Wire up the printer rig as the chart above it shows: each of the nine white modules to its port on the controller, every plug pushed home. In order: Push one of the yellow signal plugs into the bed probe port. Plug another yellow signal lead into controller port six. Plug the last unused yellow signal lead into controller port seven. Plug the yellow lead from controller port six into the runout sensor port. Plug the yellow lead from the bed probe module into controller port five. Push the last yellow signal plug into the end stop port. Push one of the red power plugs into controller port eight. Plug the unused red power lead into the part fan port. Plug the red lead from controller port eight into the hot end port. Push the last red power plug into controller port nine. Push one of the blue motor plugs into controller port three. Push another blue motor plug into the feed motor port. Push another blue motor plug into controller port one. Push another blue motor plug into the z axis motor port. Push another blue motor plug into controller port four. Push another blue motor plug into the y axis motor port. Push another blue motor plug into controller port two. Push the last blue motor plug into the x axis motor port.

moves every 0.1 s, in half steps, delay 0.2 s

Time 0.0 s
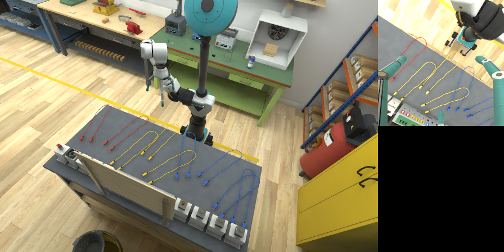C550 R477705481500600500594500466175t500404700i583548700m417548700e453672558

R504498502
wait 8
R501498498
R490498487t500506500i495497500m505497500
R480498476t500512500i490494500m510494500
R481498478t500512500i490494500m510494500
Rt500511500i491495500m509495500
Rt500511500i490495500m510495500
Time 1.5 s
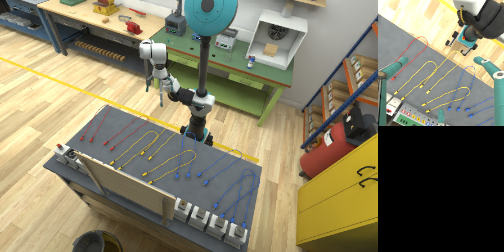C550 R475705479500600500594500466165t500411700i577544700m423544700e453672556

Rt500511500i491495500m509495500
Rt500511500i491495500m509495500
Rt500511500i491494500m509494500
Rt500511500i491494500m509494500
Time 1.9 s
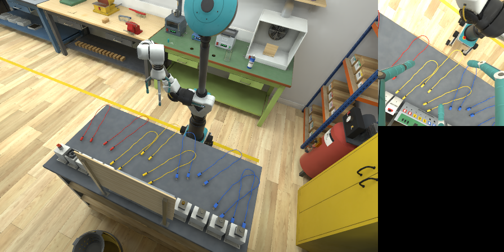C550 R474705477500600500594500466135t500427700i564537700m436537700e453672555

R505496502t500511500i490494500m510494500e490506493
R505494502t500511500i490495500m510495500
Rt500511500i490495500m510495500
R505496502t500512500i490494500m510494500
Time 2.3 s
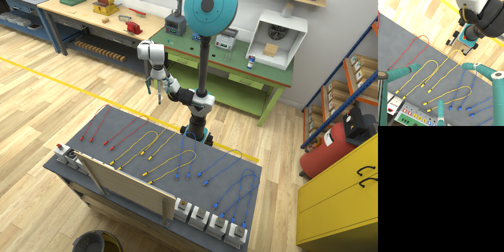C550 R474705477500600500594500466107t500441700i552530700m448530700e453672555

Rt500512491i490494497m510494497
Rt500512480i490494487m510494487
Rt500512470i490494476m510494476
R504496502t500511479i490494473m510494473
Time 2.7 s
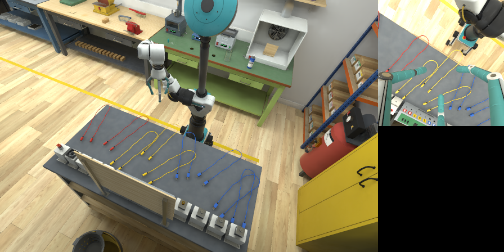C550 R474704478500600500594500466075t500458697i539523699m461523699e453673555

R505486504t500511489i491495482m509495482e495494502
R505472509497500501500t500509498i492495492m508495492e496480505
R506456511i494497498m506497498e499464508
R507442510i496498500m504498500e500456504
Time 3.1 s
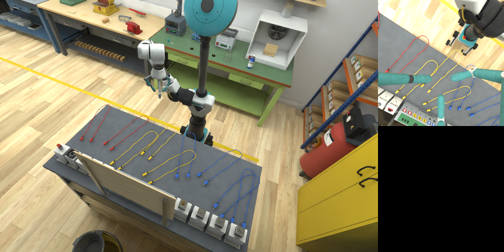C550 R474704478500600500594500466044t500472669i525514671m475514671e453672555

R505436504t500503498i496498498m504498498e500452496
R504440502t500508496i492495496m508495496e498454495
R504446502t500500501i500500501m500500501e497456497
R504450502t500497502e495458498
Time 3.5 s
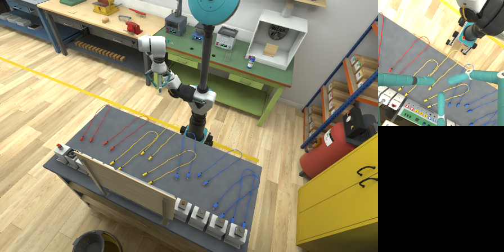C550 R474694479500600499594500466027t500480667i517510667m483510667e454665556

R503450499e495456498
R503450499e495456498
R503452499e495456498
R503450499e494458495
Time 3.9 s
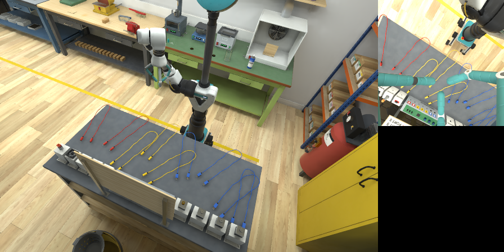C550 R475685479500600499594500466026t500481667i517510668m483510668e454656555

R501450498e494458495
R501450498e494458495
R503454497e494458495
R502458496500500500500e492460494
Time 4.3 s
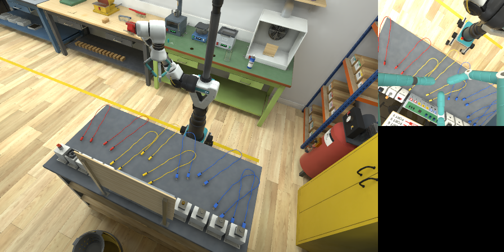C550 R474676479500600499594500466027t500480667i517510668m483510668e454647555

R501468494e489464495
R500482496502500501500e489480495
R502494496
hold
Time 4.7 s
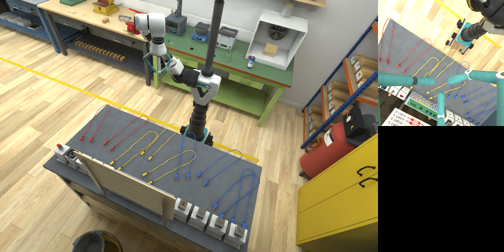C550 R474668478500600499594500466027t500480667i517510668m483510668e453639554

R504498500500500500500
hold
hold
R503496503
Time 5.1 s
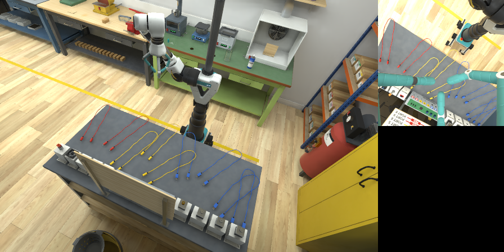C550 R474668477500600500594500466027t500480667i517510668m483510668e453638553

B500494499
B499482496
B499467492
B498454489
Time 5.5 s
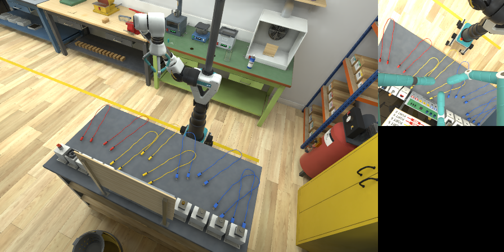C550 R474668477500600500594500466027t500480667i517510668m483510668e452638553

B498447488
B498449489
B499456490
B499469492
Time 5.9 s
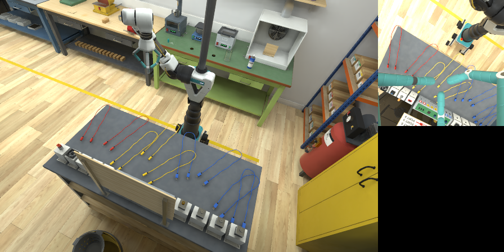C550 R455668487500600500593500463027t500480667i517510668m483510668e434639564

B499485496
hold
hold
hold
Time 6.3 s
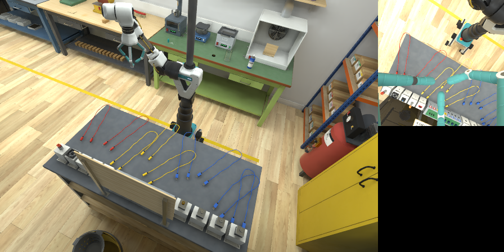C550 R436669496501600500592499461027t500480667i517510668m483510668e422638571

hold
hold
hold
hold
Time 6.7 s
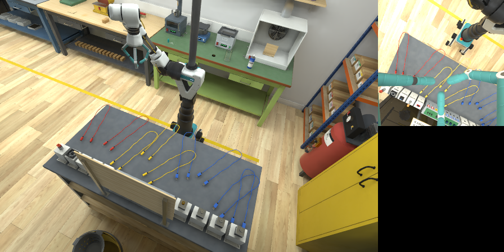C550 R442668494499600500592501461027t500480667i517510668m483510668e424638571

hold
hold
R505498498 B500500500
R499500487e490508487
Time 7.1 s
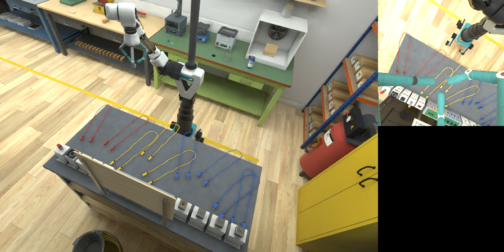C550 R439668495500600500592500461027t500480667i517510668m483510668e422638572

R494500484498500499500e488510484
R497500488
hold
hold
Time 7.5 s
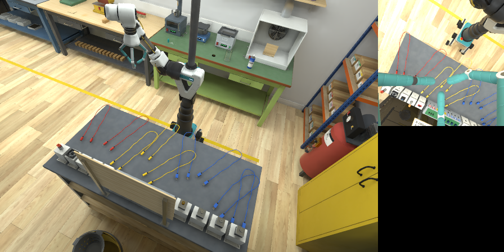C550 R438668493500600500592500461027t500480667i517510668m483510668e422639570

hold
hold
R502498501
R500498500
R494502499496496498500
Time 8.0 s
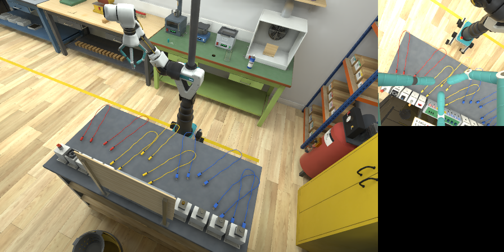C550 R438668492500600499592499461027t500480667i517510668m483510668e421639570

R486506498495494496500e485508513
R477508497492492494500e482510521
R471510496488490492500e480512526
R464514493484486491500e473520532
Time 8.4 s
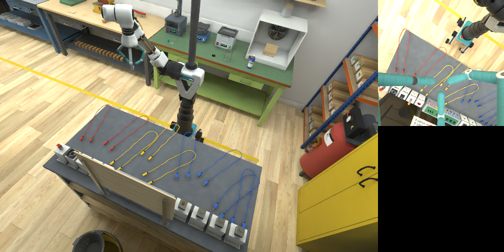C550 R436669492502600498593497463027t500480667i517510668m483510668e420640570

R456520491483482490500e469524536
R448526490479480488500e464528541
R441530489477478488500e462532547
R435534489473478488500e458540551
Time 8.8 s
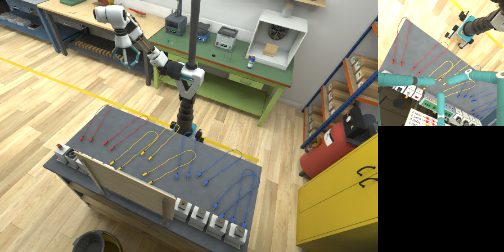C550 R429673490509599489596488473027t500480667i517510668m483510668e416642576

R427540487468476488500e456546555
R421546485464474488500e452554558
R417552485461474489500e452560559
R416560482458474492500e452568559
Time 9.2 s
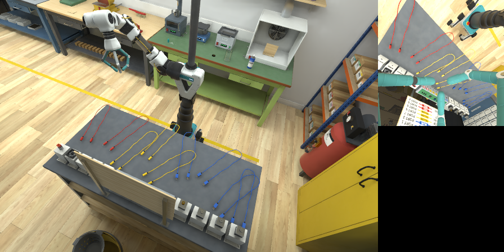C550 R417679486520595474597477490027t500480667i517510668m483510668e410648585

R414568482452474494500e451576561
R415578480450476495500e452586559
R417588476448478499500e451596557
R420598473446480502500e453604551
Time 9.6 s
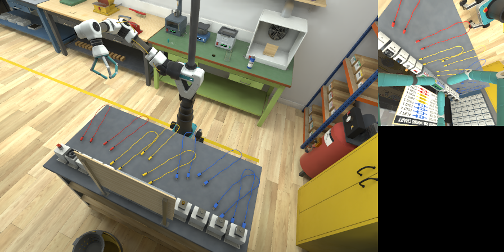C550 R401690481531583454595472514027t500480667i517510668m483510668e402660595

R427610468445482506500e456610546
R437620465446486509500e458618540
R447632461446490513500e460626530
R460644456450494515500e463638523
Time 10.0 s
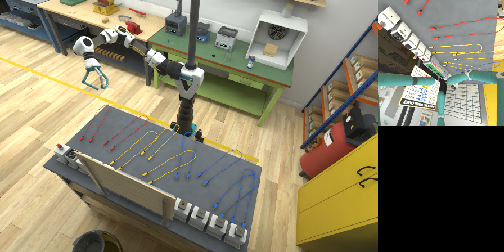C550 R387708475538564433592481534027t500480667i517510668m483510668e393677605

R477646457456496515500e468646512
R500622465471496511500e475642502
R521588472484494506500e480628487
R535558472497490503500e483612470
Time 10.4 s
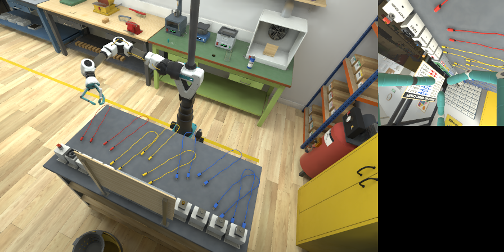C550 R379733466537545419591500541027t500480667i517510668m483510668e387700609

R543544467503488503500
R547542458507488503500
R552536451509488504500e488574433
R558530443510488507500e489566421
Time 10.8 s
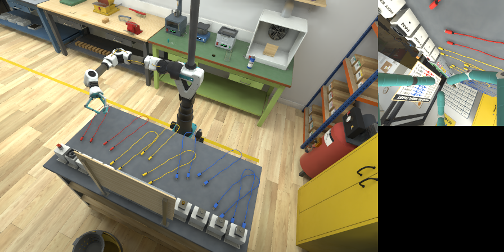C550 R385744460541543420588503547027t500480667i517510668m483510668e384721605

R562524434510486511500e491552411
R566520426510486513500e494542401
R567510423510488517500
R568502421511490520500
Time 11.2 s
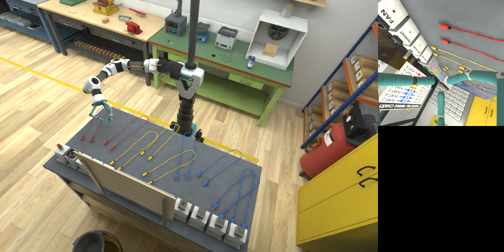C550 R396751450545549426584504554027t500480667i517510668m483510668e382733591

R566494420511492525500
R564488421510494526500e504488392
R564486425511494529500e507474396
R564492434512494532500e511464402
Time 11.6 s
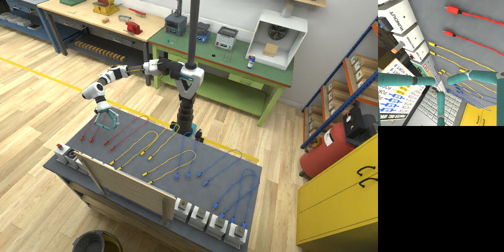C550 R407753436543560432579511560027t500480667i517510668m483510668e381737572

R563502447515494535500e515460408
R557514460518496539500e517454418
R548520471521498542500e519450423
R537522477520500544500e520446430
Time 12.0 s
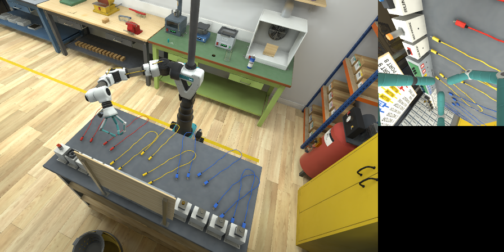C550 R418753424533573440573521565027t500480667i517510668m483510668e383731553

R525516483517500545500e521444437
R515508487515502544500e522444446
R505500489512504542500e521446452
R498494490510506542500e521450457
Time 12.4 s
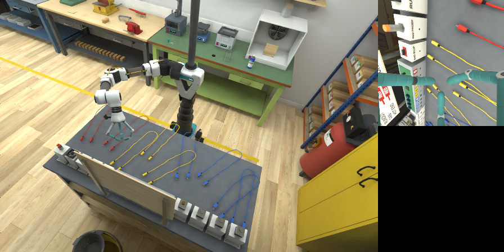C550 R422758420512585449566532568027t500480667i517510668m483510668e387721540

R491488491507506538500e520454465
R488482492504506535500e520454470
R488480492503506532500e520454474
R489480495503506528500
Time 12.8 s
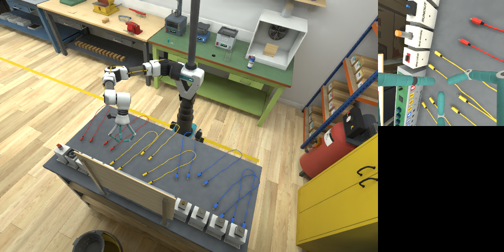C550 R419758419488588454559543568027t500480667i517510668m483510668e391712532

R489480495500506524500
R490482498500506520500
R492484499500504515500e508482492
R496488500500504509500e508484492
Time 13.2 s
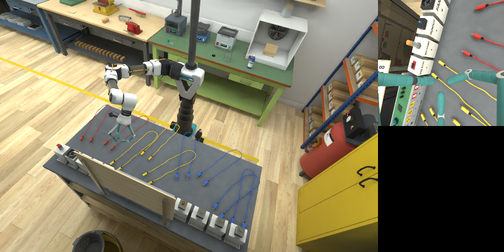C550 R416754418472585456553552567027t500480667i517510668m483510668e394704528

R500490500499502506500
hold
hold
hold
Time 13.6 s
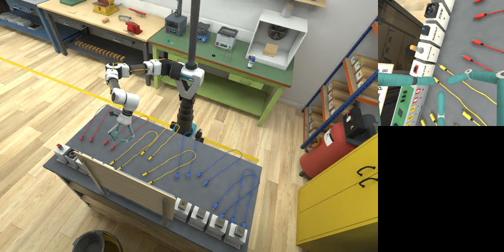C550 R414753417466583457551555566027t500480667i517510668m483510668e395701526

R500520496t500501500i498499499m502499499
R499544488t500504498i494497497m506497497
R495570482t500502499i498499499m502499499
R494582480t500500501i501500501m499500501
R492588479
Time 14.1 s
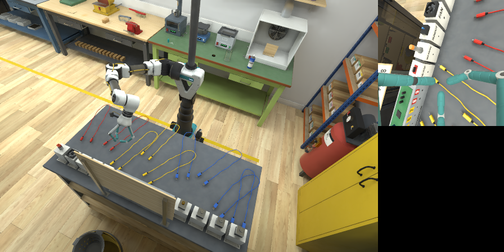C550 R414756416466583456551555566022t500482667i515509667m485509667e395703526

R492588479
R493576482
R498558486
R500534491
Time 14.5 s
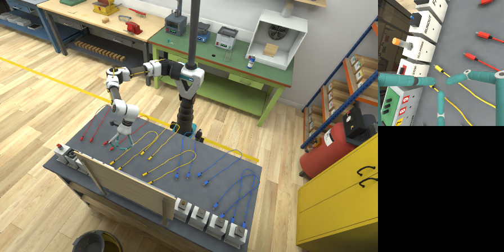C550 R412772412466583457551555566023t500482668i516509667m484509667e396710523

hold
hold
hold
R493508490
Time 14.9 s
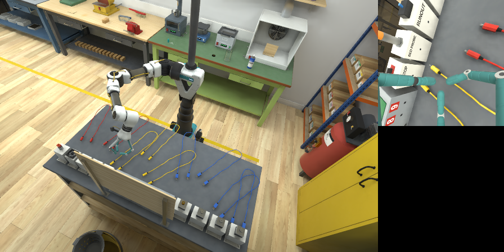C550 R411780410466583457551555566023t500482668i516509668m484509668e397714522

R484522477
R476536465500498500500
R475540463
R479536469
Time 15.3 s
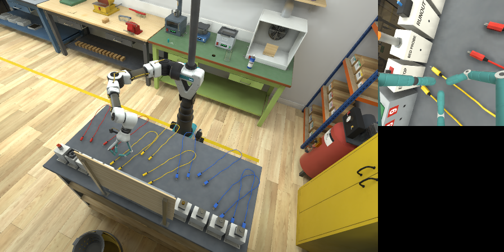C550 R409783408466583457551555566023t500482668i516509668m484509668e397715521

R487532479
R492530488e506512492
R498526495
R501518498
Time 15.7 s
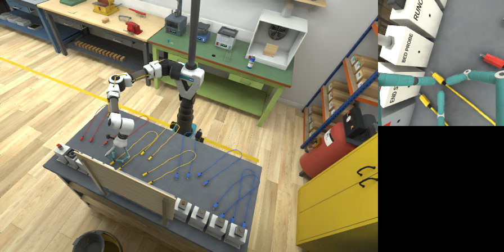C550 R405790402466584457551555566023t500482668i516509668m484509668e399719518

hold
hold
Rt500503500i498500501m502499501
Rt500505500i496498501m504498501
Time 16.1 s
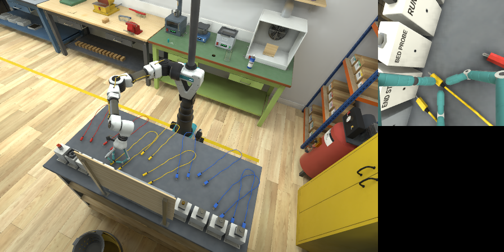C550 R405793401466583456551555566023t500482668i516508667m484508667e400720517

Rt500505500
Rt500505500i495498500m505498500
Rt500500499i495498500m505498500
Ri495498500m505498500
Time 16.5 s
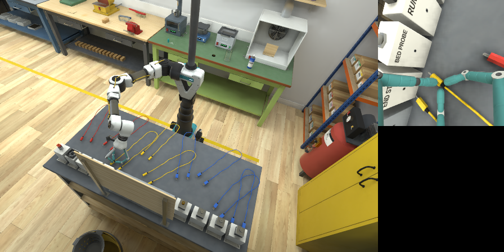C550 R405793401466583456551555566014t500486668i512506668m488506668e400720517

Rt500499500i499500500m505498500
Ri499500499m501500499
Rt500503498i496499497m503499497
Rt500505498i495498497m504498497
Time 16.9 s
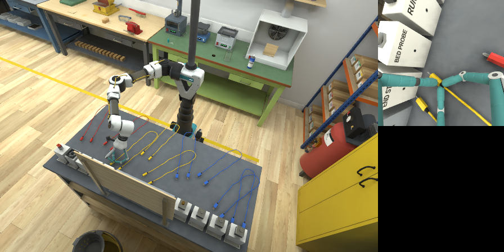C550 R405793401466583456551555566009t500486667i509504668m493504668e400720517

Rt500504498
Rt500503499i494497497m506497497
Rt500503499i493497496m507497496
hold
Rt500503499i492497495m508497495
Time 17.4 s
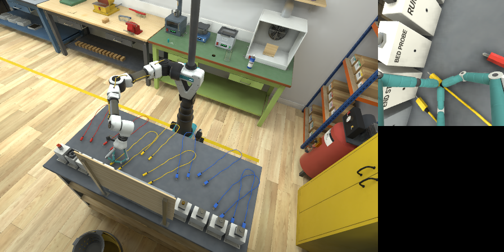C550 R405793401466583456551555566006t500489665i508504667m493504668e400720517

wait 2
R502476501t500500501i493498496m507498496
R501452503t500499502i494498497m506499497
R492434508497494501500t500501500m505498497
R483436514492488503500
R469454521488478508500t500501500i495498498m505498498
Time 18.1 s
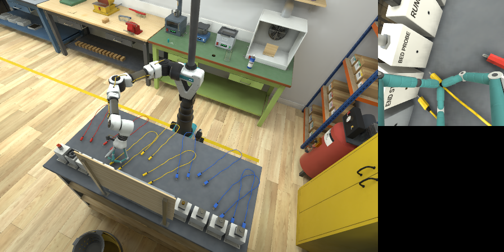C550 R405790401466583456551555566005t500489665i508504667m493503667e400719517

R461472524483470510500
R461486524482468512500
R465496519483472510500t500501500
R473510501489482506500
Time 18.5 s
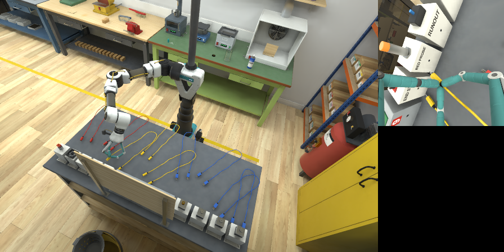C550 R400781404469579447540561568005t500490666i508503668m493503668e393716527

R479520488
R487518485
hold
hold
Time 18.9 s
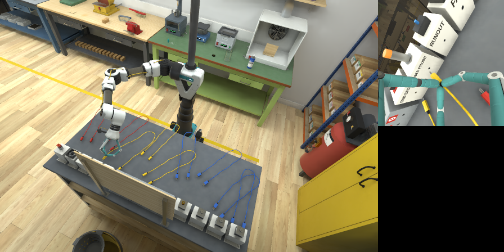C550 R394782404473573437529568567005t500490666i508503668m493503668e389719535

R504498502
hold
hold
hold
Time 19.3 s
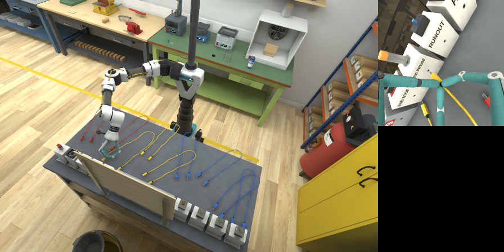C550 R393784403473573437529568567005t500490666i508503668m493503668e389720534

R501498498500496500500
R500498496500494500500
R500498496
R500496496
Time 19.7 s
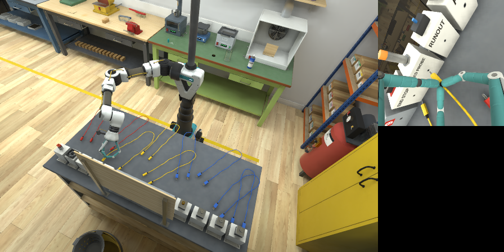C550 R393784403474573437528568568005t500490666i508503668m493503668e389720534

R501496494
R501496494
R501498494
R500498496
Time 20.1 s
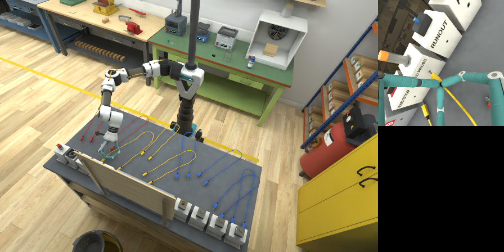C550 R393784401475573437527568568005t500490666i508503668m493503668e389720534

hold
R501496498
hold
hold
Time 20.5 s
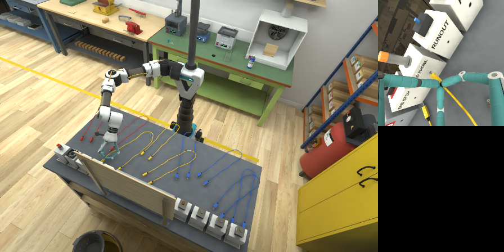C550 R392784401475573437527568568005t500490666i508503668m493503668e389721533

hold
Rt500503499i492497496m508497496
R502498496497500501500t500507496i488494492m512494492
R502498496491500505500t500509495i486493491m514493491
R500498496483500508500i485492491
R500496496476500509500
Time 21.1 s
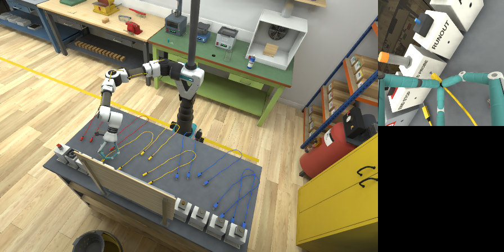C550 R392784400475573436527569568004t500491665i508504668m493503668e390721533

R498496495474500510500m515493492
R499496488t500504499m515493491e498508505
R497496483e503502497
R495492478e508498488
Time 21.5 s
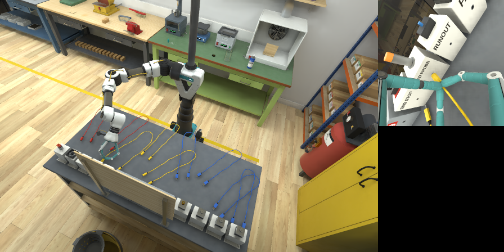C550 R391783399471563428524578559000t500496662i508502667m493502667e388723537

R493496477e508502486
R492496479i485492491m516492491e506502485
hold
hold
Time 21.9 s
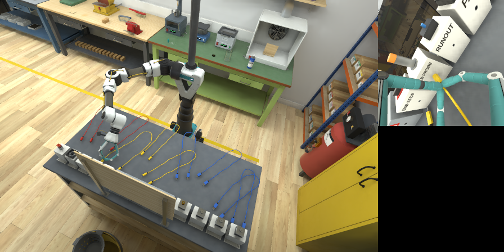C550 R391783397471560426522580556000t500497662i508504667m493503667e389723536

hold
R499496493i485491492m515491492
R501496498t500498502i490494495m510495495
R503496499t500490504i500500498m500501498
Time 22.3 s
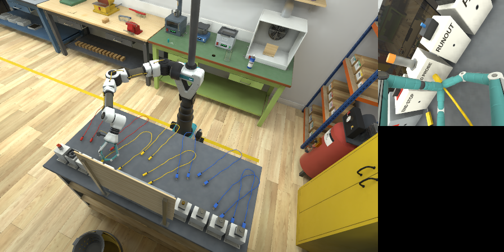C550 R391783397471560426522580556000t500498661i508504667m493504667e389723536

R503496499t500485505i507505500m493505500
Rt500487504i509506501m491506501
R504494502i508505502m492505502
R508474512t500498501i503502501m497502501
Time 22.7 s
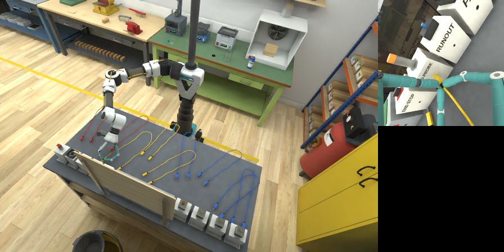C550 R391783397471560425522580556014t500486666i511506666m489506666e388723536

R514452522
R531444523500502500500
R552450516503506499500i499499500
R579468500507514494500e523480453
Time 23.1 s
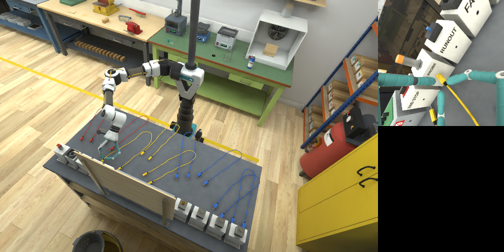C550 R392778399471560426522580556025t500481668i516510668m484509668e388721537

R602486488512524492500e543480418
R622496482516530489500e559484397
R632500478516530489500e571488389
R634500479516530489500e582490390
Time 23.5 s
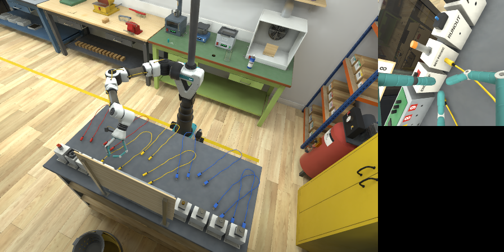C550 R406774399466565432531576557024t500481668i516509668m484509668e391718531

R634500479516530489500e594492391
R634498479514532489500e607494392
R634500479514532489500
R634500479514530489500
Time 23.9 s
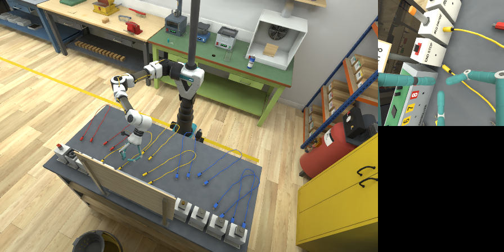C550 R429775396459573445547568556024t500481668i515509668m484509668e405715511

R632500478516530489500
R623504480513528490500
R608508483512524492500
R586516488
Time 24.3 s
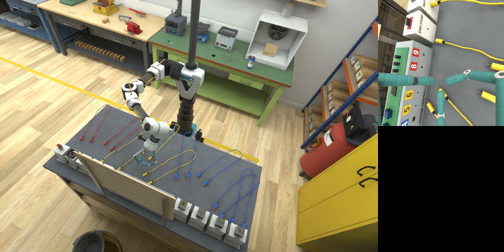C550 R453776393456581461562559551024t500481668i515509668m484509668e427714493

R565522492
R537518497
hold
R505500502
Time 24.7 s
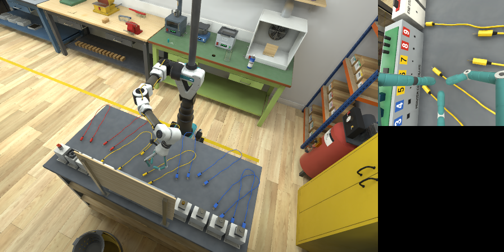C550 R468780391455583468568555548024t500481668i515509668m484509668e445716485

hold
hold
R490512493
R479524484
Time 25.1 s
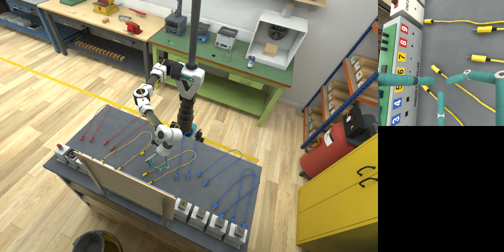C550 R468780391455583468568555548024t500481668i515509668m484509668e446716485

R465538476500502500500
R464540473
R470538478
R481532485
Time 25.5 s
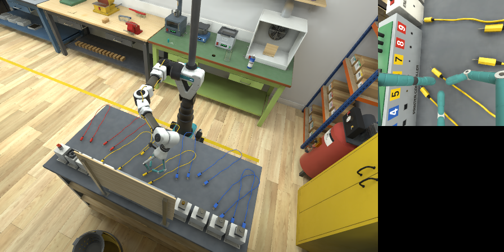C550 R464785387455584469568555548024t500481668i515509668m484509668e446718485

R488530492
R495526498
R500518500
R502508501
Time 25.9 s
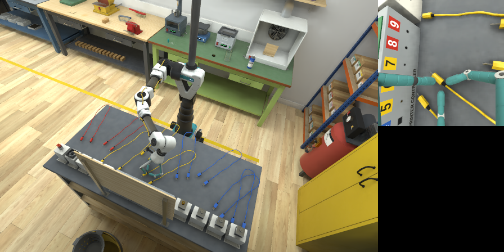C550 R460792384455583469568555548024t500481668i515509668m484509668e447722484

Ri500501500
Rt500503500i497500501m502499501
Rt500505500i496499501m504498501
Rt500505500i496499501
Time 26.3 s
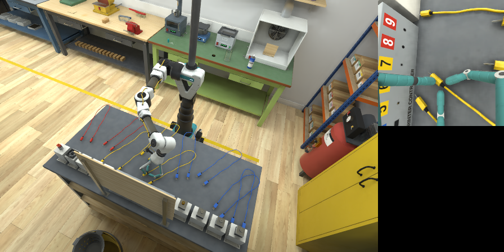C550 R460793384455583468568555548023t500482668i515508667m485508667e447723485

Rt500505500i496499500m505499500
Rt500500499i495498500m505498500
Rt500499500m505498500
Rt500499500i496498500m504497500
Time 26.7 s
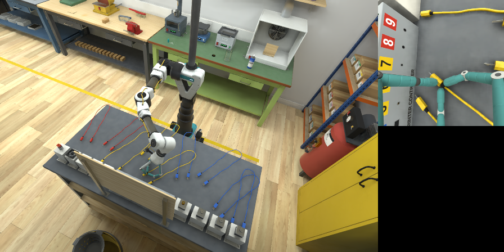C550 R460793384455583468568555548012t500486668i510506667m490506667e447723484

Ri500501500m504498500
Rt500503498i497500498m502499498
Rt500505498i494498497m505498497
Rt500505498i494498497
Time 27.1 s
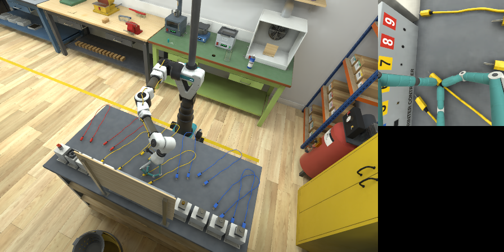C550 R460793384455583468568555548009t500485668i509504668m493503668e447723484

Rm506498497
Rt500504498i493497496m507497496
hold
Rt500504498i492496495m508496495
R501502503
hold
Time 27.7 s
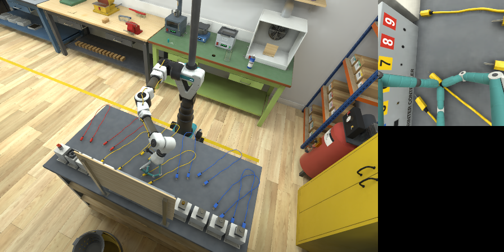C550 R460793384455583468568555548006t500489664i508504667m493503668e447723484

hold
R499478502t500501501i493497496m507498496
R500454500500498500500i494498497
R500436500497494501500m506498497
R503440499497488503500t500500501
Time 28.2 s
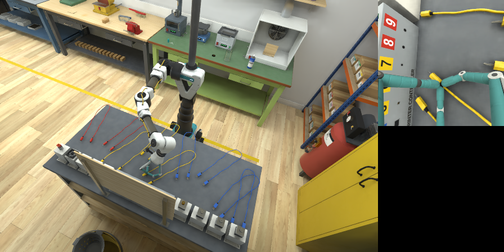C550 R460792384455583468568555548004t500490664i508503667m493502668e447723485

R502456496494476504500i494499498m505499497
R501476494492466508500
R499486493490460509500
R501490494490458509500
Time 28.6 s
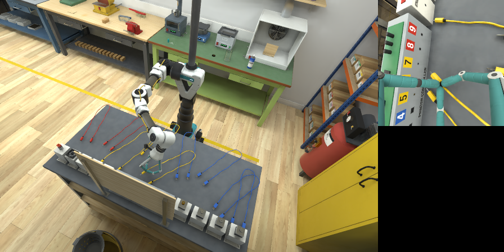C550 R460783383457582462562557553005t500490665i508503667m493502668e443718486

R501494492490458507500i495499498m505499498
R499498493490458507500
R499500493490460507500
R499500493492466508500
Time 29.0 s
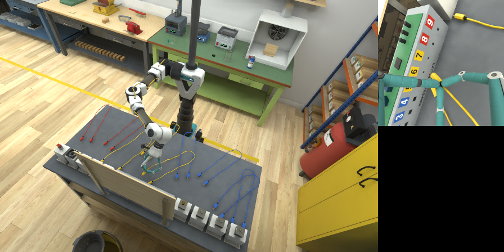C550 R460781380465577447544564563005t500490665i508503668m493502668e433718490

R497510483494478504500
R494518475
R495518478
hold
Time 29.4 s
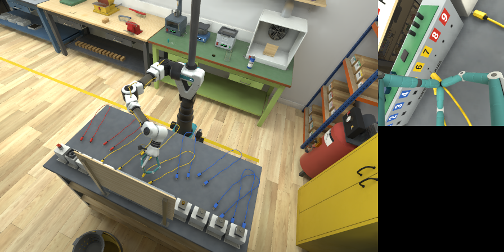C550 R459782377473573437529568567005t500490665i508503668m493502668e425719494

hold
hold
hold
R500498500500496500500
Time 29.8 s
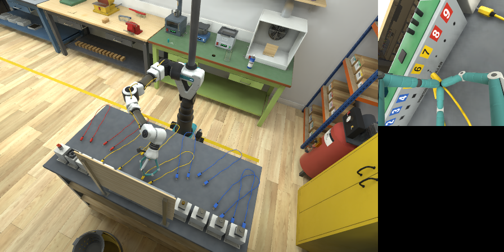C550 R459784375474573437529568567005t500490665i508503668m493502668e426721494

R500498500499494502500
R500498500499494502500
R503498499500494500500
R501496498500496500500
R499496497
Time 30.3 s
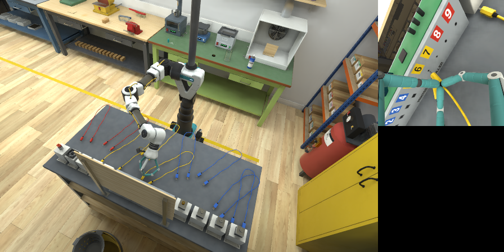C550 R458784375475573436527569568005t500490665i508503668m493502668e426721494

R500498496
R501498494
R501498494
R498496495
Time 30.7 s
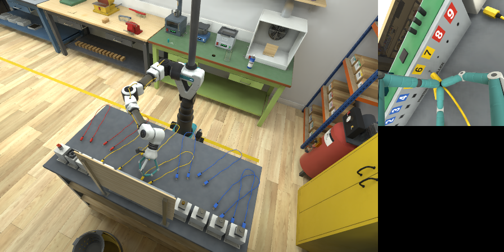C550 R458784374476573436526568568005t500490665i508503668m493502668e425722494

hold
R501498498
hold
hold
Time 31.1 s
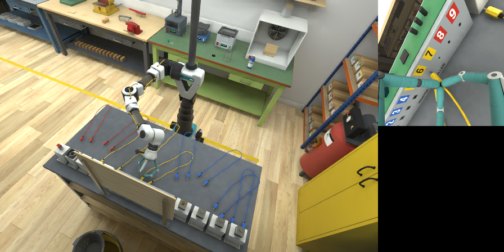C550 R458784373476573436526568568005t500490665i508503668m493503668e426722494

hold
R501498498t500503499i492496496m508497495
R499498497497500501500t500506496i488494492m513494492
R499498497491500505500t500508495i486493491m515493490
R499498497483500508500
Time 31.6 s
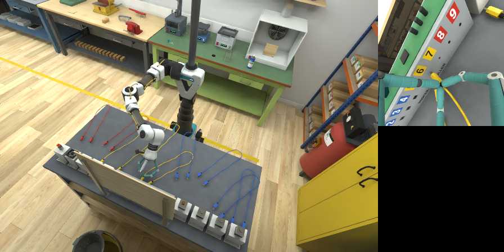C550 R458784373476573436526569568004t500491665i508504668m493503668e426722494

R498498495476500509500t500504499i485494492
R498498495476500509500
R494498489482500505500m515494491
R494498484
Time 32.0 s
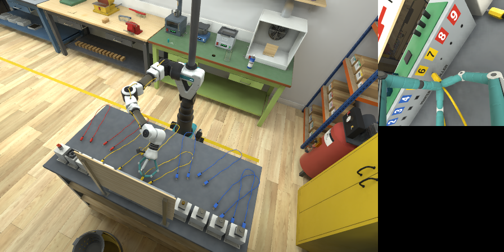C550 R457783372473564428522577560000t500496662i508502667m493502667e424722495

R489496480m516493491
R486496476t500503499
R486496478
Ri485492492
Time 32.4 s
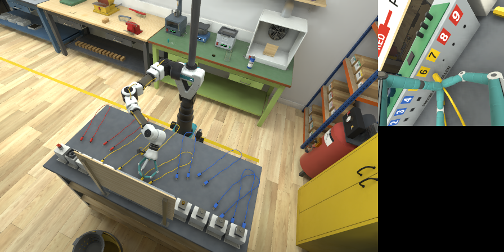C550 R457783370473560425521580556000t500497662i507504667m493503667e424724496

hold
hold
R496498494t500501500i487493493m514493492
R500498500t500494503i495497497m505498496
Rt500487505i505503500m496504499
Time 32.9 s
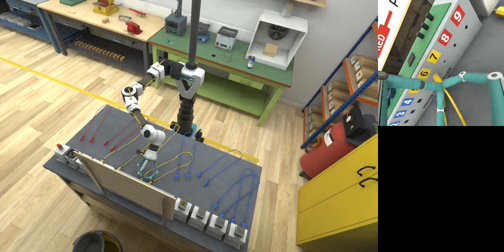C550 R456783369473560425521580556000t500497661i507504667m492503667e424724495

Rt500486505i508506501m492506500
R502496501t500487505i510506502m491507502
R505494504t500496501i505503501m495504501
R510474513m499501500
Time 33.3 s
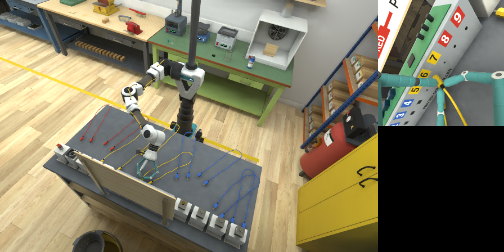C550 R456783369472560425521580556018t500484667i513508667m487507667e424724495

R512454523
R515446540502502501500i499500500e483466510
R519452555505504498500
R524468574513508495500
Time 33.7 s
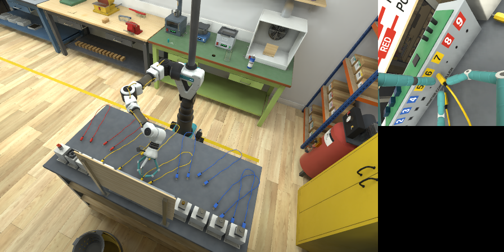C550 R457778372472560425521580556024t500481667i516509668m484509667e423722496

R526484588519514491500
R529496603525518489500
R531502612525518487500
R533504618527518488500
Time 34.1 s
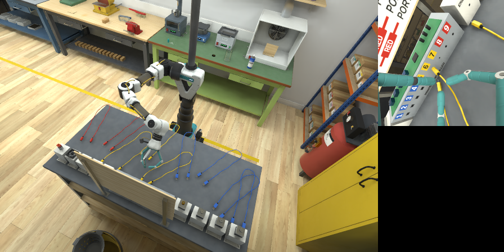C550 R461774386471566431528575561024t500481667i515509667m484509667e419717498

R531504617525520487500e492490508
R530506610525518489500
R527508597521516492500
R522518580516510494500
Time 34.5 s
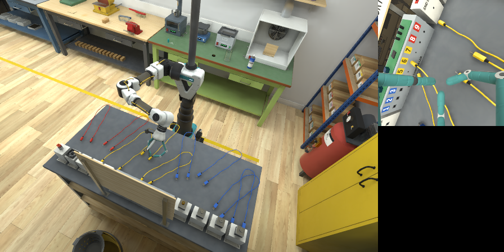C550 R466776407470578446540562567024t500481667i515509667m484509667e417715500

R517524560
R511520535
hold
hold
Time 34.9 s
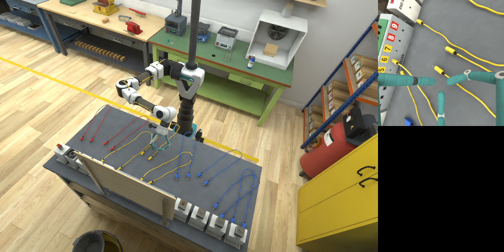C550 R470779422470583454546555569024t500481667i515509667m484509667e416715501

hold
hold
R495510491
R486524478
R478538466500498500500
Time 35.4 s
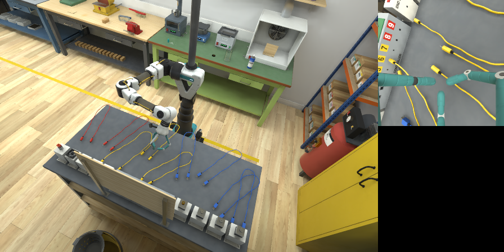C550 R470780422470584454546555570024t500481667i515509667m484509667e415716501

R476542461
R480538467
R488534477
R495530487
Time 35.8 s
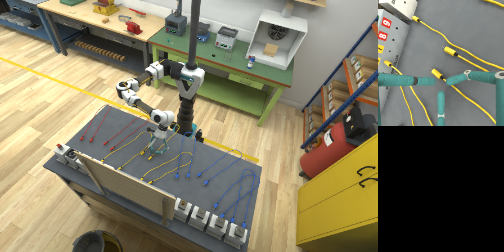C550 R466786417470584454546555570024t500481667i515509667m484509667e415719502

R498526495
R501518498
hold
Rm500500501
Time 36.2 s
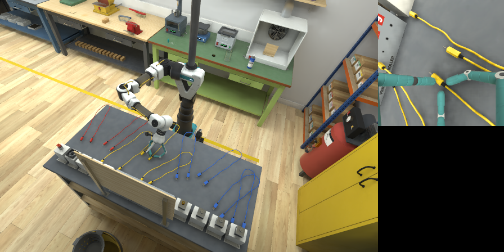C550 R464792414470584454546555570024t500481667i515509667m484509667e416723501

R502502501t500502500i498499501m502499501
Rt500505500i496498501m504498501
hold
Rt500505500i496499500m504498500
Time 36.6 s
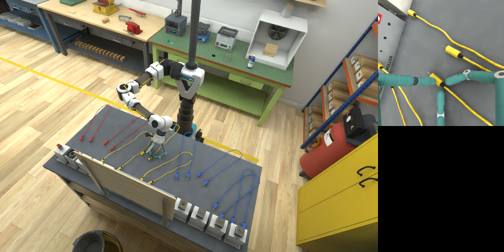C550 R464793414470584454546555570022t500482667i515508667m485508667e416723501

Rt500499500i495498500m504498500
Rt500499500m504498500
Ri496498500m504498500
Ri496498500m504498500
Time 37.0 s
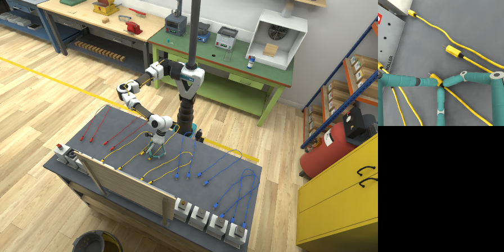C550 R464793414470584454546555570011t500486667i509505667m491505667e416723501

Ri499501500m501500500
Rt500503499i497499498m503499498
Rt500506497i494498496m506498496
Ri493497496m507497496
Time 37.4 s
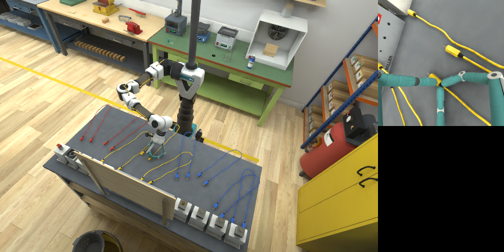C550 R464793414470584454546555570009t500485667i508503668m492503668e416723501

Rt500505498i492497496
Rt500504498i492497495m508496495
R502502501t500503499
Rt500503499
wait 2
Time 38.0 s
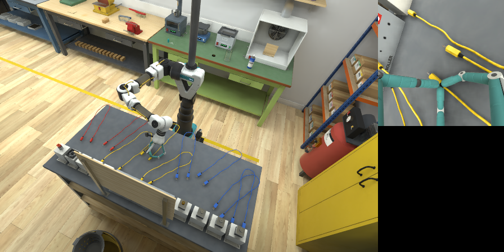C550 R464793414470584454546555570005t500490664i508503668m493503667e416723501

R502478501t500501501i493497496m507497496
R500454500i493498496m506498496
R500430496t500500501i494498497m506498497
R498424490498498499500t500500501
R491436476493496497500
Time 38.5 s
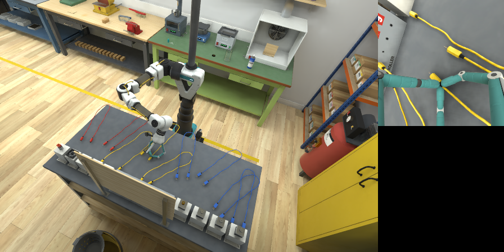C550 R464790414470584454546555570004t500490665i508503667m493503667e415722501

R482456461487494490500m505499498e476488520
R474474440479492484500i494499498
R466484424472490479500
R461492415469488475500
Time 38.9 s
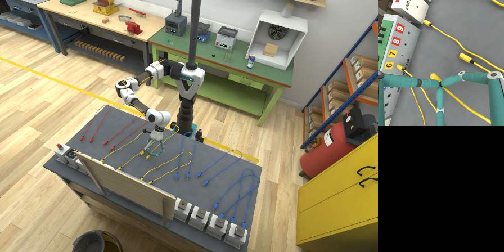C550 R462779409473583450546556569005t500490665i508502668m493503667e414717503

R458492411469486475500
R464496423471486476500
R472500435472488479500
R479510449
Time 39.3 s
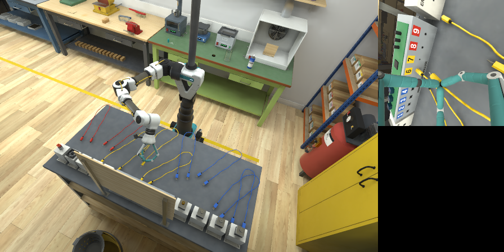C550 R456777394489576436550560562005t500490665i508503668m492503668e407722509

R484520458490496493500
R490532467
R495536476
R499526488
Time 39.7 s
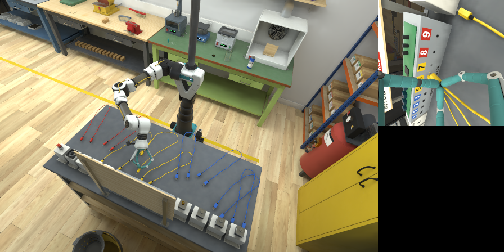C550 R452778382499568427552562558005t500490665i508503668m492503668e406729511

R500512496
hold
hold
hold
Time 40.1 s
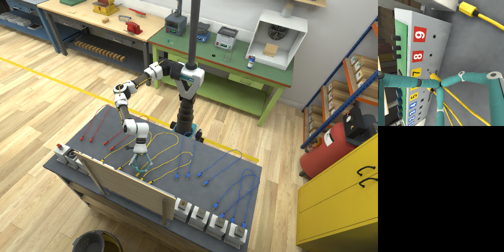C550 R451783379500568427552563558005t500490665i508503668m492503668e407732510

R501498498500502500500
R499498497500504500500
R498498495
R500496496
R501496494
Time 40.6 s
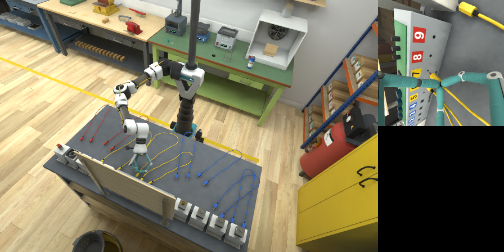C550 R451784379499568427553563557005t500490665i508503668m492503668e408732510

R501496494
R501498494
R500498496
Re501496498
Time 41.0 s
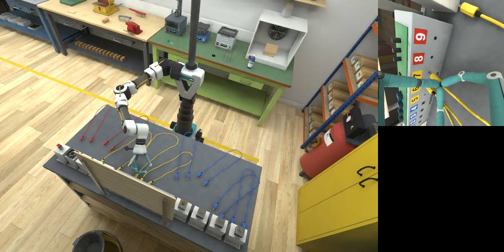C550 R450784377498568427554563557005t500490665i508503668m492503668e408732509

hold
hold
hold
R501496498t500501500i494498497m506498497
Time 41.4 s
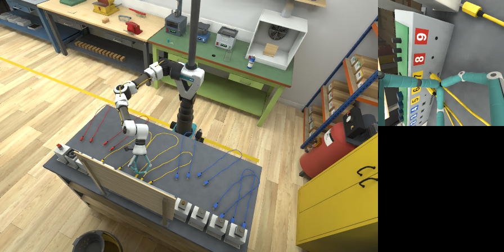C550 R450784377498568426554563557005t500490665i508503668m492503668e408731509

R499498497499500502500t500505498i490496494m510495494
R500498496491504505500t500508495i485493490m515493490
R500498496483508508500t500508495
R500498496478510510500
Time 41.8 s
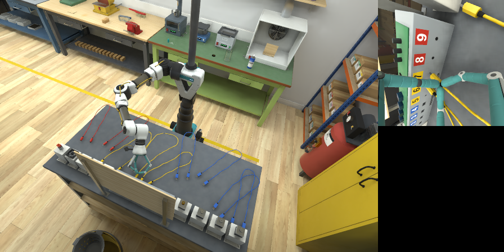C550 R450784377498568426553563557005t500490665i508503668m493503668e408731509

R498496495478510510500t500504499
R496498489484506506500
R495496487i485494491
R491496481497502501500m515493491
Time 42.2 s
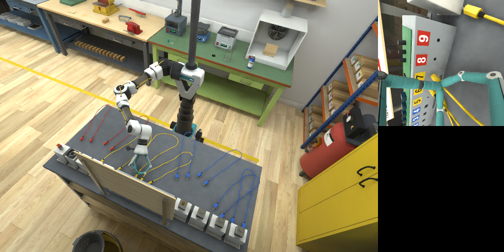C550 R449783375491559420552571546000t500496662i507502667m493502667e408733509

R488496477
R489496480
hold
hold
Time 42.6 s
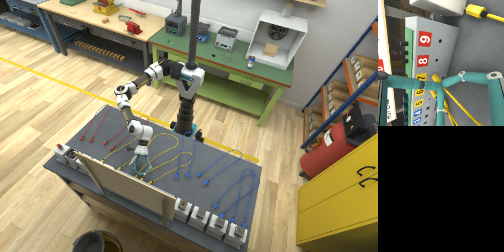C550 R448783374489556418552574543000t500497661i507503667m493503667e409734509

R492496488
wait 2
R496496494m515491492
R500498500t500497502i490495495m510495495
R502498501t500490505i500501499m500501499
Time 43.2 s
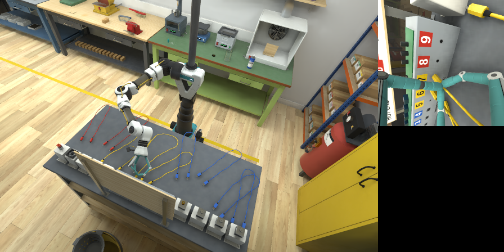C550 R448783373489556418552574543000t500498661i508504667m493504667e409734509

Rt500486506i507506501m493505501
Rt500488504i509507501m491506501
R504494502i508506501m492505501
R509474510i503502500m497502500
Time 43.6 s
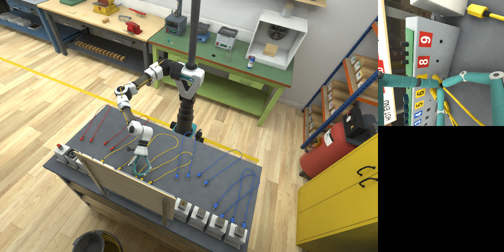C550 R448783373489556418552574543014t500486667i511506667m489506667e409734509

R513454519e492476503
R525446522504502502500i499499500
R537454521508506501500
R543468511518514504500
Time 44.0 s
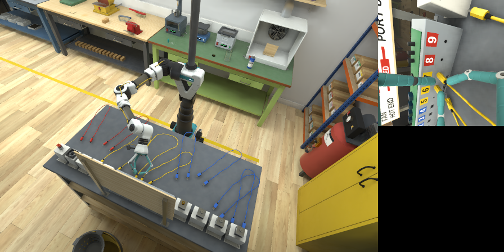C550 R449778375489556418552574543025t500482667i516510668m484509667e408732509

R546482501526522505500
R551492494530528507500
R555498494532530506500
R558500493532530506500
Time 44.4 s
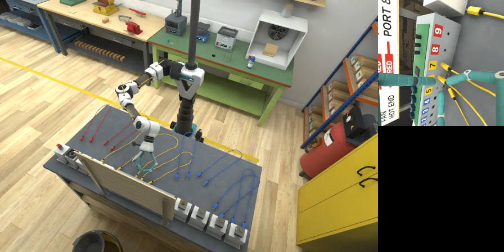C550 R455774377480565426555570546024t500482667i515509667m484509667e414726503

R558500493532530506500
R559500491532528508500
R558500493532528508500
R555502494528526506500
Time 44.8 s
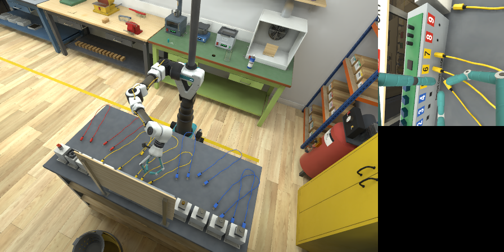C550 R464775376466577446562562549024t500482667i515509667m484509667e433721490

R552508497524522506500
R548516500515514505500
R546522501
R530518502
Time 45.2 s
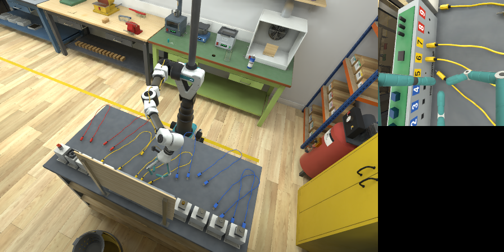C550 R472777376457583464567556549024t500482667i515509667m484509667e460716481

R514510502
R504500502
hold
hold
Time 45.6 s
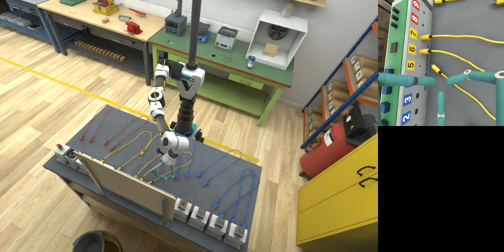C550 R478780376455584468568555549024t500482667i515509667m484509667e470717480

hold
hold
hold
R498498504
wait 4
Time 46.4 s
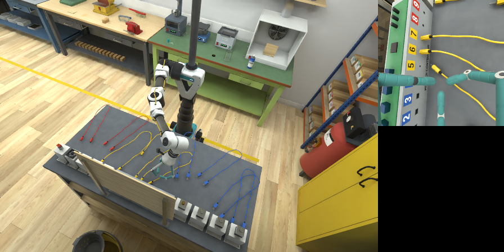C550 R478780376455583468568555549024t500482667i515509667m484509667e470717480

R492510494500502500500
R478522486500504500500
R469536477500504500500
R465540476500506500500
R471536481
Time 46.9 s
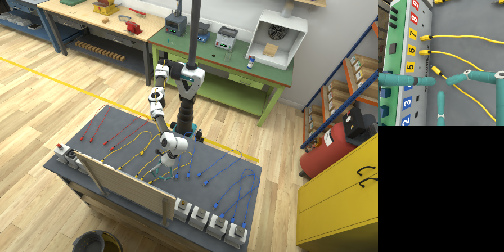C550 R476782375455584468568555548024t500482667i515509667m484509667e472718480

R481530489497502501500e556506503
R492530499e518514499
R495530502e494518499
R496520505e495514498
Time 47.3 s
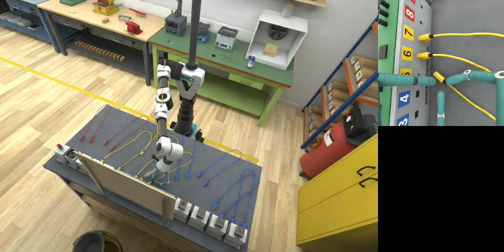C550 R470789371455584470570555547024t500482667i515509667m484509667e484718480

R498508505e497508501
Re500502500
Rt500502500i499500501m502500501e502502501
Rt500505500i496498501m504498501e501502498
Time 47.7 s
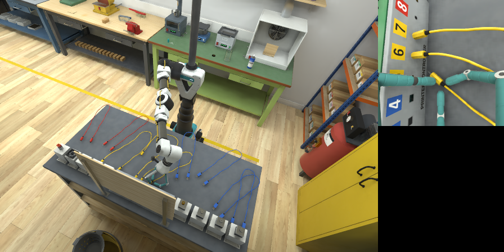C550 R470793370454583469569555546023t500482667i515508667m484509667e483721480

Rt500505500e500502500
Rt500505500i496498500m504498500e502502501
Rt500499500i495498500m504498500e502502501
Rt500499500i495498500m504498500e500504500
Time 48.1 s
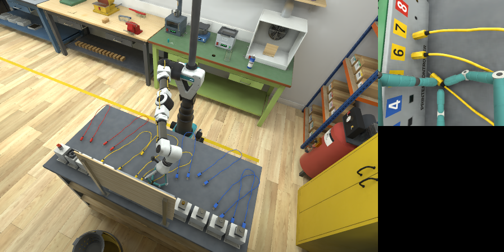C550 R469793370454583469569555546015t500486667i512506667m487507667e483721480

Ri499500500m504498500e500502500
Ri501501500m504498500e500500500
Ri499500500m501500500e502502501
Rt500503498i496498498m502499498e502502501
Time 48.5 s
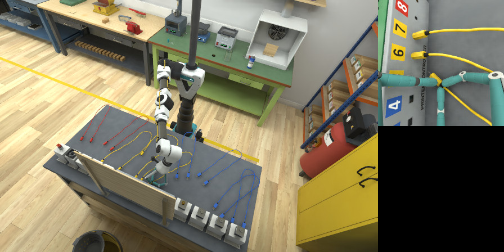C550 R469793370454583469569555546009t500485667i508504667m492504667e483721480

Rt500505497i494498497m503499497e501502498
Rt500504498m504498497e500500500
Ri494498497m505498497e500500500
Rt500502500i493497496m507497496e502502501
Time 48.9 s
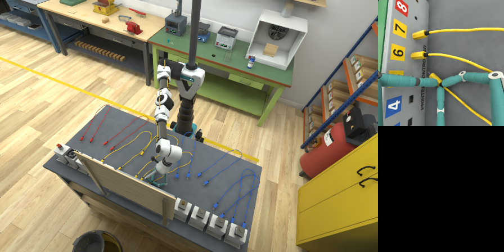C550 R469793370454583469569555546007t500487666i508504667m492504667e483721480

R501500507i492497496e502504501
Rt500503499m508497495e500504500
Re499502497
Re500502500
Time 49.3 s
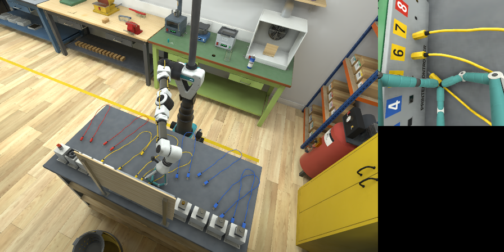C550 R469793370454583469569555546007t500488665i508503667m492503667e483721480

Re500500500
Rt500502501m509498495e500502500
Re500502500
Re501502498
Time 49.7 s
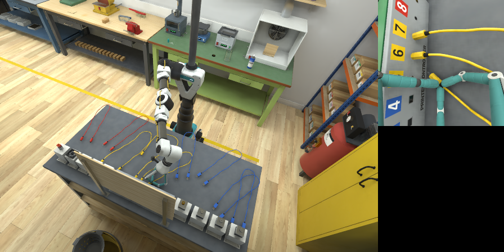C550 R469793370454583469569555546006t500489664i508503667m492503667e483721480

Rt500500501i491498495m509498494e502500501
Re502500501
Re502502501
Rt500500502i490497494e501502498
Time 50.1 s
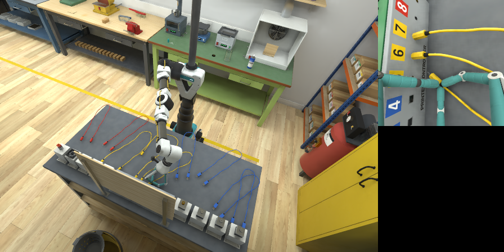C550 R469793370454583469569555546006t500489665i508503668m493504667e483721480

Rt500504499i491496495m508496495e501502498
Re500502500
Re500502500
Re503500499
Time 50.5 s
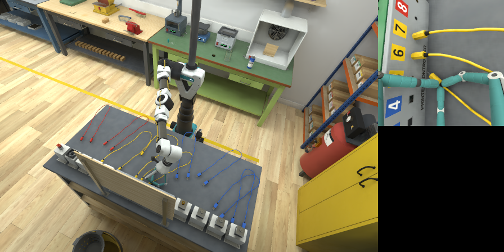C550 R469793370454583469569555546006t500489665i508503668m493504667e483721480

Re503500499
R499498506e500500500
R503478508t500502500i493497496m507497496e472508499
R502452514m506498497e450508495
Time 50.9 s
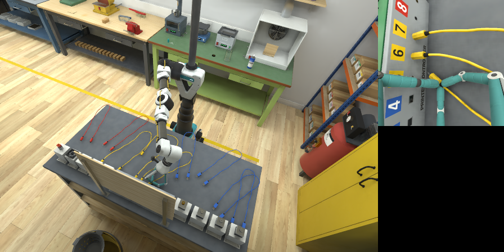C550 R469793370454583469569555546005t500490664i508503668m492504668e483721480

R499430522i494498497e431500498
R491420531e423486501
R473436536499496502500e405488508
R449458541499490502500t500500501m505498498
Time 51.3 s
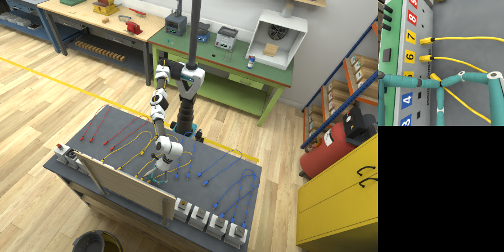C550 R469785372454583469569556546004t500490665i508503668m492503667e475722480

R421480546499484502500
R398490551498482504500
R386494554497480503500
R383496557497480503500
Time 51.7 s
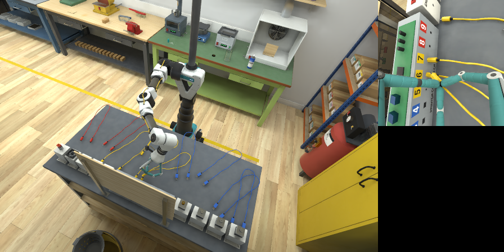C550 R459778379455582464565557550004t500490666i507502668m492503668e452722483

R383498557497480503500
R383496555497480503500
R384496554497478503500
R384496554496478505500
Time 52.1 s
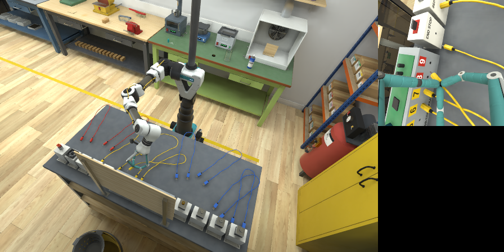C550 R437778388458580456557560556004t500490666i507502668m492502668e425726495

R383496555496480505500
R383496555496480505500
R382496555497480503500
R382498553497478503500
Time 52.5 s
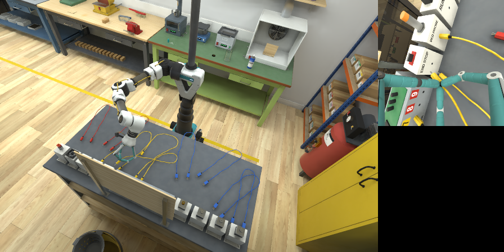C550 R416777397463577449548563561004t500490666i507502668m492502668e405728512

R382494553496478505500e441518603
R384494554496480505500
R395496550496480505500
R407498542494480504500
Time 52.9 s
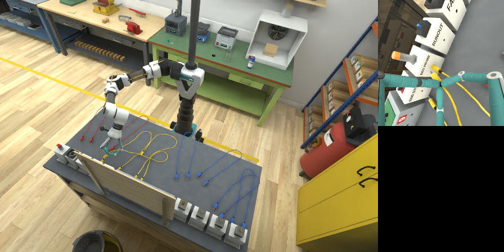C550 R395777406468575442537566565004t500490666i507502668m492502668e392730531

R426506528497486503500
R445520515497492501500
R469532497
R483538488
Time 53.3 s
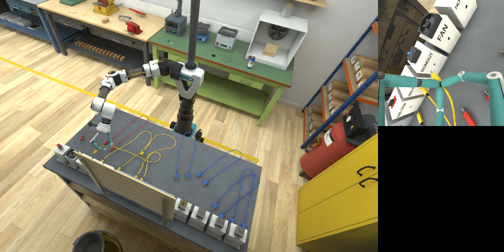C550 R378777413473573438529568567004t500490666i507502668m492502668e385731546

R496528489
R501512494
hold
hold
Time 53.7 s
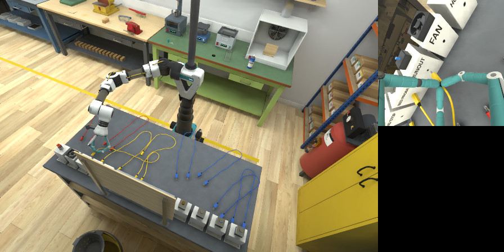C550 R375784411474573437529568567004t500490666i507502668m492502668e386734546

hold
hold
hold
R504496500
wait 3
R502498501497498501500
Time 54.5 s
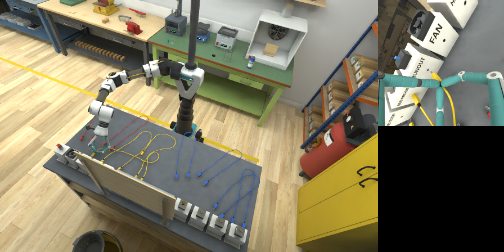C550 R375784411474573437529568567004t500490666i507502668m492502668e386734546

R502498501495496502500
R502498501494494504500
R500498500494492504500
R501496498492492503500
R501498498492494503500
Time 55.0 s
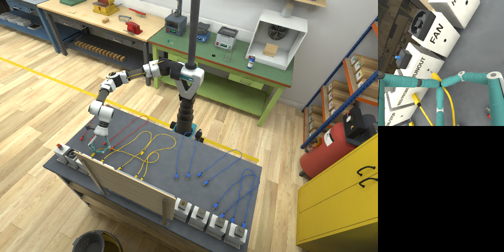C550 R375784411474571435527570566004t500490666i507502668m492502668e385735547

R501496498495496502500
R500498496
R501498494
R501498494
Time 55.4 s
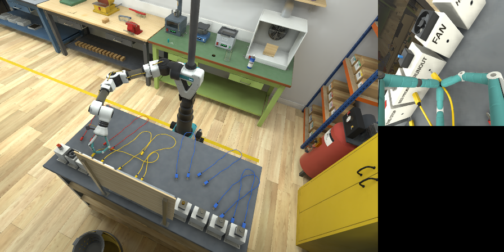C550 R375784410476568431523573564004t500490666i507502668m492502668e385736549

R501496494
R500496496
hold
R501496498
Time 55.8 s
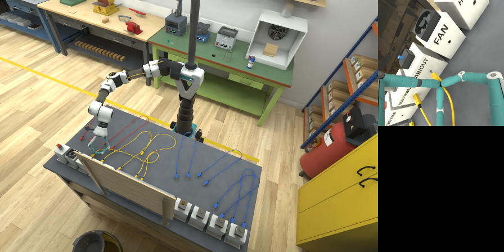C550 R374784409476568431522573564004t500490666i507503668m492502668e385736548

hold
hold
Rt500503498i492497495m509497495
R502498496497500501500t500507496i488494492m513495492
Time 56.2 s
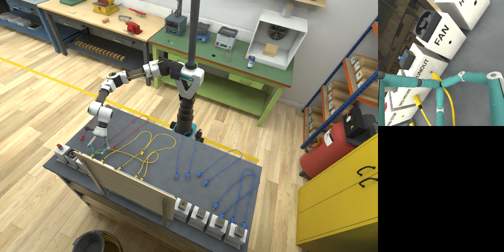C550 R374784408476568431523573564004t500490666i507503668m492502668e385736548

R500498496489500504500t500509495i485493491m515493491
R499498493482500507500
R497496488482500507500m516494491
R496494481
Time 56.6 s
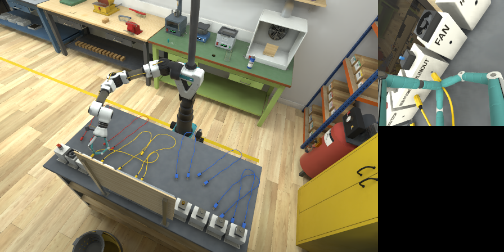C550 R374784408475565428522576562000t500496662i507502667m492502667e385736548

R495496478i485493491
R494494475
R495494478
R498496484
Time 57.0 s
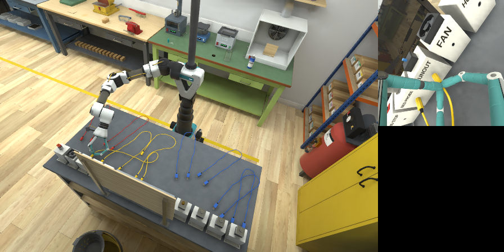C550 R372783406474560425520580557000t500497661i507503667m492502667e385738550

Rt500502500
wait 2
R501496494t500500501i487492493m514493493
R503496499t500494503i495497497m505498496
R503496499t500487506i505503500m496504500
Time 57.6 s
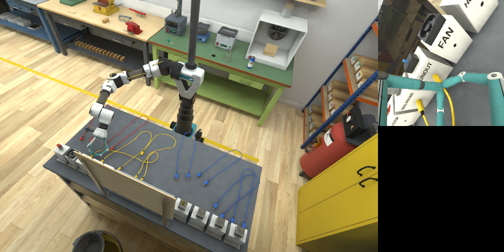C550 R372783405474560424520580556000t500498661i507504666m492503667e386738549

R503496499t500486506i509506501m492507501
Rt500487505i510507502m491507502
R504496502t500495502i505504501m495503501
R508474512t500499500i501501500
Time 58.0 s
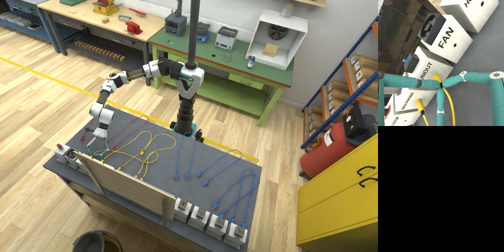C550 R372783405474559424520580556013t500486666i511506666m489506667e385738549

R514452522t500501500
R530442520503502499500m501500500
R551450514506506496500e498476490
R578468497514512493500
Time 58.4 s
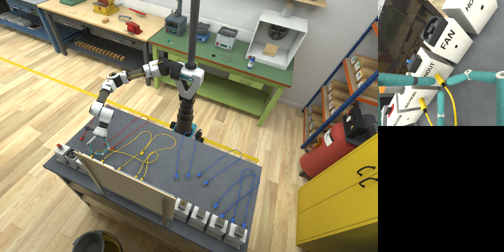C550 R373780406473560424520580556025t500481668i516510667m484509668e385737551

R599484485519520491500
R618496476523524488500
R624500472525526487500
R628500474525526487500
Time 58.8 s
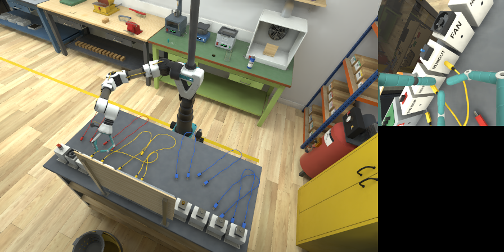C550 R385774407471566430526575560024t500482668i516510667m485509668e386733544

R626500473525526489500
R618502476522524490500
R606508479519520491500
R583516485512514492500
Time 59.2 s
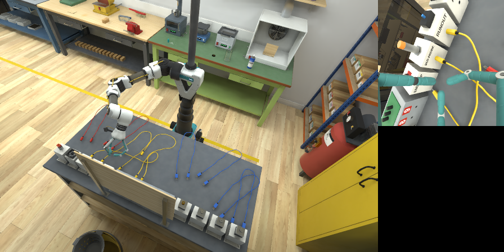C550 R406776403467577446542563565024t500482668i516510667m485509668e396731524

R561522490506506496500
R535518496
hold
R506500501
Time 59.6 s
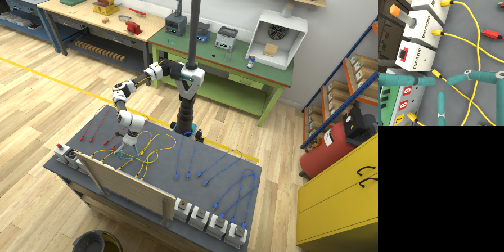C550 R423779400466583456551555566024t500482668i516510667m485509668e406731511

hold
hold
R494510489
R484524477
R476536465
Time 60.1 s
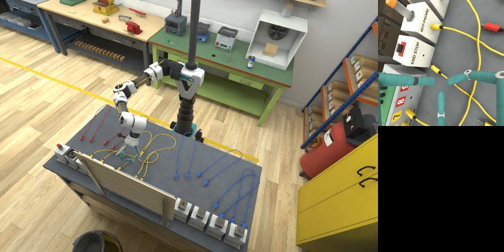C550 R424780400466584456551555566024t500482668i516510667m485509668e407731510

R475540463
R481536470
R487532481499498502500
R493530490
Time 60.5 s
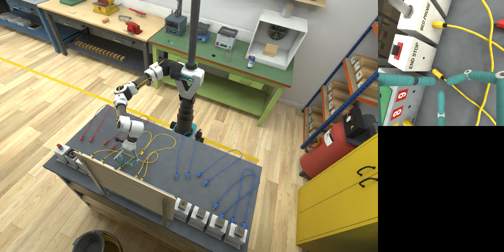C550 R420786394466584457551555566024t500482668i516510667m485509668e410733508

R496528494
R499518497
hold
Ri500500501
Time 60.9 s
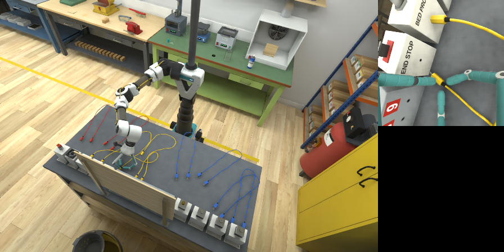C550 R418793391466584457551555566024t500482668i516510667m485509668e411736507

Rt500503500i498499501m502499501
Rt500505500i496498501m504498501
Rt500505500
Rt500505500i496498500m504498500
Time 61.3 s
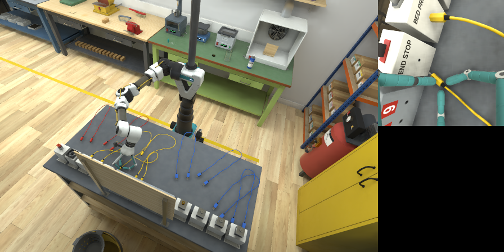C550 R418793391466583456551555566021t500483668i515508667m486508667e411736507

R503502503500500500500t500500499i495498500m505498500
R503502503i496498500m504497500
Ri499500500m504497500
Rm501500499
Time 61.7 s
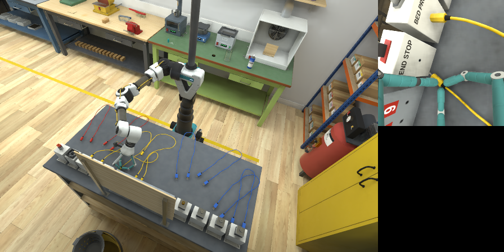C550 R418793391466583456550555566011t500487668i510506667m491505668e411736507

Rt500503499i496499498m503499498
Rt500504498i495498497m504498497
hold
Rt500503499
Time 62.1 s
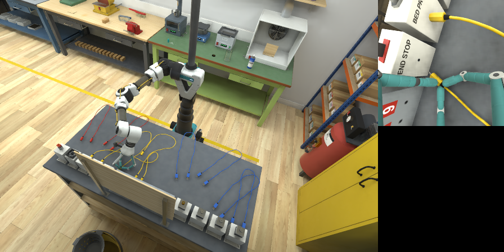C550 R418793391467583456551555566009t500486667i509505667m493504667e411736507

hold
Rt500501500m505498497
R502502501
hold
Rt500502500i494498496m506498496
Ri493497496m507498496
hold
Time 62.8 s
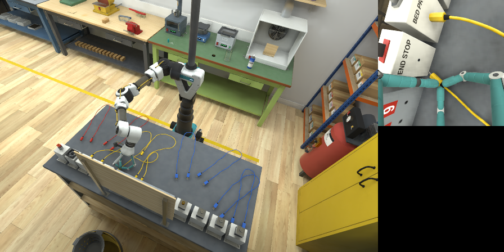C550 R418793391466583456551555566007t500489665i509504667m493503667e411736507

Rt500503499i492497495m508497495
R503498503t500502500i493497496m507498496
R505476509t500501501i494498497
R506450516m506499497
R510420522t500502500i495498498m505498498
R513406525
R518400523
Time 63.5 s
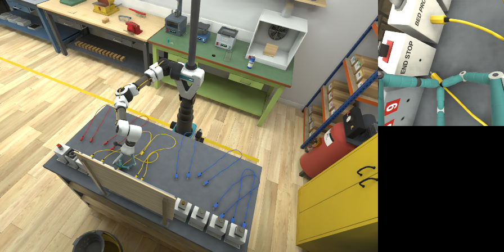C550 R418790392467583456551555566006t500489666i509504667m493503667e410735508

R524402519
R542418508501496507500
R567440492502492514500
R593466473504486521500
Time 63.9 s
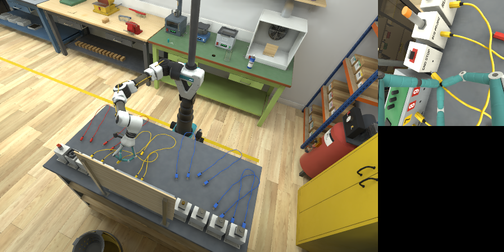C550 R421773396466583456550555566005t500490666i509504667m493503668e408728508

R610484459505482528500
R620496451504480530500
R624500448503480532500m504499498
R624502448504480530500
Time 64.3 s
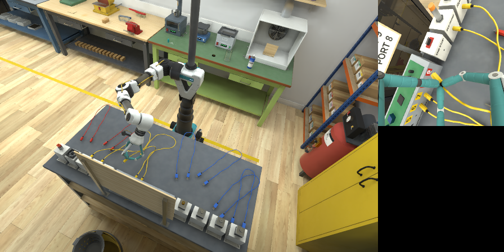C550 R435766392461580455539559571005t500490666i509504667m493503668e417722500

R619504450504480530500
R600506457503480528500
R576512466500484524500
R550528472500490515500
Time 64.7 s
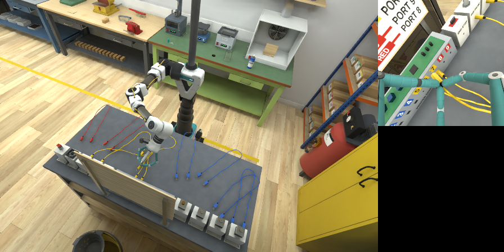C550 R456766382452573452518562576005t500490666i509504667m493503668e437719488

R533544475
R517556477
R506562481500498500500e525522494
R498558484e517512497
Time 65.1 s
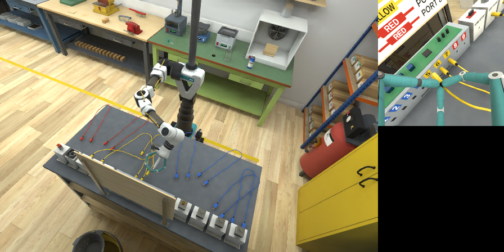C550 R466770376447568448505563578005t500490666i509504667m493503668e449720484

R497552488e516512498
R499532493
R501516498
hold
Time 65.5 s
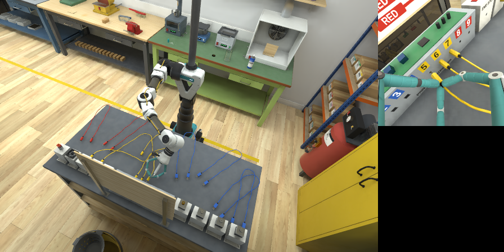C550 R467781372448568448504563578005t500490666i509504667m493503668e453723483

hold
hold
hold
hold
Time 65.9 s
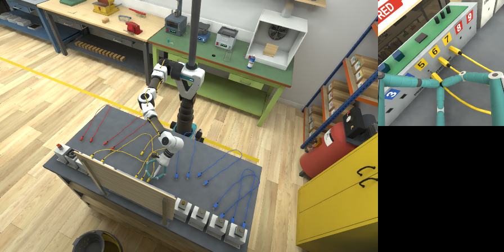C550 R466784372448568448504563578005t500490666i509504667m493503668e453723483

R502496501500498500500
R503496499500494500500
R501498498500492500500
R501498498500492500500
R501498498
R502498496
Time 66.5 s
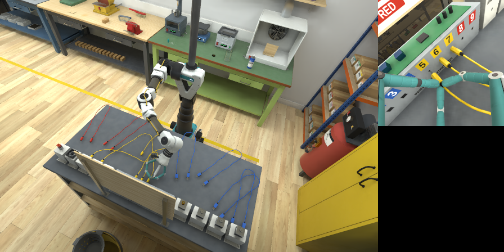C550 R466783371450568446502563578005t500490666i509504667m493503668e452723483

R500498496
R500498496
R498498495
R500498496
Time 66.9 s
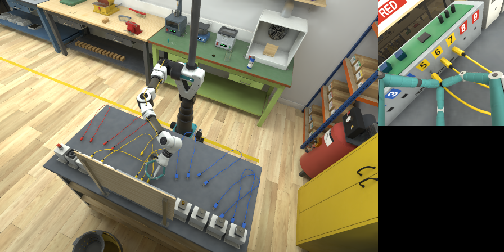C550 R466784370451568446501563578005t500490666i509504667m493503668e451724484

R502498496
hold
hold
hold
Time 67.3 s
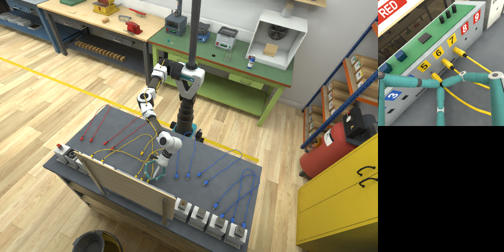C550 R466784369451568446501563578005t500490666i508504667m493503668e452724483

R501498498t500503499i492496497m508497496
R499496497t500507496i488494493m512494493
R499496497492496503500t500509495i486492492m514493491
R500496496484492506500i486492491
R497498497479490508500m515492491
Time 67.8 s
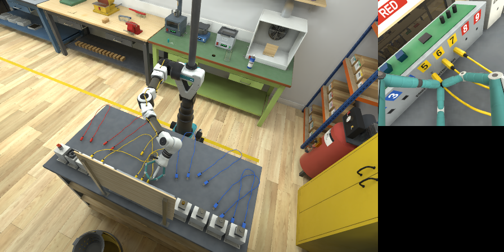C550 R466783369451568445501563578004t500492664i508504667m493503668e452724483

R496498494480492506500i485493492e473500508
R494500489487494505500
R491498485t500504499e503488497
R489494480e512490497
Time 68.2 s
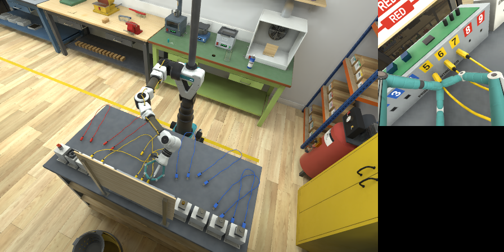C550 R465783368451559435494571570000t500496662i508503667m493502667e447724485

R486494476
R486496478m516492491
hold
hold
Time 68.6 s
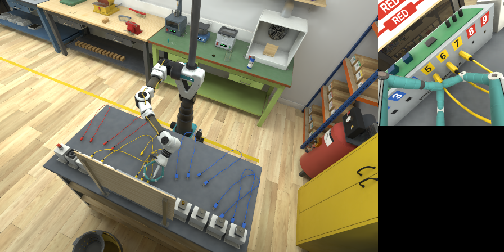C550 R465783366452558434493572569000t500498662i508505667m492504667e447723485

hold
R494496493t500501500i487492493m514492492
R500496500t500494503i495497497m505497496
Rt500487505i505502500m495503499
Rt500485505i508505501m492506500
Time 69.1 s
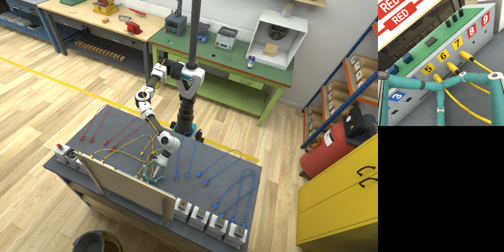C550 R465783366452557434493573568000t500498662i508505667m492503667e447723485

R502496501t500486505i509505502m491507501
R505494504t500495501i505503501m495503501
R507474514t500499500i501501500m499501500
R509452524t500501500
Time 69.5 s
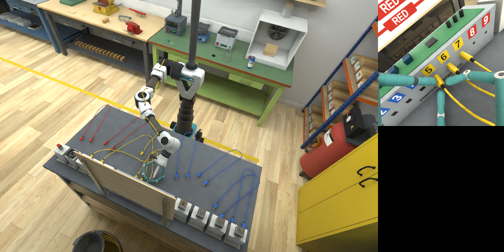C550 R464783366451557434493572569024t500481668i516509668m484509667e447722484

R506444540501500498500m501500500
R501452557502498495500
R487470579506496487500
R477486597510494478500
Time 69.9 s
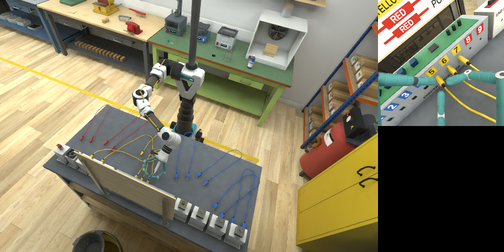C550 R465776371452558434493572569024t500482668i516510668m484509667e444719485

R469496613514492473500
R465500622515490472500
R464502626515490472500
R465504627516492470500
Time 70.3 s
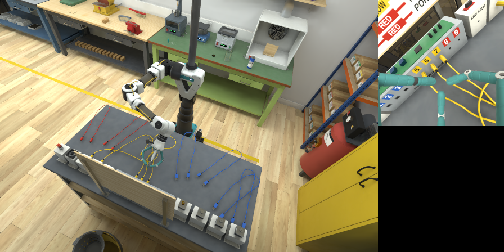C550 R462774388463567436499569572024t500482668i516510667m485509667e426716494

R466504625516492470500
R467504623515490472500e408512604
R468506617514490473500e418510606
R473510606514492478500
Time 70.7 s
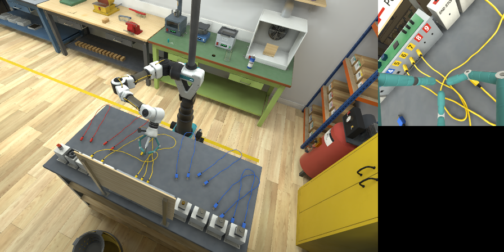C550 R456775411480577440507562578024t500482668i516510667m485509667e405718511

R480518585509496484500
R487526564
R495520537
hold
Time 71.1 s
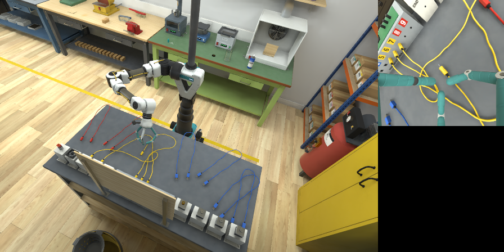C550 R452778430492583444511556582024t500482668i516510667m485509667e392720528

hold
hold
hold
R501510487
R500524471
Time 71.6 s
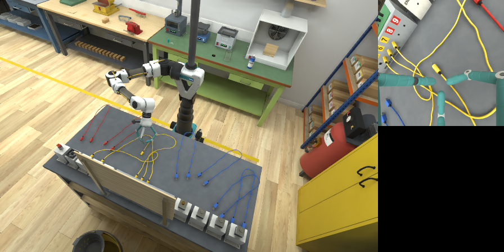C550 R451780433493583445511556582024t500482668i516510667m485509667e390721532

R499536458
R498540451
R500538461
R499534473
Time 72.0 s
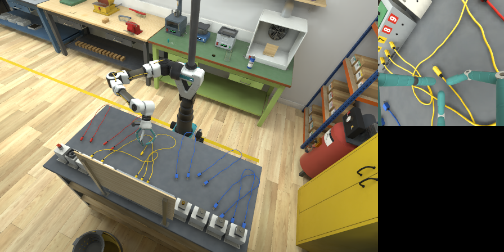C550 R450784429493583445511555583024t500482668i516510667m485509667e392723530

R500530485
R501528494
R503518499500500500500
hold
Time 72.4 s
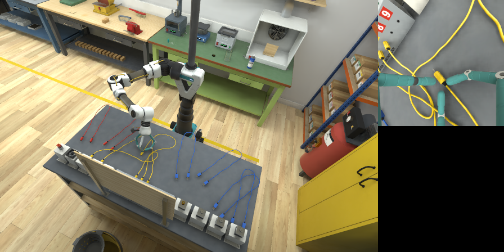C550 R450791423493583445511555583024t500482668i516510667m485509667e394727527

hold
R502502501t500505500i496498501m504498501
hold
Rt500505500i496498501m504498501
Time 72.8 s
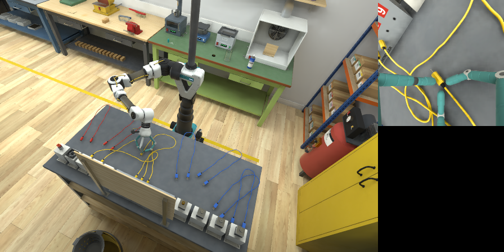C550 R450793422493583445511555583023t500482668i516508667m485509667e394728526

Rt500500499i495498500m504498500
Rt500499500i495498500m504498500
Ri499500500m504498500
Ri499500499m501500500
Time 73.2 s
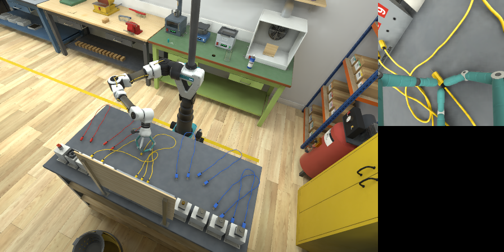C550 R450793422493583445511555583013t500486668i512506668m490506668e394728526

Rt500503499i496499498m503499498
Rt500505498i494498497m504498497
hold
Rt500504498m505498497
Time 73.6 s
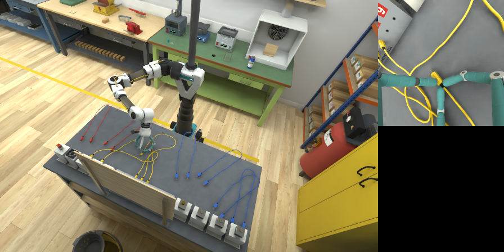C550 R450793422493583445511555583011t500485667i510505667m492504667e394728526

Ri494497497
Rt500503499i493497497m506497497
R502502501i495498498m505498497
hold
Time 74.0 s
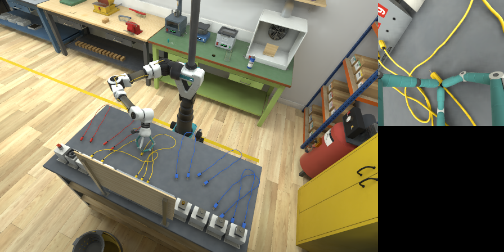C550 R450793422493583445511555583007t500488665i509504666m492504667e394728526

Rt500503499i494497497m506497496
Ri493497496m507497495
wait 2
R502478501t500501500i494498497m506498496
R502454501t500500501i495498498m505498497
R497428497i496499498m505499497e495464502
R488422492m505499498
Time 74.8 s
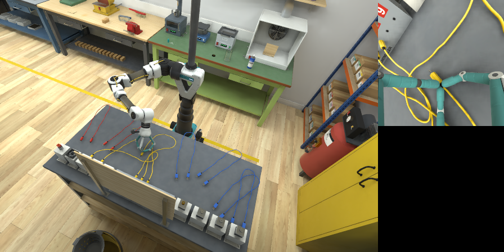C550 R450793422493583445511555583005t500490664i508504666m492503667e394728526

R468436479497506501500
R446456465492514503500i496499499m504499499
R425476451488520503500t500499501i497500499m503500499
R412486441488522503500t500500501
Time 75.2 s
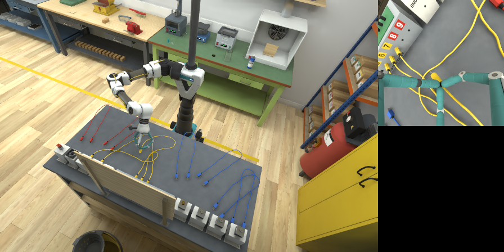C550 R447781420492583445512556582005t500490665i508503666m492503667e393722526

R403492437487522505500
R403494437487522505500
R411496443485520504500i497499499
R422496448485520504500e505504494
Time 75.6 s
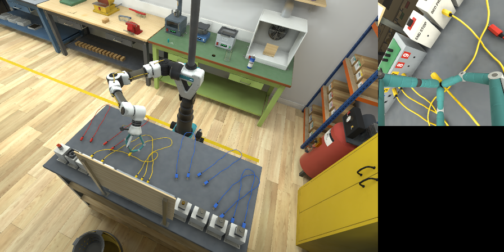C550 R431777410483579441521561576005t500490666i508504667m492503667e393722527

R441506456489514504500
R459518464
R475534472
R487538479
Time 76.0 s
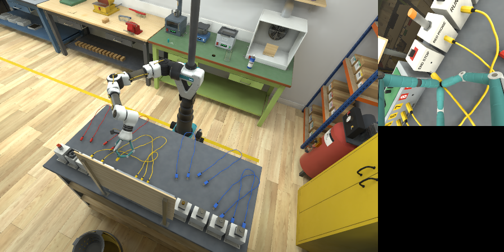C550 R415777400475574437528568568005t500490666i508504667m492503667e394722525

R496528489
R500510496
hold
hold
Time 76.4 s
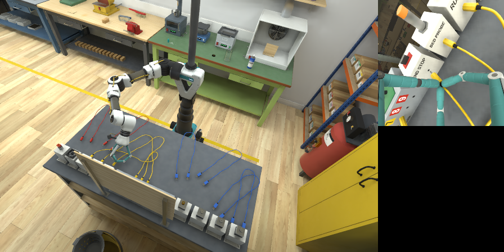C550 R412783396474573437528568568005t500490666i508504667m492503667e396725523

hold
R504498502498498499500
R502496501497494501500
R502496501497492501500
R501496498497492501500
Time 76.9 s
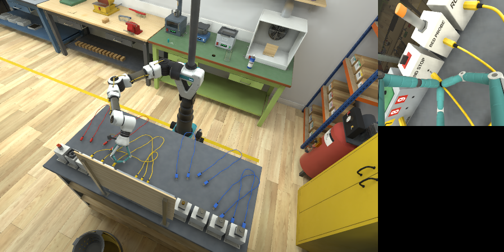C550 R411784395474573437528569567005t500490666i508504667m492503667e396726523

R502498496497494501500
R500498496
R501498494
R501496494
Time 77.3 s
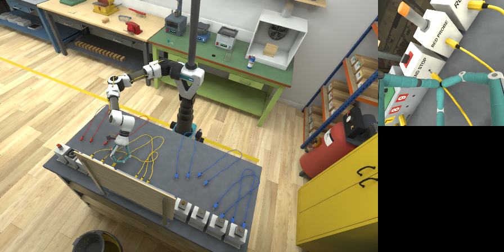C550 R411784394476572434524570567005t500490666i508504667m492503667e395726525

R501496494
R500496496
hold
hold
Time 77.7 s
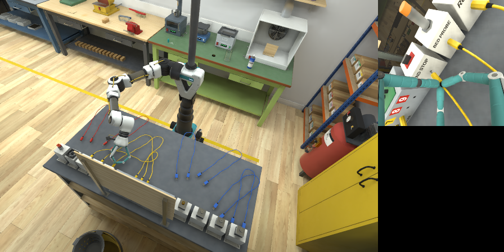C550 R411784393477572434524570567005t500490666i508504667m492503667e395727524

hold
R501498498t500502499i494497497m506498497
Rt500505497i491495495m509496495
R502498496492500503500t500508496i488494493m513494493
R500498496484500506500t500508496i486493492m514493492
R500498496479500508500m514493491
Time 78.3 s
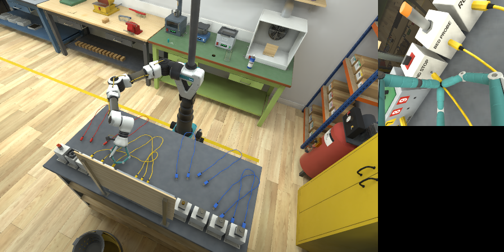C550 R411784393477571434524570567004t500491665i508504667m492503667e395727524

R498496495479500508500t500505498i485493492m515493492
R497498488485500504500
R494498484
R492494479
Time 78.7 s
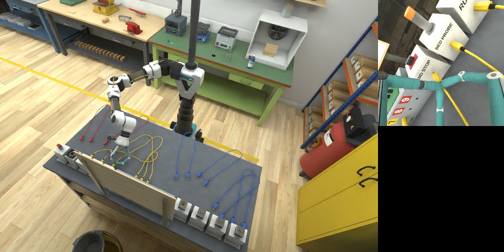C550 R410783392474562426521578558000t500496662i507503667m492502667e394729527

R490496474
hold
hold
hold
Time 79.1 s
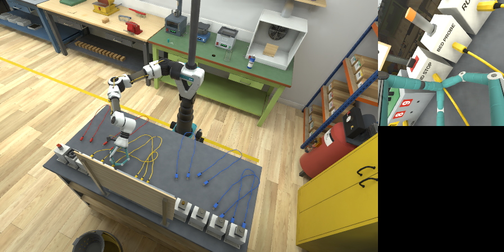C550 R409783389474561425521580557000t500498661i507504667m492504667e394730526

R499496493t500502500
R503496499t500498502i491494495m510495494
R503498499t500490504i501500498m500501498
R503496499t500485506i508504501m493505500
Rt500487504i509506501m491507501
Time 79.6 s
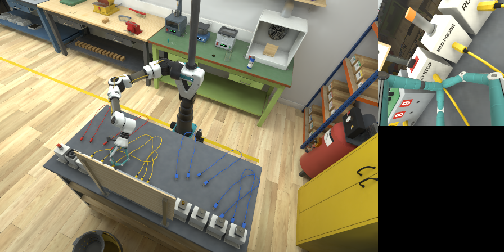C550 R409783389473560425521580557000t500498662i507504667m492503668e394730526

R504494502t500490504i508505502
R507478510t500497500i502502500m497502500e496488505
R510458522t500500499e490480513
R508446536t500501500m501500500e482474525
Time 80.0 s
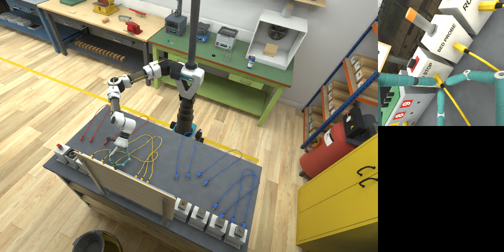C550 R409783389473560425521580557024t500482668i516509668m484509668e394730526

R506450551503502499500e479476532
R500466559511510496500
R494482567517518490500
R488496580523522488500
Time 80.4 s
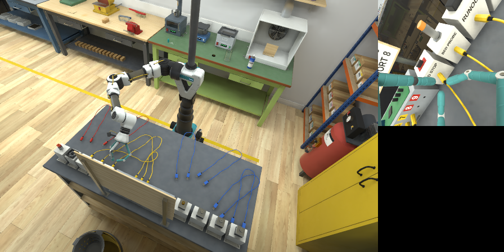C550 R410776395473561425521580557024t500482668i516509667m484510667e392726530

R482500595525524487500
R480502605528526486500
R479502607528526486500
R480506594525522487500
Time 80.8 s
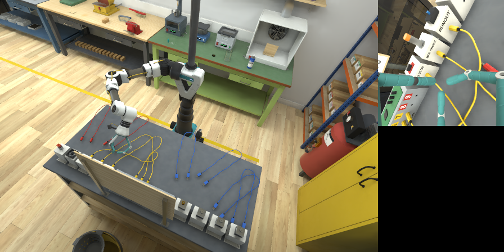C550 R407775409469571436533571563024t500482668i516509667m485510668e389722535

R484510580520518489500e485490533
R487516564513510495500
R491522549
R496516529
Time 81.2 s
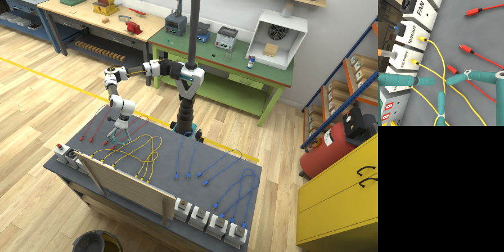C550 R403777428468582452548558566024t500482668i516509667m485510668e386720542

R501508513
hold
R504498502
hold
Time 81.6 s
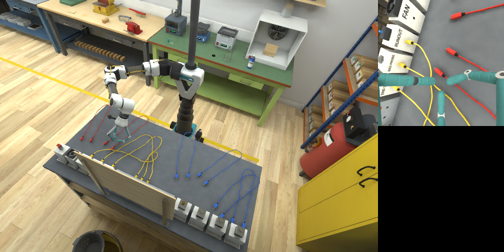C550 R402780435467583455549556567024t500482668i516509667m485510668e384721546

R503498499
R494510489
R486522476
R477534468
R475538463
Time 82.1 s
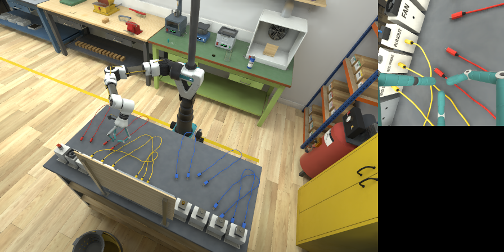C550 R401781433467583455549555567024t500482668i516509667m485510668e384721545

R481538470
R487534479
R494528489
R498526495
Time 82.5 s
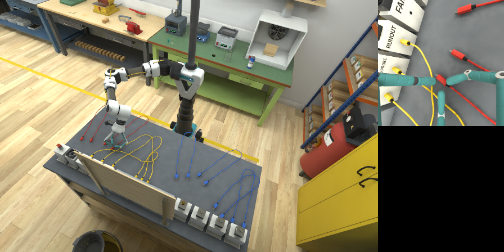C550 R397789427467584456549555567024t500482668i516509667m485510668e386724542

R501518498
hold
hold
Rt500503500i498499501m502499501
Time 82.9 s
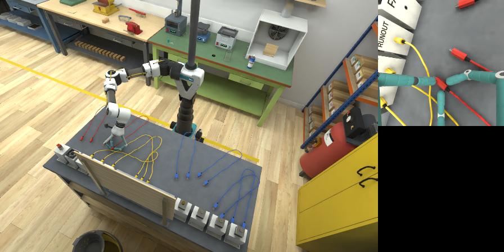C550 R396793426468583455549555567023t500482668i516509667m485509667e386726541

Rt500505500i496498501m504498501
Rt500505500
Rt500505500i496498500m504498500
Rt500500499i495497500m505498500
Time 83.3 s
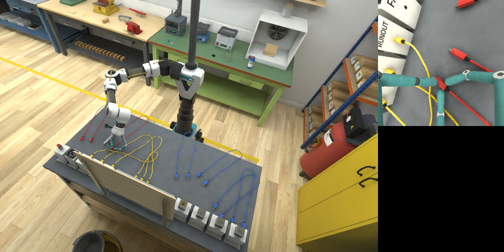C550 R396793426468583455549555567016t500486668i513507668m487507667e386726541

Rt500502499i498499499m502500499
Rt500504498i495498497m505498498
Rt500506497i494497495m506498496
Rt500506497i493497496m507497496
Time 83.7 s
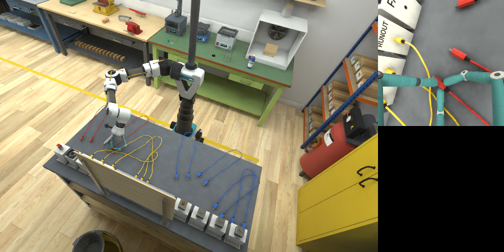C550 R396793426468583455549555567013t500487667i512506668m488506668e386726541

Rt500506498i492496496m508497496
Rt500505498i492496495
hold
Rt500503499i491496495m509496495
R502502501
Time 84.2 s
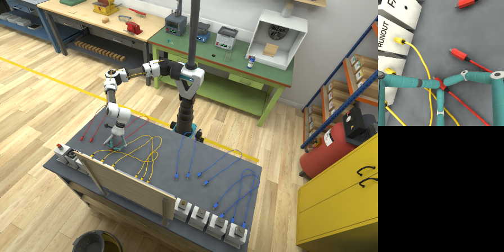C550 R396793426468583455549555567010t500492664i511506668m488506668e386726541

hold
hold
R510488513t500501501i493497496m508497496
R518472523t500500501m507498496
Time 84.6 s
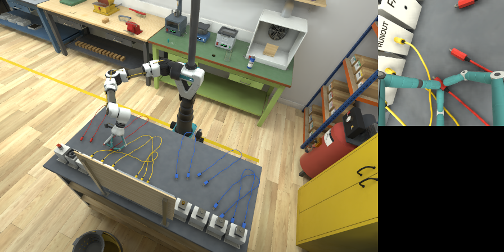C550 R396793426468583455549555567009t500493663i511505668m488505668e386726541

R518450523t500500501i494498497m506499497
R511432514t500500501
R500426504i494499497
R489430500500498500500e498470505
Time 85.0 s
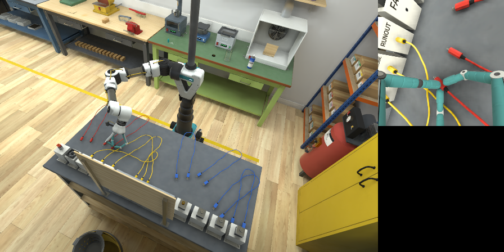C550 R398789429467583455549556567009t500493664i512504668m488505667e386725543

R459448493500490500500m505499498
R429472488497480501500
R402492485497472501500i495499498
R391502484495470502500
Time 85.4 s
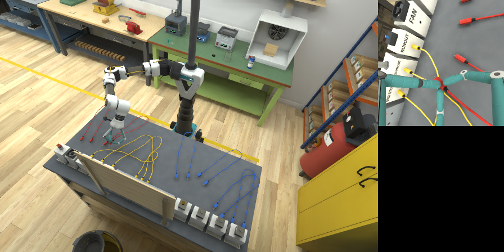C550 R395777429468583454548556568009t500492665i512504668m488505668e385720544

R410510486495476502500
R436522491497482503500t500499501
R468538494
R488550497
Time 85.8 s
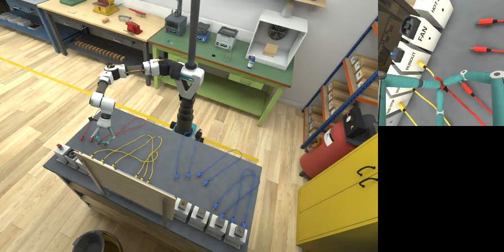C550 R378778425476582448535557574009t500492665i512505668m488505668e383722551

R500554500
R504548502t500501500
R504538502
R504528502i496499498m504499498
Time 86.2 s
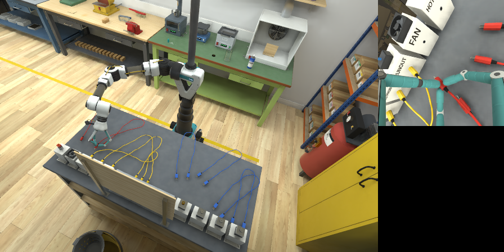C550 R373786424478582447532558575010t500492666i512505668m488505668e383726552

Rt500500499i499500500m501500500
Rt500499500i501500500m499500500
Rt500498500i501501500m499501500
Rt500497501i502501500m498501500
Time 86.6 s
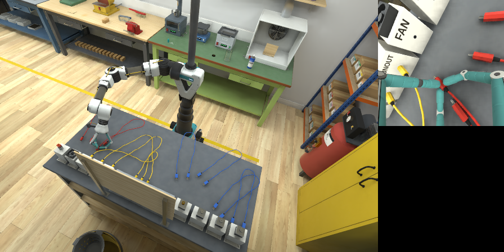C550 R373792424477582447532558575010t500492666i512505668m488505668e383728552

Rt500495501i503502500m497502500
Rt500493501i503503500m497503500
Rt500494501
Ri501502499
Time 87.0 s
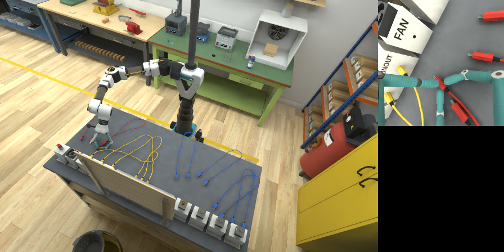C550 R373792424477582447532558575015t500488666i514506668m486506668e383728552

hold
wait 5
R502494501
hold
R504492502
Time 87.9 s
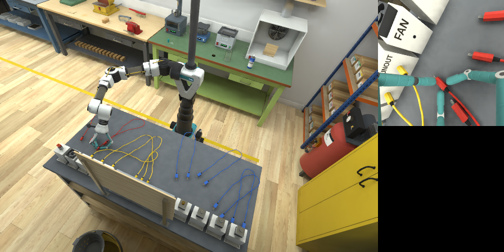C550 R373792424477582447532558575023t500482667i516509667m484508668e383728552

R505486502
R506478507501504498500
R509484510503508497500
R511498514505510498500
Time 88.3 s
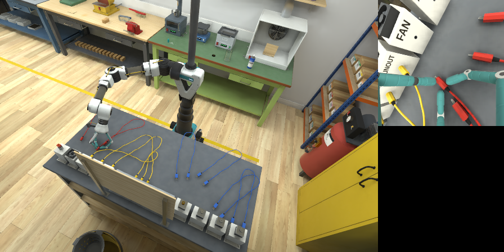C550 R373791425477582447532558575023t500482667i516509667m484508668e383728552

R510514511504508500500
R508522508
R504518506
hold
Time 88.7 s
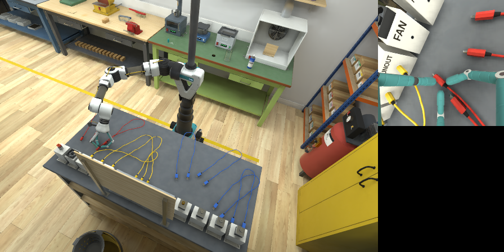C550 R374791427476583450537556575023t500482667i516509667m484508668e383727552

Rm500501500
Rt500503500i498500501m503500500
Rt500505500i496499501m505499500
Rt500505500
Rt500505500i496498500m504498500
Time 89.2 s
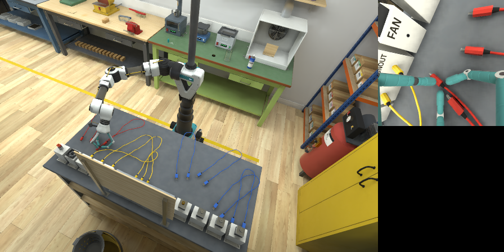C550 R375793427475583450537556575021t500483667i516508667m485507667e383728552

Rt500499500i495498500m504498500
Rt500499500m504498500
Ri496498500m504498500
Ri496498500m504498500
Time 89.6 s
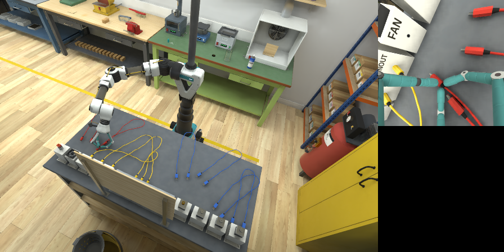C550 R375793427475583450537556575011t500487668i510506667m490505667e383728552

Rt500501499i499500499m501500499
Rt500504498i496498497m504498497
Rt500506497i494497496m506497496
Rt500506498i493497496m507497496
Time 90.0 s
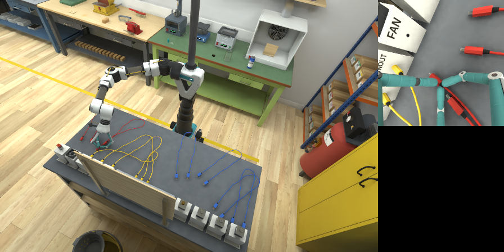C550 R375793427475583450537555575008t500486667i508504668m492504668e383728552

Rt500506498i492496496m508496496
R502500501i492496495m508496495
R502502501
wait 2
R502478501t500502500i493496495m507496495e499488497
R503452499t500501501i493497496m507497496
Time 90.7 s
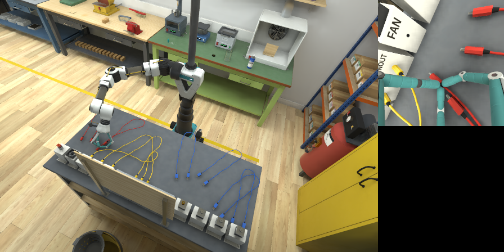C550 R375793427475583450537556574005t500491664i508504668m493504668e383728552

R509426495i494497497m506497497
R519418491i494498497m506498497
R540434478495500496500
R561458466493500490500
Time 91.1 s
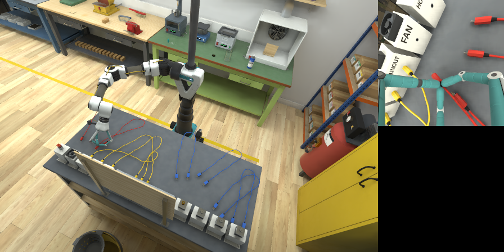C550 R375785427475583450537556574004t500491665i508503668m493503668e383725552

R582478453490498489500i495499497
R598488443488498488500m505499497
R606494438486498487500t500500501
R609494437484498486500e520510450
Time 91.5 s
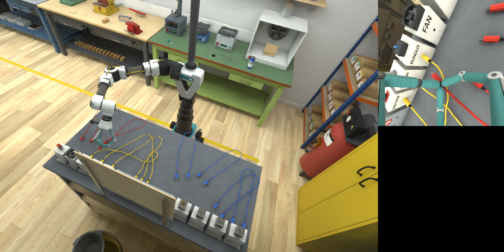C550 R386778420480582446539557572004t500491665i508503668m493503668e384723547

R608496439484498486500
R608494439484498486500
R608496439486500487500
R607496436486500487500i495499498
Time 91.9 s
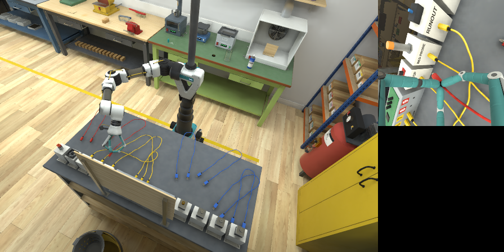C550 R406777407487578439544560567004t500491666i508503668m493503668e388724538

R607494436484498486500m505499498
R606494438484498486500
R600496444484498486500e535516450
R588500449485500489500
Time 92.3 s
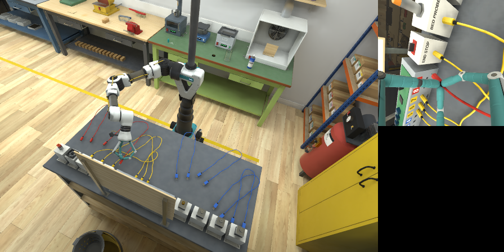C550 R426776395494573432548562562004t500491666i508503668m493503668e393727527

R565508457490500493500
R544520465494500495500
R519534471
R505538478
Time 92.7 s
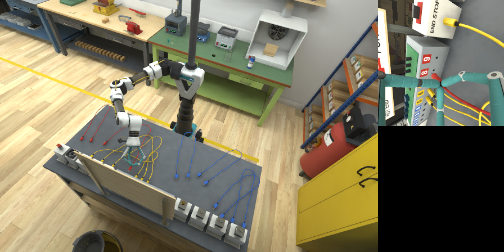C550 R440777385499568427552563557004t500491666i508503668m493503668e400730518

R499528488
hold
hold
R502498501
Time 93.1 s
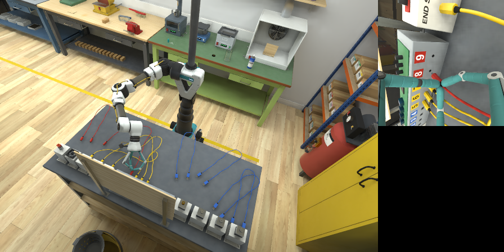C550 R441783381499567426553563557004t500491666i508503668m493503668e403734515

hold
hold
R504496502497500503500
R504496502494502504500
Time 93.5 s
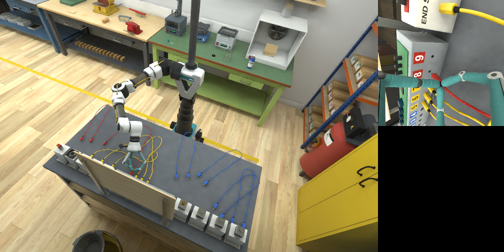C550 R441783381499567426553563557004t500491666i508503668m493503668e403734515

R502498501494502504500
R500498500494504504500
R500498500492504503500
R502498501492504503500
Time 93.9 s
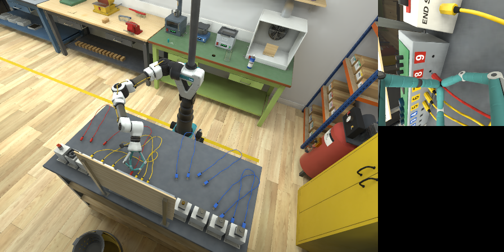C550 R441783381497565424552566555004t500491666i508503668m493503668e403734516

R502498501492504503500
R502498501494502504500
R503498499495502502500
R499496497
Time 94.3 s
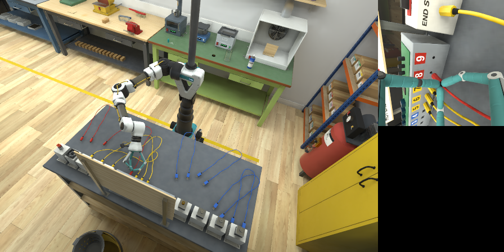C550 R441783381494561421552569550004t500491666i508503668m493503668e402735517

R500496496
R501498494
R501498494
R500498496
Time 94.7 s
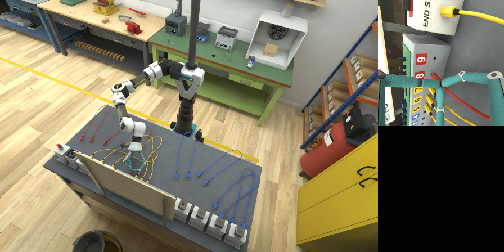C550 R440783380494560420552570548004t500491666i508503668m493503668e402736517

hold
R499498497
hold
hold
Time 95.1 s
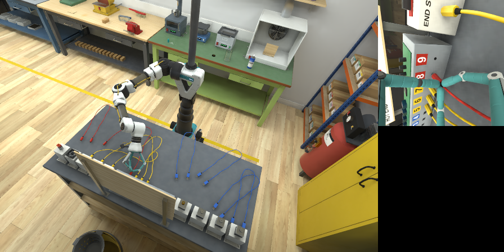C550 R440783379494560420552570548004t500491666i508504668m493503668e403736516

hold
R501496498t500503498i491496495m508496495
R500496496499500502500t500507495i487493492m513493492
R499498493496502505500t500509495i485492491m515492491
R497498492491504505500
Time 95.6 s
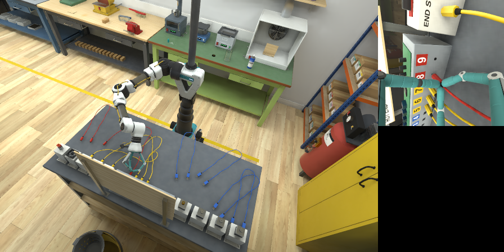C550 R440783379494560420552570548004t500492665i508504668m493504668e403736516

R494498489491504505500
R490498483i485493491
R489496480497502501500e506496492
R486498476e507494490
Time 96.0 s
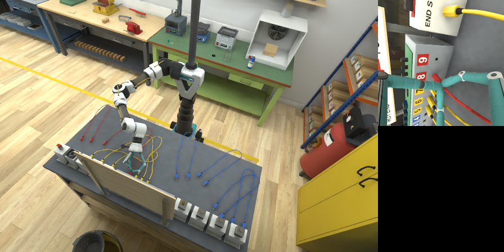C550 R440783378491556418551573545000t500497662i508503667m493503667e403737516

hold
hold
R490496487
hold
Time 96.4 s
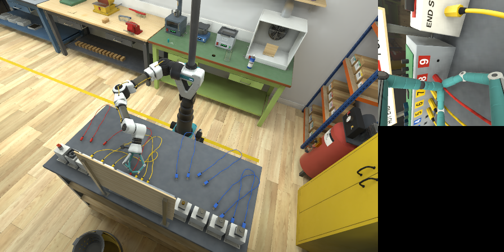C550 R439783377491556417551574544000t500498661i508504667m493504667e404736515

hold
R496496494t500501500i486492493m513492493
R501498498t500494503i495497497m505497497
R501498498t500487505i504503500m495503500
R501496498t500485506i508505501m492506501
Rt500486505i509506502m491507502
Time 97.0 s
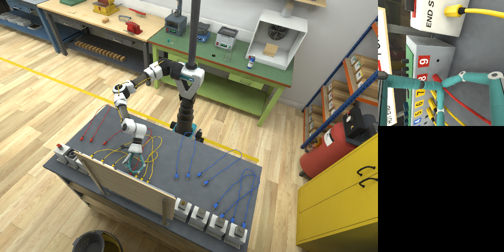C550 R439783377490555417551574543002t500495663i508503666m493503666e404737515

R505496502t500497502i503502501m497502501
R508478512t500498500i503502500m497501500
R511458520
R514442528
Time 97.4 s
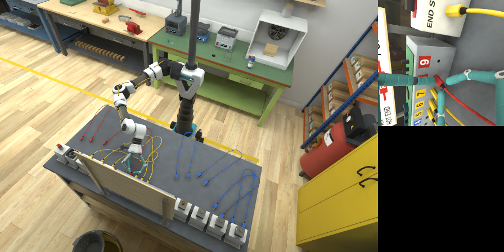C550 R439783377490556418551574544023t500482668i516509668m485509668e404736515

R516436538
R523434552e477470523
R529434563e472468529
R534434572
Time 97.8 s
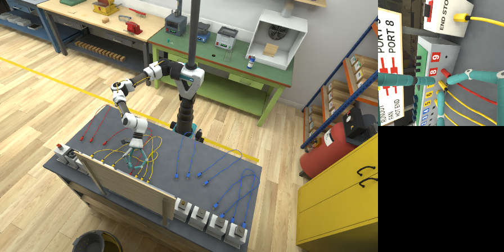C550 R441773382490556417552574544027t500480668i518510667m483510668e401733517

R533440574
R530448561
R523462547
R515478526
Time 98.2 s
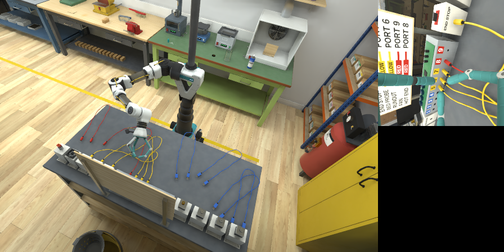C550 R446762394490555417551574543027t500480668i518510667m483510668e397728522

R508488512
hold
hold
R502498501
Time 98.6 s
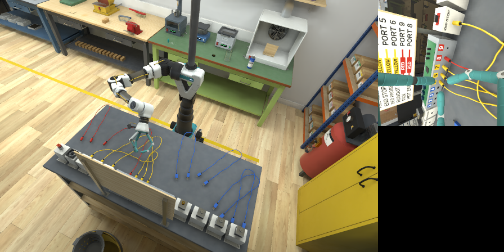C550 R448758399490556418551574544027t500480668i518510667m483510668e395726524

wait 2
B500496500
B500486500
B500472500
B500458499
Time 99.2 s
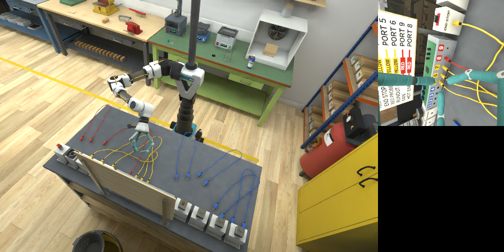C550 R448758399490556418552574544027t500480668i518510667m483510668e395726524

B500447499
B500442500
B500442500
B500446499
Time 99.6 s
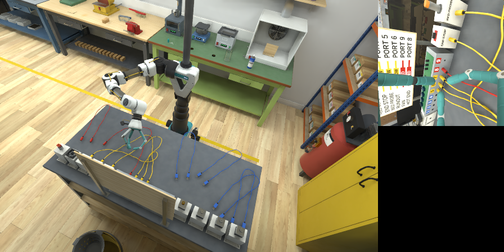C550 R433758405490556418551574544027t500480668i518510667m483510668e379726532

B500454499
B500466499
B500480499
B500493500
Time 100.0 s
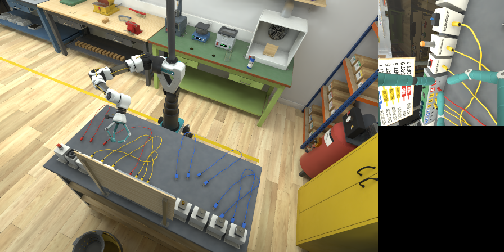C550 R408758416490556417552573543027t500480668i518510667m483510668e357726541

hold
hold
hold
hold
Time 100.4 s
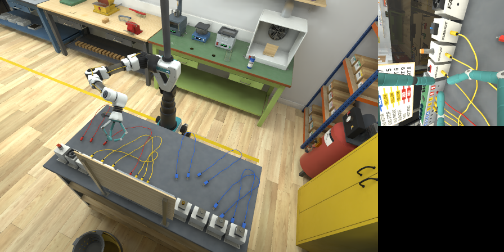C550 R405758417490556418552574544027t500480668i518510667m483510668e354725541

hold
hold
hold
hold
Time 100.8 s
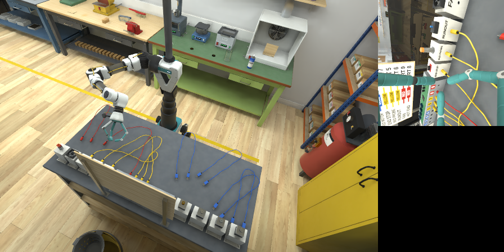C550 R405758417490556418552574544027t500480668i518510667m483510668e353726542

R485504515505496504500t500501500i499500500m501500500
R465512530510490507500t500502499i498499499m502499499
R441520548517486512500t500505497i494497497m506497497
R428526560522482514500t500501499i499499499m501499499
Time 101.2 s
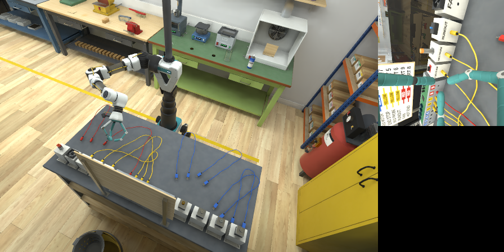C550 R404759418490556418551574544027t500480668i518510667m483510668e352726543

R418530566525480518500t500499501i501500501m499501501
R414532571527478518500i502501502e465486579
R414532571527478518500
R415530569527478518500
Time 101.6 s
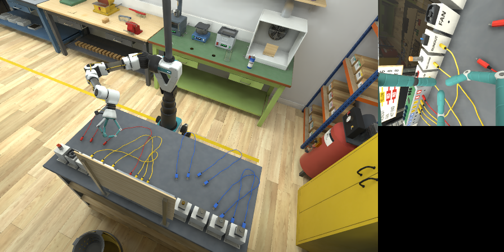C550 R392764428493565425539571558022t500483666i515509666m485508666e346724555

R416532570527478518500
R417532568525478518500
R424530563524480515500
R434528554518484513500
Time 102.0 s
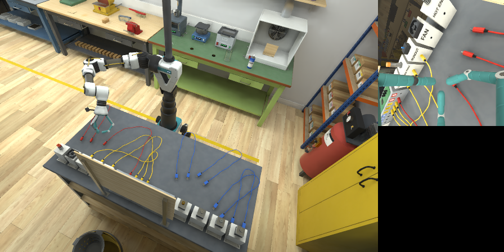C550 R376771442494576435522564573023t500482667i516509667m484509667e341722568

R447530544512490508500
R462530536
R479520522
R493506510
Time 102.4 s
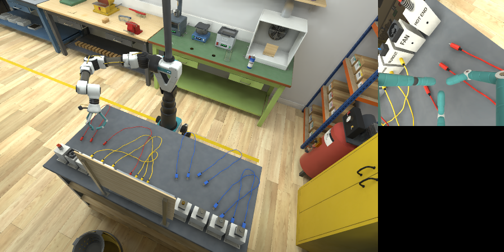C550 R363777452494583444509556582023t500482667i516509667m484509667e339723577

hold
hold
R502510486
R500522470
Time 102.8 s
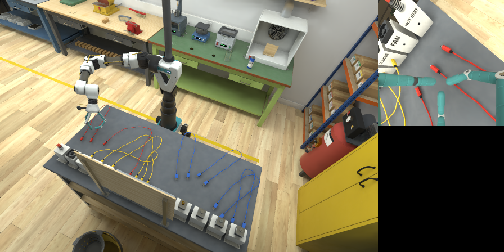C550 R360780455494583445509555583023t500482667i516509667m484509667e338724580

R499536453e509508456
R499540449e510510452
R499536458499498502500e510514463
R500532471
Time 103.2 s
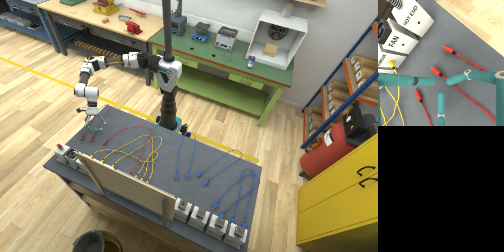C550 R359784451495583445509555583023t500482667i516509667m484509667e339725576

R499530487
R501528494
R501518498
R503508499
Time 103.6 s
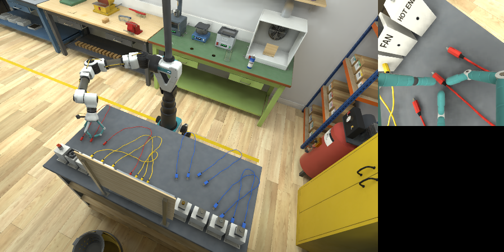C550 R359791444495583445508555583023t500482667i516509667m484509667e340727570

Rm500500501
Rt500505501i496498501m504498501
Rt500505501
Rt500505500i496498501m504498501
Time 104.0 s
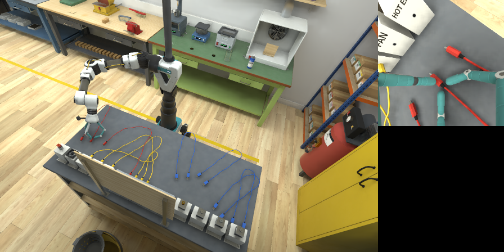C550 R359793444495583445508555583023t500482667i516509667m485509667e341728570

Rt500501499i495498500m504498500
Ri495497500m505497500
Ri495497500m505497500
Ri500500499m504498500
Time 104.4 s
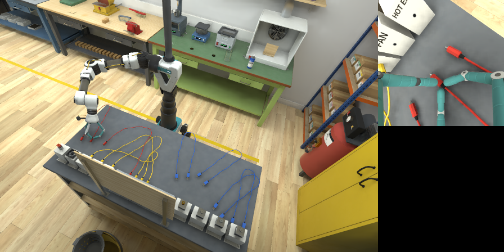C550 R359793444495583445508556583012t500486668i510506668m490506668e341728570

Rt500502499i497499498m503500498
Rt500504498i494498496m505498496
hold
Ri495498497
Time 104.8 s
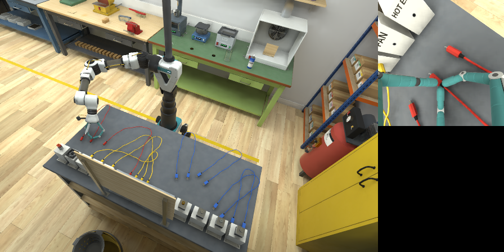C550 R359793444495583445508555583008t500486667i509504668m492504668e341728570

Ri494498497m505498497
Rt500503499i493497496m506498496
Rm507497495
Ri492496495m508497494
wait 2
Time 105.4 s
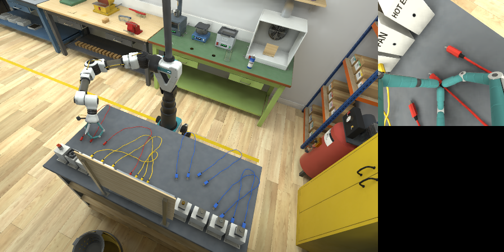C550 R359793444495583445508556583006t500489665i508504667m492503667e341728570

R504478502t500501501i493498496m507498496
R502454501t500500502i494498497m506499496
R502430495t500502500m505498497
R503422488500502500500m505498498
R503434473496510500500i495498498
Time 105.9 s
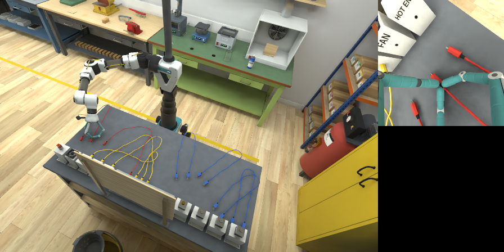C550 R359790444495583445508555583005t500489666i508504667m492503667e340727570

R503454458490518502500
R502472435485528504500t500501500
R502484422482534505500
R504490423482534505500
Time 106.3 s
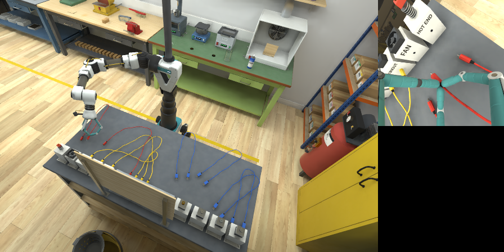C550 R358779439492582443512558581005t500490665i508503668m492503667e341724566

R503496434484530506500e523498443
R499506447489522504500
R495520456492512503500
R495532467
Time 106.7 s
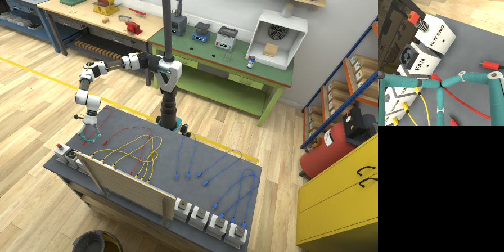C550 R357777425478575438525566571005t500490666i508503668m493503667e346723555

R495536478
R497526488
hold
hold
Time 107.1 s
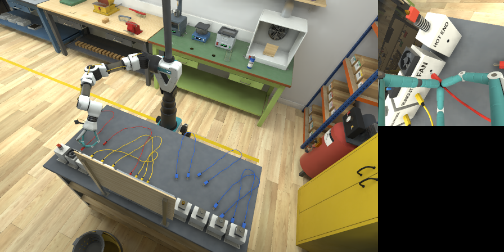C550 R356782418473573437529568567005t500490666i508503668m492503667e348725549

hold
hold
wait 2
R501498503
hold
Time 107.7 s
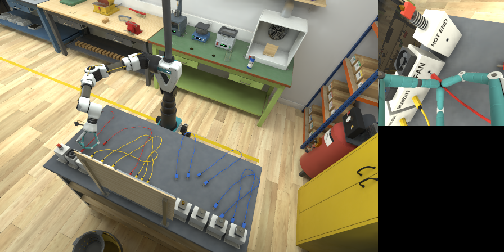C550 R355784417473573437528568567005t500490666i508503668m492503667e349726549

hold
hold
R503496497497502501500
R505496494495504502500
R503496493
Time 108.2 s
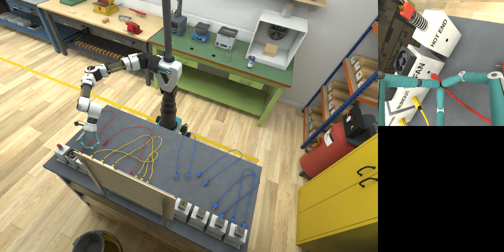C550 R355784418473573437528568567005t500490666i508503668m492503667e349726549

R502498495
R500498496
R499496493
R499496493
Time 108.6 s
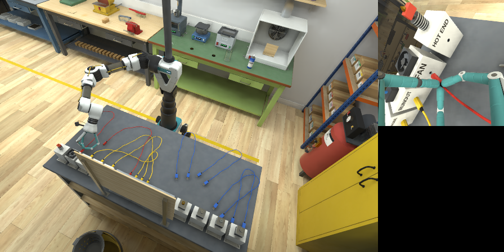C550 R355784416472571436529570565005t500490666i508503668m492503668e349727548

hold
hold
hold
R500498496t500503499i492496496m508497496
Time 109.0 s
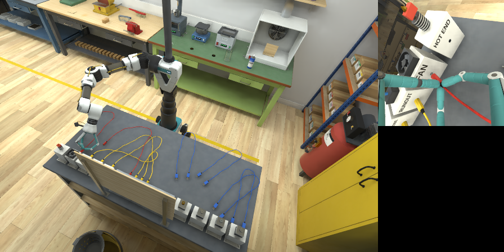C550 R355784415472571436529570565005t500491665i508504668m493503668e350727547

R498498495497500503500t500507497i488494493m512494493
R499498493483500508500t500508495i485492491m514493491
R497496492473500512500m514492491
R496496489475500511500
R495494482t500503499m515493492
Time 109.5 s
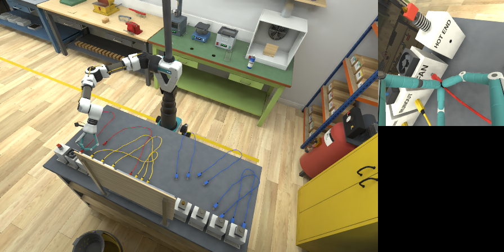C550 R355784415470569434528573563004t500493664i508504668m493504668e349727548

R494496480
R493494477
R492496479
hold
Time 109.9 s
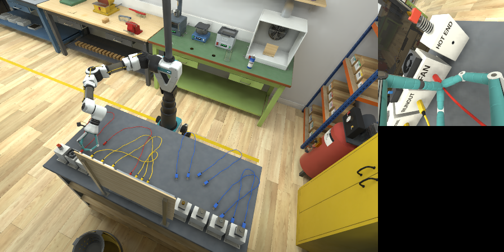C550 R354783413468560427524580555000t500497661i508503666m493503667e348730550

hold
R499496493t500502500
R501496498t500498502i490495495m509495495
R502496501t500490505i500501499m499501499
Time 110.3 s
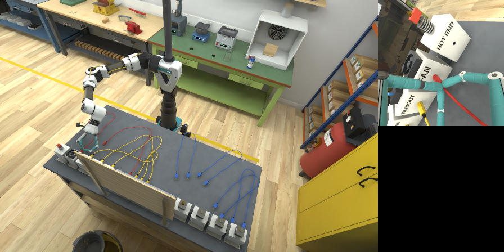C550 R354783413468560427524580555000t500498661i508504666m493504666e349730550

Rt500486506i507505501m493505501
Rt500487504i509506501m491506501
R502492501t500490503i508505501
R507476510t500498500i503502500
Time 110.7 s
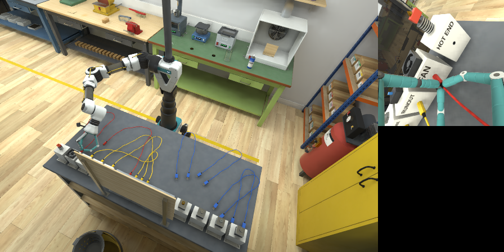C550 R354783412468560427524580555014t500486666i511506667m489506667e348730550

R511456520m500501500e491478516
R522446534t500501500i499500500m501500500
R533450543503500499500
R549468552511502494500
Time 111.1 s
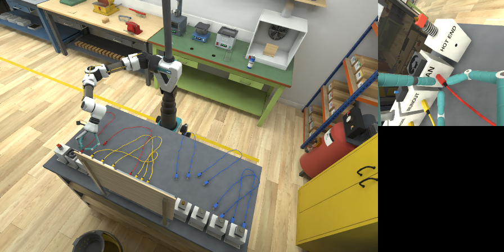C550 R354778414467560427524580554025t500482667i517509667m484510667e348728551

R559482559519504491500
R573496567525504487500
R579500572527504488500e500482496
R584502577527504488500e505482489
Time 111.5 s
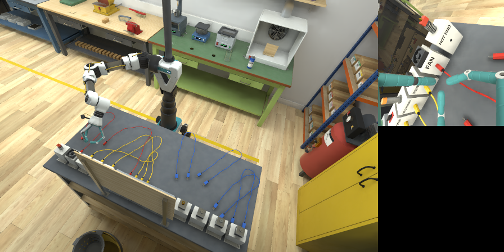C550 R363774424469566432528575560023t500482667i516509667m485509667e346724554

R584504577527504488500e506484487
R578506572525504489500
R567512565522504490500
R554520550
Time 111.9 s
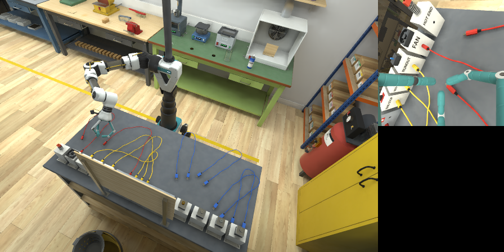C550 R378776439473578444535562570023t500482667i516509667m485509667e346721553

R540522538
R525518522
R512508512
hold
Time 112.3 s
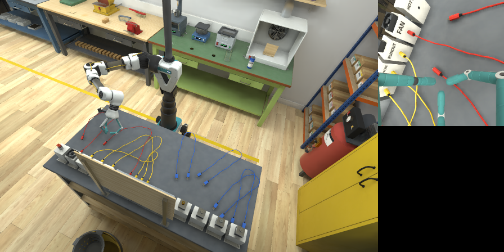C550 R387780448475583450538556574023t500482667i516509667m485509667e347721551

hold
hold
R495508487
R491522472
R484536458502498501500
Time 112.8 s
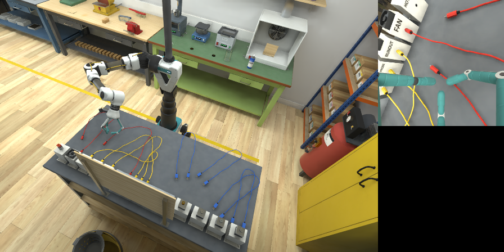C550 R388781449475583450538555574023t500482667i516509667m485509667e347722551

R483540455
R484536462
R492532474
R496528485
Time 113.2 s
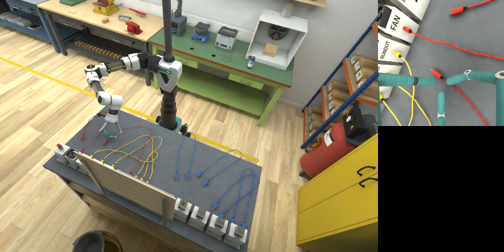C550 R385786442475584451537555575023t500482667i516509667m485509667e349724548

R498528495
R501518498
hold
Rm499500501
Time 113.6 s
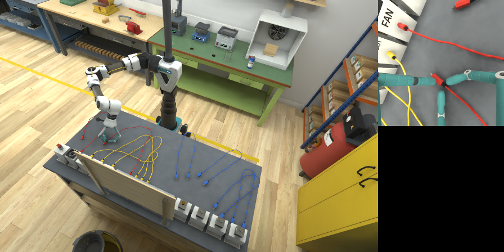C550 R383792439475584451537555575023t500482667i516509667m485509667e350727547

Rt500503500i498499501m502499501
Rt500505500i496498501m504498501
Rt500505500
Rt500505500i496498500m504498500
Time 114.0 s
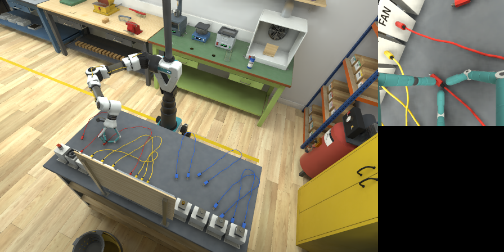C550 R383793438475584451537555575021t500483667i515508667m485508667e350728547

Rt500499500i495498500m504498500
Rt500499500i496498500m504498500
Ri496498500m504498500
Ri500501500m504498500
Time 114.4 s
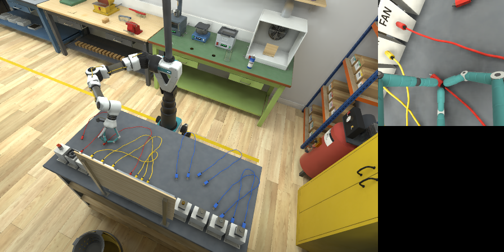C550 R383793438475583451537555575011t500487668i510506667m491505667e350728547

R502500501t500502499i498499499m502499499
Rt500505498i495498497m504498497
hold
Ri495497497m505498497
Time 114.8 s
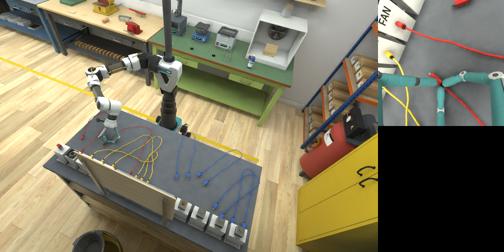C550 R383793438475584451537555575009t500485667i509505668m493504668e350728547

Rt500504499i494497497
Rt500504498i493496496m506497496
R502502501m507496496
Rt500505498i492495495m508496495
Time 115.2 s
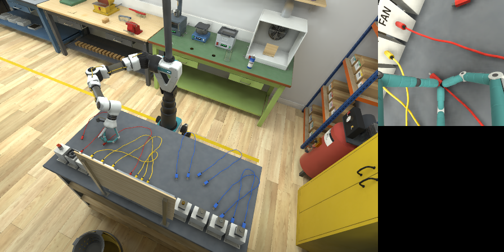C550 R383793438475583451537555575007t500488666i508505668m493504668e350728547

hold
hold
R502478501t500502500i493496496m507497496
R500452500i494497496m506498496e497476503
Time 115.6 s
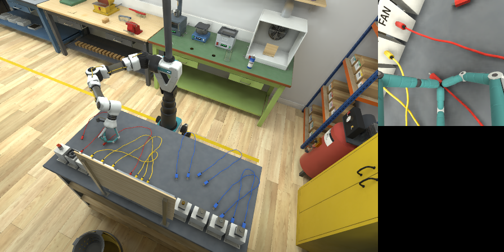C550 R383793438475583451537555575006t500490664i508504668m493503668e350728547

R495426498i494497497m505498497e493464506
R484420497t500501500i494498497
R457436494495498502500t500500501
R427458487492496503500
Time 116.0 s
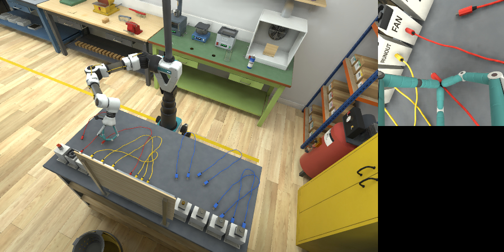C550 R382785438475583451537555575004t500491665i508503667m493503667e350724547

R400476484489496504500i495499498m505499498
R386486480489496506500
R381492478487496505500
R381494478486494507500
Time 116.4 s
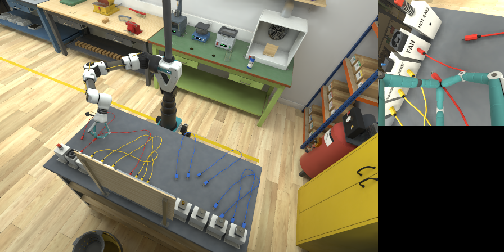C550 R368778435475581447535559573005t500490666i508503668m493502668e347722552

R389494479486496507500
R399496481489496506500e490506526
R423506481491498505500
R445518482
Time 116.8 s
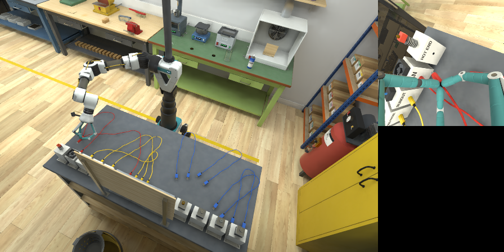C550 R347777431474576440530566569005t500490666i508503668m493502668e343724560

R470534480
R485538480
R495528487
hold
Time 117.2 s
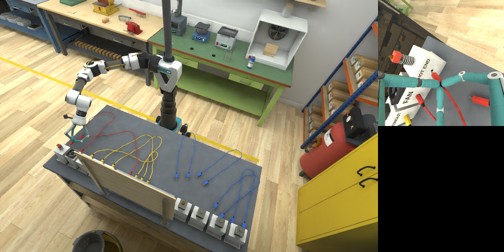C550 R336781427473574438529568568005t500490666i508503668m493502668e343725561

hold
hold
R504498502497496501500
R504498502495494502500
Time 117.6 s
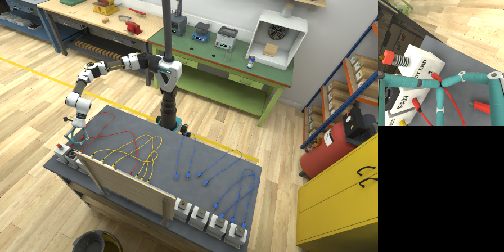C550 R336784425473573438529568567005t500490666i508503668m493502668e344727559

R504498502495492502500
R504496500495492502500
R503496499495492502500
hold
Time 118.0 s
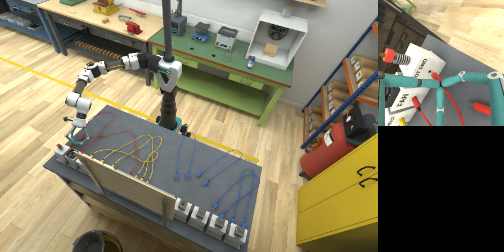C550 R336784425475572435526570567005t500490666i508503668m493502668e343727561

R502498501497494503500
R504498500495494502500
R503498499497494501500
R501498498
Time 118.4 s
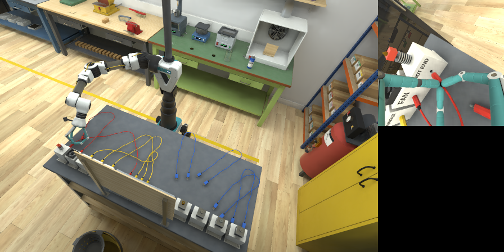C550 R336784425476570432522572566005t500490666i508503668m493502668e343728563

R500496496
R501498494
R501496494
R502496495
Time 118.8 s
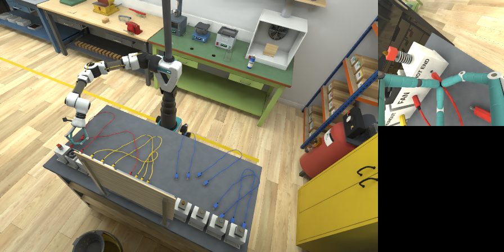C550 R336784424478569431521572566005t500490666i508503668m493502668e343729563

R502496496
hold
hold
R501496498t500503499i492496496m508497496
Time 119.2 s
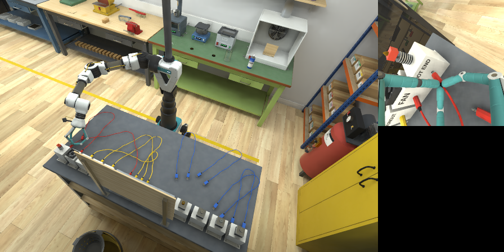C550 R336784423478569431521572566005t500490666i508504668m492503668e343729562

R500496496497500501500t500507496i488493492m513494492
R499498493487500505500t500508495i486492491m515493491
R497498492477500507500
R498498490480500506500
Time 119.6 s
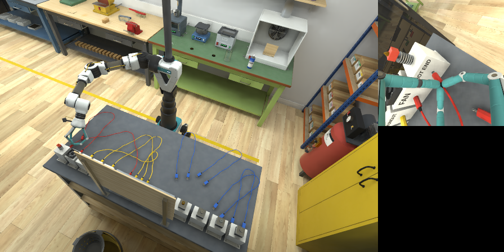C550 R336784423478568430520573565004t500492664i508504667m492503668e343729562

R496494485488500503500t500503499i486493492
R496494481
R493494477
hold
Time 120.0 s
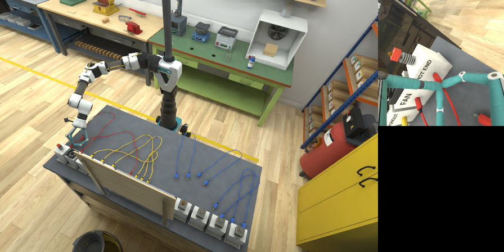C550 R335784422476560424518580557000t500497661i507504666m492502667e342731565

Rm516493491
hold
hold
R501496494t500500501i488492494m514494493
R504498500t500494503i496497498m506499497
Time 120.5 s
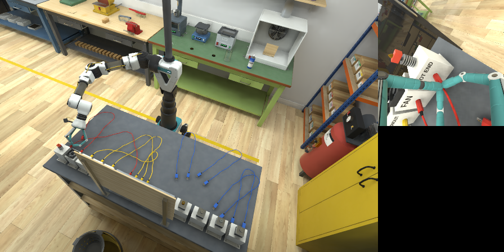C550 R335783420476560423518580557000t500497661i507505666m492503667e343731564

R504498500t500487506i505503501m496504500
R504496500t500486506i509505502m492507501
Rt500487505i509506502m491508501
R505494504t500496501i505503501m495504501
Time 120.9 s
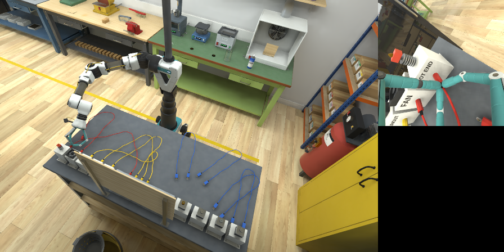C550 R335783420476559423518581556009t500489665i509505666m491504666e342732565

R508476512i501501500m499501500
R510456522t500501500
R512446536502498501500e488474532
R513450550506494501500
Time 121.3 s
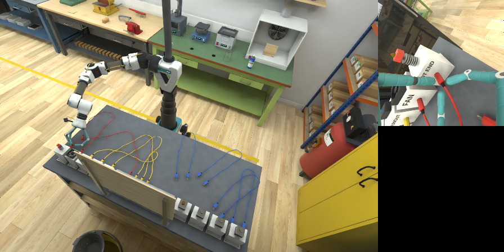C550 R335782421476560423518580557025t500481668i516509668m484510668e342731565

R510466557513486499500
R508484561521478496500
R506496566526472496500
R507498573528470495500
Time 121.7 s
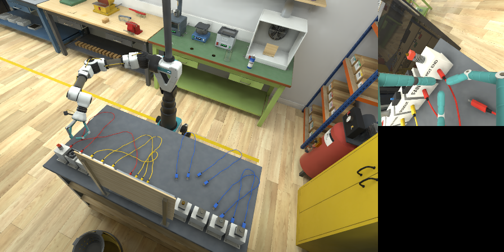C550 R337774430479563425515577562024t500482668i516509668m484510668e340726572

R509498578528468495500
R509500578528468495500
R509504574526472496500
R509508568521476496500
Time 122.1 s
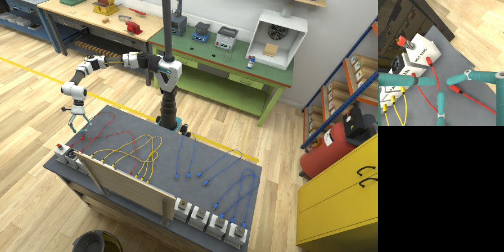C550 R339775444494576435504565576024t500482668i516509668m484510668e338724579

R509516559514486498500
R509522550
R508518532
R504508515
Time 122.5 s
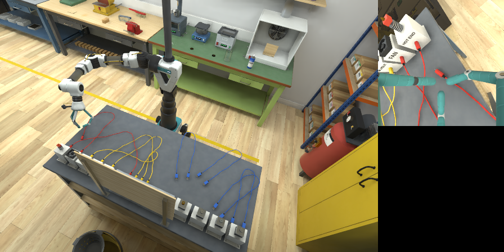C550 R341778456503583444495556583024t500482668i516509668m484510668e337724585

hold
hold
hold
R504508486500498500500
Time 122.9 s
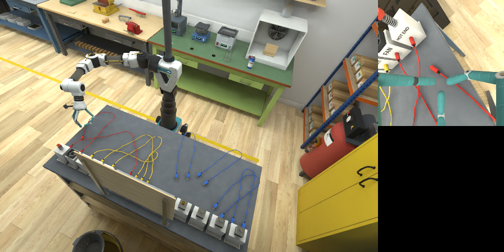C550 R341780459504583445495555583024t500482668i516509668m484510668e337724588

R507522470500496500500
R508536453
R508540449499496502500
R508536458
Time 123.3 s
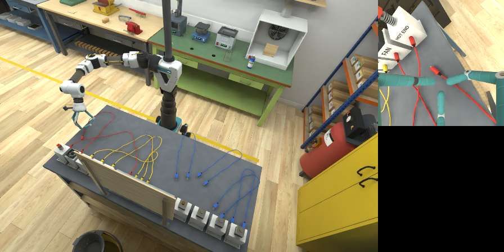C550 R341783456505583445494555583024t500482668i516509668m484510668e337725586

R506532472499498502500
R505528485
R503528493500500500500e502508490
R503518497
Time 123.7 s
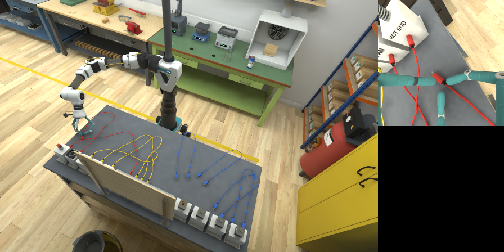C550 R342790449505583445492555583024t500482668i516509668m484510668e339729578

hold
hold
Rt500503500i498499501m502499501
Rt500505500i496498501m504498501
Rt500505500
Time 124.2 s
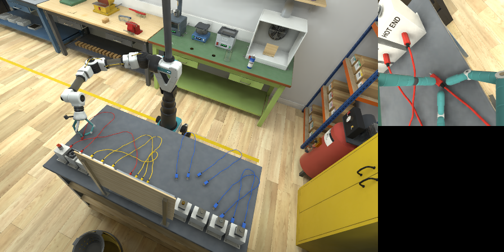C550 R342793448505583445492555583023t500482668i516509667m484509667e339729577

R504500502t500505500i496498500m504498500
Rt500500499i495498500m505498500
Rt500499500i495498500m505498500
Ri496498500m504498500
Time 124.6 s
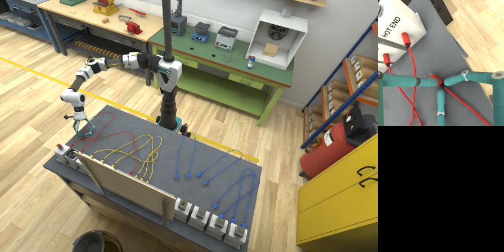C550 R342793448505583445492555583013t500487668i512506668m489506668e339729577

Ri500501500m504497500
R502500501t500503498i497499498m502499498
Rt500505497i495498496m504498496
Rm504498497
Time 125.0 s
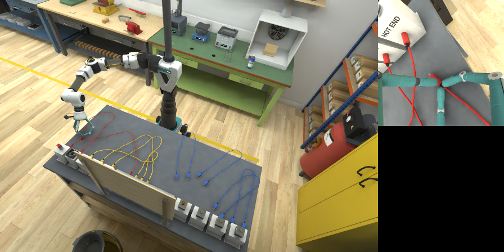C550 R342793448505583445492555583009t500485668i508504668m492504668e339729577

Rt500503499i495498497
Ri494497497m506498497
Rm507497496
R502500501t500502500i493496496
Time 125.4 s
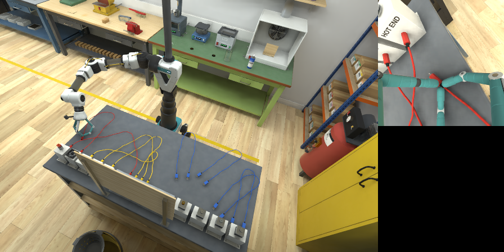C550 R342793448505583445492555583007t500488665i508504667m492504667e339729577

Rt500503500i492496495m508497495
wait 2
R502478501t500503499i493497496m507497496
R504452502i494497497m506497497
R510428498t500502500
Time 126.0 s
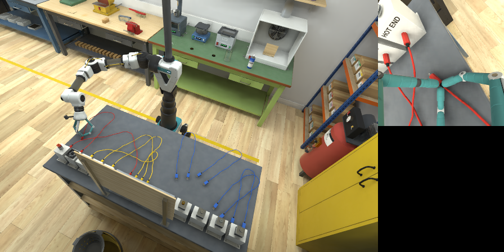C550 R342793448505583445492555583006t500489665i508504667m492504667e339729577

R518422493
R535436481499504497500m505499498
R551456470496508494500i495499498
R574476456495512491500
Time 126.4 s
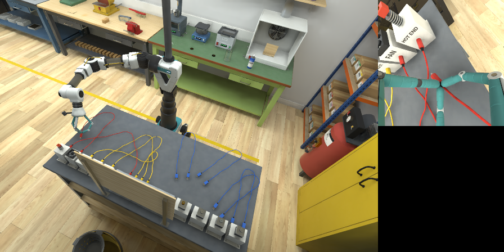C550 R344782447505583445492555583004t500490665i508503667m493503667e339726576

R592488445493516490500
R605494437492518488500
R607496436492518488500e520498435
R607496436492516488500
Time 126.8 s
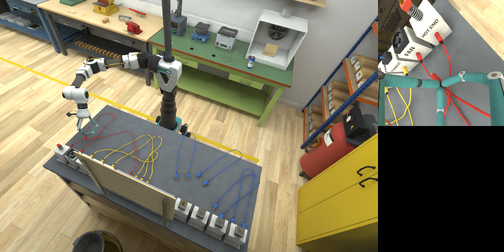C550 R357778438505581442502558581004t500491665i508503668m493503668e340725570

R607494436491516490500
R607496436492516488500
R607494436492518488500
R607496436492518488500
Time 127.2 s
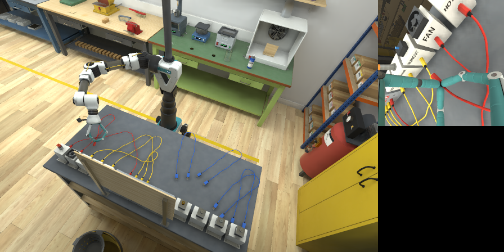C550 R376778426505578438515561578004t500491665i508503668m493503668e344724557

R607496436491518490500
R607496436491516490500
R607494436491516490500e556500422
R607496436492516488500e564500421
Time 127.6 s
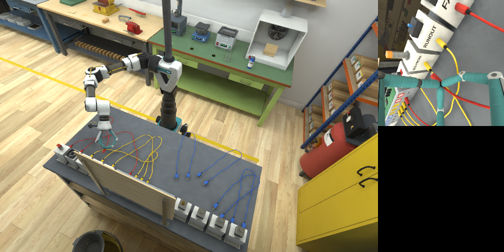C550 R395777413504575434528563572004t500491665i508503668m493503668e352725543

R607494436492518488500
R606498438492518488500
R604498439492518488500
R594496446491516490500
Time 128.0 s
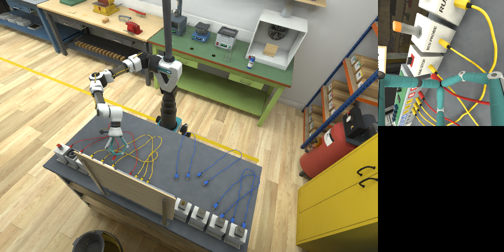C550 R414776401502571430541563566004t500491665i508503668m493503668e363725529

R578498453491516490500
R556508462
R537522466
R517534471
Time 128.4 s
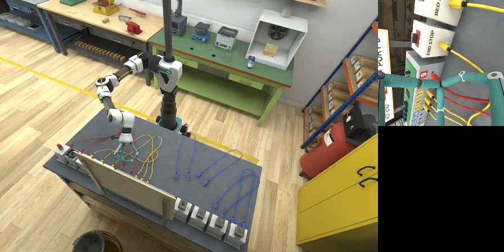C550 R429776391500568427551563558004t500491665i508503668m493503668e376726517

R505538478
R499526488
hold
hold
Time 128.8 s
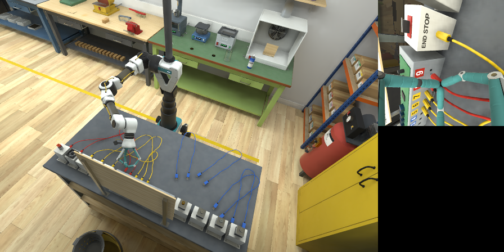C550 R432783385499568427552563558004t500491665i508503668m493503668e383730513

hold
R502500501497502501500
R502500501497504501500
R500498500495506502500
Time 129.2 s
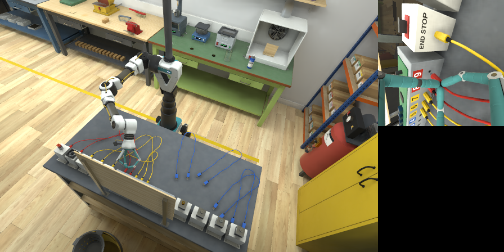C550 R432783385499568426552563557004t500491665i508503668m493503668e383730513

R500498500495506502500
R501498498
R501498498
R500498496
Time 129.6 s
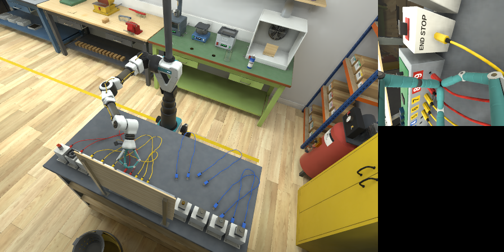C550 R431783385496565424554565554004t500491665i508503668m493503668e383731513

R499498493
hold
R500498496
hold
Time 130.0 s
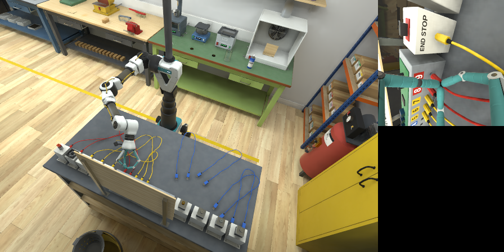C550 R431784384496565424554565553004t500491665i508503668m493503668e384731513

Rt500500501
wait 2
R499498497t500503499i492496496m508496496
R500498496499502502500t500507496i487494492m512493492
R498498495489506506500t500508495i485492491m514492491e503496497
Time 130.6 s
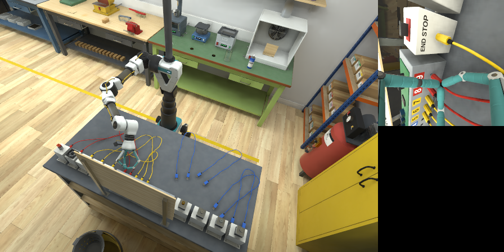C550 R431783383496565424554566553005t500491666i508504668m493504668e384731513

R497498492480510511500
R494498489481510509500
R489496484t500504499m515493492
R487498481
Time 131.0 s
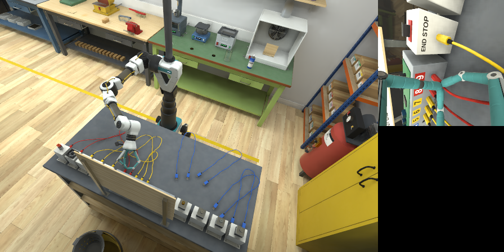C550 R430783383491559420553571546000t500496662i508503667m493503667e384730513

R485498480
R485498480i484492491
hold
hold
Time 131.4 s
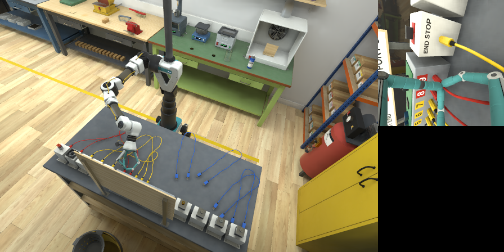C550 R429783381489556418553573543000t500497662i508503667m493504667e385731512

hold
R496498494t500501500i486493493m513492493
R500498500t500494502i495498496m505497496
R500498500t500487505i504503500m495503500
R500498500t500486505i508506500m491506500
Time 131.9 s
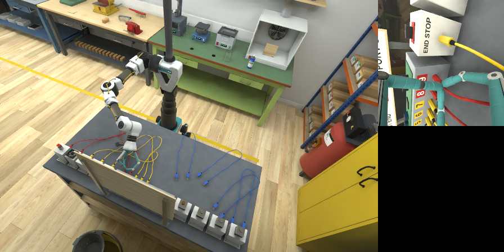C550 R429783381489556418553573543000t500497662i508503667m493504667e385731512

Rt500487505i509507502m491506502
R505494504t500498501i503502501m497502501
R509478510t500498500i503502500m497502500
R509458519m498501500
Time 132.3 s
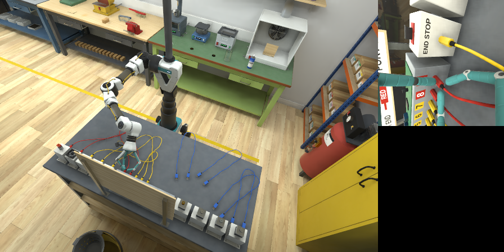C550 R429783381488557418553573543024t500482667i516509668m484509667e385731512

R514442528i502501500
R518436539
R525434553e475466511
R530436566e475464513
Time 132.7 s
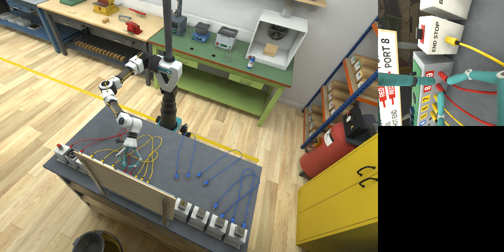C550 R431776384489556418553573543027t500481667i517510667m483510667e383728513

R534434572e474464515
R533438574e478468514
R529448563
R522462549
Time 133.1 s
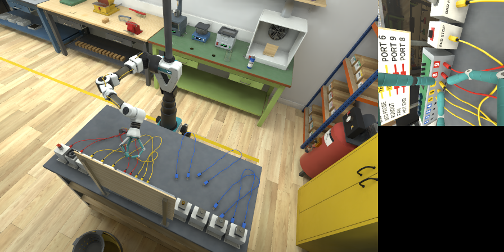C550 R435764396489556418553573543027t500480667i518510668m483510667e378722515

R514478528
R508490512
hold
hold
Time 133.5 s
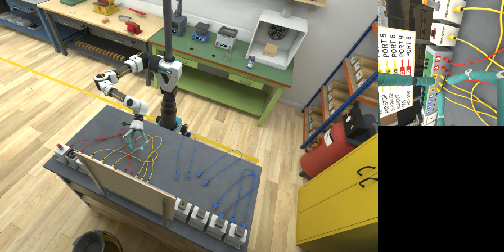C550 R439758404489556418553573543027t500480667i518510668m483510667e376718517

hold
B500503500
B500508500
B500516500
B500523500
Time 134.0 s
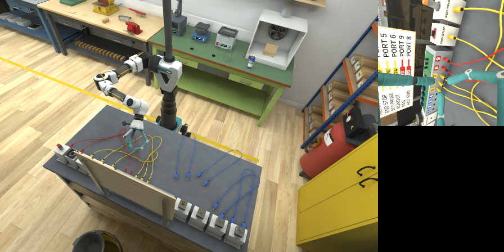C550 R439758404489557418553573543027t500480667i518510668m483510667e376718517

B500529500
B500534500
B500540500
B500545500
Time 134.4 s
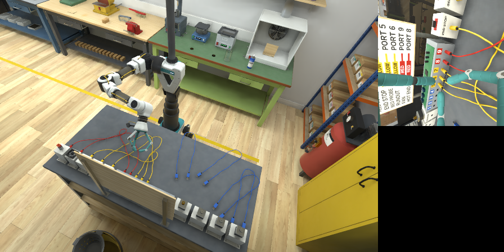C550 R447758400489557418553573543027t500480667i518510668m483510667e386718513

B500550500
B500555500
B500559499
B500563499
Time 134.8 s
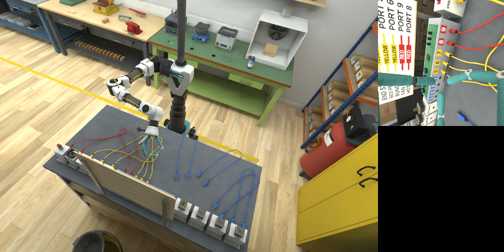C550 R465758393489557418553573543027t500480667i518510668m483510667e404718505

B500566500
B500568500
B500570500
B500572500
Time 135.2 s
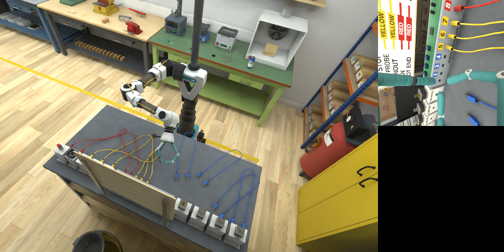C550 R490758382488557418553573543027t500480667i518510668m483510667e428718495

B500573500
B500573500
B500572500
B500571500
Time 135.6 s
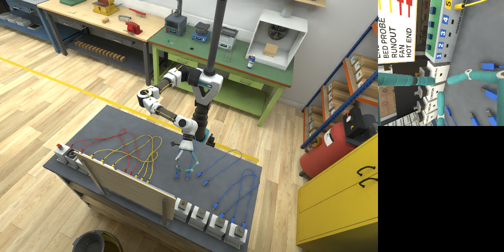C550 R519758370488557418553573543027t500480667i518510668m483510667e457718483

B500570500
B500568500
B500565500
B500562500
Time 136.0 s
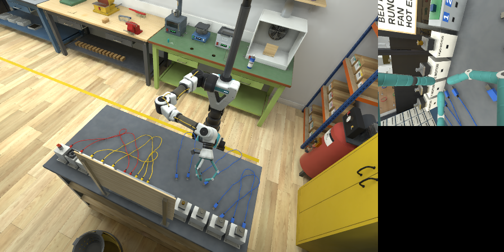C550 R548758357488557418553573543027t500480667i518510668m483510667e485718471

B500558500
B500554500
B500549500
B500544500
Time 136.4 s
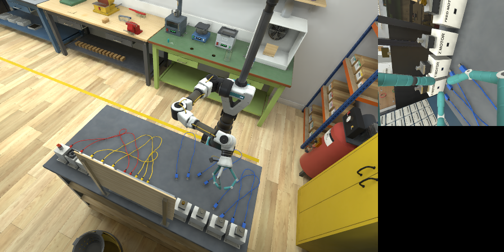C550 R573758347488557418553573543027t500480667i518510668m483510667e510718460

B500539500
B500533500
B500527500
B500521500
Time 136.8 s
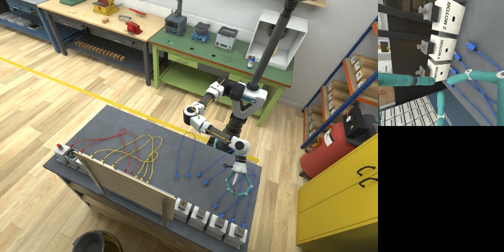C550 R592758339488557418553573543027t500480667i518510668m483510667e528718453

B500514500
B500507500
hold
hold
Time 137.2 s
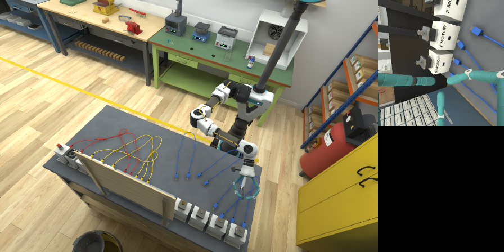C550 R601758335488557418553573543027t500480667i518510668m483510667e537718449

hold
hold
hold
hold
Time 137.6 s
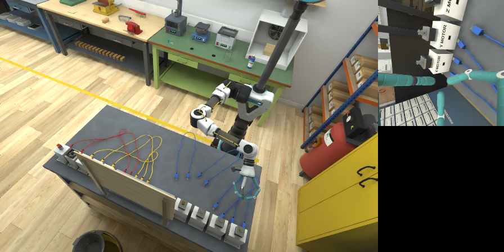C550 R600758335488557418553573543027t500480667i518510668m483510667e537718449

Rt500497503i501501503m498501503
Rt500482517i513508517m487508517
Rt500456530i537521530m463521530
Rt500441526i555531526m446531526
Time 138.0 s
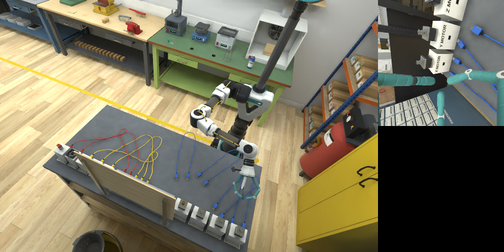C550 R600758335488557418553573543028t500480668i518510668m482510668e538718449

Rt500453513i547527512m453527512
Rt500477502i526515501m474515501
Rt500488499
hold
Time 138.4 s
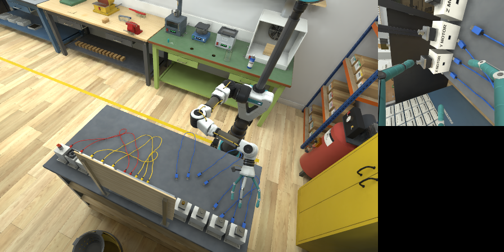C550 R600758335488557418553573543158t500416701i575543701m425543700e538718448

hold
R479500517501496503500t500506500i496498500m504498500
R455504532502494505500t500512500i491495500m509495500
R426506553503490508500t500511500i490495500m510494500
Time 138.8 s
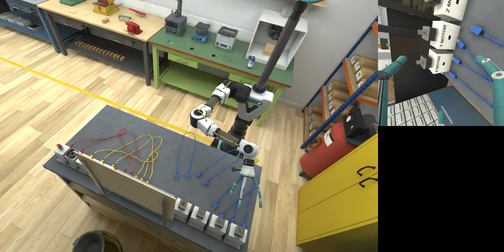C550 R600758335488557418553573543175t500404700i583548700m417548700e538718448

R411508563504486511500t500510500i491495500m510495500e416498581
R398510571505484513500t500511500i491495500m510495500e409496597
R397510575507484514500t500510500i491495500m510494500e412494605
R397510575507484514500t500510500i491495500m509494500e422498607
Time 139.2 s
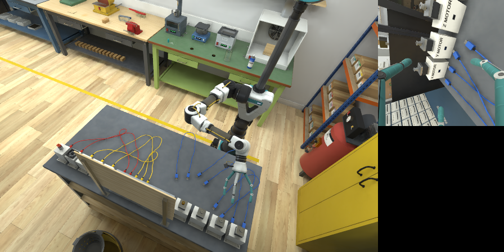C550 R589760343490557419547575547152t500418700i572542700m429541700e527718458

R396510572505484513500t500510500i491495500m509494500e427498614
R396510572505484513500t500510500i491495500m510494500e433500621
R395510574505484513500t500510500i491495500m510495500e443500623
R397510575507484514500t500511500i491494500m510494500e452500623
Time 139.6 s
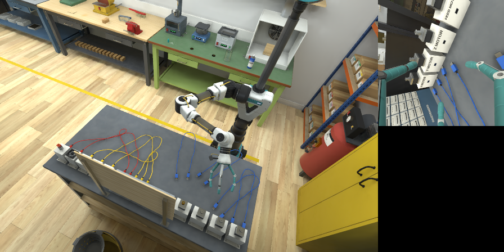C550 R570762356494559420535577554123t500433700i560535700m441534700e512717478

R397512575507484514500t500511500i491494500m510494500e461502623
R397512575508484512500t500511500i490494500m510494500e467504623
R395510574506484511500t500511500i490494500m510494500e476506623
R393510573505484513500t500512500i490494500m510494500e483506622
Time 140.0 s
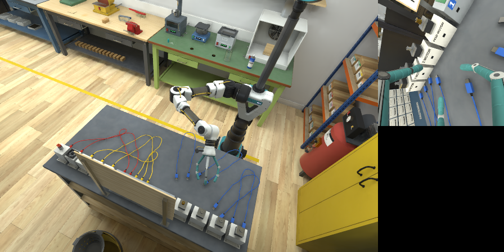C550 R553764368496561421524577559098t500445700i550529700m453527700e503717500

R396508572505484513500t500512500i489494500m511494500
R398510573505484513500t500513500i489494500m511494500
R398512571505484513500t500513500i489494500m511494500
R408520564504486511500t500513500i489494500m511494500
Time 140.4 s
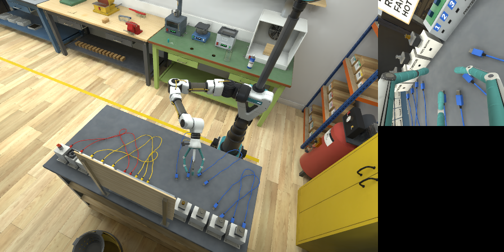C550 R531767383499564424511576564064t500463700i535520700m468519700e499717521

R425528554503490508500t500506500i489494500m505497500
R447538540502494505500t500504500i495497500m505497500
R464544526t500504499i498499499m503498499
R483532514t500502500i499499500m502499500
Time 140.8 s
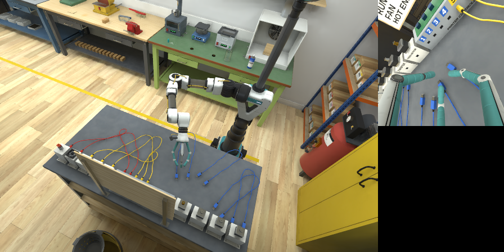C550 R514771395501567425500575567033t500478700i521512700m480511700e500719537

hold
Rt500499500i499499500
hold
hold
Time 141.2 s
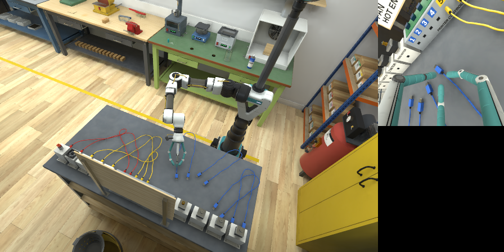C550 R509777399501567426498574567027t500481700i518510700m483510700e500720541

hold
hold
R504496500
R505496498
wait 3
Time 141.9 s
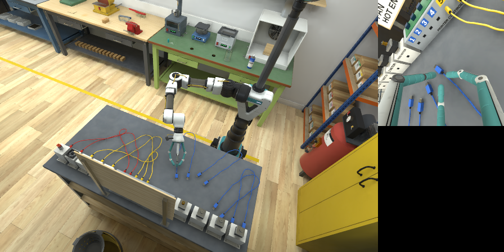C550 R509777398501567426498574567027t500480700i517510700m483510700e500720541

R505504485
R506510466
R508516449
R508518442
R506520452
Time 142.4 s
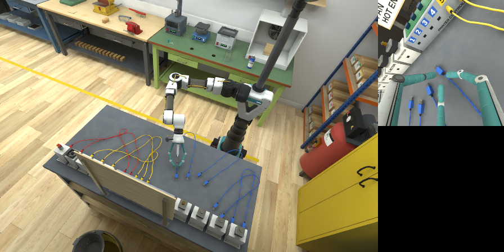C550 R509778396501567426499574567027t500480700i517510700m483510700e500721538

R506522466e498504466
R504524482
R504524491
R503516497
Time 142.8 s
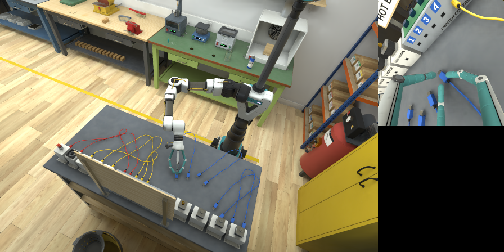C550 R509783387502567426499574567027t500480700i517510700m483510700e499722529

hold
hold
Rt500503500i497499500m503498500
Rt500505500i495498500m505497500
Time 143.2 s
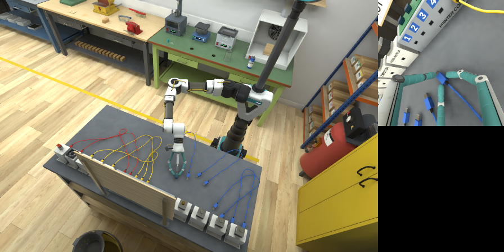C550 R510786385501567426499574567027t500480700i517510700m483510700e499723527

R504500502t500505500i496498500m505497500
Rt500505500i496497500m505497500
Rt500505500i499500500m501500500
Rt500505500i500501500
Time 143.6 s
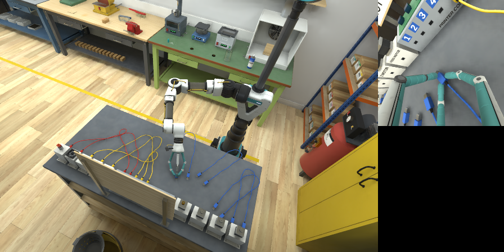C550 R510786385501567426499574567019t500485700i514508700m486508700e499723527

Rt500505500m500501499
Rt500505500
Rt500505500
Rt500504498i492496497m508496497
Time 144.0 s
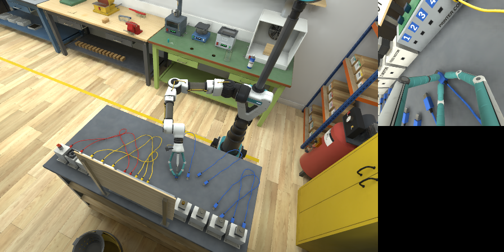C550 R510786385501567426498574567014t500491700i515508700m486507700e499723527

Rt500506497i489494496m511494496
Rt500507497i488493496m511494497
Rt500508497i488494496m512495497
R503500499t500509497i487494496m513495496
Ri485493495m515494495
Rt500510496i484492494m516493494
R504500502t500511495i482491493m518492493
Rt500512496i481491493m519492493
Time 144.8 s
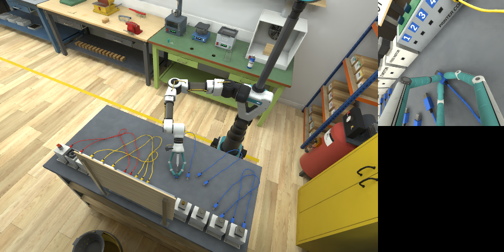C550 R510786385501567426498574567009t500495699i513506699m488506699e499723527

Rt500512495i480490492m521491492
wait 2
R504474502
R503448499
R494422493i478490491m522492491
R488418488500502500500
R477436479497514501500
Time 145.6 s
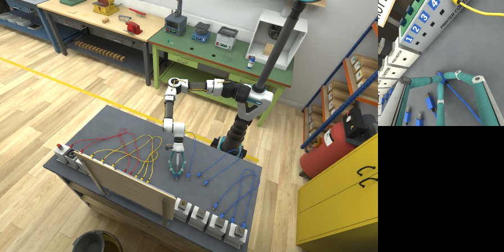C550 R509783385501567426499574567007t500497697i513506699m488506699e499722527

R470462469496528500500t500509497i478491491
R456480456493538501500
R444486449492544503500e503488444
R442492448492544503500e504488441
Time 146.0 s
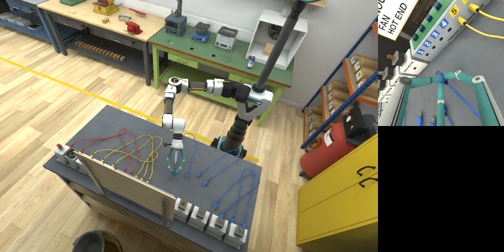C550 R505772382496566425504575566007t500497697i513506699m489506699e499720525

R448494450492542503500
R457506459495530502500
R467518466497518501500i477492491m523492490
R477532472
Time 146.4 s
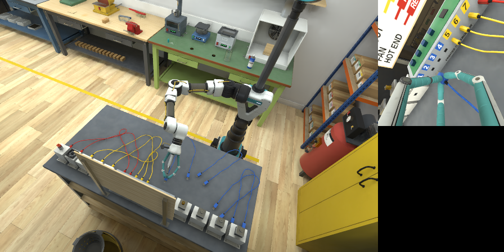C550 R493771372475562426520578559007t500497697i513506699m489506699e500718515

R488538477
R495526487499502502500
hold
R502500501t500508498m523493491
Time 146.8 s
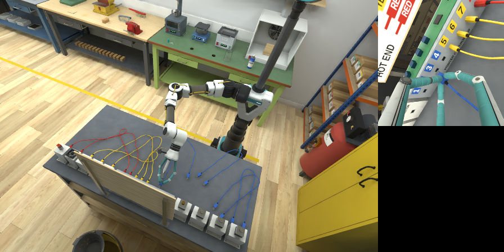C550 R487776367470562427524579557007t500497697i513507699m489506699e501719508

hold
hold
hold
R504496502
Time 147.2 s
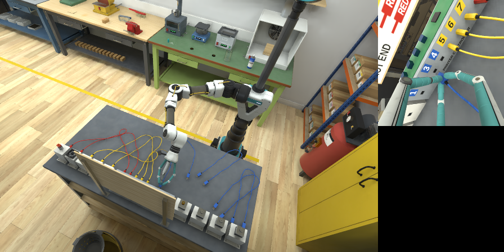C550 R487777366469561427524579556007t500497698i513507699m489506699e501720507

Rt500507497i477493491m524493490
hold
R503496503
hold
hold
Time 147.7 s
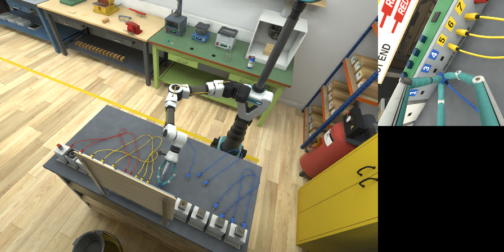C550 R487778366469561427524579556007t500498698i513507699m489507699e501720507

hold
R502496495498500499500t500506498
R500496489496498498500
R499496487
R500496491
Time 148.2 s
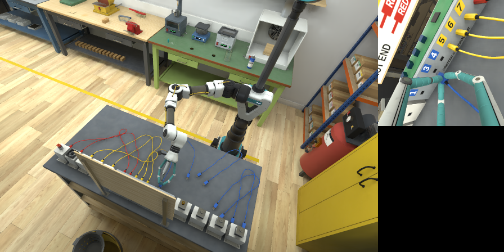C550 R487777366469561427524579556007t500498698i513507699m489507699e501720507

R501496494
R501498494
R500498491t501505499i476494491
R500498491
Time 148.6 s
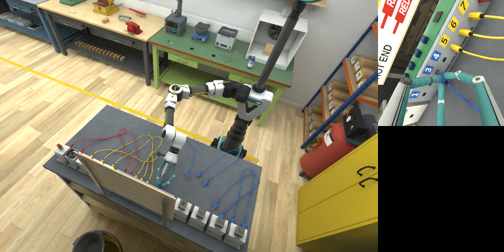C550 R486777364470560426524580555007t500497698i513507699m489507699e501721506

R500496491
R498498490
hold
hold
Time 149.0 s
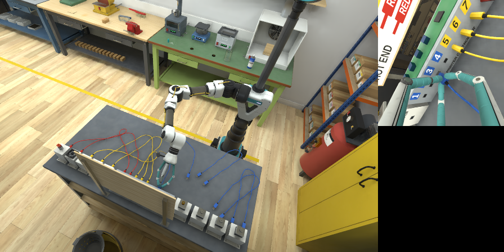C550 R486777362470561426524580555007t500498698i513508699m489507699e501721504

hold
Rt501503499i479493492m523493491
R503498499t500501499i490497497m510497496
R504496502t500499500i500500501m499500500
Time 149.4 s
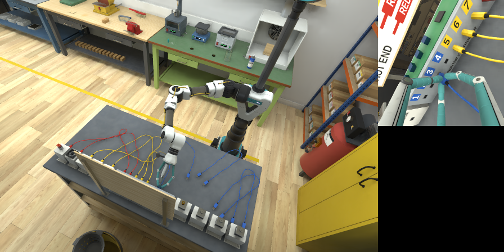C550 R485777362470561426524580556008t500498698i512509699m489508699e502721504

Ri501500500m499500500
Rt500498500i501501499m499501500
R504498502t500497500i501501499m499501500
R508498512t500496500i503502500m497502500
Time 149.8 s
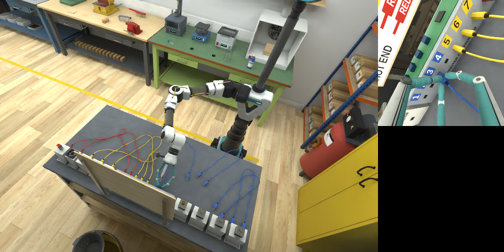C550 R486777362470560426524580555011t500497698i515509700m486508700e501721504

R513498521498502504500t500500502i498498500m502498500
R514498528i497497500m504497500
R514498524497500503500t500503501i496497500
R509498515t500503500i496497500m504497500
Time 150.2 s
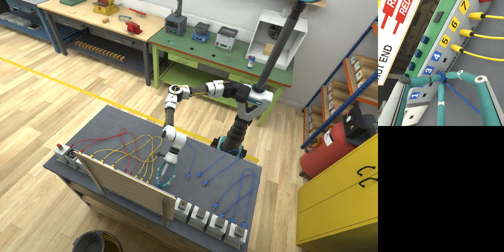C550 R486777364469560426524580555014t500495699i515509699m486509700e501721505

R506498507499500502500i496497500m504497500
Rt500501500i496497500m505497500
R503498499i496498500m505497500
R501496494i496498500m505497500e501494492
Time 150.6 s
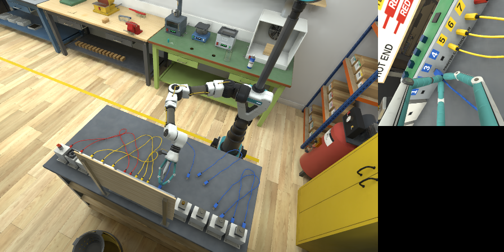C550 R487777366468559425523581554003t500498700i510506699m491505700e500721508

R496494489i495497500m506497499
R494490484i495497500
R493490482t500504498i495497498m507496497
R490490478t500508496i488493494m513491494
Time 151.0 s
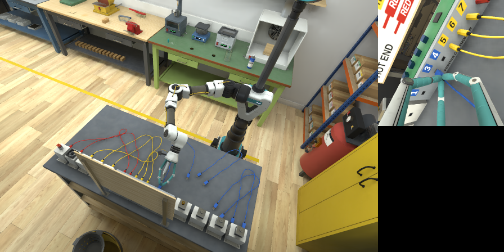C550 R487777365468559426523581554002t500497700i508505701m493505701e501720507

R489492475t500507497i488492494
R493492477
Rm513489495
hold
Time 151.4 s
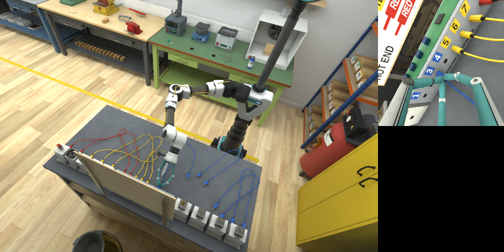C550 R486776363468560426523580555004t500502698i509508700m492508701e501720505

hold
R503498503t500500499i490491496m512489495
R511496520t500491501i498495498m503494497
R517476531t500482502i506500499m494500498
R523454541t500481502i509505501m490505500
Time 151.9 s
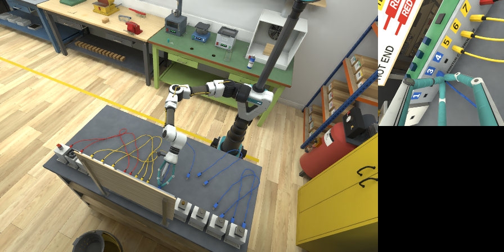C550 R486776363468560426523580555004t500502697i509508700m492508701e501720505

R544450548500498500500i509505501
R567462556503498497500
R586478562506498496500i501501500e495486541
R598488565508498497500
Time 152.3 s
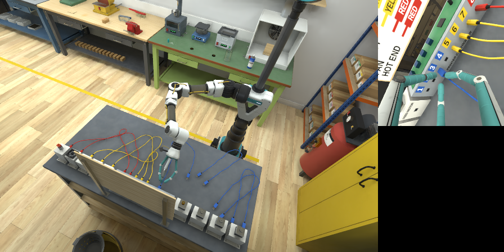C550 R490771369468559425523581554024t500481700i516509700m484509700e500719511

R603498568508496497500
R606500567508496497500
R605500569508496497500
R602502567510498498500
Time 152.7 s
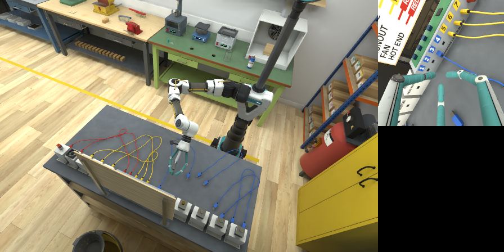C550 R506769381471562427523579557027t500480700i517510700m483510700e499717518

R595512562507498499500e499496508
R584526553505498498500e498498504
R564538539
R543540526
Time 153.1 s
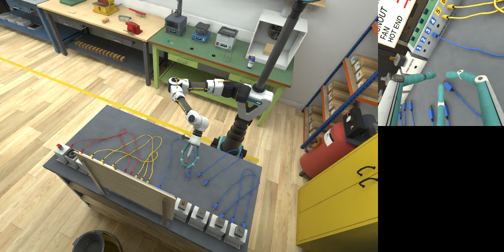C550 R524770393473565429523576561027t500480700i517510700m483510700e499716520

R524530515
hold
hold
hold
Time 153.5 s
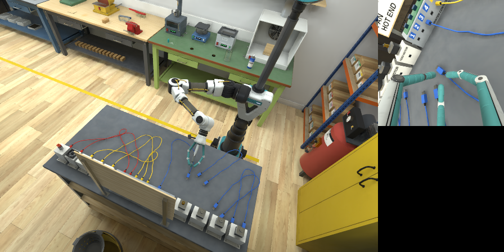C550 R533777399474566430524575562027t500480700i517510700m483510700e499717520

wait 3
R503498499
hold
hold
R502498501
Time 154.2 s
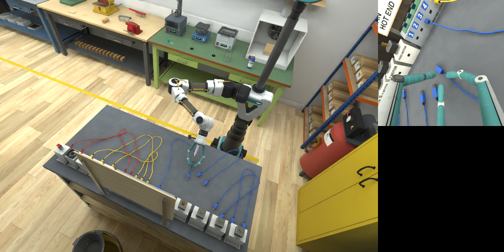C550 R533777399474566430524575562027t500480700i517510700m483510700e499718520

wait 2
R496504485
R490510467
R487516450502498501500
R484518447
R486520457
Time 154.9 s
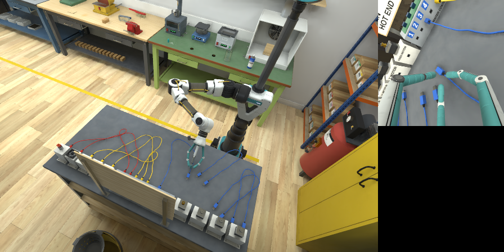C550 R532778396474566430524575562027t500480700i517510700m483510700e499718518

R491520470
R497524483
R500524491
R503518497
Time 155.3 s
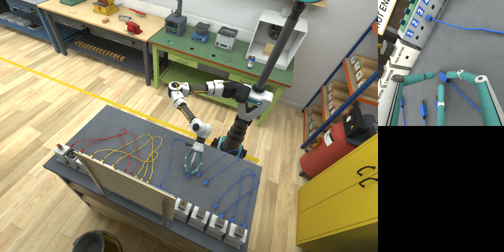C550 R529783388474567431523574563027t500480700i517510700m483510700e500720512

hold
hold
Rt500503500i497498500m503498500
R502500501t500506500i495497500m505497500
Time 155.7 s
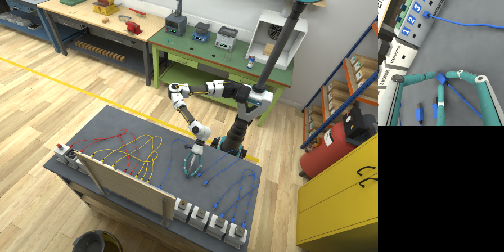C550 R529786387474567430523574563027t500480700i517510700m483510700e500721511

Rm505497500
Rt500506500i495497500m505497500
Rt500506500i499500500m501500500
Rt500506500m500501499
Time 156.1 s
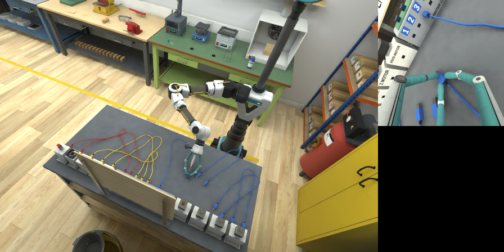C550 R529787387474567430523574563018t500485700i514507700m486507700e500721510

Rt500506500i500501499
Rt500506500
Rt500505498i491495497m509495497
Rt500506497i488493496m512493496
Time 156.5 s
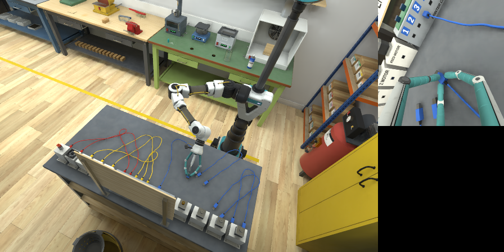C550 R529786386474567430523574563014t500492700i514508700m486508700e500721510

Rt500506496i487493496m512493496
Rt500508497i487494496m513494496
R502500501t500508497i486494495m514494495
Rt500509497i484494495m516494495
Rt500510497i483493494m518493494
R502502501t500511496i481492493m519492493
Ri480492492m520492492
Rt500512495i478491491m522491491
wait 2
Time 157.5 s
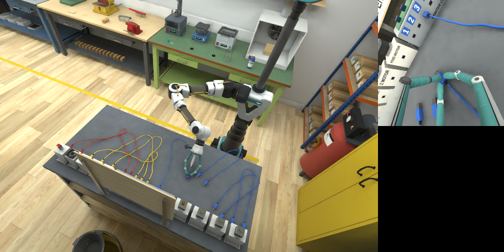C550 R529786387474567430523575563008t500495698i512505699m488505699e500722511

R504478502e500488504
R504452502e499478508
R503428493e497472507
R502422481i477491491m523491491e501474494
R501436452497502501500e506480468
R501456424495504502500e510488443
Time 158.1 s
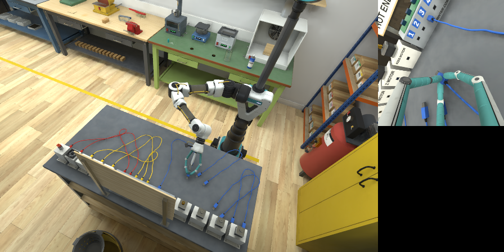C550 R529780387474567430523574563007t500497697i512506699m488505699e500718511

R501476400494504504500t500509497i478492491m523492491e518498420
R498486385494504504500e524504412
R499490388492506503500e530506413
R499496399492506503500e530508422
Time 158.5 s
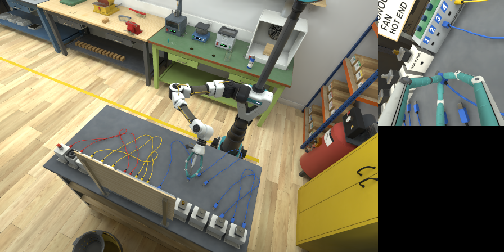C550 R528771374473565429523576561007t500497697i512506699m488506699e502716501

R499508419i477493491m523493491e528512436
R496522439e519516456
R494532460
R494536475497500501500
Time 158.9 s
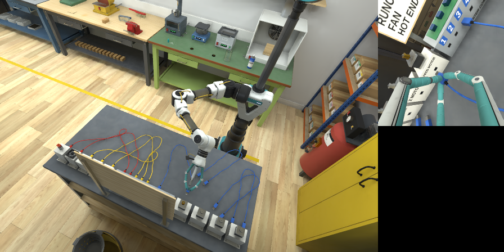C550 R528771355469562428524578558007t500497697i512506699m488506699e508716486

R497526488
hold
Rt500507498i476493491m524493491
hold
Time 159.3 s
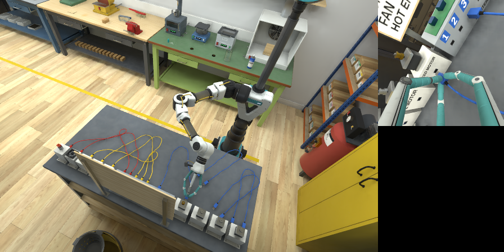C550 R526777349469562428524579557007t500497697i512506699m488506699e510720481

hold
R501496498
R501496494503500499500
R500496491
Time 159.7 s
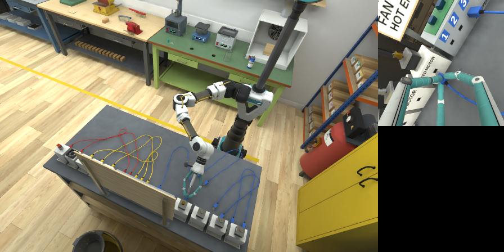C550 R526778349469561427524579557007t500497698i512507700m488507700e510720481

R499496493
R501496494
R501496494
R500498491t500506498m525493490
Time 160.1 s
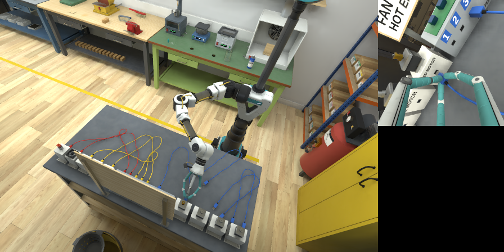C550 R525778347469562428524578558007t500497698i512507700m488507700e510720480

R500498491
R498498490
R496498489t500505498i475493490m525493490
hold
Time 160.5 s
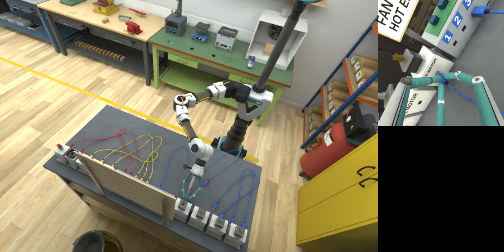C550 R525777346469563428524578558007t500498698i512507700m488507700e511720479

hold
Rt500504499
Rt500503499
Ri475493490
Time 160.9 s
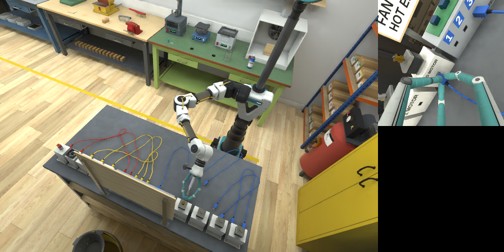C550 R525778345470563428524578558007t500498697i512508700m488508700e511720479

Rt500502499i481494493m519494493
R501498498t500501500i493498498m507498498
R502498501t500499500i501500500m499500500
Ri501501500m499501500
Rt500498500i501501500m499501500
Rt500497500i501501500m499501500
R503498503t500491501i504502500m496503500
R508498512497500501500t500486501i506503499m494503499
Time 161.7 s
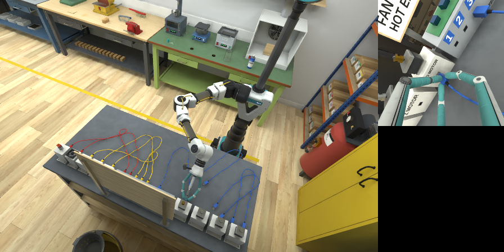C550 R525778345470562428524578558012t500496698i515509700m486509700e511720479

R512498523495500502500t500500502i496497500m503497500
R514498528492500503500t500502501i495497500m504496500
R515498526i496497500m504497500
R511498516497500503500t500505500i495497500m505497500
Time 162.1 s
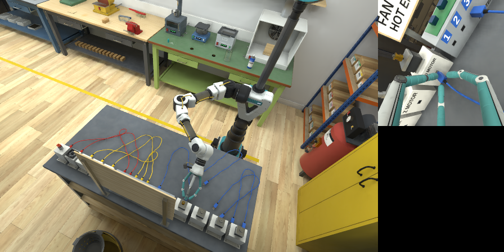C550 R525778347469561427524579556019t500489699i516509700m484510700e510720480

Rt500505500i495497500
Rt500505500i495497500m505497500
R503496499t500504500i495497500m505497500
R498494495i495497500m505497500
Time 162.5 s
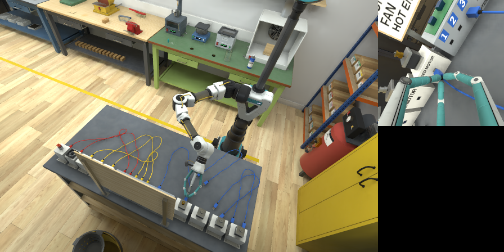C550 R527778350468559425523581554007t500494700i510506700m489506700e509721483

R495492487i495497500m505497500e503494493
R494492484t500503499i497498499m503498499
R491490481t500506498i493494497m507496497
R488492477t500508497i490491495m511493495
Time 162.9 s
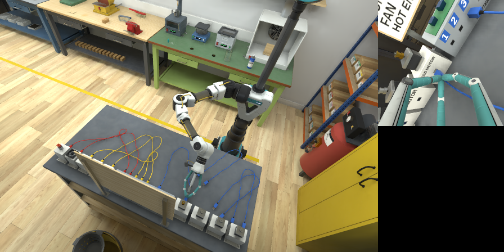C550 R526777349468559426523581555001t500497700i506506701m492505701e509721482

R487494475i489490495
R490496478t500506498i488490495m512491495
Rt500505498i490489496m512491495
R491498485i490488496
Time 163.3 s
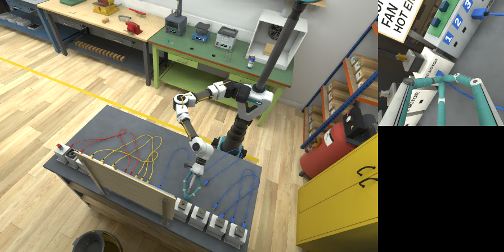C550 R525776347469560426523580555002t500501698i506509700m491507701e510720480

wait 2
R501500503t500501499i492489497m511491496
R510498517t500492500i500494498m503496497
R517476531t500483501i508499499m494501498
R524452544498502499500t500483501i511504500m490505500
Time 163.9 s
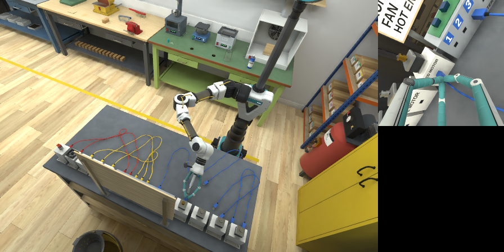C550 R525776347469560426523580555002t500501698i506509700m491507701e510720480

R535448555500510500500t500488501i510505501e492474518
R546464564503518499500e498476505
R561482580505526498500e503482493
R572494593506532496500e512490477
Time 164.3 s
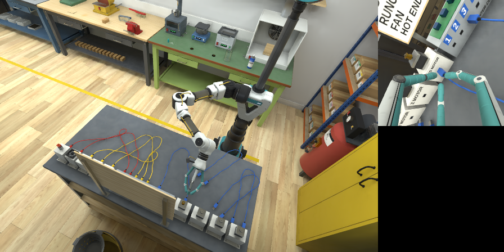C550 R528771354467559426524581554024t500481699i516509699m484509699e508718484

R578496600507538494500e517492466
R581498604507540494500e528492451
R581500604509540495500
R580502601508538497500
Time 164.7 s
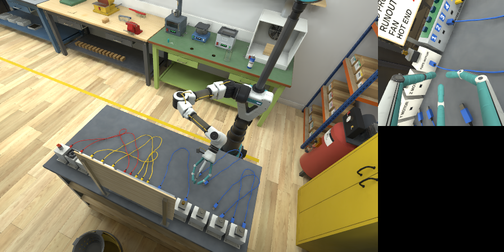C550 R539769370456562435535579551026t500480700i517510699m483510700e510715481

R568512587508530497500e537484446
R556524571505522498500e532470457
R540536553504514500500e525466469
R529542539e515478481
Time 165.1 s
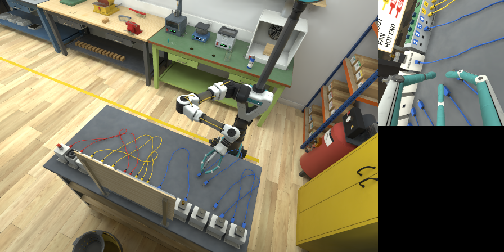C550 R552770389445565448548576544027t500480700i517510699m483510700e516713471

R516532523e509488489
hold
hold
hold
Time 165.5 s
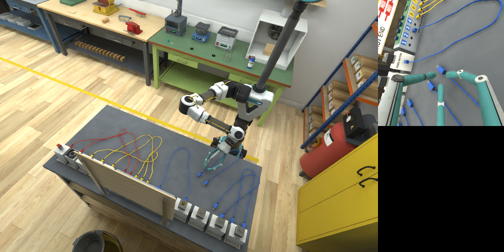C550 R557777396442566452551575542027t500480700i517510699m483510700e520708466

R489504491
R475510478500502500500
R462518468
R459520464500504500500
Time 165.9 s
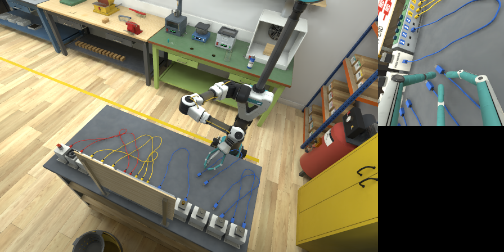C550 R557778396442566453551575543027t500480700i517510699m483510700e520708466

R465520471
R477520479
R490524489
R495526496
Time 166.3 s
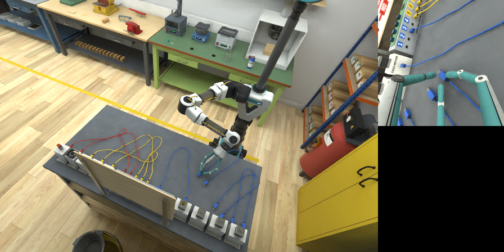C550 R550782390441567454552575542027t500480700i517510699m483510700e519711468

R500518500
hold
hold
Rt500503500i498499500m503499500
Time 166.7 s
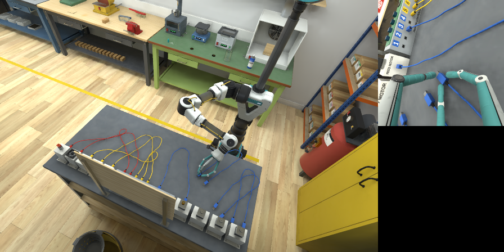C550 R548786389441567454552575542027t500480700i517510699m483510700e518713468

R502500501t500505500i496498500m505498500
Rt500505500i496498500
Rt500505500i496498500m504498500
Rt500505500i500501500m501500500
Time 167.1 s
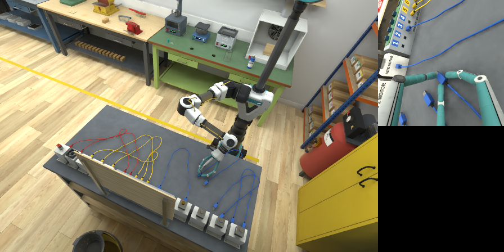C550 R548786389441567454552575541021t500483700i515508699m486508700e518713468

Rt500505500i500501500
Rt500505500m500501500
Rt500505500
Rt500501499i498500499m502499499
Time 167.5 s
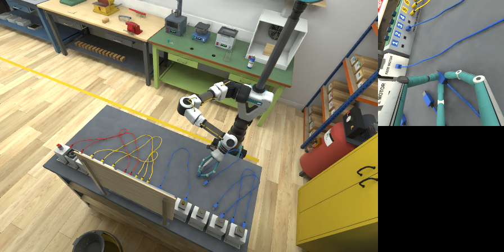C550 R548787389441567454552575541015t500490700i515508700m487507700e518713468

Rt500505497i491495497m510495496
Rt500506497i490494496m511494496
R503500499t500507498i489494496m511494496
Rt500507498i488495496m512494496
Rt500508497i486494495m514494495
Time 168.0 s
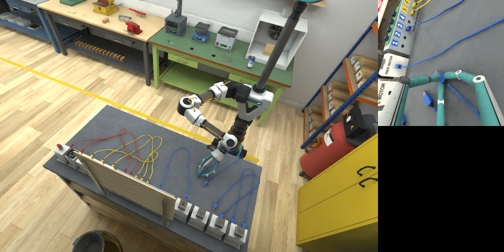C550 R548787389441567454552575541011t500493698i514507699m488506699e518713468

R502500501t500509497i485493495m515493495
Rt500510496i483493494m516493494
Rt500511496i482492493m517492493
Rt500512496i481491493m519491493
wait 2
R504478502
R502454501i480492493m520492492e496472509
R497430497
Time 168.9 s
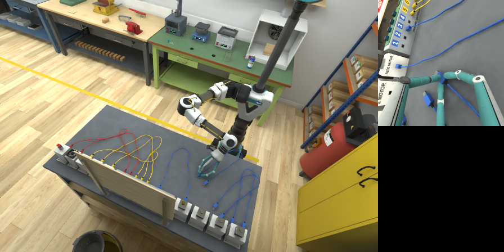C550 R548787389441566454552575541009t500494698i513506699m489505699e518714468

R490422493t500509496i479491492m520491491
R474436484500492500500
R457456474497484501500
R434476462497474503500
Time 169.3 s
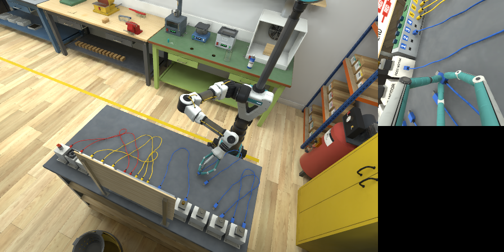C550 R547777388441567454552575541008t500496698i513507699m489506699e518708470

R415488451497468503500
R403492444497464503500e455508587
R398494439495464502500t500508497i478492491m521492491e462510581
R397494437494464504500
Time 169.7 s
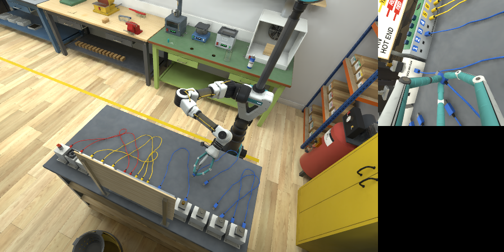C550 R536771381448566446545576547008t500496697i513507699m489506699e511706481

R399494437494464504500
R413496448495466502500
R431498458495470502500
R450508465495480502500
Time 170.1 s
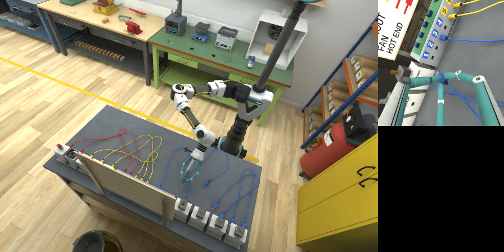C550 R518771369460563434533577554008t500496697i513507699m489506699e505708493

R462520468
R477532472i478492491m522493491e504512486
R490536478500498500500
R497524488
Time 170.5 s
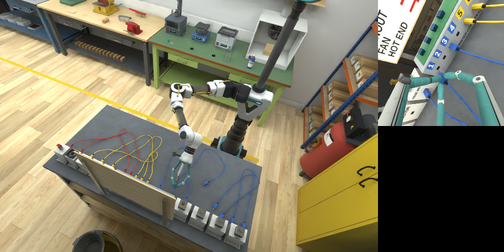C550 R507772361469562428525579556008t500496697i513507699m489506699e503711497

R500512496t500507498i478493492
hold
hold
hold
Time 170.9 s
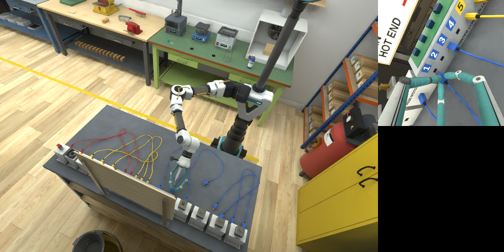C550 R505778358469562428524579557008t500496697i513507699m489506699e504713495

hold
R502496496497500503500
R501496492496500505500
R500496489
R500496491
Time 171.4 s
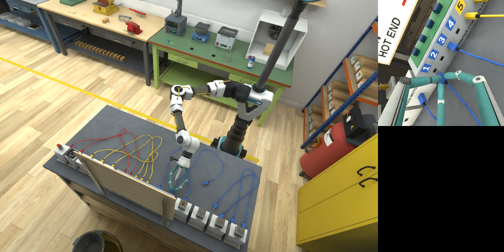C550 R505778358469561427524579556008t500496698i513507699m489506699e504713495

R501496494t500506498i478493491m522494491
R501496494
R499496493
R498498490
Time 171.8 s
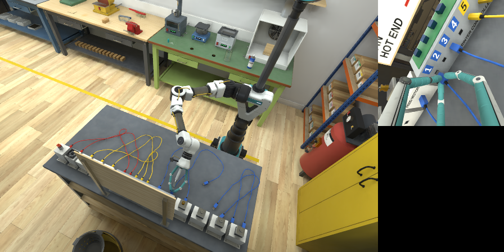C550 R505778356468560426523580555008t500496698i513507699m489506699e505713493

R498498490t500505498i477493491
R498498490
Rt500504499m523493491
hold
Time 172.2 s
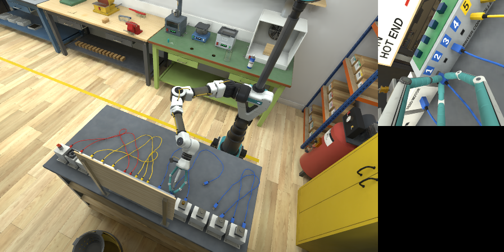C550 R504778355468560426523580555008t500497697i513508699m489507699e505713492

hold
Rt500503499i483494494m518495494
R502498501t500501499i494498498m506498498
Rt500499500i501500500m499500500
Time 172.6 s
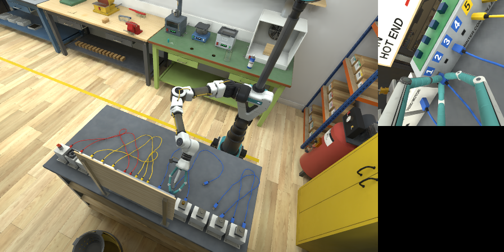C550 R504778354468560426523580555009t500497698i513508699m488508699e505713492

R504498502i501501500m499501500
Rt500498500i501501500m499501500
Rt500497500i501501500m499501500
R506496511t500491501i504503500m496503500
R510496522498500499500t500498502i498498500m502498500
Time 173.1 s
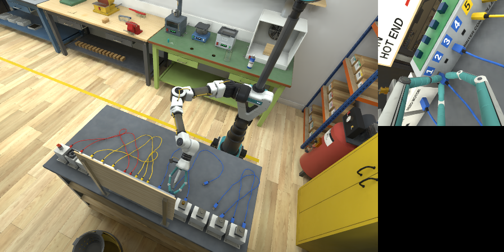C550 R504778354468560426523580555013t500495697i515510699m486509700e505713492

R514496528m504496500
R513496525497500501500m504496500
R511498516t500505500i496497500m505497500
Rt500505500i496498500m505498500
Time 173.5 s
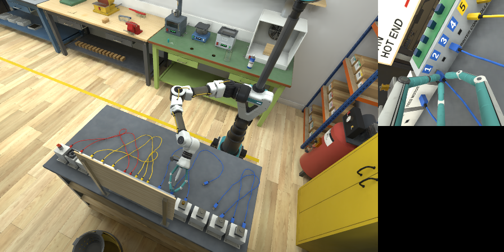C550 R505777357468559426523581554013t500492699i514508699m488507700e504714495

R503498503t500504500i496498500m505498500
R500498500t500502500i496498500m505497500
R499496493i496498500m505497500
R497494488i496498500m505497499
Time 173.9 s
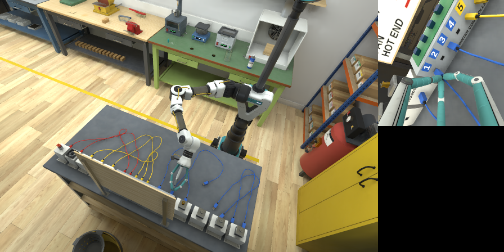C550 R506778359468559425522581554003t500497700i510506699m493505700e504714496

R494492484i496497500
R490490483i496497500
R486490476i495496500
R488492473t500503499i496495498m505493498e506496481
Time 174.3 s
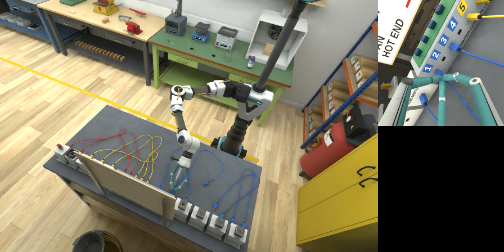C550 R505777357468559426523581554001t500497700i507506700m494507700e504714495

R491496476498500499500t500508497i490491495m511489495
R493496482t500514494i483486491m519484491
Rt500515493i479483489m522482488
Rm522481489
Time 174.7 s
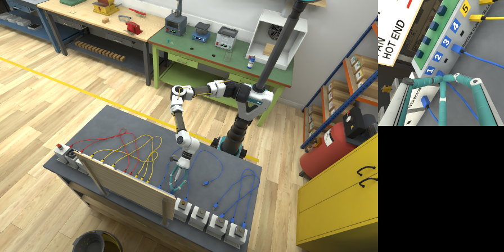C550 R505776356469560426523580555001t500500698i506508700m495509700e505713493

hold
R495498487t500511495i479483490m522482489
R502498501t500503498i486487493m514486493
R512496518t500489501i500495498m499495498
R518472532t500480502i510502500m489501500
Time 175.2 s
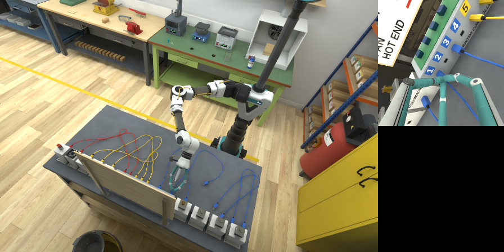C550 R505776356469560426524580555002t500502697i506508700m495509700e505713493

R530448542499502502500t500483502i511505501m488505501
R548446539500510500500m490505501e500474511
R572466530503520499500
R600484527503532497500i501501500
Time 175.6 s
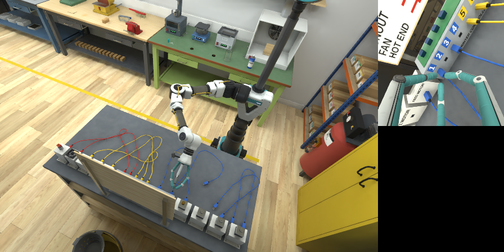C550 R508771361468559426524581554023t500482700i515509699m485509700e503712497

R621494528506540496500
R633496531506546496500e553486386
R637498532506546496500e565484378
R637498532506546496500e581488372
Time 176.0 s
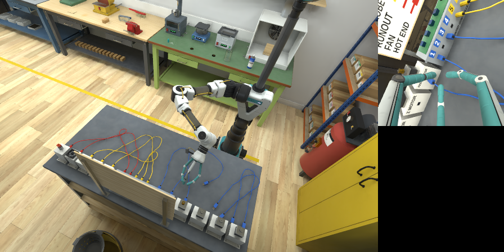C550 R524769366456561435536579550027t500480700i517510700m482510700e507708489

R635498531506548496500e594490373
R633498531506548496500e602494379
R629502529506546496500e613482388
R610512527505536498500e604468413
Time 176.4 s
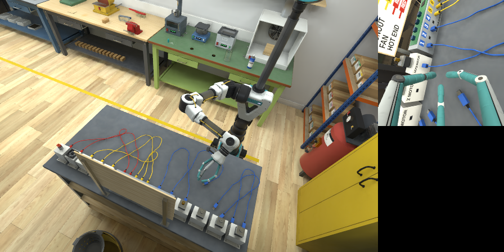C550 R548769373441565452551576540027t500480700i517510700m482510700e520706467

R589522522503526499500e589462437
R562536519e566472459
R543542512e547484473
R525532509e524494486
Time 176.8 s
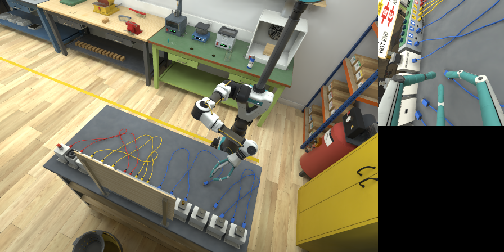C550 R566772378433566466559575530027t500480700i517510700m482510700e540701449

Re509498495
hold
hold
hold
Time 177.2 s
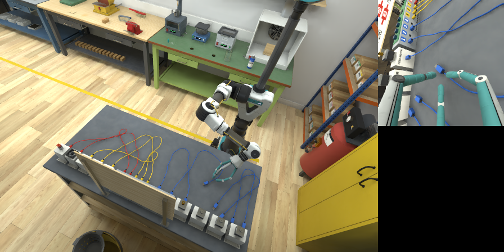C550 R570778380433566467560575529027t500480700i517510700m482510700e546698445

R485504494
R469510486
R454516480
R451520478
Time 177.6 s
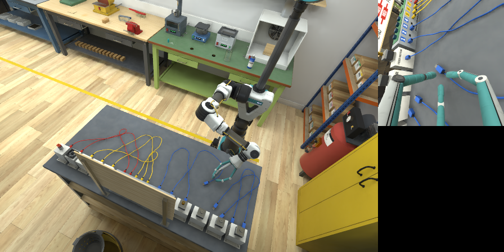C550 R569778379433567467560575529027t500480700i517510700m482510700e546698446

R458520481
R472522485
R486524492
R495526496500500500500
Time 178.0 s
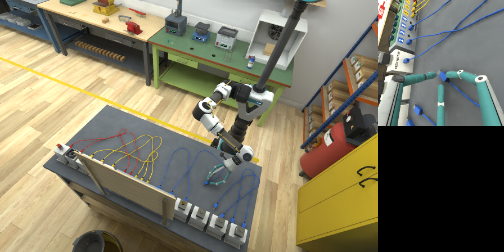C550 R560782375433567467560574529027t500480700i517510700m482510700e542700448

R500518500
hold
hold
Rt500504500i498499500m503499500
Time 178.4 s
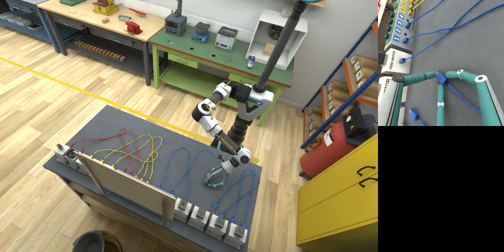C550 R558786374433567468560574529026t500480700i517509699m482509699e541703448

Rt500506500i496498500m505498500
R502500501t500506500
Rt500506500i496498500m504498500
Rt500506500i500501500m500501500
Rt500506500i500501500m500501500
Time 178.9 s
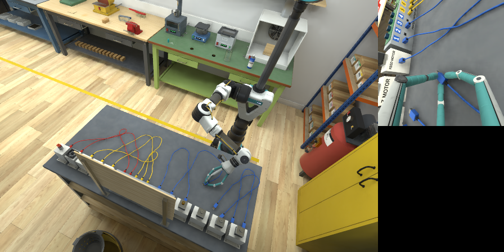C550 R558787374433567467560574529018t500486700i514508699m486507700e541703448

Rt500502500
Rt500505497i491496497m509496497
Rt500507497i489494496m511494496
Rt500507497i489494496m511494496
R502500501t500507498i488494496m512494496
Rt500508497i487494495m514494495
Rt500509497i485494495m515493495
R502500501t500510496i484493494m516493494
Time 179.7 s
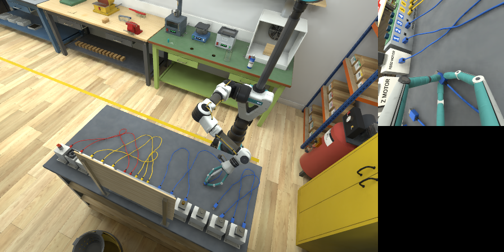C550 R558787374433567467560574529010t500493699i513506699m487506699e541703448

Rt500511496i482492493m518492493
hold
Rt500512495i480491492m521491492
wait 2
R504478502
R502454501
R500428496t500510497i478491492
R500422489
R497436477499492502500t500509497m522492491
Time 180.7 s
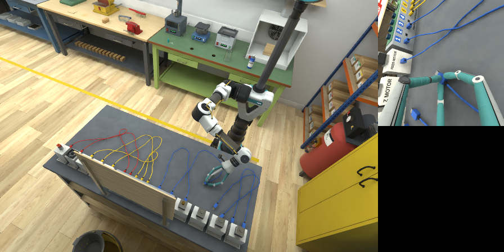C550 R558784374433567467560574529008t500496697i513506699m488506699e541702448

R494458469499482502500
R489478465497470503500
R489486460497462503500i478492491
R487492455497458503500e464492532
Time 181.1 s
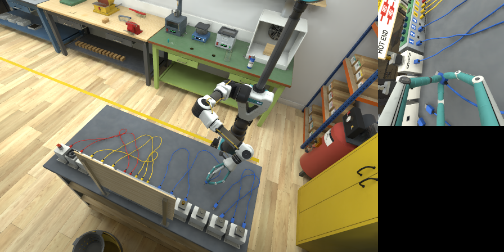C550 R558773371434567466559575531008t500496698i512506699m488506699e540696450

R486494448497458503500
R484496443497458503500
R485496441497458503500
R483496440497458503500t500508497i477493491m522493491
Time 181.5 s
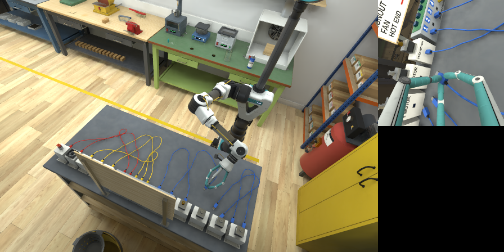C550 R555771361444565448548576544008t500496697i512506699m488506699e534694456

R484496443497458503500
R487496455497460503500
R489498466497464503500
R490508469497476501500e483514514
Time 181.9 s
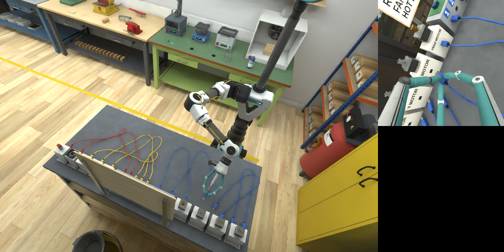C550 R553771349458563435534578553008t500496697i512507699m488506699e528696461

R491522465t500507498i477493491e501518494
R492534468
R495538476
R499524488
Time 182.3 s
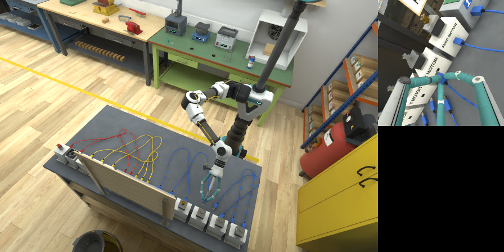C550 R551772342469562428524579557008t500496697i512507699m488506699e525698463

R502512496t500506498m523494491
hold
hold
hold
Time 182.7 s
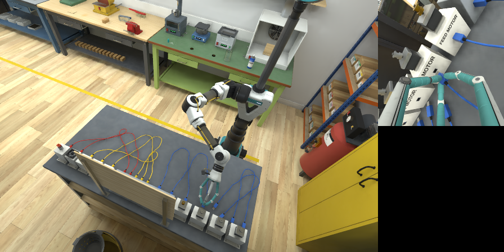C550 R550778339469562428524579557008t500496698i512507699m488507699e526702461

R501496498497500501500
R500496496495502502500t500505499i476494491
R499496493
R501498494
R499496493
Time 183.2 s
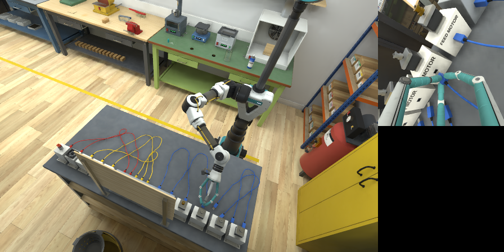C550 R550778338469561427524580556008t500496698i512507699m488507699e526702461

R499498493
R499498493i476494490
R499498493m524494491
R498498490
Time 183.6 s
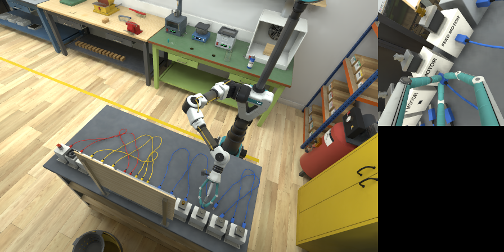C550 R549777336468560426524580555009t500496698i512507699m488507699e526703460

R496498489t500504499
hold
R498498495
hold
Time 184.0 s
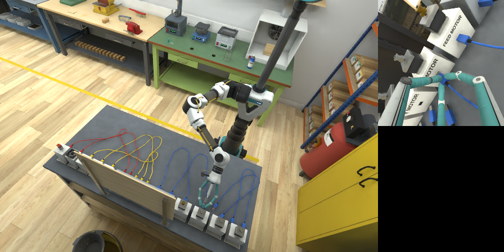C550 R549777335468560427524580555009t500497698i512508699m488508699e527703460

hold
R501498498t500502499i481494493m518495493
R502496501t500501500i494498498m506498498
Rt500499500i501500500m499500500
Rt500499500i501501500m499500500
R502498501t500498500i501501500m499501500
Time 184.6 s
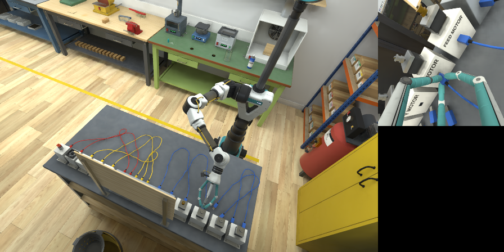C550 R549777335468560427524580555010t500497698i513508699m488509699e527703460

R503498503t500497500i501501500m499501500
R508498512t500492501i504502500m496503500
R512498523499498502500t500500501i498498500m502498500
R514498528497498501500i496497500m504496500
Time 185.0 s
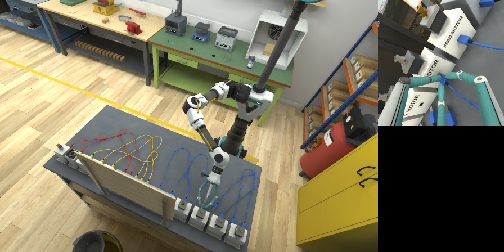C550 R549777335468560426524580555015t500493698i515510699m485510700e527703460

R512498527i496497500m504496500e491494511
Rt500504500i496497500m504497500
Ri496497500m504497500
Ri496497500m504497500
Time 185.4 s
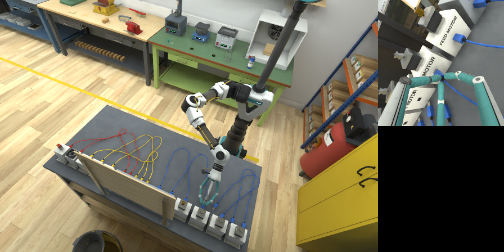C550 R550777339469559425523581554010t500494699i512508699m488507700e525703462

R503498499i496497500m505498500
R499496493i496497500m505498500
R497494488t500501500i495497500m505497500
R494490484i494497499m505497499
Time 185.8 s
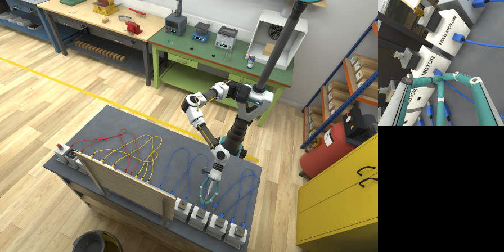C550 R550777340469559426523581554001t500497699i508504700m492504700e525702462

R490490483t500506498i491495496m510494496
R487490479t500507497i489493494m512492494
R485492476i489492495
R486494478
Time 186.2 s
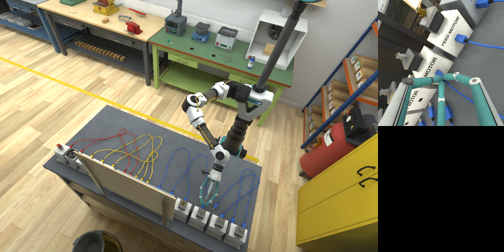C550 R550777338469560426523580555002t500499699i509506701m492506701e526702461

hold
Rm512490495
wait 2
R499498502t500500499i491491496m511491496
R508496517t500491501i498495498m503495497
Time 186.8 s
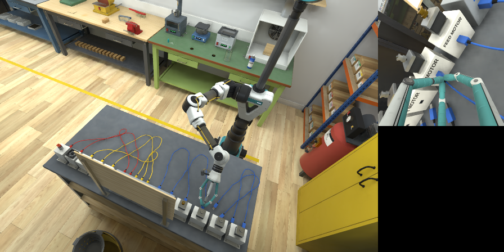C550 R549776337469560426523580555004t500502697i508508700m491508700e526702461

R514480528t500482502i506501499m495500499
R521462536497502501500t500482502i510505500m491504500e494474515
R535452535500506500500e505468504
R548458530503514499500
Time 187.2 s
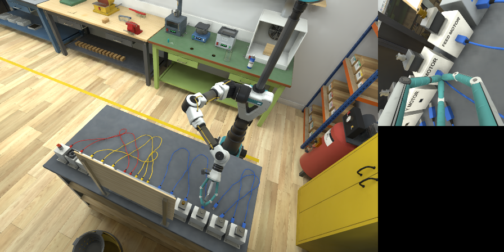C550 R550776338469559426523581555005t500491699i508505699m492505698e525702462

R568474524508524497500
R584490522511532496500
R591498521511536496500
R590502520509536495500
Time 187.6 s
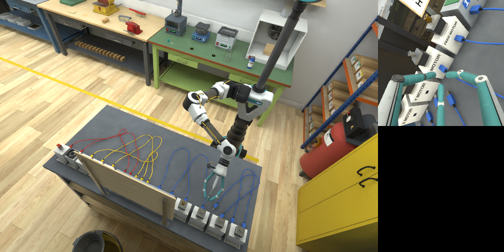C550 R557769344464560429528580553026t500480700i517510699m483509700e528696460

R580516518509528495500
R569528517506520496500e562514455
R553540515e542518469
R538538513
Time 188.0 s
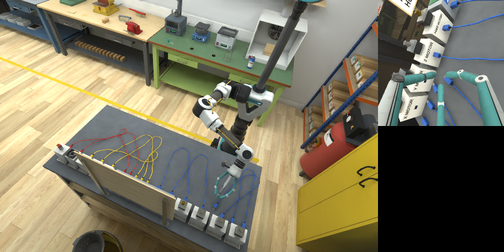C550 R572770348453566441542575551027t500480700i517510699m483509700e543696448

R523526508
R511512505
hold
hold
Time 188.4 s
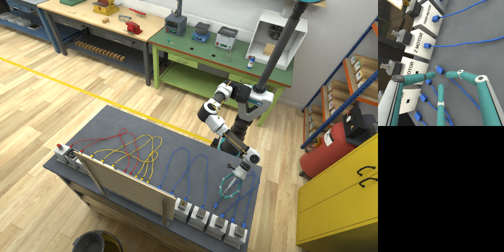C550 R579777351450567445545574550027t500480700i517510699m483509700e549699444

hold
R490502487
R477508472
R465516460500498500500
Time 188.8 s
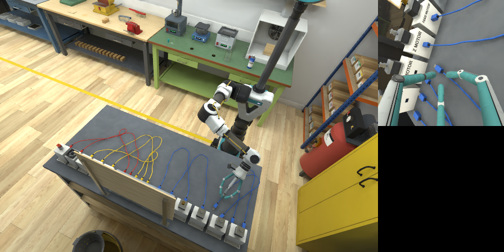C550 R579778351451567444545574550027t500480700i517510699m483509700e549699444

R460518456
R468520464
R478522475
R489524486
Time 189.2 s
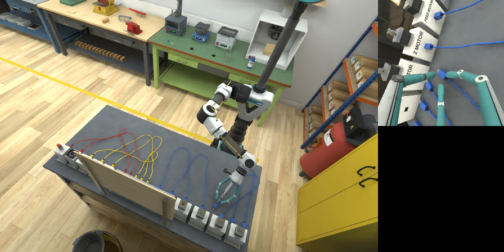C550 R573781344451567444544574550027t500480700i517510699m483509700e548702443

R494524493
R499518497
hold
R504500502
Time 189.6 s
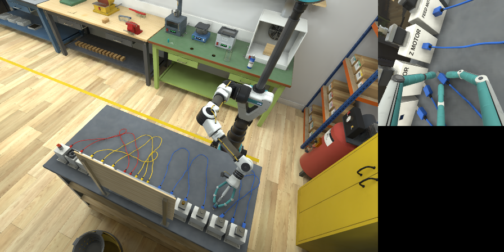C550 R570785341451567444544574551027t500480700i517510699m483509700e548705443

Rt500503500i498499500m503498500
Rt500506500i496498500m505497500
R502500501i496498500
Rt500506500i496498500m505497500
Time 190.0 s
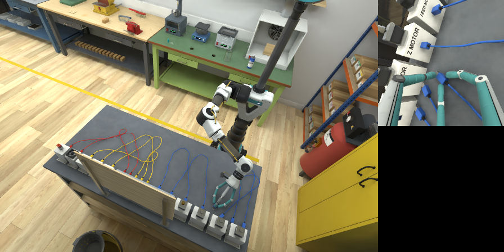C550 R570786341451567444544574550023t500482700i516509699m485509700e548706443

Rt500506500i500501500m501500500
Rt500506500i500501500
Rt500506500i500501500
Rt500506500
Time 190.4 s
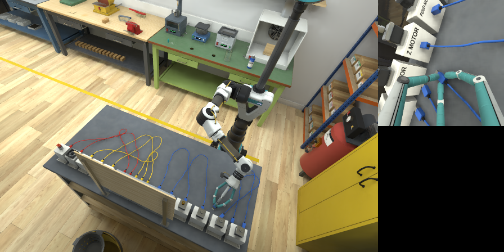C550 R570786341451567444544574550015t500490700i515508700m487506700e548706443

Rt500505498i493496498m509496497
Rt500506496i489494496m512494495
Rt500507496i488493496m513493495
Rt500508497i487494496m513493496
Rt500509497i486494495m514493495
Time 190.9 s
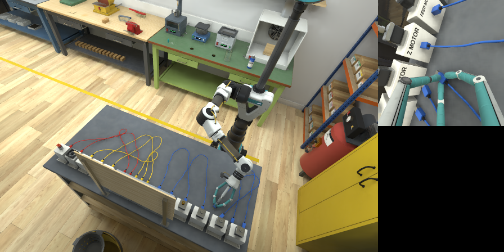C550 R570786341451567444544574550010t500494699i514507699m488506699e548706443

R502500501t500510497i484494495m516493495
Rt500510497i483493494m518492494
Rt500511496i481492493m519492493
Rt500512496i480492493m520491492
Rt500513495i478491492m522490491
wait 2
R502476501
R502450501
R494424504t500511496i477491491m523491490e489458515
R480420511500498500500
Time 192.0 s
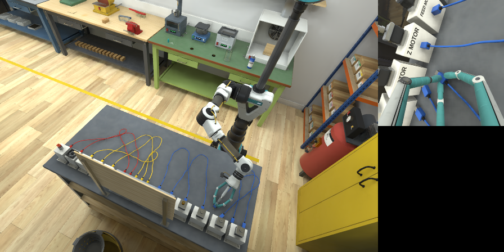C550 R570786341451567444544574550007t500497698i513507699m489505700e548706443

R453436521499496502500
R426462528499492502500i478491491
R400482537497490501500
R385492541497488501500
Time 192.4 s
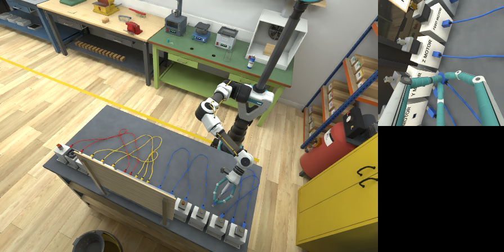C550 R567773342452567443543574551007t500497698i513507699m489505700e544698447

R379494545497488501500t500510496m523492490e405500591
R379496547499488502500e411500596
R379496547499488502500e419506598
R379496545497488501500e423512604
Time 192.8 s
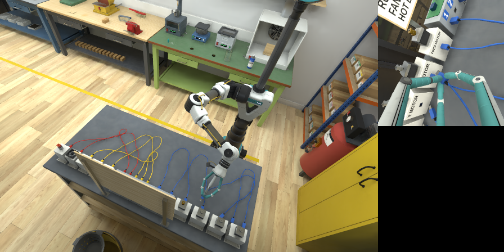C550 R547771349455566439539576552007t500497698i513507699m489505700e527697461

R379494545497488503500t500509497i477492491m524493490e432514603
R379496545497488503500e442514601
R379496547498488504500
R377496546497488501500
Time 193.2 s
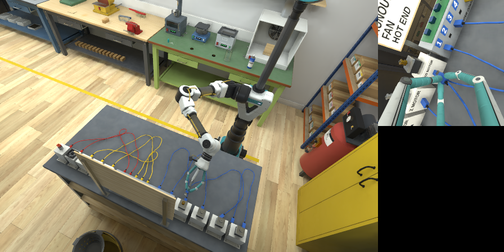C550 R525771357460564435534577554007t500497698i513507699m489506700e513698479

R377496546497488501500
R379496545497488501500e468522593
R387496542497488501500t500507498m525493490e477522577
R398496538497488501500e482524564
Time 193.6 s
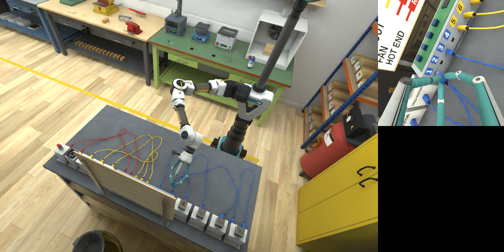C550 R502770365464563431529578556007t500498698i513508699m489506700e505702498

R417506524497492501500e488524541
R440520513497494501500e495518517
R467534496e499518493
R484536486
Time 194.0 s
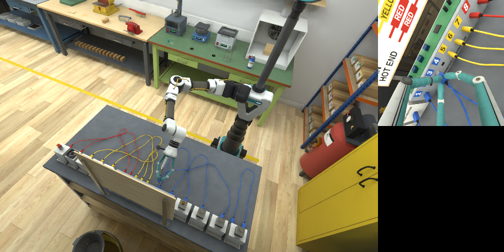C550 R483771371469562428525579557007t500497698i513508699m489506700e501705510

R496528489499500502500
hold
hold
hold
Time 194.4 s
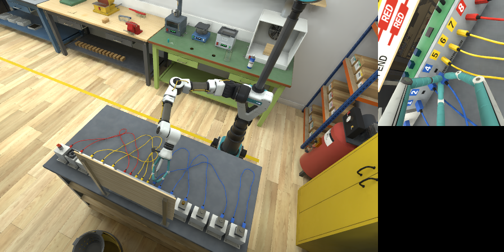C550 R478777369470561427524579557007t500497698i513508699m489506700e501708509

Rt500506498i476492491m526494490
hold
R504498502
hold
R505498502
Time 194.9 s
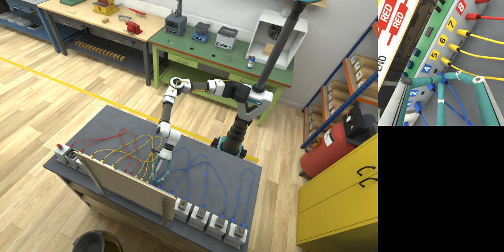C550 R478777369469561427524579556007t500497698i513508700m489506700e501708509

hold
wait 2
R503496499502498501500
R502496496501496503500t500505499i475492490
R502496495500494504500
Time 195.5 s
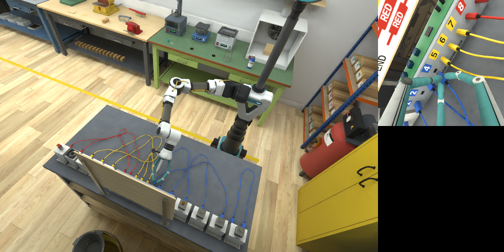C550 R478778369469561427524579556007t500497698i513508700m489506700e501708509

R502496495500494504500
R502496496
R502496496
R502498496
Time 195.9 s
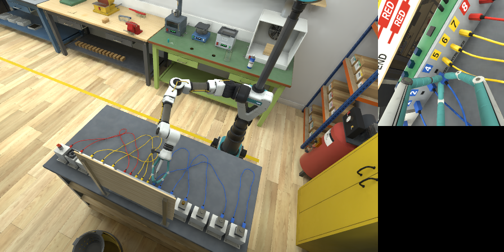C550 R478777368470561427521579557008t500497699i513508700m489506700e501708508

R501498494
R500496491
R500496491
R500496489
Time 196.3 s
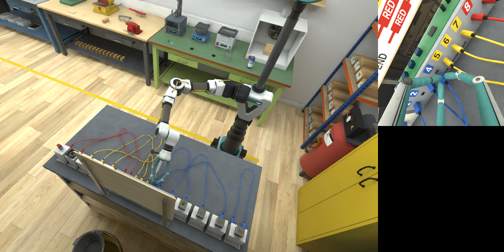C550 R477777367470561426520579558008t500497699i513508700m489506700e501708507

R499498488
hold
R500498496
hold
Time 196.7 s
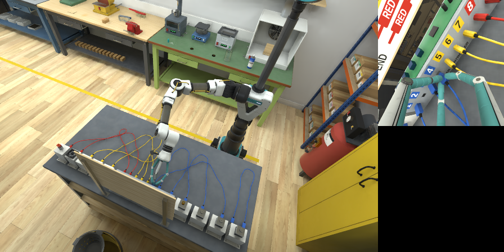C550 R477777366470561427520579558008t500498699i513509700m489507700e502708505

hold
R503498499t500503499i481494493m520494493
R504498502t500501500i493498498m507498498
Rt500499500i501500500m499500500
Ri501500500m499501500
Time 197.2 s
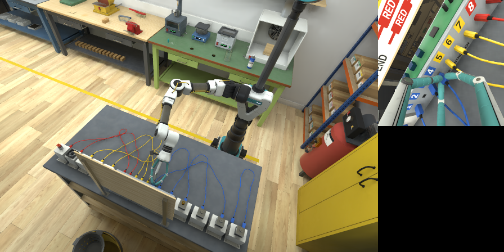C550 R476777365470561427520579558008t500498699i513509700m489507700e502708505

Rt500498500i501501500m499501500
R505498504t500497500i501501500m499501500
R508498512498502499500t500491500i504502499m496502499
R512498523496504498500t500501501i497497500m505497499
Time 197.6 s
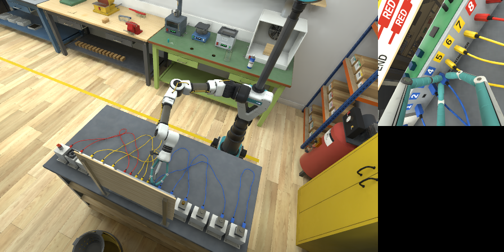C550 R476777365470561426520579558012t500497699i515510700m486508701e502708505

R514498528494506499500t500503501i496496500
R515498526494506499500t500504500i496497500
Rt500503500i495497500m505497500
Ri495497500m505497500
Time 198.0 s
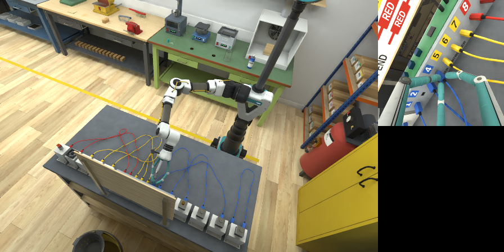C550 R477778368469560426521580556010t500495700i514508700m489507700e501709508

Rm505497500
R503496499i495497500m506497500
R501494494i495497500m505497499
R497494488i495497500
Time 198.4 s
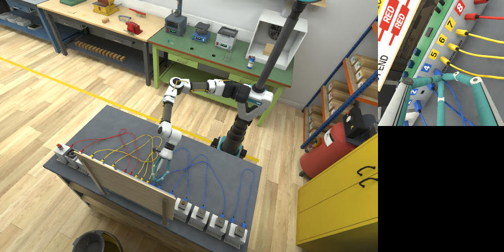C550 R478778370468558425523581554002t500496700i508505700m493504700e501709510

R497492483t500504498i496497498m507496497
R494490480t500506498i494496497m508493497
R492492474t500506498i494495497m508492497
R490494474
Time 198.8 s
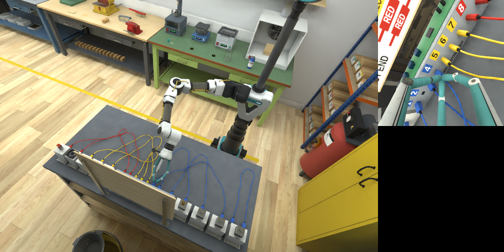C550 R478777369468559426523581554000t500497700i506505701m495506701e501709509

R492496479t500507497i490492496m511489495e504500480
Rt500512495i483487492m519484491e504500482
Rt500515493i478483489m524480488
R494498484
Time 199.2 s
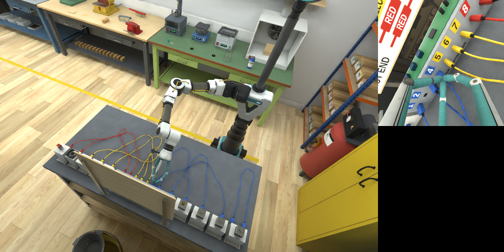C550 R477776367468559426523581555001t500500699i506508700m495509701e501709507

hold
R495498487t500512495i479483490
R502500501t500504498i486488493m516485492
R512496518t500489501i500496498m500494497
R519474530t500479502i510502500m489501499
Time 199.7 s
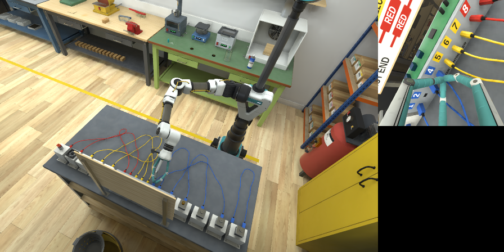C550 R477776367469560426523580555003t500503697i506508700m495509700e501708506

R533448534t500482501i511505501m488505500
R561446516500500500500i509505501e501478513
R592466490503500499500e506474481
R618484467505500498500e513478447
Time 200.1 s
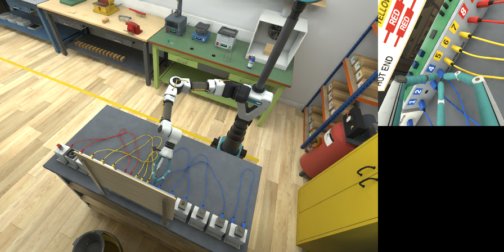C550 R479773371468558425523581554020t500483699i514508699m486508699e500708512

R625492459e517482431
R629496457504502500500e521482424
R628498458504502500500e525486419
R631498457e532484413
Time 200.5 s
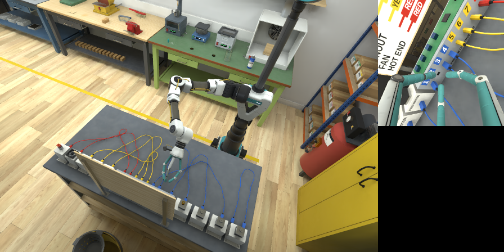C550 R497768367469560426524580555027t500480699i517510699m483510700e502703505

R630500459503500497500e536486413
R629498457503500497500e541484413
R629498457e546490411
R629498457504500500500e555494406
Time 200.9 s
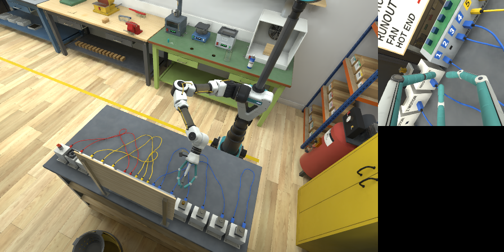C550 R517769360468562428524579557027t500480699i517510699m483510700e508699490

R629498457e561494407
R628500458503502499500e567494409
R628500458503502497500e571494413
R628498458
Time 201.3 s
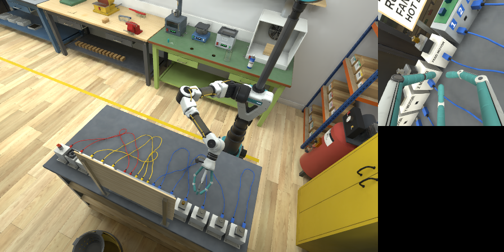C550 R543769351469564430525577559027t500480699i517510699m483510700e518697473

R628498458503500497500
R618510461503500499500
R605522466503500499500
R579536474e560522450
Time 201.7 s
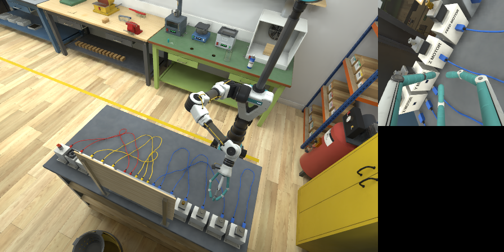C550 R566769343469566431527575560027t500480699i517510699m483510700e532696457

R553542484
R527532492
hold
hold
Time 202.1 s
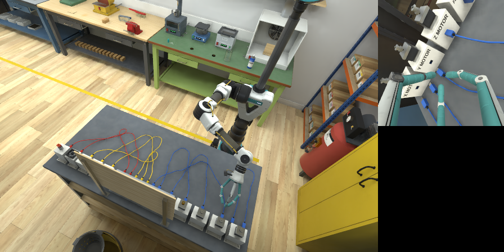C550 R582775338469567432528574561027t500480699i517510699m483510700e543700447

hold
hold
hold
R496504485
R490510469
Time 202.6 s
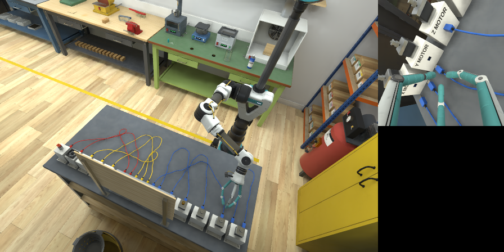C550 R583778337470567432527574561027t500480699i517510699m483510700e544701446

R481516454
R479518449
R482520457
R491522470
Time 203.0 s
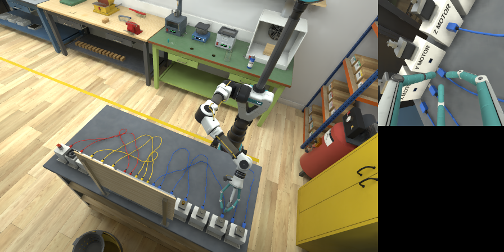C550 R580780331470567432528574561027t500480699i517510699m483510700e545703445

R496524485
R499524493
R501518498
hold
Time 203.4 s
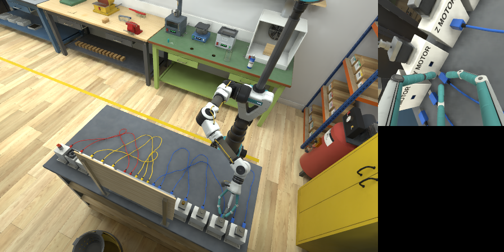C550 R578784326470567432528574561027t500480699i517510699m483510700e548707443

hold
Rt500502500i498499500m502499500
R502500501t500504500i496498500m504498500
Rt500504500i496498500m504498500
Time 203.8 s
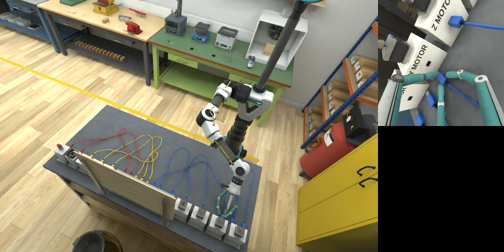C550 R578786326470567432527574561027t500480699i517510699m483510699e548709442

Rt500504500i496498500m504498500
Rt500504500i499500500m501500500
Rt500504500i500501500m500501500
Rt500504501i500501500
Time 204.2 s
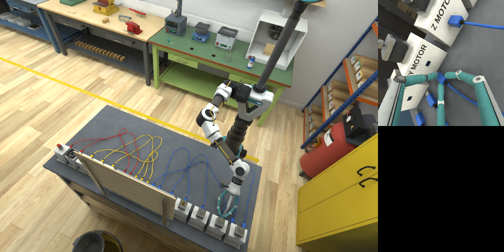C550 R578787326470567432527574561018t500485699i514508700m486508700e548709442

Rt500504501
Rt500505500
Rt500507500
Rt500503499i497499499m502499499
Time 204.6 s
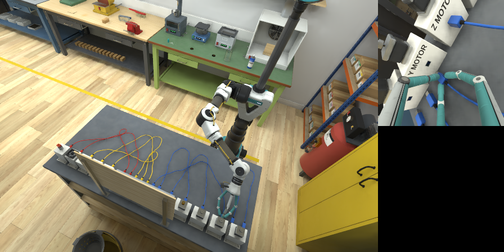C550 R578786326470567432527574561015t500491700i514508700m486508700e548709442

Rt500507497i490494497m510494497
Ri489494496m511493496
Rt500508497i489494496m512494496
R504500502t500509497i488494496m512494496
Rt500509496i486493495m514493495
R504502502t500510496i485493494m515493494
Rt500511496i483492494m517492494
Rt500512496i482492493m518492493
Rt500513495i480491492m519491492
hold
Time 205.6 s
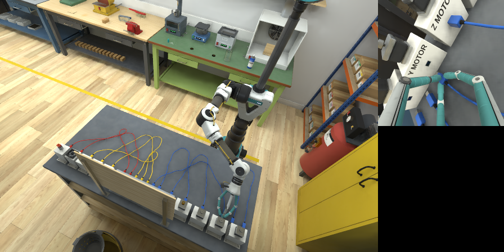C550 R578787326470566432527575561009t500495699i512506699m488506699e548709442

Rt500514495m520491492
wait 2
R505484509
R507464514
R508442521t500512496i479491492m521491492e491464509
R507434523499500502500
R494450524494498504500i478491491
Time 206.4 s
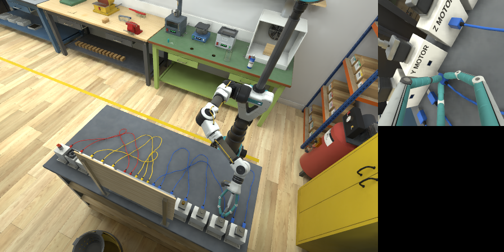C550 R579783327470567432527574561008t500497698i512506699m488507699e547708443

R480474520489496506500
R475500506489496504500
R482514492
R492514488t500510496i478491491m522491491
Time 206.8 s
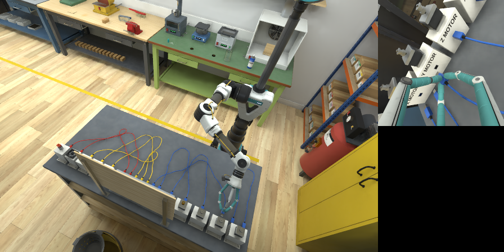C550 R576775331469563429525578558008t500497698i512507699m488507699e544702446

R500506491499500502500
hold
hold
Rt500509496i478492491m522492491
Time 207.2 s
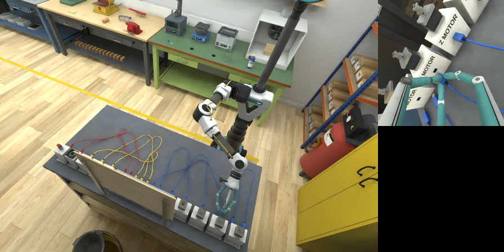C550 R575778329470562427524579557008t500497698i512507699m488507699e543703447

hold
R500498500498502499500
R501498498497504501500
R500498496497506501500t500508497i478493491
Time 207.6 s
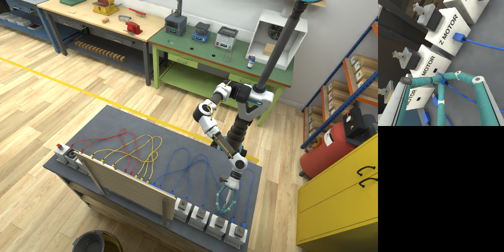C550 R575778329469561427524579557008t500497698i512507699m488507699e543703447

R501496494497506501500
R501496494
R500496496
R500498496
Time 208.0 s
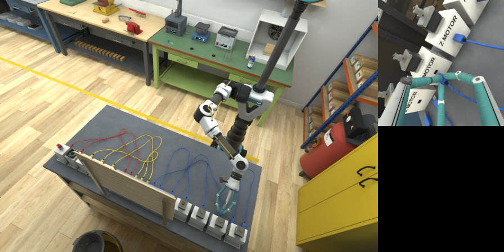C550 R574777328467560427525580555008t500497698i512507699m488507699e544704446

R498498495
R499498493t500507498i477493491m522493491
R498498490
R498498490
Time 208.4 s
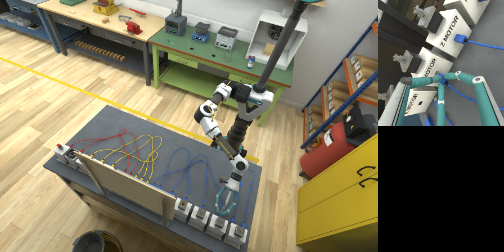C550 R573778326466560427526580554008t500497698i512507699m488508699e545704445

R496498489
hold
hold
hold
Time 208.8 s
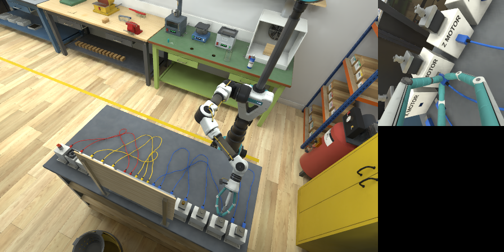C550 R573777325467560427526580554008t500498698i512509699m488509699e545705445

Rt500504499m523492491
hold
Rt500503499i482494493m518494493
R500498500t500501499i494498498m506498498
R502498501t500500499i501500500m499500500
Rt500499500i501500500m499500500
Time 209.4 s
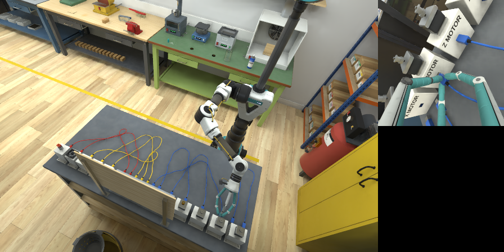C550 R573777325467560427526580554009t500498698i512509699m488509699e545705445

Rt500498500i501501500m499501500
Rt500497501i501501500m499501500
R503498503t500491501i504503500m495503500
R507498514499498502500t500486501i506503500m494503500
R511498525497496501500t500501501i497497500m503497500
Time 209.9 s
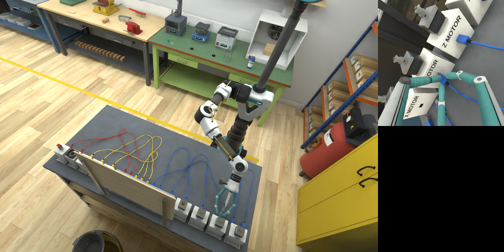C550 R573778325467560427526580554015t500495698i515510700m485510700e545705445

R514498528497494501500t500503501i496496500m504496500e487490510
R513498525e490494507
R510498517499496502500t500505500i495497500m504497500e494496504
Ri495497500m504497500
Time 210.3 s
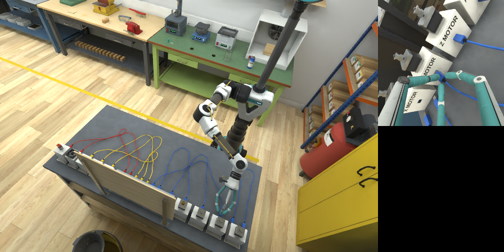C550 R574778328468559426524581554016t500491700i514509700m485509700e543704446

Rt500505500i495497500m505497500
R501496498t500503500i495497500m505497500
R499496493i495497500m505497500
R495494487i495497500m505497500
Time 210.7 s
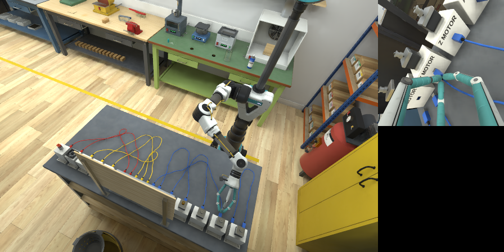C550 R575778330469558425523581554005t500496700i509506700m489506700e542703447

R492492483i495497499m505497499
R490490483t500504498i494496497
R487492479t500508497i488492495m511493495
R485494476i488491495
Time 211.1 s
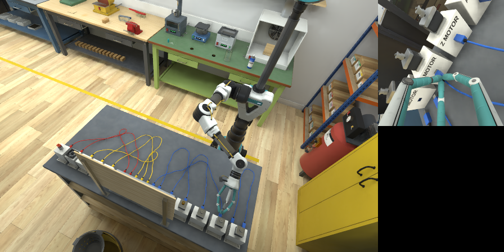C550 R574777328469559425523581554003t500497700i508506701m492506701e543703447

R486496476
hold
hold
hold
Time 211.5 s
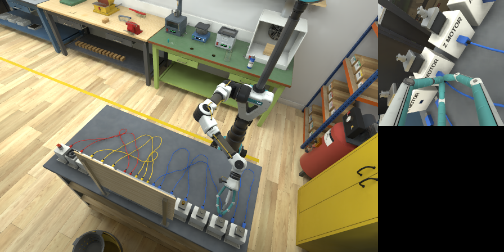C550 R573776327469560426523580555004t500502698i508508700m491508701e543704446

R501500503t500500499i490490496m510491496
R510496517t500492500i498495497m503495497
R519476530t500482502i507501499m495501499
R529452537500502500500t500482501i510505500m491505500
R557450530505506498500t500488501i509505501e526466492
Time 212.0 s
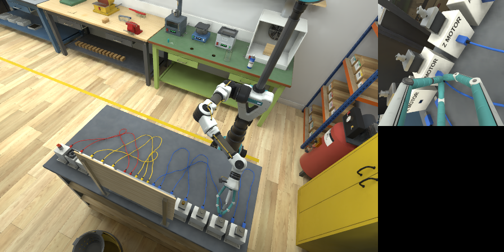C550 R574777327469559426523581555000t500498698i507505700m492505700e543704447

R585468516511510494500
R606496503516512494500
R606522499515512496500
R581538499
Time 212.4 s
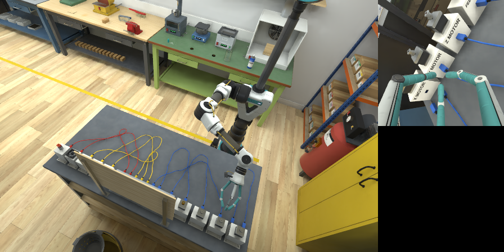C550 R582770332468561428526579556026t500480700i517510700m483510700e546698446

R555542500503504499500
R527530503
hold
R504500502
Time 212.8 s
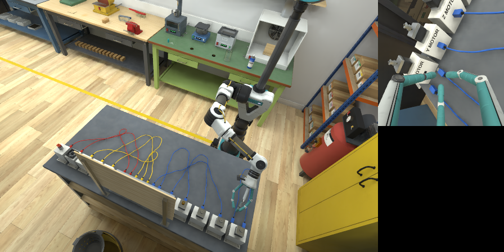C550 R597775332465567434530574559026t500480700i517510700m483510700e559702438

hold
hold
R495504487
R487510470
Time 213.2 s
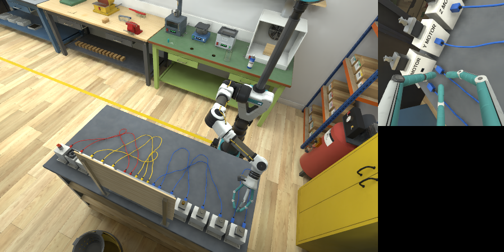C550 R598778332465567434531575559026t500480700i517510700m483510700e560703438

R478516455500498500500
R476518450
R479520458
R488522473
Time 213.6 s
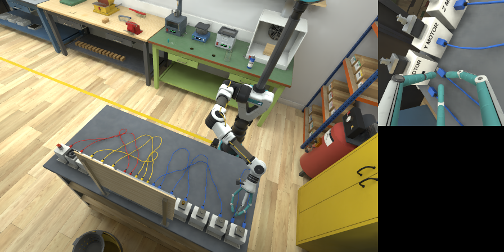C550 R596780327466567434531574560026t500480700i517510700m483510700e561705437

R496524485
R499524493
R501518498
hold
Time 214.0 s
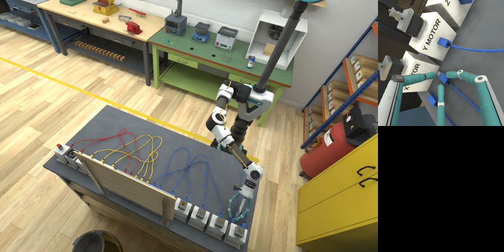C550 R593784321466567434530574560026t500480700i517510700m483510700e563709436

hold
Rt500503500i497499500m502499500
Rt500505500i496498500m504498500
R502498501t500505500i496498500m504498500
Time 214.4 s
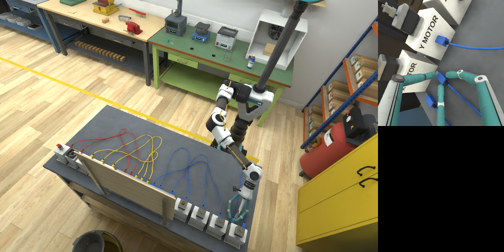C550 R593786321466567434530574559026t500480700i517509700m483510699e563711435

R502498501t500505500i496497500m504498500
Rt500505500i499500500m501500500
Rt500505500
Rt500505500m500501500
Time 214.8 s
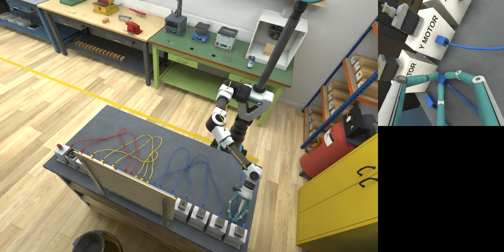C550 R593786321466567434530574559016t500487700i514507700m486508700e563711435

Rt500505500
Rt500505500
Rt500503499i494497498m506497498
Rt500508496i487492495m514492495
Rt500506497i489494496m511494496
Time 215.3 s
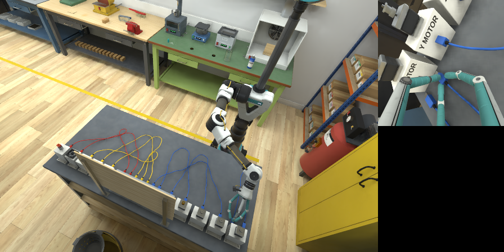C550 R593786321466567434530575559012t500494700i513507700m486508700e563711435

Rt500506497i489494496m511494496
Rt500507497i487494495m512494495
R504500502t500508497i486493495m514494495
Rt500509497i484493494m515493494
R504502502i483492493m517492493
Rt500511496i481492493m518492493
Rt500512495i480491492m519492492
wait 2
R504476506e499484502
R504452511
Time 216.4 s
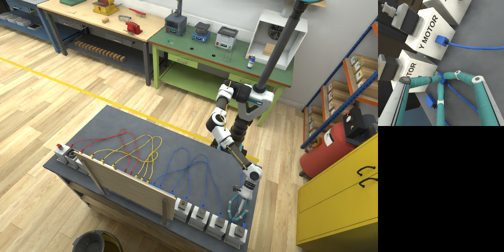C550 R593786321466566433530575559008t500495698i512506699m488506699e563711435

R500426515t500510496i479492491m520492492
R490422522
R463438529
R435458537500498500500
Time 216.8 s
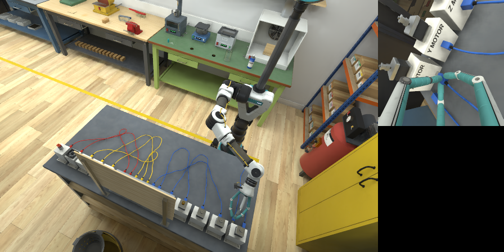C550 R593778323466567433530575559007t500497697i512506699m488506699e562706436

R411480543499498502500
R396490548497498501500e405488556
R390496552497498501500t500509497i478492491m521492492e404490564
R385496552e406494570
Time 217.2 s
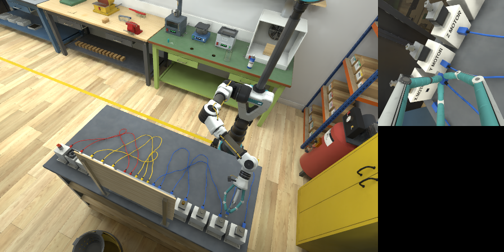C550 R580771329466566433529575559007t500497697i512506699m488506699e550701443

R385494552499498502500e410498574
R385498552499498502500e415500578
R388496551499496502500e420502581
R388496551t500508497i478493491m522493491e426504583
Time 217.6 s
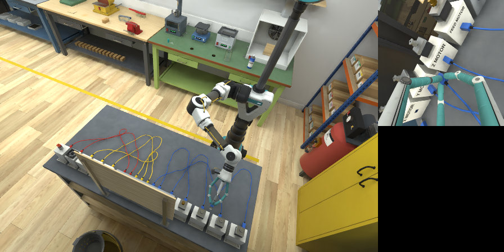C550 R559771339467565431528576558007t500497697i512507699m488506699e533699455

R388496551499498502500e432508584
R386496550497498501500e433510591
R385496552497498501500e440512591
R385498552497498501500e447512590
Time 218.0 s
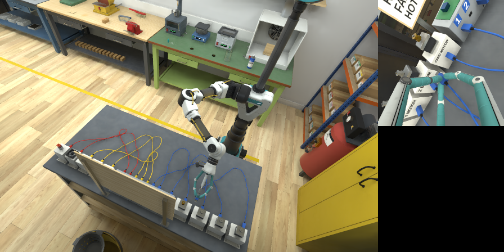C550 R538771348468564430526577558007t500497697i512507699m488507699e519699470

R386494550497498501500
R388494551497498501500
R395498550497498501500t500507498m522494492
R404500543e473516571
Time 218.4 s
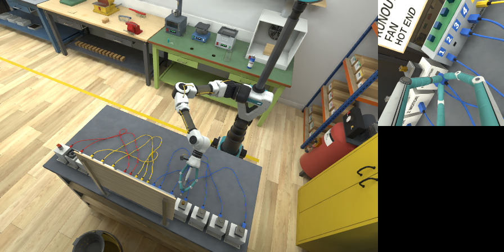C550 R517770357469563429525578557007t500497697i512507699m488507699e509700487

R426508528499498502500e483512547
R446518513
R469534497
R483540488
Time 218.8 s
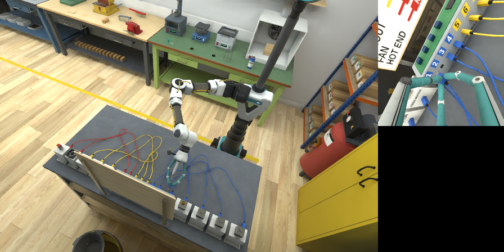C550 R500771363469562428524579557008t500497698i512507699m488507699e504703500

R496528489
hold
R503500499t500506498i477493491m523494491
hold
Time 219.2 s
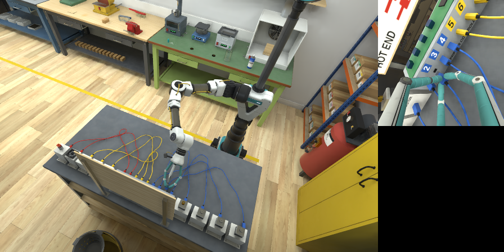C550 R496778362469562428524579557008t500497698i512507699m488507699e504706499

hold
Rt500505498
hold
R504494502
Ri477494491
hold
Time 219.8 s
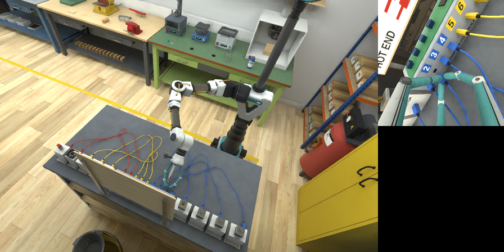C550 R496778362469562428524579557008t500497698i512507699m488507699e504706499

Rt500505499
hold
hold
hold
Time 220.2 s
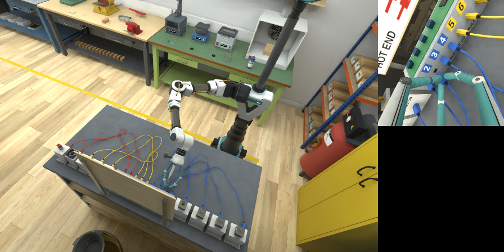C550 R496777362469562428524579557008t500497698i512507699m488507699e504706499

R501498498495500502500
R498498495492498503500
R499498493t500504498
R499496493
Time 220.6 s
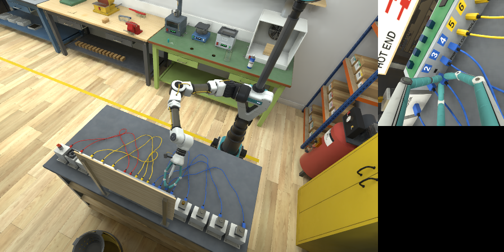C550 R496777361469561427524579556008t500497698i512507699m488507699e504707499

R501496494i476494491
R501496494t500504499
R499496493
R500498491
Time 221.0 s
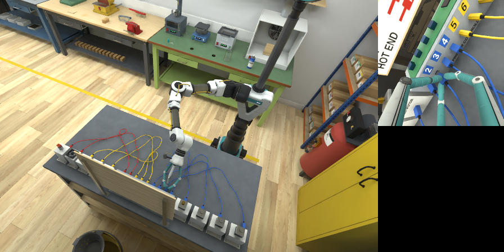C550 R495777360469559425523581554008t500497698i512507699m488507699e504707498

R498498490
R498498490m524494491
hold
R501498494
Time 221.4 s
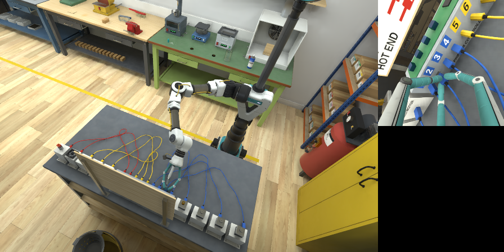C550 R495777359469559425523581555008t500497698i511508699m487508699e504708497

hold
hold
hold
R503498499t500501500i488496496m512497496
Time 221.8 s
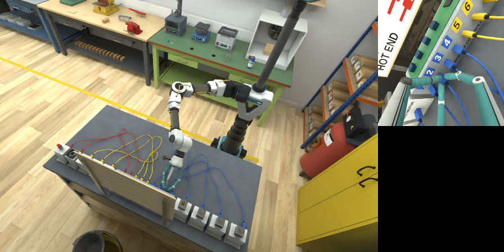C550 R494777358469559426523581555008t500498698i512508699m488508699e504708496

R502496501t500499500i500500501m500500501
Ri501500500m499500500
R502498501t500498500i501501500m499501500
Rt500497500i501501499m499501499
R505498504t500497500i502501499m498501499
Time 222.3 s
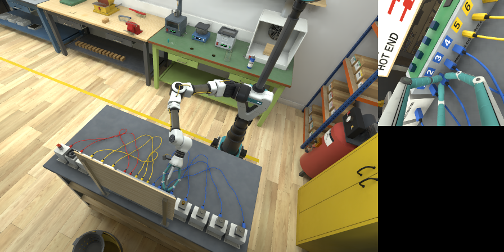C550 R494777358469559425523581555011t500497698i513509700m486509700e504708497

R510498513t500487501i506503500m493504500
R512498523t500499501i498498500m502498500e496494514
R515498526t500502501i497497500m503498500e495496515
R514496524t500504500
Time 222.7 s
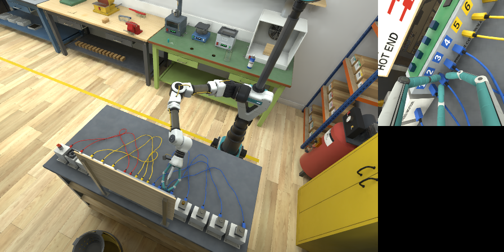C550 R495777358469559425523581554020t500490698i516511699m483511699e504708497

R510498517500502500500t500504500i497498500m504498500
Rt500504500i497498500m503498500
R504498502i497498500m503498500
Rt500503500i497498500m503498500
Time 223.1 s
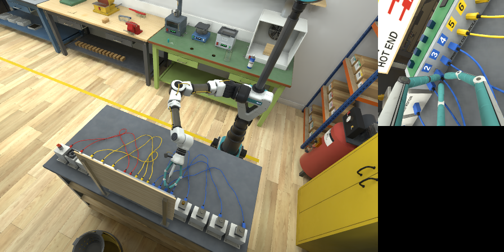C550 R496778362469559425523581554014t500492699i513508699m485509699e503707500

R501496494i497498500m503498500
R497492488i497498500m503498500
R494490484i496498500m503498500
R492492483i496498500m504498500
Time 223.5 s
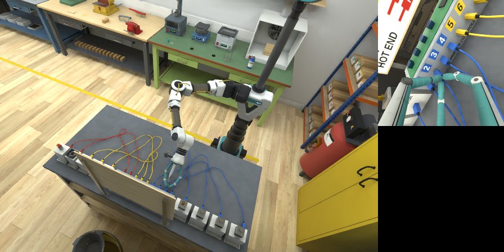C550 R496778362468559425523581554003t500497699i509505699m490506699e503707500

R491490481t500503499i496497498m504497498
R491494476t500506498i491493496m509493496
R492494479
R496498485
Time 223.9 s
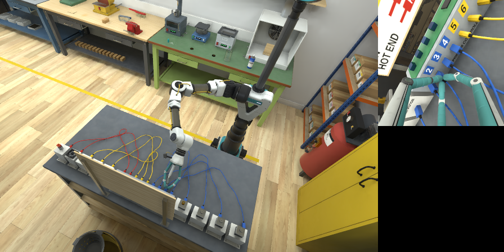C550 R495776360469559426523581554005t500498699i508508700m490509700e504707498

Rt500502499
hold
hold
R506498507t500500499i493492497m508492497
R514496524t500491501i499496499m502496499
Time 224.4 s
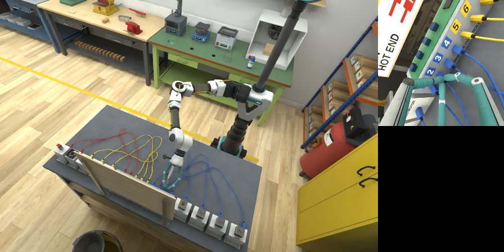C550 R495776359469560426524580555005t500502698i509508699m490509699e504707497

R522474534t500482502i506501500m495501500e491492535
R530450535t500482502i510505501m491505501e493478536
R554446515500496500500
R582464493502494501500
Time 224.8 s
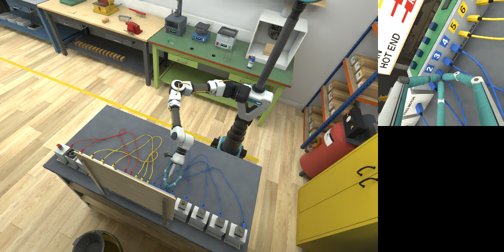C550 R497774362469559425523581554013t500488699i511507699m488507699e503707500

R606484473504492500500
R621494464504492500500e521488437
R625496459504492500500e527486429
R625498459503492499500e533484425
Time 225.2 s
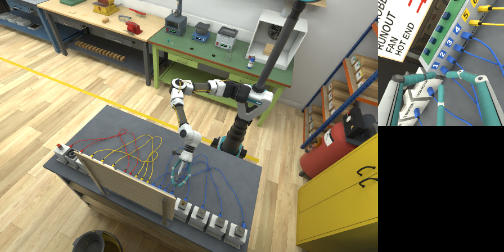C550 R511768361471560425521580556027t500480700i517510700m483510700e504703499

R623496459503492499500
R624498461503490499500
R625500459504490500500
R625498459504492500500e550492422
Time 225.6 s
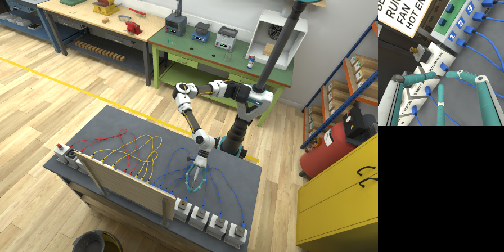C550 R534769353476561425519579558027t500480700i517510700m483510700e510700485

R625498459503492499500e554492423
R625496459503490499500e557494427
R623498459503490499500e560498428
R623498459503490499500
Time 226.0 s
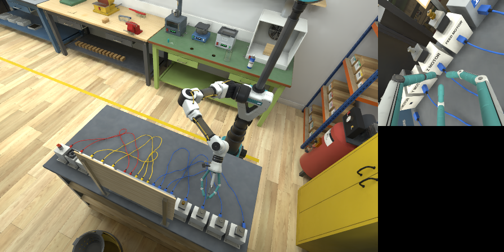C550 R557769346480563425516577561027t500480700i517510700m483510700e519698470

R625500459503492499500
R624498461503492499500
R623498460503492499500e576502437
R621500460503490499500
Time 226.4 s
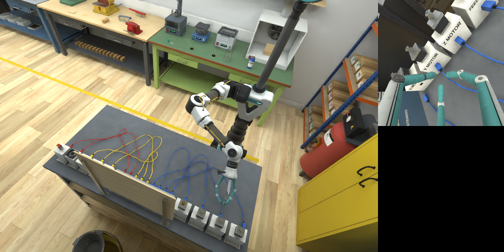C550 R579769338485565426513576564027t500480700i517510700m483510700e531698457

R613510463503492499500
R600522468503494499500
R575536479500496500500
R550542485
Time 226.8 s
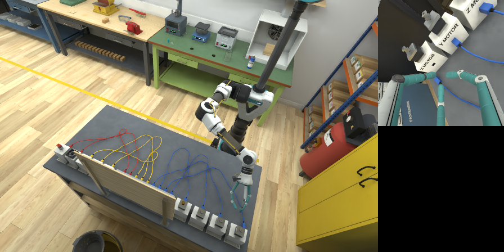C550 R601771330489567426510574566027t500480700i517510700m483510700e546699446

R527532494
hold
hold
hold
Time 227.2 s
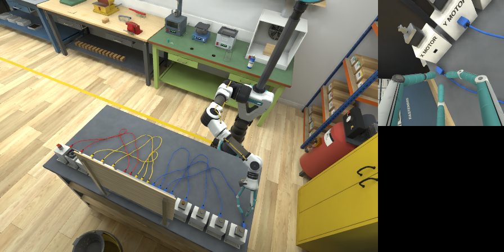C550 R609777327490567426509574566027t500480700i517510700m483510700e554704440

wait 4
R502500501
hold
hold
hold
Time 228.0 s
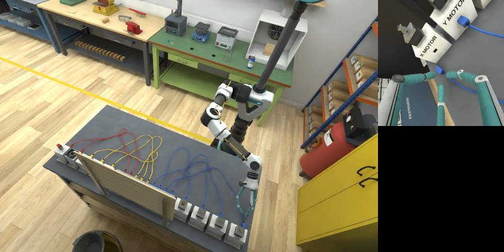C550 R609777328490567426509575566027t500480700i517510700m483510700e554704440

R500504485
R499510467
R498516451
R498516446
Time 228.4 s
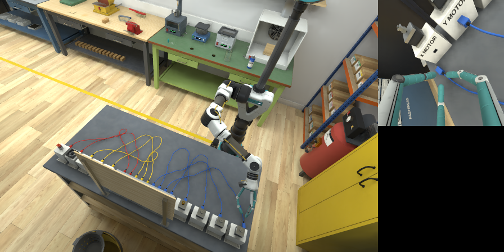C550 R609778326490567426509575566027t500480700i517510700m483510700e554704440

R498518455
R499522469
R499524482e517518492
R501526492
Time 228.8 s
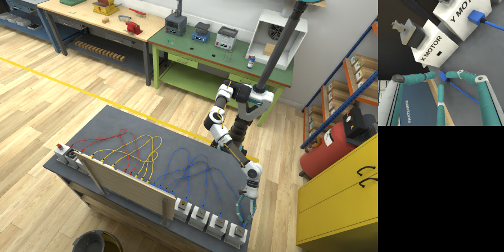C550 R608782317490567426509574566027t500480700i517510700m483510700e559709437

R501516498
hold
hold
Rt500504500i497498500m503498500
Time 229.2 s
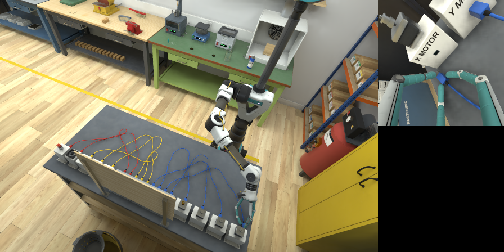C550 R608786315490567426509575566027t500480700i517510700m483510700e561712436

Rt500506500i495497500m505497500
R502500501t500506500
Rt500506500i495497500m505497500
Rt500506500i499500500m501500500
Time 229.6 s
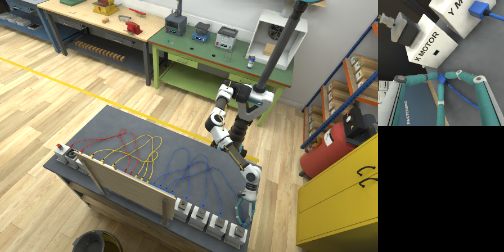C550 R608786315490567426509575566019t500485700i514508700m486508700e561712436

R504498502t500506499
Rt500506500
Rt500505500
Rt500503499i493497498m507497498
Rt500507496i485492495m514492495
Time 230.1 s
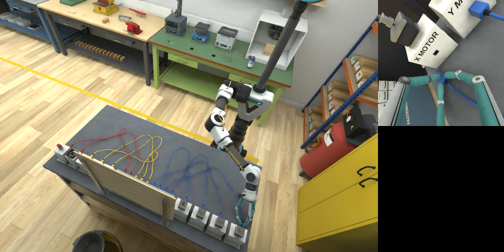C550 R608786315490567426509575566013t500493700i514507700m486507700e561712436

Rt500513493i479489491m521489491
Rt500514494i479490491
Rt500512495m521490491
Rt500510496i479491491
R502500501m521491491
R502502501
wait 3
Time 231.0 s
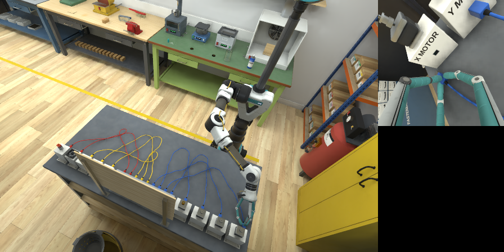C550 R608786315490566426509575566007t500496698i512505699m488505699e561712436

hold
R504478506
R506456511
R503436517500504500500i478492491m522492491
R497436521497510501500
R485456524495522502500
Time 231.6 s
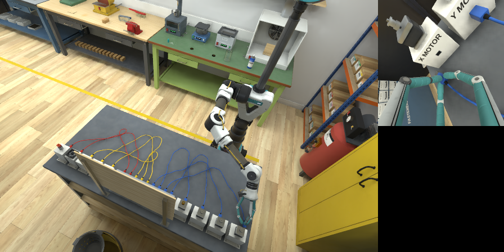C550 R608782316490567426509575566007t500497697i512505699m488505699e561710436

R475474522492532503500
R474488519492534503500
R478496510492532503500
R479510497495522502500t500508497i477493491m522493491
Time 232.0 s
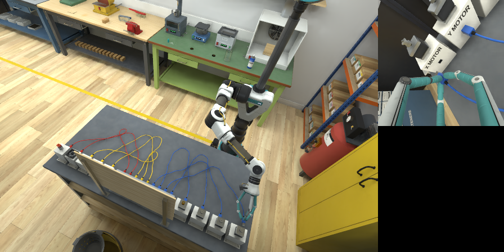C550 R605775320481564426516576562007t500497697i512506699m488506699e560704437

R482520486
R489520486
R494508493
hold
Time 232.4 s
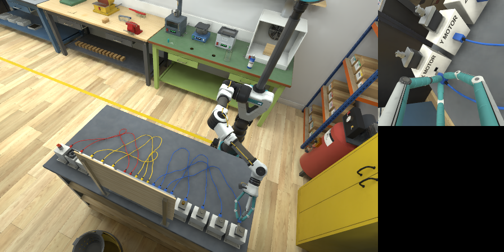C550 R599777319469562427524579557007t500497697i512506700m488506699e564705436

hold
hold
R500498496503502499500
R500496491507504499500
R500496491
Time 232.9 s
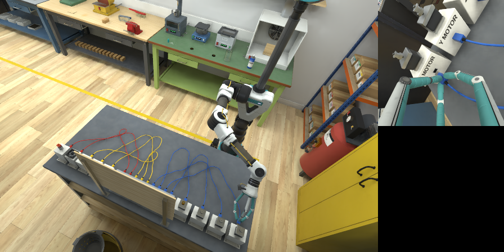C550 R599778319469561427524579557007t500497697i512506700m488506699e564706436

R501498494t500507498m523493491
R500498496
R499498493
R500498491
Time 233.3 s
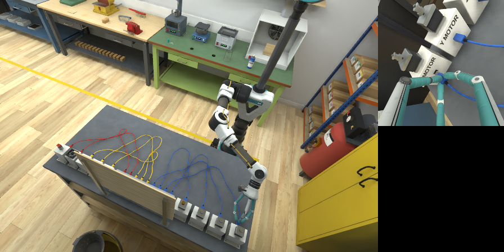C550 R598778317468564430526577559007t500497697i512506700m488506699e566707435

R498498490
R497498492
R495498491
R495500491
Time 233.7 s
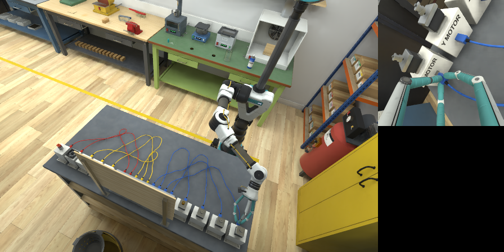C550 R598778316468564430526577559007t500497698i512506700m488506699e567707435

Rt500505499i476492491m523493491
hold
R499498497
hold
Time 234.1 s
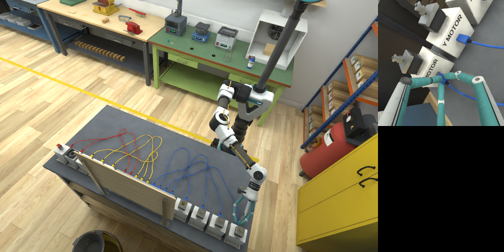C550 R597778315469564430526577559007t500498697i512507700m488507699e567708434

Rt500503499i482494493m518494493
R500500500t500501500i494498498m506498498
R502498501t500499500i501500500m499500500
Rt500498500i501500500m499500500
Rt500498500i501501500m499501500
Rt500497500i501501500m499501500
R503498503t500492501i504503500m496503500
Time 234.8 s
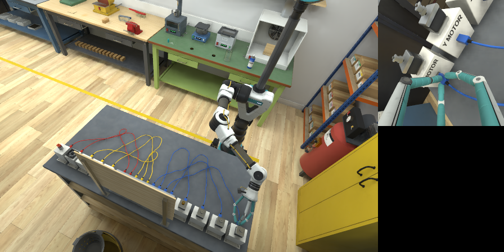C550 R597778315468564430526577559011t500497698i514508700m486508700e567708434

R508500512495498502500t500486501i506503500m494503500
R512500523492498503500t500500502i496497500m503497500e489492504
R514500528490498502500t500503501i495496500m505496500e489484506
R512500527492498503500t500504500i494497499e489488506
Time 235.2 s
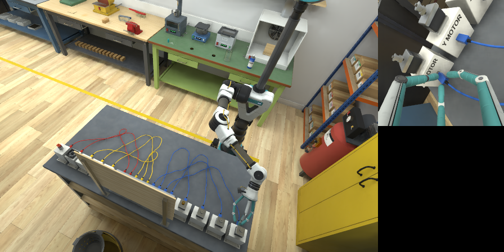C550 R598778316469563429525578558026t500485699i519511700m481511700e567708435

R509498519495498502500t500505500i494497500m505497500
R505498509i495497500m505497500
Rt500505500i495497500m505497500
R501498498t500503500i495497500m505497500
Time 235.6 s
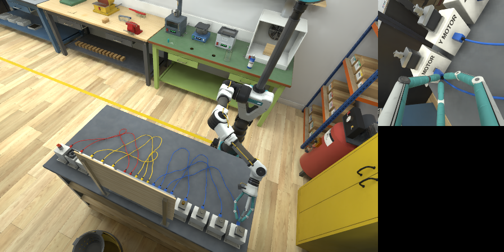C550 R599778319469559425523581554008t500493700i510506700m489506700e564705436

R499496493i495497500m505497500
R494494489i498499499m502499499
R491494485t500506498i493496497m507496497
R488492482t500506498
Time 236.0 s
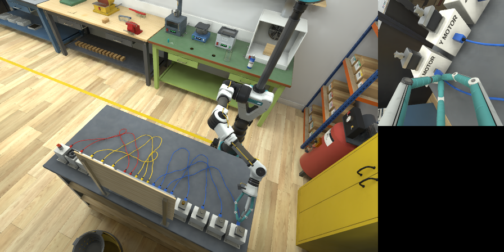C550 R599777319469559426523581554001t500496700i506504701m493504701e564705436

R486492478t500505498
R483494475t500507497i489491495m511492495
hold
R488496484i490490496m512491495
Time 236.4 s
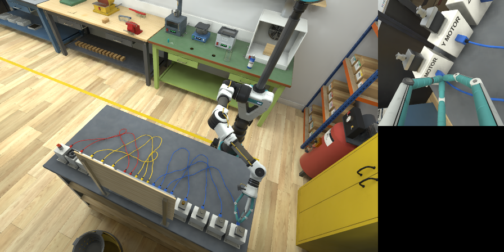C550 R598776317469559426523580555001t500499699i507507700m493507700e565705435

hold
hold
R499500502
R510498517t500501500i494491498m509492497
R515476531
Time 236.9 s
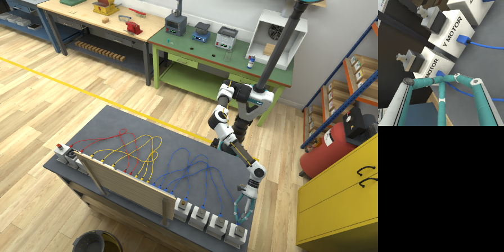C550 R598776316470560426523580555002t500501698i506509699m492508700e565706435

R514450541t500502499i495495498m507495498
R496436557502500501500t500481505i514506504m487507504
R473442571507500499500t500447507i550527507m451528506
R450450587511500496500t500417501i573541500m427542500e424450547
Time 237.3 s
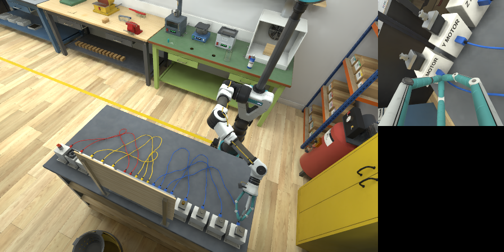C550 R599773320469559425523581554000t500497700i506505700m494504700e563702437

R438456595511500496500t500433494i559534494m441534494
R434458600511500496500t500463493
R431460601513500495500
R431460601513500495500t500497499
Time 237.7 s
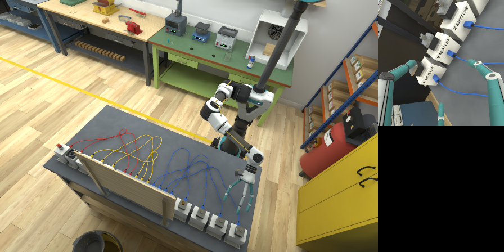C550 R592764335470563428524578558159t500415703i575543703m425543703e550693445

R431460601513502495500e417472583
R434460600513502495500e425474585
R434460600513502495500e427480590
R435462598513500495500e430488594
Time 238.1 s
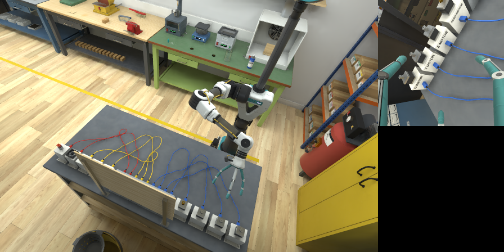C550 R579757354472568432527573563175t500404700i584548700m417548700e533687459

R435462592512500497500
R448468578512500499500
R461476559510500498500
R478484534
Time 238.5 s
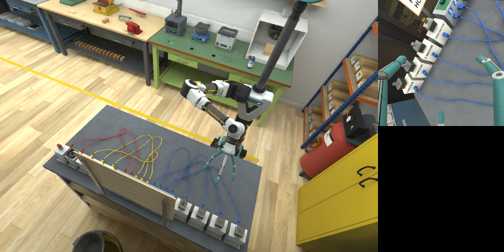C550 R566751372474574438529568568175t500404699i584548700m417548700e520684476

hold
hold
R504498500
hold
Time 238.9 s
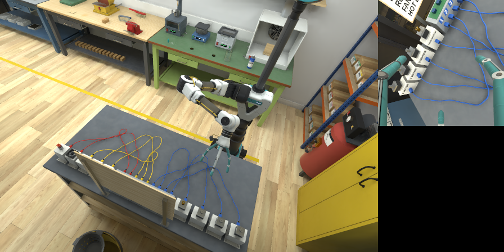C550 R561748380475577440530564571175t500404699i584548700m417548700e516684484

hold
hold
hold
hold
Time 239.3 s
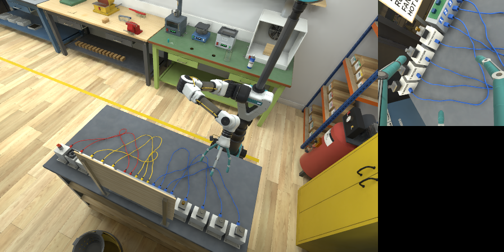C550 R561748380475577441530564571175t500404699i584548700m417548700e516684484

hold
hold
hold
hold
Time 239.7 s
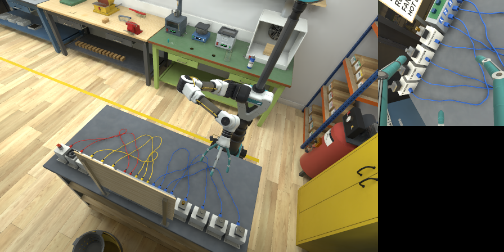C550 R561748380475577441530564571175t500404699i584548700m417548700e516684484

hold
hold
hold
hold
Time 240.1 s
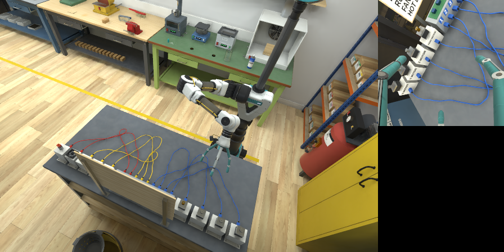C550 R561748380475577441530564571175t500404699i584548700m417548700e516684484

done
